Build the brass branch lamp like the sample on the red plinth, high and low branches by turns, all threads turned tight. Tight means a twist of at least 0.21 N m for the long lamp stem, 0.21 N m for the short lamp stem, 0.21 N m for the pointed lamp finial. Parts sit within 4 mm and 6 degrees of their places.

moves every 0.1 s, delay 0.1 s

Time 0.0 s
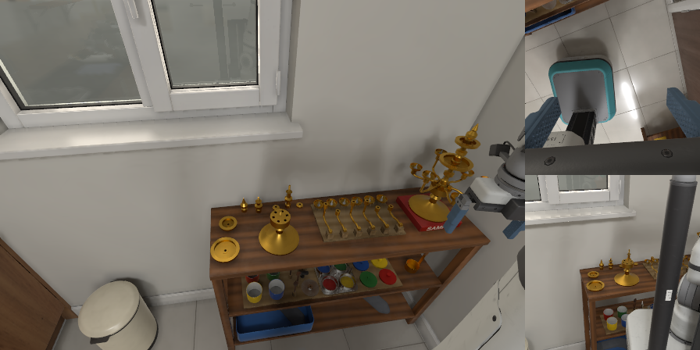C539 R615609338500600500599500487110e557518273

hold
R495502504
R488504510
R477509519500499500500
R466513529500497500460
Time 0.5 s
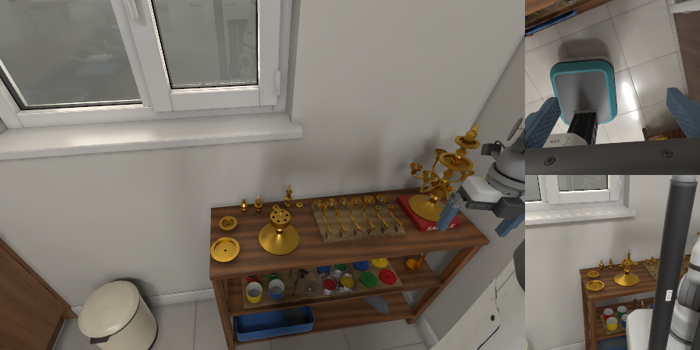C539 R610611342500600500599500488110e556518275

R458517535500496500460
R455519537500496500460
R455522537500495501460
R456524538501495501462
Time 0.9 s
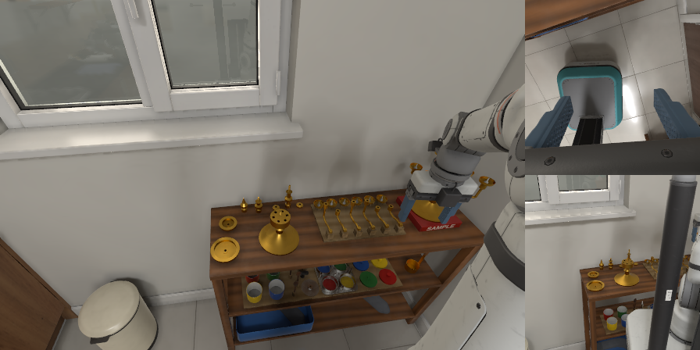C539 R591620358500600499600500494075e555519283

R456525538501495500500
R455526538501495500500
R456527537501495501500
R457529537500495501500
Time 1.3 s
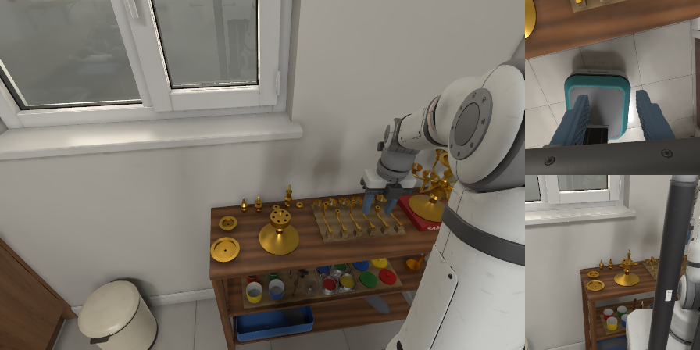C539 R572631373500600500600500502046e552524296

R457529536500495500500
R457530536501495500500
R461527532501496501500
R468524528501497501500
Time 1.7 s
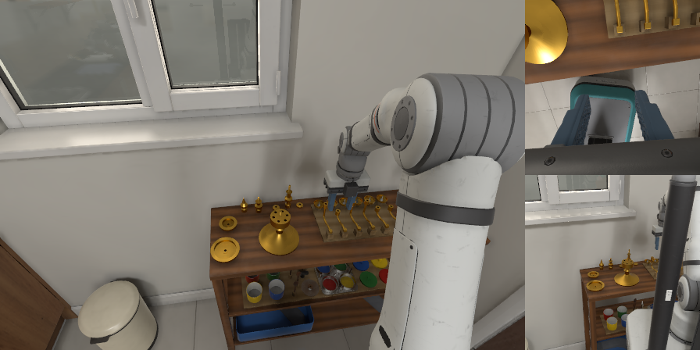C539 R554643388500600499600500509046e547531312

R476518521
R484511514
R491505507
hold
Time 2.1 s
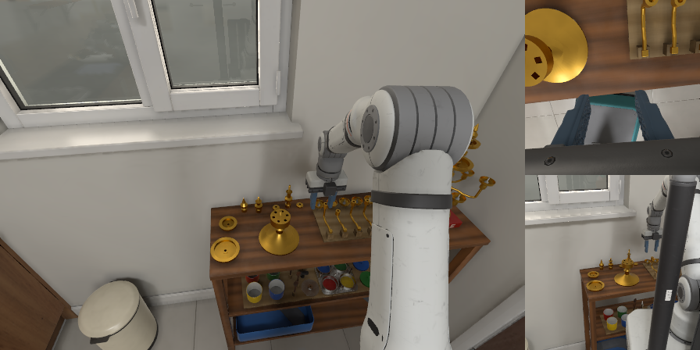C539 R546649394500600500600500510046e544536319

R499500501500499500500
hold
hold
R497504504501501500500
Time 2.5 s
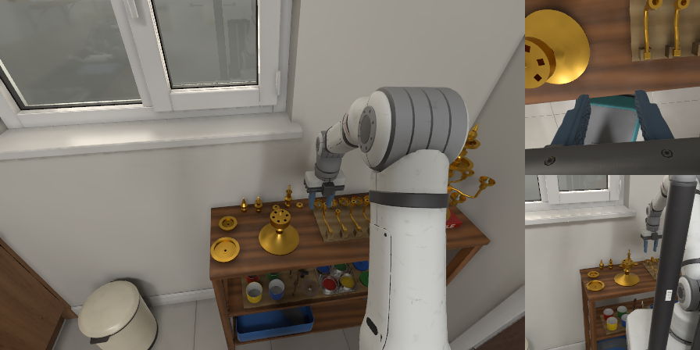C539 R546649395500600500599500511046e544536319

R491510512501502500500
R480519525502505500500
R470527537504509500500
R464533544505512500500
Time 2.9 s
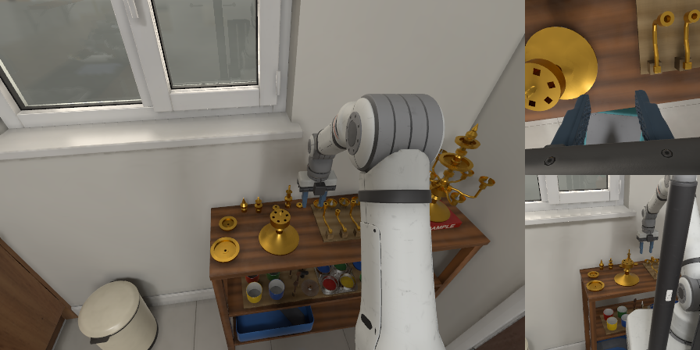C539 R539655402500600502600500505046e542540324

R462536546506513500500
R462538546507514500500
R463539546508514499500
R467539541507512499500
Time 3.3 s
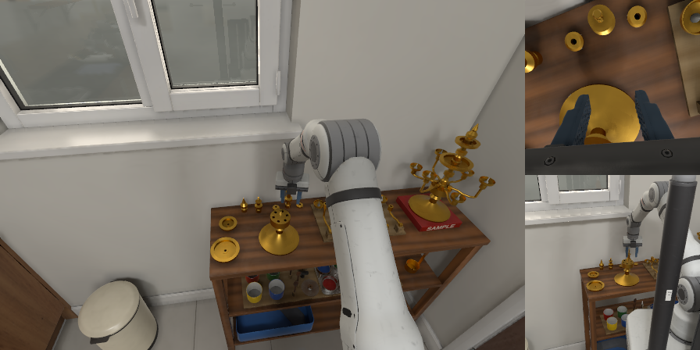C539 R521673424503599512599499483046e531561341

R473538535505510500500
R483531524503506500500
R493524513502503500500
R499514505
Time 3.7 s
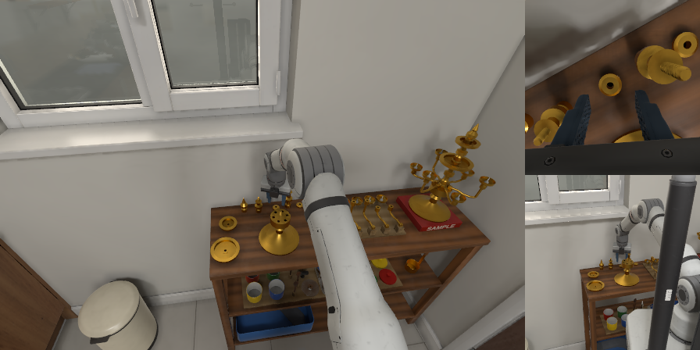C539 R513686434505599515596500473046e526575348

hold
hold
hold
hold
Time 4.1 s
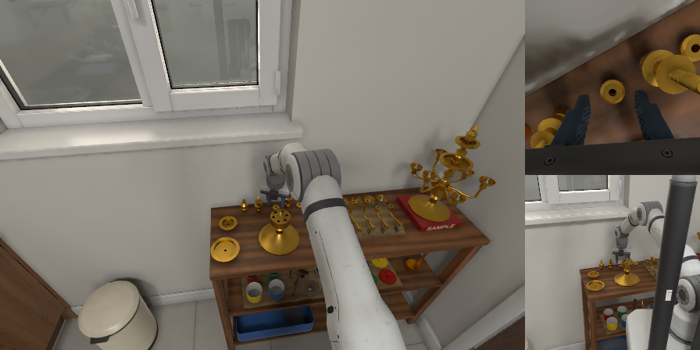C539 R513688435504599516596500473046e526578349

R500507501
R501515501
R501517501
R501514501
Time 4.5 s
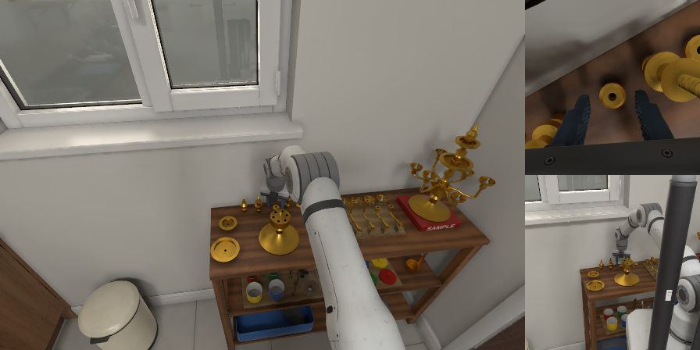C539 R514693436504599516596500473046e526582351

R500507501
R500503500
hold
R500500499501500500460
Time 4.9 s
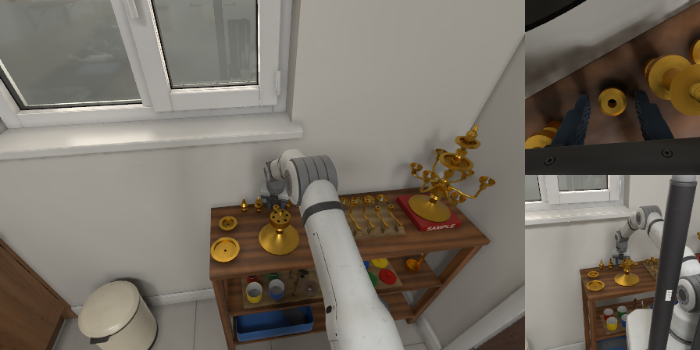C539 R514695436504599516596500473046e525584351

R500499500501500500460
R500499500500500500460
R500500500500500500467
hold
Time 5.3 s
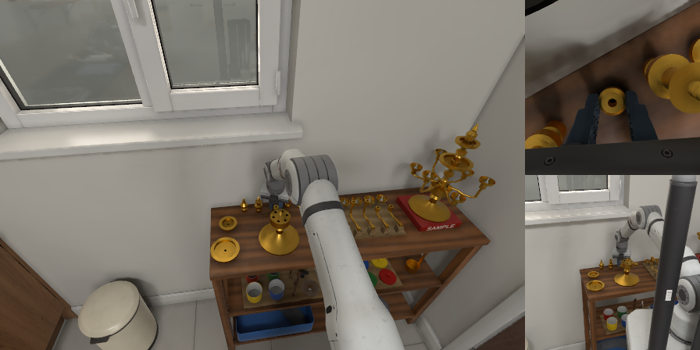C539 R514695436504598517596500473027e525583351

hold
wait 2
R501491494
R501480486
R501462478
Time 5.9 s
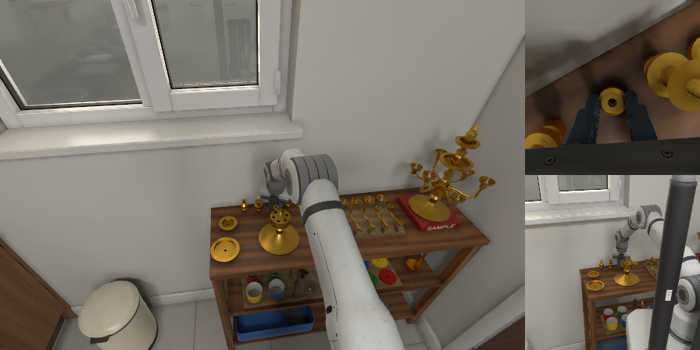C539 R514693434504598517596500473026e526578349

R501450470
R501444464
R501443461
R501444459
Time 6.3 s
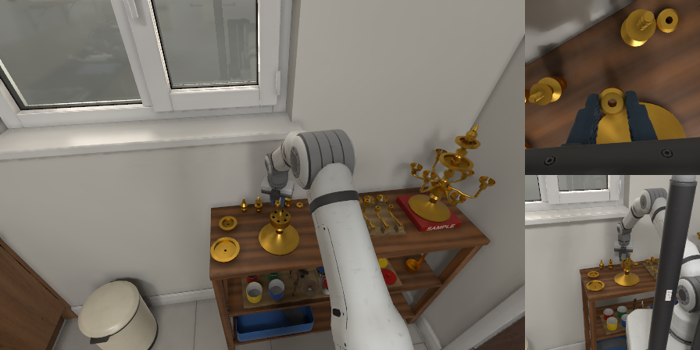C539 R514672421504598518596501473026e527554336

R501448457
R501461457
R501477462
R501497477
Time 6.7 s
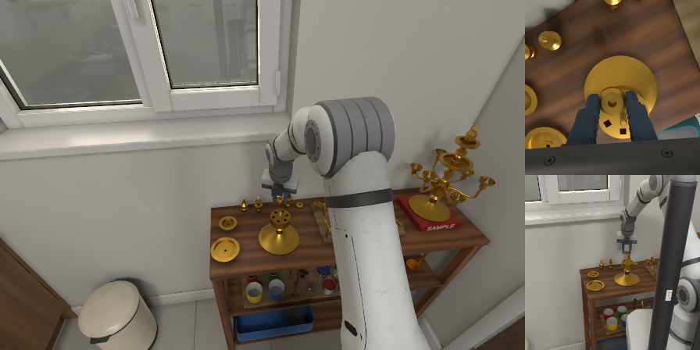C539 R515654405504598518596501473026e529540322

R500509491
R500510499
hold
hold
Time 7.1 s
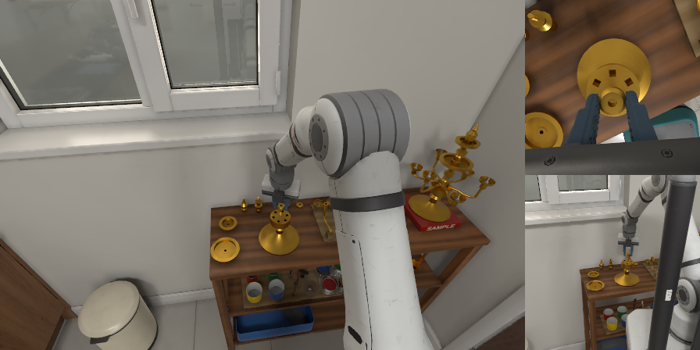C539 R515655399504598517596500473026e529537319

hold
R499500500
R499501499
R500503499
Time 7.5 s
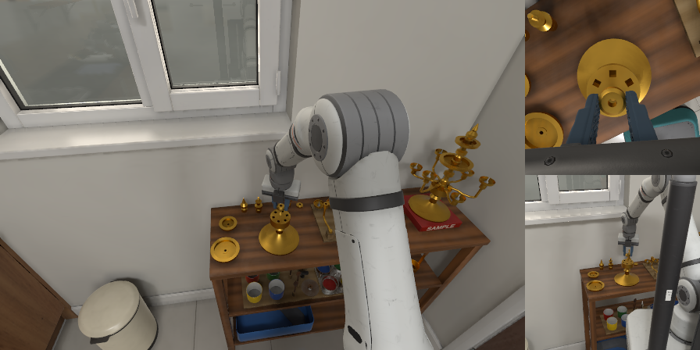C539 R515655399504598517596500473026e529538319

R500504499
R500503499
R500503499
R500504499
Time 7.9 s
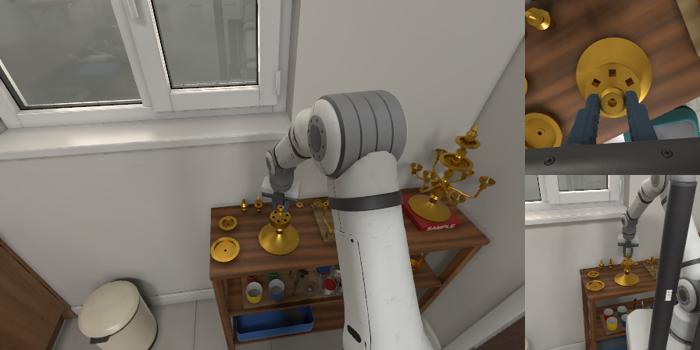C539 R515657399504598517596500473026e529538320

R500505500
R500505500
R500504500
R500504500
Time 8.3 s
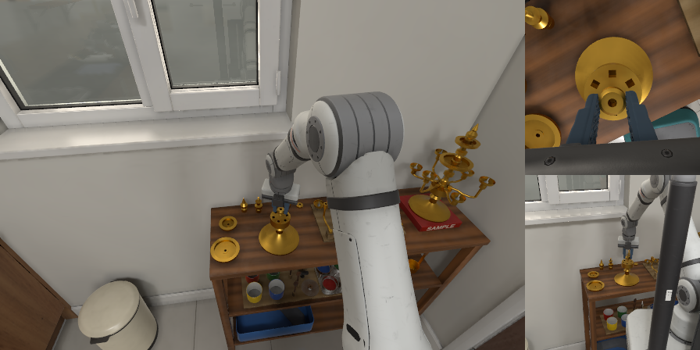C539 R515659399504598517596500473026e528539321

R500505500
R500505499
R500505499
R500505500
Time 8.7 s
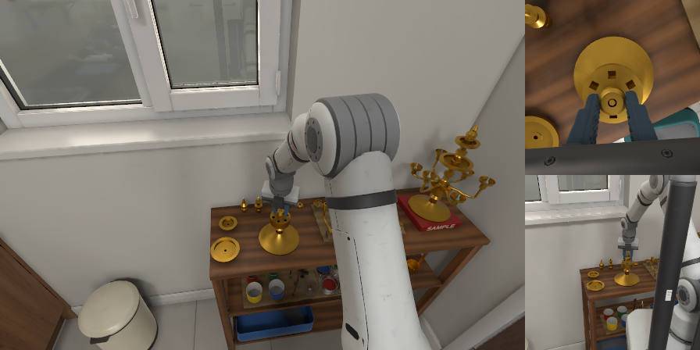C539 R515661399504598517596500473026e528540322

R500505500
R500504500
R500504500
R500504500
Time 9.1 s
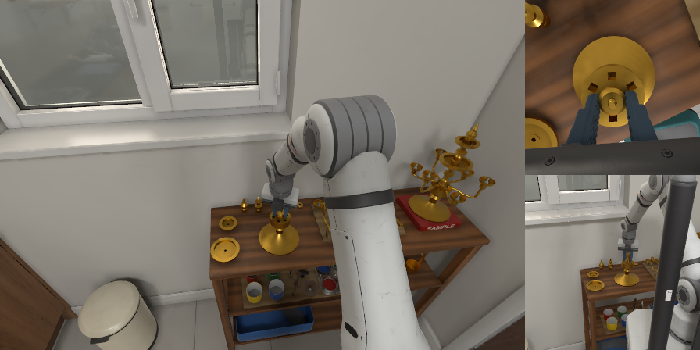C539 R515664399504598517596500473026e528541323

R500503500
hold
hold
R500500499500500500513
hold
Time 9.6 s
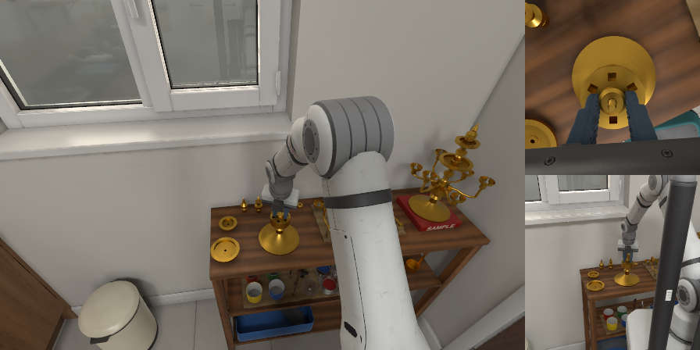C539 R515664399504598517596500473026e528541324

hold
hold
hold
hold
R500495500
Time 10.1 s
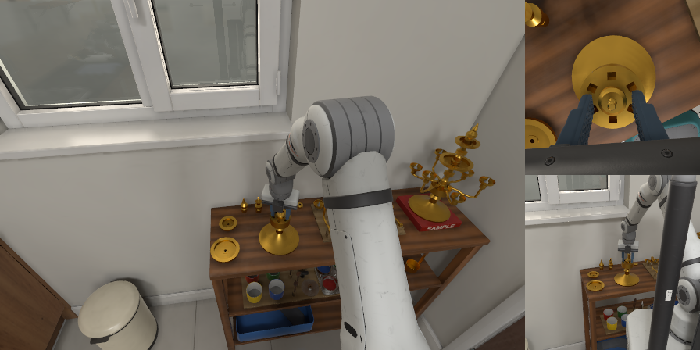C539 R515664399504598517596500473039e528541323

R500486500
R506478500499499500500
R518472501498496500500
R534480503496493501500
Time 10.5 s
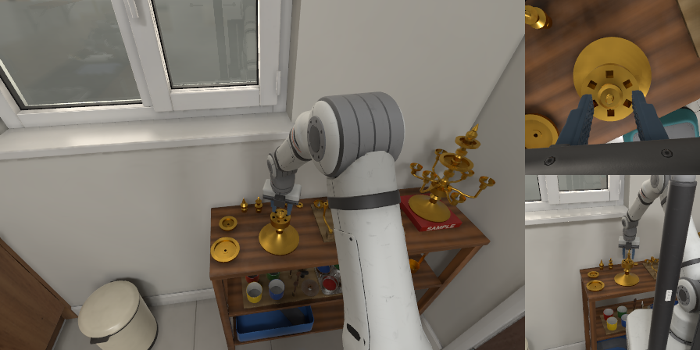C539 R518656399504599516597500475039e531538320

R548496504494490501500
R556513504492488501489
R557522504492487501500
R555527504492487501500
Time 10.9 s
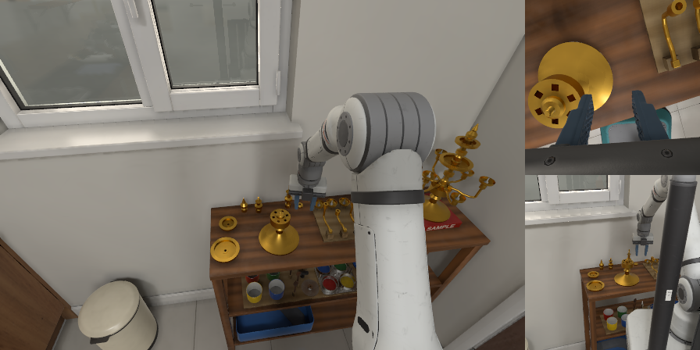C539 R538658400501600507599500489037e539539323

R552532503492487500500
R543534503493489499500
R532534502495492499500
R519529500498495499500
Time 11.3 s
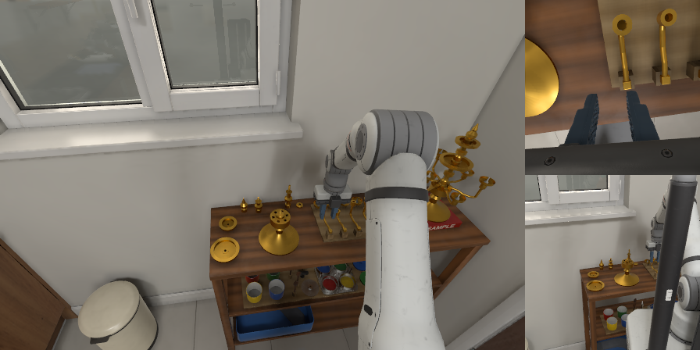C539 R559674402500600495600500508028e552553335

R508522500
R501512500500499500500
R499505499
hold
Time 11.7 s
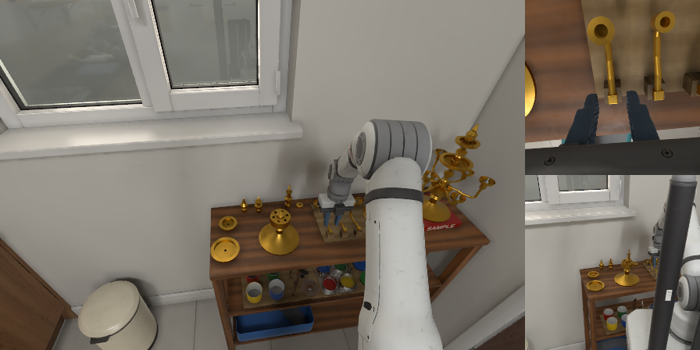C539 R561680402500600495599500510028e553556338

R500499500
hold
R500504500
R500511498
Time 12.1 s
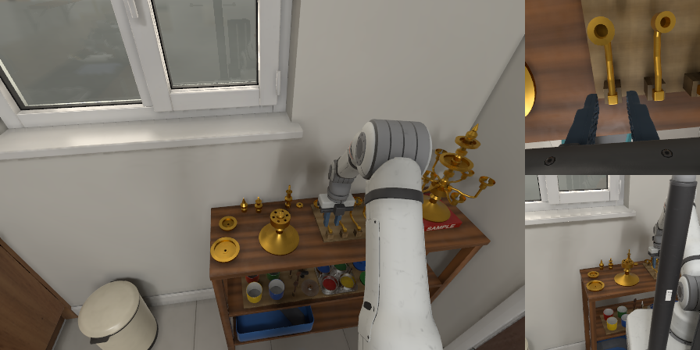C539 R561681402500600495599500510028e553557338

R500515498
R500515499500499500500
R500511499
R500505499
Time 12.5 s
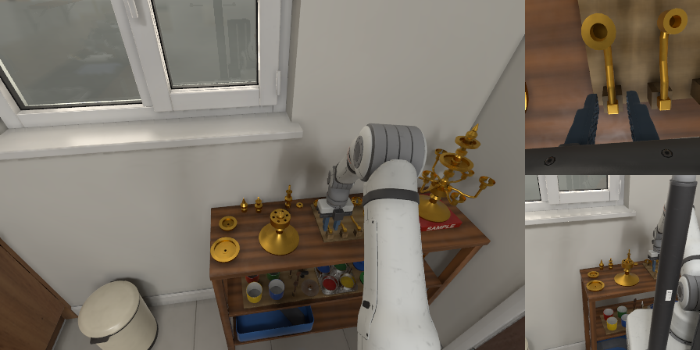C539 R561687401500600495599500511028e553560340

hold
R500500500
R500500500500500500472
hold
hold
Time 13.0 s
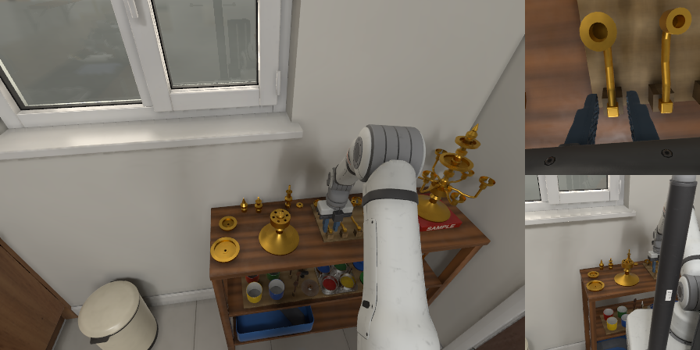C539 R561687401500600495599500511024e553560341

hold
hold
hold
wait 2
R500491501
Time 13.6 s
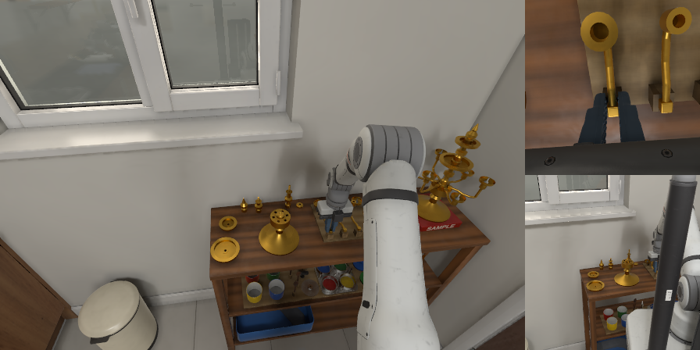C539 R561687401500600495599500511011e553560341

R499481501
R493472502501502500500
R484468503501504500500
R468466504501508500500
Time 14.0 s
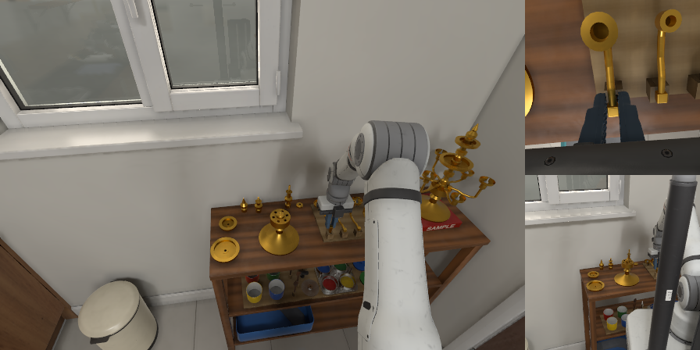C539 R559679402500600495600500509011e551554337

R455466505501512500500
R449466505502515500500
R449466506502517500500
R450466506502517500500
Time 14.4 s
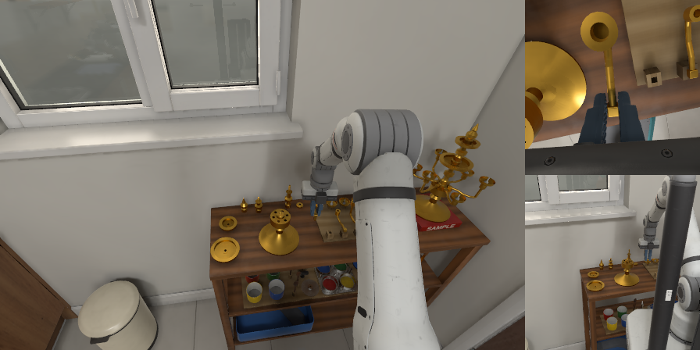C539 R543666404500600497600500494011e543549332

R452469505502515500500
R458481504501511500500
R466495504501508501500
R480507503
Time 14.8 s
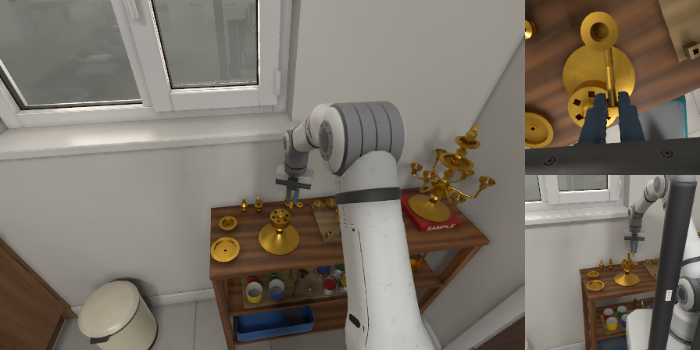C539 R521654406500600499596499471011e532545329

R493511501500502500500
R500508500
hold
hold
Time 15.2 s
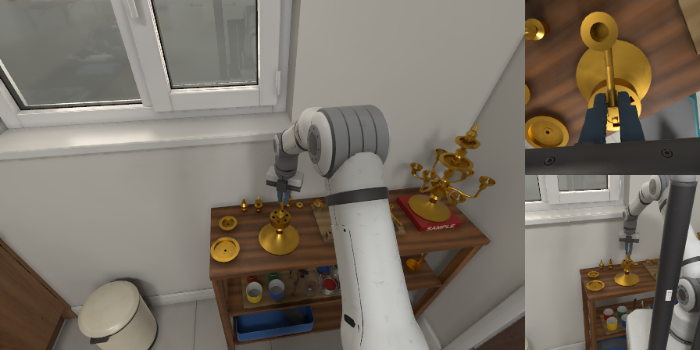C539 R518657406500600499595500468011e531547330

hold
hold
R500500500
R500501500501500500500
R500503500
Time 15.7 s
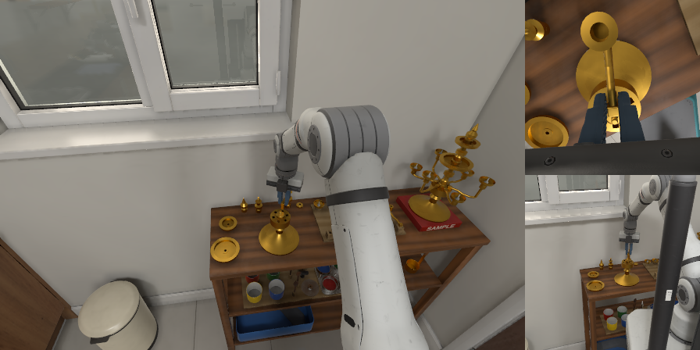C539 R518658407500600500595500468011e531547330

R500504500
R500504500
R500504500
R500505500
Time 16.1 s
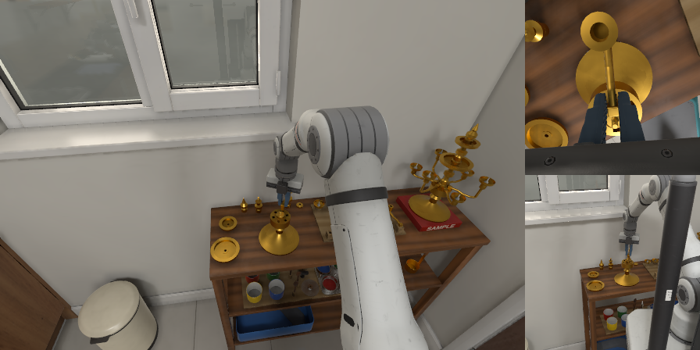C539 R518659407500600500595500468011e531548330

R500505500
R500505500
R500505500
R500505500
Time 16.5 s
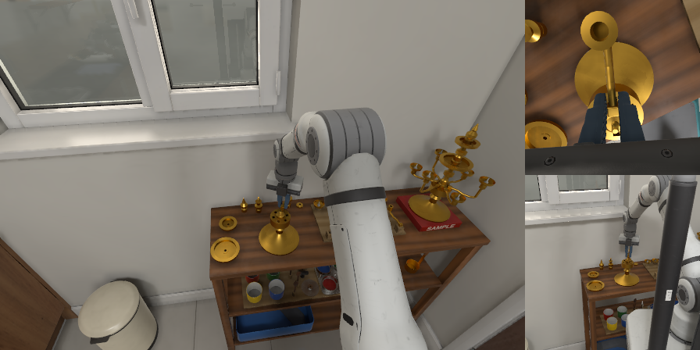C539 R518662407500600500595500468011e531549332

R500505500
R500505500
R500505500
R500504500
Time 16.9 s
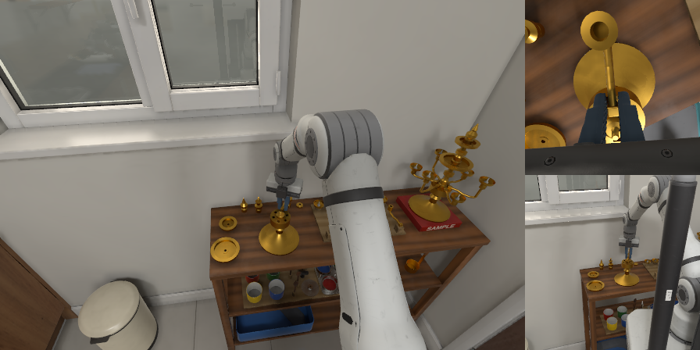C539 R518664407500600500595500468011e530550333

hold
R500501500
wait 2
R500501500500500500510
R500501500500500500508
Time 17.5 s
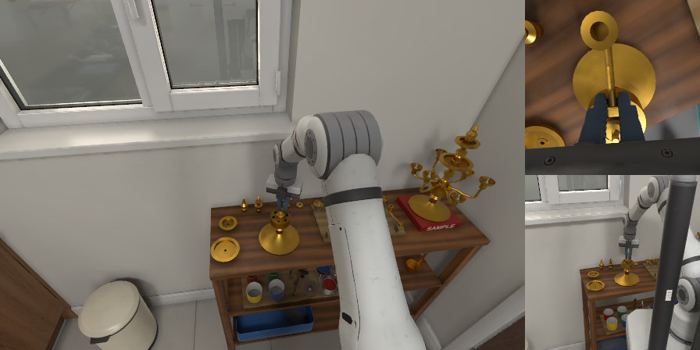C539 R518665407500600500595500468011e530550333

hold
hold
R500494500
R500485500
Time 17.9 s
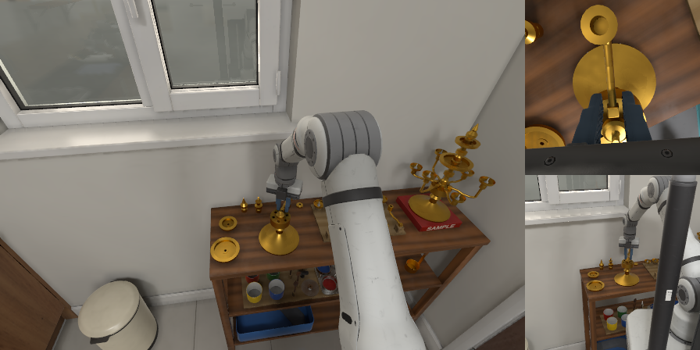C539 R518665407500600500595500468019e530550333

R510481499500498500500
R526484498499496500500
R543495497499492500500
R556508497498488500500
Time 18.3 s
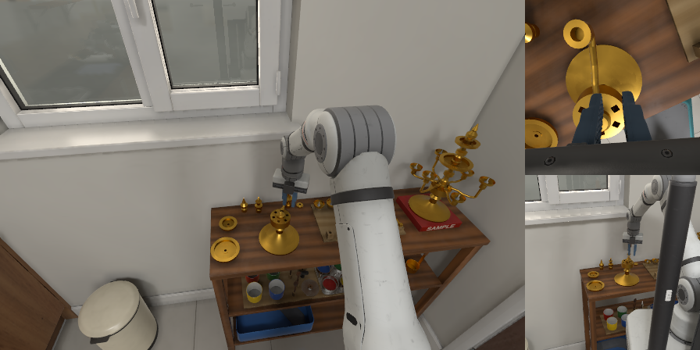C539 R528659406500600499597500474019e536547330

R561516496498486500509
R563519496498485500500
R562519496498485500500
R562520497498485500500
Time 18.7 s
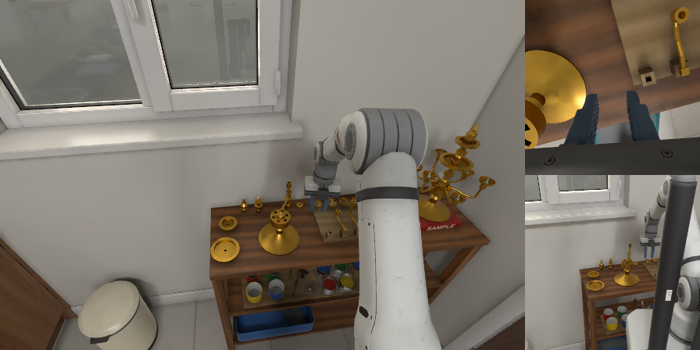C539 R554667405500600496600500496028e549550334

R556521497498487499500
R545523497498491499500
R528523497499494499500
R512520498
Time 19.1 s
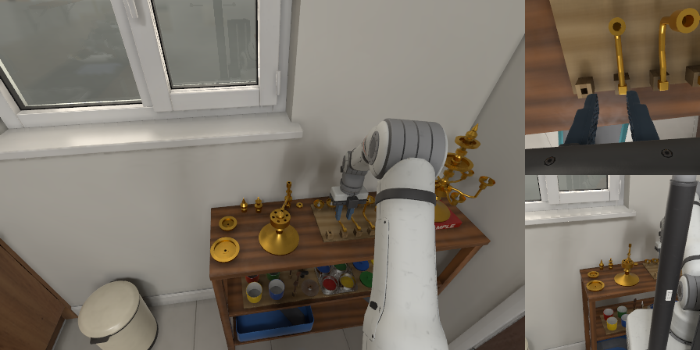C539 R574676404501600493599500511028e559557338

R503513499
hold
hold
hold
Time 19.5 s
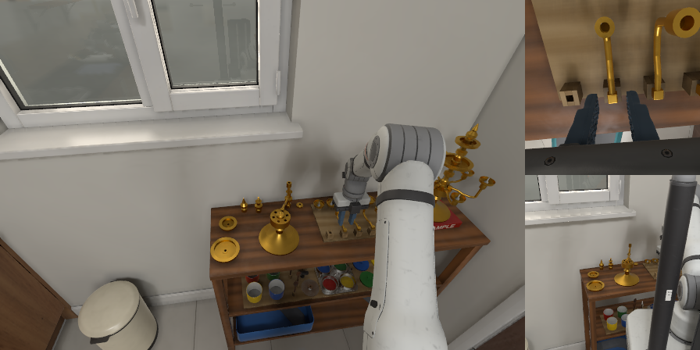C539 R575680403501600494599499511028e560559339

hold
hold
R500508499
R500516499
R500518499
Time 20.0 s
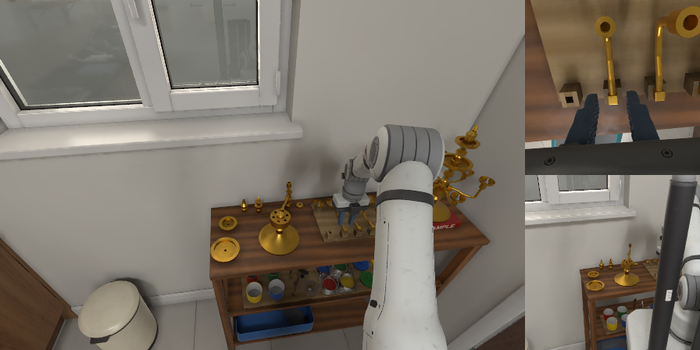C539 R575683403501600494599499511028e560561340

R500514499501500500500
R500508499
hold
hold
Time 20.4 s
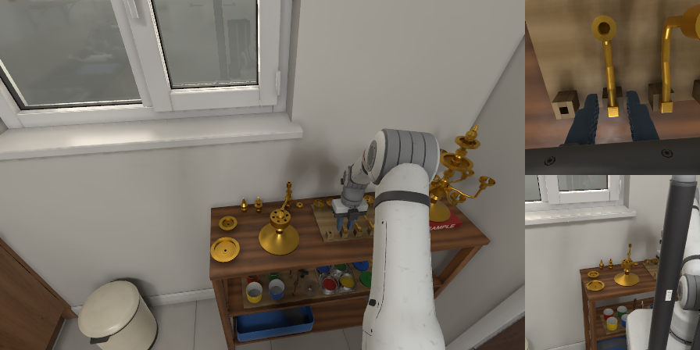C539 R575687403501600494599499511028e560563341

R500499500500500500472
hold
hold
hold
hold
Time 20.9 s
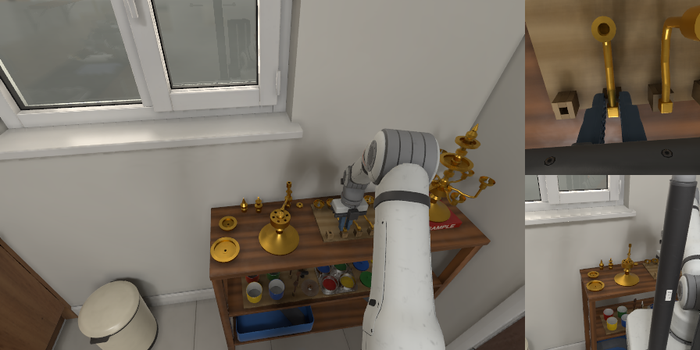C539 R575687403501600494599499511012e560563341

hold
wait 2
R500490500
R498479500
R490471495501497500500
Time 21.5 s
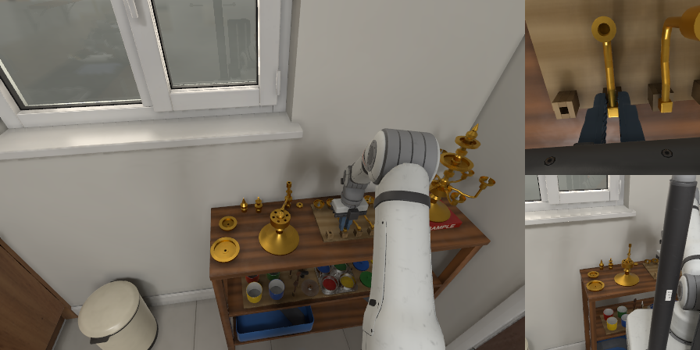C539 R574684403501600494599499511011e560560339

R478468489501494501500
R462467488501491501500
R449468490501488500500
R442469495501484500500
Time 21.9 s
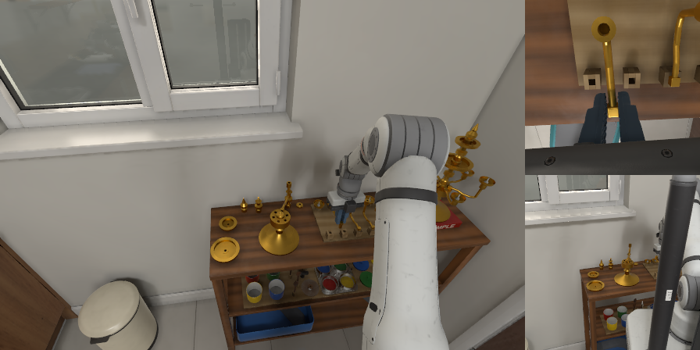C539 R562671399501600496598500521011e551548332

R441469500501482501500
R442469505501482501500
R441470509501482501500
R440474511501483501500
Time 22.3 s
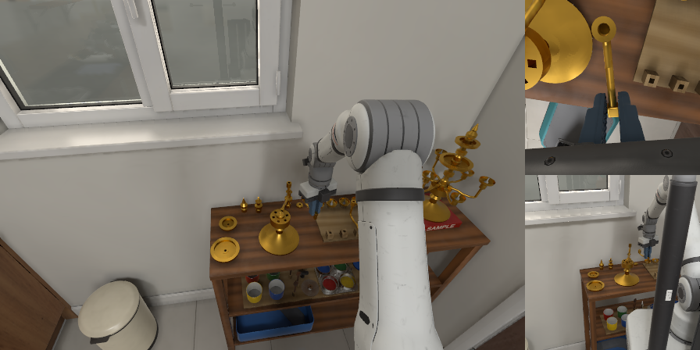C539 R537658400502600498589499546011e538542326

R441480512502485501500
R448494511501488501500
R459508509501491501500
R477516506501495501500
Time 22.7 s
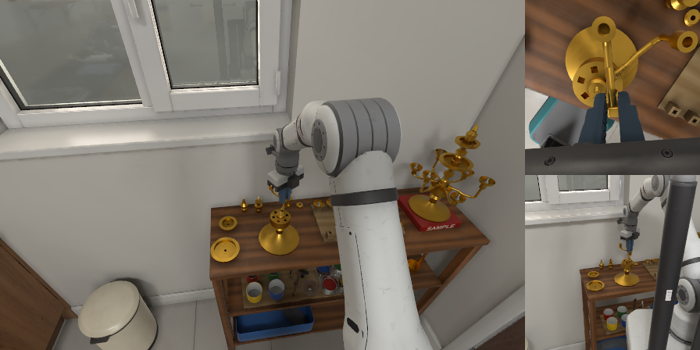C539 R516652404501600500578499562011e530543326

R492515502
R499509500
hold
hold
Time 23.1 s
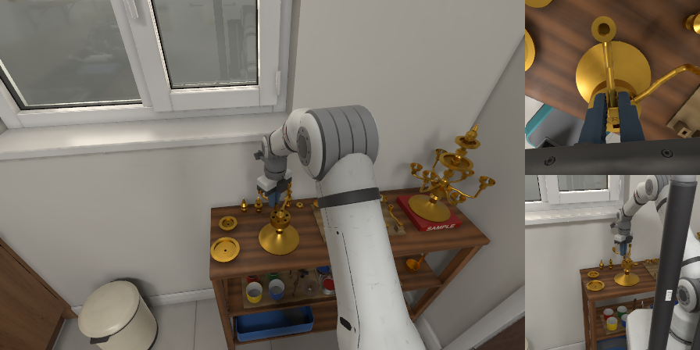C539 R509658405501600500575499566011e527547329

hold
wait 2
R500500499
R500502499
R500503500
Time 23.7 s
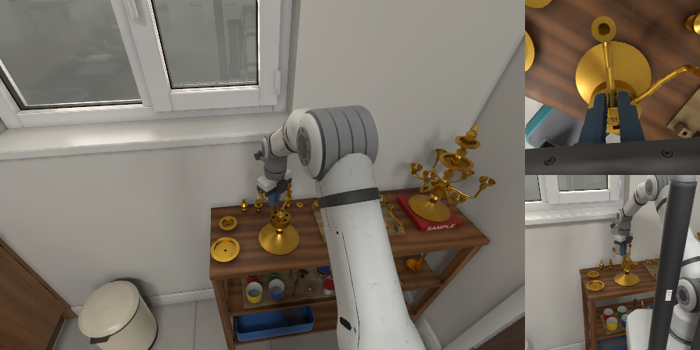C539 R510658405501600501576499566011e527547329

R500504500
R500504500
R500504499
R500505500
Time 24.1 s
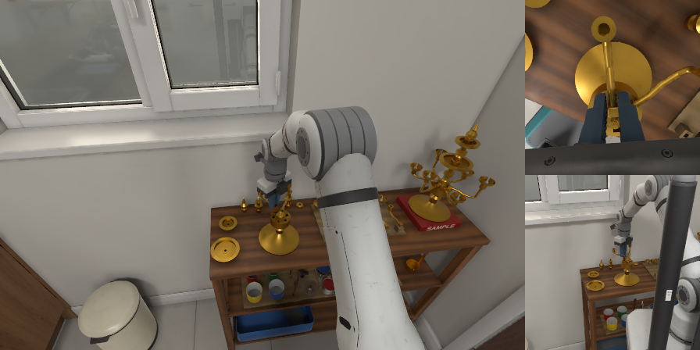C539 R510660405501600501576499566011e526548330

R500505500
R500505500
R500505500
R500505500
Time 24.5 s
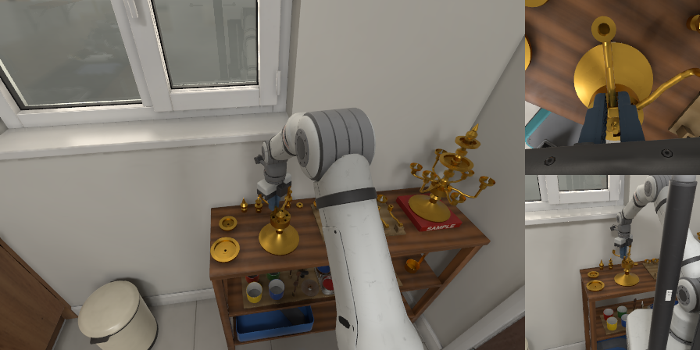C539 R510662405501600501576499566011e526549331

R500505500
R500505500
R500505500
R500504500
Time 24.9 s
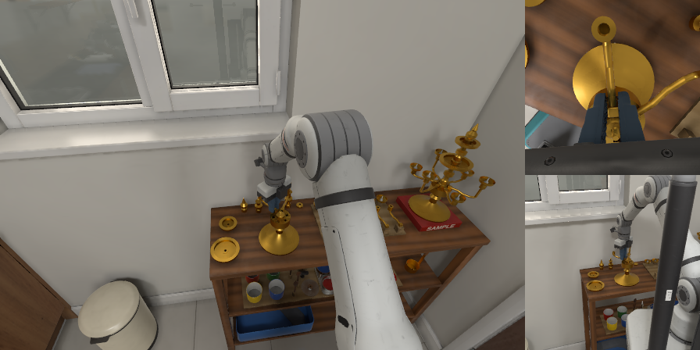C539 R510664405501600500576499566011e526550332

hold
hold
R500501500500500501510
R500501500500500501508
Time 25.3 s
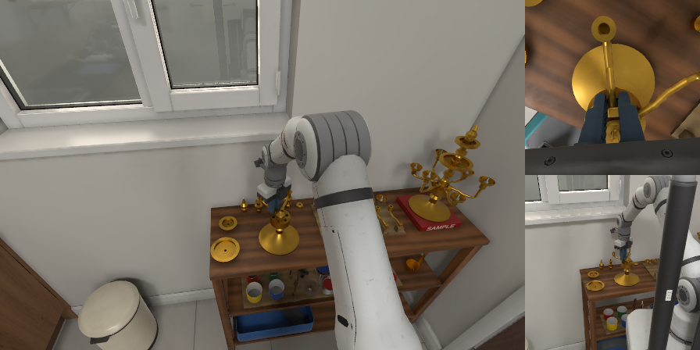C539 R510665405500600501575499566011e526550332

R500501500500500500500
hold
hold
hold
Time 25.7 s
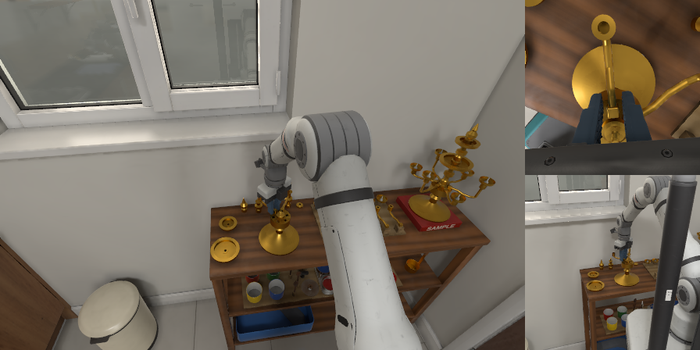C539 R510665405500600500575500566019e526550332

R500494499
R500484499
R508477499
R521476500500502500500
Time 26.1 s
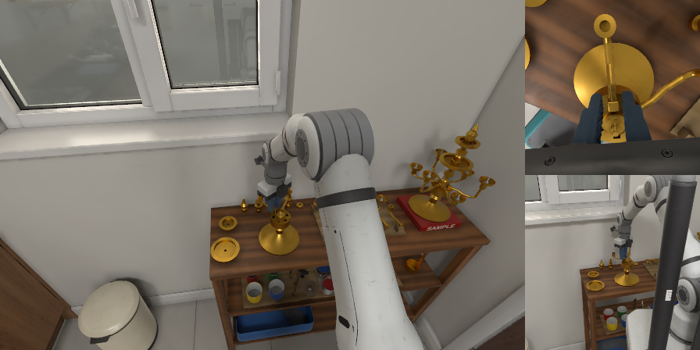C539 R511660405500600501575499566019e527547330

R540484501499505500500
R557496502499508500500
R566505502499510499509
R569509502499511499500
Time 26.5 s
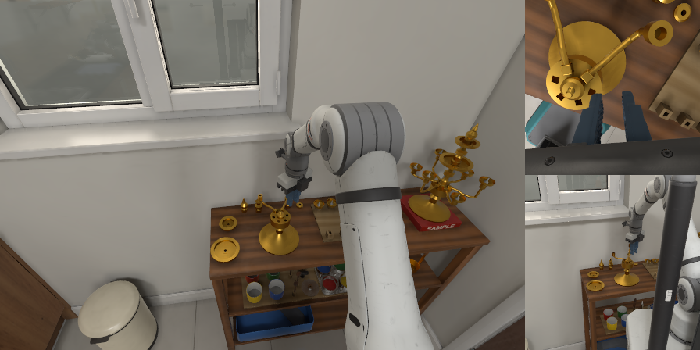C539 R533657406500600499582500557019e538545329

R569510501499512499500
R569511501499513499500
R568511502499514499500
R568511502499514499500
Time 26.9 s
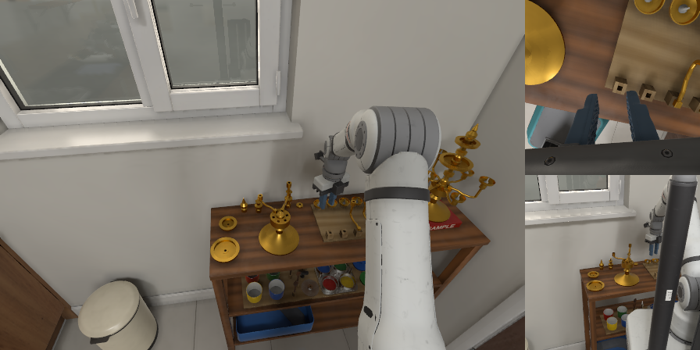C539 R562661407501600498592500540028e553549332

R568512502499513499500
R568513501499513499500
R567514501499512499500
R567515501500511499500
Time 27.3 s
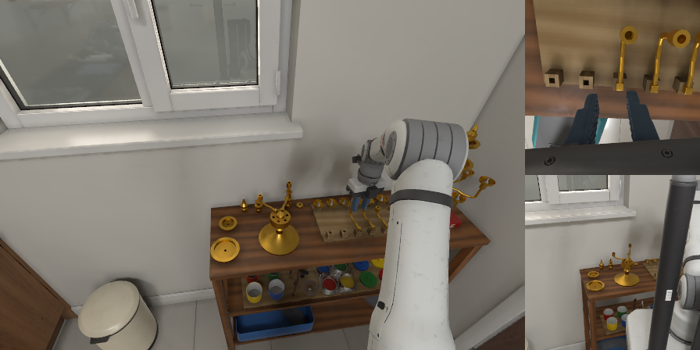C539 R592667408501600496598500522028e568557336

R561519501500509500500
R551522501500507500500
R535523500499505499500
R516520500
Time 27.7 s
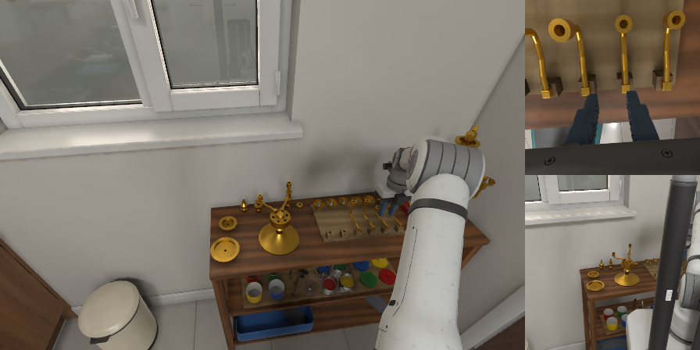C539 R614676408500600495599501511028e580569338

R504514500
R500506500501500500500
hold
hold
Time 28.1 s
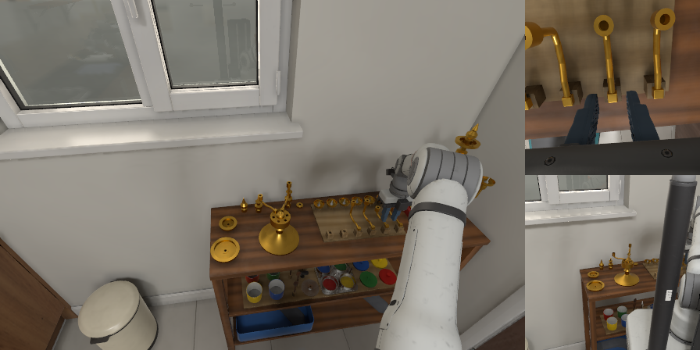C539 R615680408500600495599500510028e581572339

hold
hold
R499508500
R499515500499499500500
R500517500
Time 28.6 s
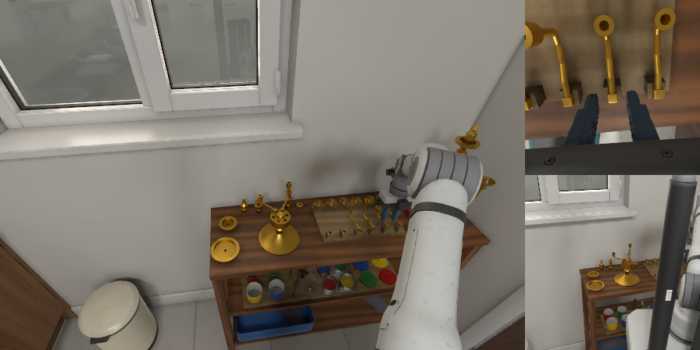C539 R615682408500600495599500510028e582574340

R500513500
R500508499
hold
hold
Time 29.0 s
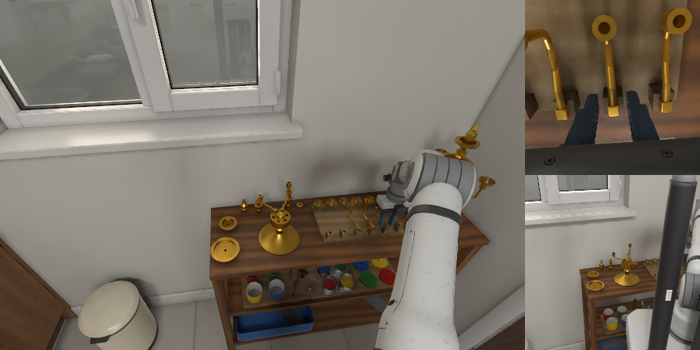C539 R615687408500600494599500511028e582576341

R500499500500500499472
hold
hold
hold
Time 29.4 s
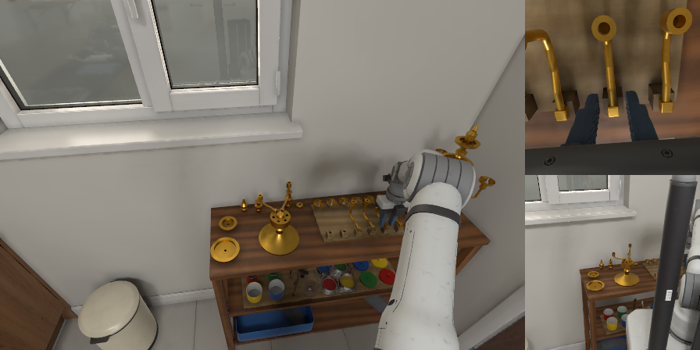C539 R615687408501600494599500511018e582576341

hold
hold
hold
hold
R500490500
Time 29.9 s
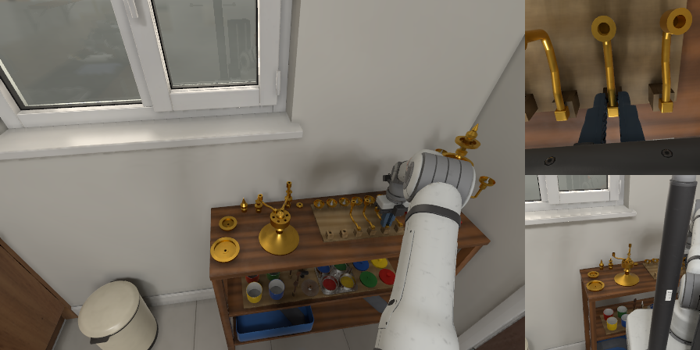C539 R615687408501600494599500511011e582576341

R499479500
R493468497500503500500
R484463492501508501500
R468461487501515501500
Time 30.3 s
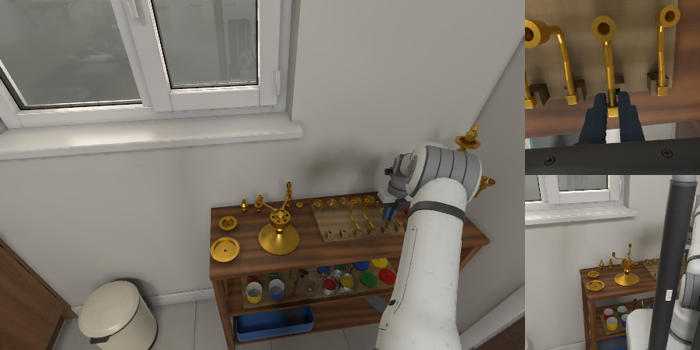C539 R611675406501600495600500506011e579567337

R454462484501521500500
R446467486500526500500
R442472489500529500500
R440476492501531500500
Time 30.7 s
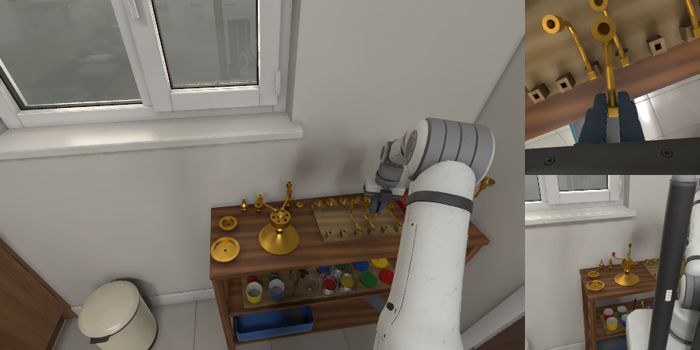C539 R590661401499600496595499469011e566550329

R437478495501533500500
R437481497501533500500
R437485500501533500500
R436488501501533500500
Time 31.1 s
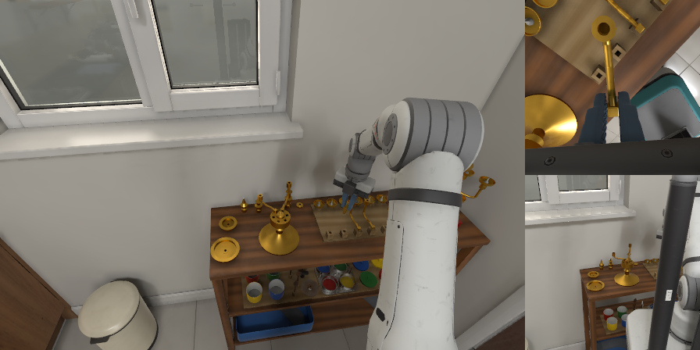C539 R563653399499600498570499428011e552541324

R435490502501531500500
R435494503500528500500
R437499504500526500500
R446507503500521499500
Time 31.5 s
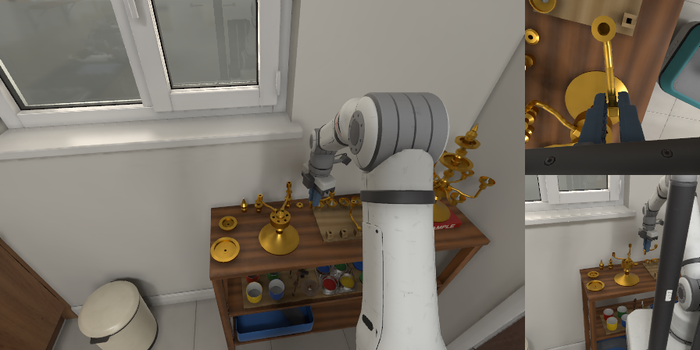C539 R535650400500600499533499406011e539540323

R458514501500515500500
R477517501501508500500
R492515501501503500500
R499509500500501500500
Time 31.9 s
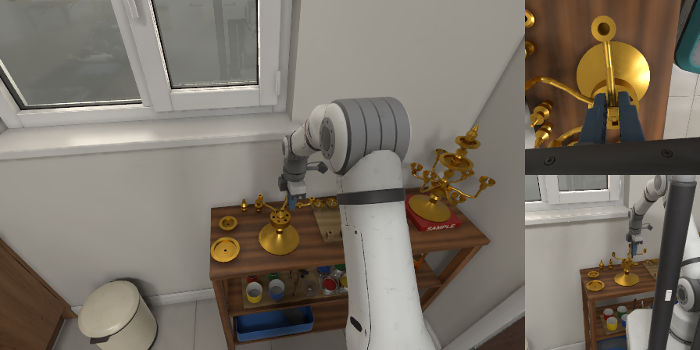C539 R523657400500600500520500402011e534543326

hold
hold
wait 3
R500501499
R500503500
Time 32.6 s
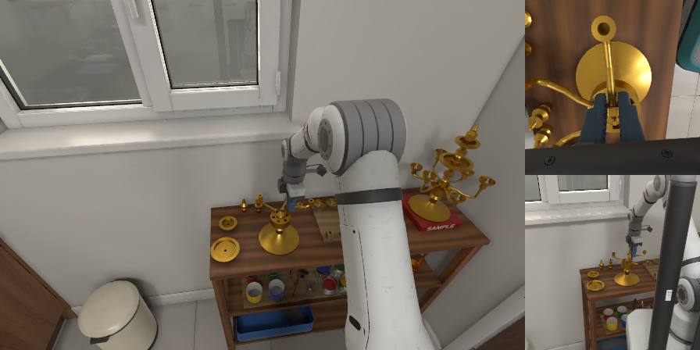C539 R523658400500600499519499402011e533543327

R500504500
R500504500
R500504500
R500504500
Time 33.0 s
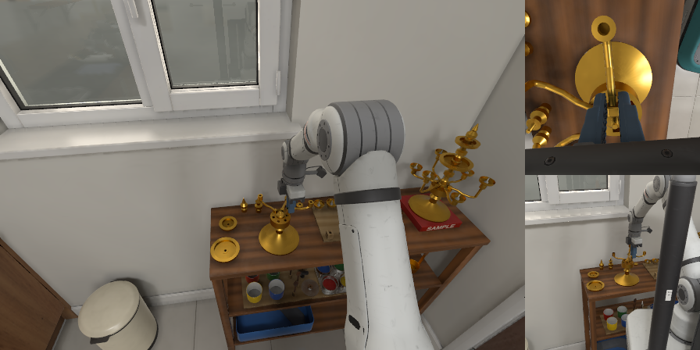C539 R523659400500600499519499402011e533544327

R500505500
R500505499
R500505500
R500505500
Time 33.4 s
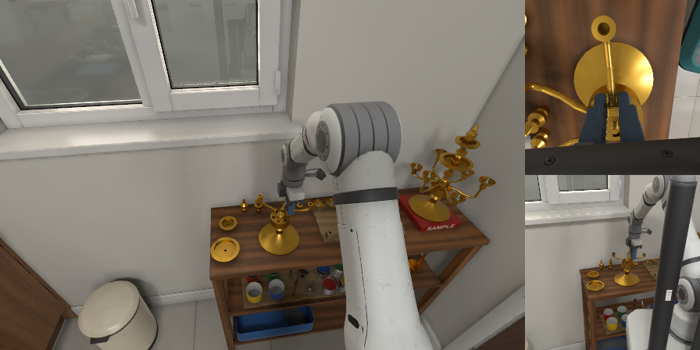C539 R523662400500600499519499402011e533545328

R500505500
R501505499
R501505500
R500505500
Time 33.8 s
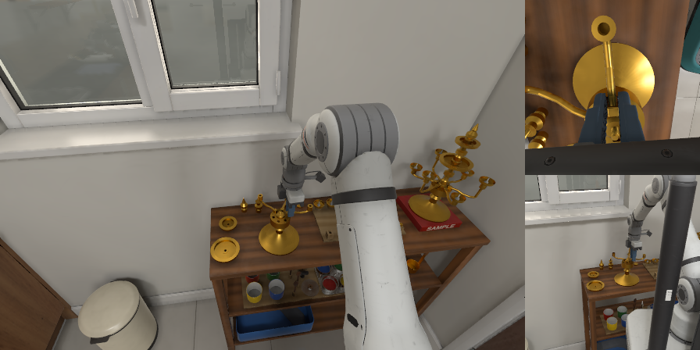C539 R523664400500600499519500402011e533546330

hold
hold
R500501500500500500510
R500501500500500500508
hold
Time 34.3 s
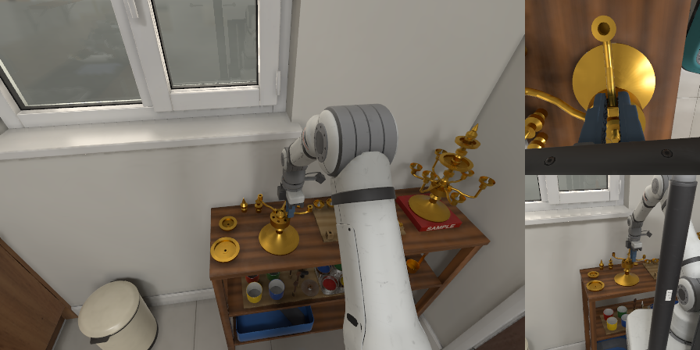C539 R523665401500600500519500402011e533546330

hold
R500498500
R500489499
R503480500500499500500
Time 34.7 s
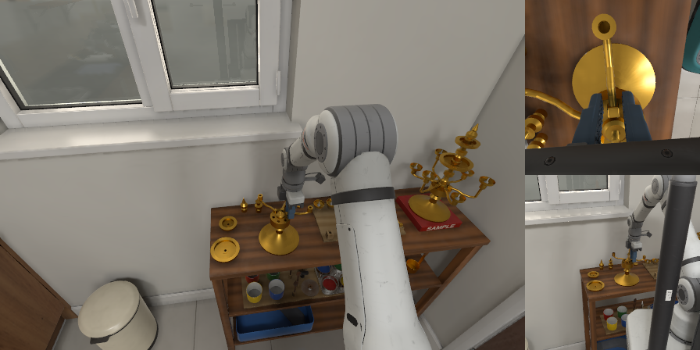C539 R523665400500600499519499402019e533546329

R517474501500491500500
R534475502500481501500
R550488503500472501500
R557502504499465501509
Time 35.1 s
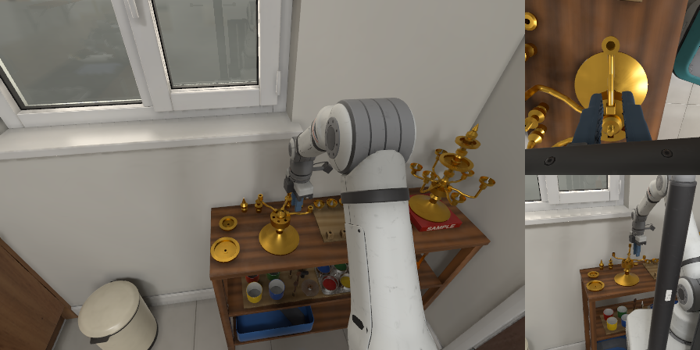C539 R533655401499600500538500407019e540542326

R557513504499462501500
R554516504499461501500
R552518503499461501500
R552519504499460501500
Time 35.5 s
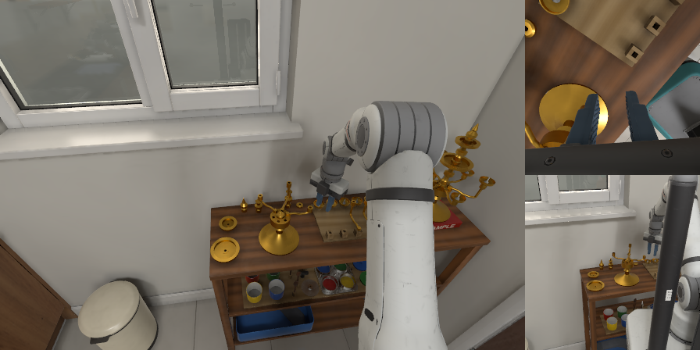C539 R554659403498600498577500436028e549545329

R554522504499461500500
R554525503499463500500
R548528503499469500500
R539528502499476499500
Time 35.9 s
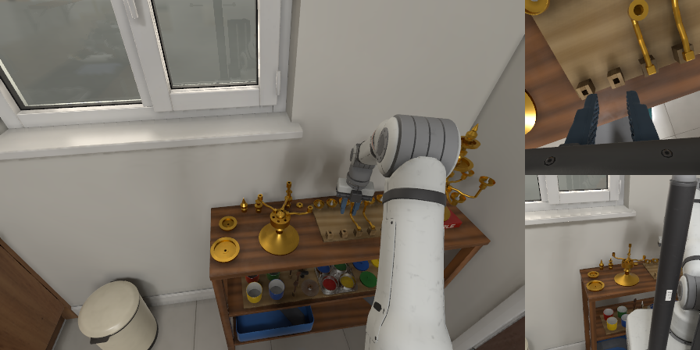C539 R577669405498600495599501488028e561554335

R522524501500486499500
R507518500500494499500
R501510499
hold
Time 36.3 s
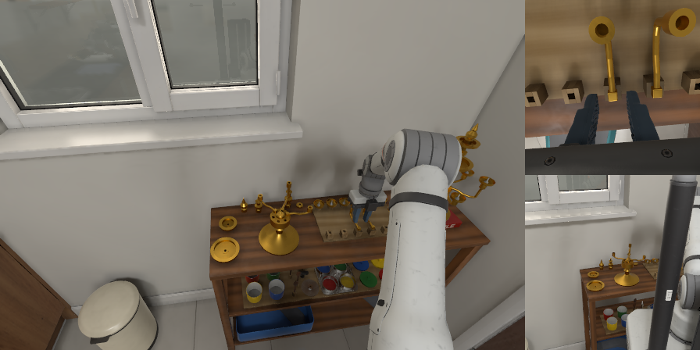C539 R588679405500600494599501511028e567562339

hold
hold
R499507499
R499515499
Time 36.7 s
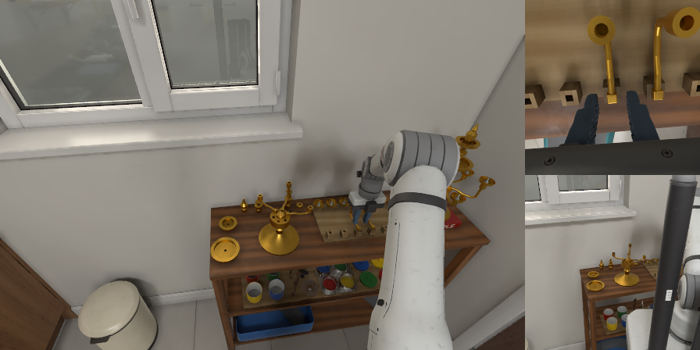C539 R588680405501600494599500512028e567563340

R500517499
R500513499
R500507499501501500500
hold
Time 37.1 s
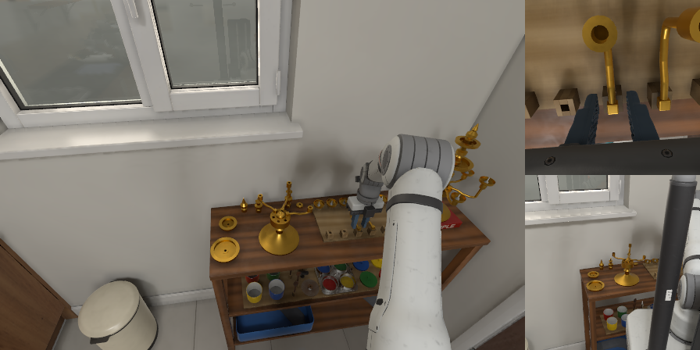C539 R588687405501600494599500511028e568566341

hold
R500499500500500500472
hold
R500500500
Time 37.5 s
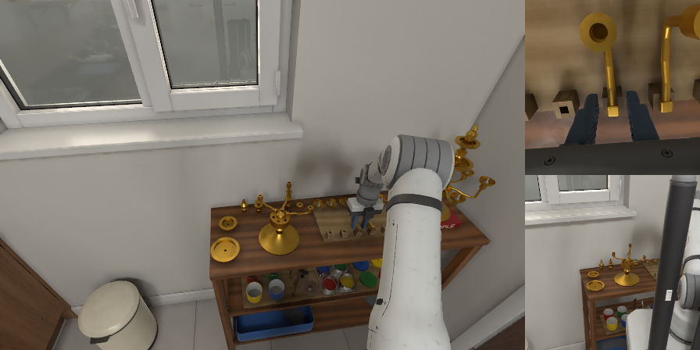C539 R588687405501600494599500511020e568566341

hold
hold
hold
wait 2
R500489500
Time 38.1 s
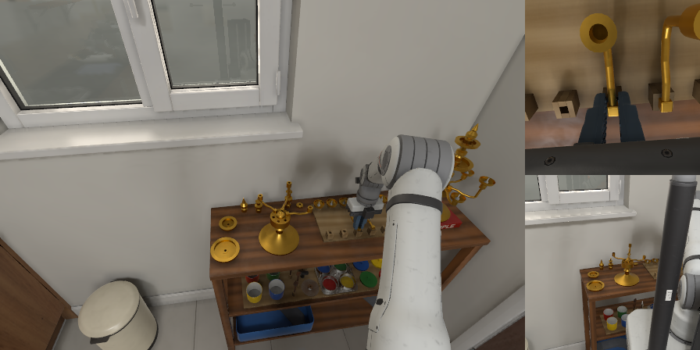C539 R588687405501600494599500511011e568566341

R498477501500499500500
R490465499500494500500
R480458497501487500500
R464456492501478500500
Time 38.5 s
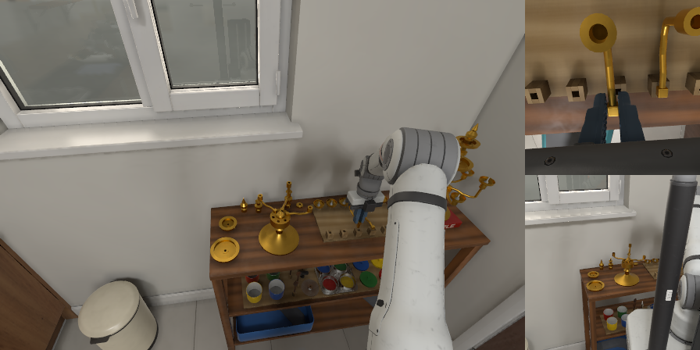C539 R584674404501600495598500520011e564557336

R451458488501471501500
R444463486501466501500
R441468486501462501500
R440473487501460501500
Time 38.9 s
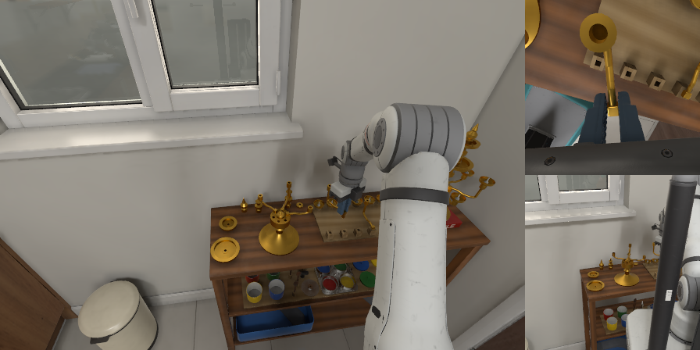C539 R561658399503600497577500564011e551543326

R439477488500460501500
R437481490500460501500
R435485493500461502500
R432491497500463502500
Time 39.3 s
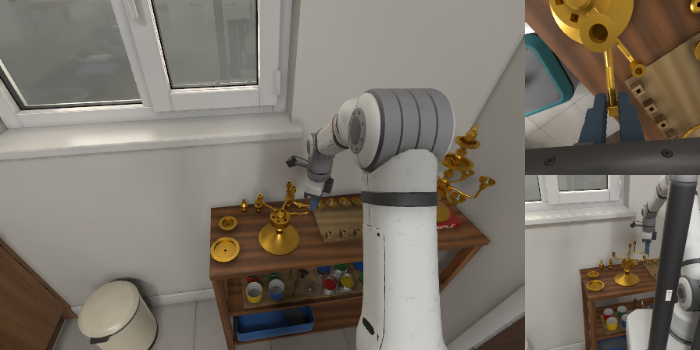C539 R534649394502600499527500596011e538536319

R433498501500466502500
R442509507500472502500
R455518511500480502500
R475521509500488501500
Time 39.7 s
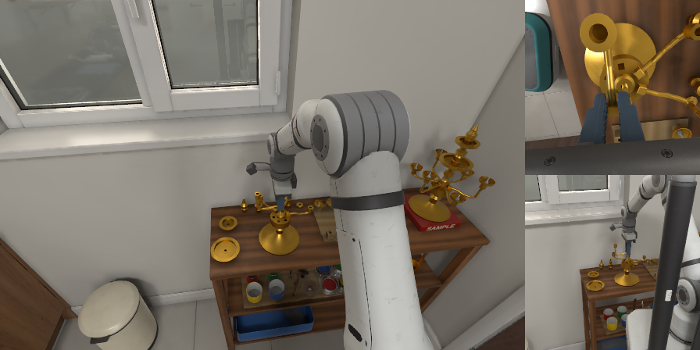C539 R510652396501600500486501599011e527540322

R490518504500495501500
R499510501501499501500
hold
R500500500500500500500
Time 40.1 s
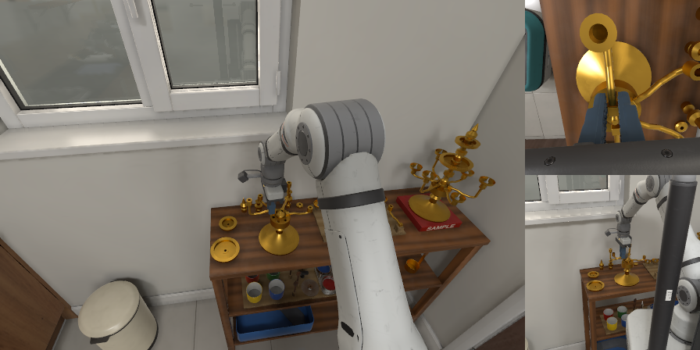C539 R507657397500600500481500598011e526543325

hold
hold
R501501500
R500503500
R500504500
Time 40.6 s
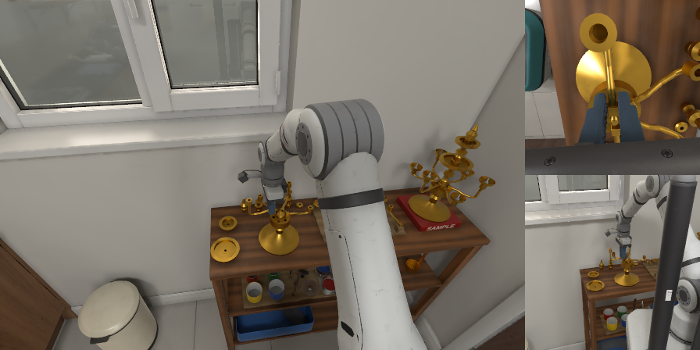C539 R507658397500600500481500598011e526543325

R500503499
R500504499
R500505500
R500505500
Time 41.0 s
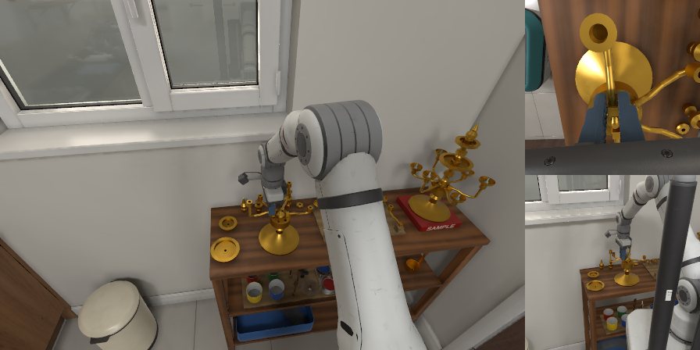C539 R507660397500600500481500598011e525544326

R500504500
R500505500
R500506500
R500505500
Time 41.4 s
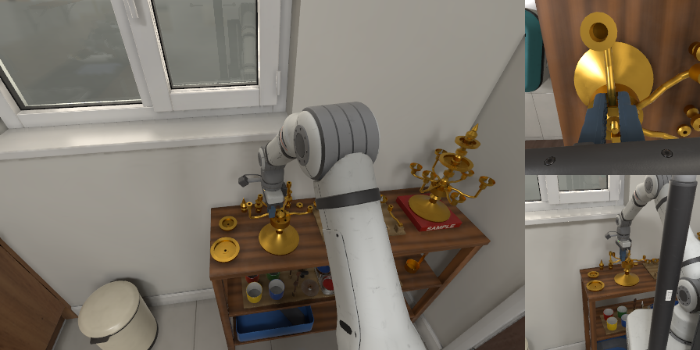C539 R507662397500600500481500598011e525545327

R499504500
R499505500
R500505500
R500503500500500501500
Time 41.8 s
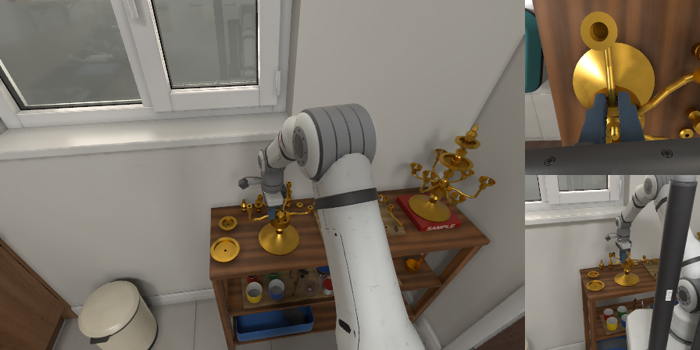C539 R507665397501600500481500598011e525546328

hold
hold
R499501500500500500510
R499501500500500500508
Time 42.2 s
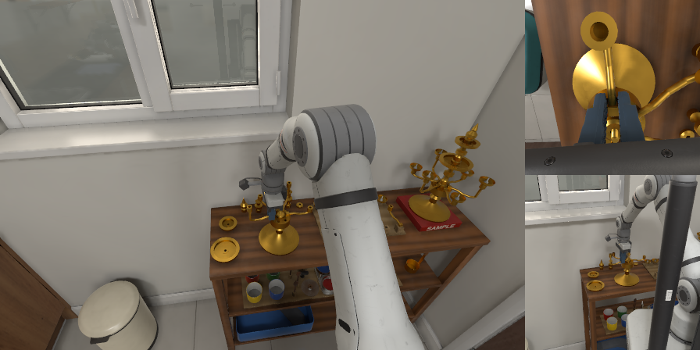C539 R507665397500600500481500598011e525546328

hold
hold
R501494499
R501485499
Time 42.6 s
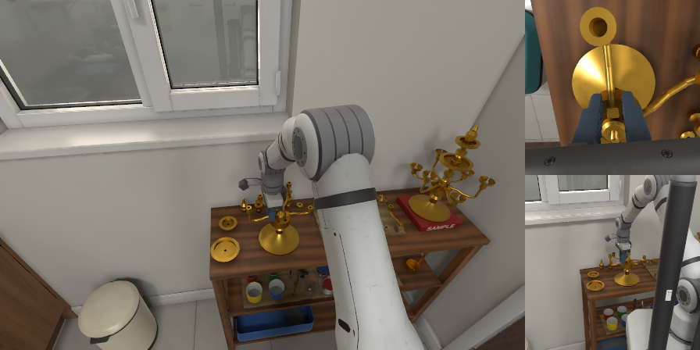C539 R507665397500600500481500598019e525546328

R509479501500503500500
R525479503500509500500
R543484504500516499500
R555492505500522499500
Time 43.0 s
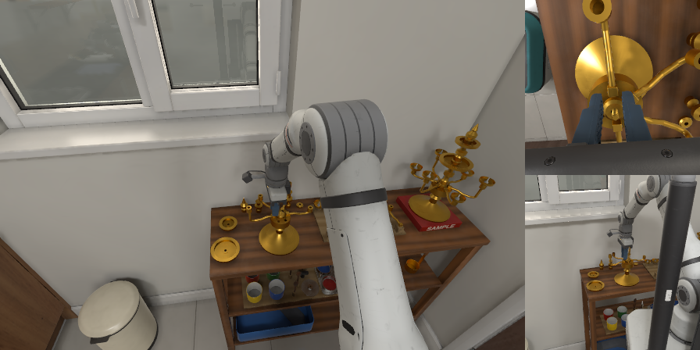C539 R514657398500600500490500599019e531542325

R562498506500527499509
R564502506499530499500
R564503506499533498500
R564504506499535498500
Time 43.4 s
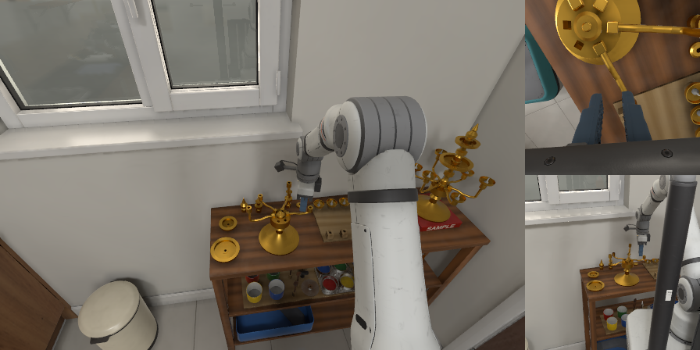C539 R540656401501600499531501595023e543543327

R564505506500536498500
R563508506499536499500
R562511505499535499500
R562514506499534499500
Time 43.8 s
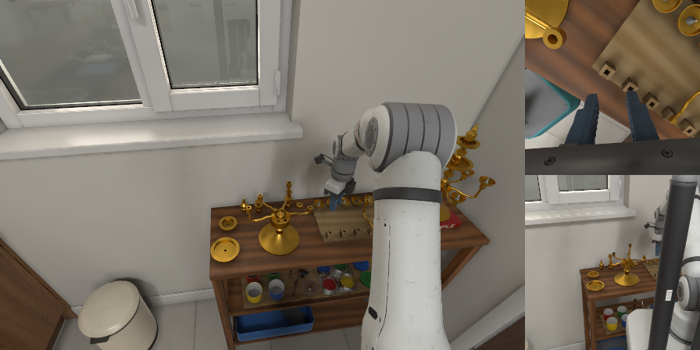C539 R568659404502600497576501566028e557548331

R560518505499531499500
R557524505499528499500
R549529504499524499500
R536532503499518499500
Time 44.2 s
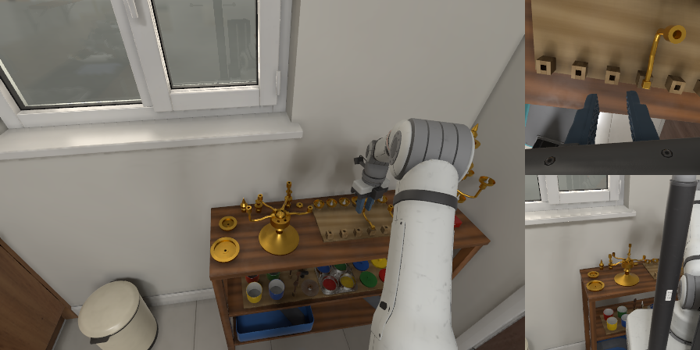C539 R593668406501600494597501526028e570560336

R522529502500511499500
R509522500501505499500
R502513499
R499505500500500500500
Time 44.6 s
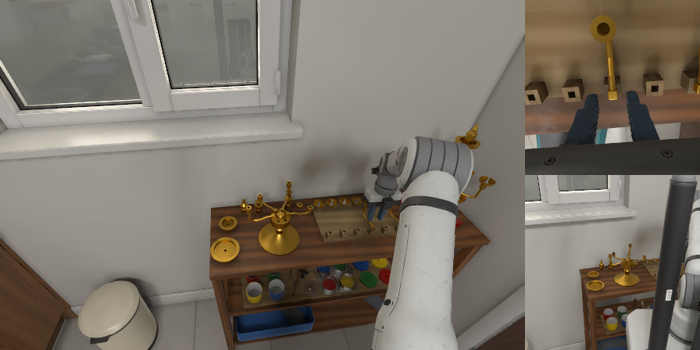C539 R601679407500600494599500511028e574567339

R499501500
hold
hold
R500499500
R500501500
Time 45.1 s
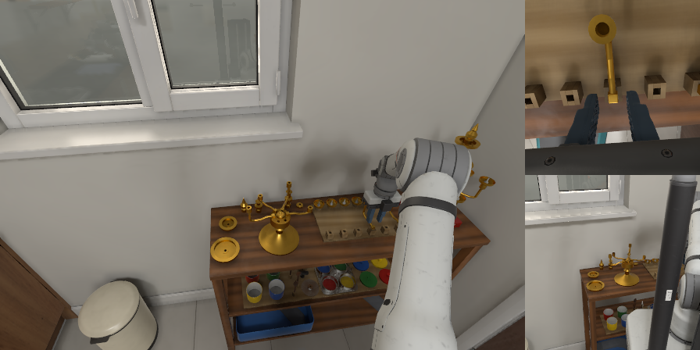C539 R601680407500600494599500511028e574567339

R500507500
R500514499
R500516499
R500514499
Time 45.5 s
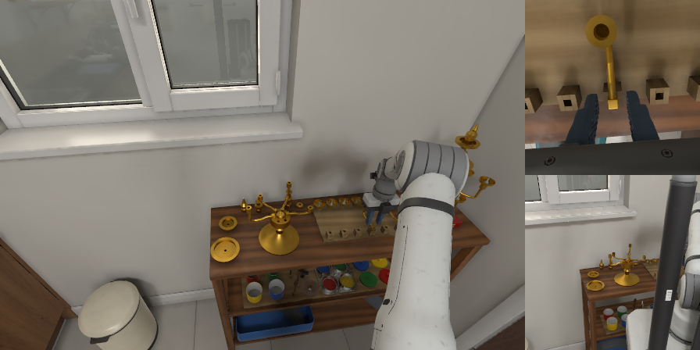C539 R601685406500600494599500511028e575569341

R500508499
hold
hold
R500499500500500500472
hold
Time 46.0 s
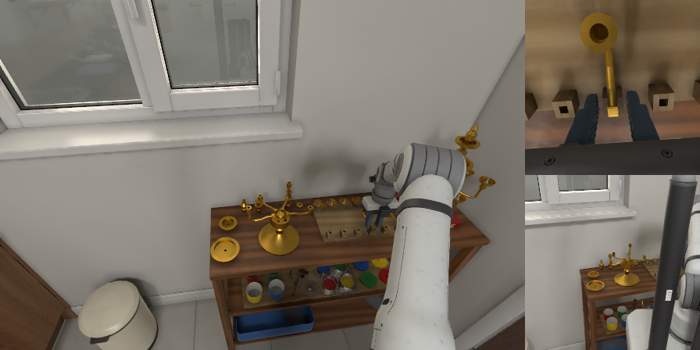C539 R601687406500600494599500511028e575571341

hold
hold
hold
hold
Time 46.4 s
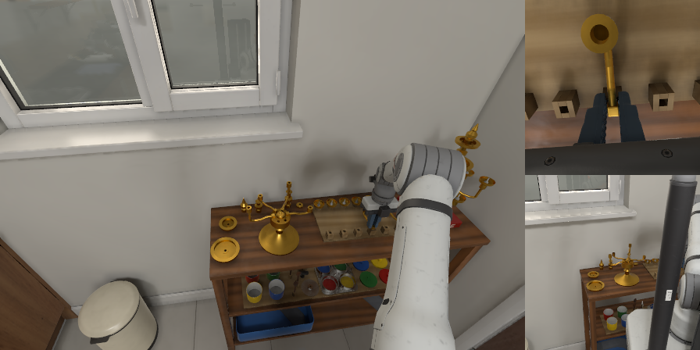C539 R601687406500600494599500511012e575571341

hold
hold
R500489501
R497478501500502500500
R485470499501510500500
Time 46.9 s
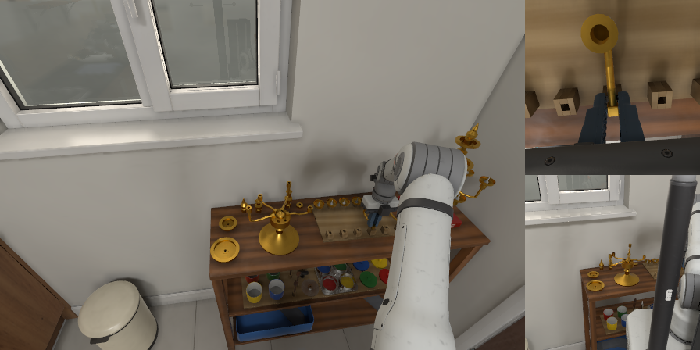C539 R601683406500600493599500510011e574568340

R470470496501520500500
R458473494501530500500
R453479493501537500500
R454482492501540500500
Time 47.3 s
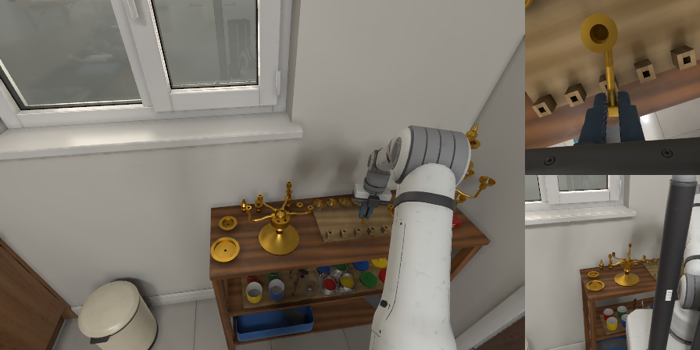C539 R585672404499600496595500469011e565556335

R457483492501540500500
R460484493501540500500
R462485494501540500500
R463485494500541500500
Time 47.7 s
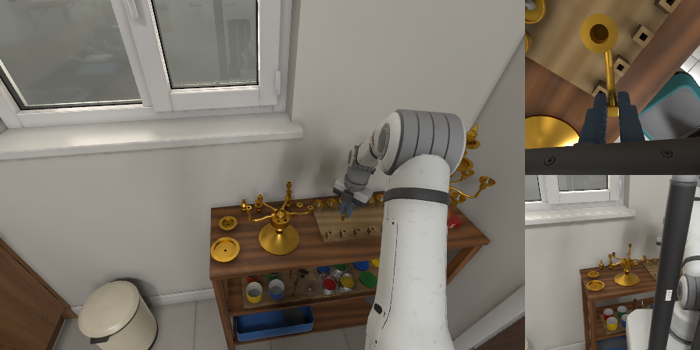C539 R567665401497600498561500421011e556548330

R463485494500541500500
R463485494500540499500
R463485494500540499500
R462485493500541499500
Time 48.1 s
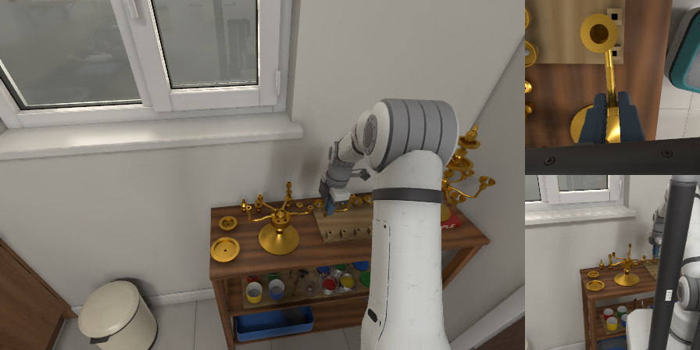C539 R551659398498600500506500400011e548542325

R460485493500541499500
R456486492500540499500
R454488492500539499500
R454494492500535500500
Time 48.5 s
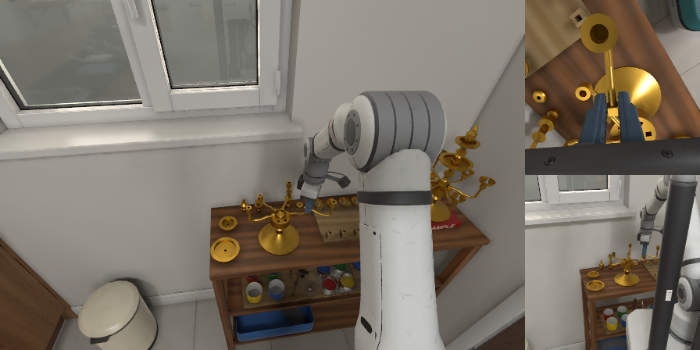C539 R533653395500600501448501414011e538537320

R458503492499530500500
R473511495499519500500
R489515498500509500500
R498510499
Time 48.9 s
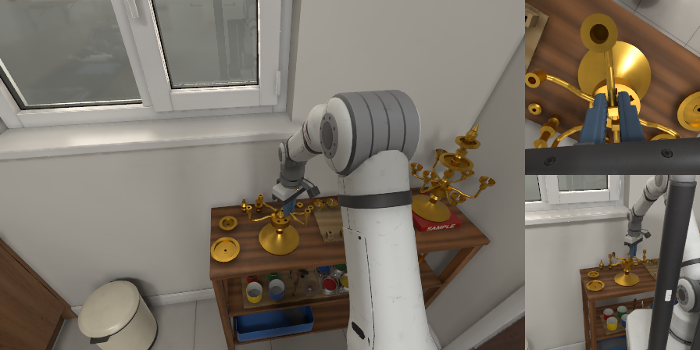C539 R521656393501600500426500433011e533538320

R500503500
hold
hold
hold
R500501500
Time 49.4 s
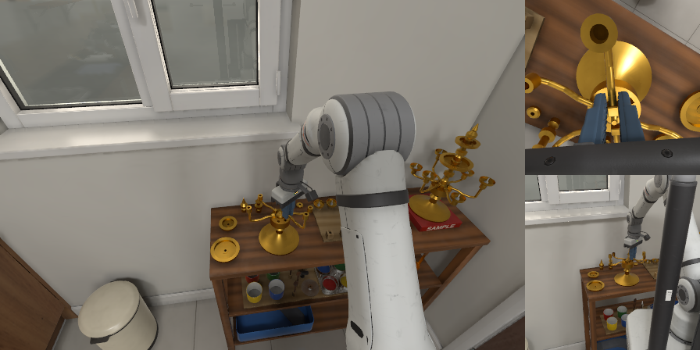C539 R520658393500600500425501434011e532539322

R500503500500501500500
R500504500
R500504499
R500504499
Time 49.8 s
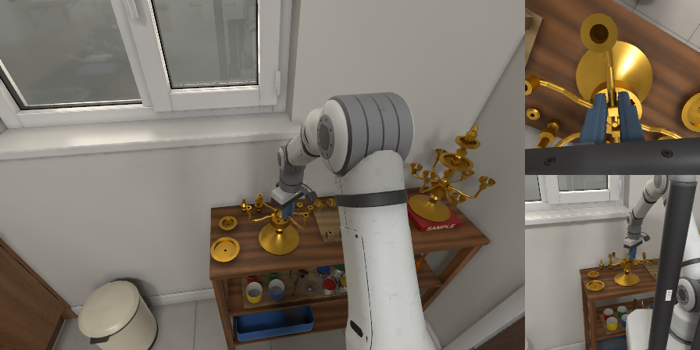C539 R520659393500600500424500435011e532539322

R500505500
R500505500
R500505500
R500505499
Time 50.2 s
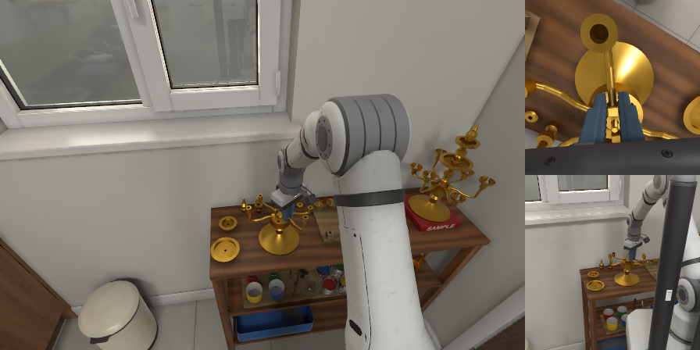C539 R520661393500600500424501435011e532541324

R500505500
R500505500
R500505500
R500505499
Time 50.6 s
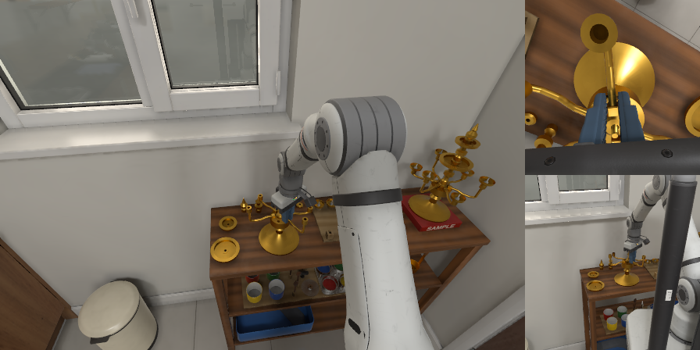C539 R520664393500600500424501435011e532542325

R500504499
R500502500
hold
hold
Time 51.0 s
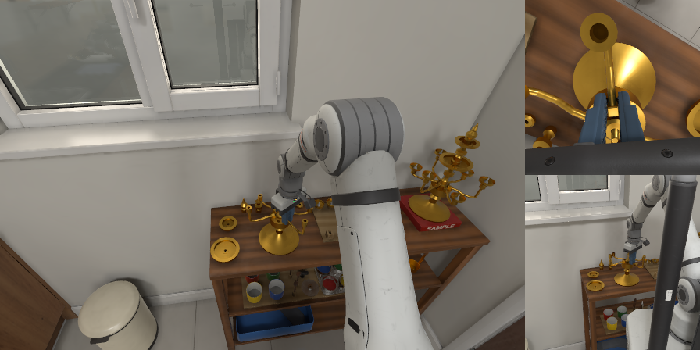C539 R520665393500600500424500435011e532542325

R500500500
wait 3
R500500500500500500510
R500500500500500500508
hold
hold
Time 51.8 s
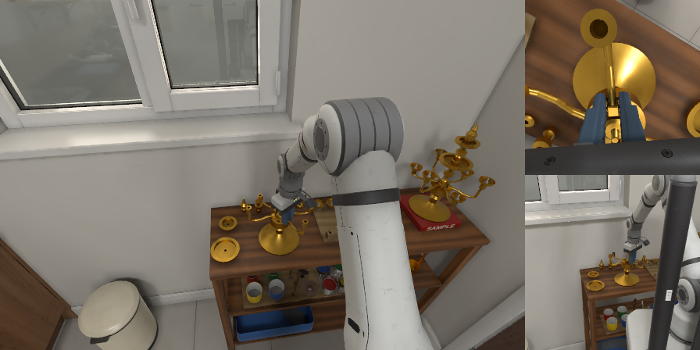C539 R520665393500600500424500435020e532542325

R500496500
R500488499
R507482500500497500500
R524481502499489499500
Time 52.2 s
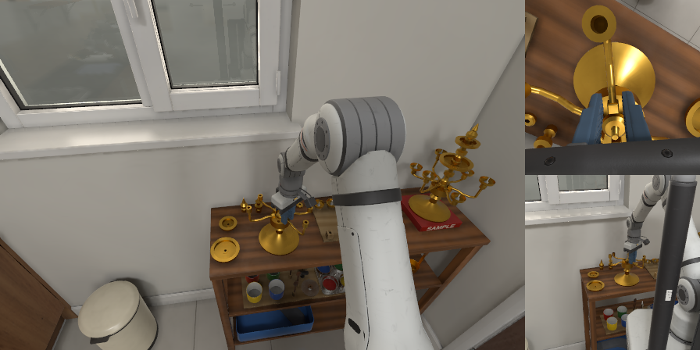C539 R521662393500600500425501434019e533540323

R543485505499480499500
R556494507499471499500
R561500508499465498509
R559503507499463498500
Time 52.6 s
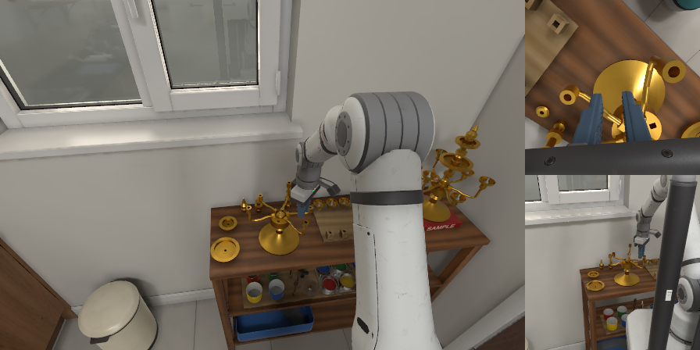C539 R540657395502600499451500413019e542540323

R556504506499462498500
R553504506500462497500
R551504507500462497500
R549504507500462497500
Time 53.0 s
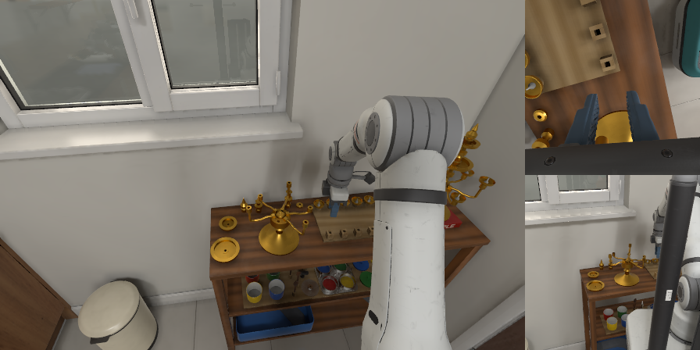C539 R561658398504600500498500400028e550542325

R548505506501462497500
R547505506501462498500
R548506506501462498500
R549507507502462498500
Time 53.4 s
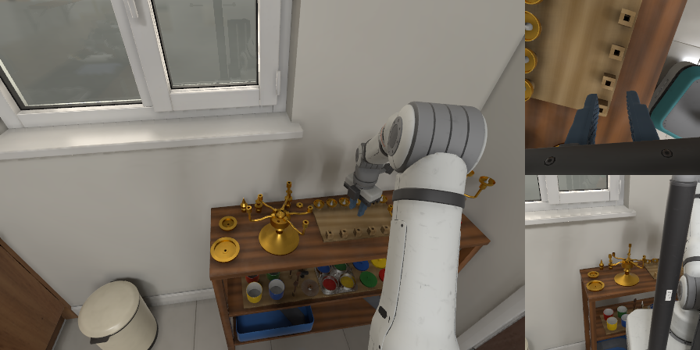C539 R582661401506600504552500415028e560545327

R548508506502462498500
R549509507502463498500
R551512507502464499500
R554516507502464499500
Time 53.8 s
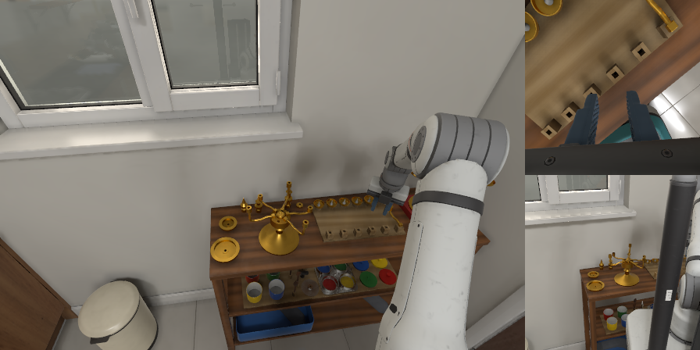C539 R606665404504599511592501461028e576553329

R552520507502467499500
R543524507502474499500
R530525505501482499500
R515522504501490499500
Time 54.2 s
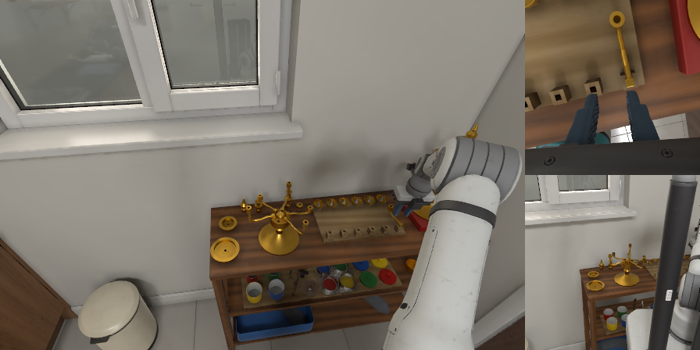C539 R626674407499599514600501504028e588566332

R504515503501496499500
R500507501
R499502499500500500500
R500500499
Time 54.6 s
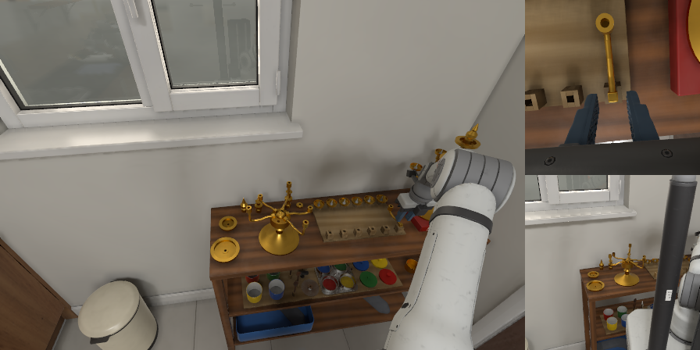C539 R628680408499599514600500510028e589569334

R500499500
R500502501
R499509501
R499515502499499500500
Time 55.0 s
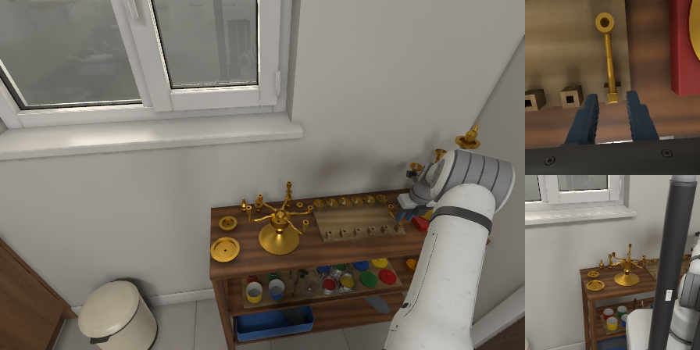C539 R628682409499599514600500510028e589571334

R500515502
R500512502
R500506501
hold
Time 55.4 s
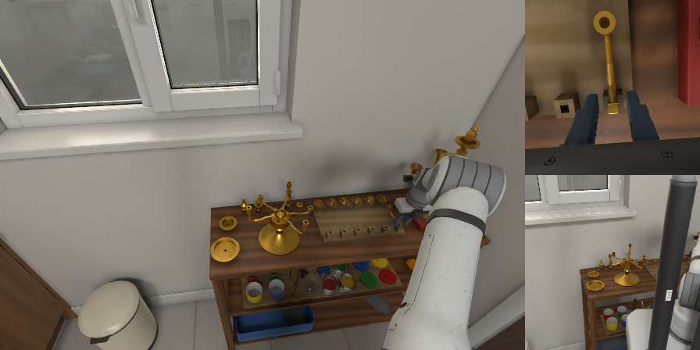C539 R628687409498599513599500511028e590575336

hold
R500500499500499500472
hold
R500499500500500500500
R500499500
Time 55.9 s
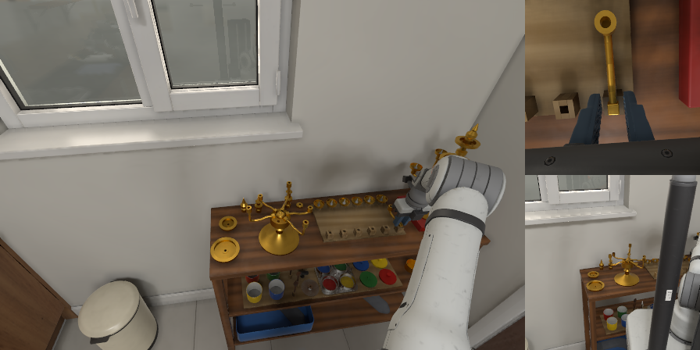C539 R628687409498599513599500512014e590575336

hold
hold
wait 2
R500490501
R498479500500499500500
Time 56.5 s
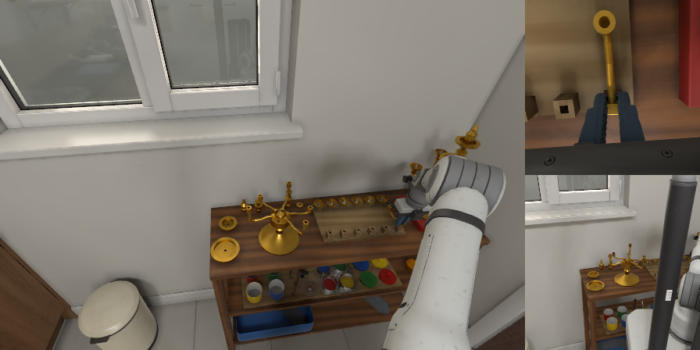C539 R628686409498599513599500511011e590574336

R491469496500495500500
R481464491500489500500
R466463486501480500500
R453465483501472500500
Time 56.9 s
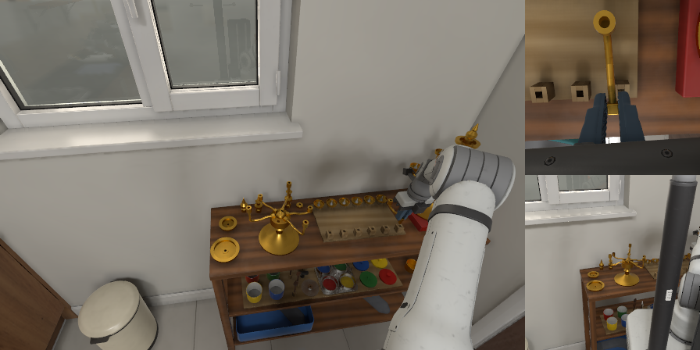C539 R622673407497599513597500523011e584561331

R446468483501467500500
R444471486500464501500
R446475488500462501500
R447477490500462501500
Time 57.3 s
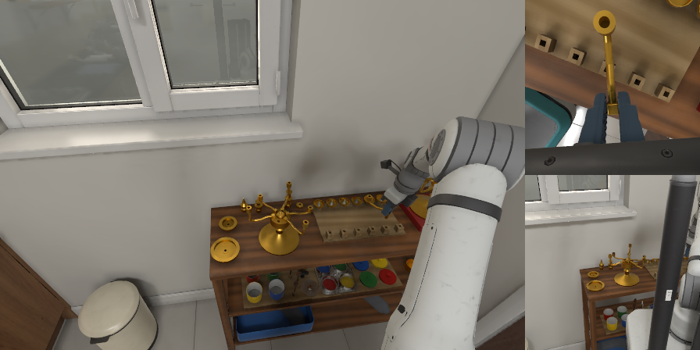C539 R600660400491599511574499567011e572546324

R448479491500462502500
R450481493500462502500
R451484494500462501500
R450485494500463501500
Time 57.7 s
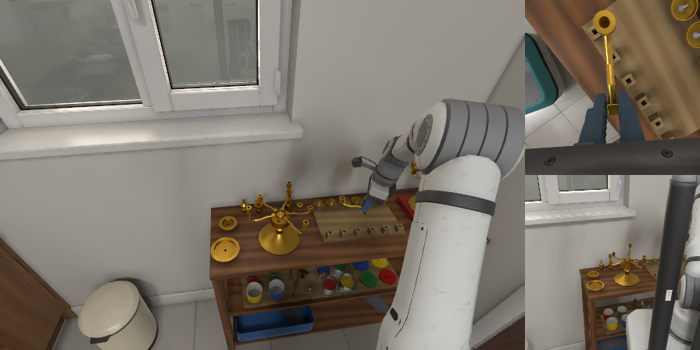C539 R581652397485599505533500594011e565541321

R450486494500463501500
R450488495500463501500
R449489496499462501500
R447491496499462501500
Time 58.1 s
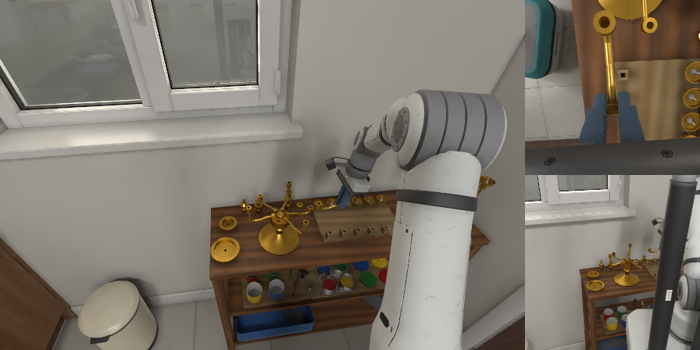C539 R556646394484599495471500596011e552537320

R444495496499463502500
R442499497499464502500
R440505497500465501500
R441512497500467501500
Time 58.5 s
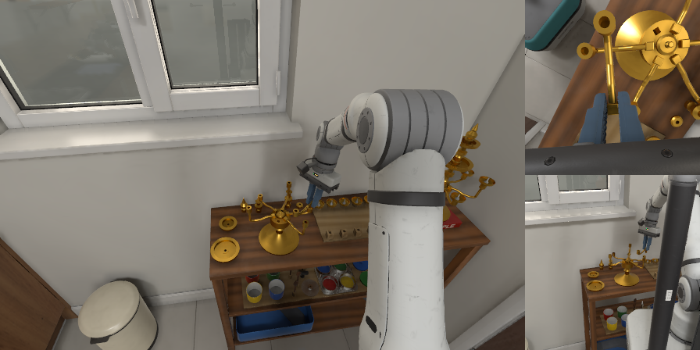C539 R532645392488598486425501566011e539538322

R451520498499474501500
R465526498499481501500
R481524499500489501500
R493517499
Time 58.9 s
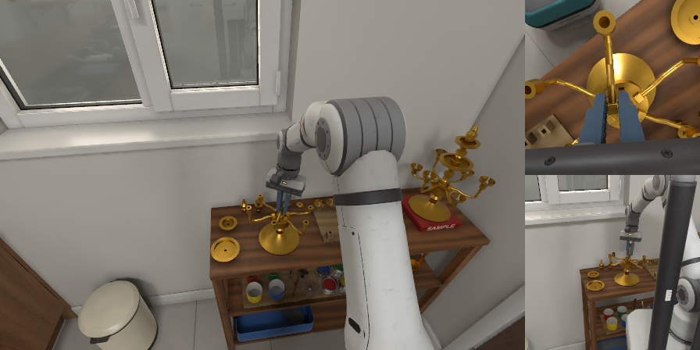C539 R513654391494598481406500535011e530544326

R500509500500499500500
hold
hold
hold
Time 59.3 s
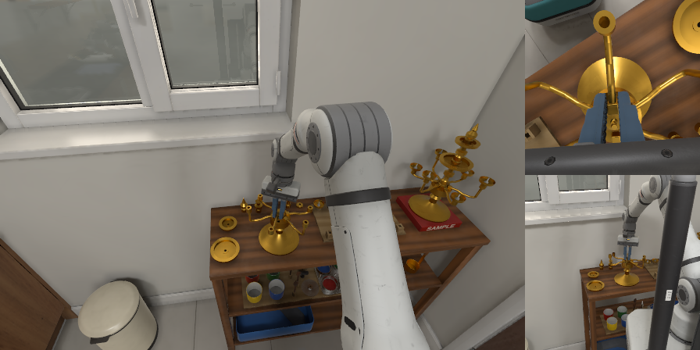C539 R512658391494598481405500533011e530545328

hold
hold
R500501499
R500502499
R500503500
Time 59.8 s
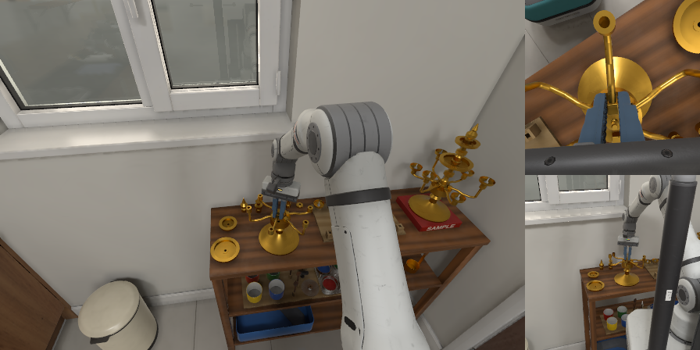C539 R512658391494598481406500533011e530545328

R500503500
R500504500
R500505499
R500505499
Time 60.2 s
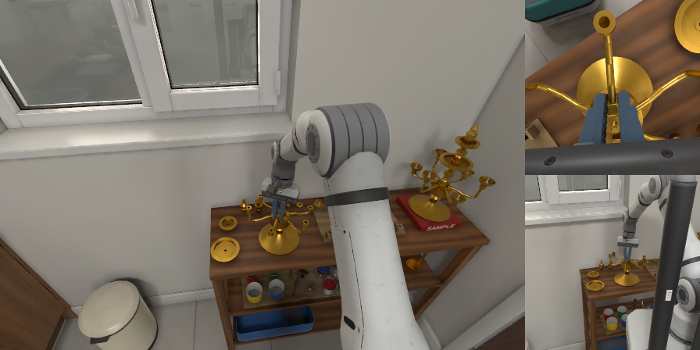C539 R512660391494598482406500533011e530546329

R500506499
R500509500
R500500500
hold
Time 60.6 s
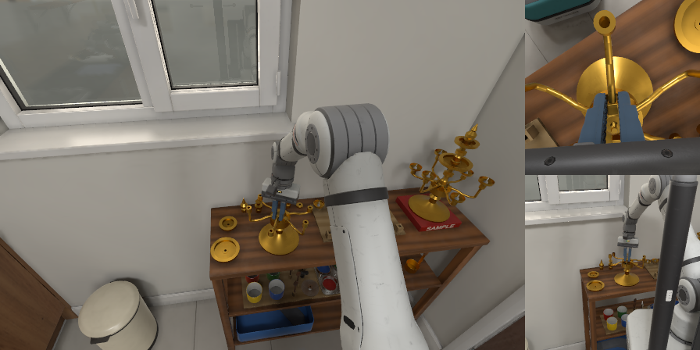C539 R512660391494598482406500533011e530546329

hold
hold
hold
R500499499500500500500
hold
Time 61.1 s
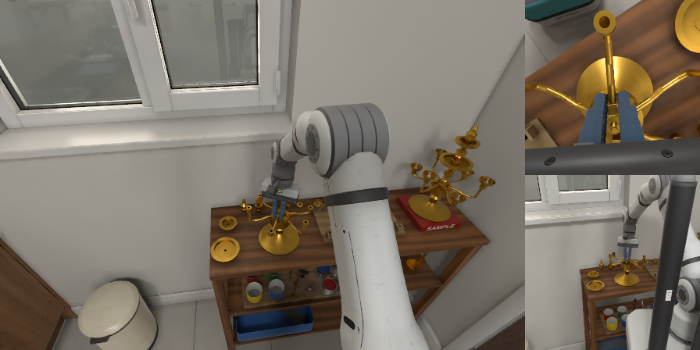C539 R512660391494598482406500533011e530546328

R501499498
R501500498
R501502499
R500504500
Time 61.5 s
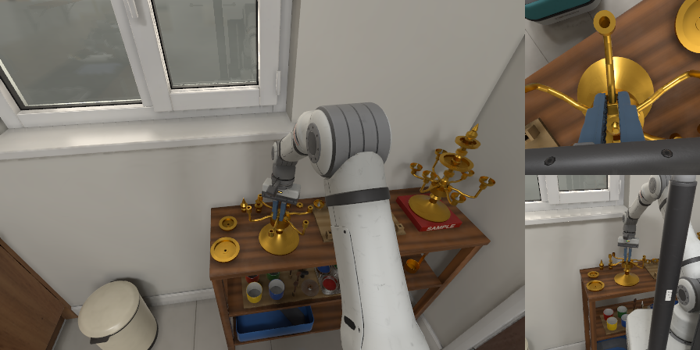C539 R513660391494598482406500533011e530545328

R500506500
R500500500
hold
hold
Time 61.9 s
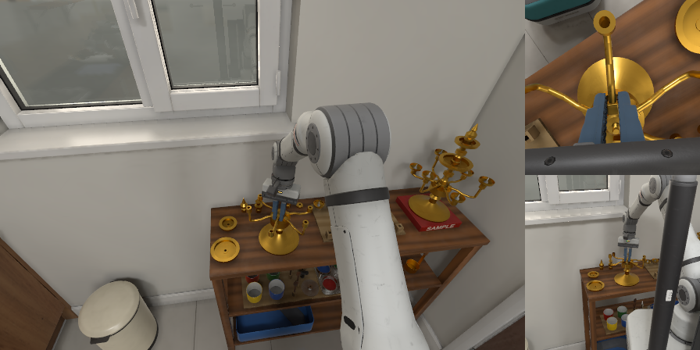C539 R513660391494598482406500533011e530545328

hold
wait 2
R500499500
R500492500
R500486501
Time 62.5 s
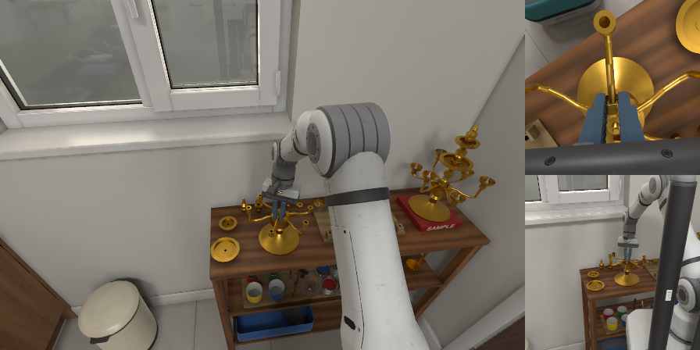C539 R513660391494598482406500533011e530545328

R500491501500501500500
R500501500
R500504500
hold
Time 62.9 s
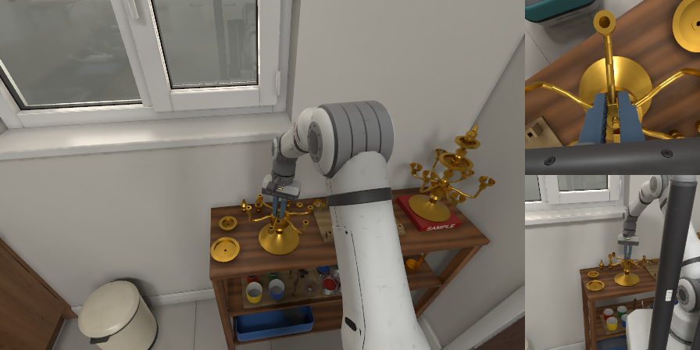C539 R513657391494598482406500534011e530544327

hold
R500500500
R500502500
R499503500500499500500
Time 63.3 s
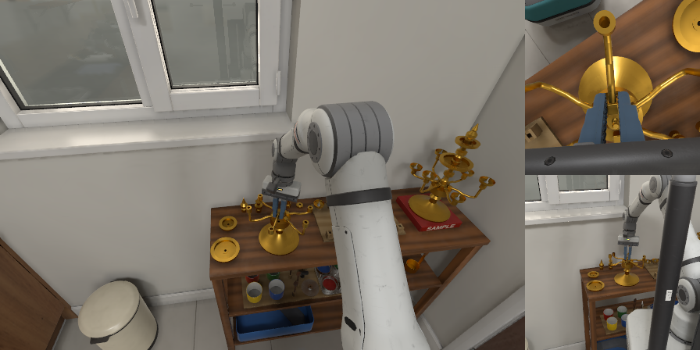C539 R513657391494598482406500534011e530545328

R499503500
R500503500
R500504499
R500505499
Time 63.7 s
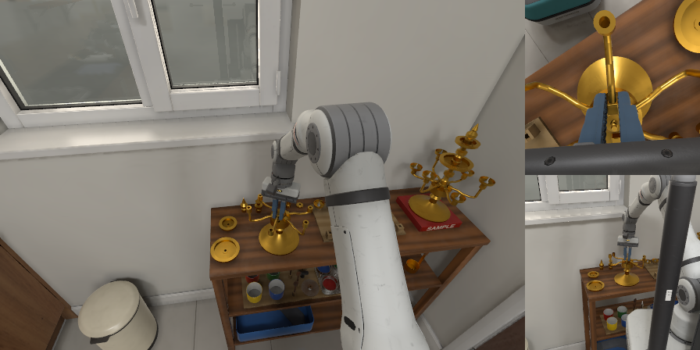C539 R512659391494598482406500533011e530545328

R500506500
R500507500
R500500500
hold
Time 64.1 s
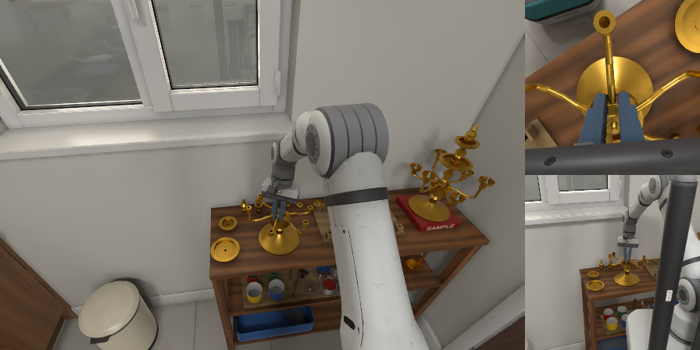C539 R512660391494598482406500533011e530546329

hold
hold
hold
hold
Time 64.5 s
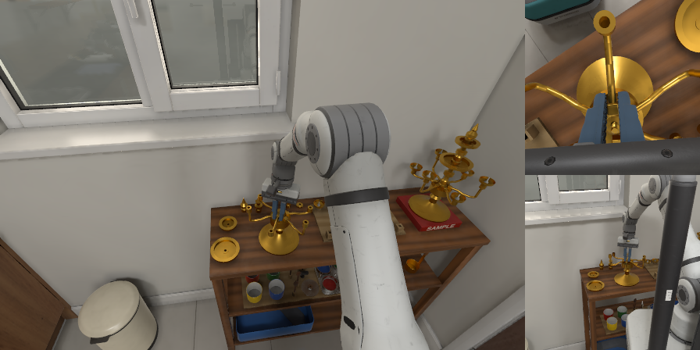C539 R512660391494598482406500533011e530546328

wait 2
R500500499499501500500
R500501498
R500503498
R500504498
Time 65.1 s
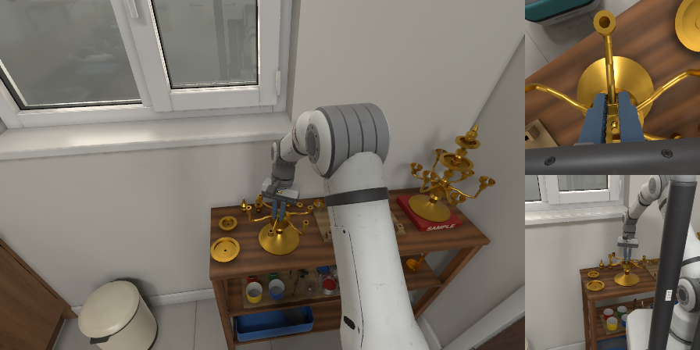C539 R512660391494598482406501534011e530546329

R500505498
R499505498
R499505498
R499505498
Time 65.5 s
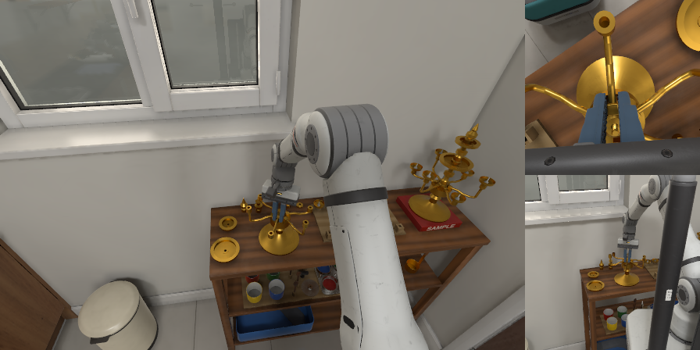C539 R512662391494598482406501534011e529546329

R499505498
R500504498
R500504498
R499504498
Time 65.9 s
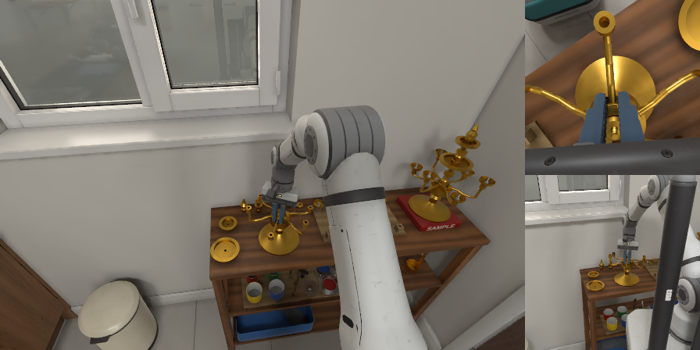C539 R513664391494598482406501534011e529547330

R499504498
hold
hold
R500499500500500500500
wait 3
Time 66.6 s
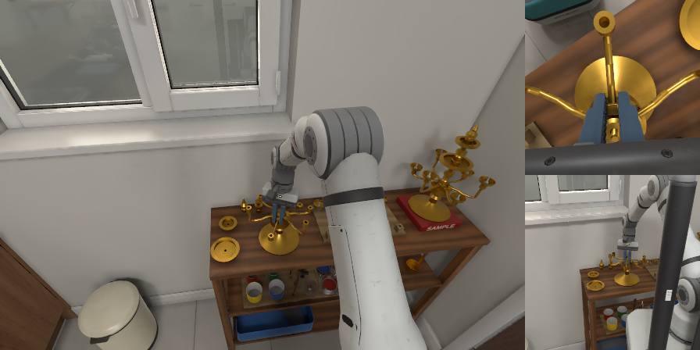C539 R513664391494598482406501534011e529548331

R500500500500500500510
R500500500500500500508
hold
hold
hold
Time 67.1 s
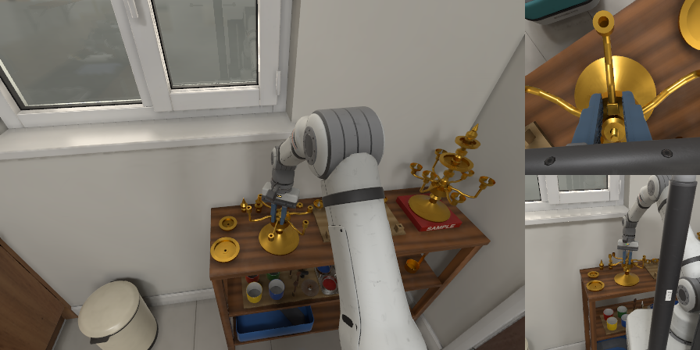C539 R513664391494598482406501534019e529548331

R500494499
R500485498499500500500
R506472497498506501500
R515462498496514502500
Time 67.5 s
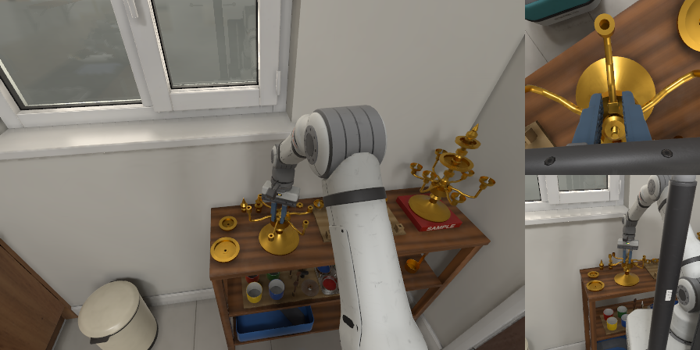C539 R513660391494598481406501534019e531545328

R526466509494523504500
R534479524492531506525
R534497535491535507500
R529512539492535508500
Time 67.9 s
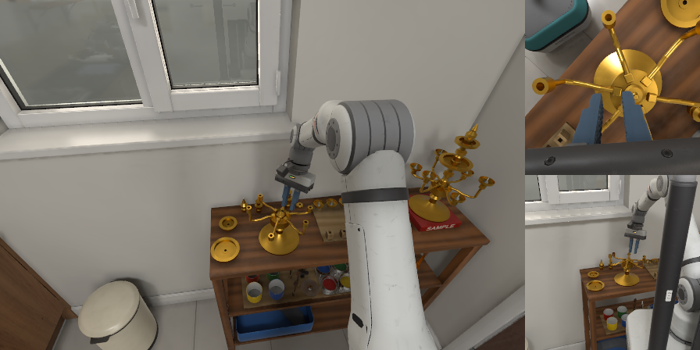C539 R524648397479595477426500567019e542548332

R522522538494535509500
R517528537495536510500
R514532536497536511500
R511536536498536511500
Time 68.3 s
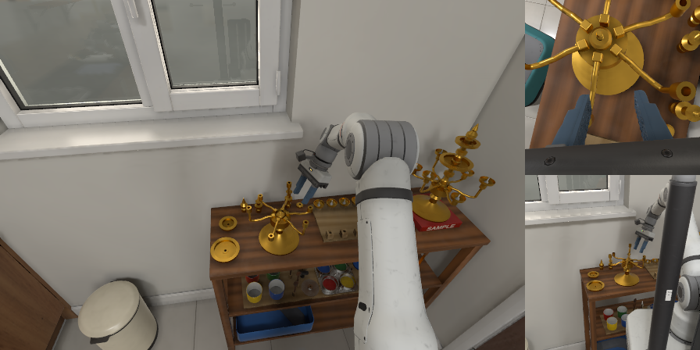C539 R533658414456589485470501595044e553562342

R509541536500536511500
R507546537502535511500
R503545534502530509500
R499541529503524507500
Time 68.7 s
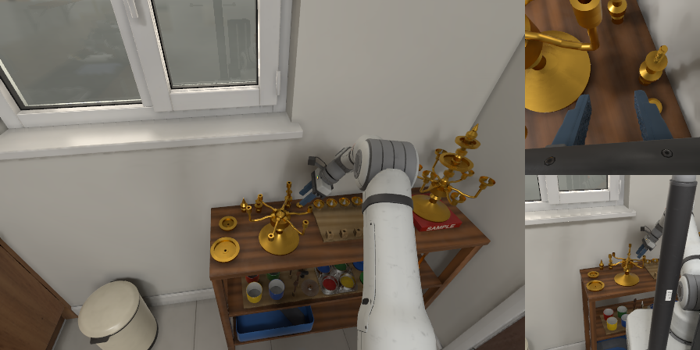C539 R537676429441580512521501598044e559576348

R493530520503515504500
R488517511501507502500
R489506505501502500500
R495501502
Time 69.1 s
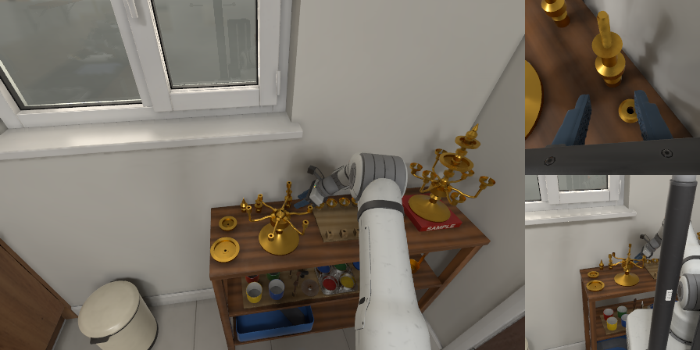C539 R534687436440576524539501592044e558582351

hold
R500500500500500500500
hold
R494499502
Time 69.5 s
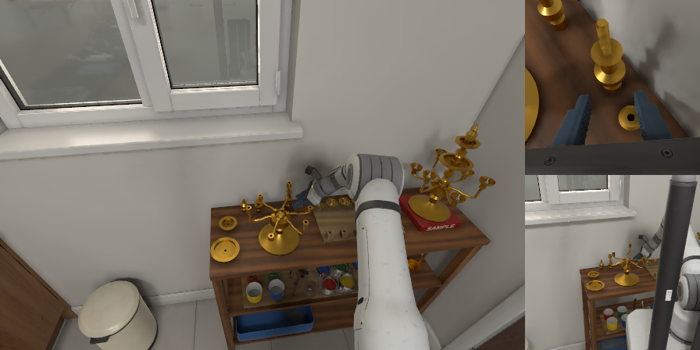C539 R533687437440576525539501592044e558583351

R487497505
R483496507
R485497506
R490498504
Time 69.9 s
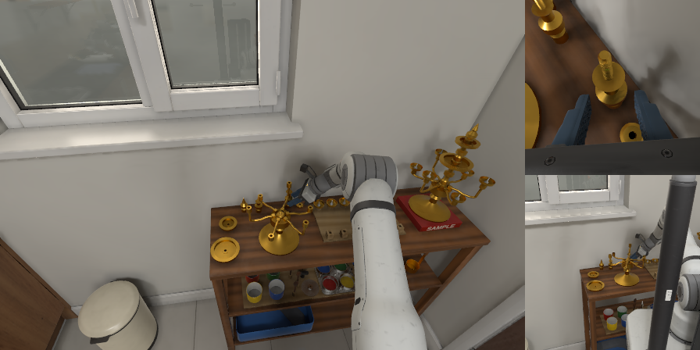C539 R527686439440576525539501592044e554583352

hold
hold
R501499499500500500460
R500499500500500500460
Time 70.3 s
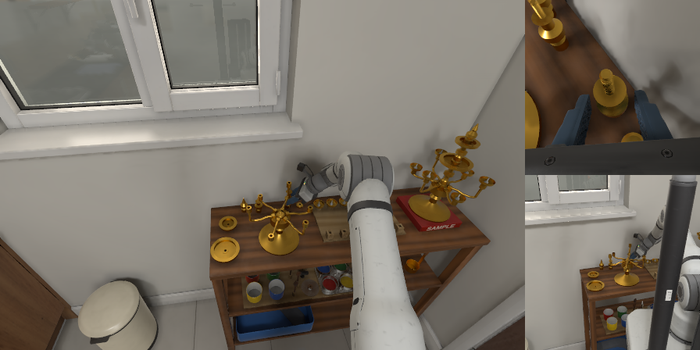C539 R526686440440576525539501592044e553583352

R500500500500500500460
R500500500500500500462
hold
hold
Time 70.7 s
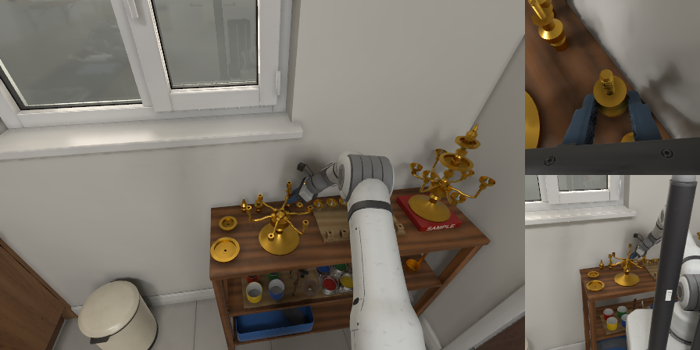C539 R526686440440576525539501592031e553583352

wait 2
R502493494
R506485487500499500500
R519480478501494500500
R534479470500488500500
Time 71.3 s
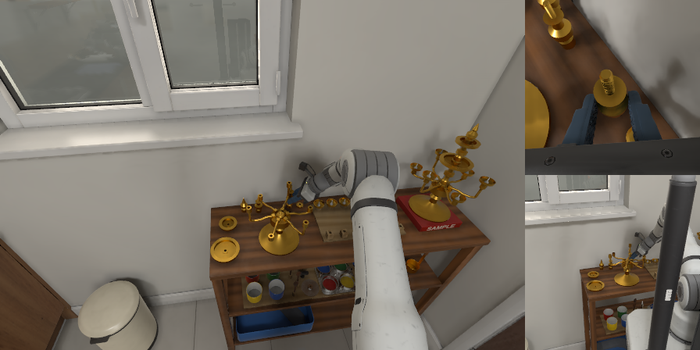C539 R528682436440576524538500593031e554579351

R543473470500484500500
R542463473500480500500
R529451478500477500500
R514443484500475500500
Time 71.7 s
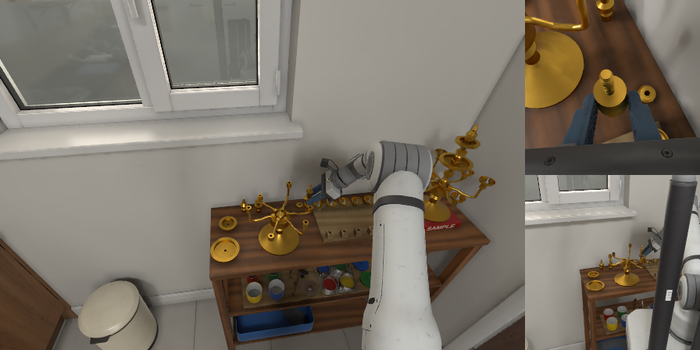C539 R545669424436576509513500599031e563572345

R495441486500474500500
R479444485500474500500
R464452481500475500500
R455463475499476500500
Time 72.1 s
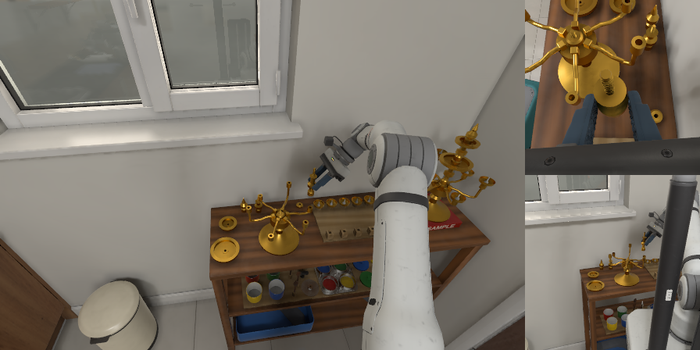C539 R538643417438577482472500596031e559564342

R451479469499477500500
R453493465500480501500
R461506467500484501500
R471514472500489500500
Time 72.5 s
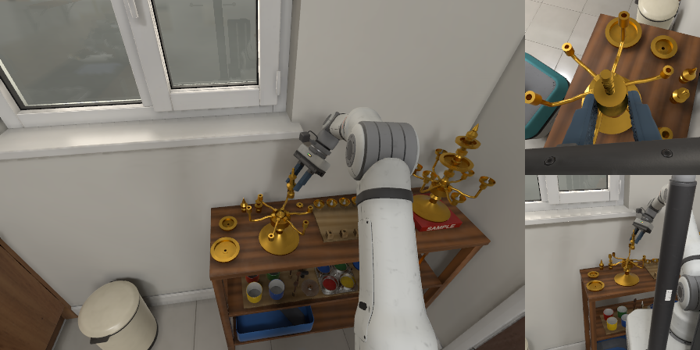C539 R521639405445576466447500585031e550558339

R484517483500494500500
R494514493
R500508499499499500500
hold
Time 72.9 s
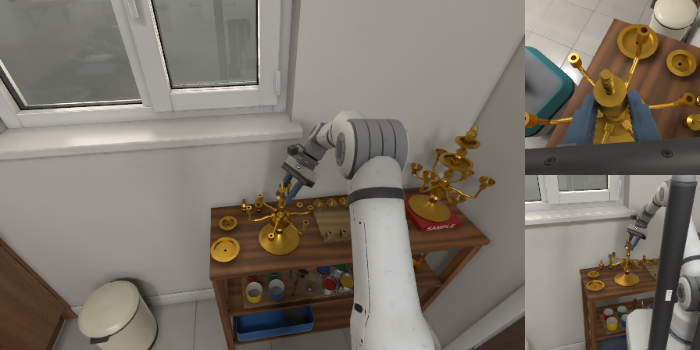C539 R515646398448576461441500580031e544557339

hold
hold
hold
R500499500500500501500
R499499499
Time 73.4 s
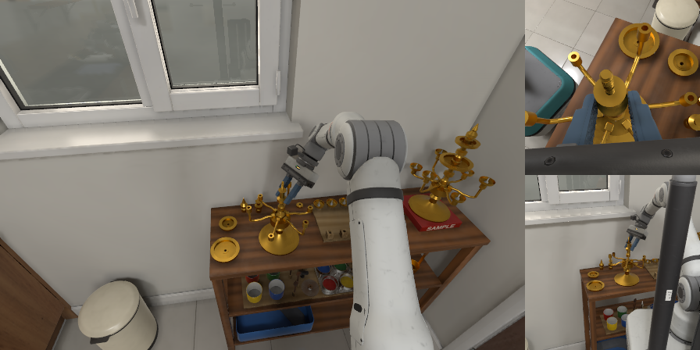C539 R515646399448576461440500580031e545557339

R499501499
R499503499501500500500
R500503499
R500503499
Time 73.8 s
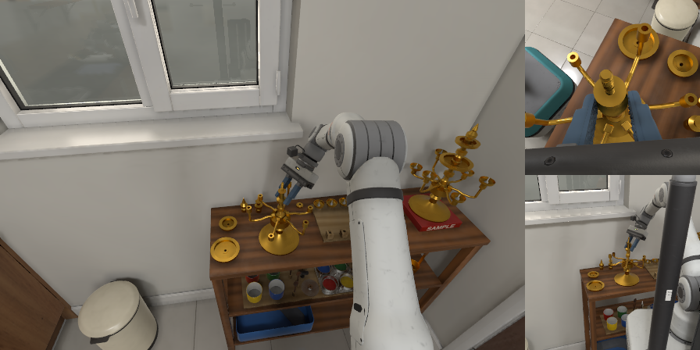C539 R515647398448576462440499580031e544557339

R500504499
R500505500
R500505500
R500506500
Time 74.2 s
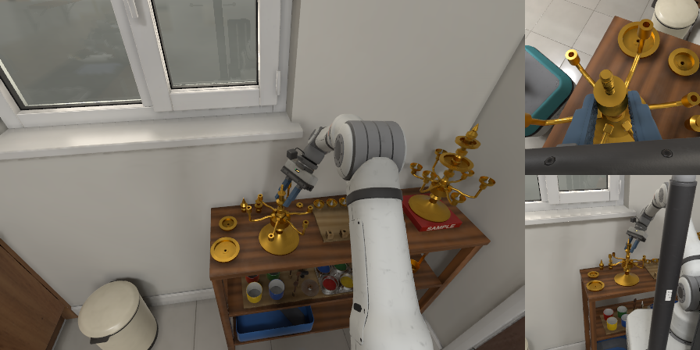C539 R515649398448576462440499580031e544558339

R500508500
R500500500
hold
hold
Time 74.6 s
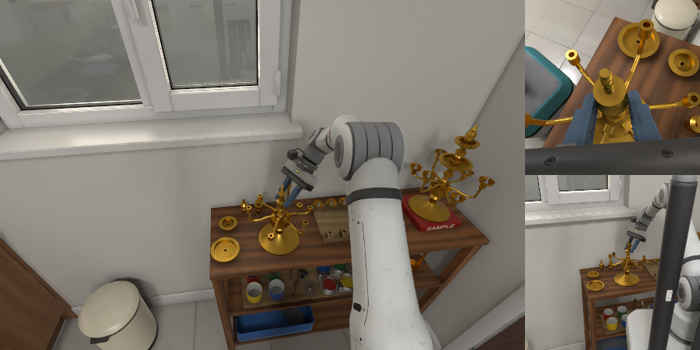C539 R515649398447576462440499580031e544558339

R500498499
hold
hold
hold
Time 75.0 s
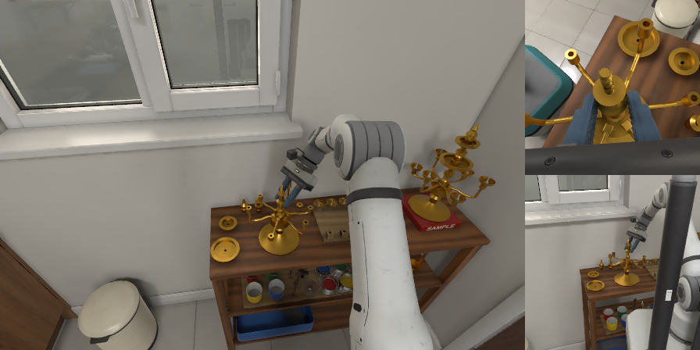C539 R515649398448576462440499580031e544558339

hold
R500500500499500500500
R500501500
R500503500
R500503499
R500503499500500501500
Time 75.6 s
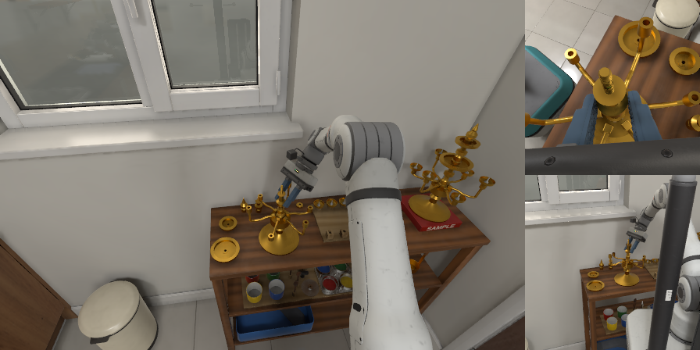C539 R515650398448576461440500580031e544558340

R500503500
R500502500
R500500499
hold
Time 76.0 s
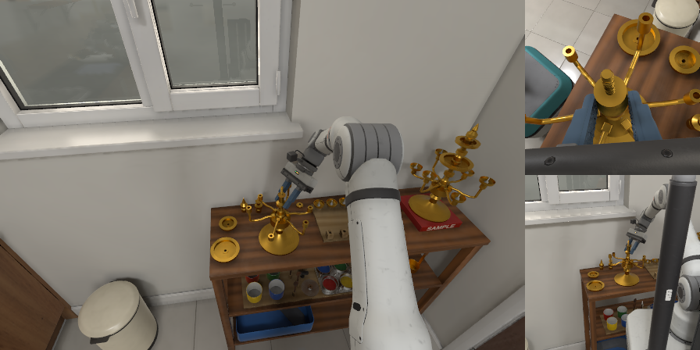C539 R515651398447576461441500580031e545559340

hold
R500499499
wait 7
R500499499500500500512
hold
hold
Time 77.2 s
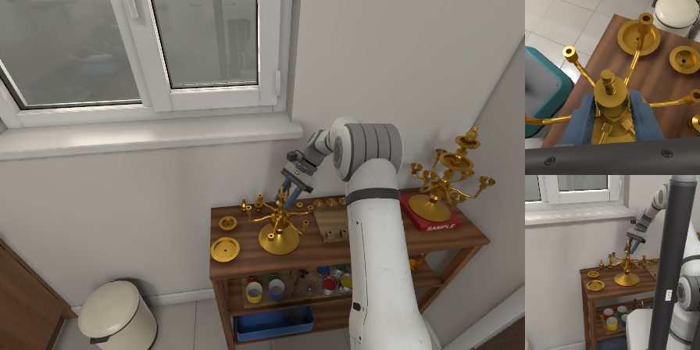C539 R515651399447576461441500580043e545559341

hold
R500500500501500499500
R500501500504500495500
R499502499507500491500
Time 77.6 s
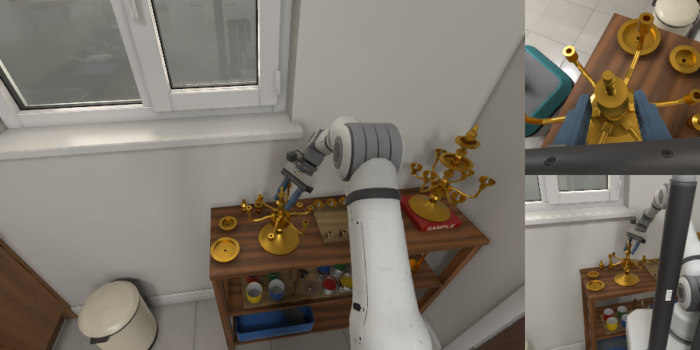C539 R515651398450578463441500580043e544558340

R499501499509500488500
R500500500510500486500
R500500500510500485500
R500501500510500485500
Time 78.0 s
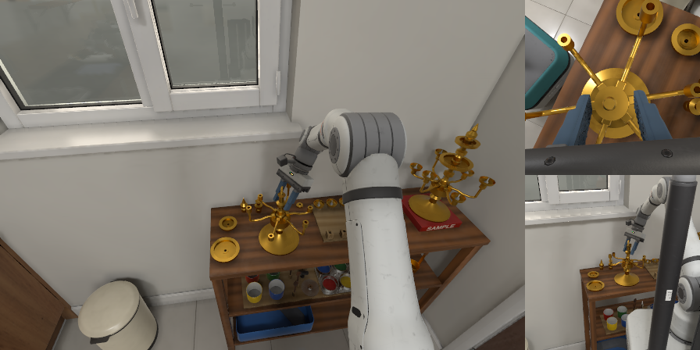C539 R515652398466591475440500580043e539550333

R500500500510500485500
R500500500511500485500
R501499501511500485500
R501499501510500486500
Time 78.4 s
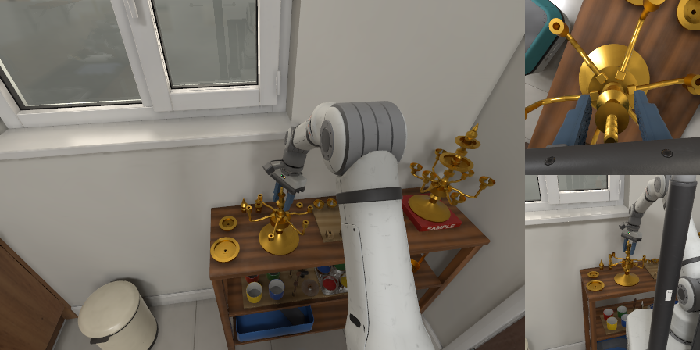C539 R515652399487599490440500580043e533543327

R500499501508500489500
R500499500506500492500
hold
R500499500501500499500
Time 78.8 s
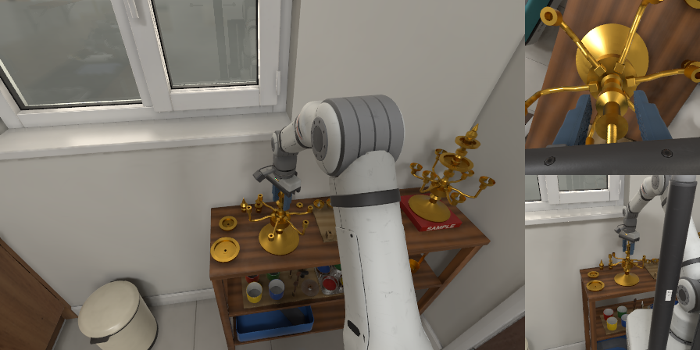C539 R515651399499600499440500580043e531541323

hold
R500500500
R500500500500498500500
R500500500500488500500
R500500500500475500500
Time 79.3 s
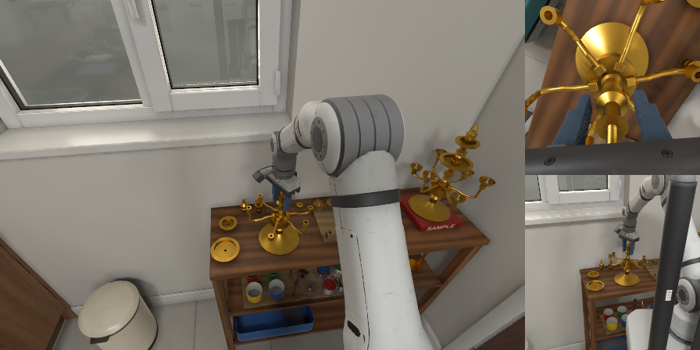C539 R515651399499600500438500578043e530540323

R500500500500459500500
R500500500500450500500
R500499499501456500500
R500499499501470500486
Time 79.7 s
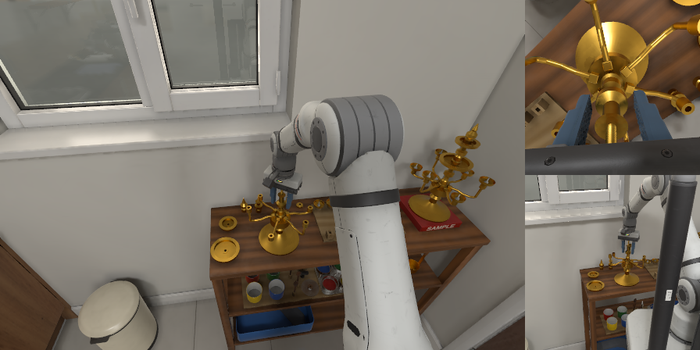C539 R515651399500600499407500536043e530541323

R500499500500485500500
hold
hold
R499500500500500500500
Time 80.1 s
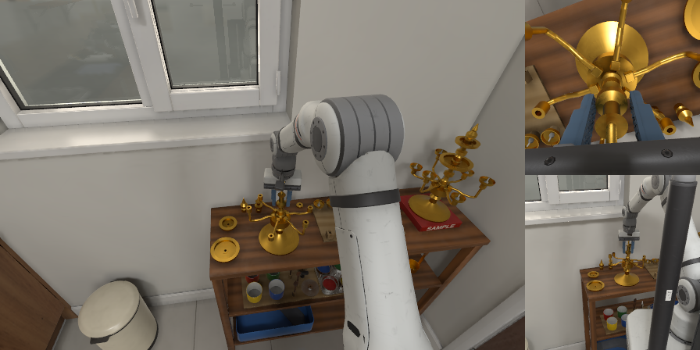C539 R515651399500600499400500509032e530540323

hold
R499500500500503500500
R499500500500512500500
R499500500500525500500
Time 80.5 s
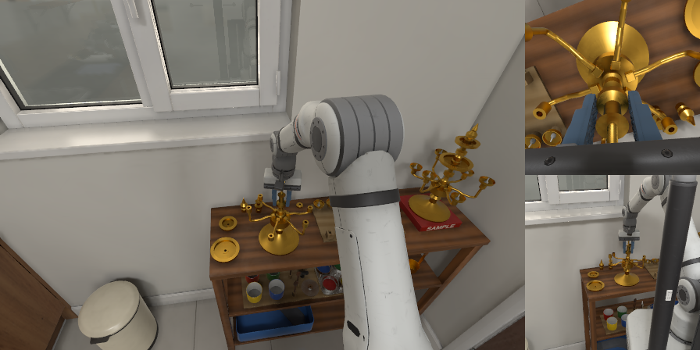C539 R515651399500600499401500516032e530541323

R499500500500541500500
R499500500500554500500
R499500500500560500500
R499500500500561500500
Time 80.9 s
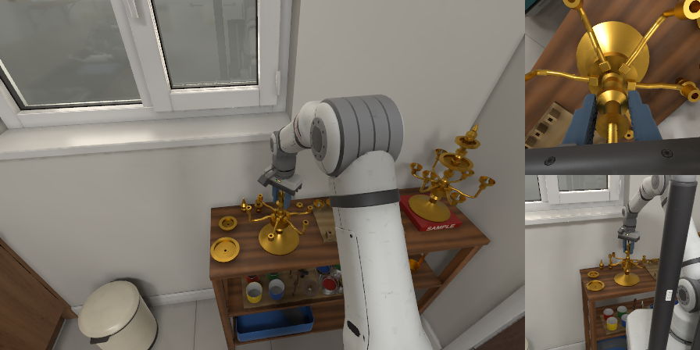C539 R515651399500600499436500577032e530541323

R499500500500561500500
R499500500500561500500
R499500500500561500500
R499500500500561500500
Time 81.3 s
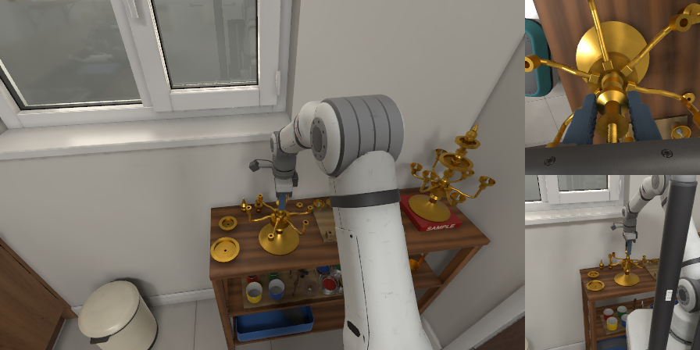C539 R515651399500600500520500598032e530540323

R499500500500560500500
R500500500500560500500
R500500500500560501500
R500500500500560501500
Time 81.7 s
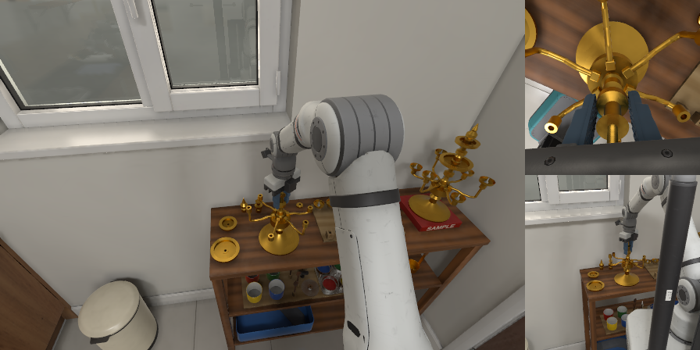C539 R515651399500600500589500546031e530540323

R500500500500560500500
R499500500499560500500
R499500500499560500500
R499500500500560500500
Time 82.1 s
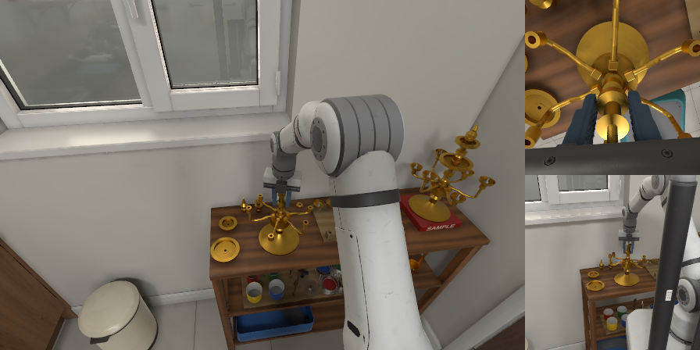C539 R515651399500600499591500460031e530541323

R499500500500560500500
R499500500500560501500
R499500500500559501500
R499500500500559500500
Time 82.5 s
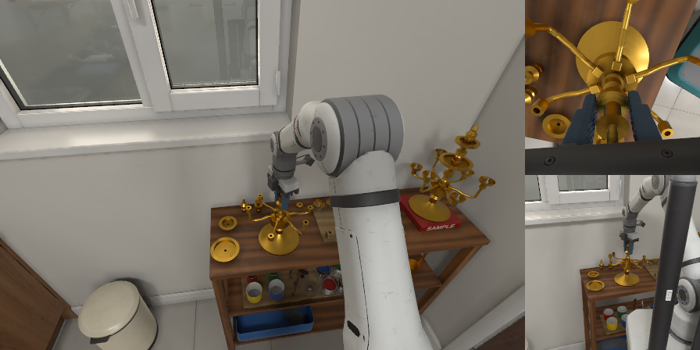C539 R515651399500600500527500404031e530541323

R499500500500560500500
R499500500500560500500
R499500500500560500500
R499500500500557500500
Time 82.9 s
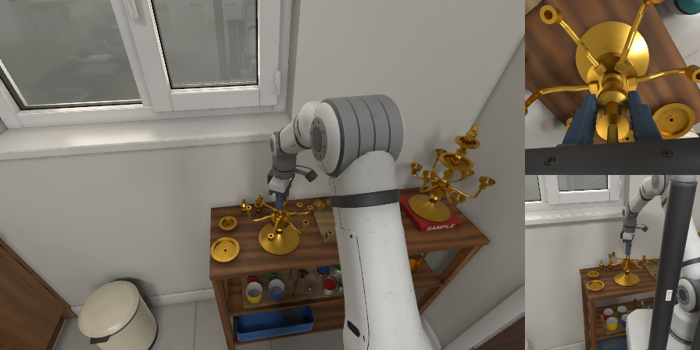C539 R515652399500600500451500413031e530541323

R499500500500545500500
R499500500500531500500
R499500500500516500500
hold
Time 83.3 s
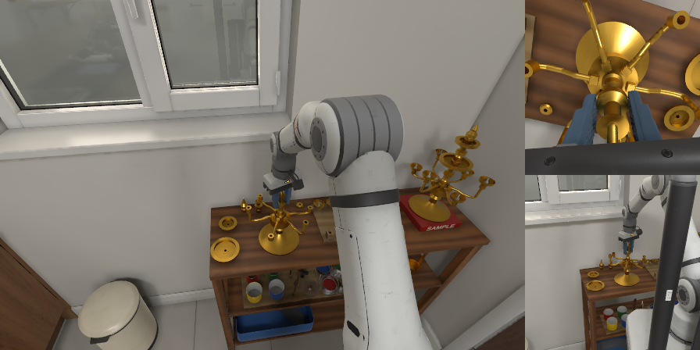C539 R515652399500600500410500456031e530541323

hold
R499500500500499500512
hold
hold
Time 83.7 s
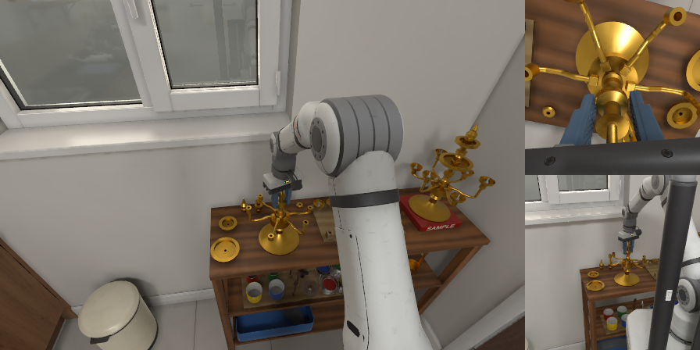C539 R515652399500600499410500456043e530541323

hold
hold
R500500500500493500500
R500500500500482500500
R500500500500466500500
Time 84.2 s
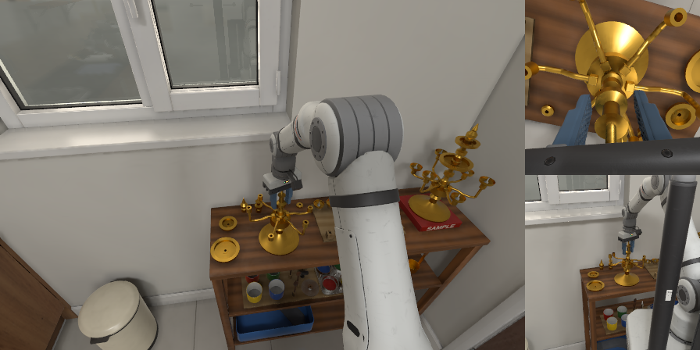C539 R515652399500600499414500449043e530541323

R500499500500451500500
R500499500500443501500
R500500500500441501500
R501500500500440500500
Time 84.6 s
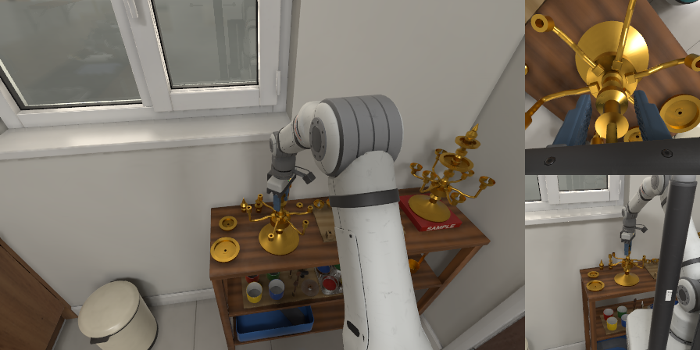C539 R515652399500600499470499405043e530541323

R500500500500440500500
R500499500500440500500
R500500500500440500500
R500500499500441500500
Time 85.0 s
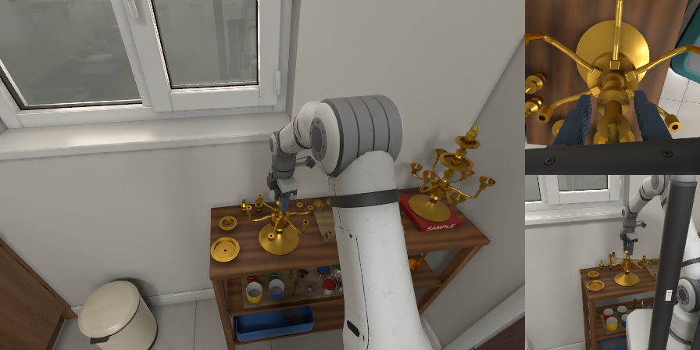C539 R515652399500600500555500417043e530541323

R500500499500441501500
R500499500500440501500
R500500500500440500500
R500500500500440500500
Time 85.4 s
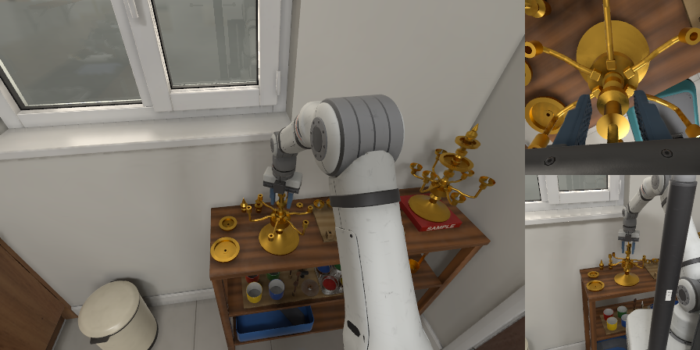C539 R515652399499600499598500479043e530541323

R500500500500440500500
R500499500501440500500
R500500500501440500500
R500500500500441500500
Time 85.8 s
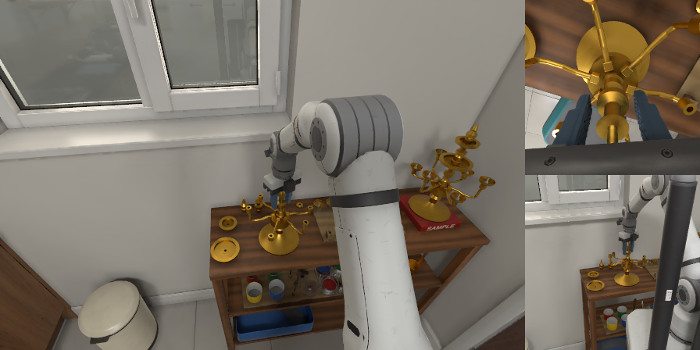C539 R515652399500600500570500571043e530540323

R500500500500441500500
R500500500500440500500
R500499499500440500500
R500499500500440500500
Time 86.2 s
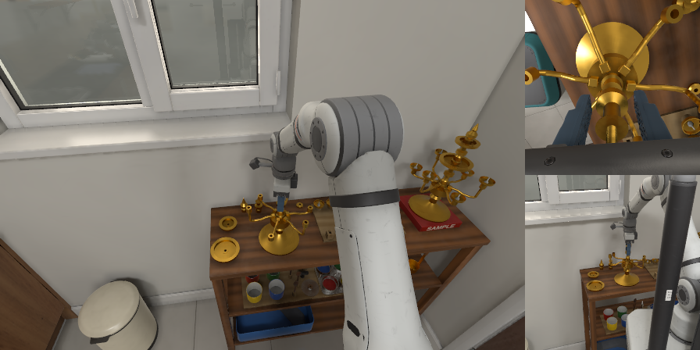C539 R515652399500600499489501599043e530541323

R500500500500440500500
R500500500500440500500
R500500500501441500500
R500500500501449500500
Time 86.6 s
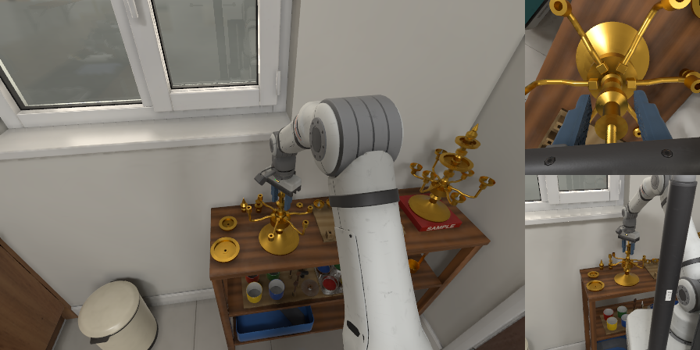C539 R515652399500600499416501554043e530541323

R500499499500461500486
R500499499500477500500
R500500500500491500500
hold
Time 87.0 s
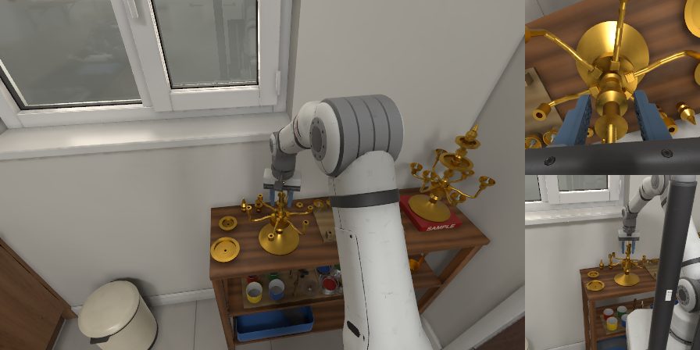C539 R515652399500600500400500508039e530540323

hold
hold
hold
R499500500500507500500
R499500500500518500500
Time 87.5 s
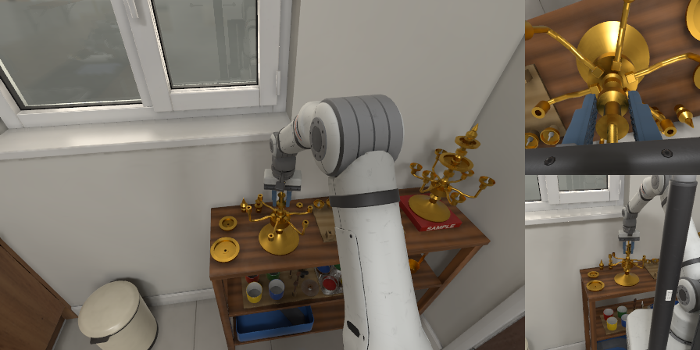C539 R515652399500600500400500508032e530541323

R499500500500534500500
R500500500500549500500
R500500500500557500500
R500500500500560500500
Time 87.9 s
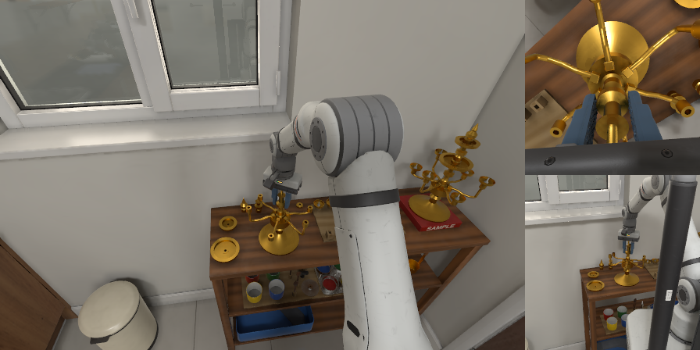C539 R515652399500600500420501560032e530541323

R500500500500560500500
R500500500500560500500
R500500500500560500500
R500500500500560500500
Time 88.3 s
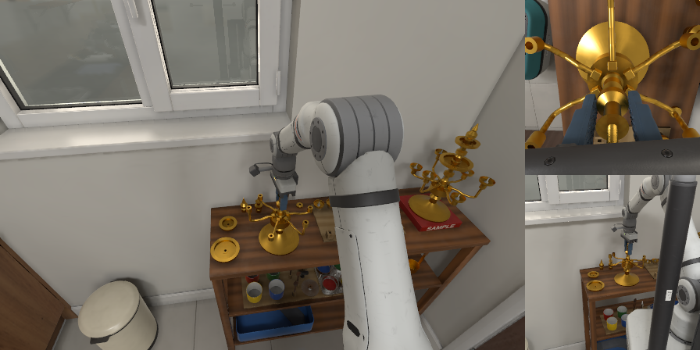C539 R515652399500600500497501600032e530541323

R500500500500560500500
R500500500500560500500
R500500500500560500500
R500500500500560500500
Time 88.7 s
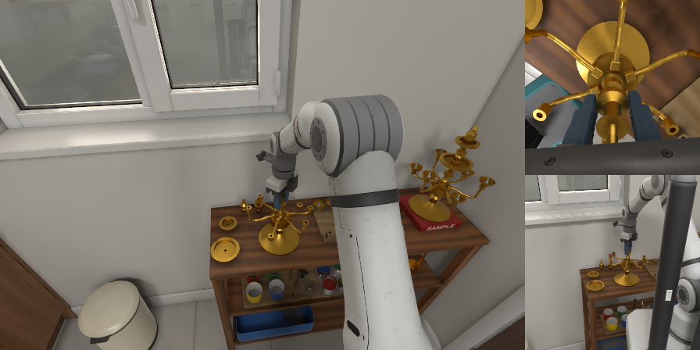C539 R515652399500600499568500573032e530541323

R500500500500560500500
R499500500500560500500
R499500500500560500500
R499500500500560500500
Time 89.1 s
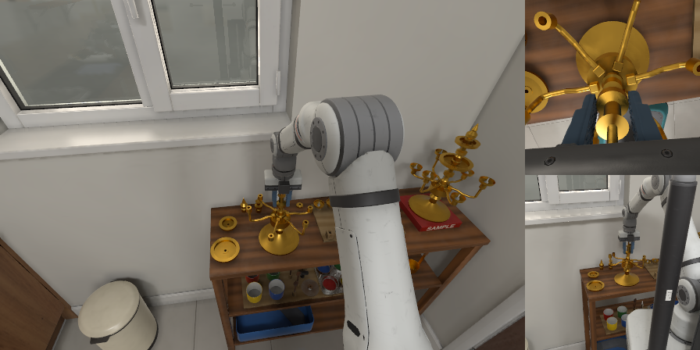C539 R515652399500600500598500482032e530541323

R499500500500560500500
R499500500500559500500
R499500500500559500500
R499500500500560500500
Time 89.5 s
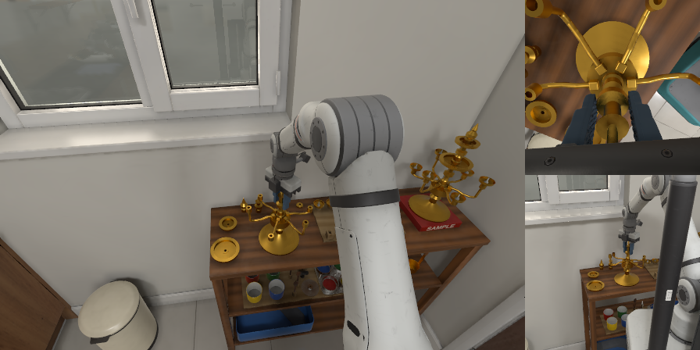C539 R515652399500600500548500412032e530541323

R499500500500560500500
R499500500500560500500
R499500500500560500500
R499500500500560500500
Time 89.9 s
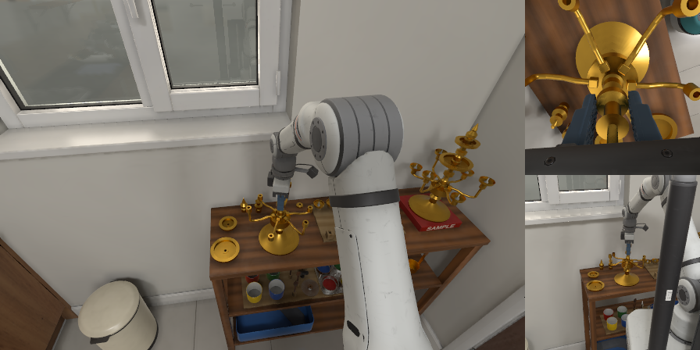C539 R515652399500600500462500408032e530541323

R499500500500551500500
R499500500500538500500
R499500500500523500500
R499500500500510500500
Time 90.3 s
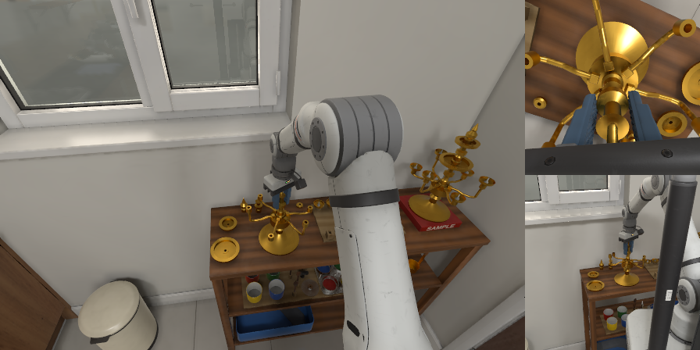C539 R515652399500600499413500452032e530541323

hold
hold
R499500500500499500511
hold
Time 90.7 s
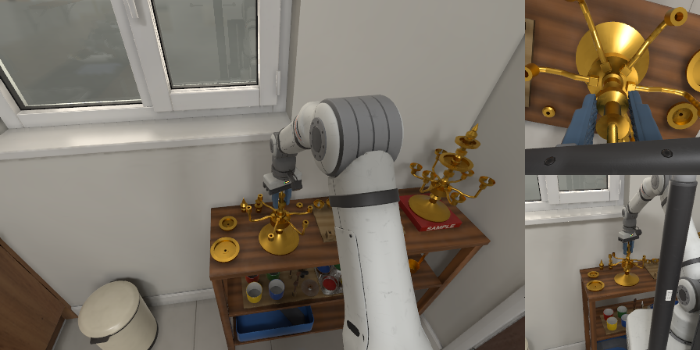C539 R515652399500600499410500456032e530541323

hold
hold
R501500500500497500500
R500500500500487500500
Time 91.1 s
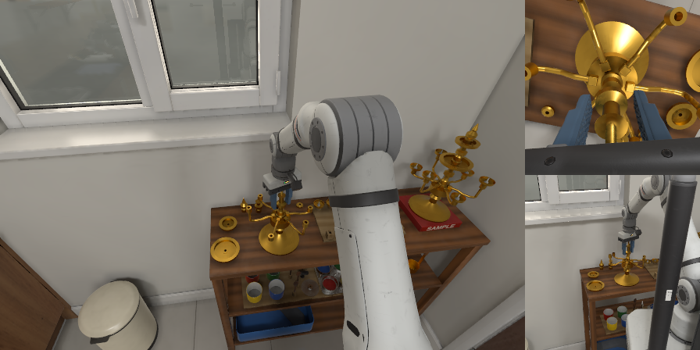C539 R515652399500600499411500455043e530541323

R500499500500475500500
R500499500500459501500
R500500500500447501500
R500500500500441500500
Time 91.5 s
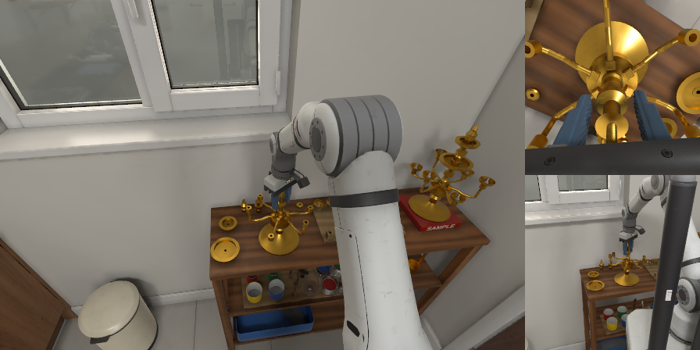C539 R515652399500600499440499420043e530541323

R500500500500440500500
R500499500500440500500
R500500499500440501500
R500500499500440501500
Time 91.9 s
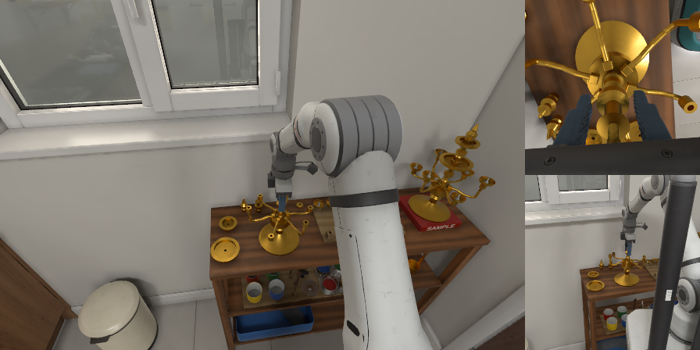C539 R515652399500600499525499403043e530541323

R500500500500441500500
R500499500500441500500
R500500500500440500500
R500500500500440500500
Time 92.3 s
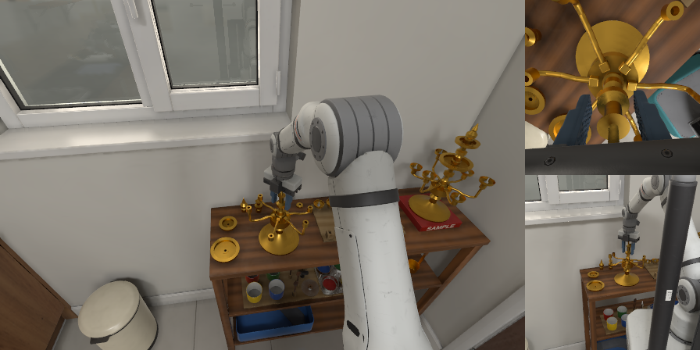C539 R515652399500600499591500458043e530541323

R500500500500440500500
R500499500500440500500
R500499500500440500500
R500500500500440500500
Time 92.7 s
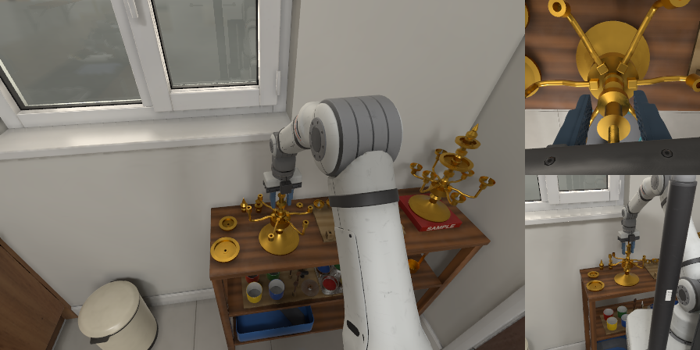C539 R515652399500600499594500534043e530541323

R500500500500441501500
R500500499500441501500
R501500499500440500500
R500500500500440500500
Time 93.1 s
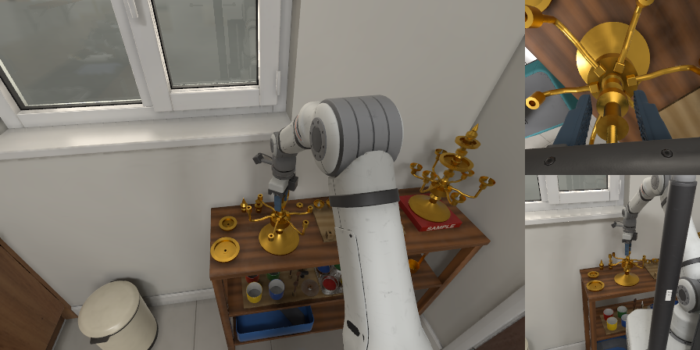C539 R515652399500600499522501598043e530541323

R500500500500440500500
R500500500501440500500
R500499500501440500500
R500499500500441500500
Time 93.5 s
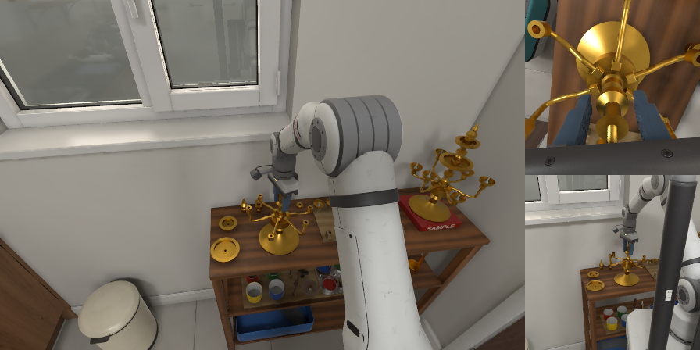C539 R515652399500600500438500578043e530541323

R500500500500444500500
R500500500500455500500
R500499499500469500486
R500499500500484500500
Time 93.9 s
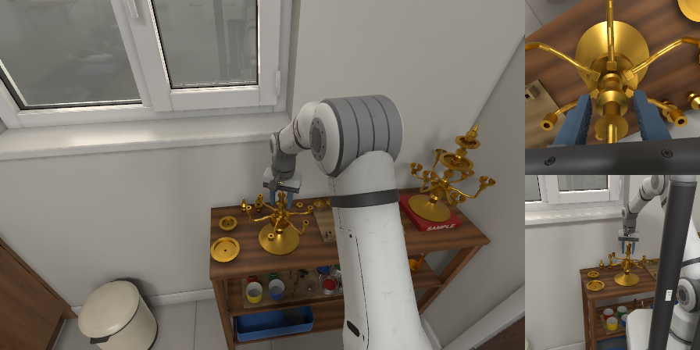C539 R515652399500600500402500521043e530541323

R500500500
hold
R499500500500503500500
R499500500500512500500
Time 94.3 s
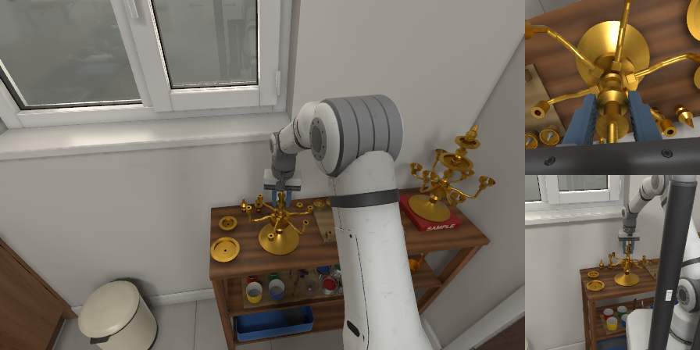C539 R515652399500600500400500508032e530541323

R499500500500525500500
R499500500500542500500
R499500500500554500500
R499500500500559500500
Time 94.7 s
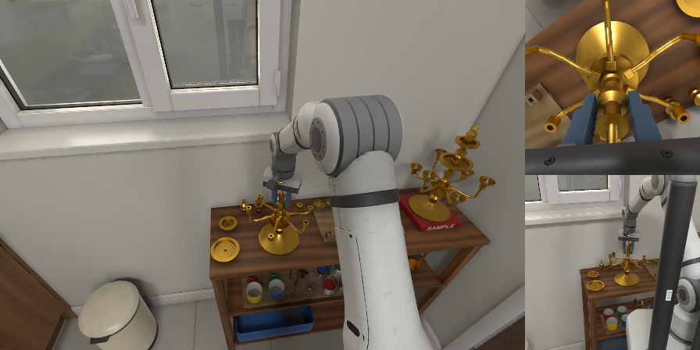C539 R515652399500600500414501551032e530541323

R499500500500561500500
R499500500500561500500
R499500500500561500500
R499500500500561500500
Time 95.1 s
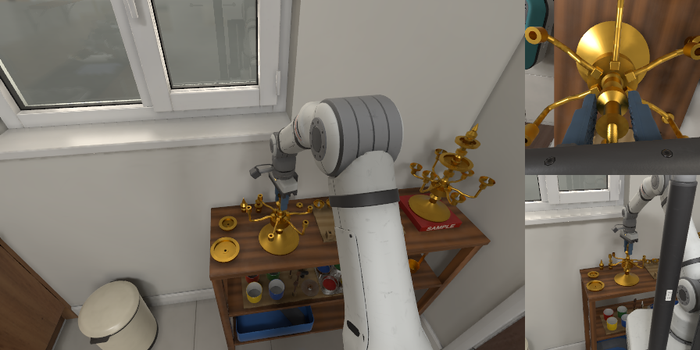C539 R515652399500600500485501599032e530541323

R499500500500561500500
R499500500500561500500
R499500500500561500500
R499500500500560500500
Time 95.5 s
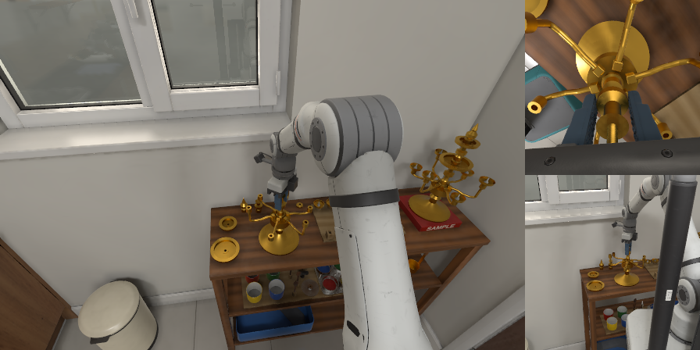C539 R515652399500600499568500574032e530541323

R499500500500560500500
R499500500500561500500
R499500500500561500500
R499500500500561500500
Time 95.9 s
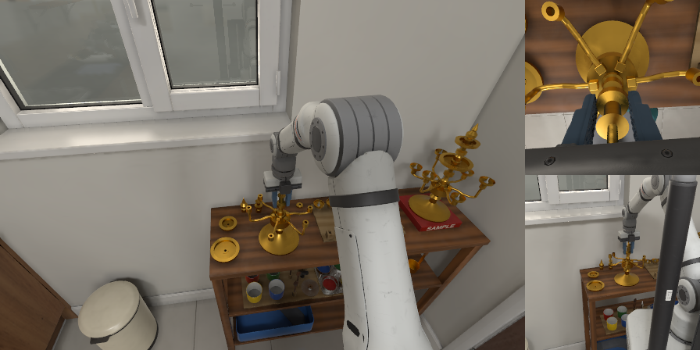C539 R515652399500600499600500494032e530541323

R499500500500561500500
R499500500500561500500
R499500500500561500500
R499500500500561500500
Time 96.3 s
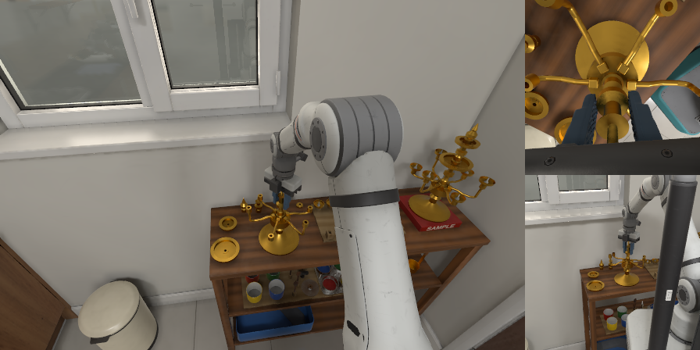C539 R515652399500600499567500426032e530541323

R499500500500560500500
R499500500500560500500
R499500500500561500500
R499500500500561500500
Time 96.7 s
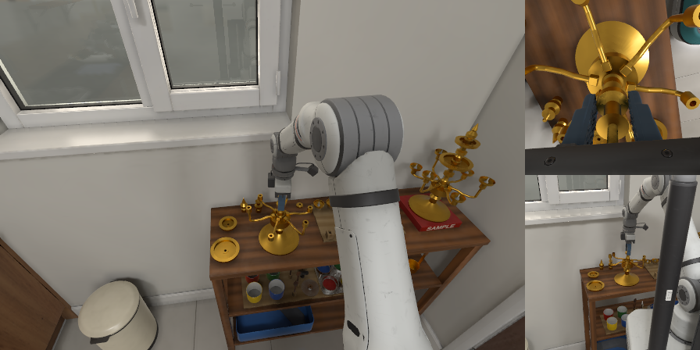C539 R515652399500600500474500404032e530541323

R499500500500558500500
R499500500500546500500
R500500500500532500500
R500500500500517500500
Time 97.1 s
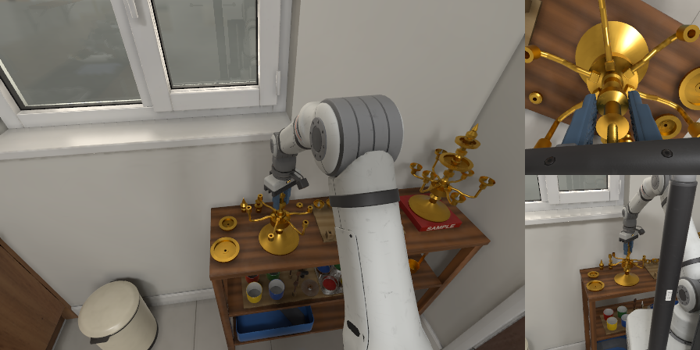C539 R515652399500600500415500447032e530541323

hold
hold
R499500500500500500511
hold
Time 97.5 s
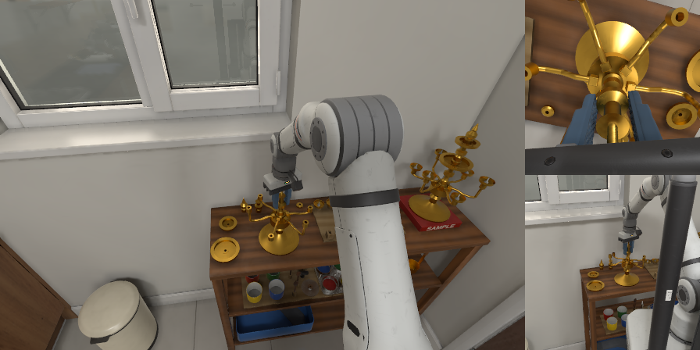C539 R515652399500600500411500455032e530541323

hold
hold
hold
R501500500500492500500
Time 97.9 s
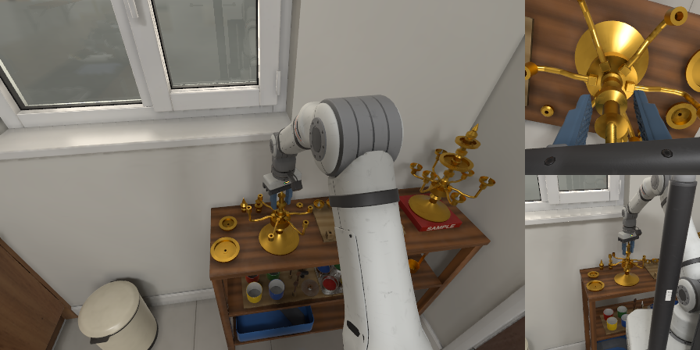C539 R515652399500600500411500455043e530541323

R501500500500479500500
R500500500500463500500
R500500500500450500500
R500500499500443500500
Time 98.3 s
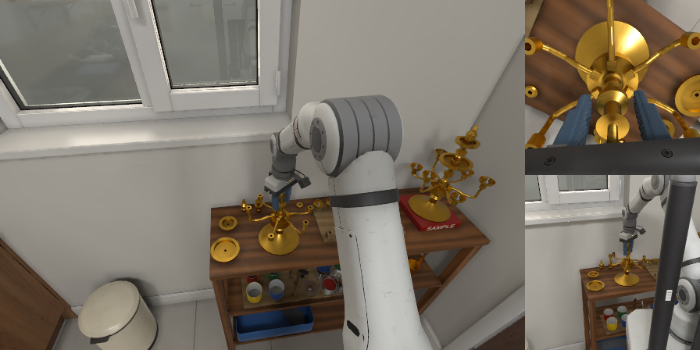C539 R515652399500600500444500417043e530541324

R500499499500440500500
R500499500500440500500
R500500500500440500500
R500500500500440500500
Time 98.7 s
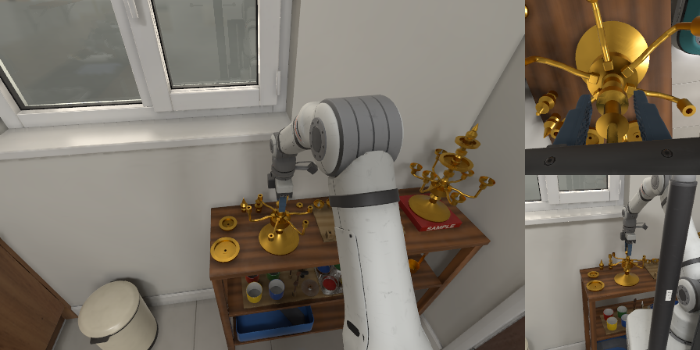C539 R515652399500600500529500404043e530541323

R500500500500440500500
R500500500500447500500
R500500500500459500460
R500499500500474500460
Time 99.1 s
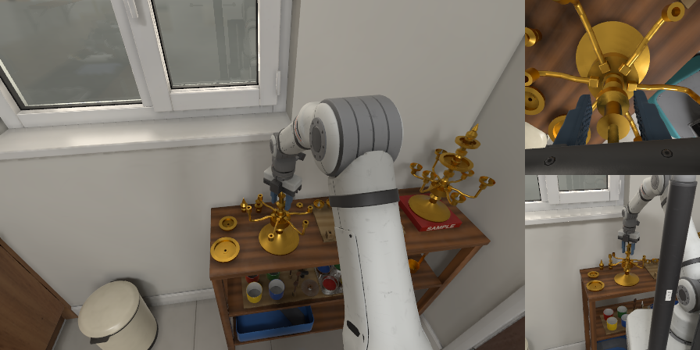C539 R515652399500600500587500451043e530541323

R500499499500489500460
R500500499500498500460
hold
hold
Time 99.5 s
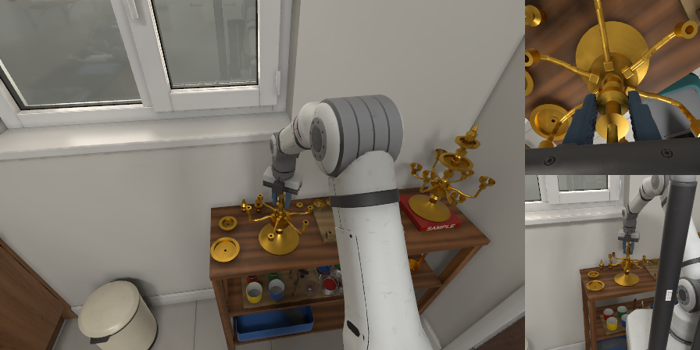C539 R515652399500600500592500460031e530541323

hold
R499500500499506500500
R499500500499515500500
R499500500500530500500
R499500500500547500500
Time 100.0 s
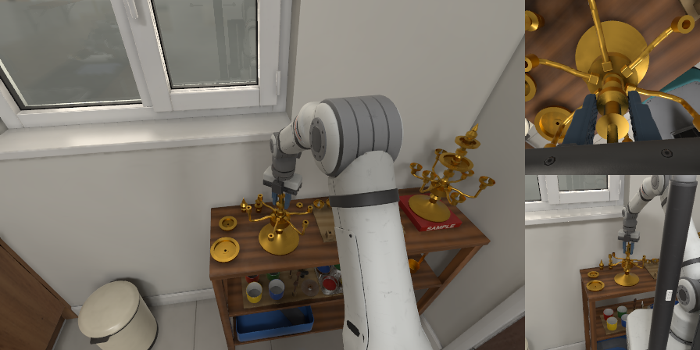C539 R515652399500600499584500446031e530541323

R499500500500557500500
R500500500500560500500
R500500500500560500500
R500500500500560500500
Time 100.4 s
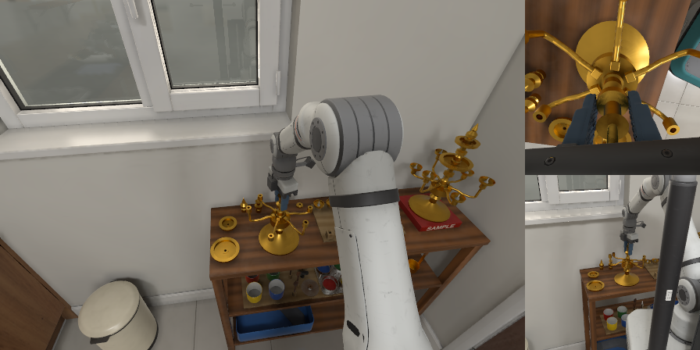C539 R515652399500600500517500401031e530541323

R500500500500550500500
R500500500500535500500
R500500500500520500500
R500500500500508500500
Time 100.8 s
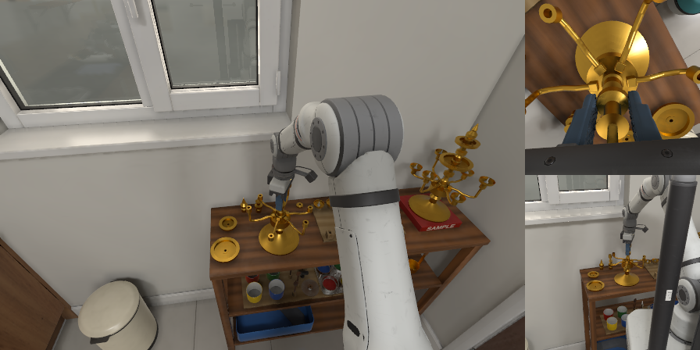C539 R515652399500600500455500411031e530541323

hold
hold
R500500500500504500500
R500500500500508500500
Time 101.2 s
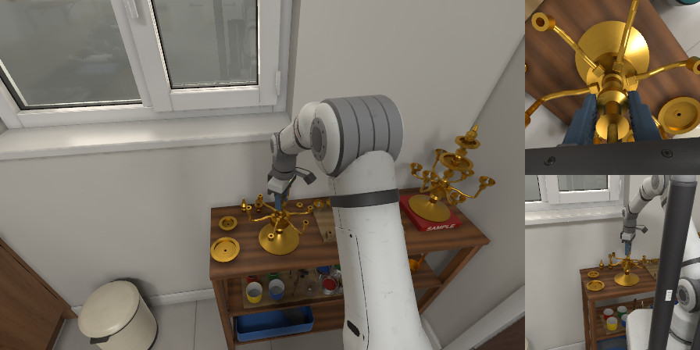C539 R515652399500600500452500412031e530541323

hold
hold
hold
R500500500500505500500
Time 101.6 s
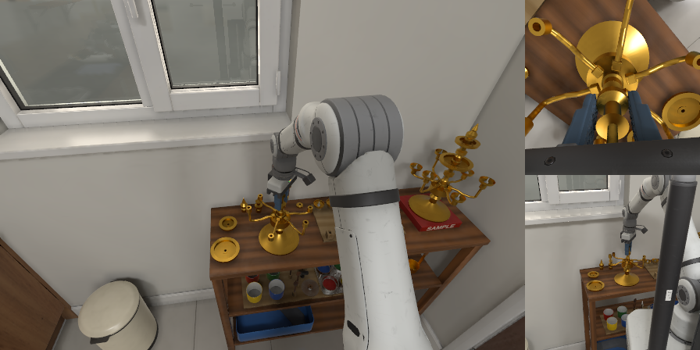C539 R515652399500600500446500416031e530541323

R500500500500508500500
R500500500500507500500
hold
hold
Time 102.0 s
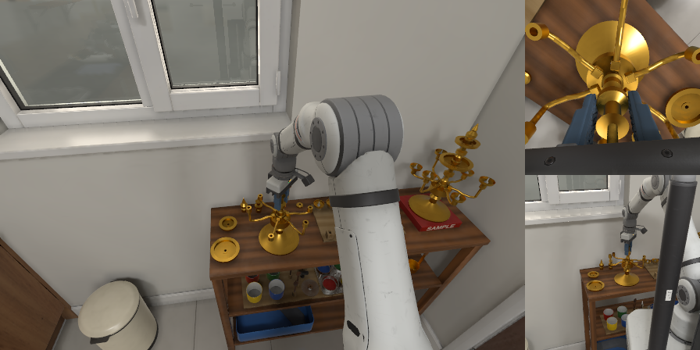C539 R515652399500600500440500420031e530541323

R500500500500501500516
hold
hold
hold
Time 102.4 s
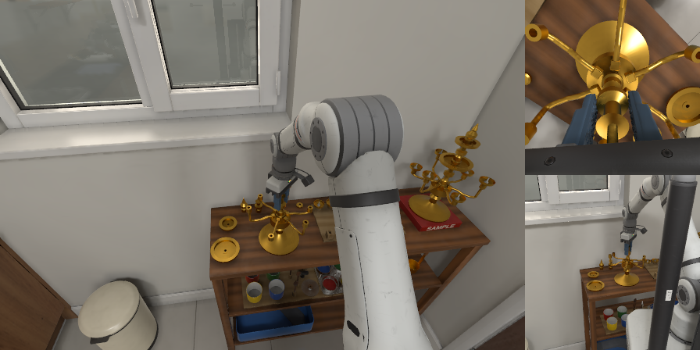C539 R515652399500600500440500420041e530541323

hold
hold
R499499500
R493495505
R485488509500499500540
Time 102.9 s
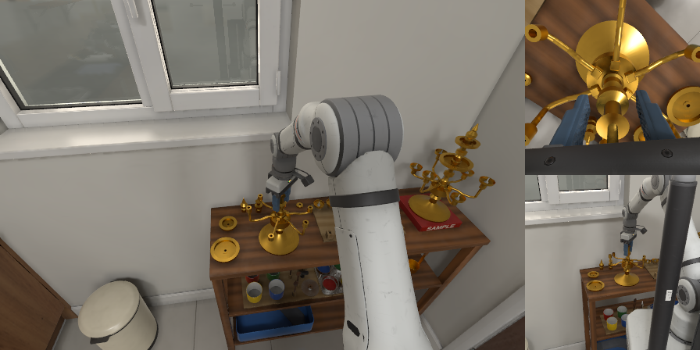C539 R515652399500600500440500420047e530541323

R474479506500497500540
R465473499500494500540
R454477486500489500540
R446489476500486500540
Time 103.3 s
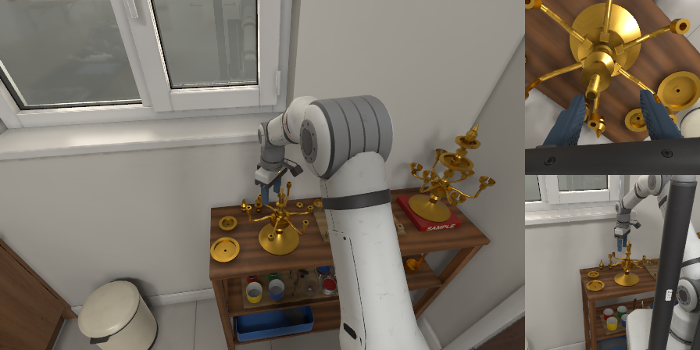C539 R502643400500600500445500416065e524539320

R445510474500484500540
R450529476500482500532
R458544481500481500500
R465553484500481500500
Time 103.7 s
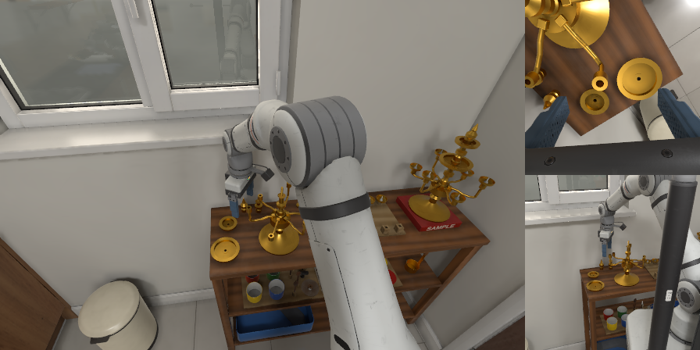C539 R480650390501600500468500405101e512542319

R472558488500483501500
R478560491500485501500
R485555494500488500500
R490547496500491500500
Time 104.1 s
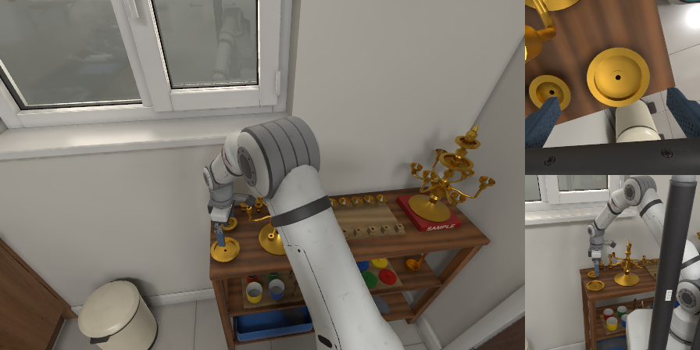C539 R469675384500600500492500400110e502554326

R495533498500495501500
R498521500
R500509500
hold
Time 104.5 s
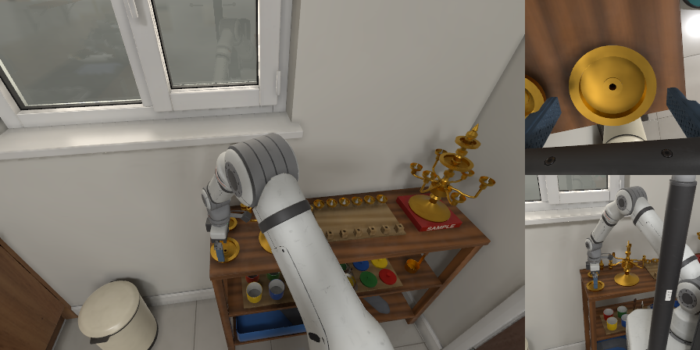C539 R467688384500600500498500400110e500560330

hold
R500500500
R500502500
R501508500
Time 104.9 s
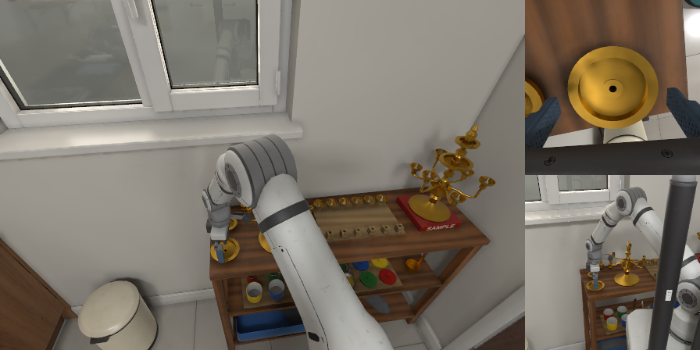C539 R467688384500600500498500400110e500560330

R501514499
R501516499
R500513500
R500507500
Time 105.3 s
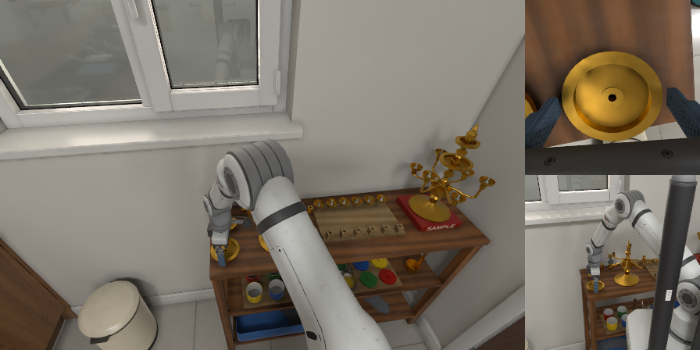C539 R467694384500600500498500400110e499564332

R500502500
R500500500
R500500500500499500460
R500500500500499500460
R500499500500500500460
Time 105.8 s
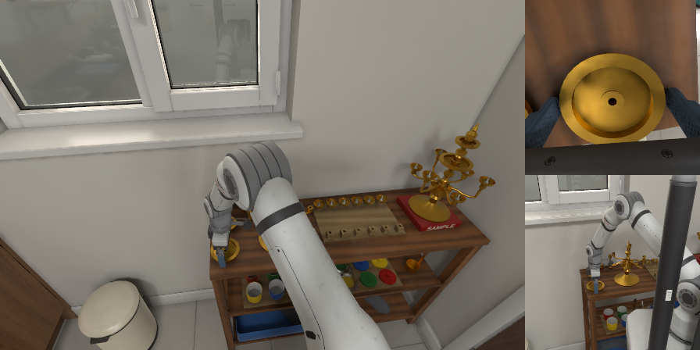C539 R467695384500600500499500400106e498565332

R500499500500501500460
R500499500500500500490
R500499500500500500490
R500499500500500500490
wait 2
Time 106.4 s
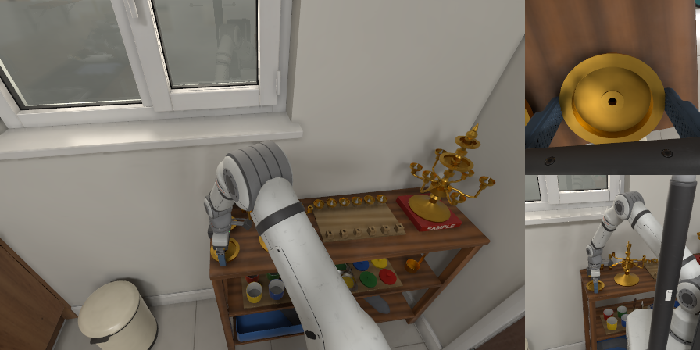C539 R467695383500600500499500400101e499565332

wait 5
R500498500
hold
hold
R501488498
R503476495
R509461486
R517451476
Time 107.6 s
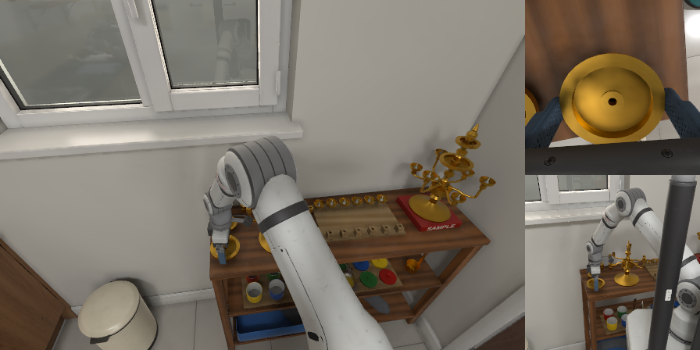C539 R468688382500600500499500400101e500561330

R525444476
R530442480
R532442489
R534442496
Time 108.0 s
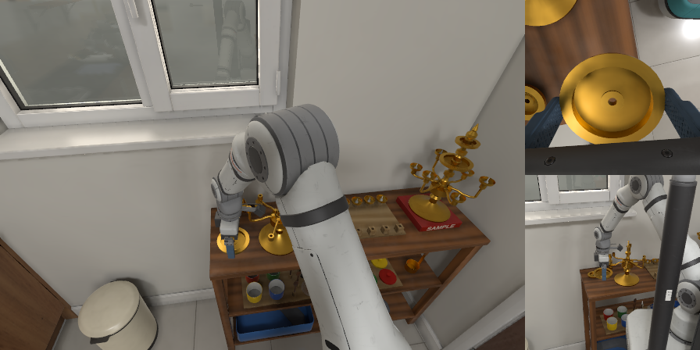C539 R480662373500600500499500400101e513538314

R536443505
R537444512
R537447520
R537450527
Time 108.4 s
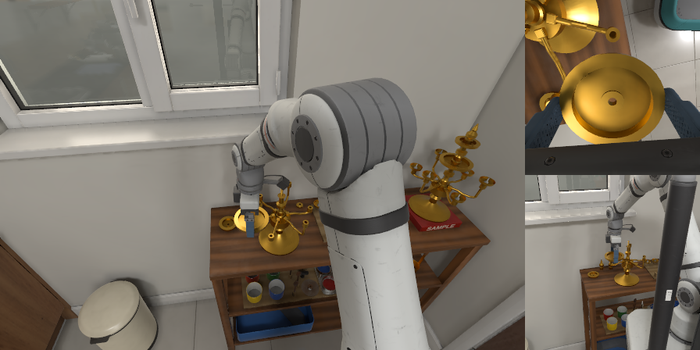C539 R494642376500600500499500400101e522530306

R538456534
R537464538
R533479538500500499500
R526494534
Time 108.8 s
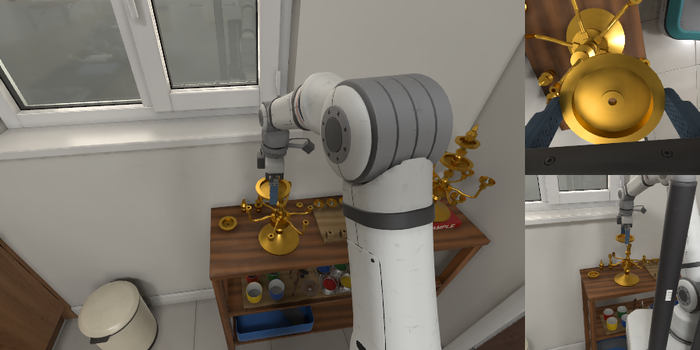C539 R511625393500600499499499400101e531531309

R515507521
R506512508
R501507500
hold
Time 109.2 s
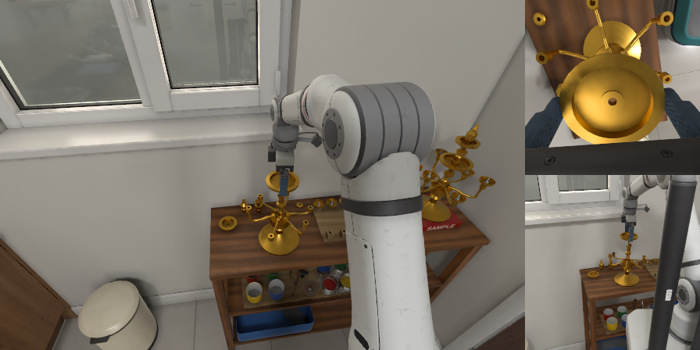C539 R515628399500600500499500400101e532534315

hold
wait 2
R499499499
hold
hold
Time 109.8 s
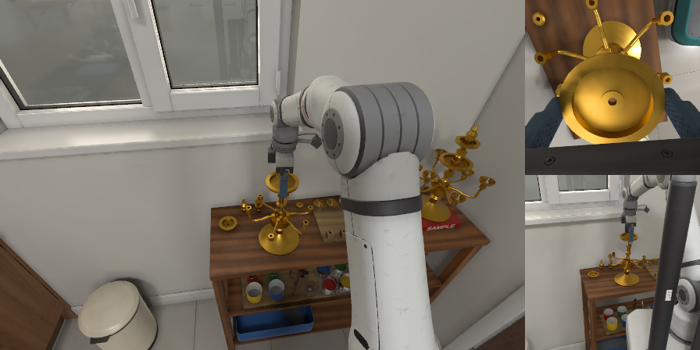C539 R515629399500600500499500400101e532534314

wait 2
R500500500
R500501500
R500502499
R501502499
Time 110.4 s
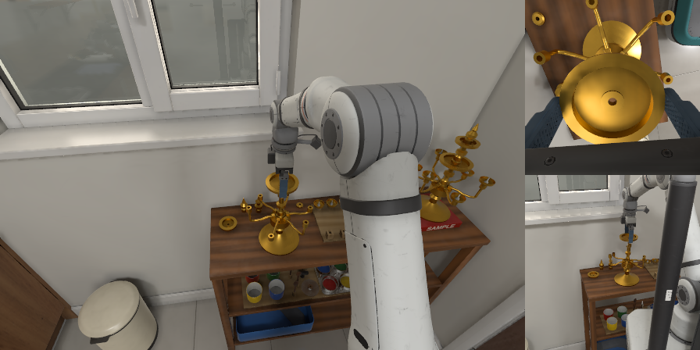C539 R515630399500600500499500400101e531534315

R500503499
R500503500
R500503500
R500503500
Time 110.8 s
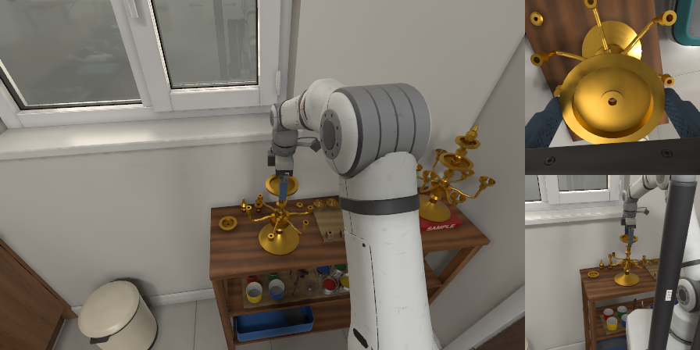C539 R515632399501600500499500400101e531534316

R500504499
R500504499
R500504499
R500504500
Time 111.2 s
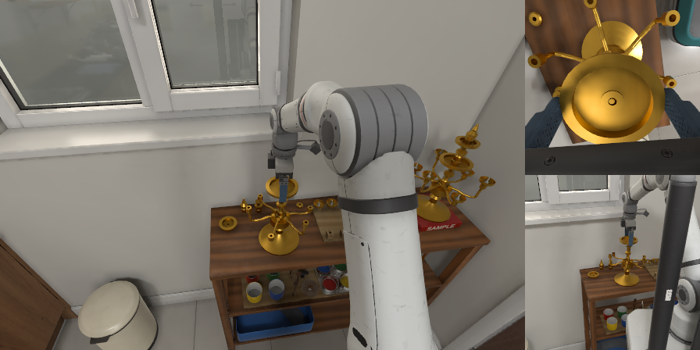C539 R515634399500600500499500400101e531535316

R500503500
R500503499
R500504499
R500504499
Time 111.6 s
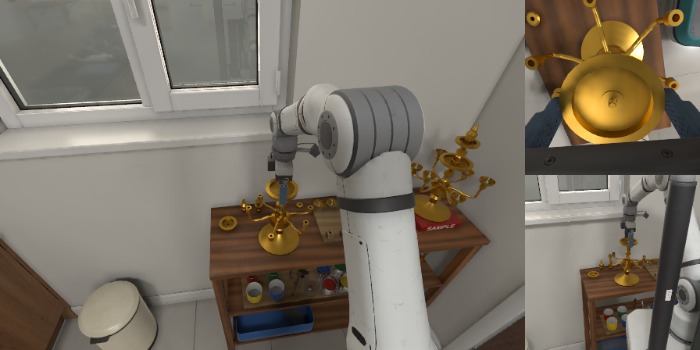C539 R515637399500600500499500400100e531536317

R500504500
R500503500
R500503499
R500503499
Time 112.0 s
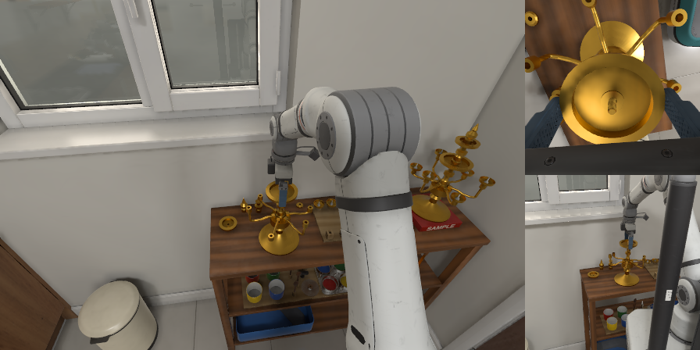C539 R515639399500600500499500400100e531536318

hold
hold
R500501500500500501510
hold
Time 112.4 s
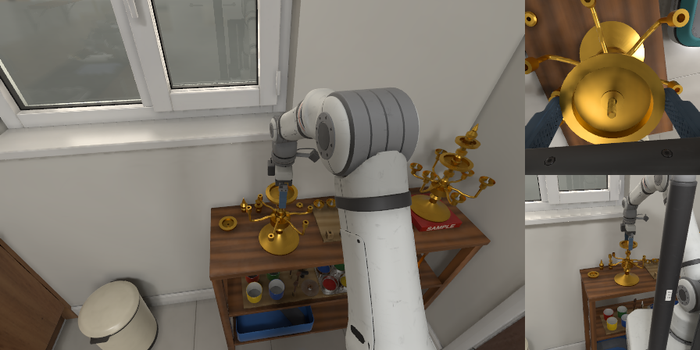C539 R515640399500600500499500400100e531537318

R500501500500500500500
hold
R500498499
R500490499
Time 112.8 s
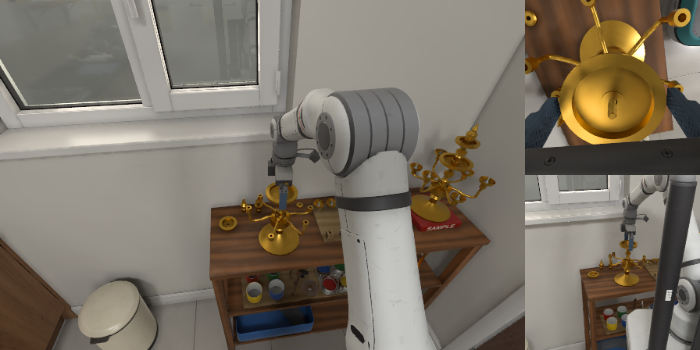C539 R515640399500600500499500400110e531537318

R502483499500499500500
R515485497500492499500
R531495496500484498500
R543512500501475497500
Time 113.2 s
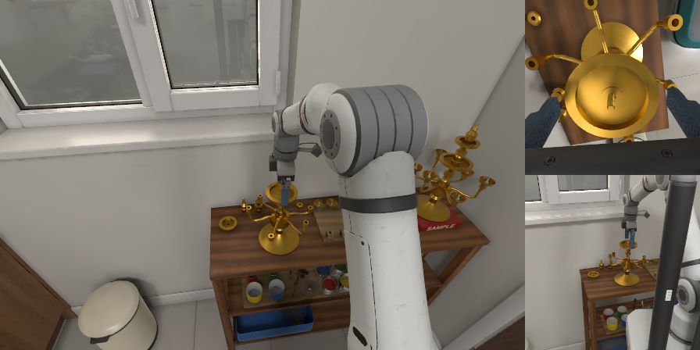C539 R519635398501600500507500400110e534534316

R547526507501468496460
R545532512501464495460
R540532516502464496460
R534532519503464496500
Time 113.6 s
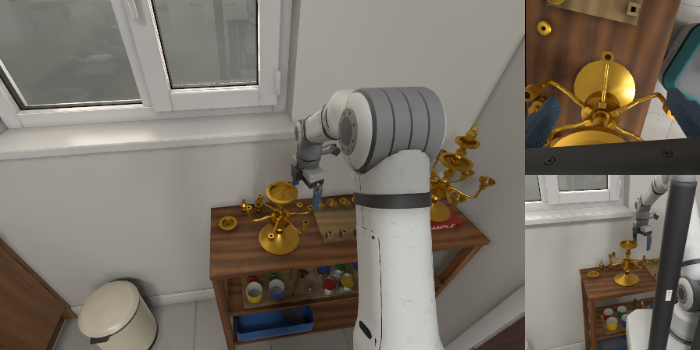C539 R538646401506600503552500415105e540538321

R531533523504463496460
R527536529504463497460
R522538533504464498463
R513540539504468498500
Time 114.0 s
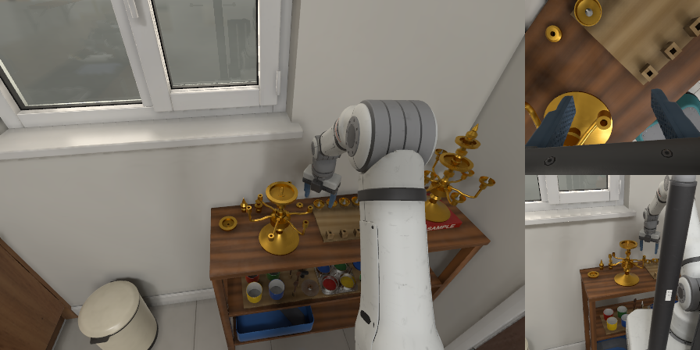C539 R551661413506599511589500454069e546549333

R503541544504473499500
R488539545503483499500
R476535542
R467527531501499500500
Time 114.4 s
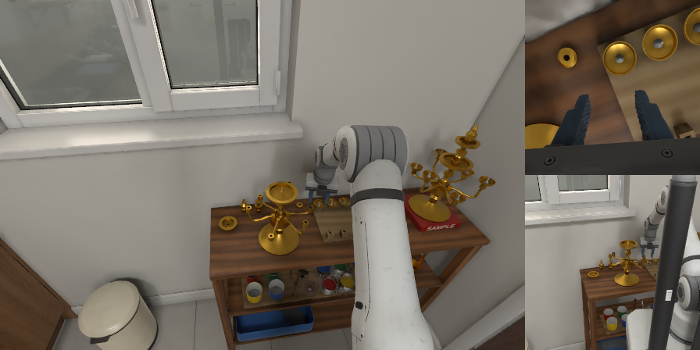C539 R550678431502599517599500486046e545569346

R467521519
R477515510
R488512504500500500500
R497507501
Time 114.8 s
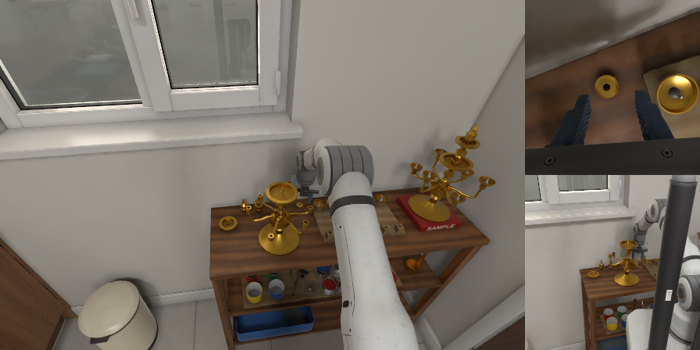C539 R539687438502598517599500486046e540578351

hold
hold
hold
hold
R499507502
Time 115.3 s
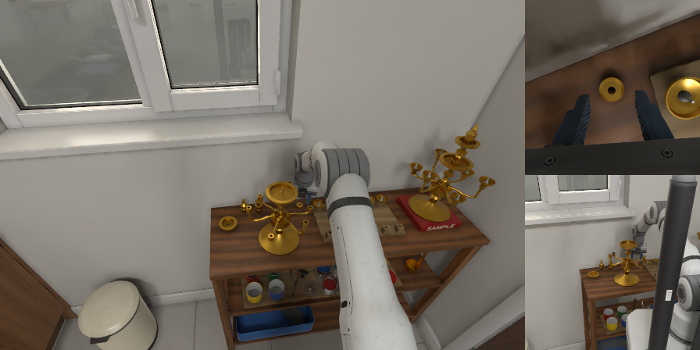C539 R539688438502599517599500486046e540578351

R499515503
R500518503
R500514502
R500507501
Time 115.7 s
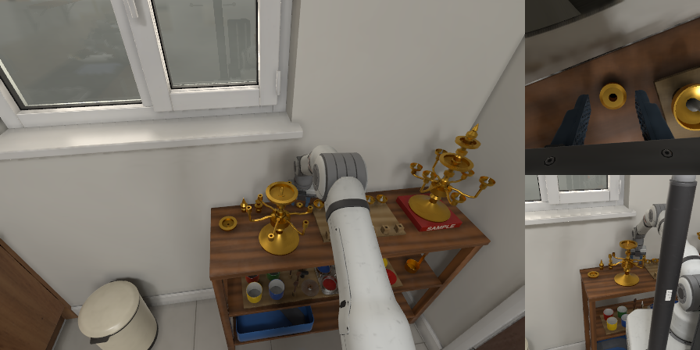C539 R538694439502599517599500486046e540584353

hold
R500500500
R500499500500500500460
R500499500500500500460
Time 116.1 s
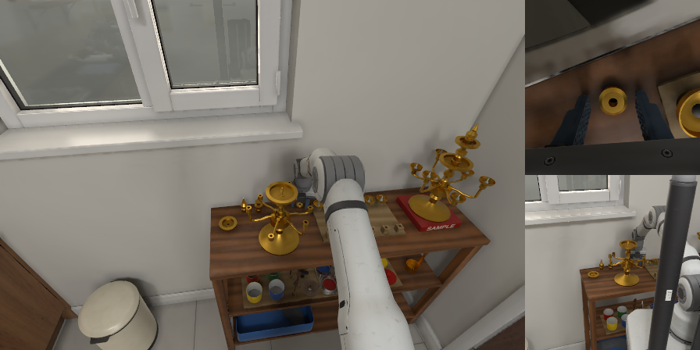C539 R538695440502599517599500486046e540584353

R500500500500500500460
R500500500500500500461
hold
hold
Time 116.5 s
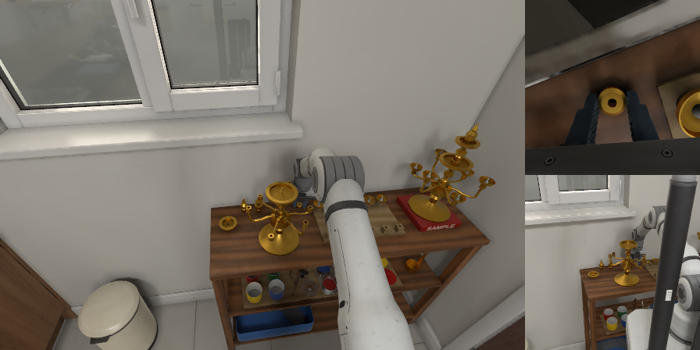C539 R538695440502599517599500486028e540584353

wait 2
R500488500
R501475499
R508462493
R516454487
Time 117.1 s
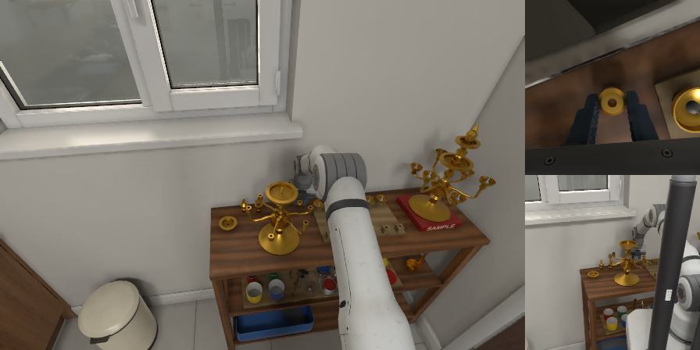C539 R539689439502599517599500486028e541577350

R525449479
R531448473
R532446471
R528444472
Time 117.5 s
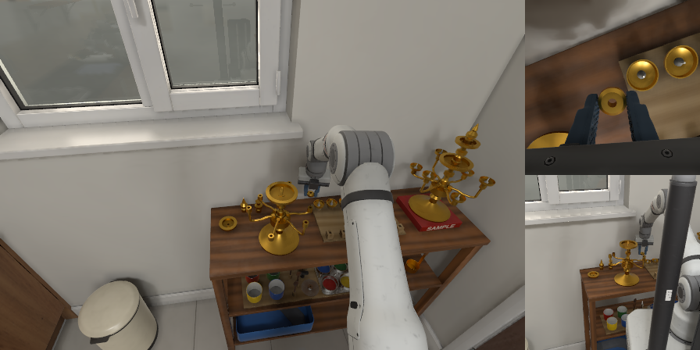C539 R550667430502598518599500486028e547557339

R519441473
R508438475
R491439477
R473444480
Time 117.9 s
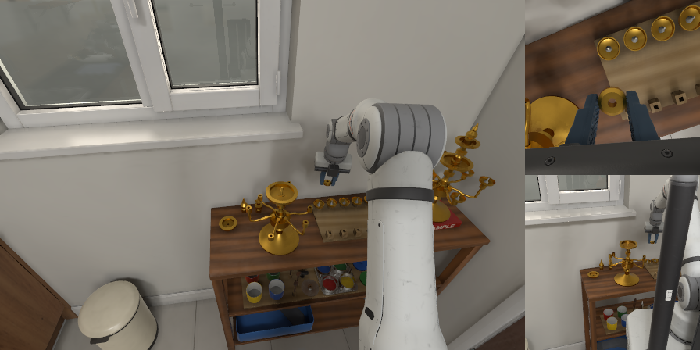C539 R556641419502598518599500486028e548540324

R456456481
R445468480
R439482478
R439492475
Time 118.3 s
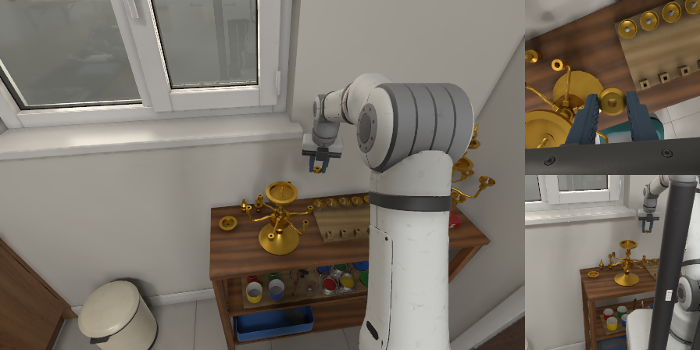C539 R537624411503598517599500486028e539532312

R447502474
R458509475
R475514483
R489514492
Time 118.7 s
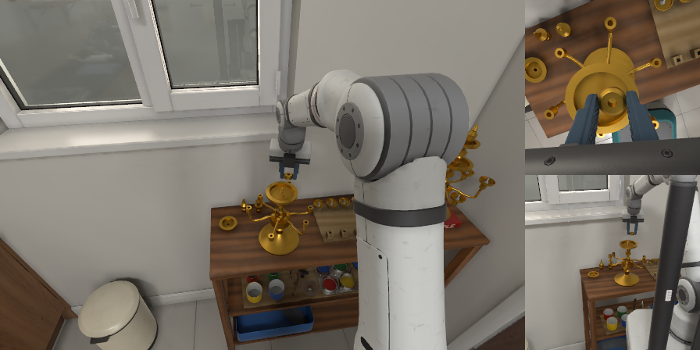C539 R516626400503598517599500486028e532529307

R498510498
hold
hold
hold
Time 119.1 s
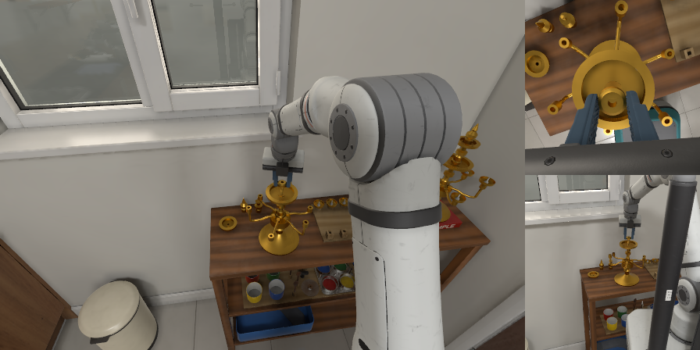C539 R515629399502599517599500486028e532529307

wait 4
R500500501
R500502501
R500503500
R500504499
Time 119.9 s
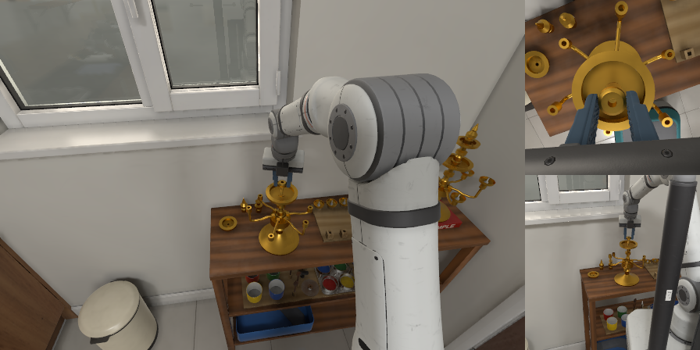C539 R515630399502599517599500486028e532529308

R500504499
R500504500
R500505500
R500505500
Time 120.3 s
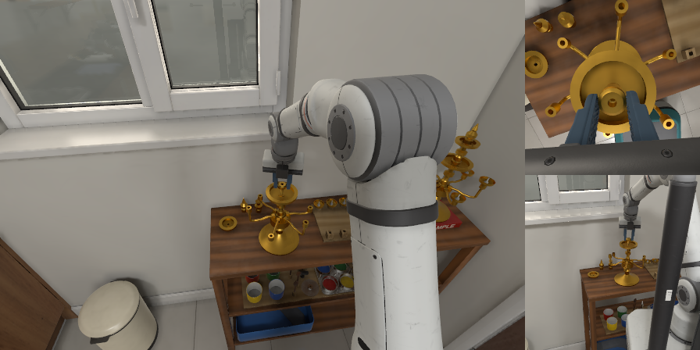C539 R515632399502599517599500486028e531530309

R500505500
R500504500
R500505500
R500505500
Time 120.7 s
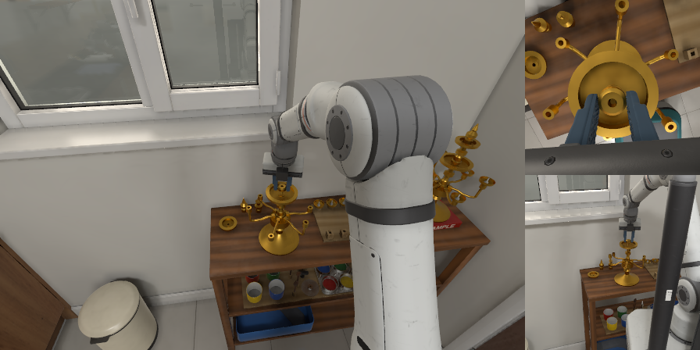C539 R515634399502599517599500486028e531530310

R500505500
R500504500
R500504499
R500504499
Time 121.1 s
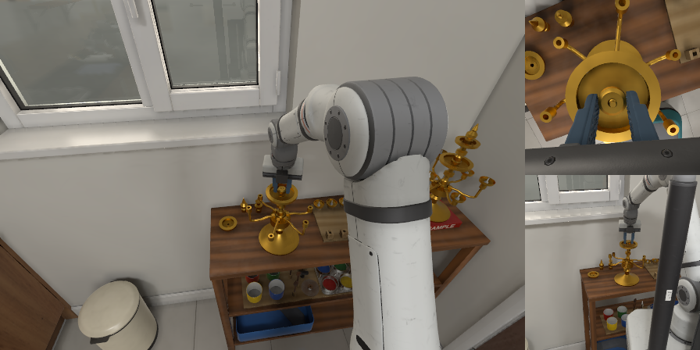C539 R515636399502599517599500486028e531531310

R500504500
R500505500
R500504500
hold
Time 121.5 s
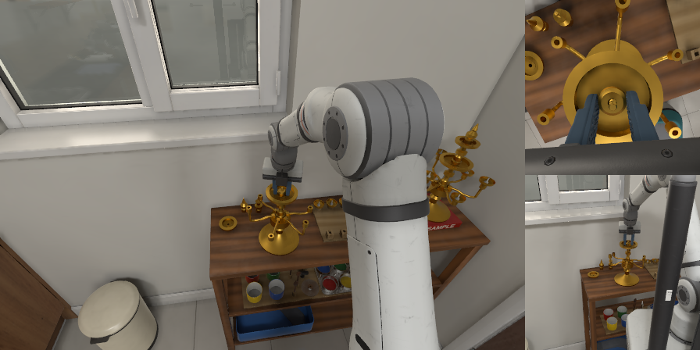C539 R515638399502599517599500486028e531531311

hold
R500501500500500500511
hold
hold
hold
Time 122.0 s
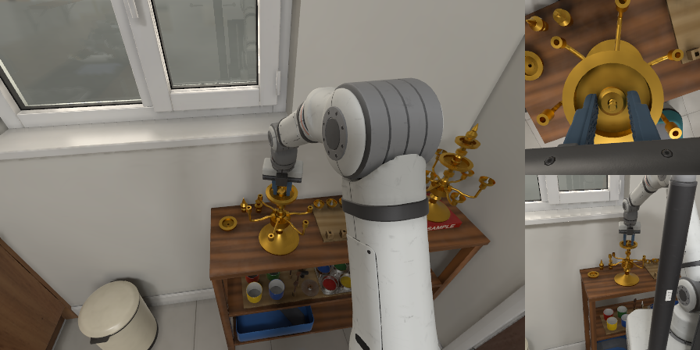C539 R515639399502599517599500486039e531532311

hold
hold
R500494500
R500486501
R496481509500498500500
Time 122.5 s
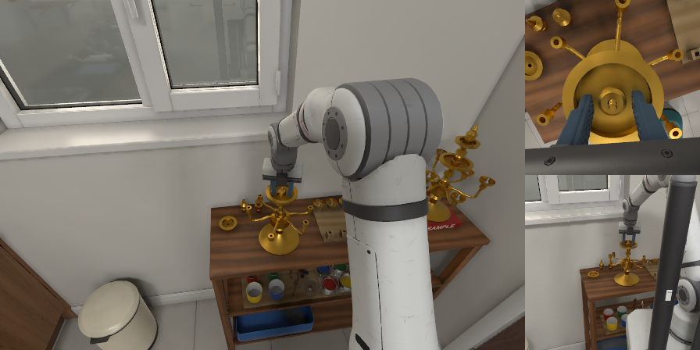C539 R515637399502599517599500486039e531531310

R490483521499496500500
R482492530499495500500
R477505532500495500500
R476513529501495500507
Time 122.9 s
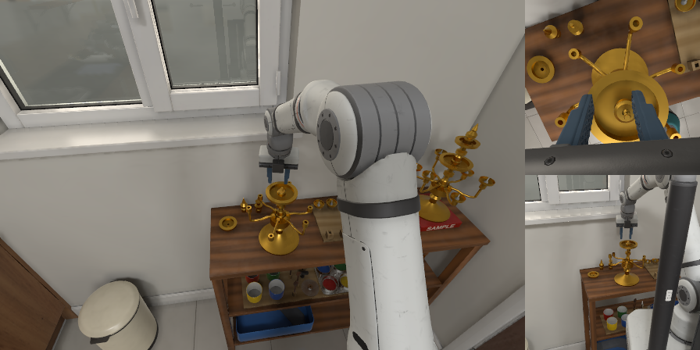C539 R511632407502599516600500490039e529534315

R481516523502497500500
R484521521502497500500
R484529522503497500500
R484538525505497500500
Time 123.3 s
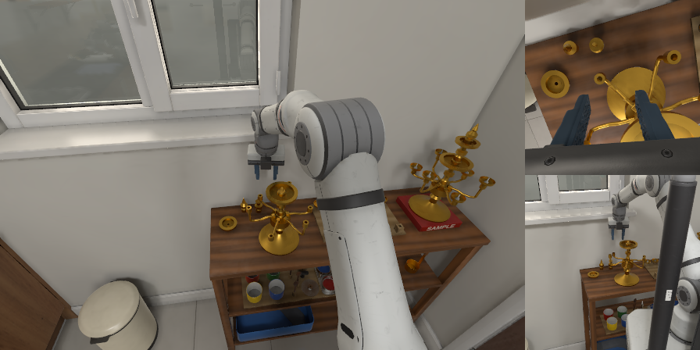C539 R501640419501598518600500497046e523546328

R487543526506498500500
R491544524506498500500
R494544522506498500500
R497544520506499500500
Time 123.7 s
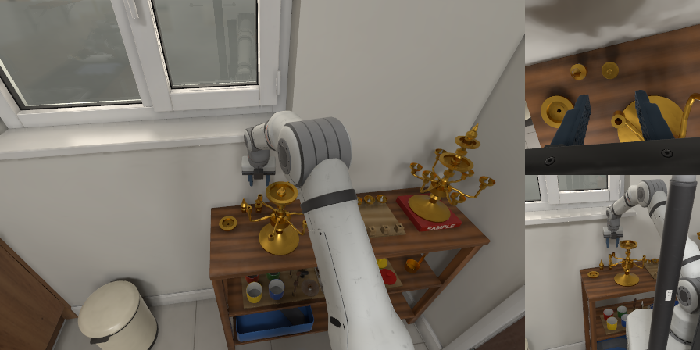C539 R496656428500597525600500500046e520555335

R498542517505500501500
R500539510499500501500
R501534501491499500500
R501526494487499500500
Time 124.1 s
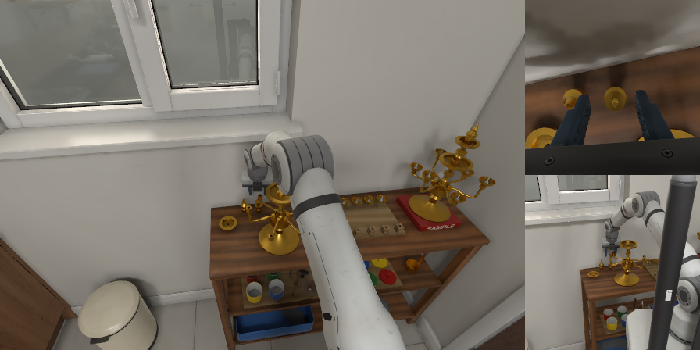C539 R495676435500596527600500501046e518572345

R501516492489500500500
R501507494493500500500
hold
R500500499499500500500
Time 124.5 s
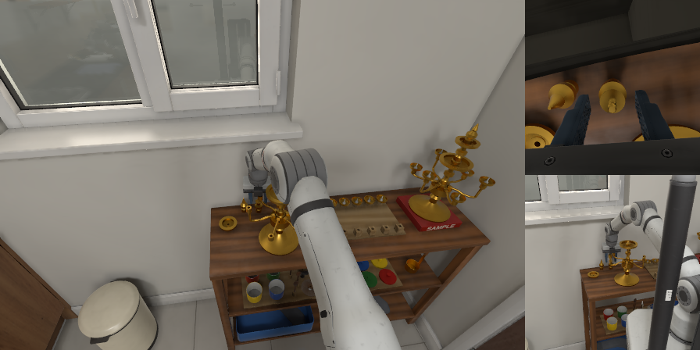C539 R495683433500599513600500501046e518577347

hold
hold
R500507500
R500515500
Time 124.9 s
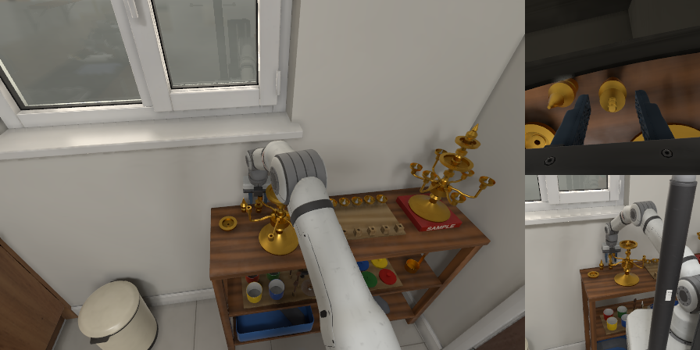C539 R495683433500599513600500501046e518578347

R500517501
R500513501
R500508500
hold
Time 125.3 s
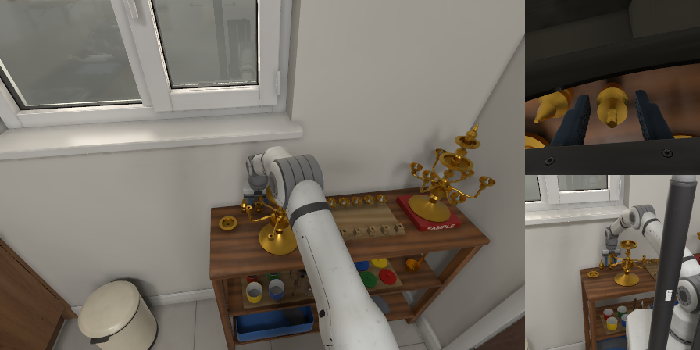C539 R495690433500599512600500501046e517582349

hold
R500499500500500500460
R500499500500500500460
R500500500500500500460
R500500500500500500460
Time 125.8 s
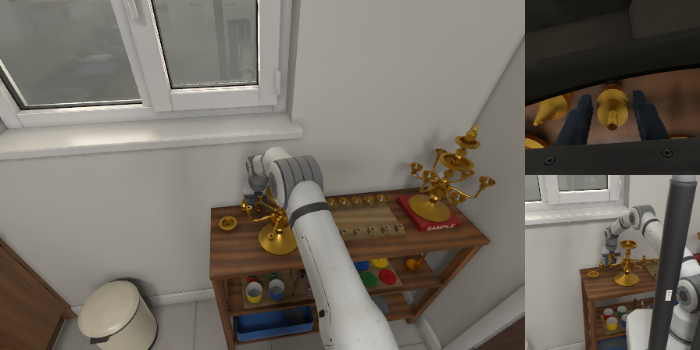C539 R495690433500599513600500501032e517582349

hold
hold
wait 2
R499489502502498500500
R497477503505496500500
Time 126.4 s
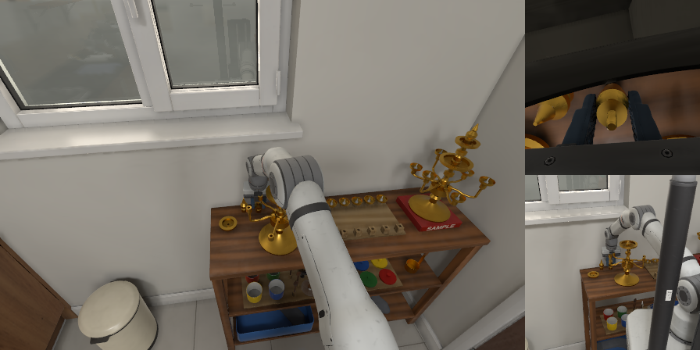C539 R495690433500599513600500502031e517581349

R492464500509494500500
R488458494511492501500
R486457486507490501500
R488458480502488500500
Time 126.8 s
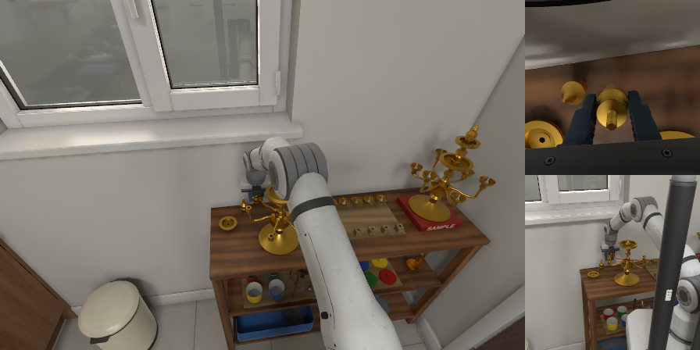C539 R492674432497597525599500512031e517565341

R490460477499483500500
R493460475497478499500
R496458474496472498500
R499458474496467498500
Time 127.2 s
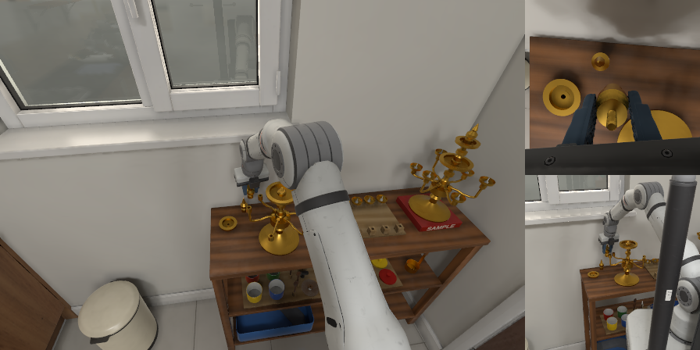C539 R488657422491597522592500539031e519552331

R503460475496463498500
R507463477497461498500
R509468479497461497500
R511472482498461497500
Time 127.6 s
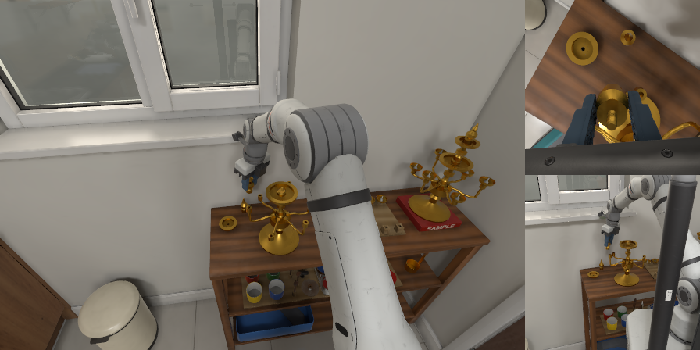C539 R489643413486598512564500577031e522544325

R512475485499460498500
R514477486499460499500
R515480488500460499500
R515482489500461499500
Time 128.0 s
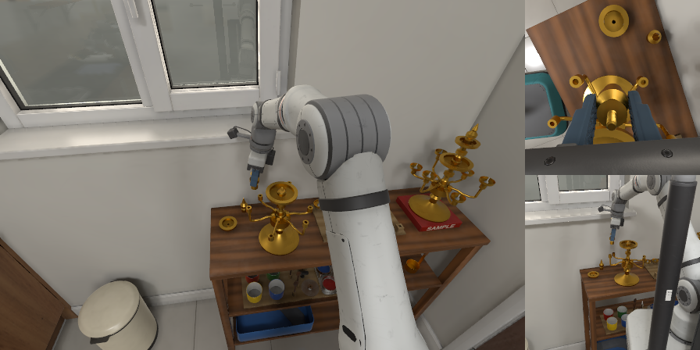C539 R495631405485599500503500600031e527539320

R516485490500461499500
R518487492500460499500
R519489493500460499500
R519491494500461499500
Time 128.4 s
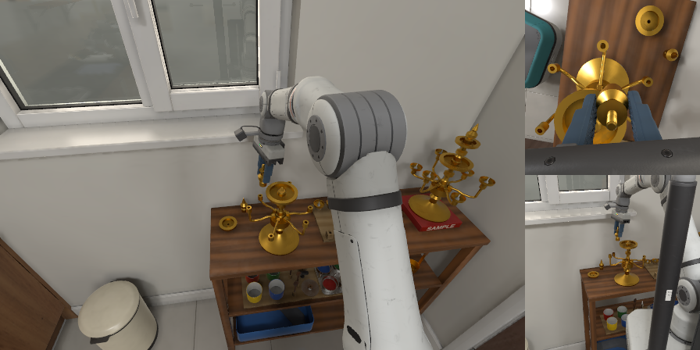C539 R502625401489599492446500584031e529538319

R520493494501461500500
R520494495501461500500
R518496496500465500500
R515499498500470500500
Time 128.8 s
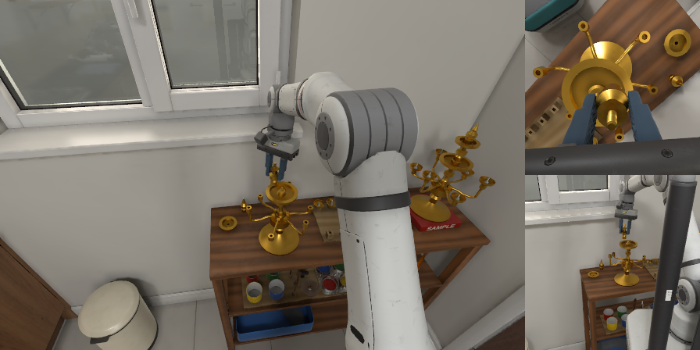C539 R510622400494599489412500547031e531537319

R511502499500479500500
R507504499500487500500
R503503499
hold
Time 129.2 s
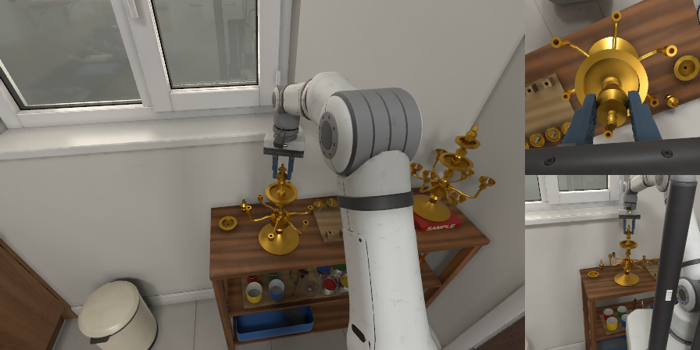C539 R515623399498599487401500515031e532537319

hold
hold
R500500500
R501502500501499500500
R501503500
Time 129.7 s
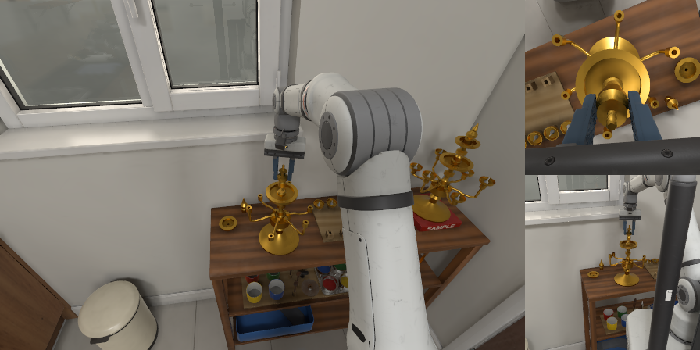C539 R515624399498599487401500515031e532537319

R500503500500500500500
R500504500
R500505500
R500505500
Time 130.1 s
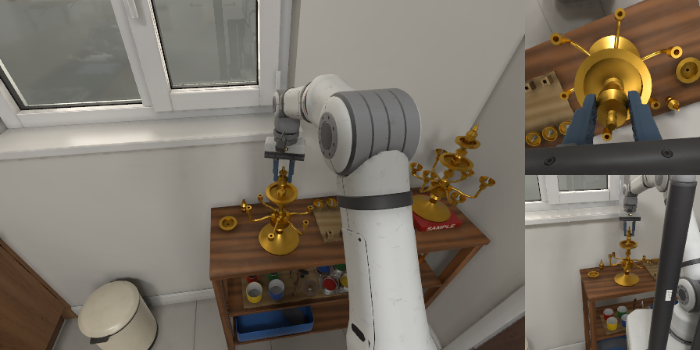C539 R515626399498599487401500514031e532537319

R500504500
R500505500
R500504499
R500502499
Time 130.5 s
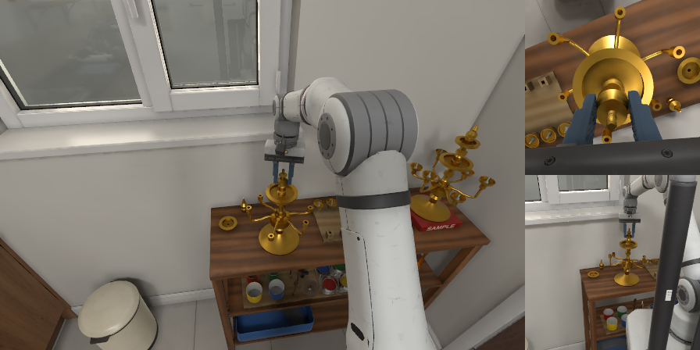C539 R515629399498599487401500514031e532538320

hold
hold
R500501499500500500512
hold
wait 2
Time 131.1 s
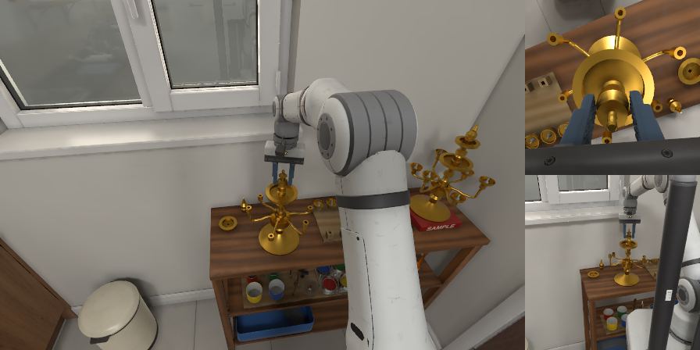C539 R515629399498599487401500514039e532538320

R500499500502499500500
R500499501506497499500
R500499500509496499500
R500499499509496499500
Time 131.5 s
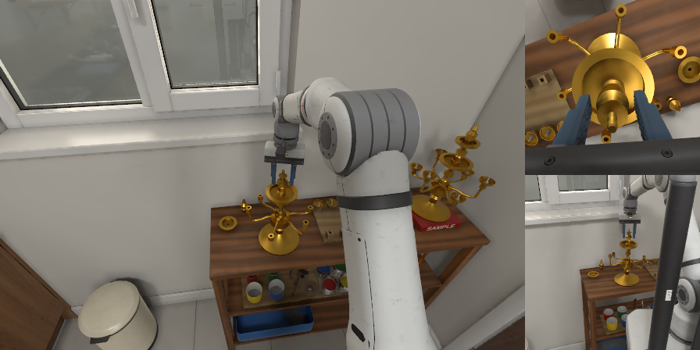C539 R515629399499600493401500511043e532535317

R500499500506497499485
hold
hold
hold
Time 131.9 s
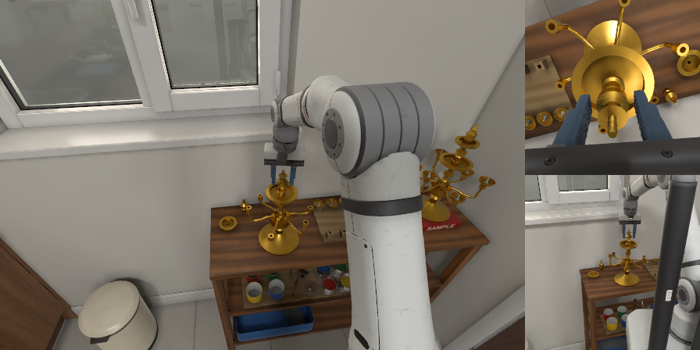C539 R515629399500600500400500508039e532534315

hold
hold
R500500499500506500500
R500500499500517500500
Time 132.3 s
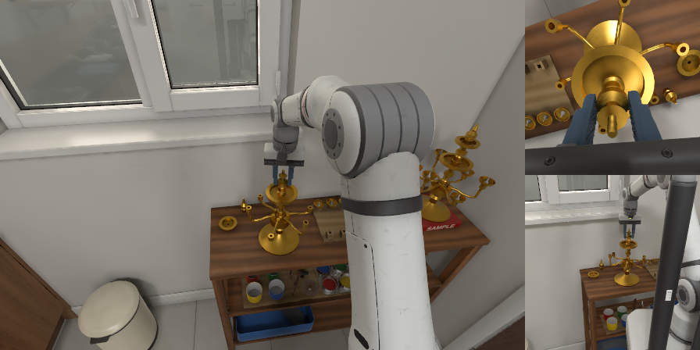C539 R515629399500600500400500509031e532534315

R500500500500531500500
R500500500500547500500
R500500500500556500500
R500500500500559500500
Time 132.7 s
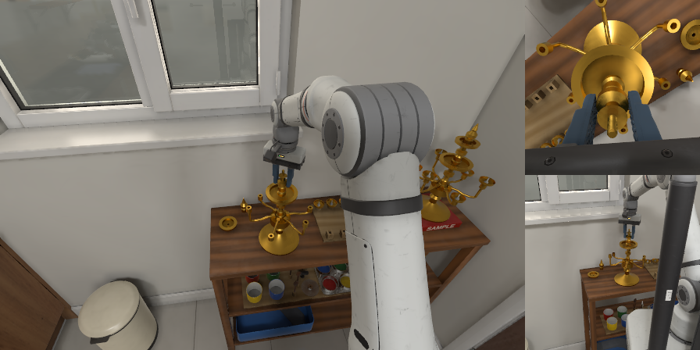C539 R515629399500600500413500550031e532534315

R500500500500560500500
R500500500500560500500
R500500500500560500500
R500500500500560500500
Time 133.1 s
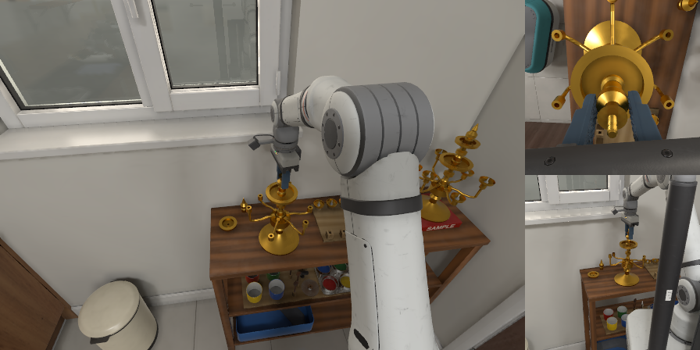C539 R515629399500600500495500600031e532534315

R500500500500560500500
R500500500500560500500
R500500500500560500500
R500500500500560500500
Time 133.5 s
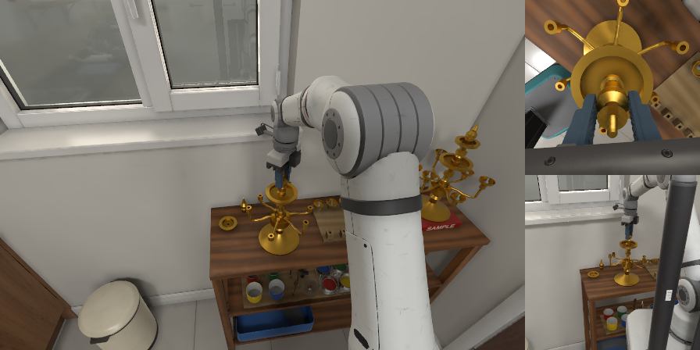C539 R515629399500600499575500567031e532534315

R500500500500560500500
R500500500500560500500
R500500500500560500500
R500500500500560500500
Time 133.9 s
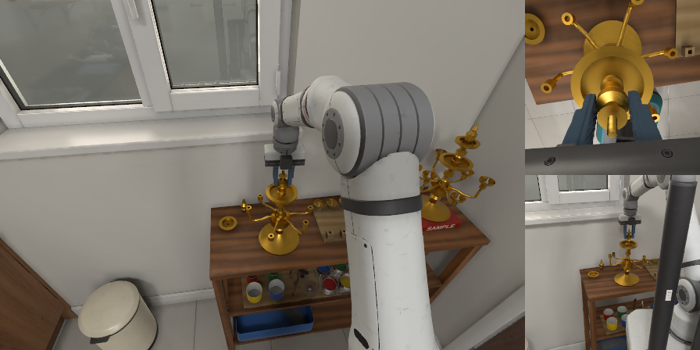C539 R515629399500600500599500484031e532534315

R500500500500560500500
R500500500500559500500
R500500500500559500500
R500500500500560500500
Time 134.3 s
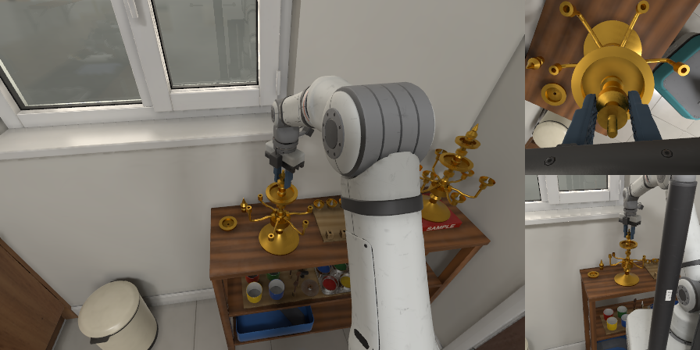C539 R515629399500600500550500413031e532534315

R500500500500560500500
R500500500500560500500
R500500500500560500500
R500500500500560500500
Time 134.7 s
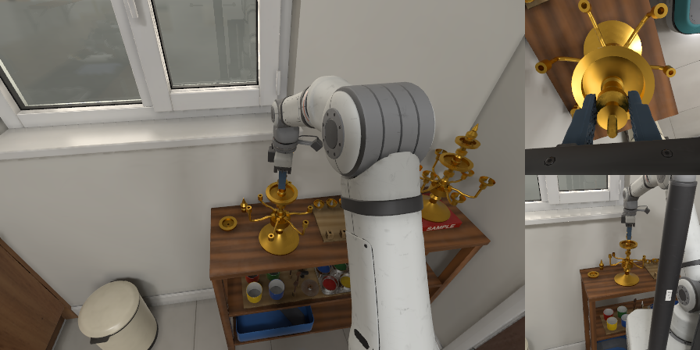C539 R515629399500600500474500403031e532534315

R500500500500553500500
R500500500500539500500
R500500500500524500500
R500500500500511500500
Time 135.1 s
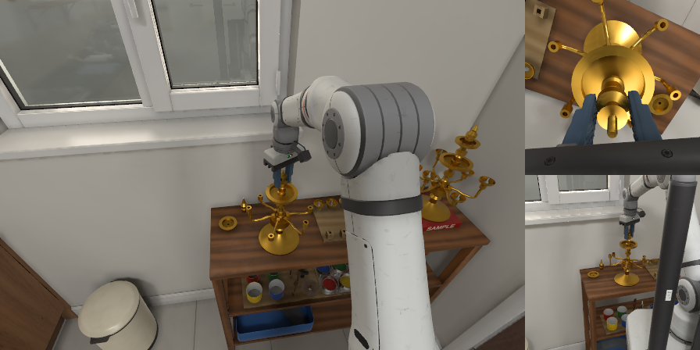C539 R515629399500600500413500451031e532534315

hold
hold
R500500500500499500512
hold
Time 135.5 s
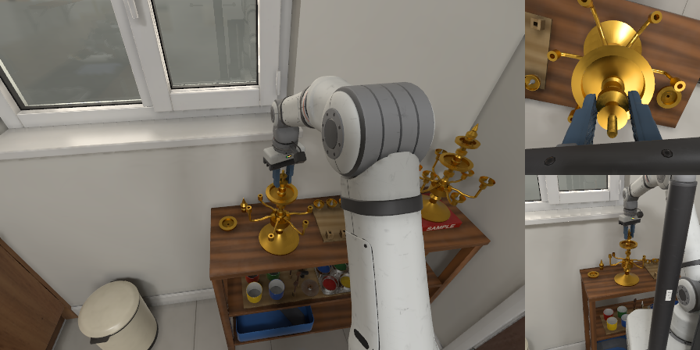C539 R515629399500600500410500456031e532534315

R500500500500500500500
hold
R500499499500498500500
R500499499500489500500
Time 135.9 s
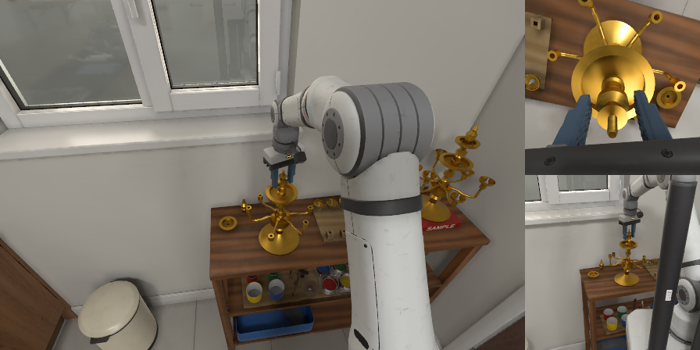C539 R515629399500600500411500455043e532534315

R500500500500477500500
R500500500500460500500
R500500500500447500500
R500499500500442500500
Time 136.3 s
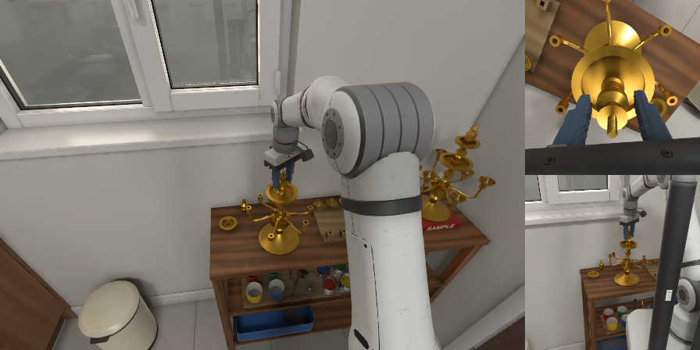C539 R515629399500600500439500421043e532534315

R500500500500440500500
R500500500500440500500
R500500499500440500500
R500500499500440500500
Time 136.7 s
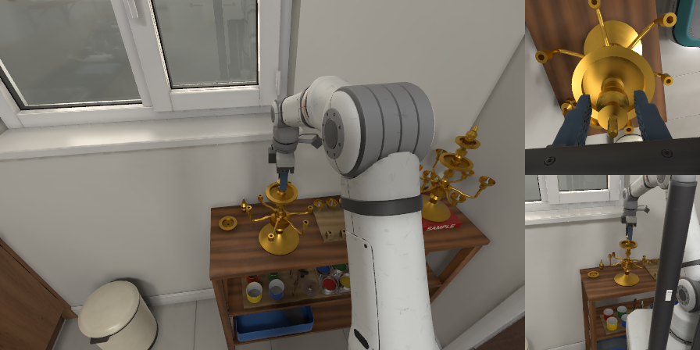C539 R515629399500600500523500403043e532534315

R500500500500440500500
R500500500500441500500
R501499500500441500500
R501499500500440499500
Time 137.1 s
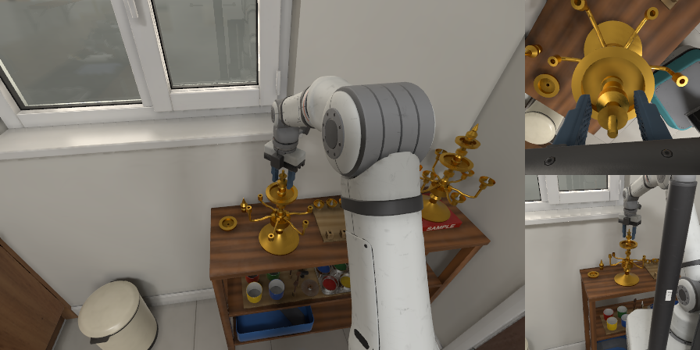C539 R515629399500600500590500456043e532534315

R500500500500440499500
R499500500500440500500
R500500500500440500500
R500500500500440500500
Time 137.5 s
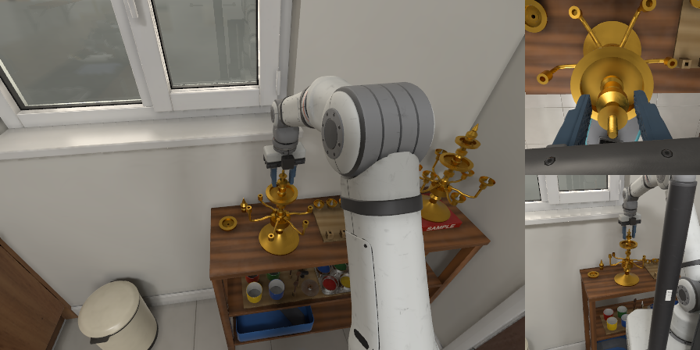C539 R515629399500600500590500543043e532534315

R500500499500440500500
R500500500500441500500
R500499500500441500500
R500499500500440500500
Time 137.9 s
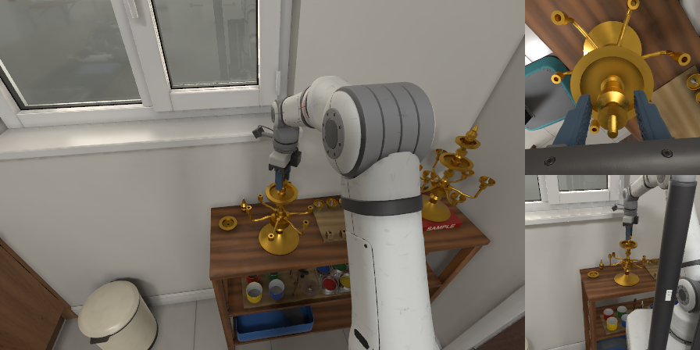C539 R515629399500600500524500597043e532534315

R500500500500440500500
R500500500500440500500
R500500500500440500500
R500499500501440500500
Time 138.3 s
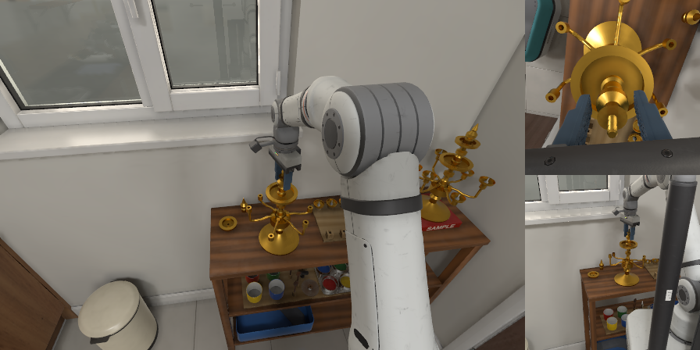C539 R515629399500600499440500580043e532534315

R500499499501443500500
R500500499500454500500
R500500500500468500485
R500500500500483500500
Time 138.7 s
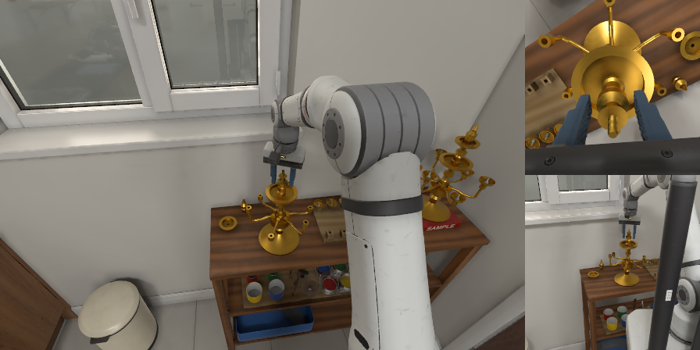C539 R515629399500600500401500517043e532534315

hold
R500500500500499500500
R500500500500502500500
R500500500500512500500
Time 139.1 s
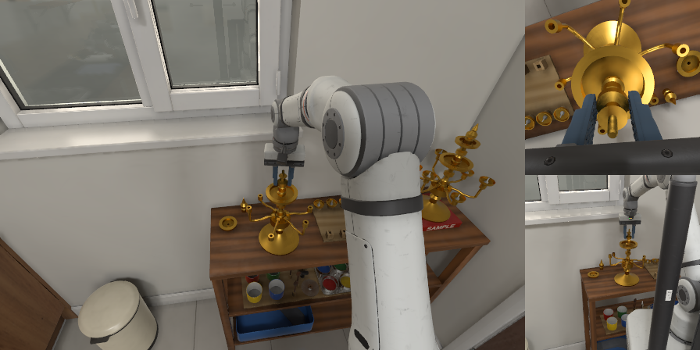C539 R515629399500600500400500507032e532534315

R500500500500524500500
R500500500500539500500
R500500500500552500500
R500500500500559500500
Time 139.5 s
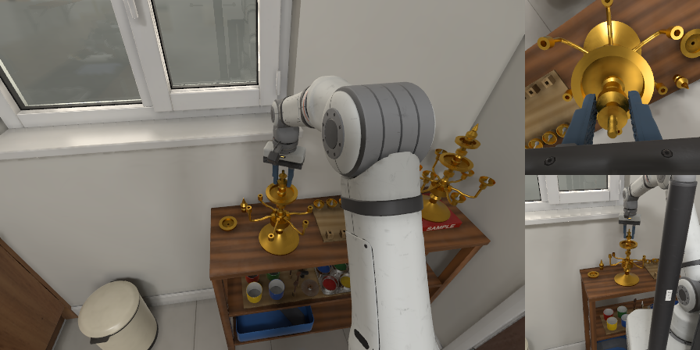C539 R515629399500600500413500550032e532534315

R500500500500560500500
R500500500500560500500
R501500500500560500500
R501500500500560500500
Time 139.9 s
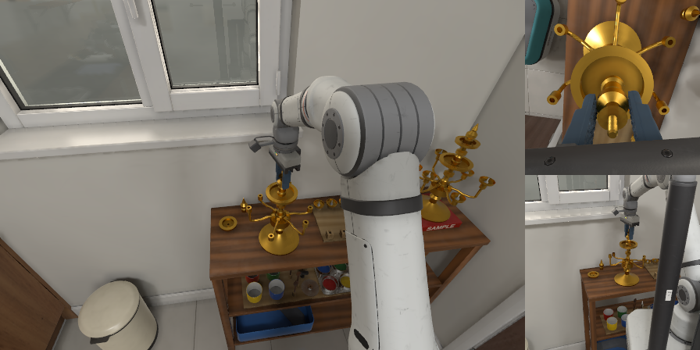C539 R515629399500600500484500599032e532534315

R501500500500560500500
R501500500500560500500
R501500500500560500500
R500500500500559500500
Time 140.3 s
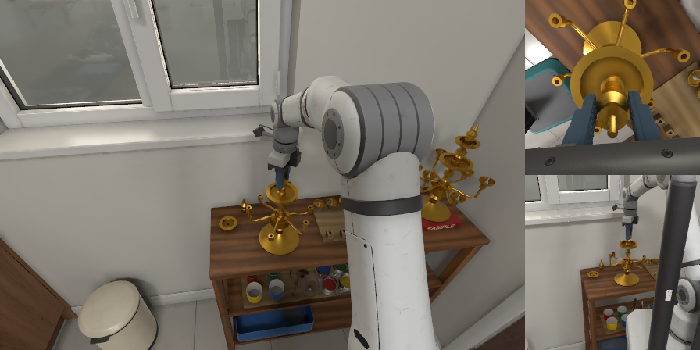C539 R515629399500600500567500575032e532534315

R500500500500559500500
R500500499500560500500
R500500499500560500500
R500500499500560500500
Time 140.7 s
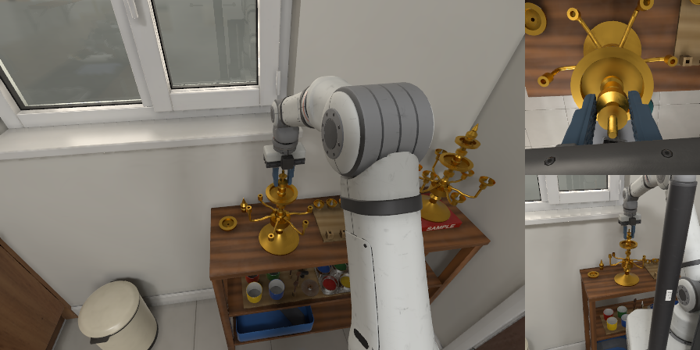C539 R515629399500600500600500495032e532534315

R500500499500560500500
R500500499500560500500
R500500500500560500500
R500500500500560500500
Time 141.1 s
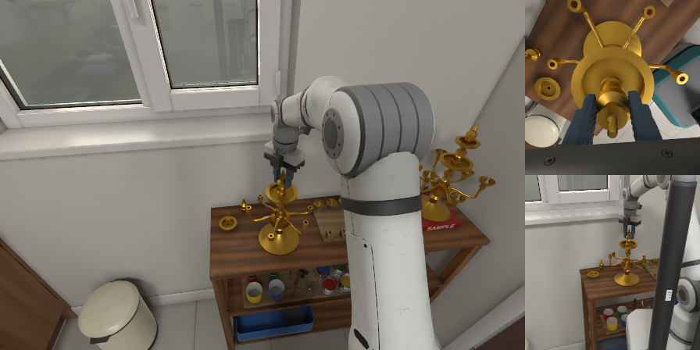C539 R515629399500600500559500419032e532534315

R500500500500560500500
R500500500500560500500
R500500500500560500500
R500500500500560500500
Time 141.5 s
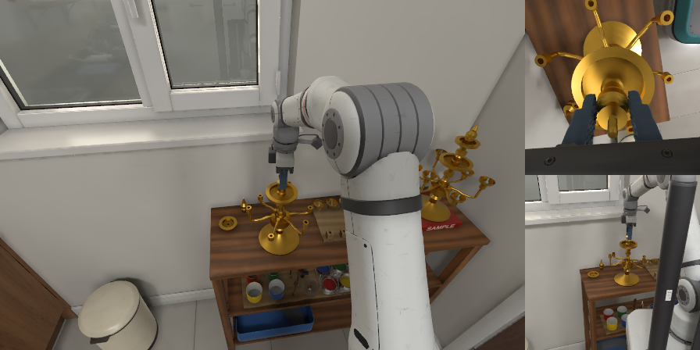C539 R515629399500600500485500401032e532534315

R500500500500557500500
R500500500500546500500
R500500500500532500500
R500500500500517500500
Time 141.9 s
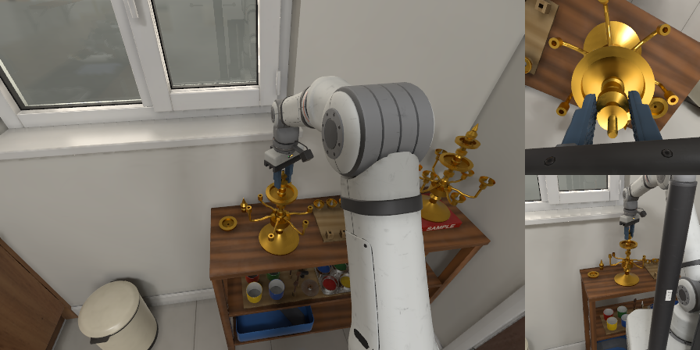C539 R515629399500600500415500447032e532534315

R500500500500506500500
hold
hold
R500500500500500500511
hold
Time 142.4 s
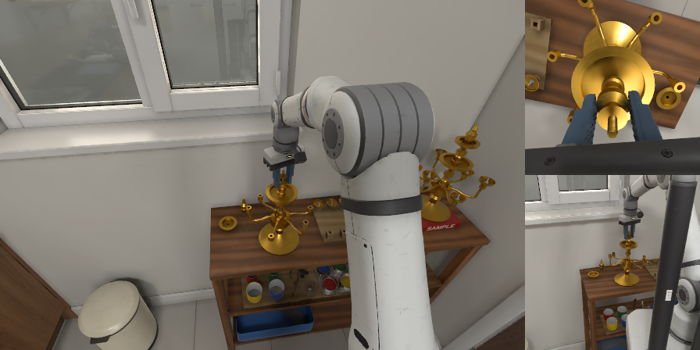C539 R515629399500600500411500455032e532534315

hold
hold
hold
hold
R500500500500494500500
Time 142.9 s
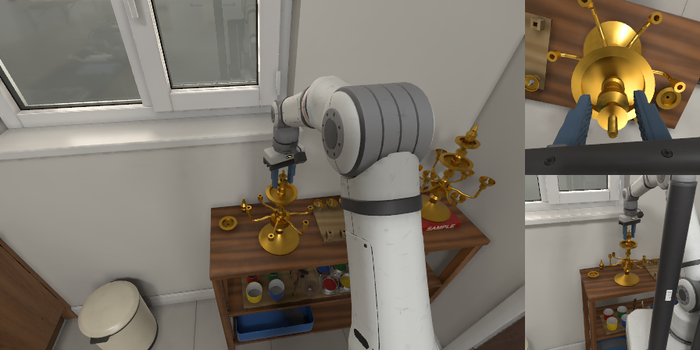C539 R515629399500600500411500455043e532534315

R500500500500483500500
R500500500500469500500
R500500500500454500500
R500499500500444500500
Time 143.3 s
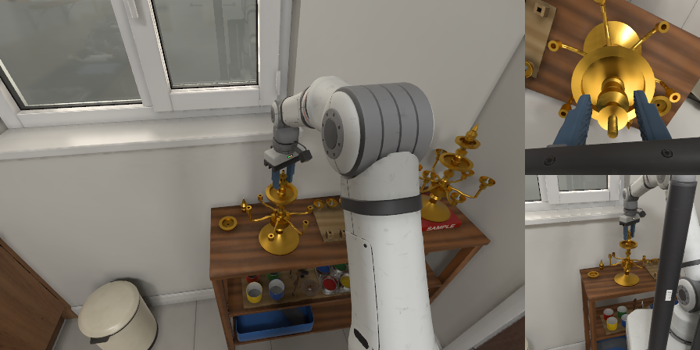C539 R515629399500600500431500428043e532534315

R500499500500440500500
R500500500500440500500
R500500500500440500500
R500500499500440500500
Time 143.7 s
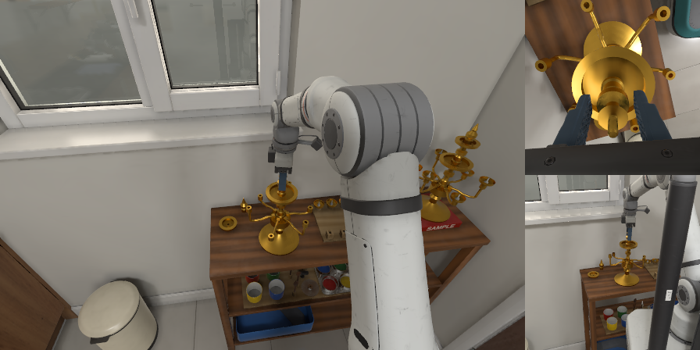C539 R515629399500600500511500401043e532534315

R500500499500440500500
R500500500500440500500
R500500500500441500500
R500500500500441500500
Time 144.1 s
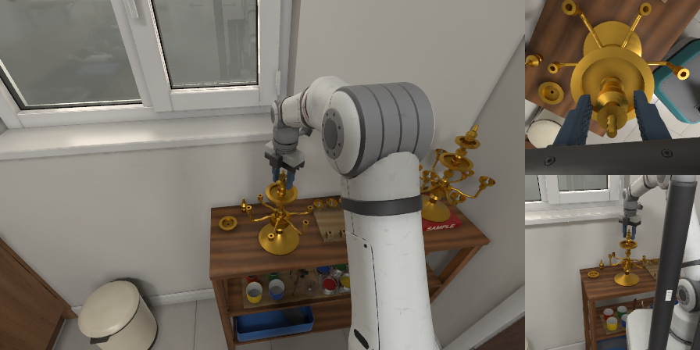C539 R515629399500600500585500447043e532534315

R500499500500440500500
R500499500500440500500
R500500500500440500500
R500500499500440499500
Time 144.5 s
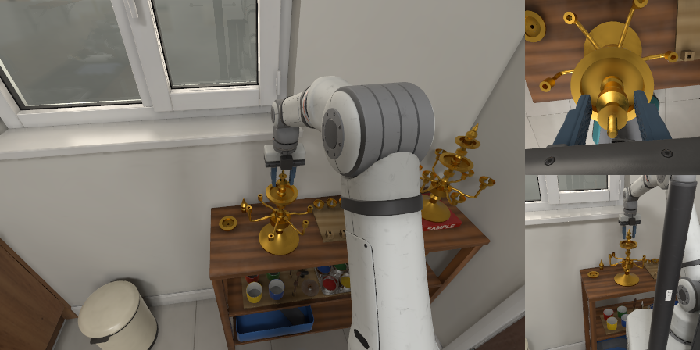C539 R515629399500600500595500532043e532534315

R500500499500440499500
R500500500500441500500
R500500500500441500500
R500500500500440500500
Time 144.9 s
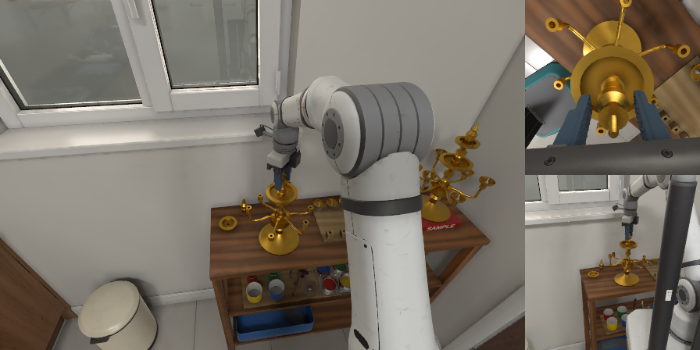C539 R515629399500600500545500589043e532534315

R500499500500440500500
R500499500500440500500
R500500500500440500500
R500500500500440500500
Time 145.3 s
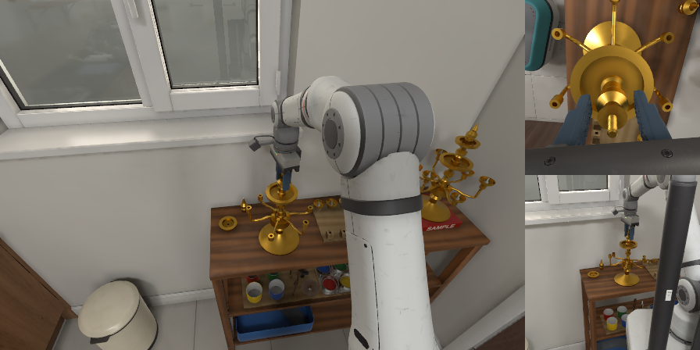C539 R515629399500600500449500586043e532534315

R500500500500441500500
R500500500500448500500
R500500500501460500500
R500499500501476500486
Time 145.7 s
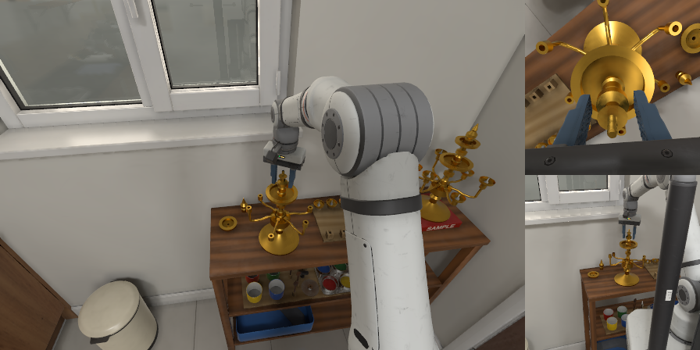C539 R515629399500600500403500523043e532534315

R500499499500490500500
hold
hold
R500500500500506500500
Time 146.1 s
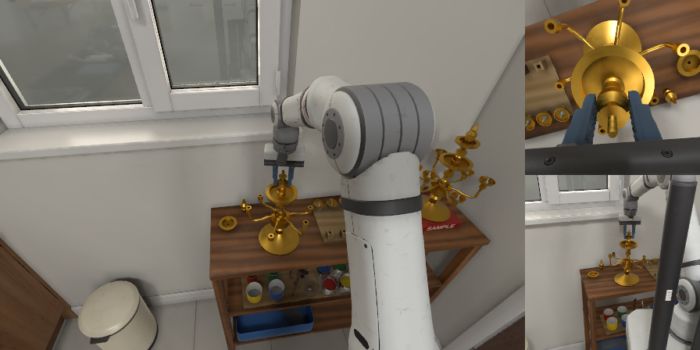C539 R515629399500600500400500508032e532534315

R500500500500517500500
R500500500500532500500
R500500500500547500500
R500500500500556500500
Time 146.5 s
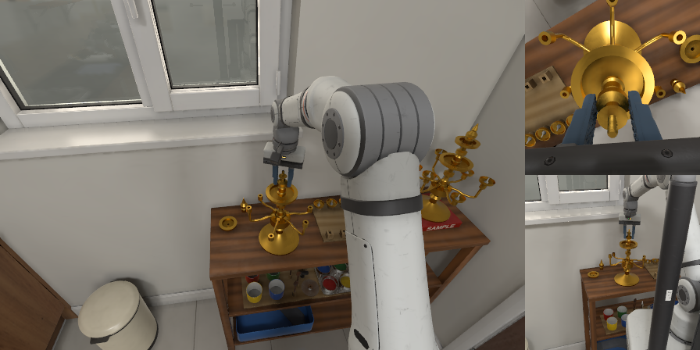C539 R515629399500600500409500541032e532534315

R500500500500559500500
R500500500500560500500
R500500500500560500500
R500500500500560500500
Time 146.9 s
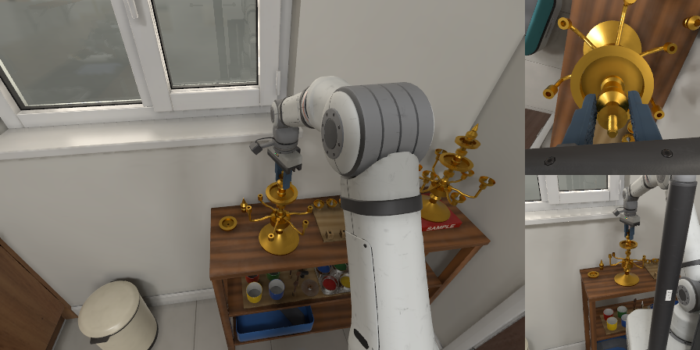C539 R515629399500600500473500596032e532534315

R500500500500560500500
R500500500500560500500
R500500500500560500500
R500500500500560500500
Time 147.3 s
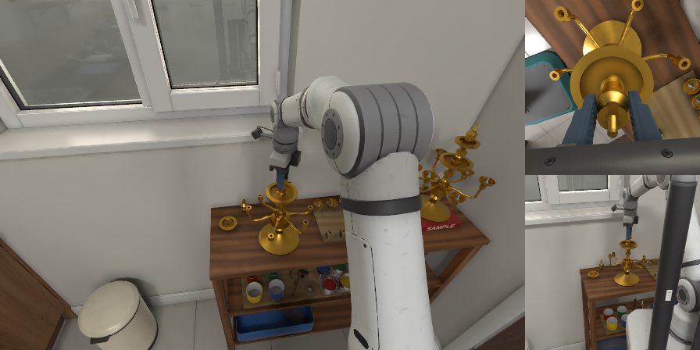C539 R515629399500600500549500587032e532534315

R500500500500560500500
R500500500500560500500
R500500500500559500500
R500500500500559500500
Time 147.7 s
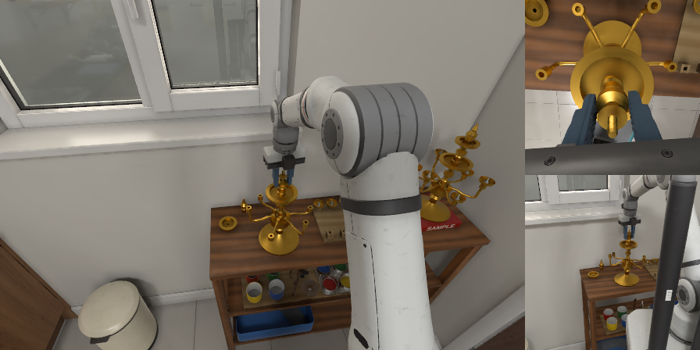C539 R515629399500600499600500506032e532534315

R500500500500560500500
R500500500500560500500
R500500500500560500500
R500500500500560500500
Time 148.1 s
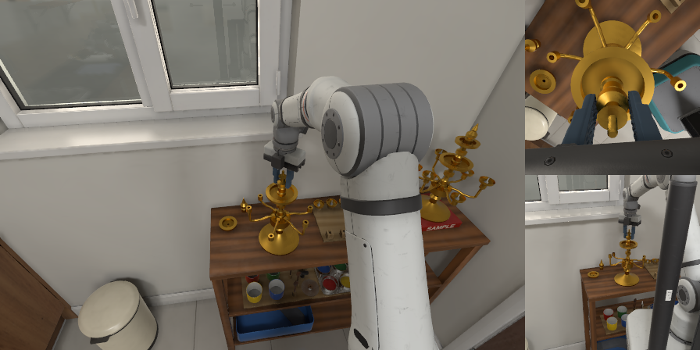C539 R515629399500600499568500426032e532534315

R500500500500560500500
R500500500500560500500
R500500500500560500500
R500500500500560500500
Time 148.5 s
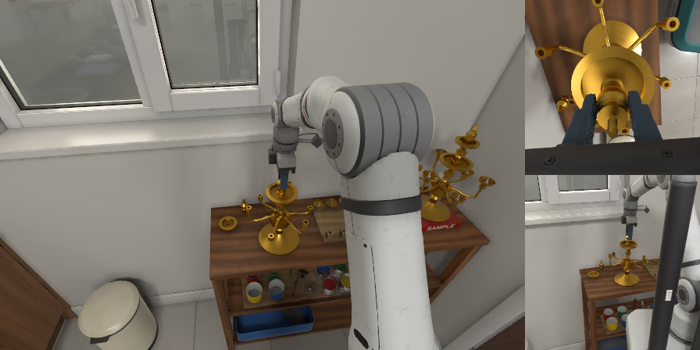C539 R515629399500600500485500401032e532534315

R500500500500560500500
R500500500500552500500
R500500500500539500500
R500500500500524500500
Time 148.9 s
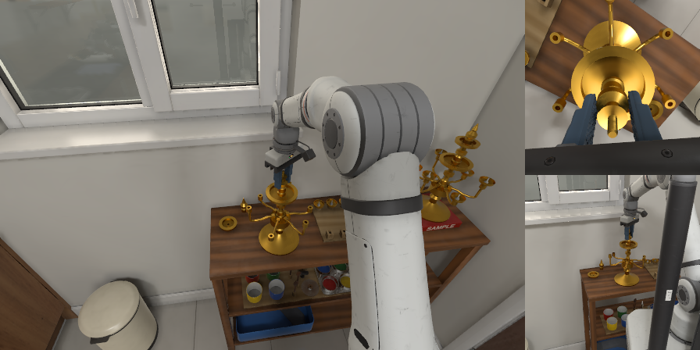C539 R515629399500600500418500442032e532534315

R500500500500511500500
hold
hold
R500500500500499500511
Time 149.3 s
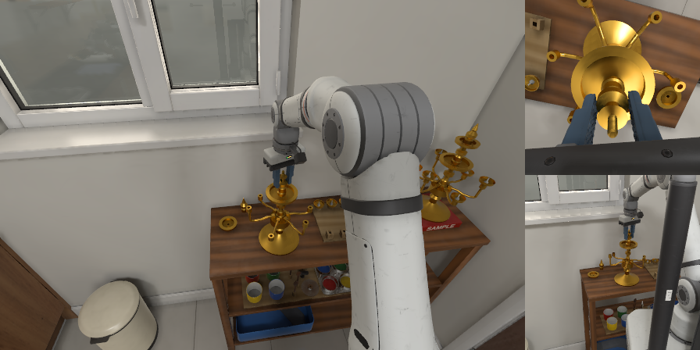C539 R515629399500600500410500456032e532534315

hold
hold
hold
R500500500500499500500
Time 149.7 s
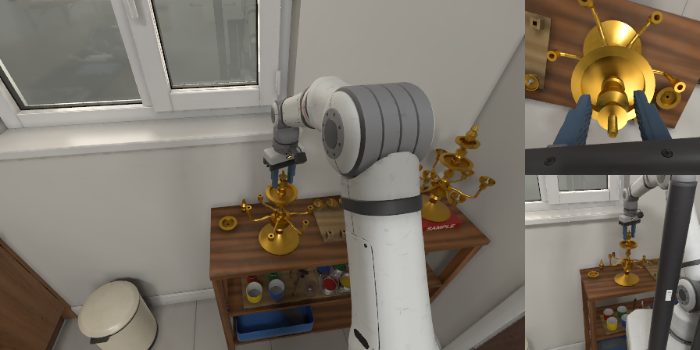C539 R515629399500600500411500455043e532534315

R500500500500493500500
R500500500500483500500
R500500499500466500500
R500500499500450500500
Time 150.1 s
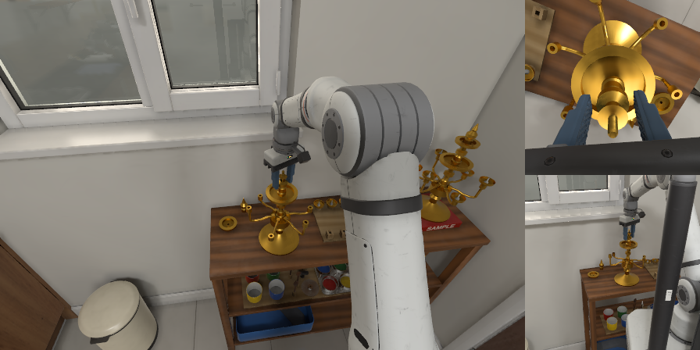C539 R515629399500600500421500439043e532534315

R500499500500442500500
R500499500500440500500
R500500500500440500500
R500500500500440500500
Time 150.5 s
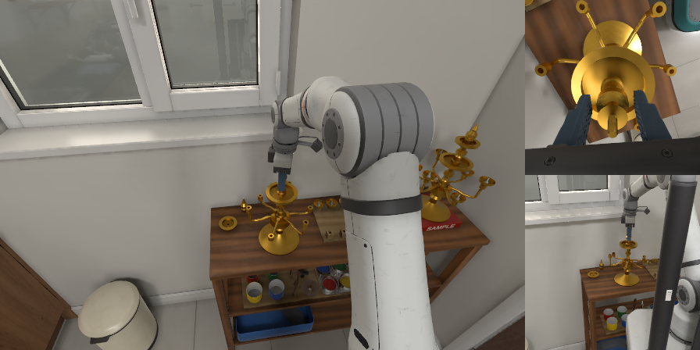C539 R515629399500600500494500400043e532534315

R500500500500440500500
R500500500500440500500
R500500500500441500500
R500500500500443500500
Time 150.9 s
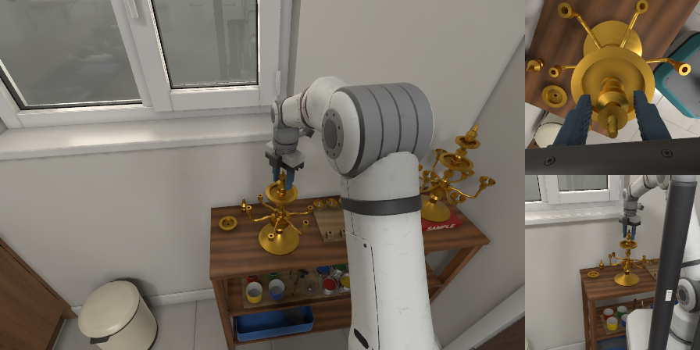C539 R515629399500600500581500441043e532534315

R500500499500457500500
R500499499500475500460
R500499500500489500460
R500500500500496500460
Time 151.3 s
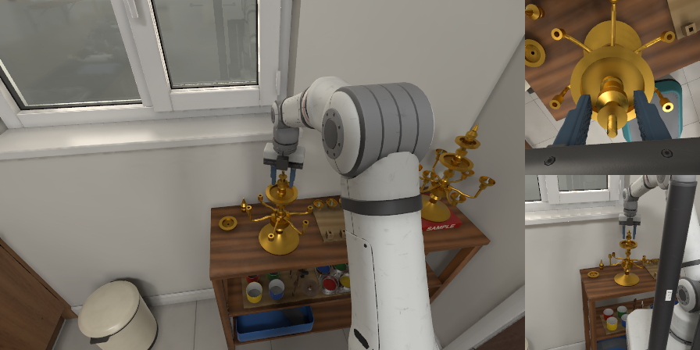C539 R515629399500600500598500481034e532534315

R500500500500499500466
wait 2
R500500500500501500500
R500500500500504500500
R500500500500510500500
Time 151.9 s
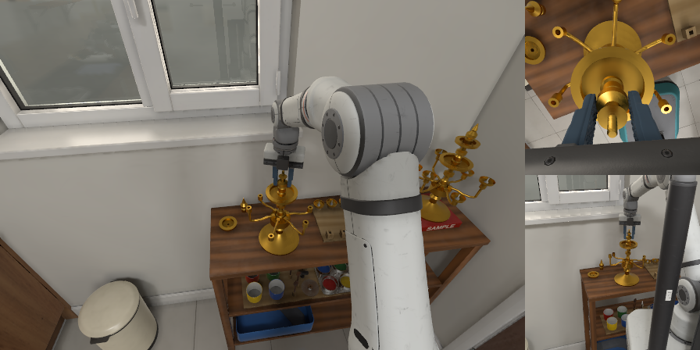C539 R515629399500600500598500481032e532534315

R500500500500528500500
R500500500500548500500
R500500500500558500500
R500500500500560500500
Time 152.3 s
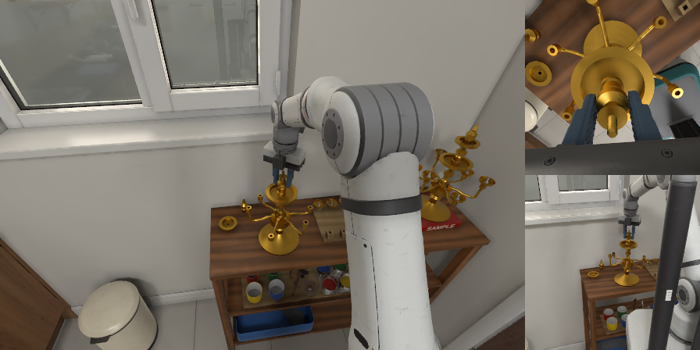C539 R515629399500600500576500435032e532534315

R500500500500560500500
R500500500500560500500
R500500500500560500500
R500500500500556500500
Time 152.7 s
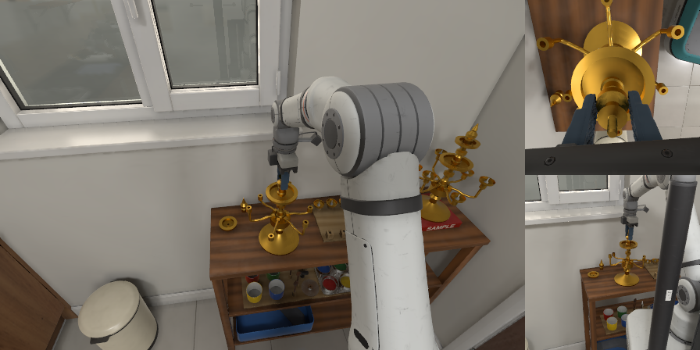C539 R515629399500600500508500400032e532534315

R500500500500538500500
R500500500500518500500
R500500500500507500500
hold
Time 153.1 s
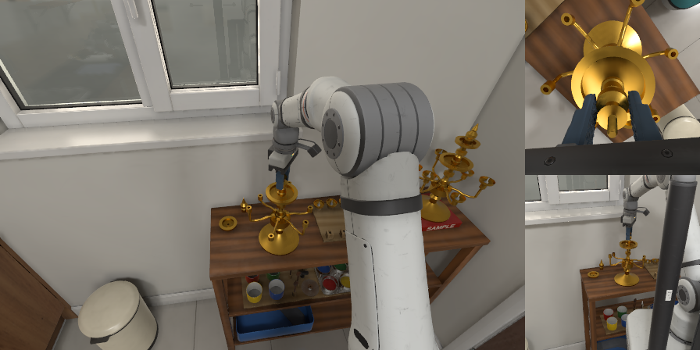C539 R515629399500600500453500412032e532534315

hold
R500500500500501500515
hold
hold
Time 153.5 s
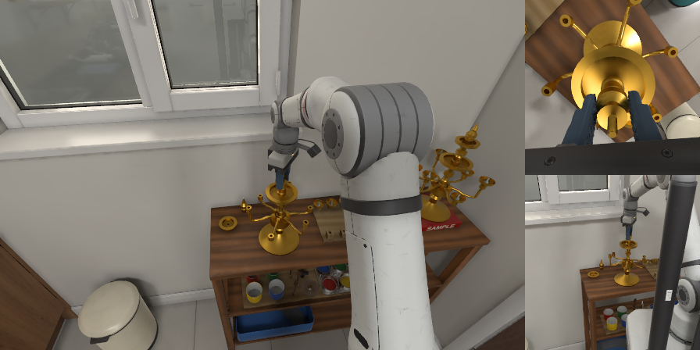C539 R515629399500600500452500412037e532534315

hold
R499499500
R493495504
R484489508500498500500
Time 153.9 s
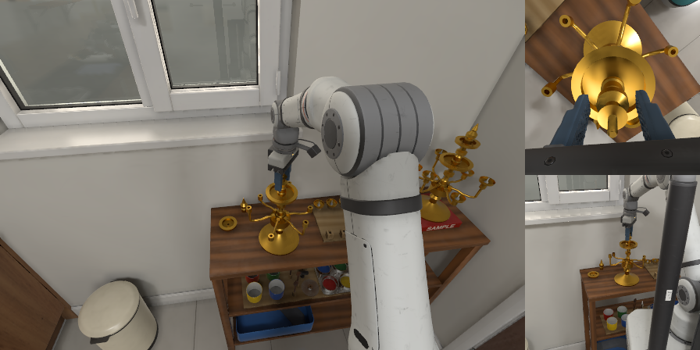C539 R515629399500600500452500412047e531534315

R473482512500488500500
R465481513500478500500
R463500511500469500500
R466522510500464500540
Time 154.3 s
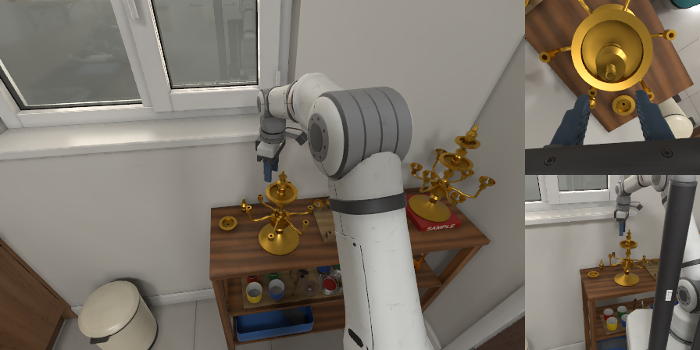C539 R502623404500600500473500404047e525538319

R471533508500461500540
R476535506500461500540
R479534505500461501500
R481533505500461501500
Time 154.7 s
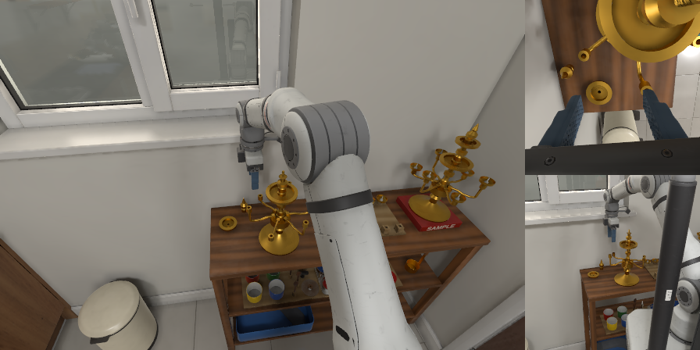C539 R490637407501600500530500404070e519546326

R482533505501462500500
R482532504501462500500
R482533504500461500500
R483534505500461500500
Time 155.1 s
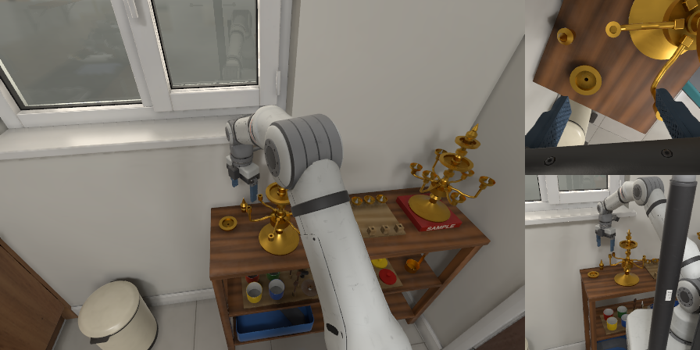C539 R483649409500600500572500431088e515552330

R483535505500461500500
R482535505500461500500
R481539505500462500500
R479541506500463501500
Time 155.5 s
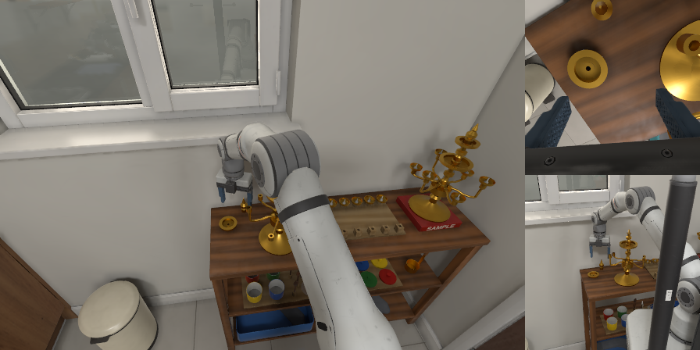C539 R475666411500600500599499489088e507565337

R480542505500467501500
R483539505501473500500
R489531503501483500500
R495520501500492500500
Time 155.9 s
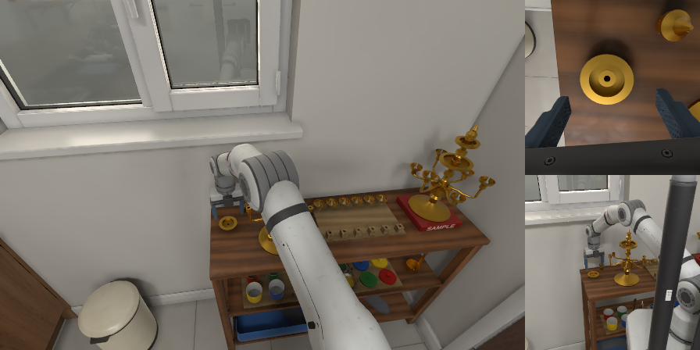C539 R467682413500600500595500531088e503576341

R500510500
hold
hold
hold
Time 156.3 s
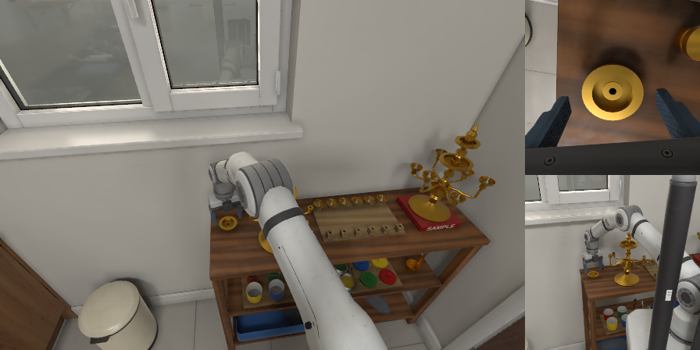C539 R466688414500600500593500538088e502581342

R500507499
R500515499
R500518499
R500514500
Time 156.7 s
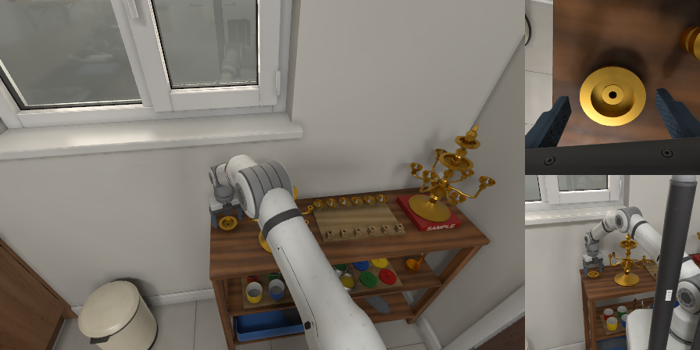C539 R466692413500600500593500537088e501582343

R501508500
R500502500
hold
R500499500501500500460
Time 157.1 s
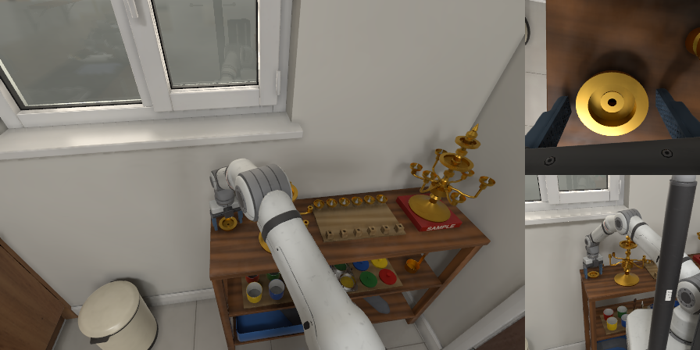C539 R466695413500600500593500537088e501585344

R500500500500500500460
R500500500500500500460
R500500500500500500460
R500499500500500500460
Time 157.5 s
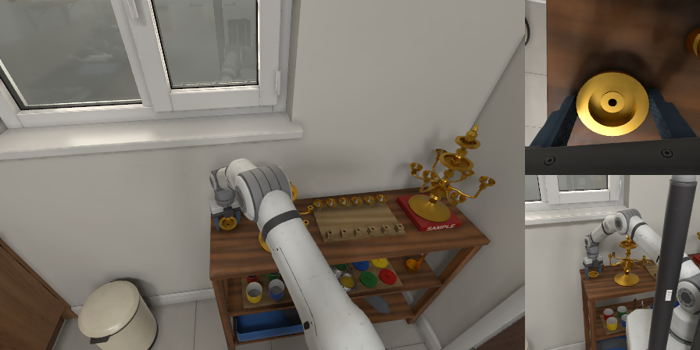C539 R466695413500600500593500537069e501585344

R500499500500500500490
R500499500500500500490
R500499500500500500490
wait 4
R501489499
R503477499
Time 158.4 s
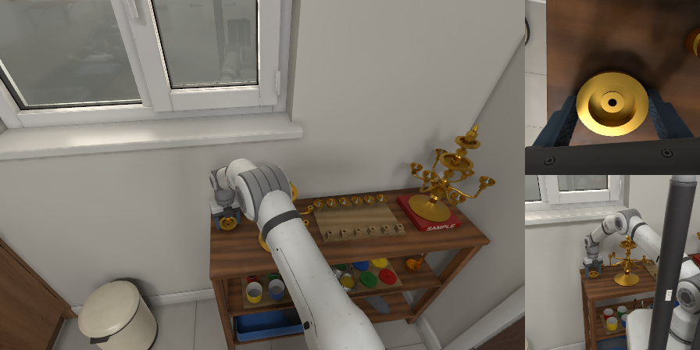C539 R467694413500600500593500537069e501584343

R509461497
R517450494
R522442493
R524440492
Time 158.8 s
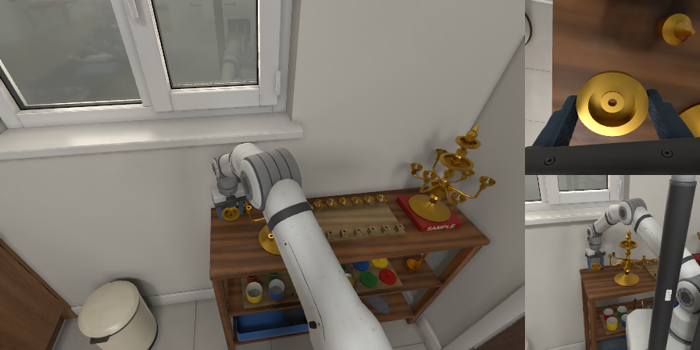C539 R473674411500600500593500537069e506568338

R526441491
R526441491
R526441492
R526441492
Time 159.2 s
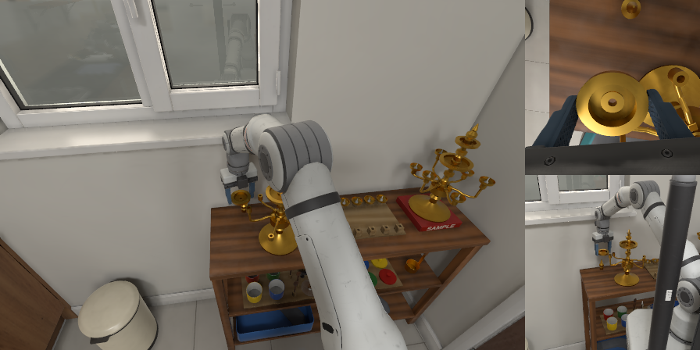C539 R484649408500600500593500537069e515551329

R527442491
R528442491
R529443491
R531444491
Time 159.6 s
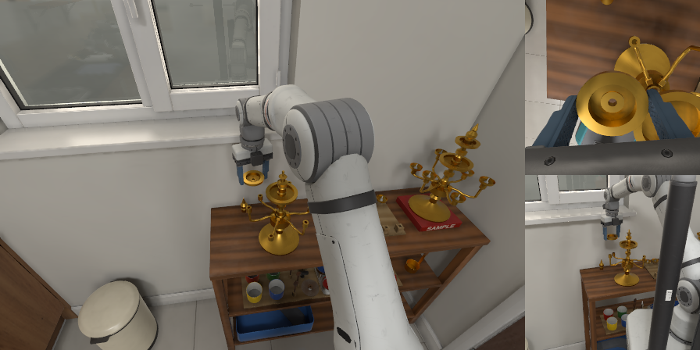C539 R496625405500600500593500537069e523539320

R534447489
R536454488
R535476489
R529500491
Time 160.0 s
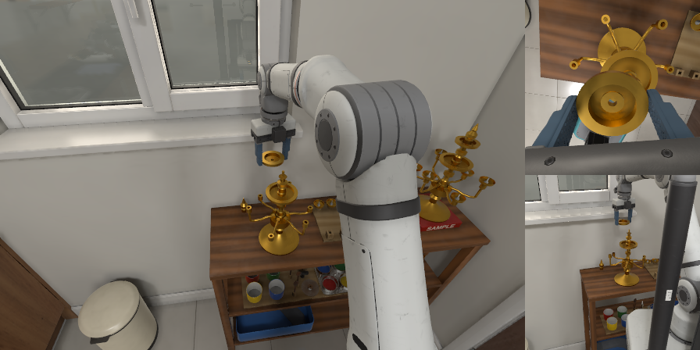C539 R510607400500600500593500537069e531531311

R517513496
R506513499
R500508499
hold
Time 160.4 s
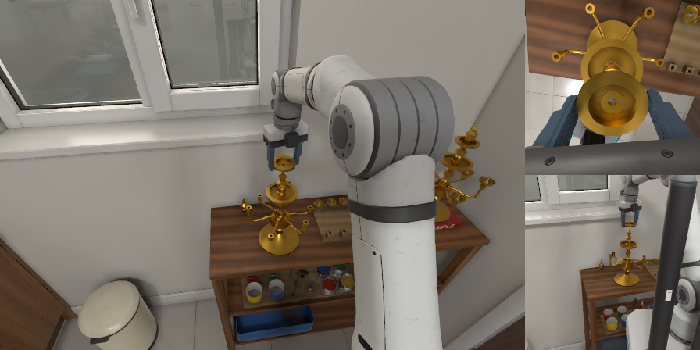C539 R515612399500600500593500537069e533531310

R500499500
hold
hold
R500500500
R500502499
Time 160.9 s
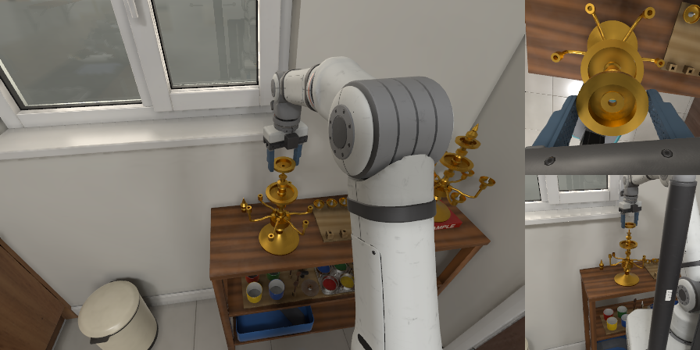C539 R515612399500600500593500537069e532531310

R500503500
R500503500
R500504500
R500504499
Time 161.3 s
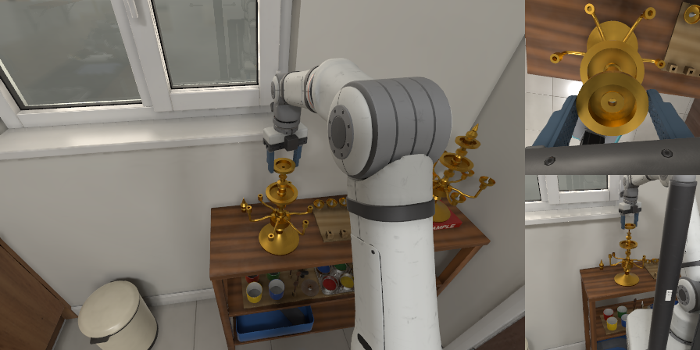C539 R515614399500600500593500537069e532531311

R500504499
R500503500
R500503500
R500504500
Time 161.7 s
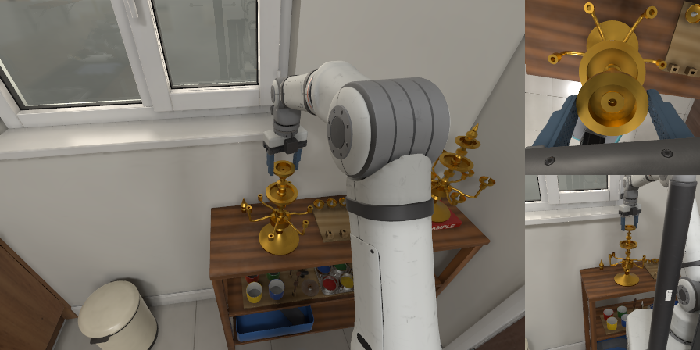C539 R515616399500600500593500537069e532531311

R500504499
R500504499
R500504500
R500504500
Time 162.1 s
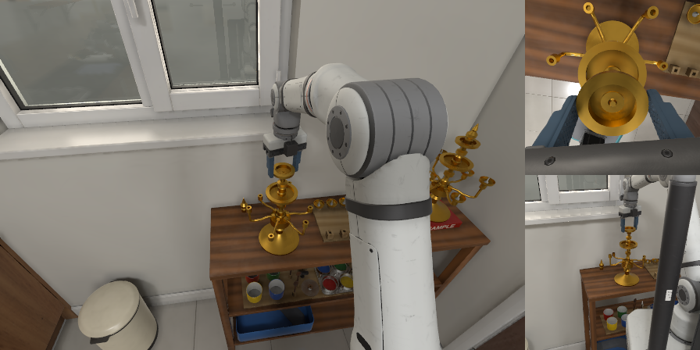C539 R515619399500600500593500537069e532532312

R501504500
R501503499
R500501499
hold
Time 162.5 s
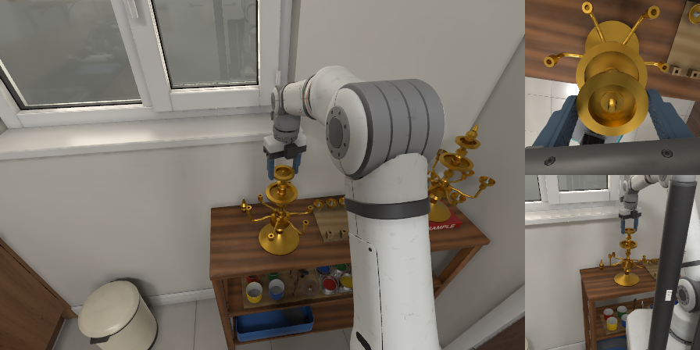C539 R515621399500600500593500537069e532532312

hold
R500499500
R500500500500500500511
hold
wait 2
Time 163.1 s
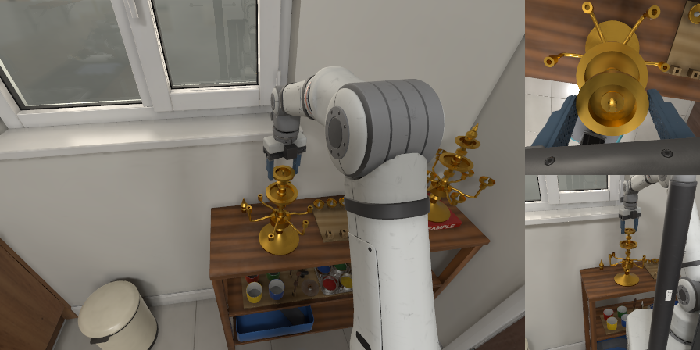C539 R515621399500600500593500537075e532532312

R500499500
R500491500
R498483503
R493482514
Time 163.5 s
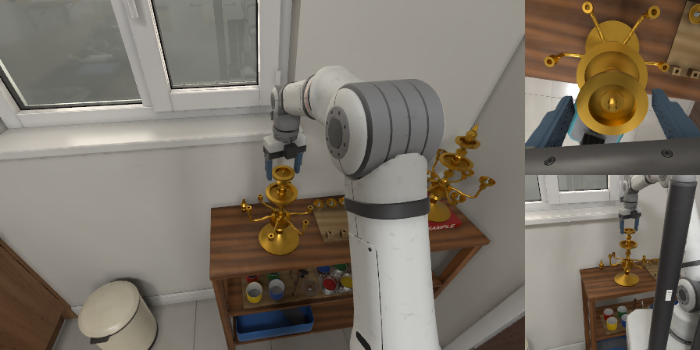C539 R515618399500600500593500537080e532532312

R486489525
R479509531501503500500
R473529530503506501470
R470542524505509502500
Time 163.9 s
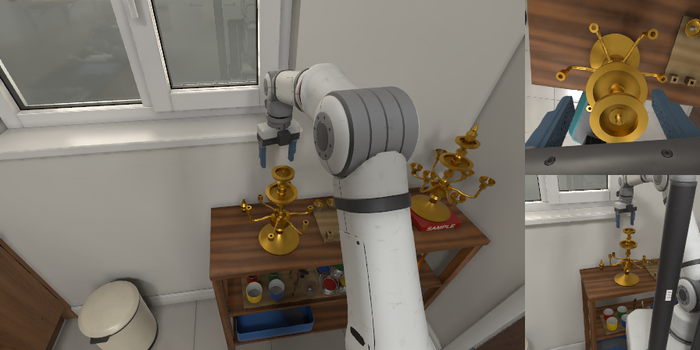C539 R509616408500600500593500536080e529537319

R469548517506511502500
R471548511506512502500
R472546508506511501500
R473546508505510501500
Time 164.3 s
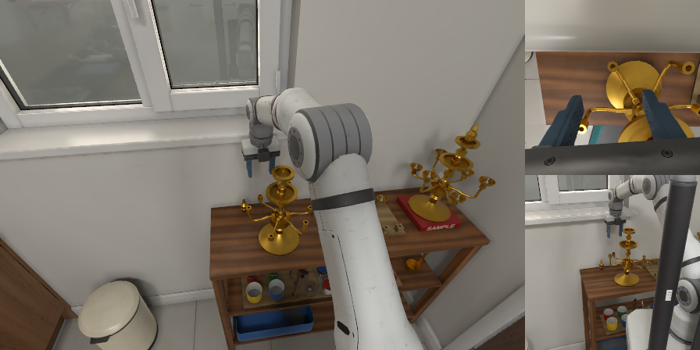C539 R495638417499600509598500519052e521548329

R472548507505510501500
R473548507505510501500
R475547507505509501500
R477551508506510500500
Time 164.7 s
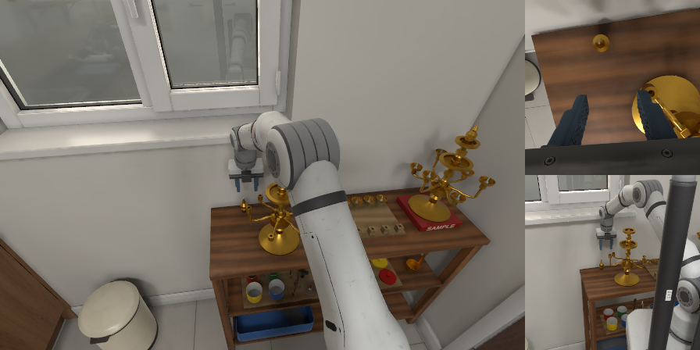C539 R483658420500599516600500504050e513558334

R480555509506511500500
R491553509506510500500
R504545508506508500500
R509530508504505500500
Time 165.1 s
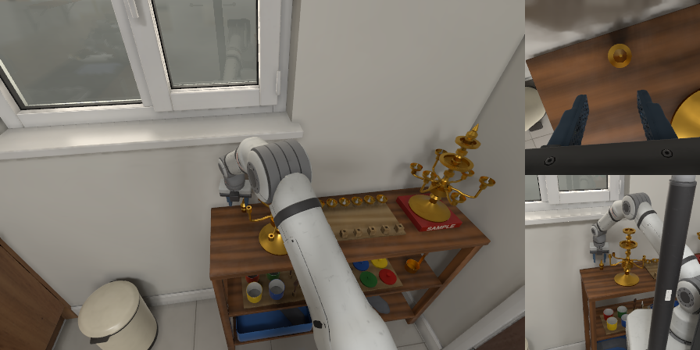C539 R478681423503597524599500489050e507571340

R506517508
R503508506500501500500
hold
hold
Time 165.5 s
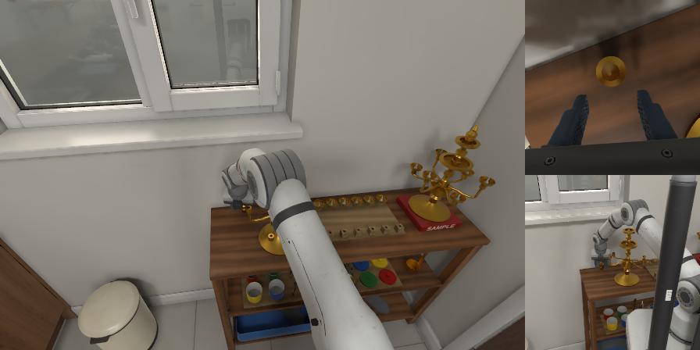C539 R480688426503597525599500486050e507575343

hold
hold
R502501508
R503502515
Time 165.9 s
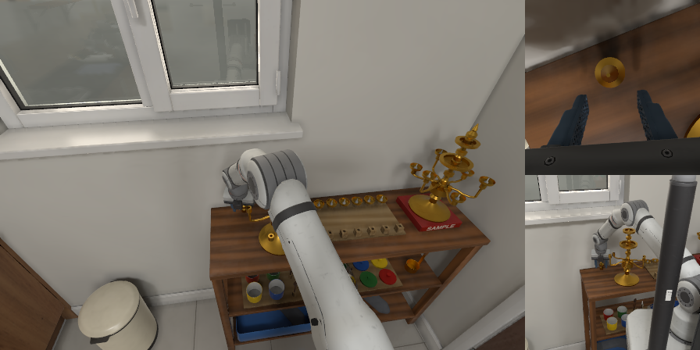C539 R480688427504597525599500486050e507576343

R503503517
R502503514
R501501508501500500500
hold
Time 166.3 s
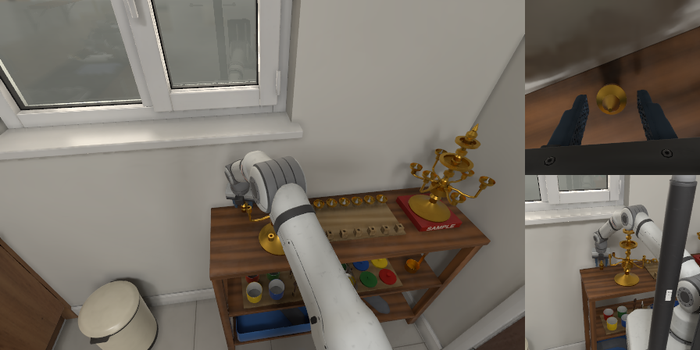C539 R481690433504597525599500486050e508581346

hold
R500499500500500500460
R500500500500500500460
R500500500500500500460
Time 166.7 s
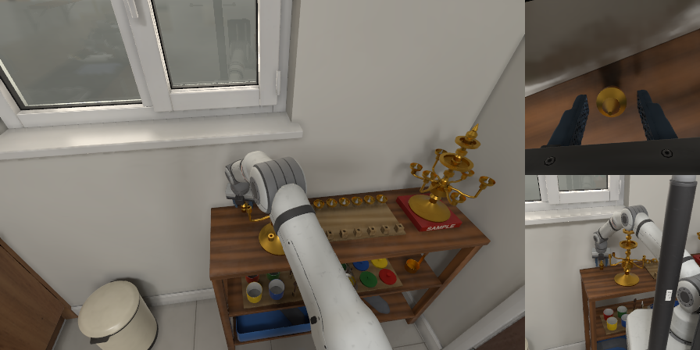C539 R481689433504597526599500486048e508582346

R500500500500500500460
R500499500500500500466
hold
hold
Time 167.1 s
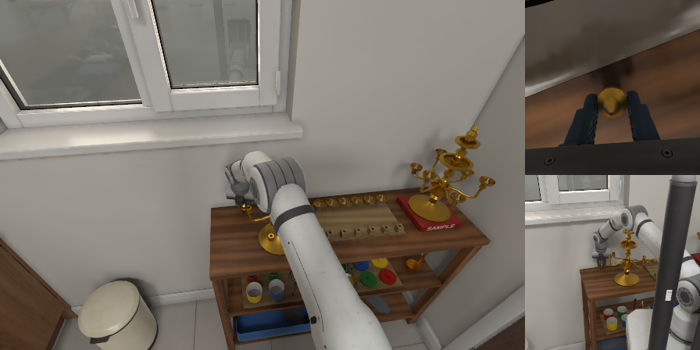C539 R481689433504597526599500486029e508582346

hold
R497490497500499500500
R492480493501497500500
R484466484501493500500
R479458475501487500500
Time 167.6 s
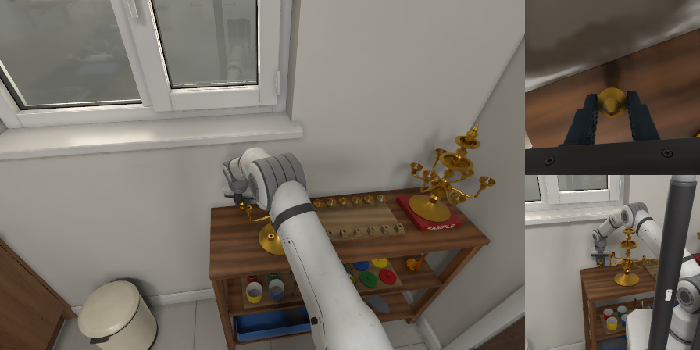C539 R477682430502596527600500491029e507574342

R484451470501478500500
R492449467501470500500
R501451469500466500500
R506455472499465500500
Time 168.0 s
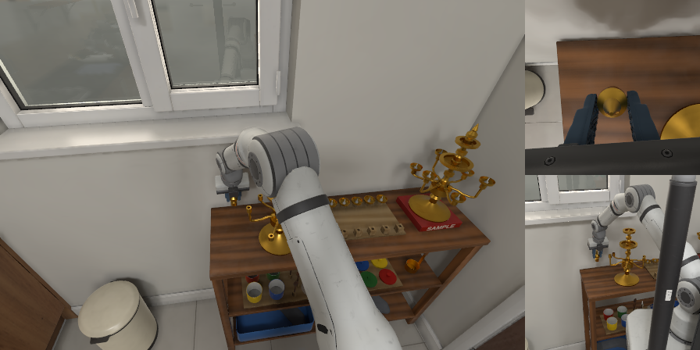C539 R473661417491596527595500531029e511553330

R510458476499465500500
R512460478500465500500
R514460479500464500500
R515460479500462500500
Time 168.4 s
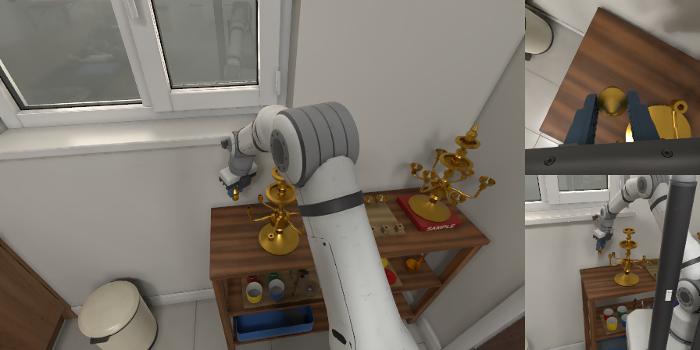C539 R478644407479596519567500574029e519541320

R517461481500462500500
R518463483500462500500
R519464485500462500500
R519465487500462500500
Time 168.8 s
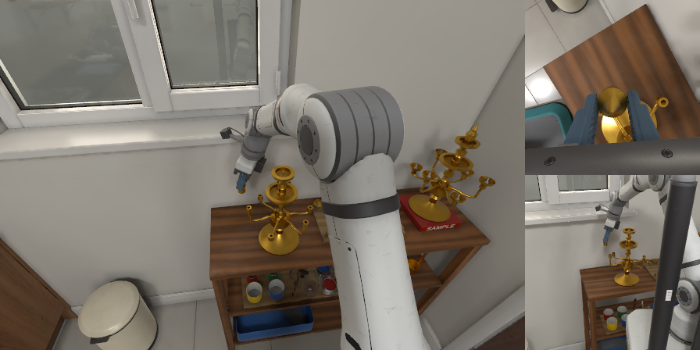C539 R485628399472596505517500599029e526534314

R520466488500461500500
R521468491499461500500
R522471493499462500500
R524474496500462500500
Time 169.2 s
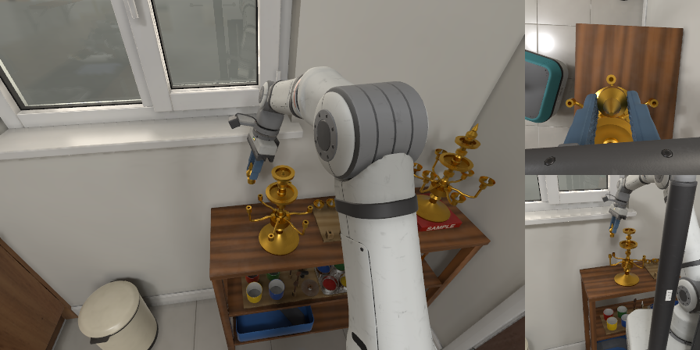C539 R493616395473596491467500594029e529533313

R525476498500462499500
R525479501500463499500
R526484504500463500500
R527489506501463500500
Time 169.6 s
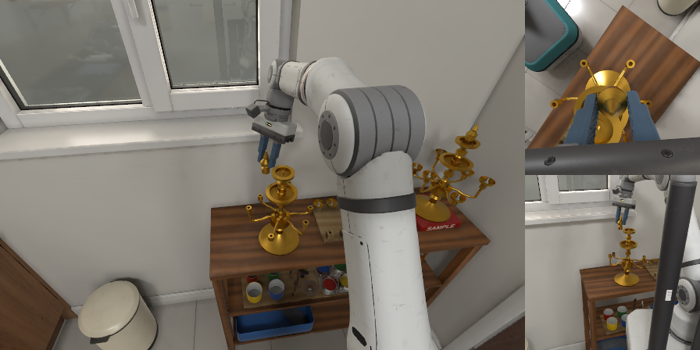C539 R504606395483596478422500562029e531535317

R526495507501467499500
R522499507501473499500
R515505506501481500500
R509508504500489500500
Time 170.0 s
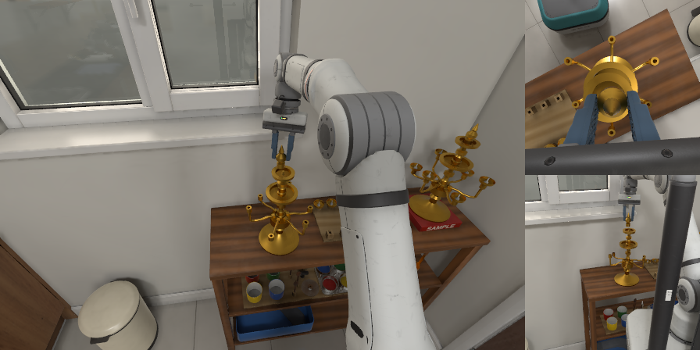C539 R514605398495596474402500519029e532539322

R503506501500495500500
hold
hold
hold
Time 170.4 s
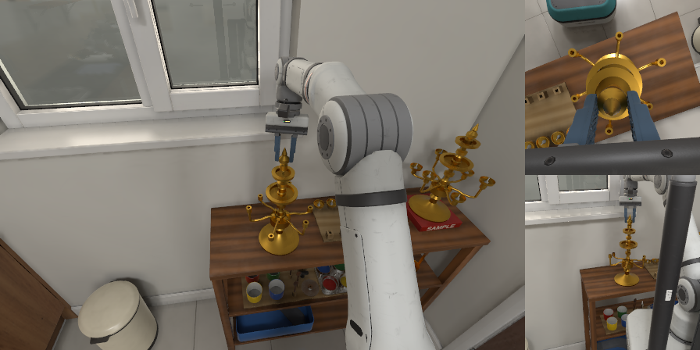C539 R515607399496596474401500514029e532540323

hold
R500501500
R500502500
R500503500
R500503500
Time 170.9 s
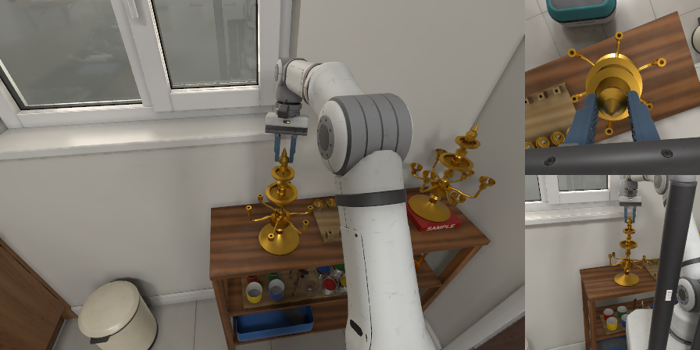C539 R515608399496596474401500514029e532540323

R501503500
R501504500
R500505500
R500505500
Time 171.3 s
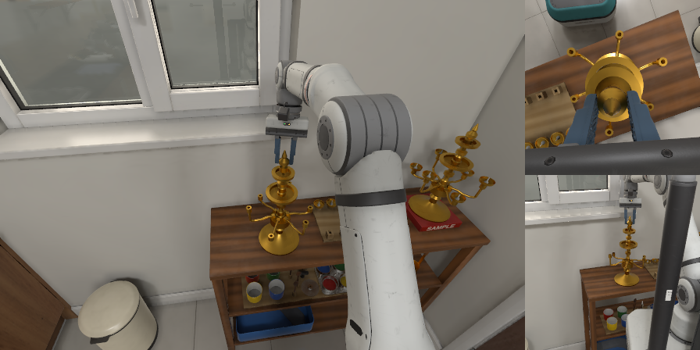C539 R515610399496596474401500514029e532540323

R500505500
R500504500
R500502499
hold
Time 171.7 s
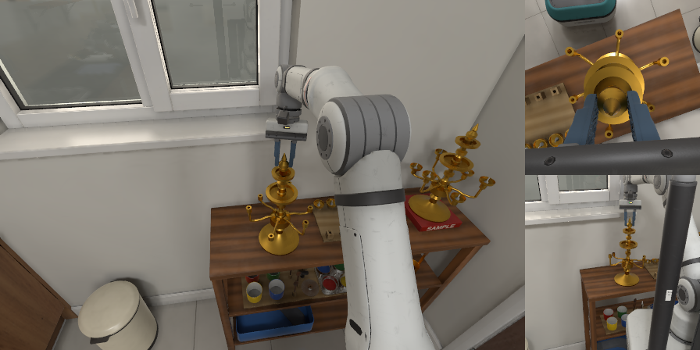C539 R515612399496596474401500514029e532541324

hold
R500500499500500500512
hold
hold
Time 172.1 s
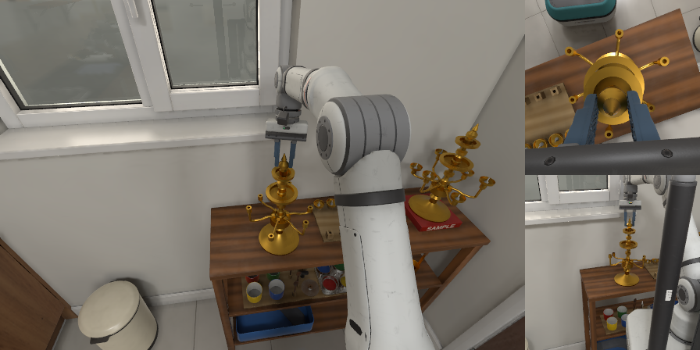C539 R515612399496596474401500514038e532541323

hold
R500500500502499500500
R500500500507498499500
R500500499511497499500
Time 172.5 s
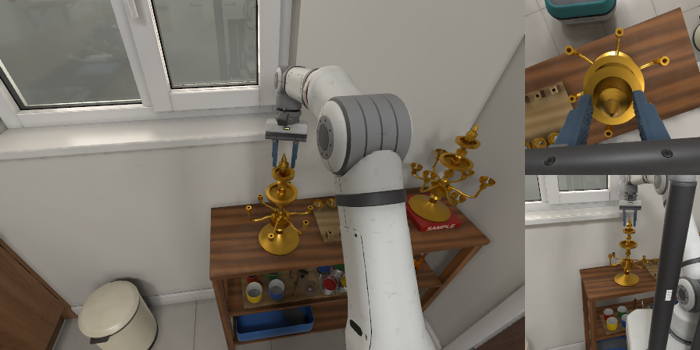C539 R515612399497598478401500513041e532539321

R500499499514497498500
R500500500514497498500
R500500500512497498500
R500500500507498499486
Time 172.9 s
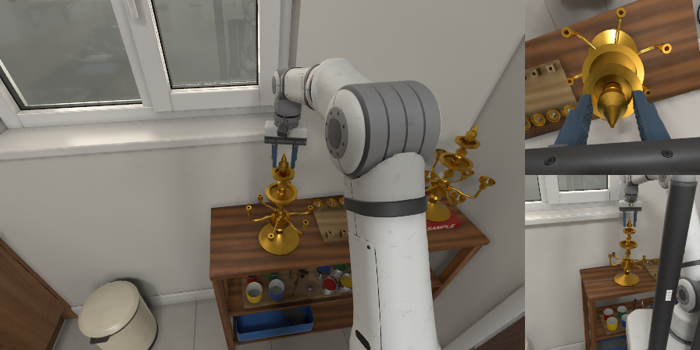C539 R515612399500600497400500508041e532532312

hold
R500499501501500500500
R500499500
R500499500
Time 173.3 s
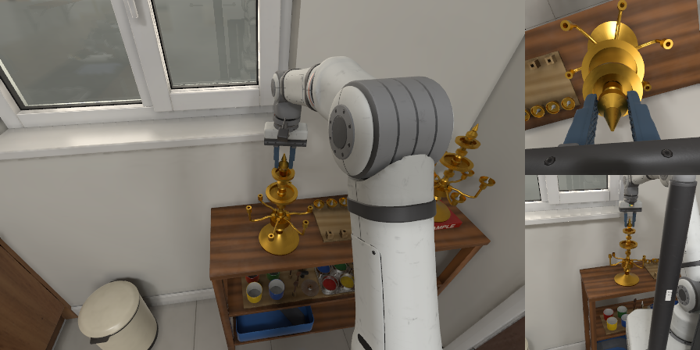C539 R515612399500600500400500508030e533531310

hold
R500499500500506500500
R500499500500517500500
R500499500500532500500
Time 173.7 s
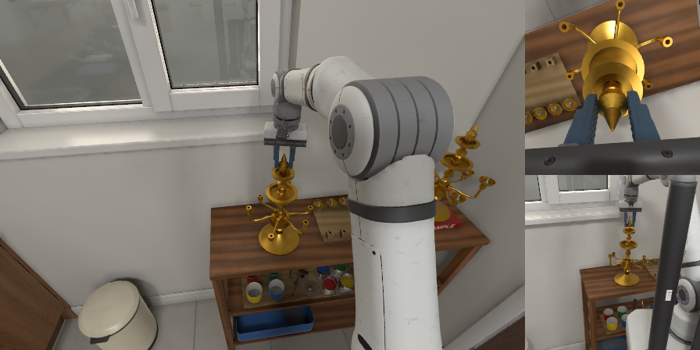C539 R515612399500600500402500519030e532531310

R500499500500547500500
R500499500500556500500
R500499500500559500500
R500499500500560500500
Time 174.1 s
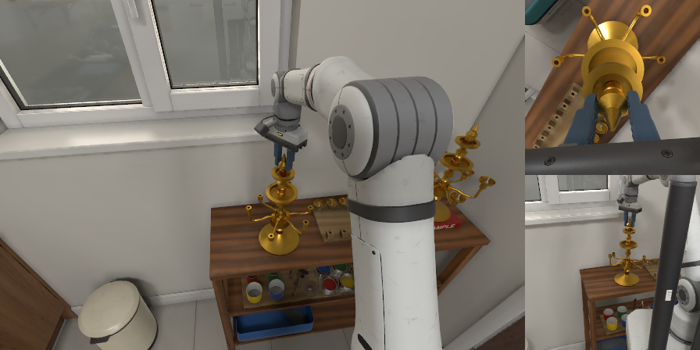C539 R515612399500600500443500582030e532531310

R500499500500560500500
R500499500500560500500
R501499500500560500500
R501499500500560500500
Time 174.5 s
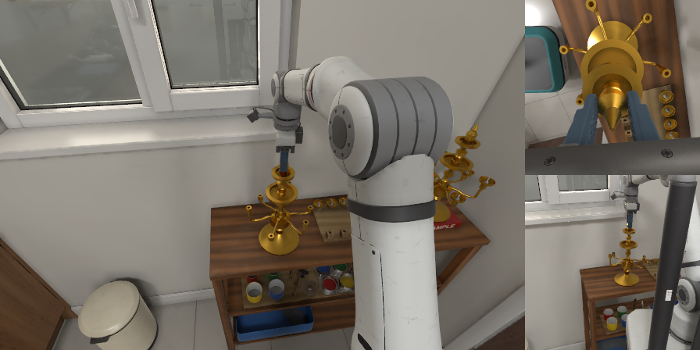C539 R515612399500600500517500598030e532531310

R500499499500560500500
R500499499500560500500
R500499499500560500500
R500499499500560500500
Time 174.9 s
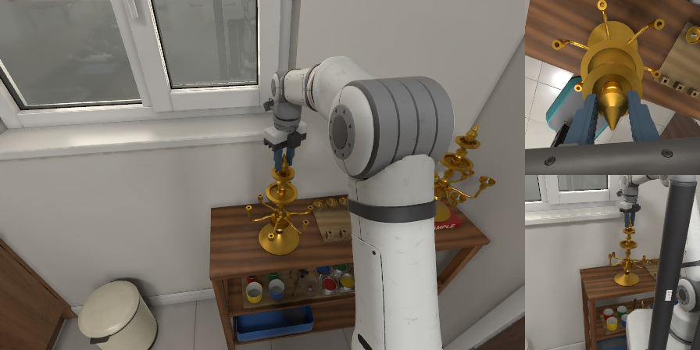C539 R515612399500600500592500538029e533531310

R500499499500559500500
R500500499500559500500
R500500499500560500500
R500500499500560501500
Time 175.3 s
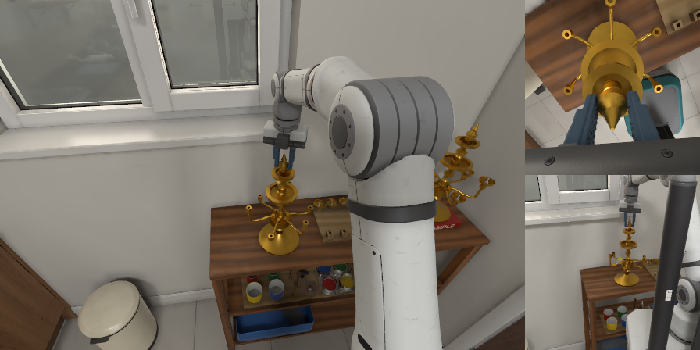C539 R515612399500600500588500453029e532531310

R500500499500560501500
R500499500500560500500
R500499500500560500500
R500500500500560500500
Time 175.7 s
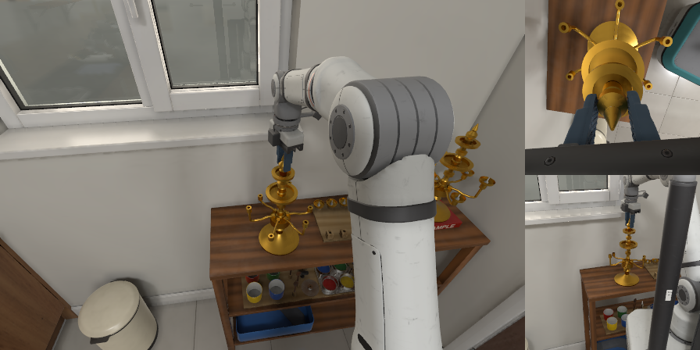C539 R515612399500600500518500402029e532531310

R500500500500560500500
R500500500500560500500
R500500500500560500500
R500500500500552500500
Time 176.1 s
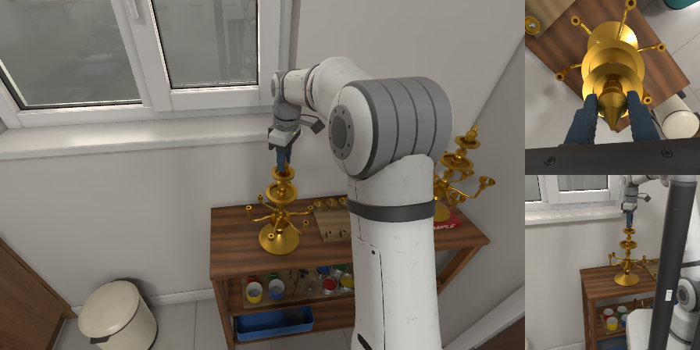C539 R515612399500600500435500424029e532531311

R500499500500539500500
R500499500501524500500
R500499500501511500500
hold
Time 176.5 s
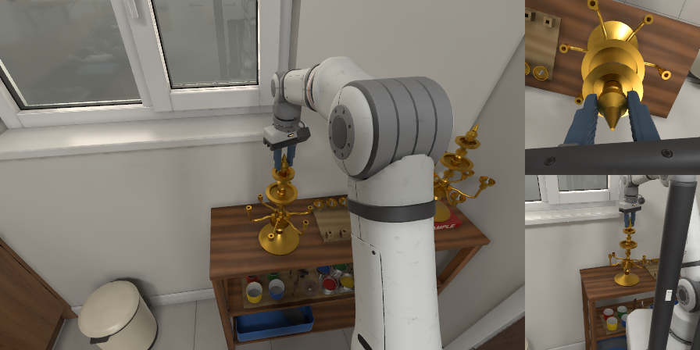C539 R515612399500600500411500455029e532531310

hold
R500499500500500500512
hold
hold
hold
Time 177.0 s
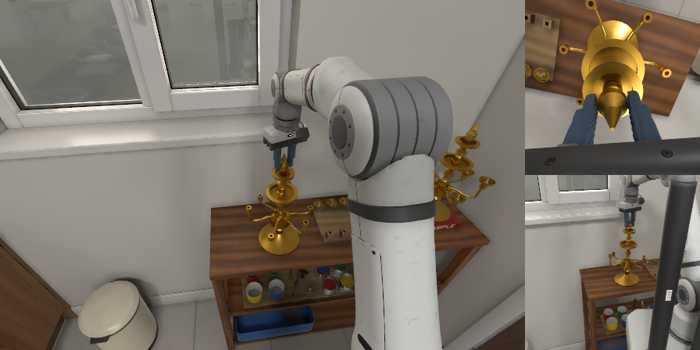C539 R515612399500600500410500456040e532531310

R500500499500498500500
R500500499500488500500
R500500500500476500500
R500500500500460500500
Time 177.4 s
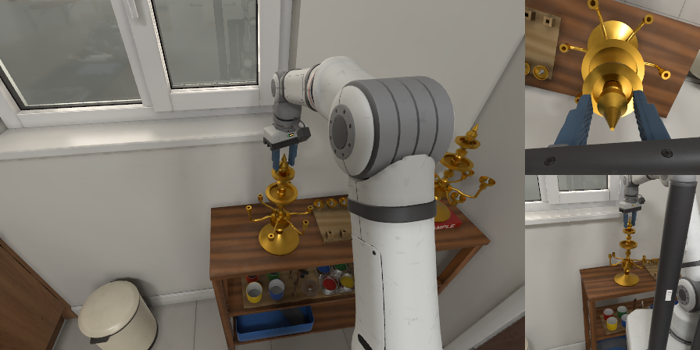C539 R515612399500600500414500449041e532531310

R500500500500448500500
R500500500500442500500
R500500500500440500500
R500500500500440500500
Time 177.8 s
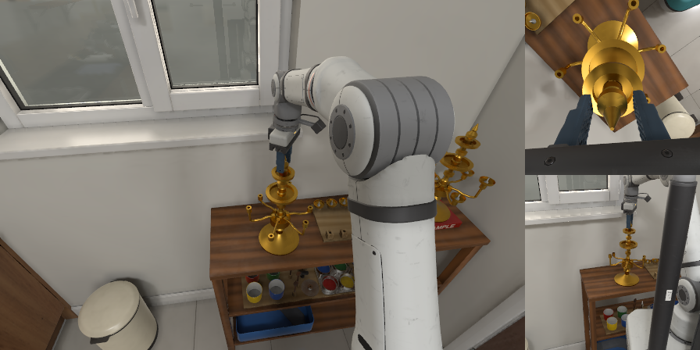C539 R515612399500600500467500405041e533531310

R500500499500440500500
R500500499500440500500
R500499500500440500500
R500499500500441499500
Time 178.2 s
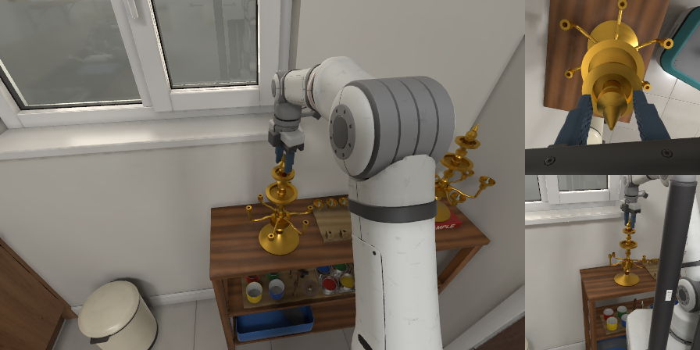C539 R515612399500600500563500422041e533531310

R500500500500441499500
R500500500500440500500
R500500500500440500500
R500500500500440500500
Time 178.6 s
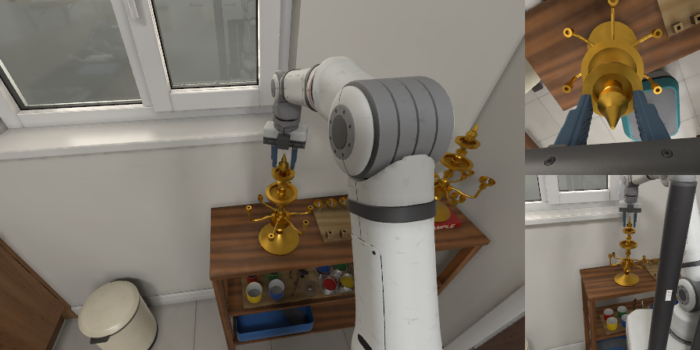C539 R515612399500600500600500499041e533531310

R500500499500440500500
R500500500500440500500
R500499500500440500500
R500499500500441500500
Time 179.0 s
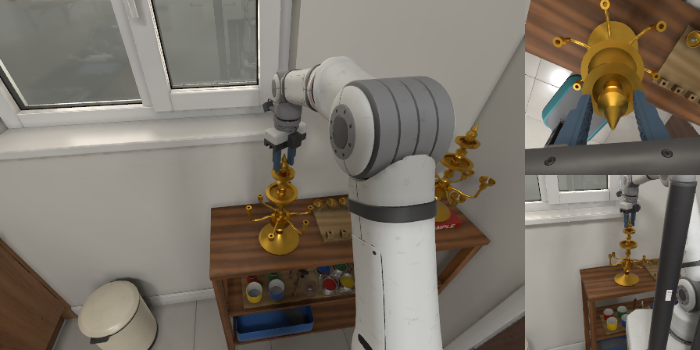C539 R515612399500600500563500577041e533531310

R500500500500441500500
R500500500500440499500
R500500500501440499500
R500499500500440500500
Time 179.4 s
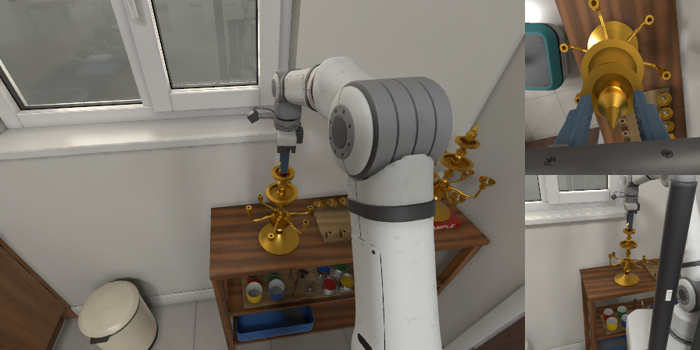C539 R515612399500600500480500598041e532531310

R500499499500440500500
R500500500500440500500
R500500500500443500500
R500500500500454500500
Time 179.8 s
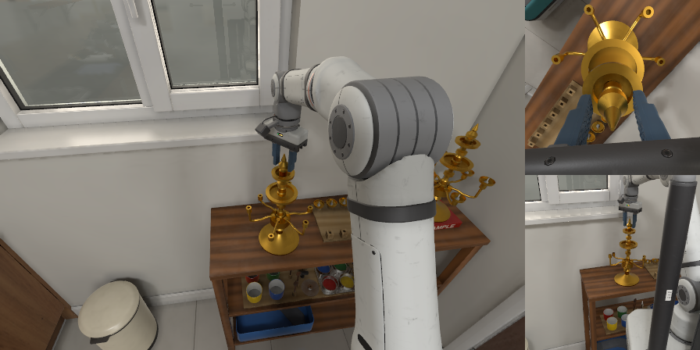C539 R515612399500600500411500546041e532531311

R500500500500468500486
R500500500500483500500
R500499500500494500500
hold
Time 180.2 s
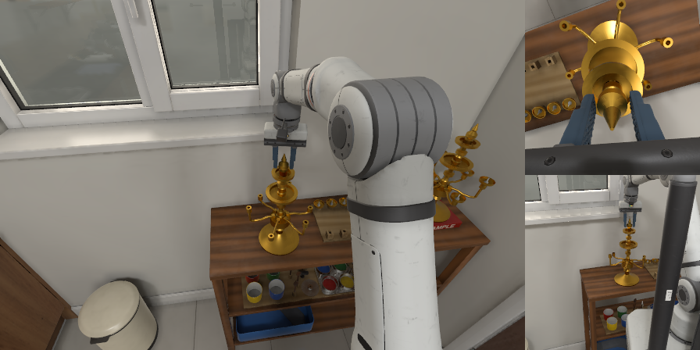C539 R515612399500600500400501507030e532531311

R500500500500502500500
R500500500500512500500
R500500500500524500500
R500500500500540500500
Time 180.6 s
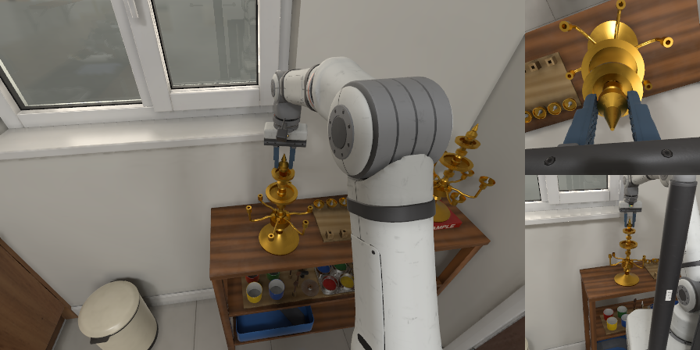C539 R515612399500600500402501519030e532531311

R500500500500552500500
R500500500500558500500
R500500500500560500500
R500500500500560500500
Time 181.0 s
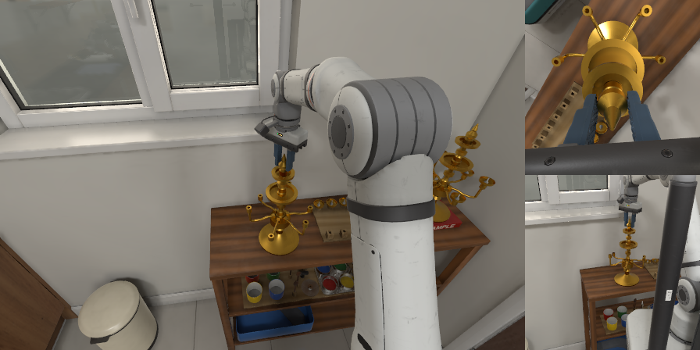C539 R515612399500600500443501582030e532531311

R500500500500560500500
R500500500500560500500
R500500500500560500500
R500500500500560500500
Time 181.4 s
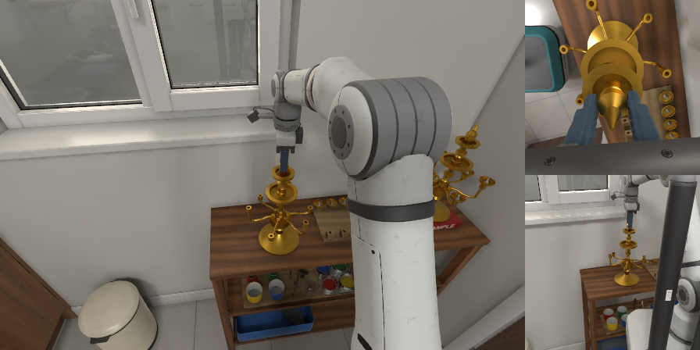C539 R515613399500600500528500596030e532531311

R500500500500560500500
R500500500500560500500
R500500500500560500500
R500500499500560500500
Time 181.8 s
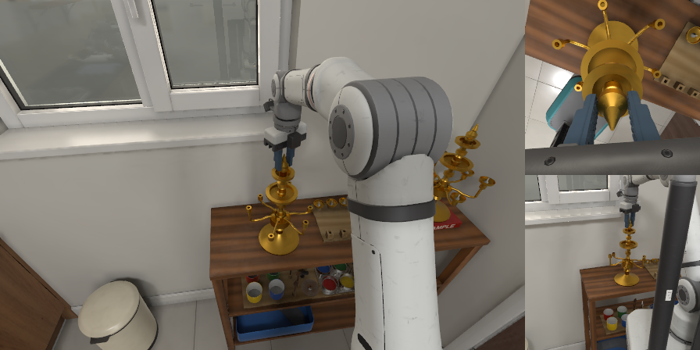C539 R515613399500600500592500539030e533531311

R500500499500559500500
R500500500500559500500
R500500500500560500500
R500500499500560500500
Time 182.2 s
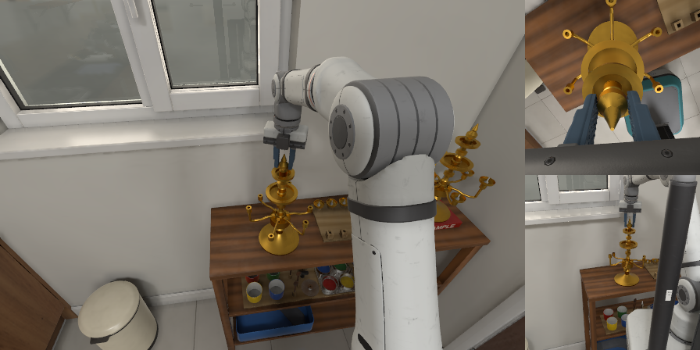C539 R515613399500600500588500453030e533531310

R500500499500560500500
R500500500500560500500
R500500500500560500500
R500500500500560500500
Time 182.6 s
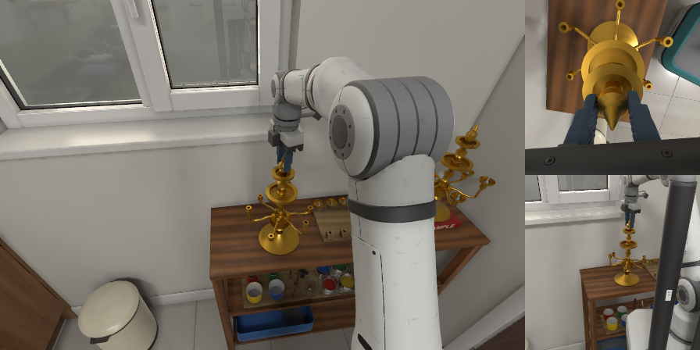C539 R515613399500600500519500402030e532531310

R500500500500560500500
R500500500500560500500
R500500500500557500500
R500500500500546500500
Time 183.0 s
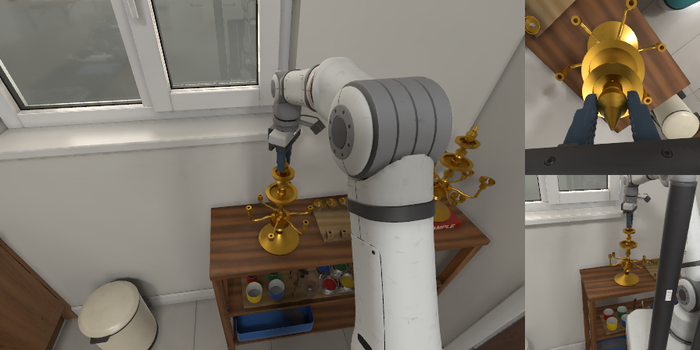C539 R515613399500600500436500423030e532531311

R500500500500533500500
R500500500500517500500
hold
R500500500500501500500
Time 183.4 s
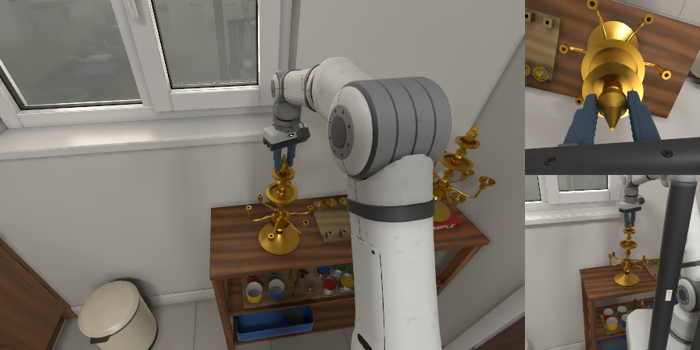C539 R515613399500600500411500455030e532531311

hold
hold
R500500500500500500511
hold
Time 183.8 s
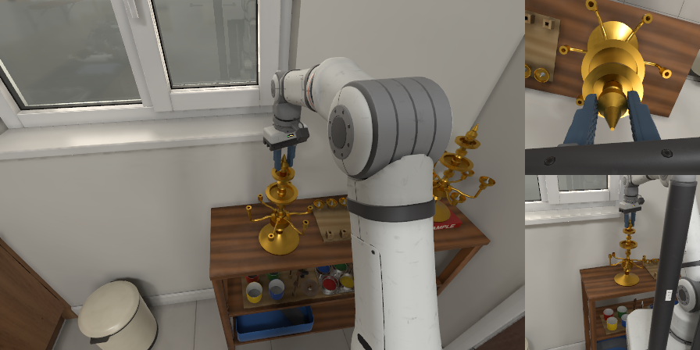C539 R515613399500600500410500456030e532531311

hold
hold
R500499499500498500500
R500499500500488500500
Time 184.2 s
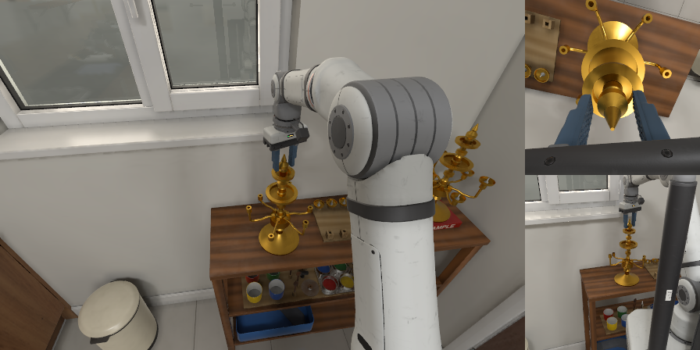C539 R515613399500600500411500455041e532531311

R500500500500476500500
R500500500500461500500
R500500500500448500500
R500499500500441500500
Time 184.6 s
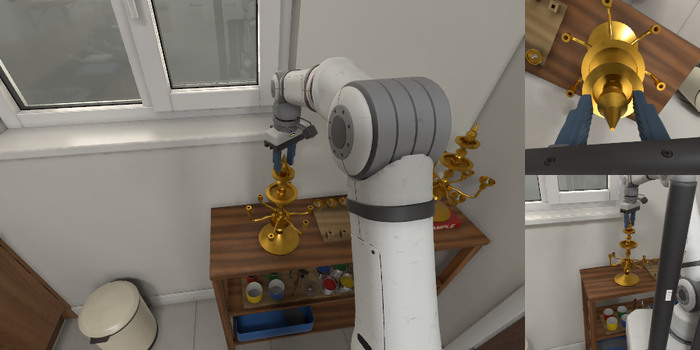C539 R515613399501600500439500421041e532531311

R500500499500440500500
R500500499500440500500
R500500500500440500500
R500500500500440500500
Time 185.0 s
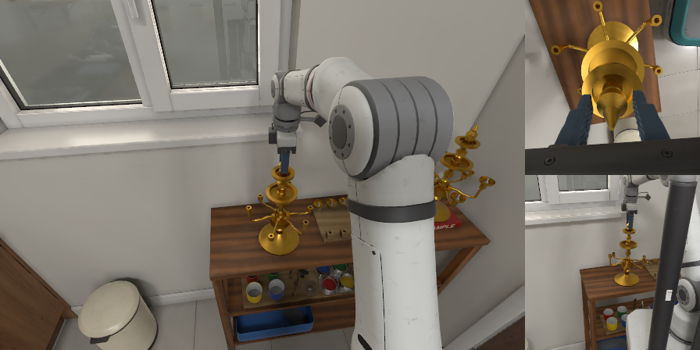C539 R515613399500600500523500403041e532531310

R500500500499441500500
R500499499499441500500
R500500500500440500500
R500500500500440500500
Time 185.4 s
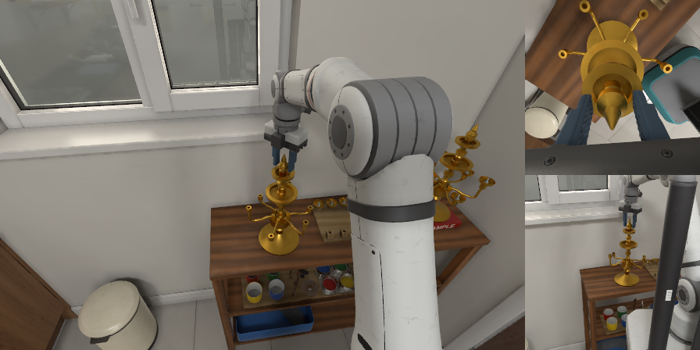C539 R515613399500600500590500456041e532531310

R500499500500440500500
R500499500500440500500
R500500500500440500500
R500500500500441500500
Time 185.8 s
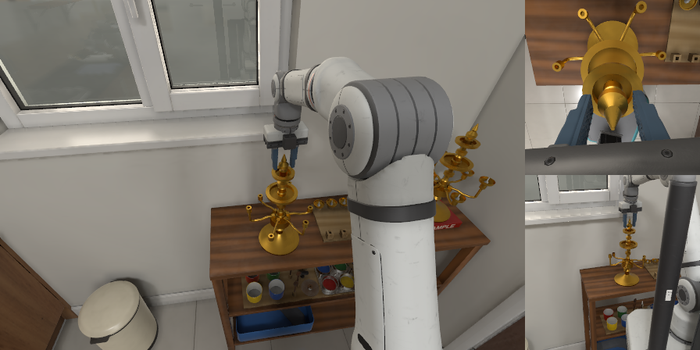C539 R515613399500600500590500543041e532531310

R500500500500441500500
R500500500500440500500
R500500499500440500500
R500499500500440500500
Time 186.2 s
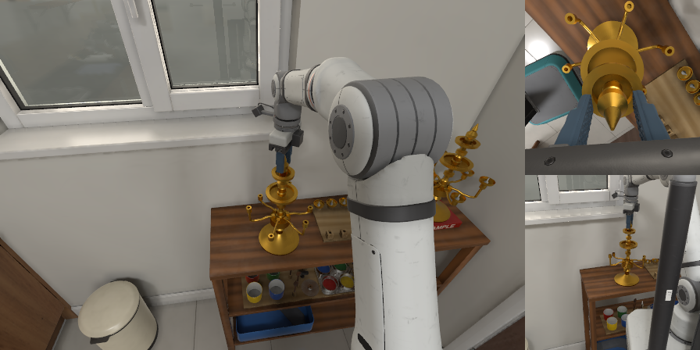C539 R515613399500600500535500594041e532531311

R500499500500440500500
R500500500500440500500
R500500500500440500500
R500500500501441500500
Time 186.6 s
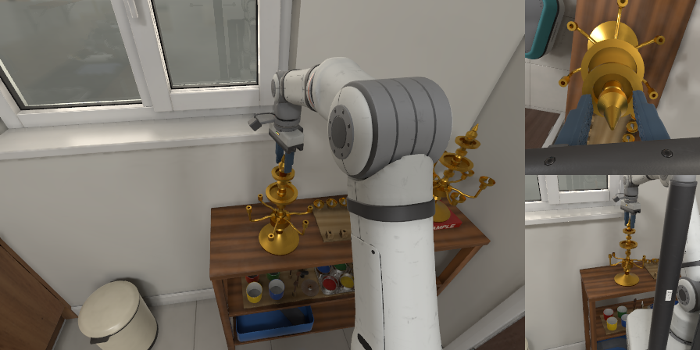C539 R515613399500600499439501580041e532531311

R500500500501443500500
R500499499500454500500
R500500499500467500486
R500500500500483500500
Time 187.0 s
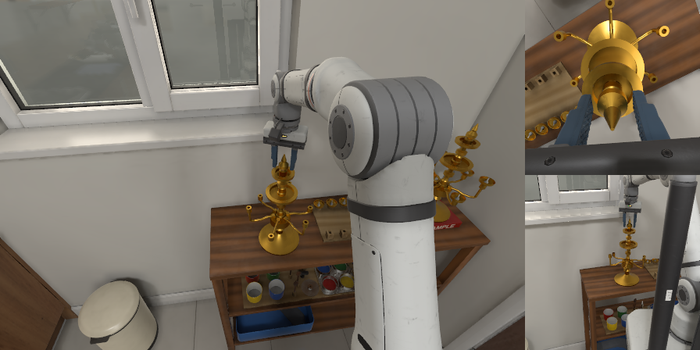C539 R515613399500600500401500517041e532531310

hold
R500500500500499500500
hold
hold
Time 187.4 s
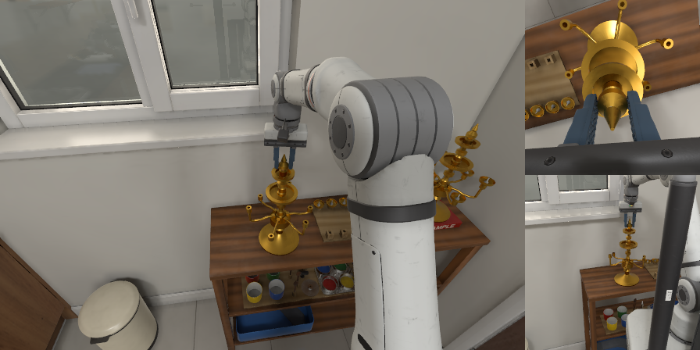C539 R515613399500600500400500507030e532531310

R500500500500502500500
R500500500500512500500
R500500500500524500500
R500500500500540500500
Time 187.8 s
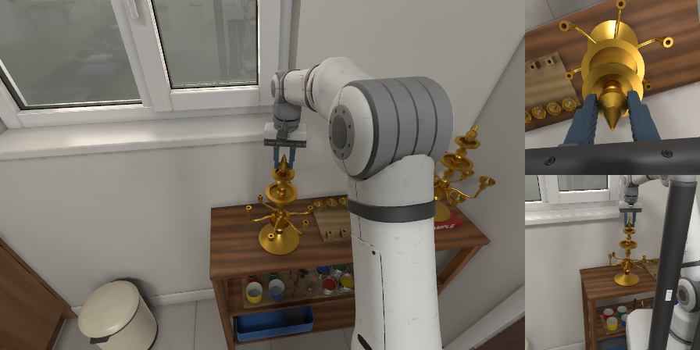C539 R515613399500600500402500519030e532531310

R500500500500553500500
R500500500500558500500
R500500500500559500500
R500500500500560500500
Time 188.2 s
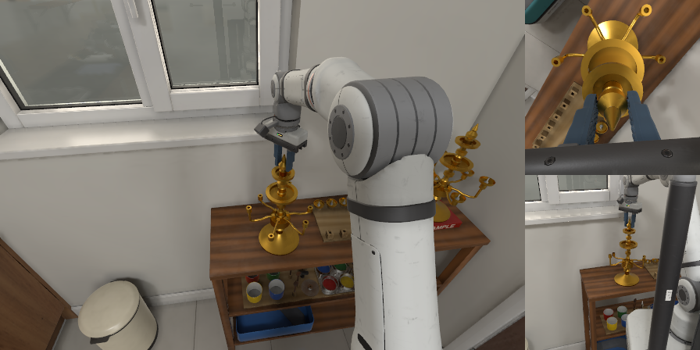C539 R515613399500600500443500582030e532531311

R500500500500560500500
R500500500500560500500
R500500500500560500500
R500500500500560500500
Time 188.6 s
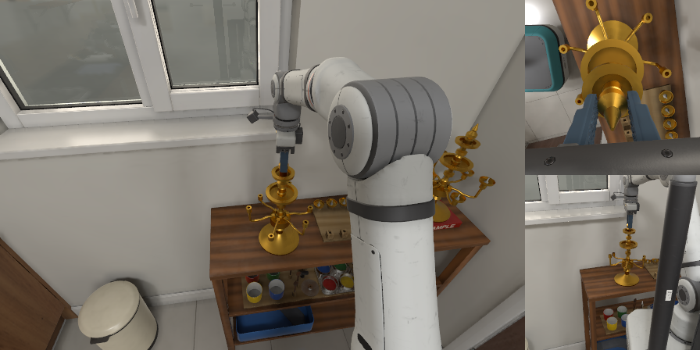C539 R515613399500600500528500596030e532531311

R500500499501560500500
R500500499501560500500
R500500499500560500500
R500500499500560500500
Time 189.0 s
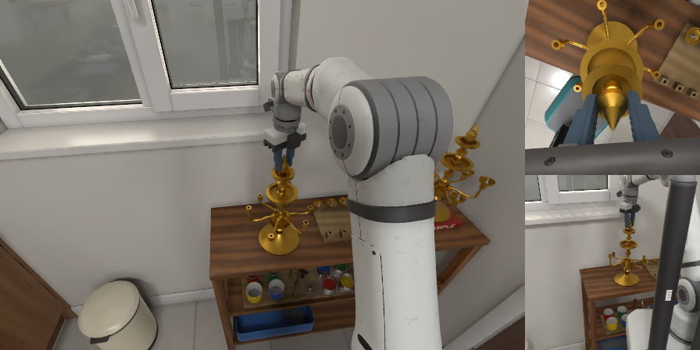C539 R515613399500600500592500539030e532531310

R500500499500560500500
R500500499500560501500
R500500499500559501500
R500500499500559500500
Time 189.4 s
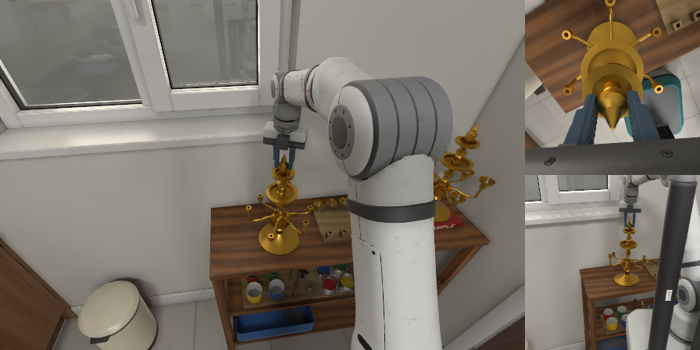C539 R515613399500600500588500453030e532531310

R500500500500560500500
R500500500500560500500
R500500500500560501500
R500500500500560501500
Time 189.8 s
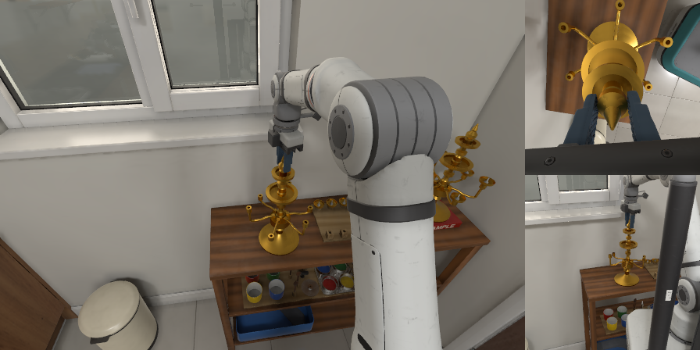C539 R515613399501600500519500402030e532531311

R500500500500560500500
R500500500500560500500
R500500500500558500500
R500500500500546500500
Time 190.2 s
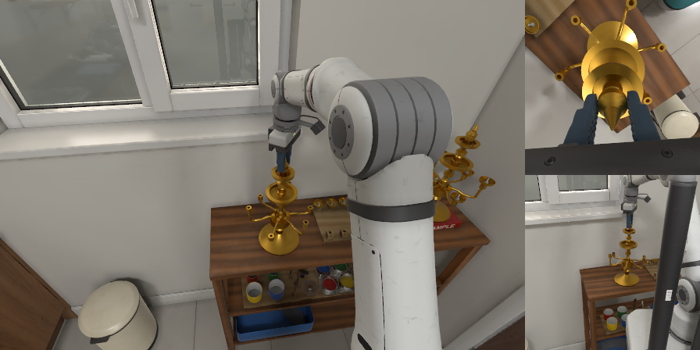C539 R515613399500600500436500423030e532531311

R500500500500532500500
R500500500500517500500
R500500500500506500500
hold
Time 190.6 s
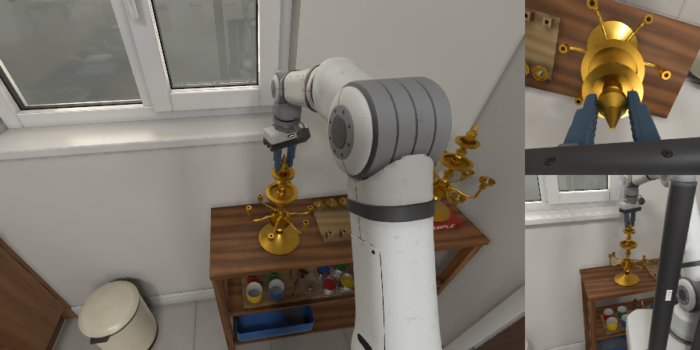C539 R515613399500600500411500455030e532531311

hold
R500500500500500500511
hold
hold
hold
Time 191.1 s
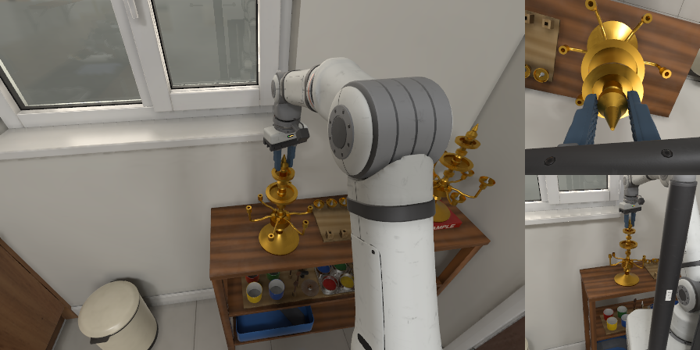C539 R515613399500600500410500456038e532531311

hold
hold
R500499499500494500500
R500499499500484500500
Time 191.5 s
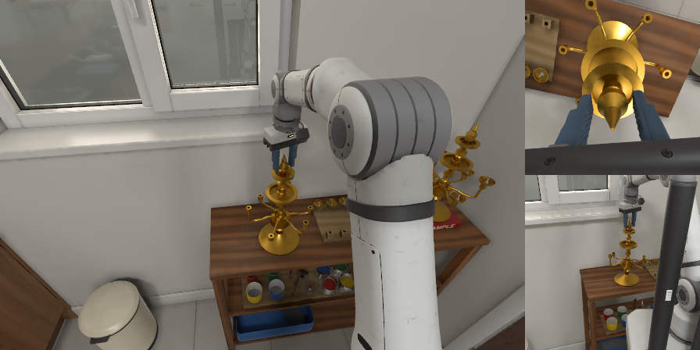C539 R515613399500600500411500455041e532531311

R500500500500469500500
R500500500500454500500
R500500500500444500500
R500499500500441500500
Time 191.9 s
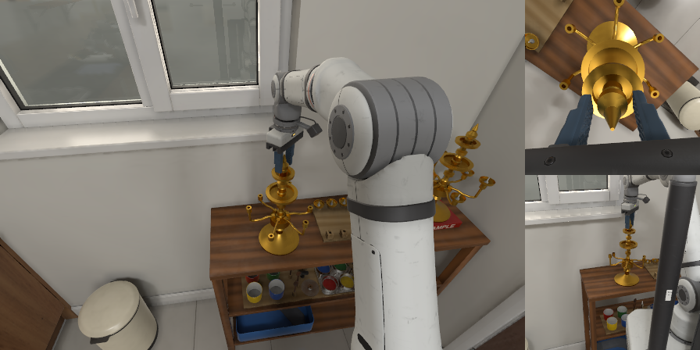C539 R515613399500600500456500410041e532531310

R500500500500440500500
R500500500500440500500
R500500500500440500500
R500499499500440500500
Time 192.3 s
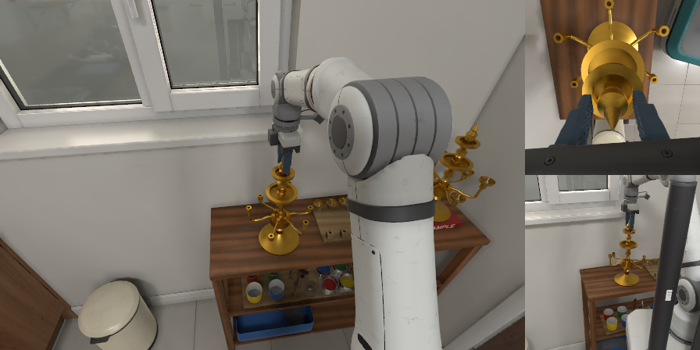C539 R515613399500600500543500410041e532531311

R500500499500441500500
R500500500500441500500
R500500500500448500500
R500500500500461500500
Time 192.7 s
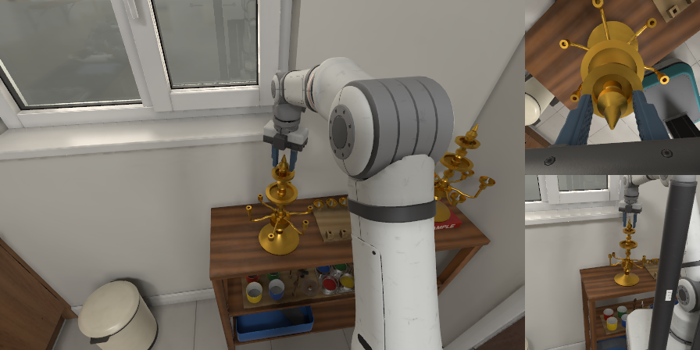C539 R515613399500600500596500472041e533531310

R500500500500477500460
R500500500500490500500
hold
hold
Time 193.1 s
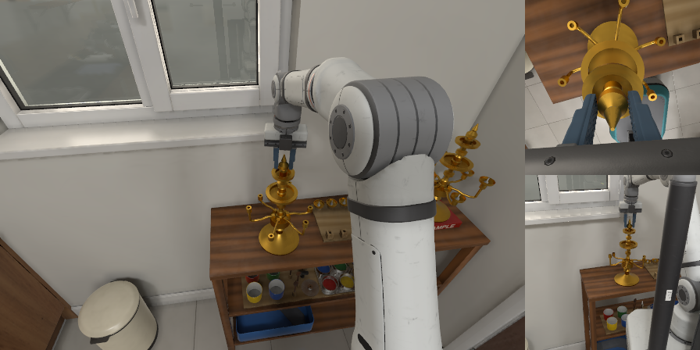C539 R515613399500600500600500493030e532531310

hold
hold
R500499499500504500500
R500499499500509500500
R500499499500523500500
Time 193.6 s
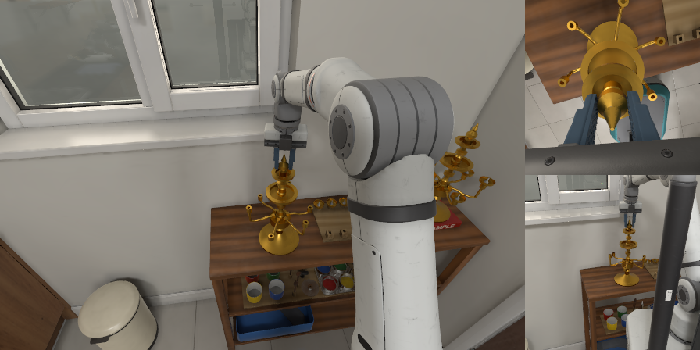C539 R515613399500600500600500491029e533531310

R500499499500543500500
R500499500500555500500
R500499500500559500500
R500499499500560500500
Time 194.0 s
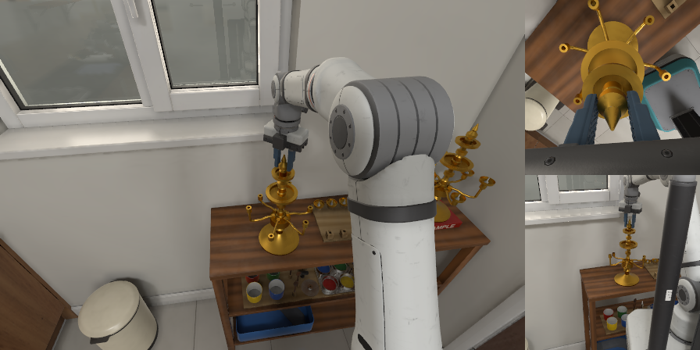C539 R515613399500600500573500431029e532531310

R500499499500560500500
R500499500500560500500
R500499500500560500500
R500499500500550500500
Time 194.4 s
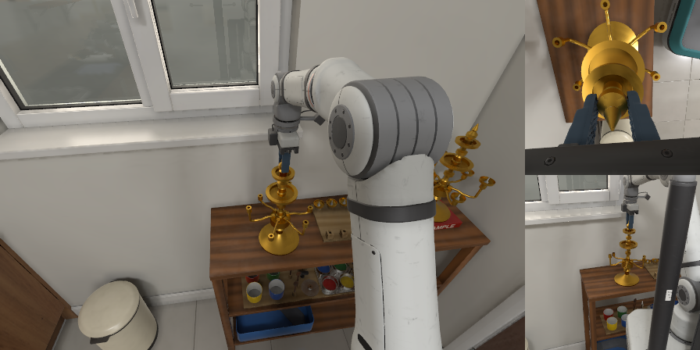C539 R515613399501600500492500400029e532531311

R500499500500532500500
R500499500500516500500
R500499500500507500500
hold
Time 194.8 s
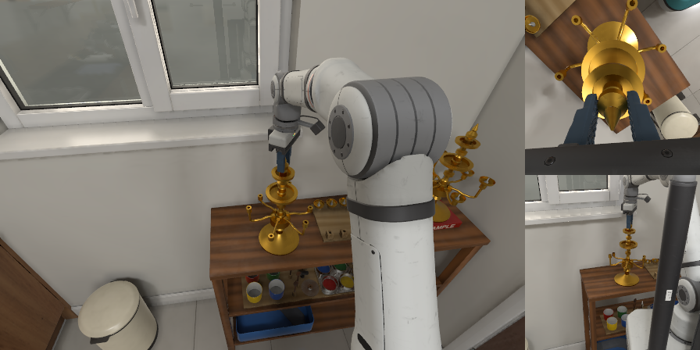C539 R515613399501600500453500412029e532531311

hold
R500499500500501500516
hold
hold
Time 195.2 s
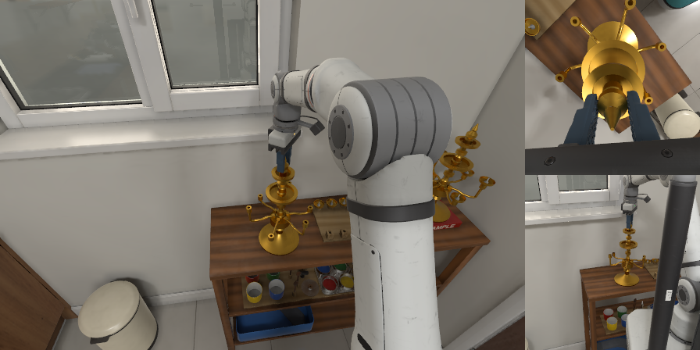C539 R515613399501600500452500412033e532531311

hold
R501500499
R507496495
R516493492500499501500
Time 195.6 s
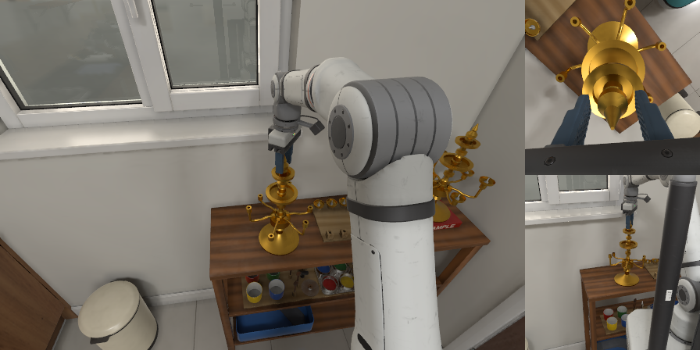C539 R516613399501600500452500413045e533530310

R530500494501497501500
R541512501501494501500
R544525513500490501500
R541535525500487500515
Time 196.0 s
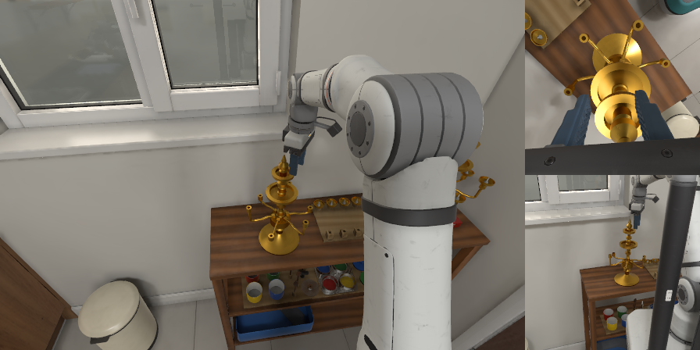C539 R527614398499600501456500410045e537529308

R534544532500486499500
R527550533500486499500
R522553533500486500500
R520554532500487500500
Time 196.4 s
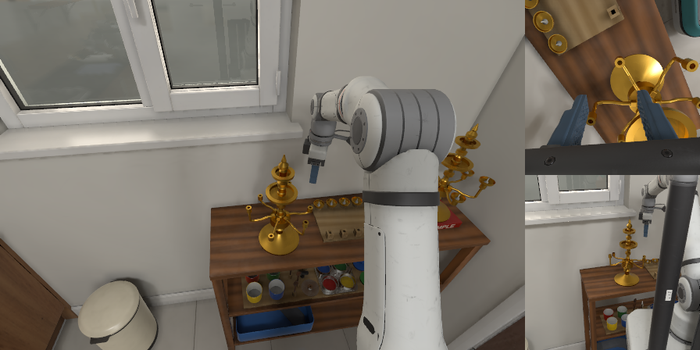C539 R542632410499600500474500403055e543539323

R520554532501487499500
R519555531501487499500
R518556530501487499500
R517555530501487500500
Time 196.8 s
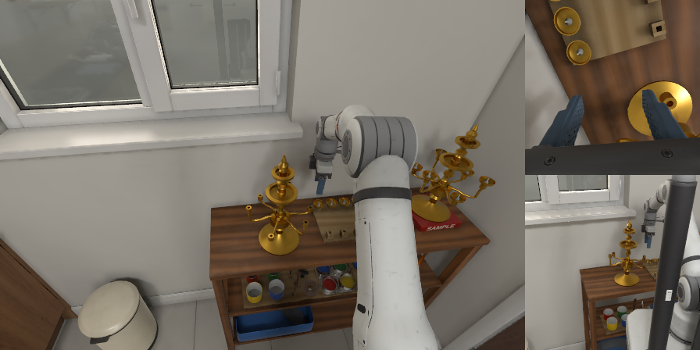C539 R550655423499600500494500400060e547557339

R513550525500489500500
R510543519500492499500
R506531511501496499500
R503519505501498500500
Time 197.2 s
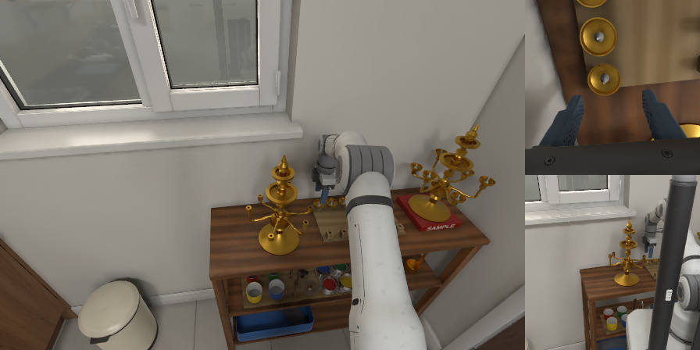C539 R557679434500600499511499401060e551580351

R501508502
hold
R499500500
hold
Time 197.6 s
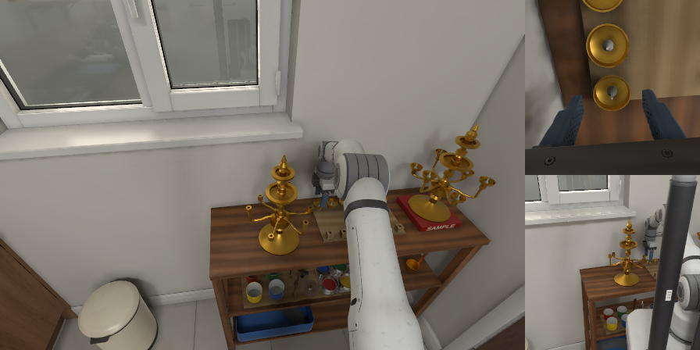C539 R558682435500600500512500401060e551582352

hold
hold
R499507500
R499515500
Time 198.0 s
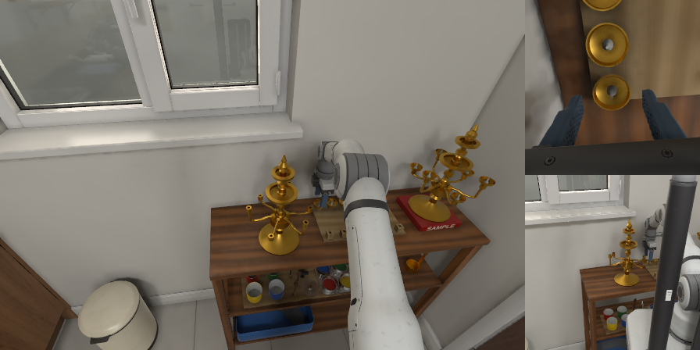C539 R557683435500600500512500401060e551583352

R499518500
R500515500
R500508500
hold
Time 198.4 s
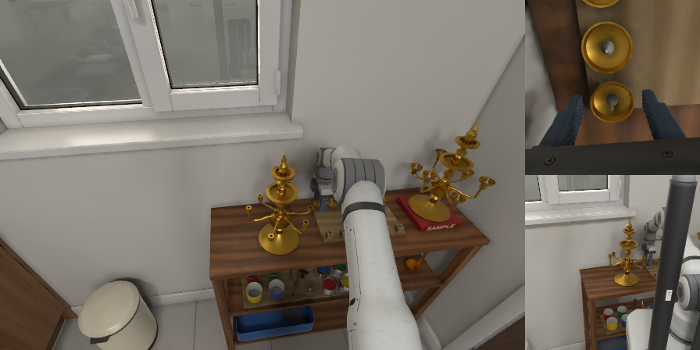C539 R557689435500600500512500401060e551586353

hold
R500499500500500500460
R500499500500500500460
R500500500500500500460
R500500500500500500460
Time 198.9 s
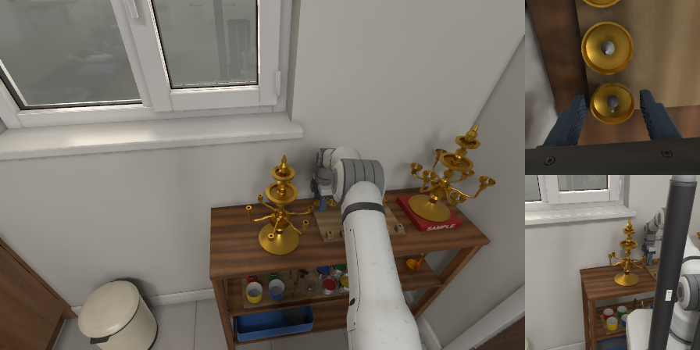C539 R557689435500600500512500401046e551587353

R500500500500500500460
R500500500500500500490
R500500499501500500490
R500500499501500500490
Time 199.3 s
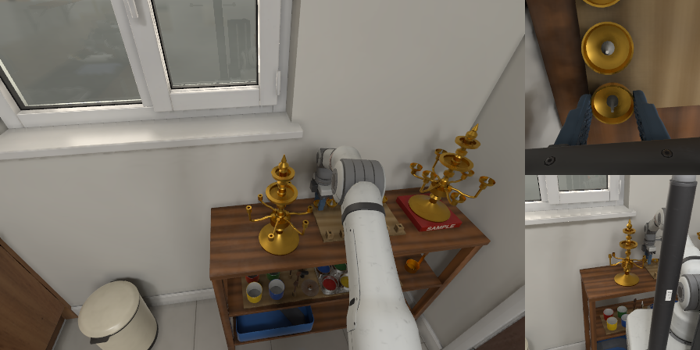C539 R557690435500600500512500401041e551586353

R500500500500500500500
hold
hold
hold
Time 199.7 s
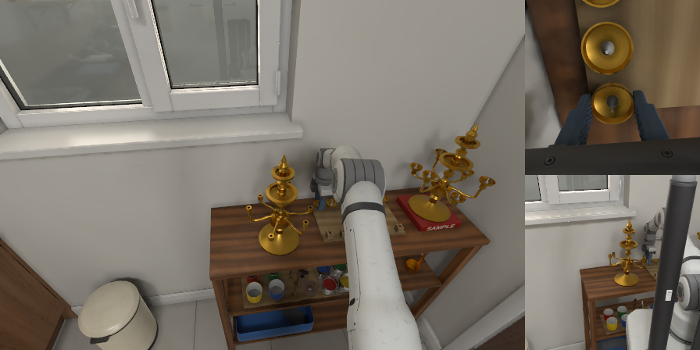C539 R557690435500600500512500401041e551587354

hold
R500491500
R500480498
R498468488
R496460476500500501500
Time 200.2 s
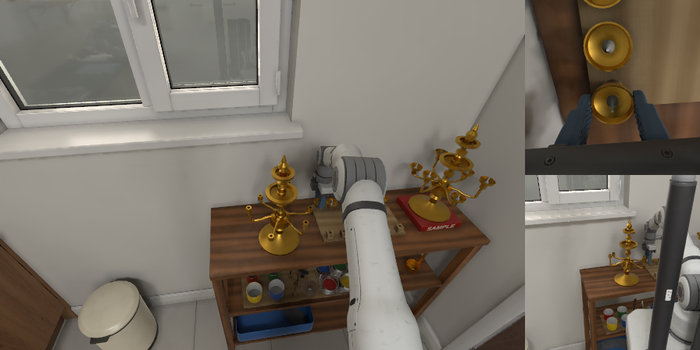C539 R557684434500600500512500401041e551580351

R494454464500500502500
R493452456499500503500
R490451452
R488452451499500502500
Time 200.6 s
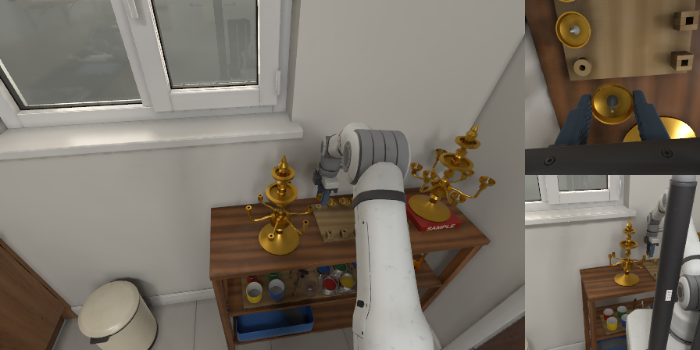C539 R554665419497600500512501401041e549554337

R485454452
R483455454
R478456456499500499500
R472458458499500498500
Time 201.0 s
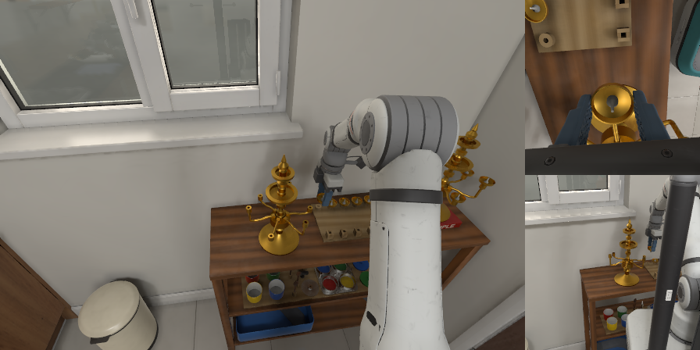C539 R549648401496600501512501401041e547539322

R465459461499500497500
R459461464500500497500
R451467469500500496500
R444474477500500496500
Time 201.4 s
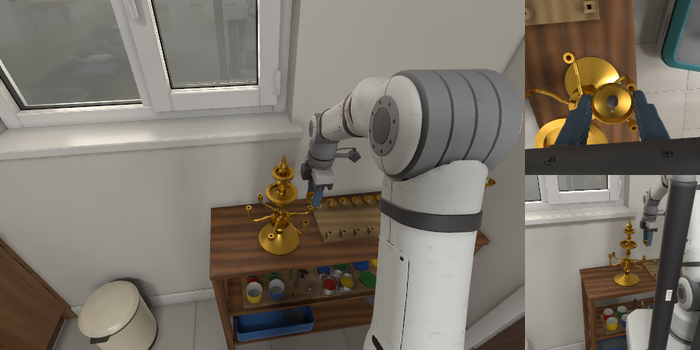C539 R535630384500600501512501401041e540526302

R440487491500500497500
R440500504500500498500
R445517520
R452528531
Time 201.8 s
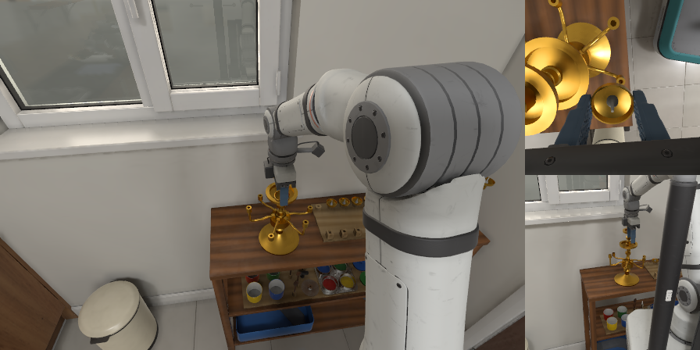C539 R507625380505600501512501401041e528526301

R462533534
R472532531
R483526521
R492519512
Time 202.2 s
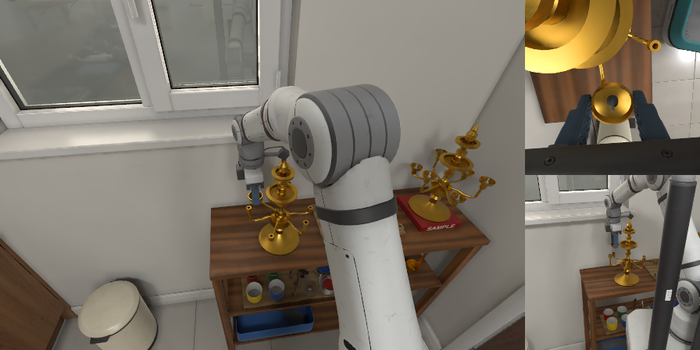C539 R493638392505600501512500401041e520537316

R498509504
hold
hold
R500500501
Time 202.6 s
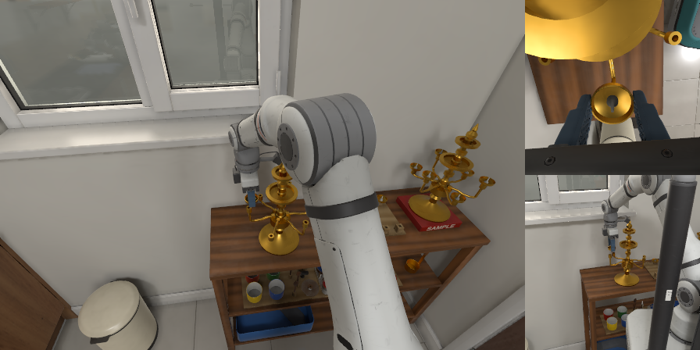C539 R491642394505600501512501401041e519538317

R498501500
R496502499
R495502499
R495502499
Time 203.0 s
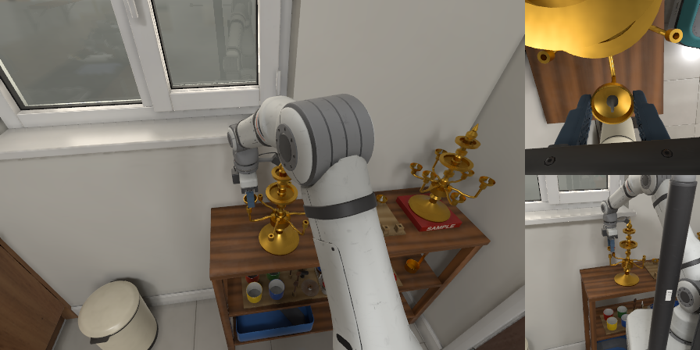C539 R490643394505600501512501401041e518539318

R496502499
R496503499
R498504499
R500505500
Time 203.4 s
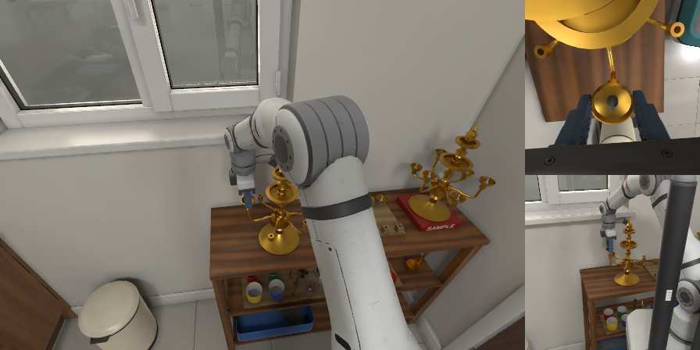C539 R488644394505600501512501401041e517539318

R501505500
R500505500
R500505499
R500505499
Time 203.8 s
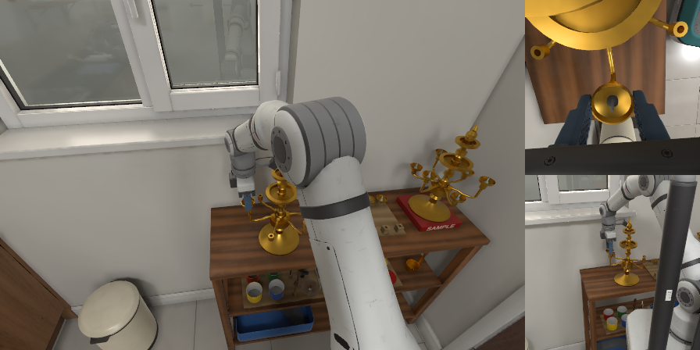C539 R489646394505600501512500401041e517540319

R501505500
R501505500
R500503500
hold
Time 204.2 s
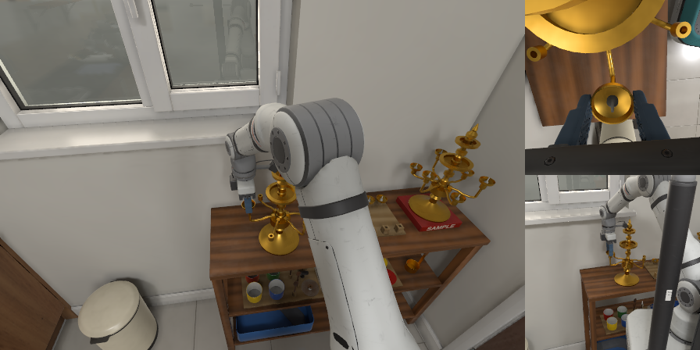C539 R489648394505600501512501401041e517541320

hold
hold
R500500500500500500513
hold
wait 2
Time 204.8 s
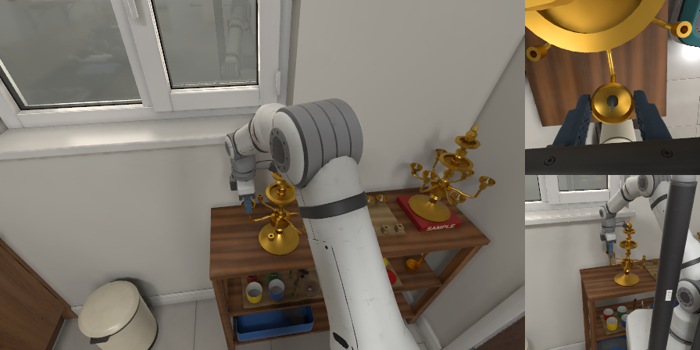C539 R489648394505600501512501401052e517541320

hold
hold
R501494500
R501485499500499500500
R504472499500496501500
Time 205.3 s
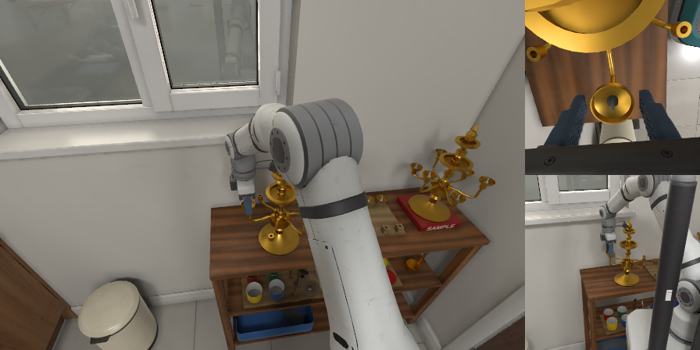C539 R489647394505600501512500401054e517540319

R507460499500492501500
R513449500500487501506
R519442500499483501500
R527440501499481501500
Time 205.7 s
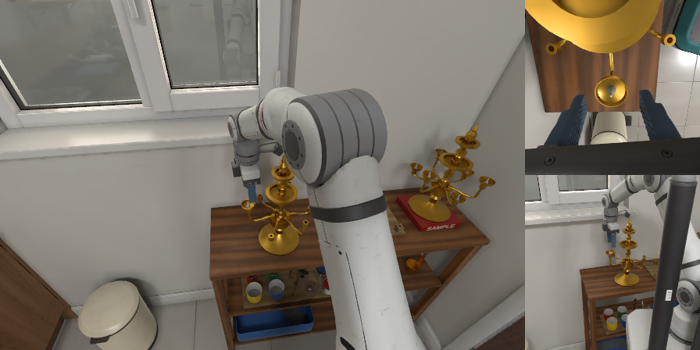C539 R493628394503600502527501404056e523533311

R535444504499482501500
R544457510499486501500
R552476518499492501500
R555498525
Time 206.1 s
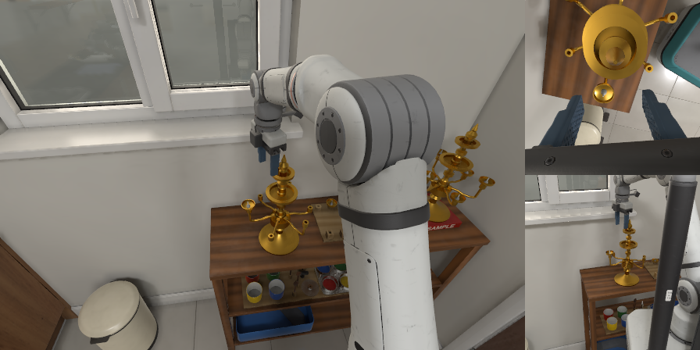C539 R506608396501600501547501412060e529529308

R553519529
R549533530500501499500
R545541530501500498500
R542545529501498498500
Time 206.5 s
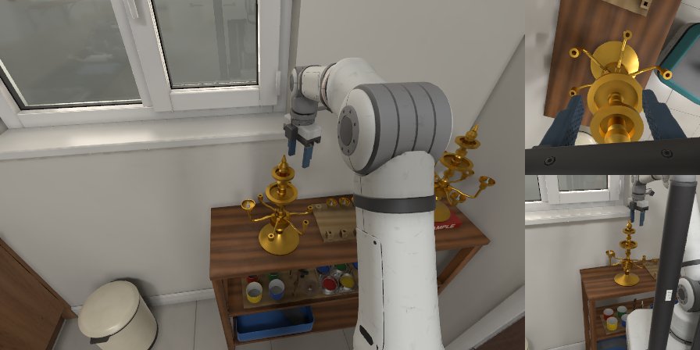C539 R529614408501600500549500413060e537535317

R540548527501496498500
R538551525502495498500
R536553523502494499500
R534554521501494499500
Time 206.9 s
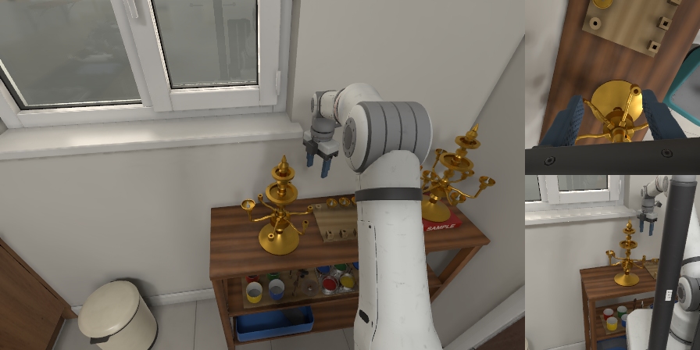C539 R548637421503600502555500416060e546549333

R533556520500494499500
R531556520500495500500
R529556521500498501500
R525553520500500502500
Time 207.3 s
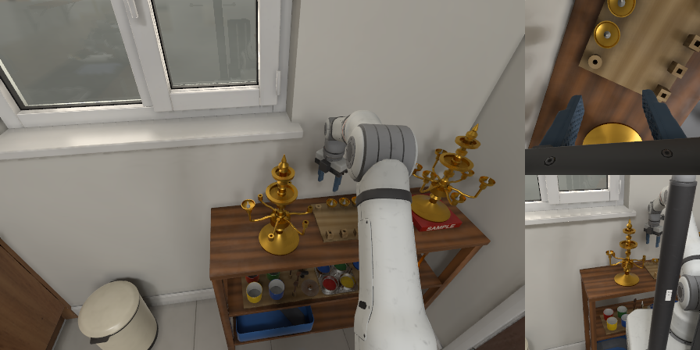C539 R562661430503600502561500421060e553568345

R521548518499501502500
R514537513499501501500
R508526508500501501500
R503514504
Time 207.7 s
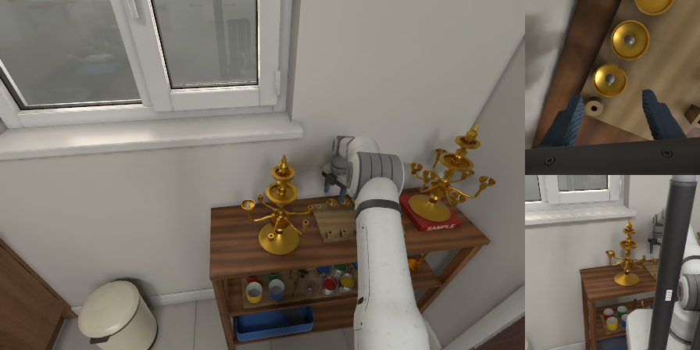C539 R570680436500600500560500420060e558585352

hold
hold
hold
hold
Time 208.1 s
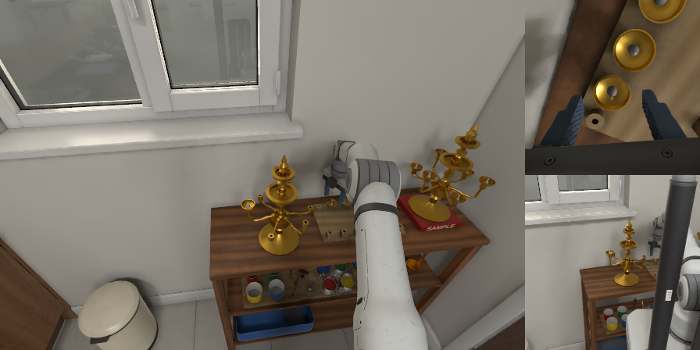C539 R571682437500600500560500420060e558586352

R499507500
R499515500
R499517500
R499513500
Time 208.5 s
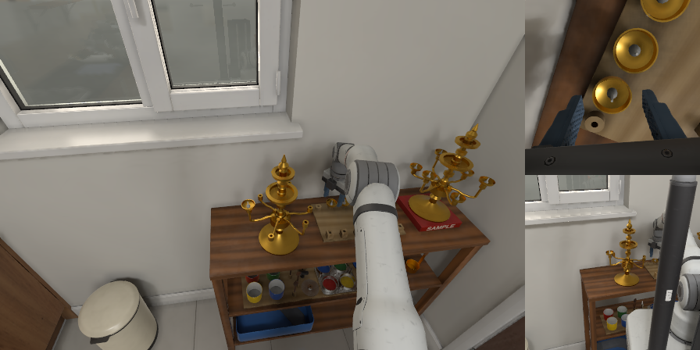C539 R571687437500600500560500420060e558589353

R499508499
hold
hold
R500499500500500500460
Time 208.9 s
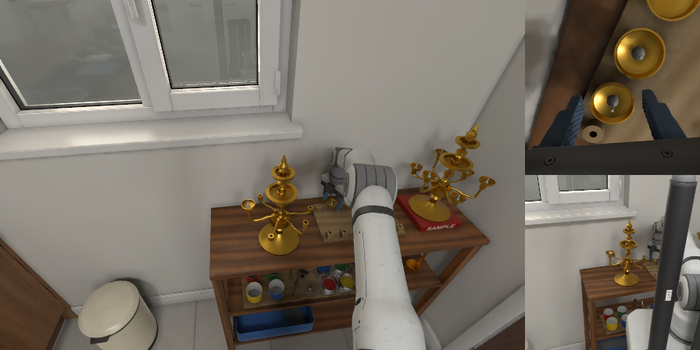C539 R570689437500600500560500420060e558590354

R500499500500500500460
R500499500500500500460
R500499500500500500460
R500500500500500500460
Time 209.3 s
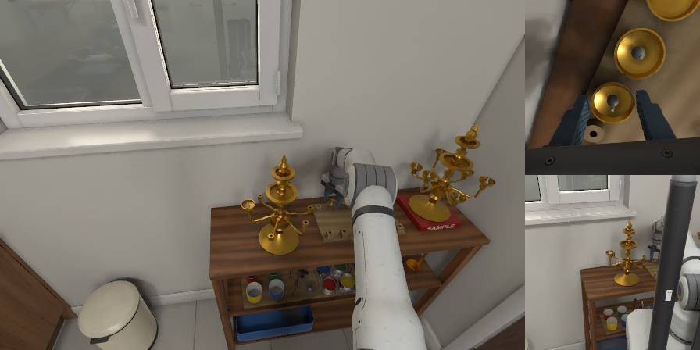C539 R570689437500600500560500420044e558590354

R500500500500500500490
R500500500500500500490
R500500500500500500490
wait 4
R500492499
R500483498
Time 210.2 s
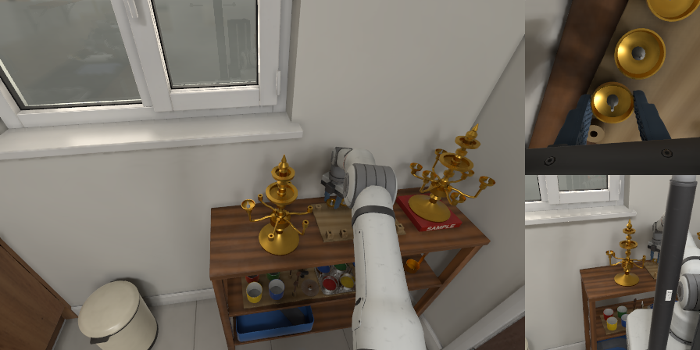C539 R570688437500600500560500420042e558590353

R498475488500500499500
R495473474501500498500
R491472459502500498500
R488472449502500498500
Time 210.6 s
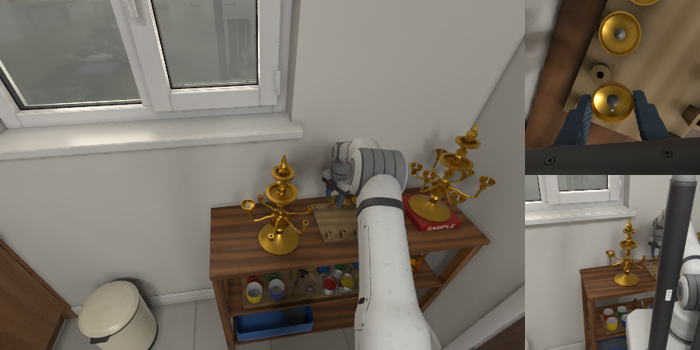C539 R568678427502600502560501420042e556570346

R485470445501500498500
R483469445501500498500
R481467447
R479465449500500500500
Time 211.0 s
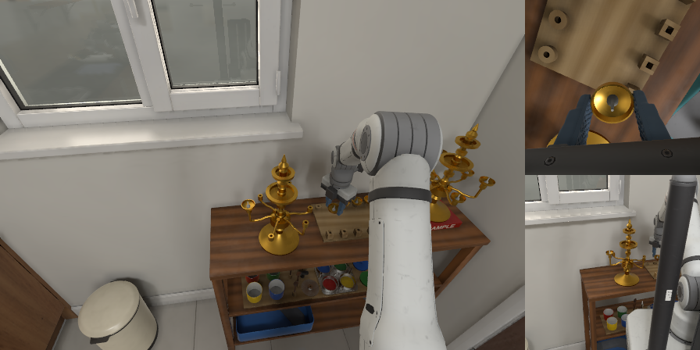C539 R561664404505600505560501420042e551546329

R476464452500500500500
R473465453
R467467455500500500500
R462470458
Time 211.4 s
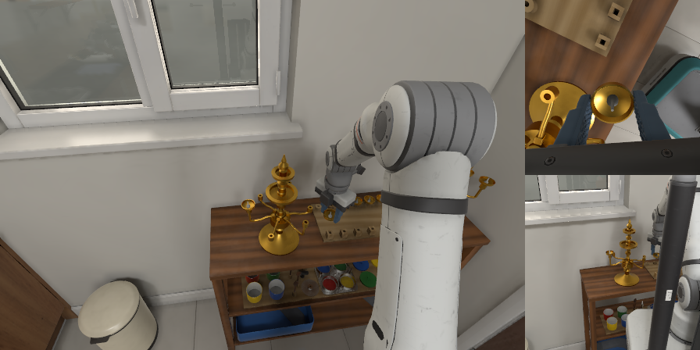C539 R550649383505600506560502420042e545530309

R453478465500500500500
R446487473
R440499486500500501500
R439508498500500502500
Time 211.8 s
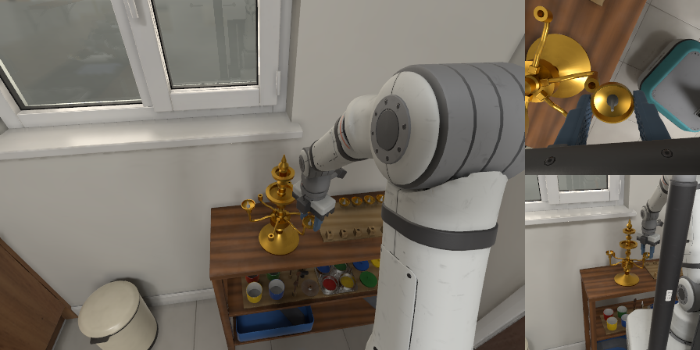C539 R528644371505600507560502420042e536524298

R446514509499500503500
R457517514498500503500
R473516513
R486513508
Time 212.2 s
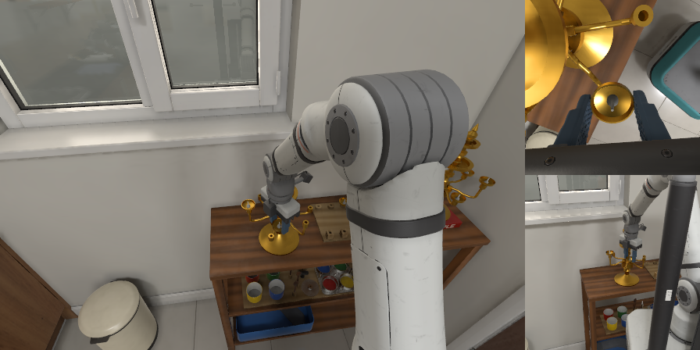C539 R510650375502600505560502420042e529529305

R495507503
R499502502500500501500
R500500501
hold
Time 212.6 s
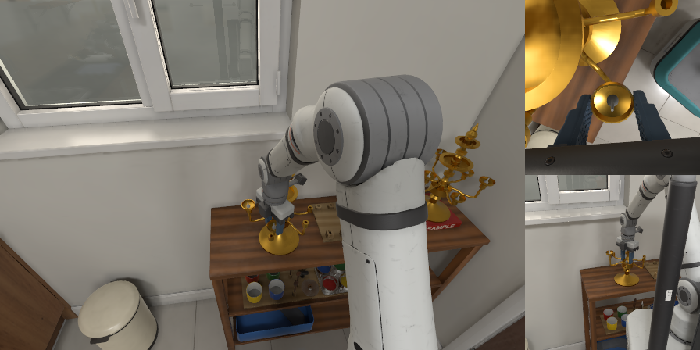C539 R509652376501600505560503420042e528530307

hold
R498501499
R497502498
R496502497
R497501497
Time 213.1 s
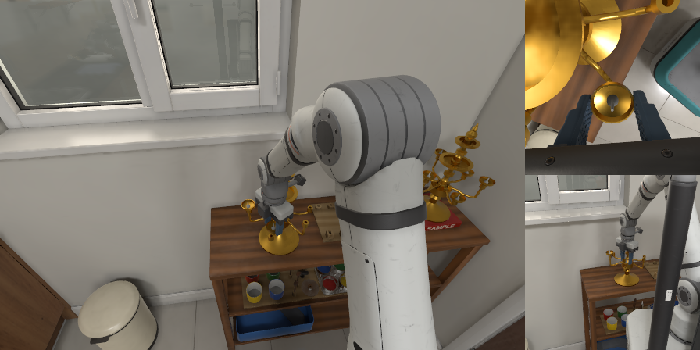C539 R508653375501600505560503420042e527530307

R497501497
R497502497
R498504498
R500505499
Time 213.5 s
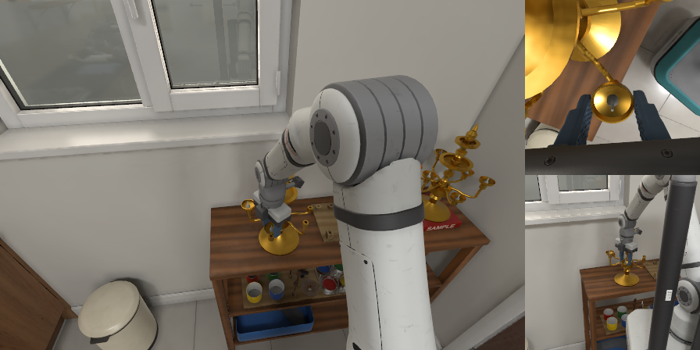C539 R507654374501600505560503420042e527530308

R500505500
R500505500
R500505500
R500505501
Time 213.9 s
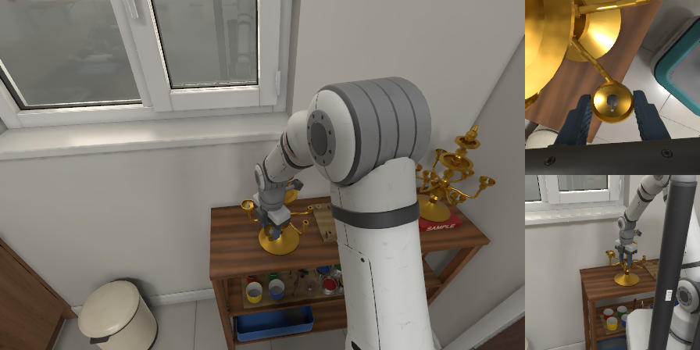C539 R507656374501600505560503420042e526531309

R500506501
R500505501
hold
hold
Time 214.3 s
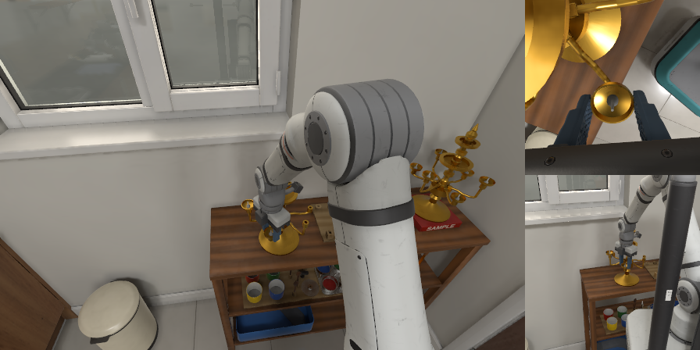C539 R506658374501600505560503420042e526532310

hold
R500501500501500500512
hold
hold
hold
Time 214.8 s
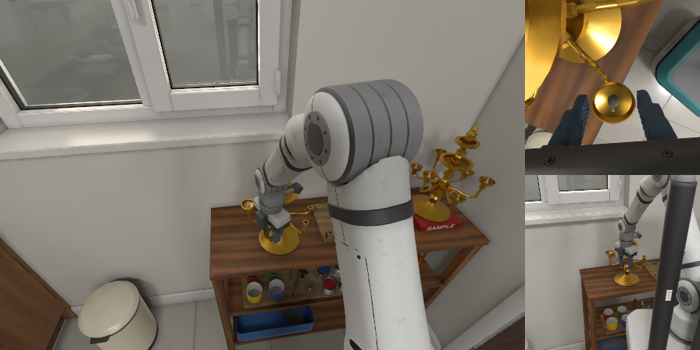C539 R506659374501600505560504420054e526532310

R501494500
R502485500500499500500
R511478497501493500500
R525474493503483500500
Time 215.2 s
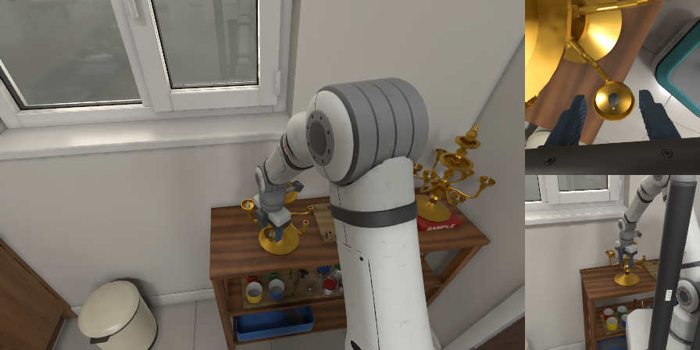C539 R507654374501600506562504421054e528529306

R539485496504480500500
R550506505503484500500
R553518517502491500506
R550514527500498499500
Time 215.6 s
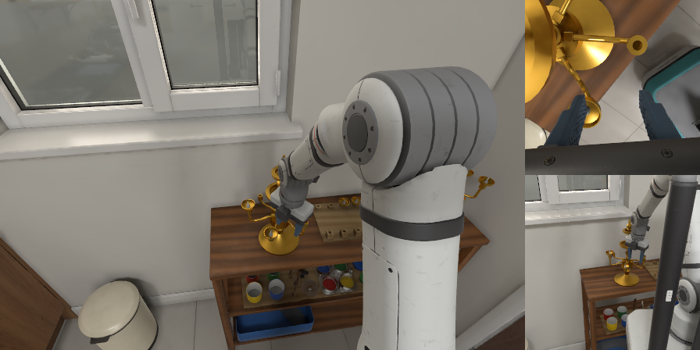C539 R525652375499599510579507439054e537527305

R545504534499503499500
R543499540499506500500
R542496547498508500500
R538493552497510500500
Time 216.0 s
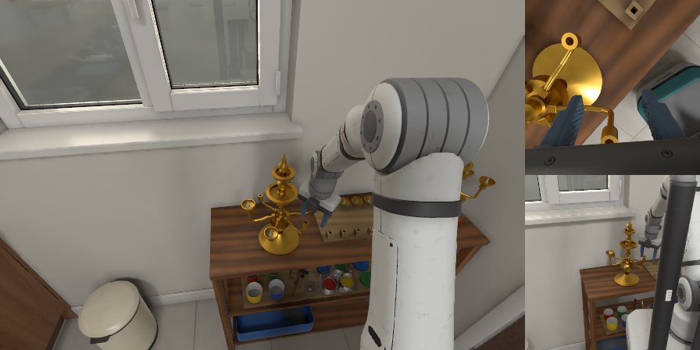C539 R544654390499600509576507435060e545535317

R534497555497512501500
R533506555497514501500
R536518551497515500500
R538528545498515500500
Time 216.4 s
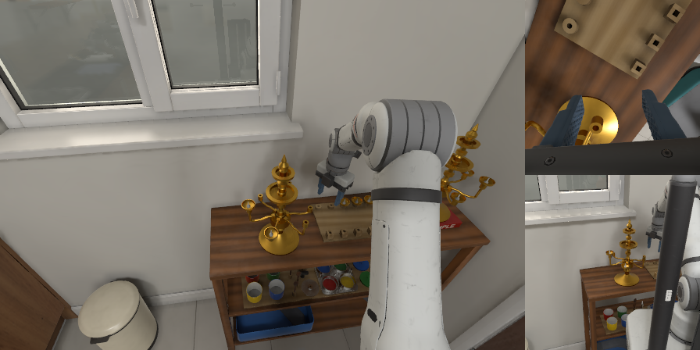C539 R559654414499600504562504422060e552551334

R540534540499514500500
R541538536499513499500
R536539532499512499500
R528537528499510500500
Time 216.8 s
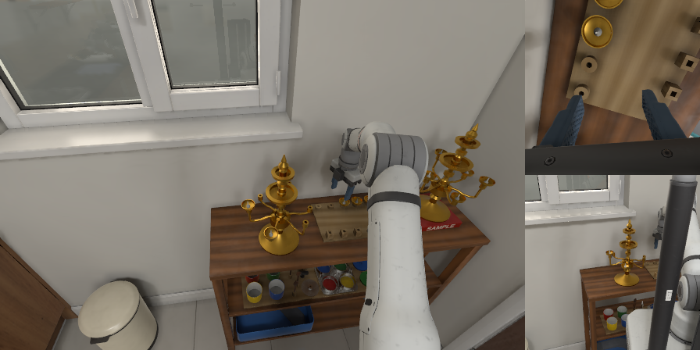C539 R577669431500600501545501411060e561576348

R520530520500507500500
R511523512
R504513505501501499500
R501506501
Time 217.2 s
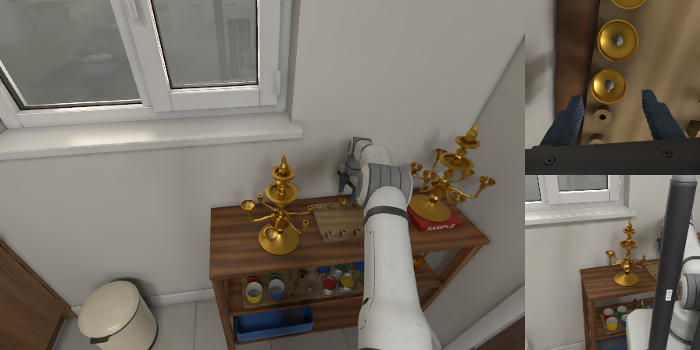C539 R584682438500600500537500407060e565592353

R500501500500500500500
R499500500
hold
hold
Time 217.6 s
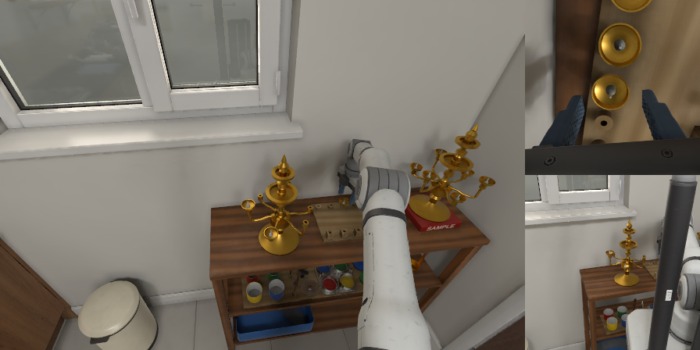C539 R584682438500600500537500407060e565592353

hold
R500507500
R500515501
R500518501
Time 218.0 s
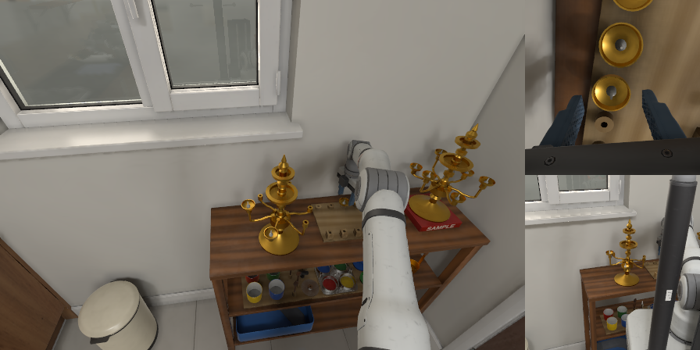C539 R584686439500600500537500407060e565595353

R500514501
R499508500
hold
hold
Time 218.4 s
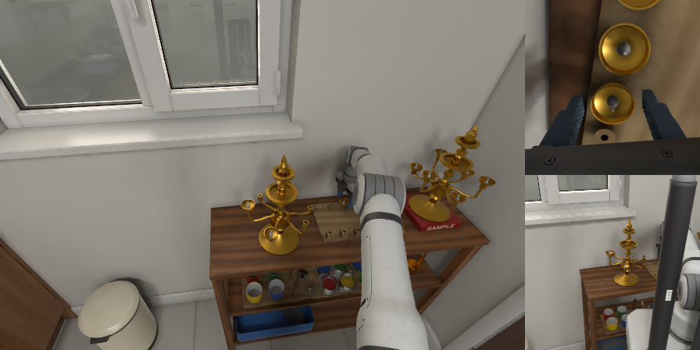C539 R584690439500600500537500407060e565598354

R500499499500500500460
R500499499500500500460
R500500500500500500460
hold
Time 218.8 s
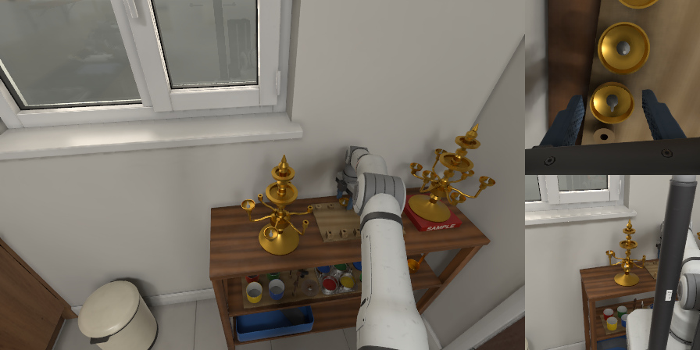C539 R584690439500600500537500407051e565597354

R500500500500500500460
R500499500500500500460
R500499500500500500490
R500499500500500500490
R500500499500500500490
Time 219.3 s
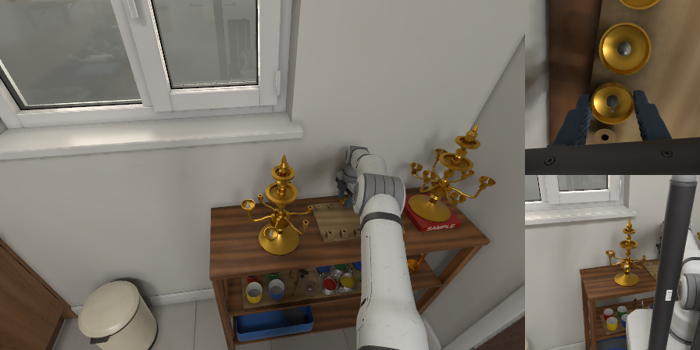C539 R584690439500600500537500407043e565598354

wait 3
R500499500
hold
hold
R500491500
R500482497
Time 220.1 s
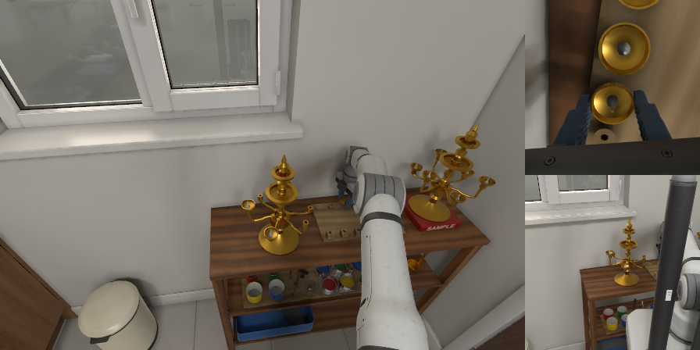C539 R584689439500600500537500407043e565597354

R497476486501500499500
R493476471
R486475456501500499500
R481476447501500499500
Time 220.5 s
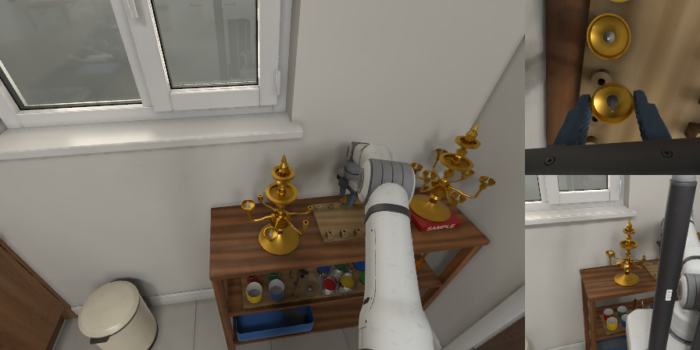C539 R582680430501600501537501407043e563574347

R475474445501500499500
R470471449
R466468454500500501500
R463465458500500502500
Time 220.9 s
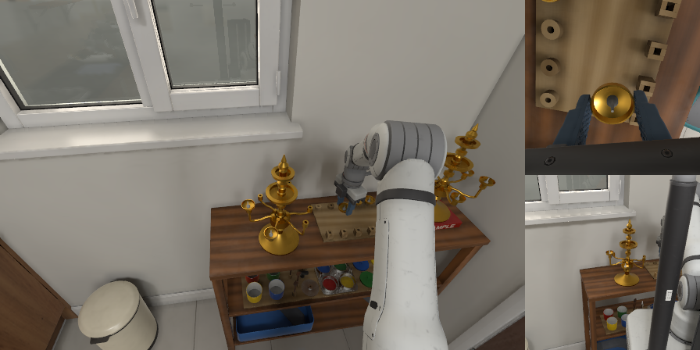C539 R571668408502600504537502407043e556549332

R461463461499500502500
R459463463499500503500
R457463465
R457464467499500502500
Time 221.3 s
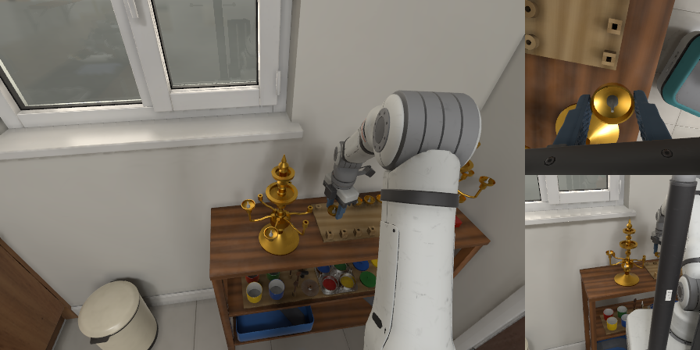C539 R554652391499600504537504407043e547533314

R459469473499500502500
R465477479
R475491487
R485502493500500501500
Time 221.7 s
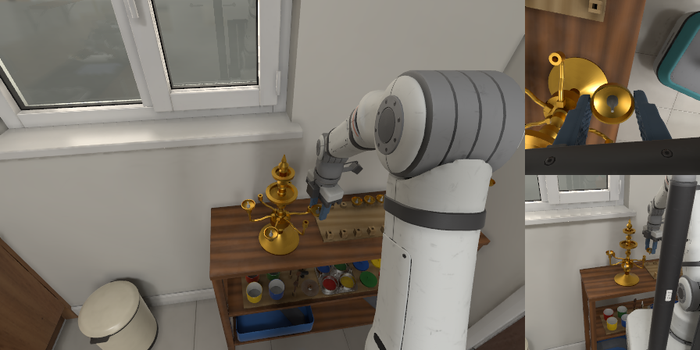C539 R538641381498600504537504407043e541526303

R494504498
R498501500
hold
hold
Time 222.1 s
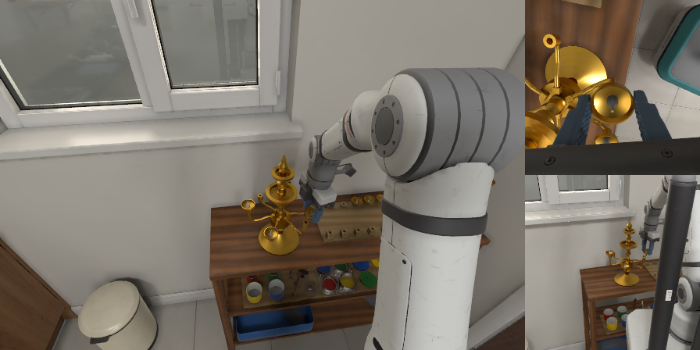C539 R536642379497600504537505407043e541526303

hold
R499500499
R497502499
R495502499
R495502498
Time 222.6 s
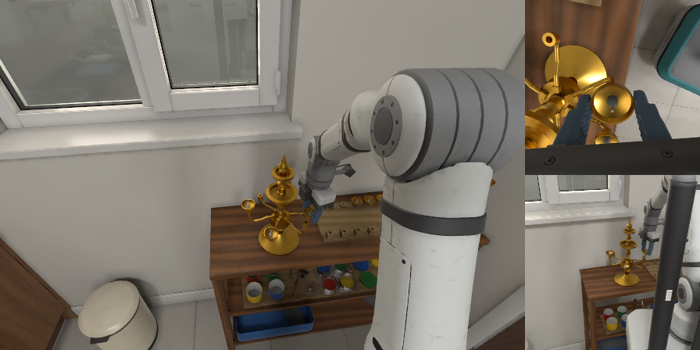C539 R535643379497600504537505407043e540526303

R496502498
R497502498
R498504499
R499505500
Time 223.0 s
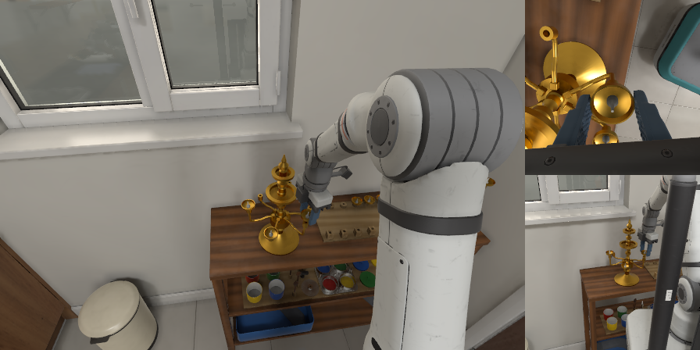C539 R533644378497600504537505407043e540527304

R499505500
R500505500
R500505500
R500505501
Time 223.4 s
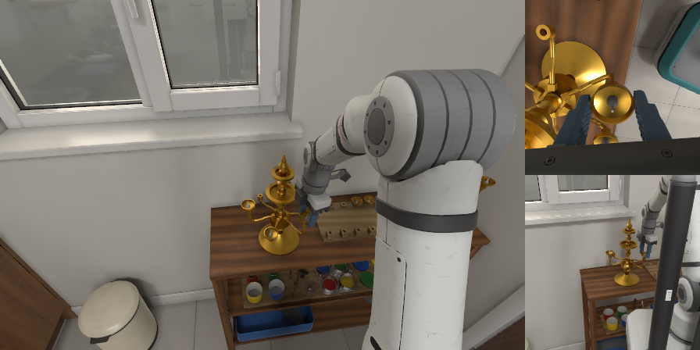C539 R533646378497600504537505407043e540527305

R500505501
R500505500
hold
hold
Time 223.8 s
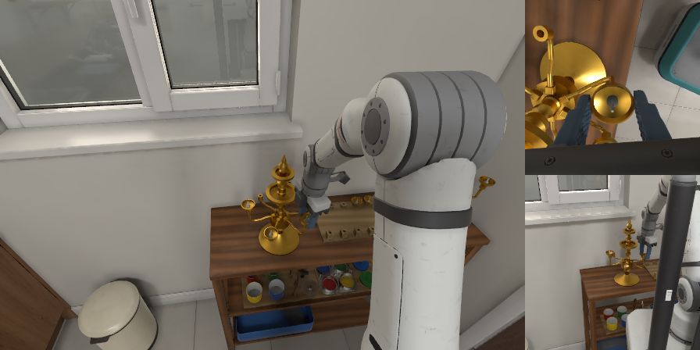C539 R533648379497600504537505407043e540528306

hold
R500500500500500500511
hold
hold
hold
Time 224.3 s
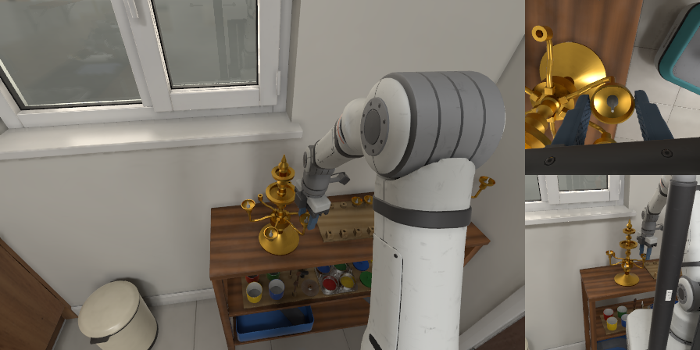C539 R533648379497600504537505407054e540528306

hold
hold
R502495500500501501500
R505487500499502502500
R517485502499506505500
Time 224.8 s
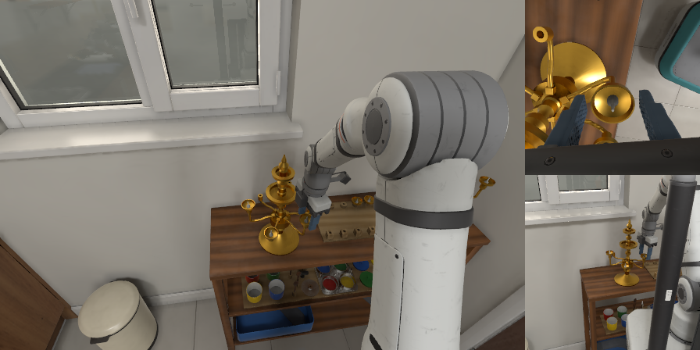C539 R534646379495600503536505407054e540527305

R534490505499511510500
R549500511498513512500
R556510519498511510500
R555517529499505506506
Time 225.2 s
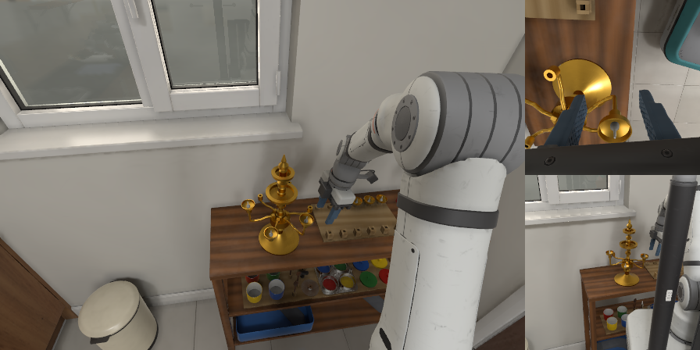C539 R549644382483598503520506402054e548528307

R552522537500498500500
R548526543501492494500
R543528548501487490500
R539529551502484488500
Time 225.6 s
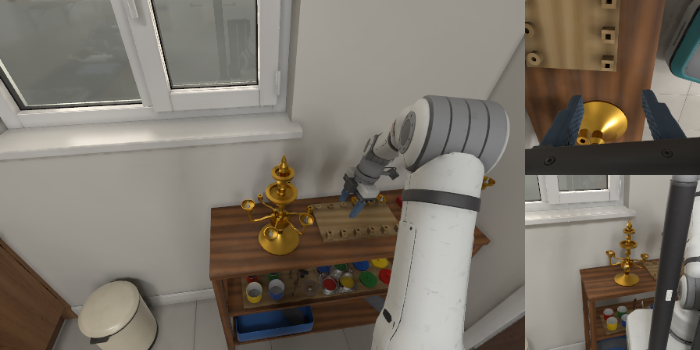C539 R573656402486599501529505404060e562545326

R537530553503482487500
R535530554504480487500
R532531555505479487500
R528532551506480488500
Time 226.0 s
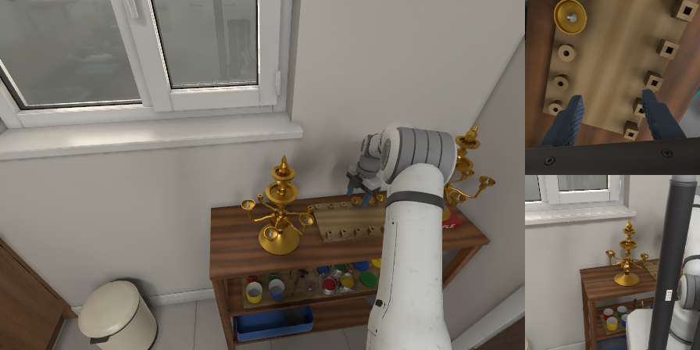C539 R589669424502600504555502416060e566567342

R524531544506483489500
R517526532505488492500
R509520519503494495500
R503513509502497498500
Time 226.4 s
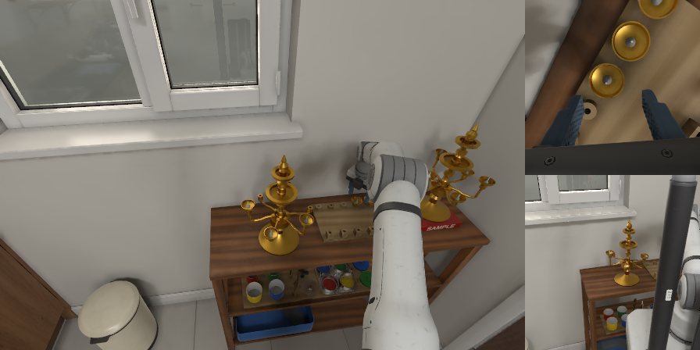C539 R596681438512599511569500428060e568584349

hold
R500500501
hold
hold
R500508501
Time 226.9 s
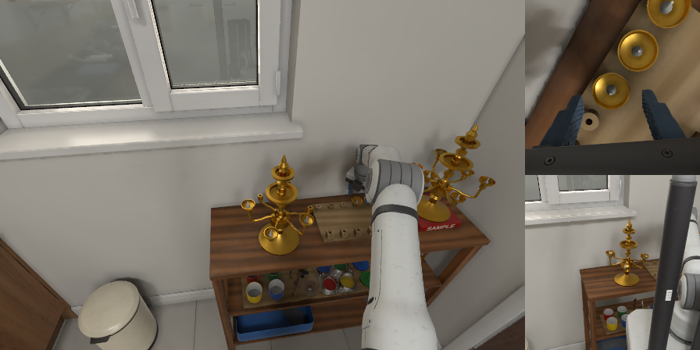C539 R597682439512599512570500428060e568585350

R501515503
R502517503
R502513503
R501508501
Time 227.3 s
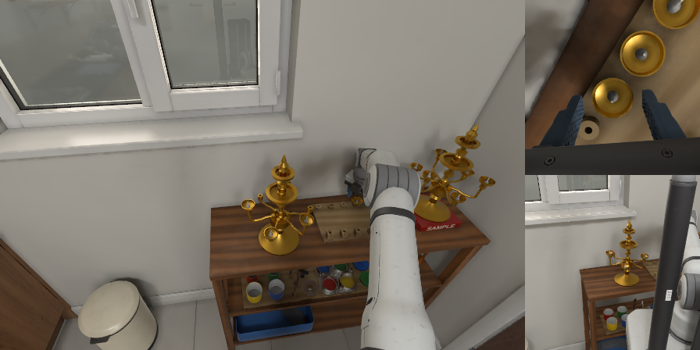C539 R597688440512599512570500428060e568591351

hold
hold
R500499499500500500460
R500499499500500500460
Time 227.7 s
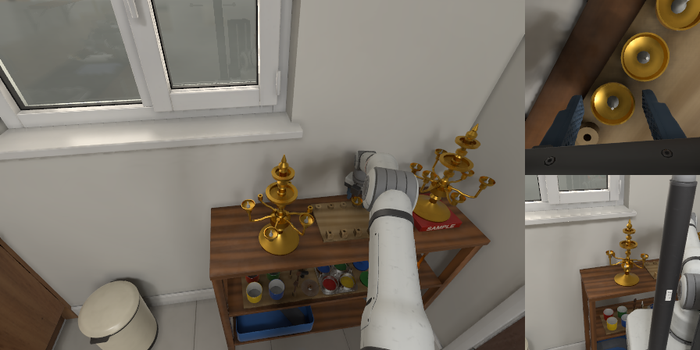C539 R597689441512599512570500428060e568592352

R500500500500500500460
R500500500500500500460
R500500500500500500460
R500499500500500500490
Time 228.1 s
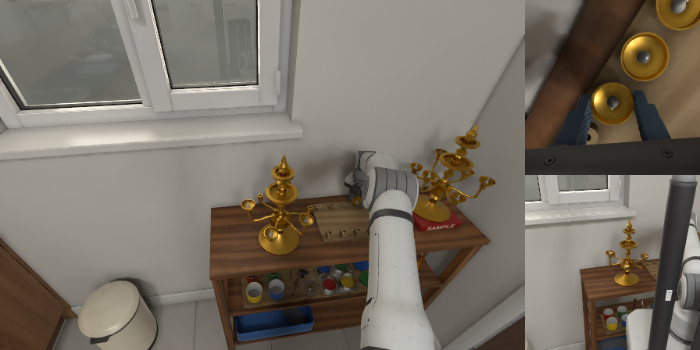C539 R597689440512599512570500428041e569592352

R500499500500500500490
R500500500500500500490
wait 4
R500491499
R498481498500499500500
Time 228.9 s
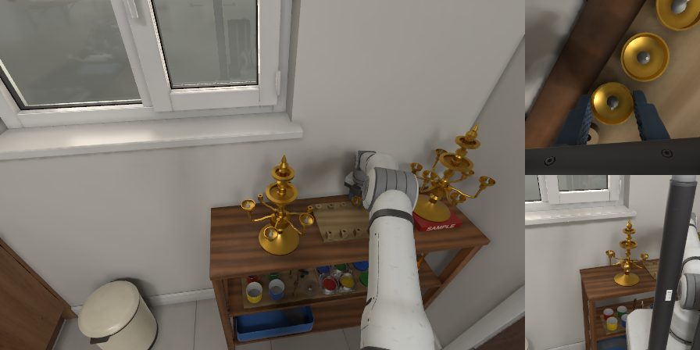C539 R597689440512599512570500428041e568591351

R489470494500492500500
R477465487500483500500
R465463480501473500500
R455465474501466501500
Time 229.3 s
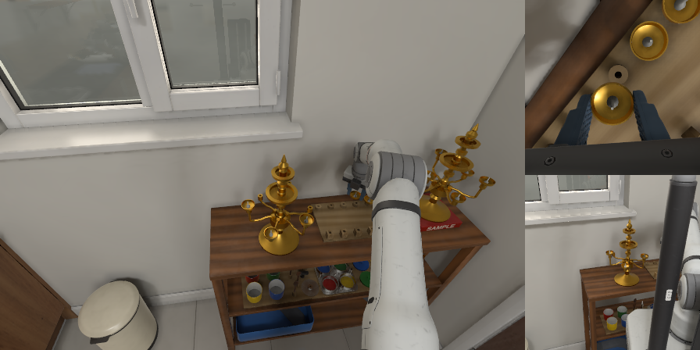C539 R588675435509598516585501447041e564573346

R451468471501462501500
R451470470500461501500
R451472469500461501500
R451473469500461501500
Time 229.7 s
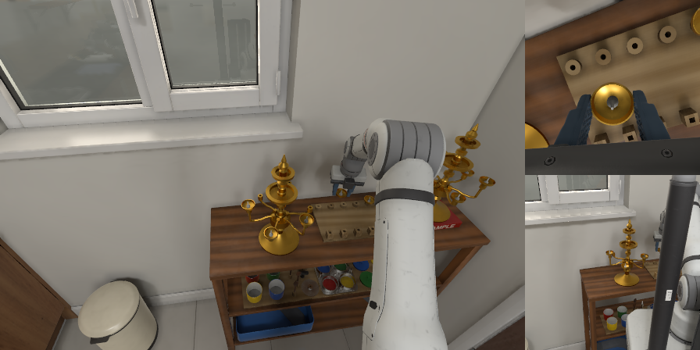C539 R568662422498598519600502501041e556552334

R451474469500461502500
R452476470500462502500
R457481473499466502500
R464487477499471501500
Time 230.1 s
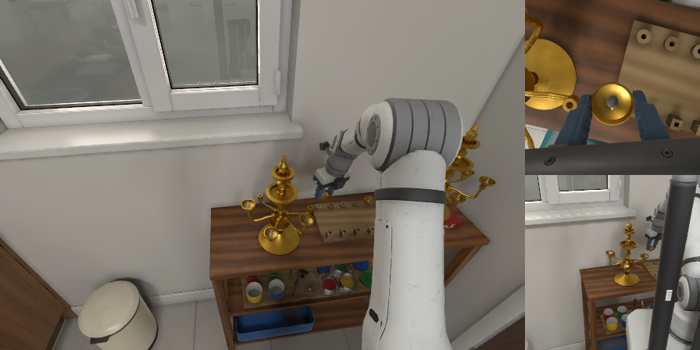C539 R548652410487598515584503553041e549541325

R475498485500480501500
R486506492500489501500
R495506497
hold
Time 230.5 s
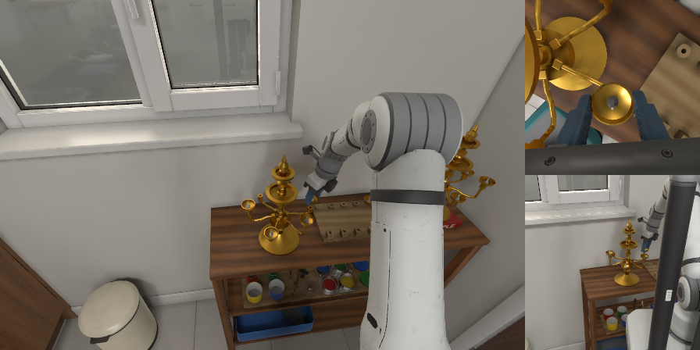C539 R541652405483598512572504569041e547539323

R500500500500500500500
hold
hold
R500500499
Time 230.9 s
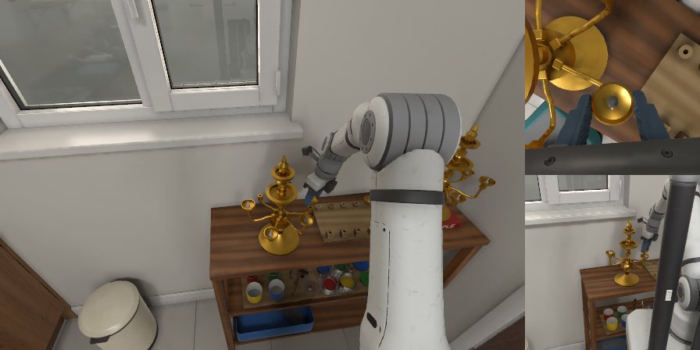C539 R541653405483598511572504569041e547540323

R500502498
R501503498
R501503499
R501504499
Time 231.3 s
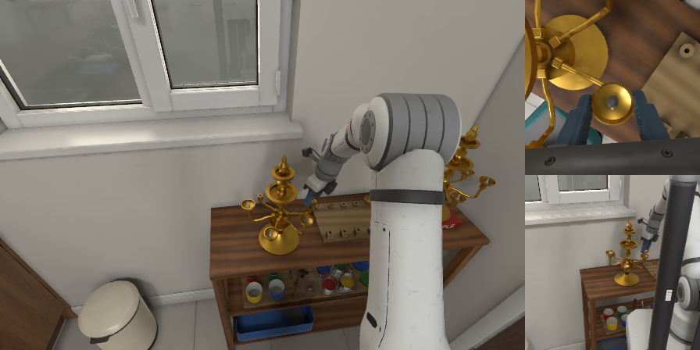C539 R541654404483598511572504569041e547540323

R500505499
R500505500
R499505500
R499505500
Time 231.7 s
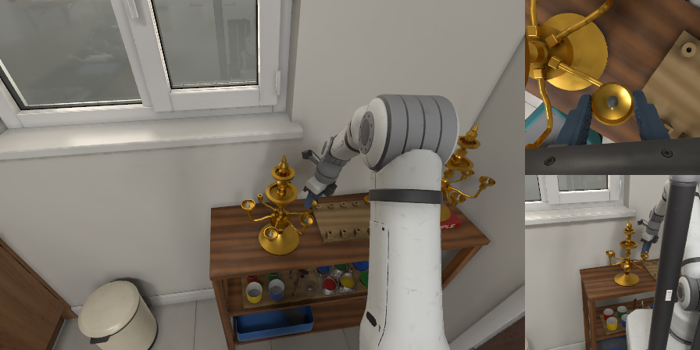C539 R541656404483598512572504569041e547541324

R500505499
R500505499
R500505500
hold
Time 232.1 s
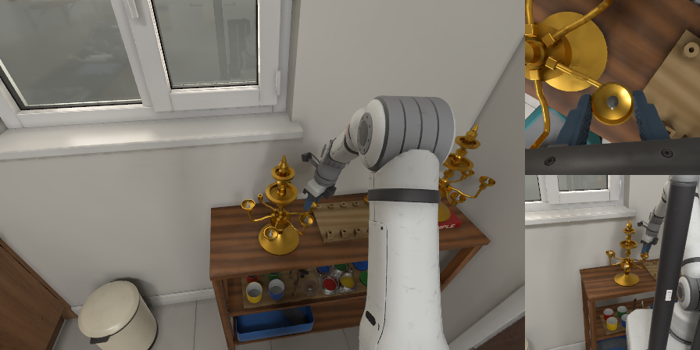C539 R541658404483598511572504569041e547542325

hold
hold
R500500500500499500513
hold
hold
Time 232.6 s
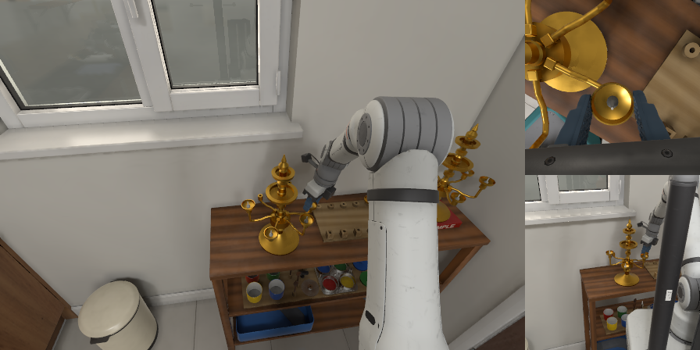C539 R541659404483598511572504570041e547542326

hold
hold
hold
R500498499
R501489499500501500500
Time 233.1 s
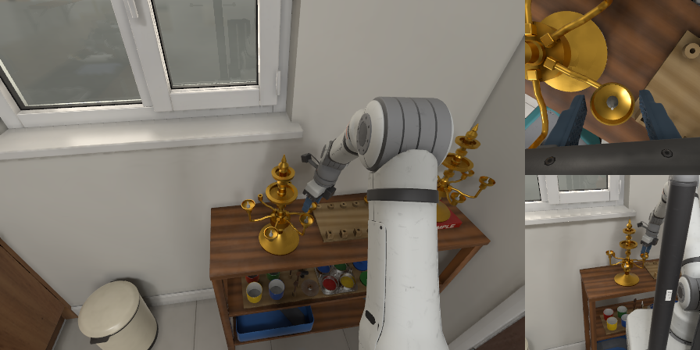C539 R541659404483598511572504570054e547542325

R505480500500504500500
R519476505502515501500
R535479511504526502500
R549494520505534502500
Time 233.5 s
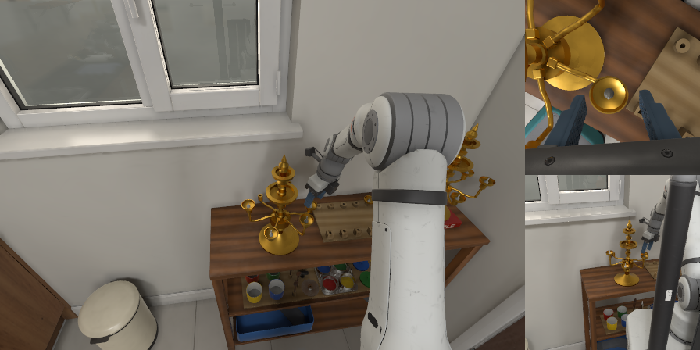C539 R547651406484597516581504558054e550538321

R556510527505538501506
R559522532506540500500
R559527533506540499500
R558530532506539498500
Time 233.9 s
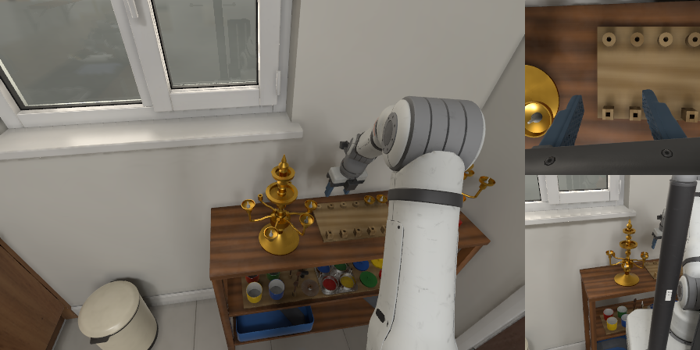C539 R570656418496595530600503505060e558546328

R557532531506537497500
R555532529505536497500
R551532527505534496500
R546532525504529496500
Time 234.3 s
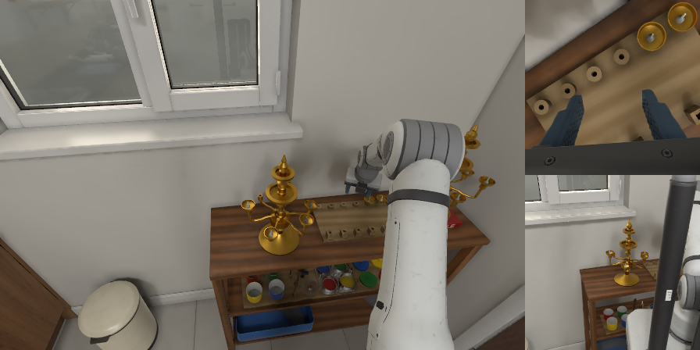C539 R594669431516593533588501453060e565562339

R539531522503524496500
R526525516502515497500
R514518509501507498500
R505509504
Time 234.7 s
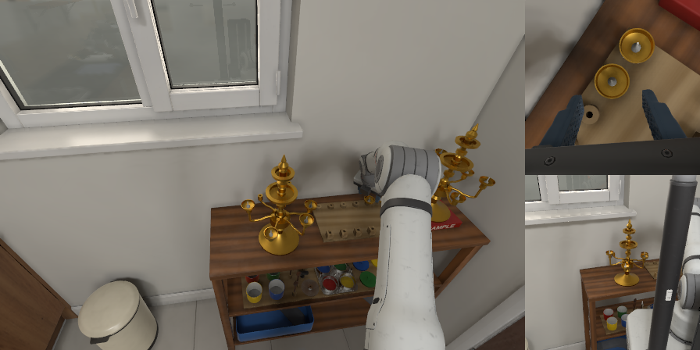C539 R608681439529591530571500429060e569577346

hold
hold
hold
R502507502
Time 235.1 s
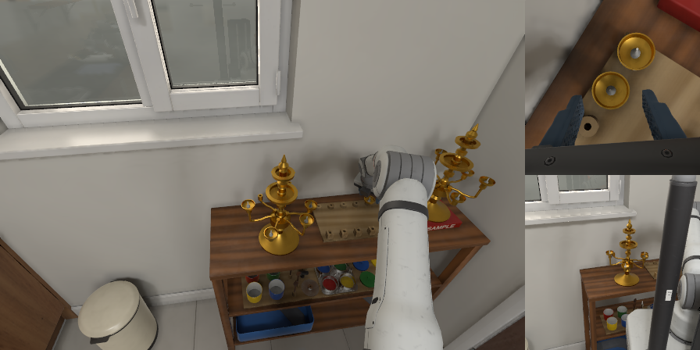C539 R609682440530591529570500428060e569578347

R503514505
R504516506
R503512504
R502507502
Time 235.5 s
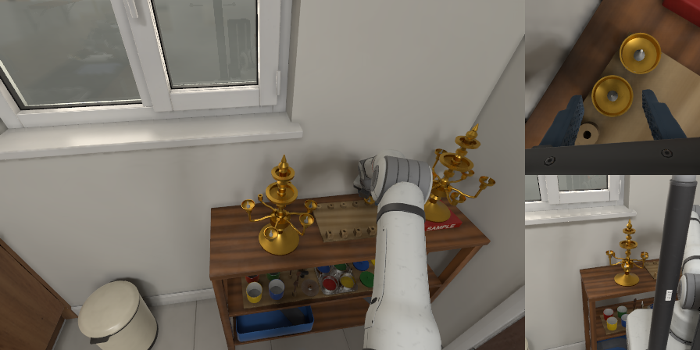C539 R610688442530591529570500429060e570585349

hold
hold
R500499500500500500460
R500499500500500500460
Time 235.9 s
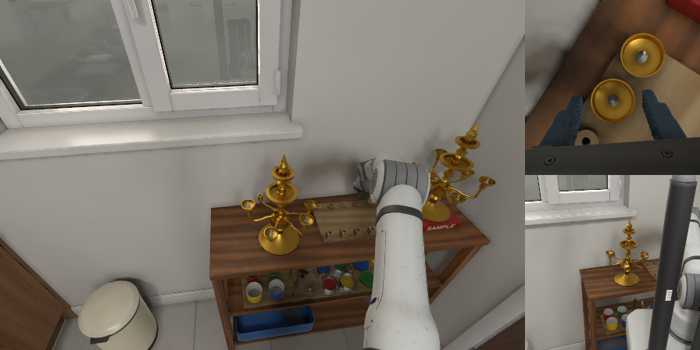C539 R610689442530591529570500429060e570585349

R500500500500500500460
R500500499500500500460
R500499499500500500460
R500499500500500500460
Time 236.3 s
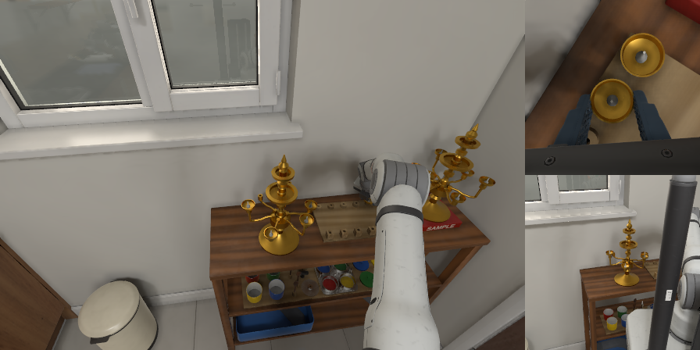C539 R610689442530591529570500429042e570585349

R500499500500500500490
R500500500500500500490
R500499500501500500490
hold
hold
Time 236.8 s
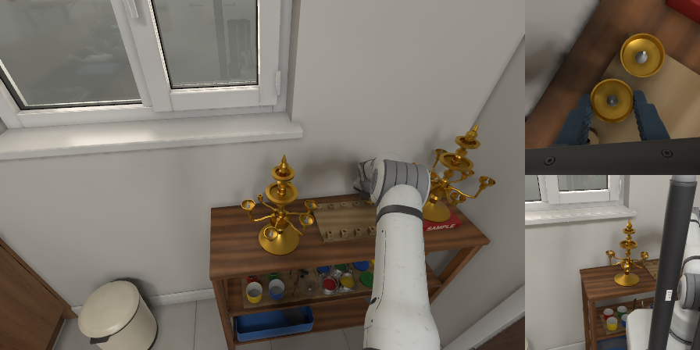C539 R610689442530590530570500429041e570585349

hold
hold
R500490500
R497480499500499500500
R485470498500492500500
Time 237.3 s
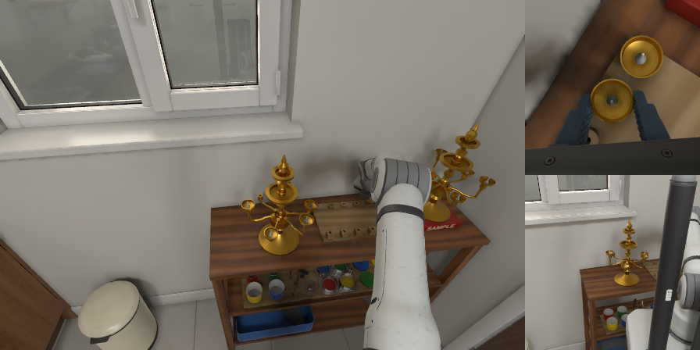C539 R610685442530590530570500429041e570582348

R470466496500483501500
R455463494500474501500
R445464491500468501500
R442467491500466501500
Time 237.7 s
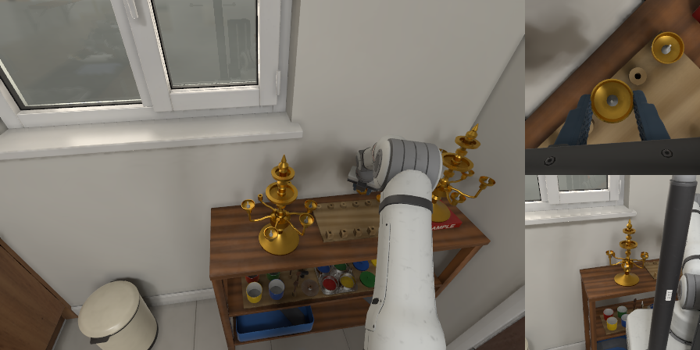C539 R592670439517590539590501457041e564564341

R443470491500466501500
R442471491500465501500
R439470489500463502500
R436469488500461502500
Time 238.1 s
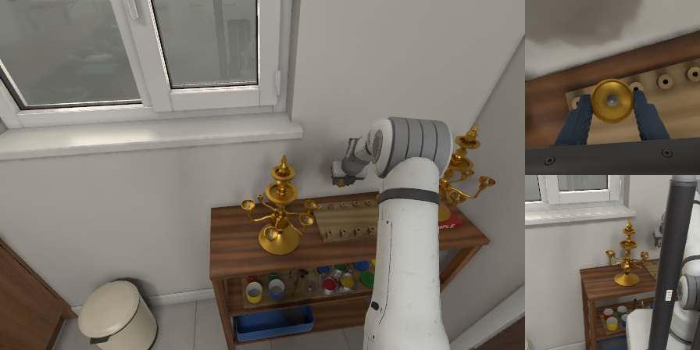C539 R571659436498590543600501501041e559554336

R434468487499460501500
R433469486499459501500
R434471486499460502500
R442476487499463501500
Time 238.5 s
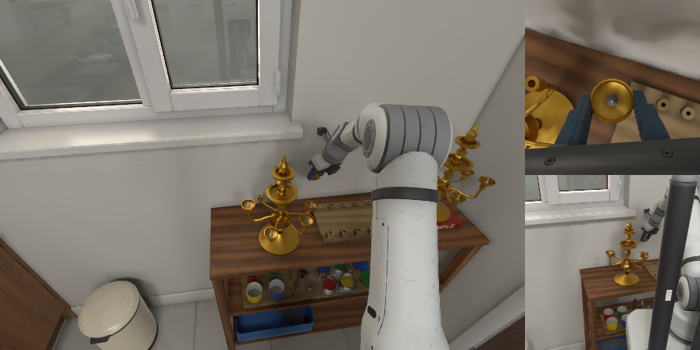C539 R540644429472591531578503562041e549546329

R452483488499469501500
R467494491499479501500
R481503495499487500500
R492505498
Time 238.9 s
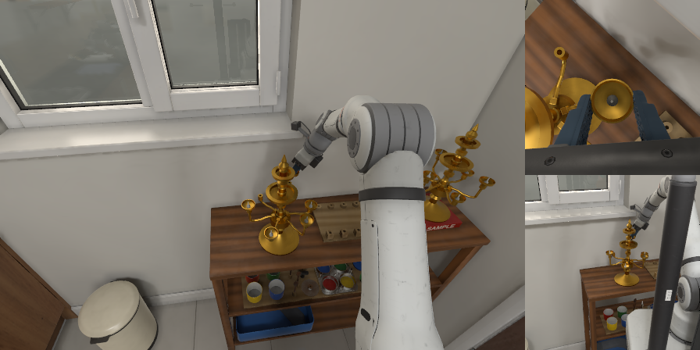C539 R525641425463591519553504585041e545546330

hold
R500499499500500501500
hold
R500500500
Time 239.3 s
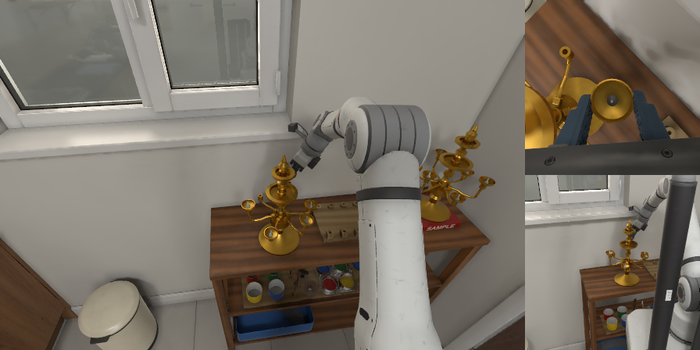C539 R524641425462591518552505585041e545547331

hold
hold
R500500500
R500502500500500499500
R499504500
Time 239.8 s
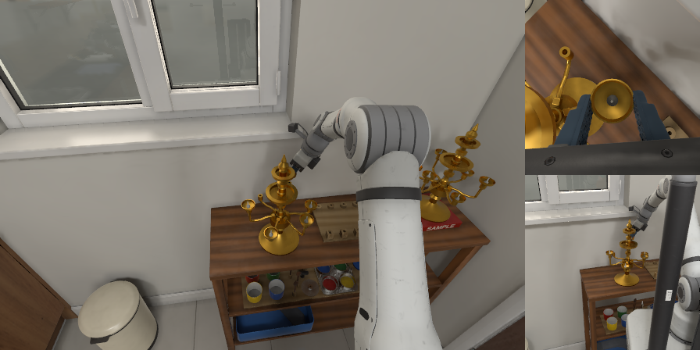C539 R524642425462591518552505585041e545547331

R499505499
R499504499
R500504499
R500505500
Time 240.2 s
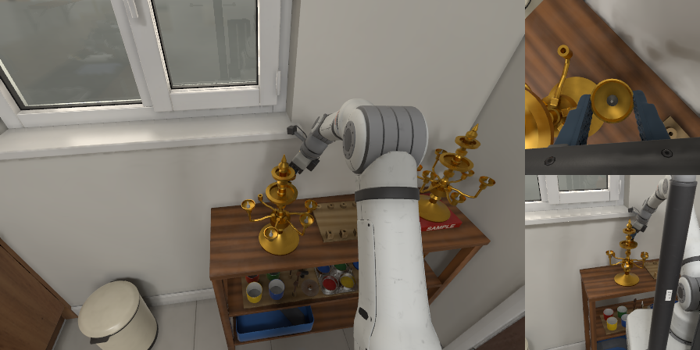C539 R524644425463591518552505585041e544547331

R500506500
R500505499
R500505499
R500505499
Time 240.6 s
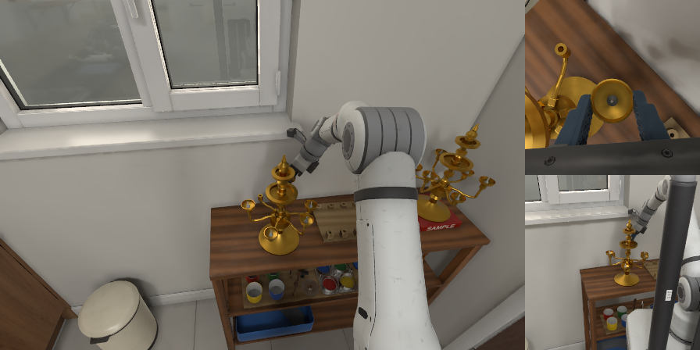C539 R524646425463591518552505585041e544548332

R500506500
R500504500
hold
R500500499
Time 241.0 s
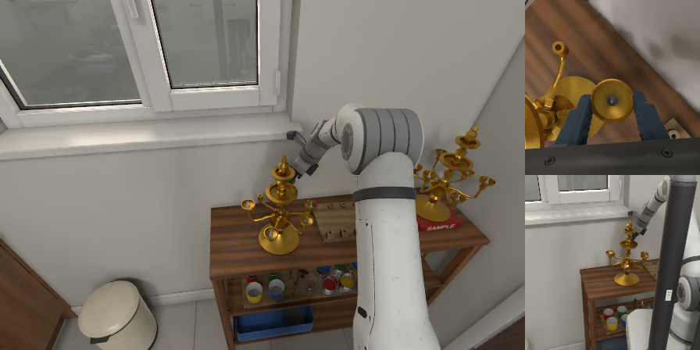C539 R524648425463591518552505585041e544549333

hold
hold
R500500500500500500513
hold
hold
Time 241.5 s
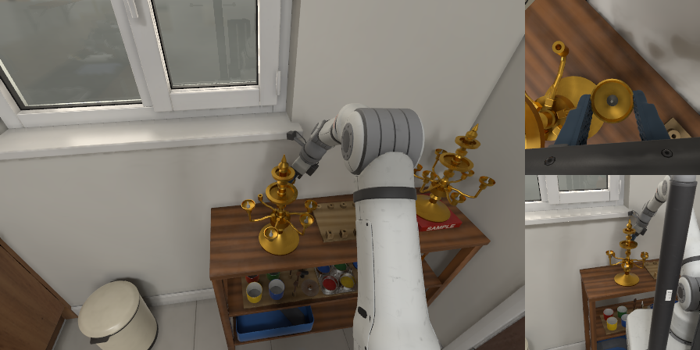C539 R524648425463591518552505585041e544549333

hold
hold
hold
R500494500
R500483499
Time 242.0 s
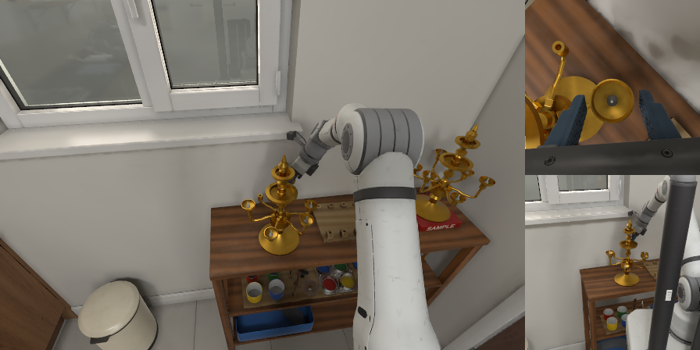C539 R524648425463591518552505585054e544549332

R512481501500505500500
R533488505501513500500
R553502510501521500500
R563514512501529501500
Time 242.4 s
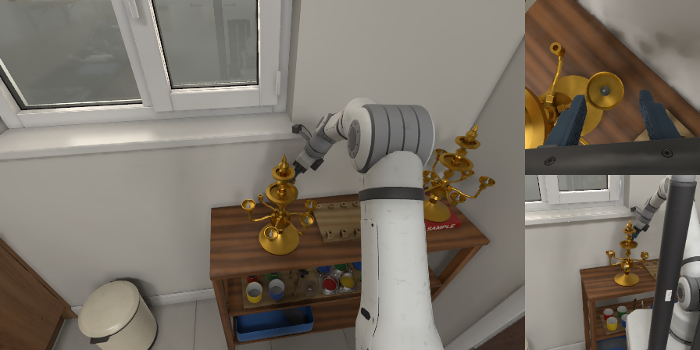C539 R533642426465591523563504578054e549546330

R566522513502535501506
R567525512503538500500
R566526511503540499500
R565526510502540499500
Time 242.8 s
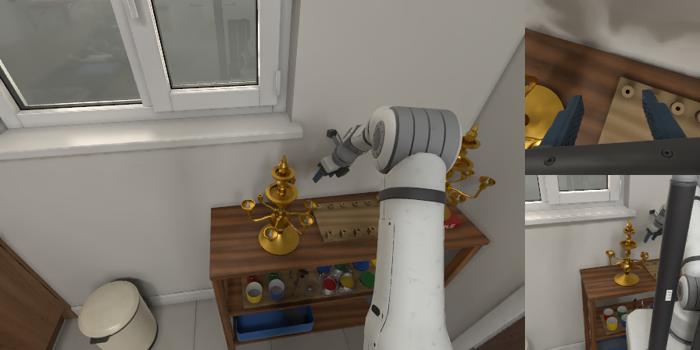C539 R561652432481590540593503536060e558549331

R560524509502538499500
R555522507502535499500
R550520506502532498500
R547520505502529498500
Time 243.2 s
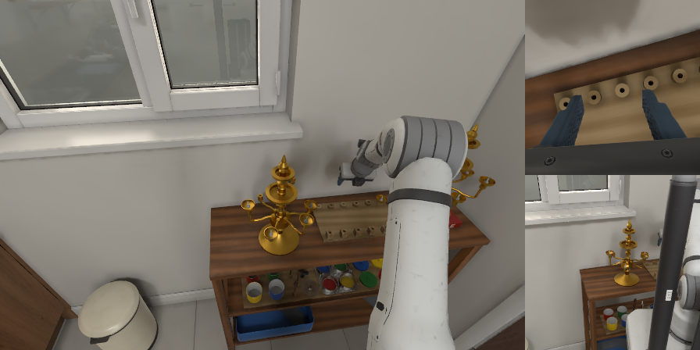C539 R586662435506589546599502483060e564556336

R549522505501528498500
R554524506501529498500
R555526507501527498500
R550528507501523498500
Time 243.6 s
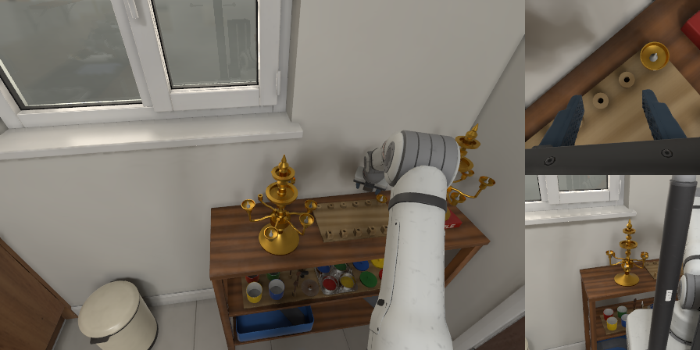C539 R608672438526588541583501444060e571569342

R537526506501516498500
R521521506500509499500
R509513505500503499500
hold
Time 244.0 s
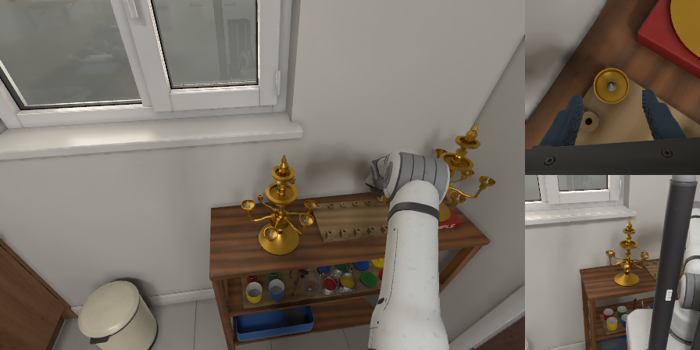C539 R621681440535587535570500429060e574580346

hold
hold
hold
R502507503
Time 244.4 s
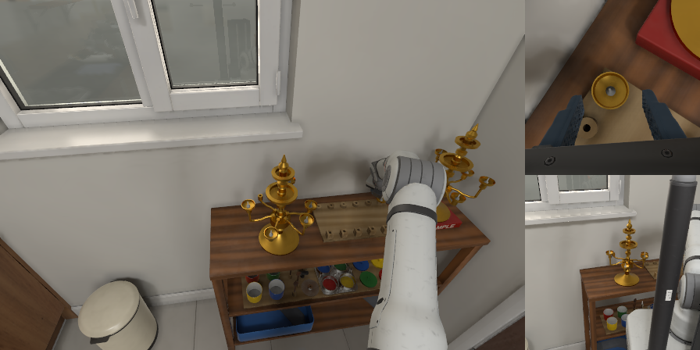C539 R622683441536587535570500429060e575581346

R504513506
R505515506
R504512505
R502506502
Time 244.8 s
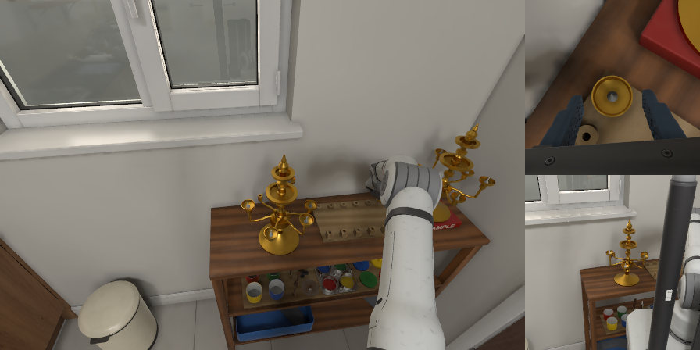C539 R623688443536587535570500429060e576588348

hold
hold
R500500499500500500460
R500500500500500500460
R500500500500500500460
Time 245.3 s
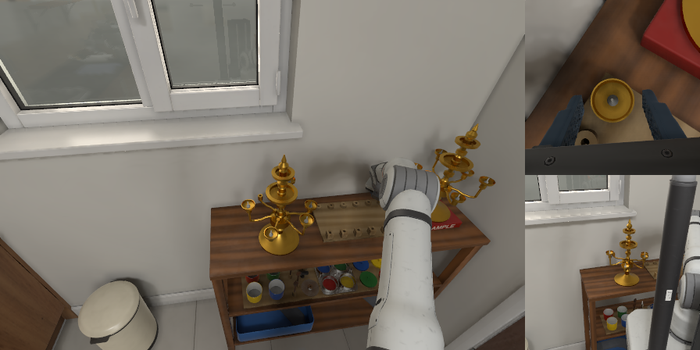C539 R624689444536587535570500429056e576589348

R500499500500500500460
R500500500500500500460
R500500500500500500490
R500500499500500500490
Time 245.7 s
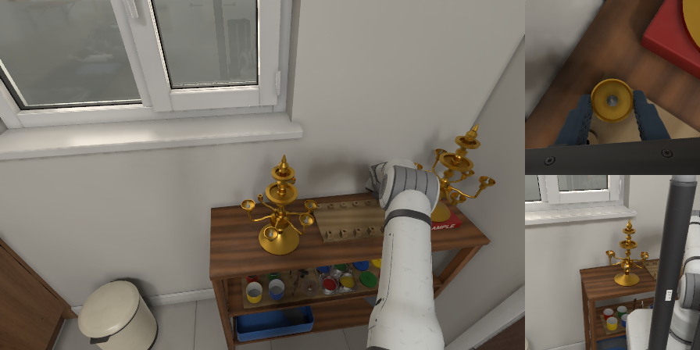C539 R624689444536587535570500429041e576589348

R500500499500500500490
hold
R500500500
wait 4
R500490500
R498480498
R489471490501501500500
R479467480501501499500
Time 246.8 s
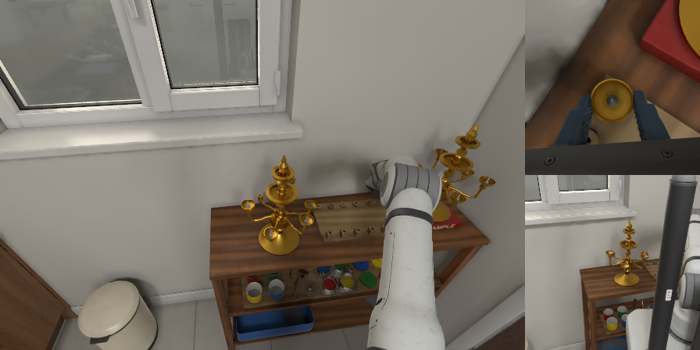C539 R623683443536587535570500429041e575581346

R468463470501502498500
R460463462
R456465459500502499500
R455468459500503498500
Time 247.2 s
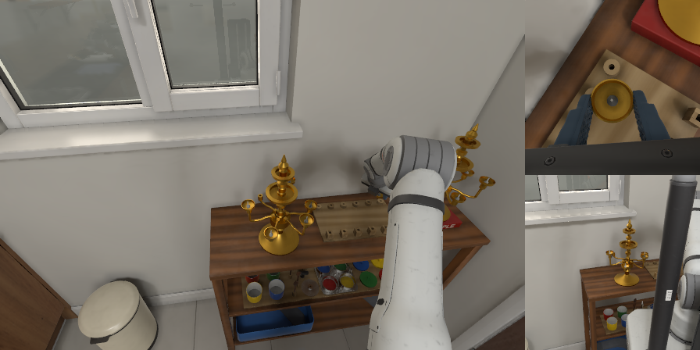C539 R611670431538585536569500427041e568563339

R454469460500503498500
R453470460501502498500
R451471460501502499500
R450472460500503499500
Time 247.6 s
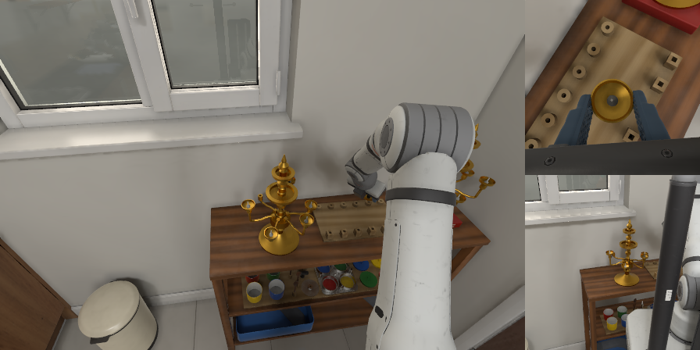C539 R589655412542584536566499425041e552539322

R449473462499503499500
R447475463500503499500
R445476465
R443477467499502499500
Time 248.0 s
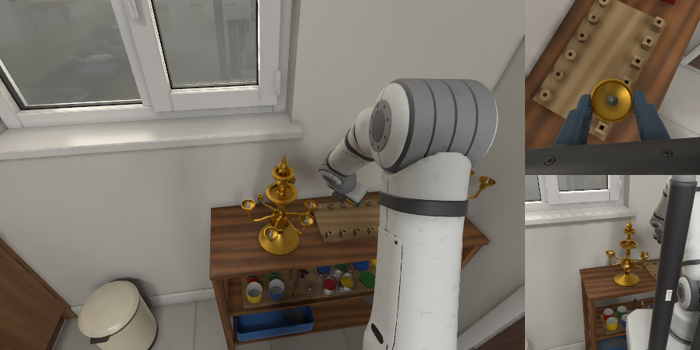C539 R567644395545583534563498422041e541528307

R441479470499503500500
R439481474499503500500
R437482479499503500500
R434484485
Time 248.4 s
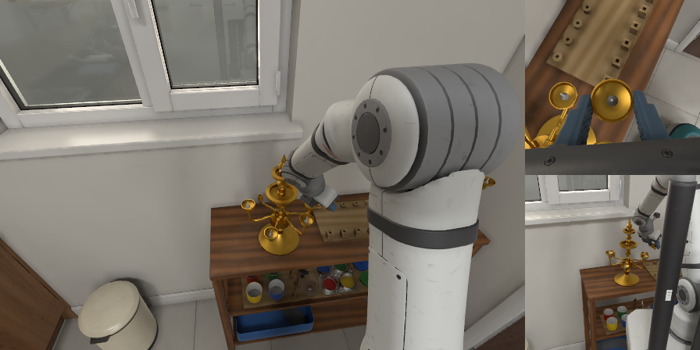C539 R542635383547582532560497420041e531524296

R432487494499503501500
R431491503498503501500
R433496516498503501500
R437501528498503502500
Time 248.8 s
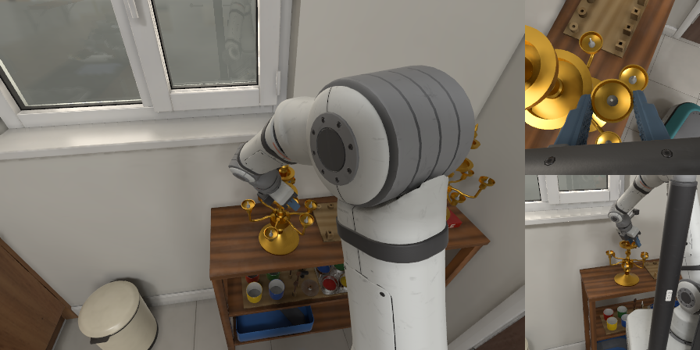C539 R513630381548583529557496418041e519527299

R447508540498503502500
R460516549498503502500
R479526555498503502500
R496533557499503502500
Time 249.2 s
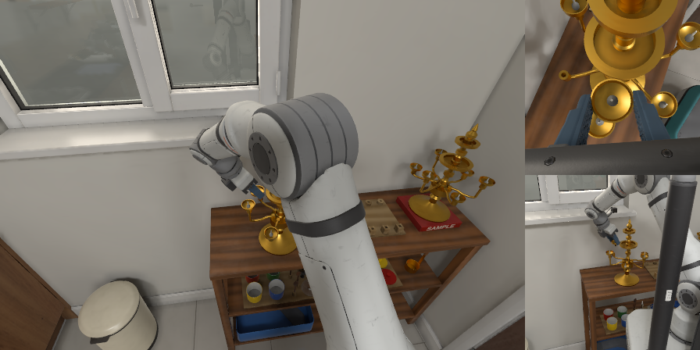C539 R493634399547585524553495415041e508543317

R509534549499502501500
R515532539
R513525525
R508518513
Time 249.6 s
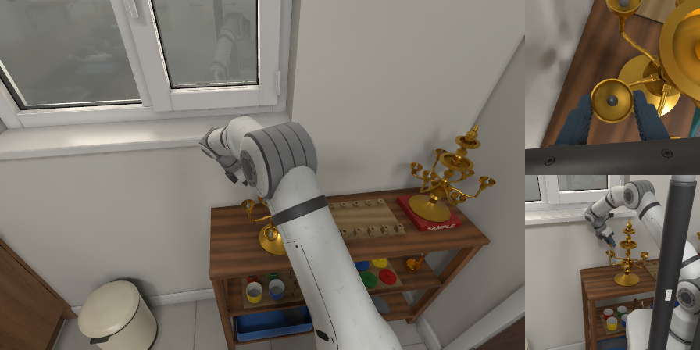C539 R496648417547586521550493414041e507557331

R504509505
R502503501500501500500
hold
hold
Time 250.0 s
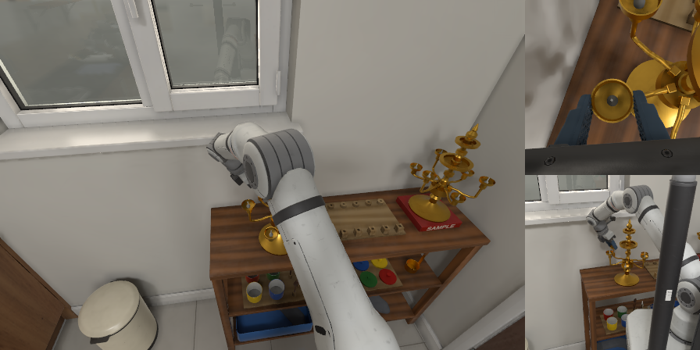C539 R498652420547586521550494414041e507559333

hold
R500501500
R499502499501500501500
R499503499
R500503498
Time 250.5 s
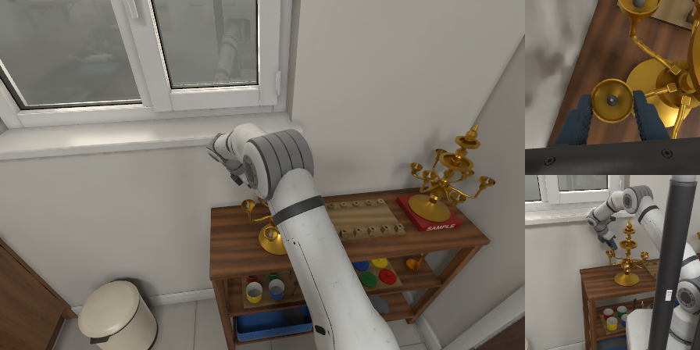C539 R497652419546586521550495413041e507559332

R500504499
R500505499
R500505499
R500505500
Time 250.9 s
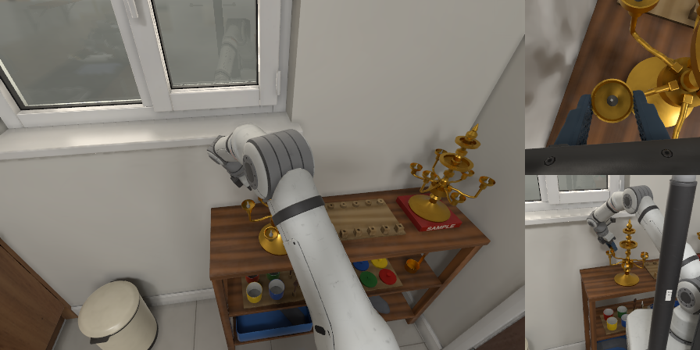C539 R497654419546586521550495413041e507559333

R500505500
R500505500
R500505499
R500505499
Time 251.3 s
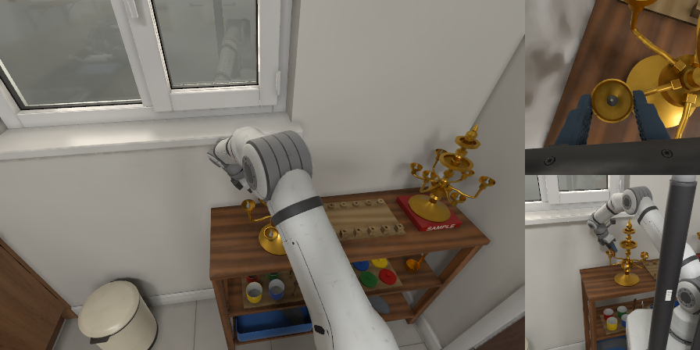C539 R498657419546586521550495413041e506561333

hold
R501501500
hold
hold
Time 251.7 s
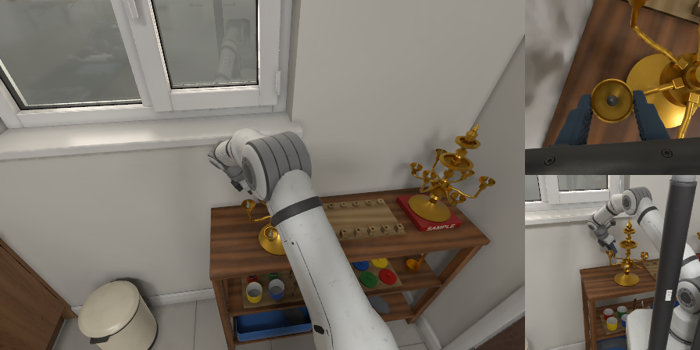C539 R498658419546586521550495413041e506561334

R500500500500500500513
hold
hold
hold
hold
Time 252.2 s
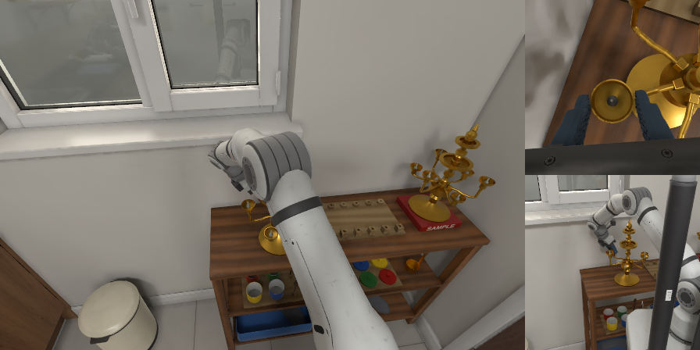C539 R498658419546586521550495413051e506561334

hold
R500498499
R500490499
R499481499500500500540
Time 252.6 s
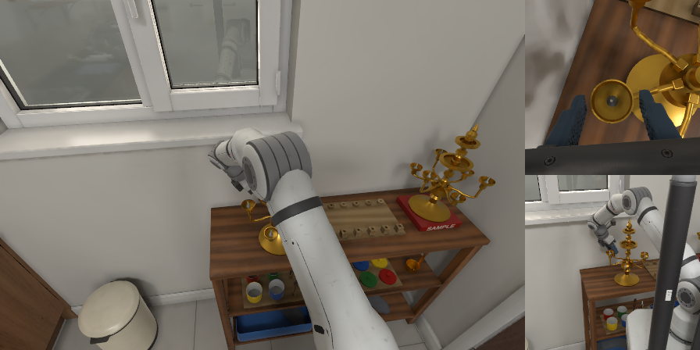C539 R498657419546586521550495413054e506560333

R493471493500502500540
R486464486501504500540
R475465474501508501540
R465472464501510502537
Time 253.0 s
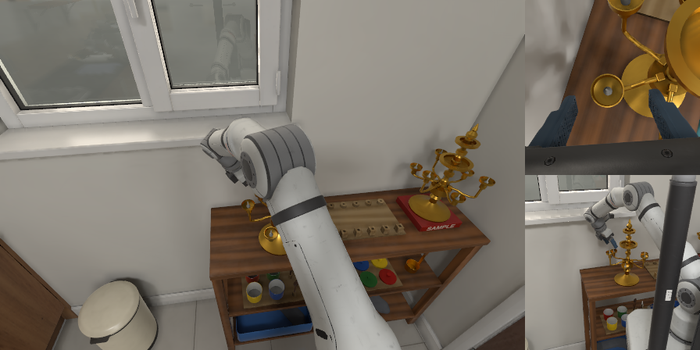C539 R492643413547586519544496410082e505553327

R459483460502511501500
R458492459502511501500
R464503464501510501500
R471509471501507501500
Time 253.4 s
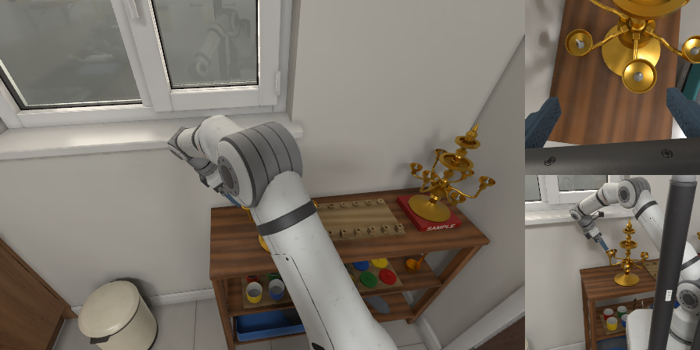C539 R476638398548587515531499405110e500550320

R480508480500504501500
R487502487500502501500
R494499494
hold
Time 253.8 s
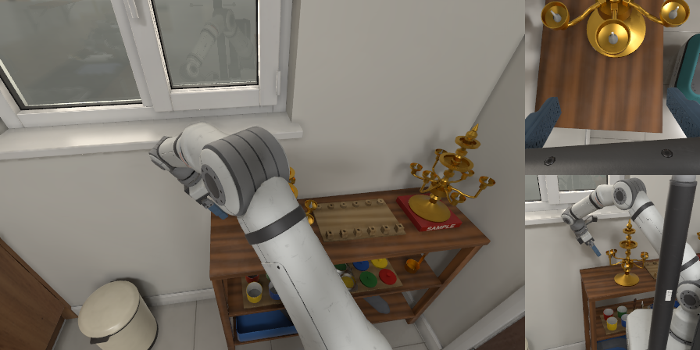C539 R469641390548587513526500403110e495550317

R500500500
hold
hold
hold
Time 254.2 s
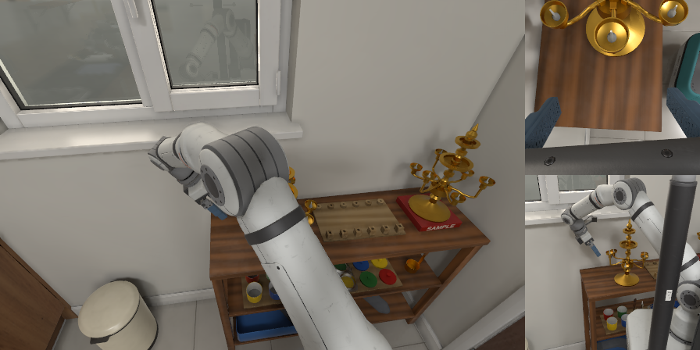C539 R469641389548587513526500403110e495550317

hold
hold
hold
hold
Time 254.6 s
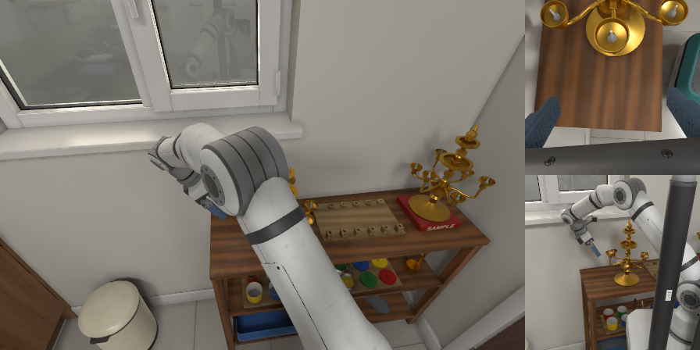C539 R469641389548587513526500403110e495550317

done
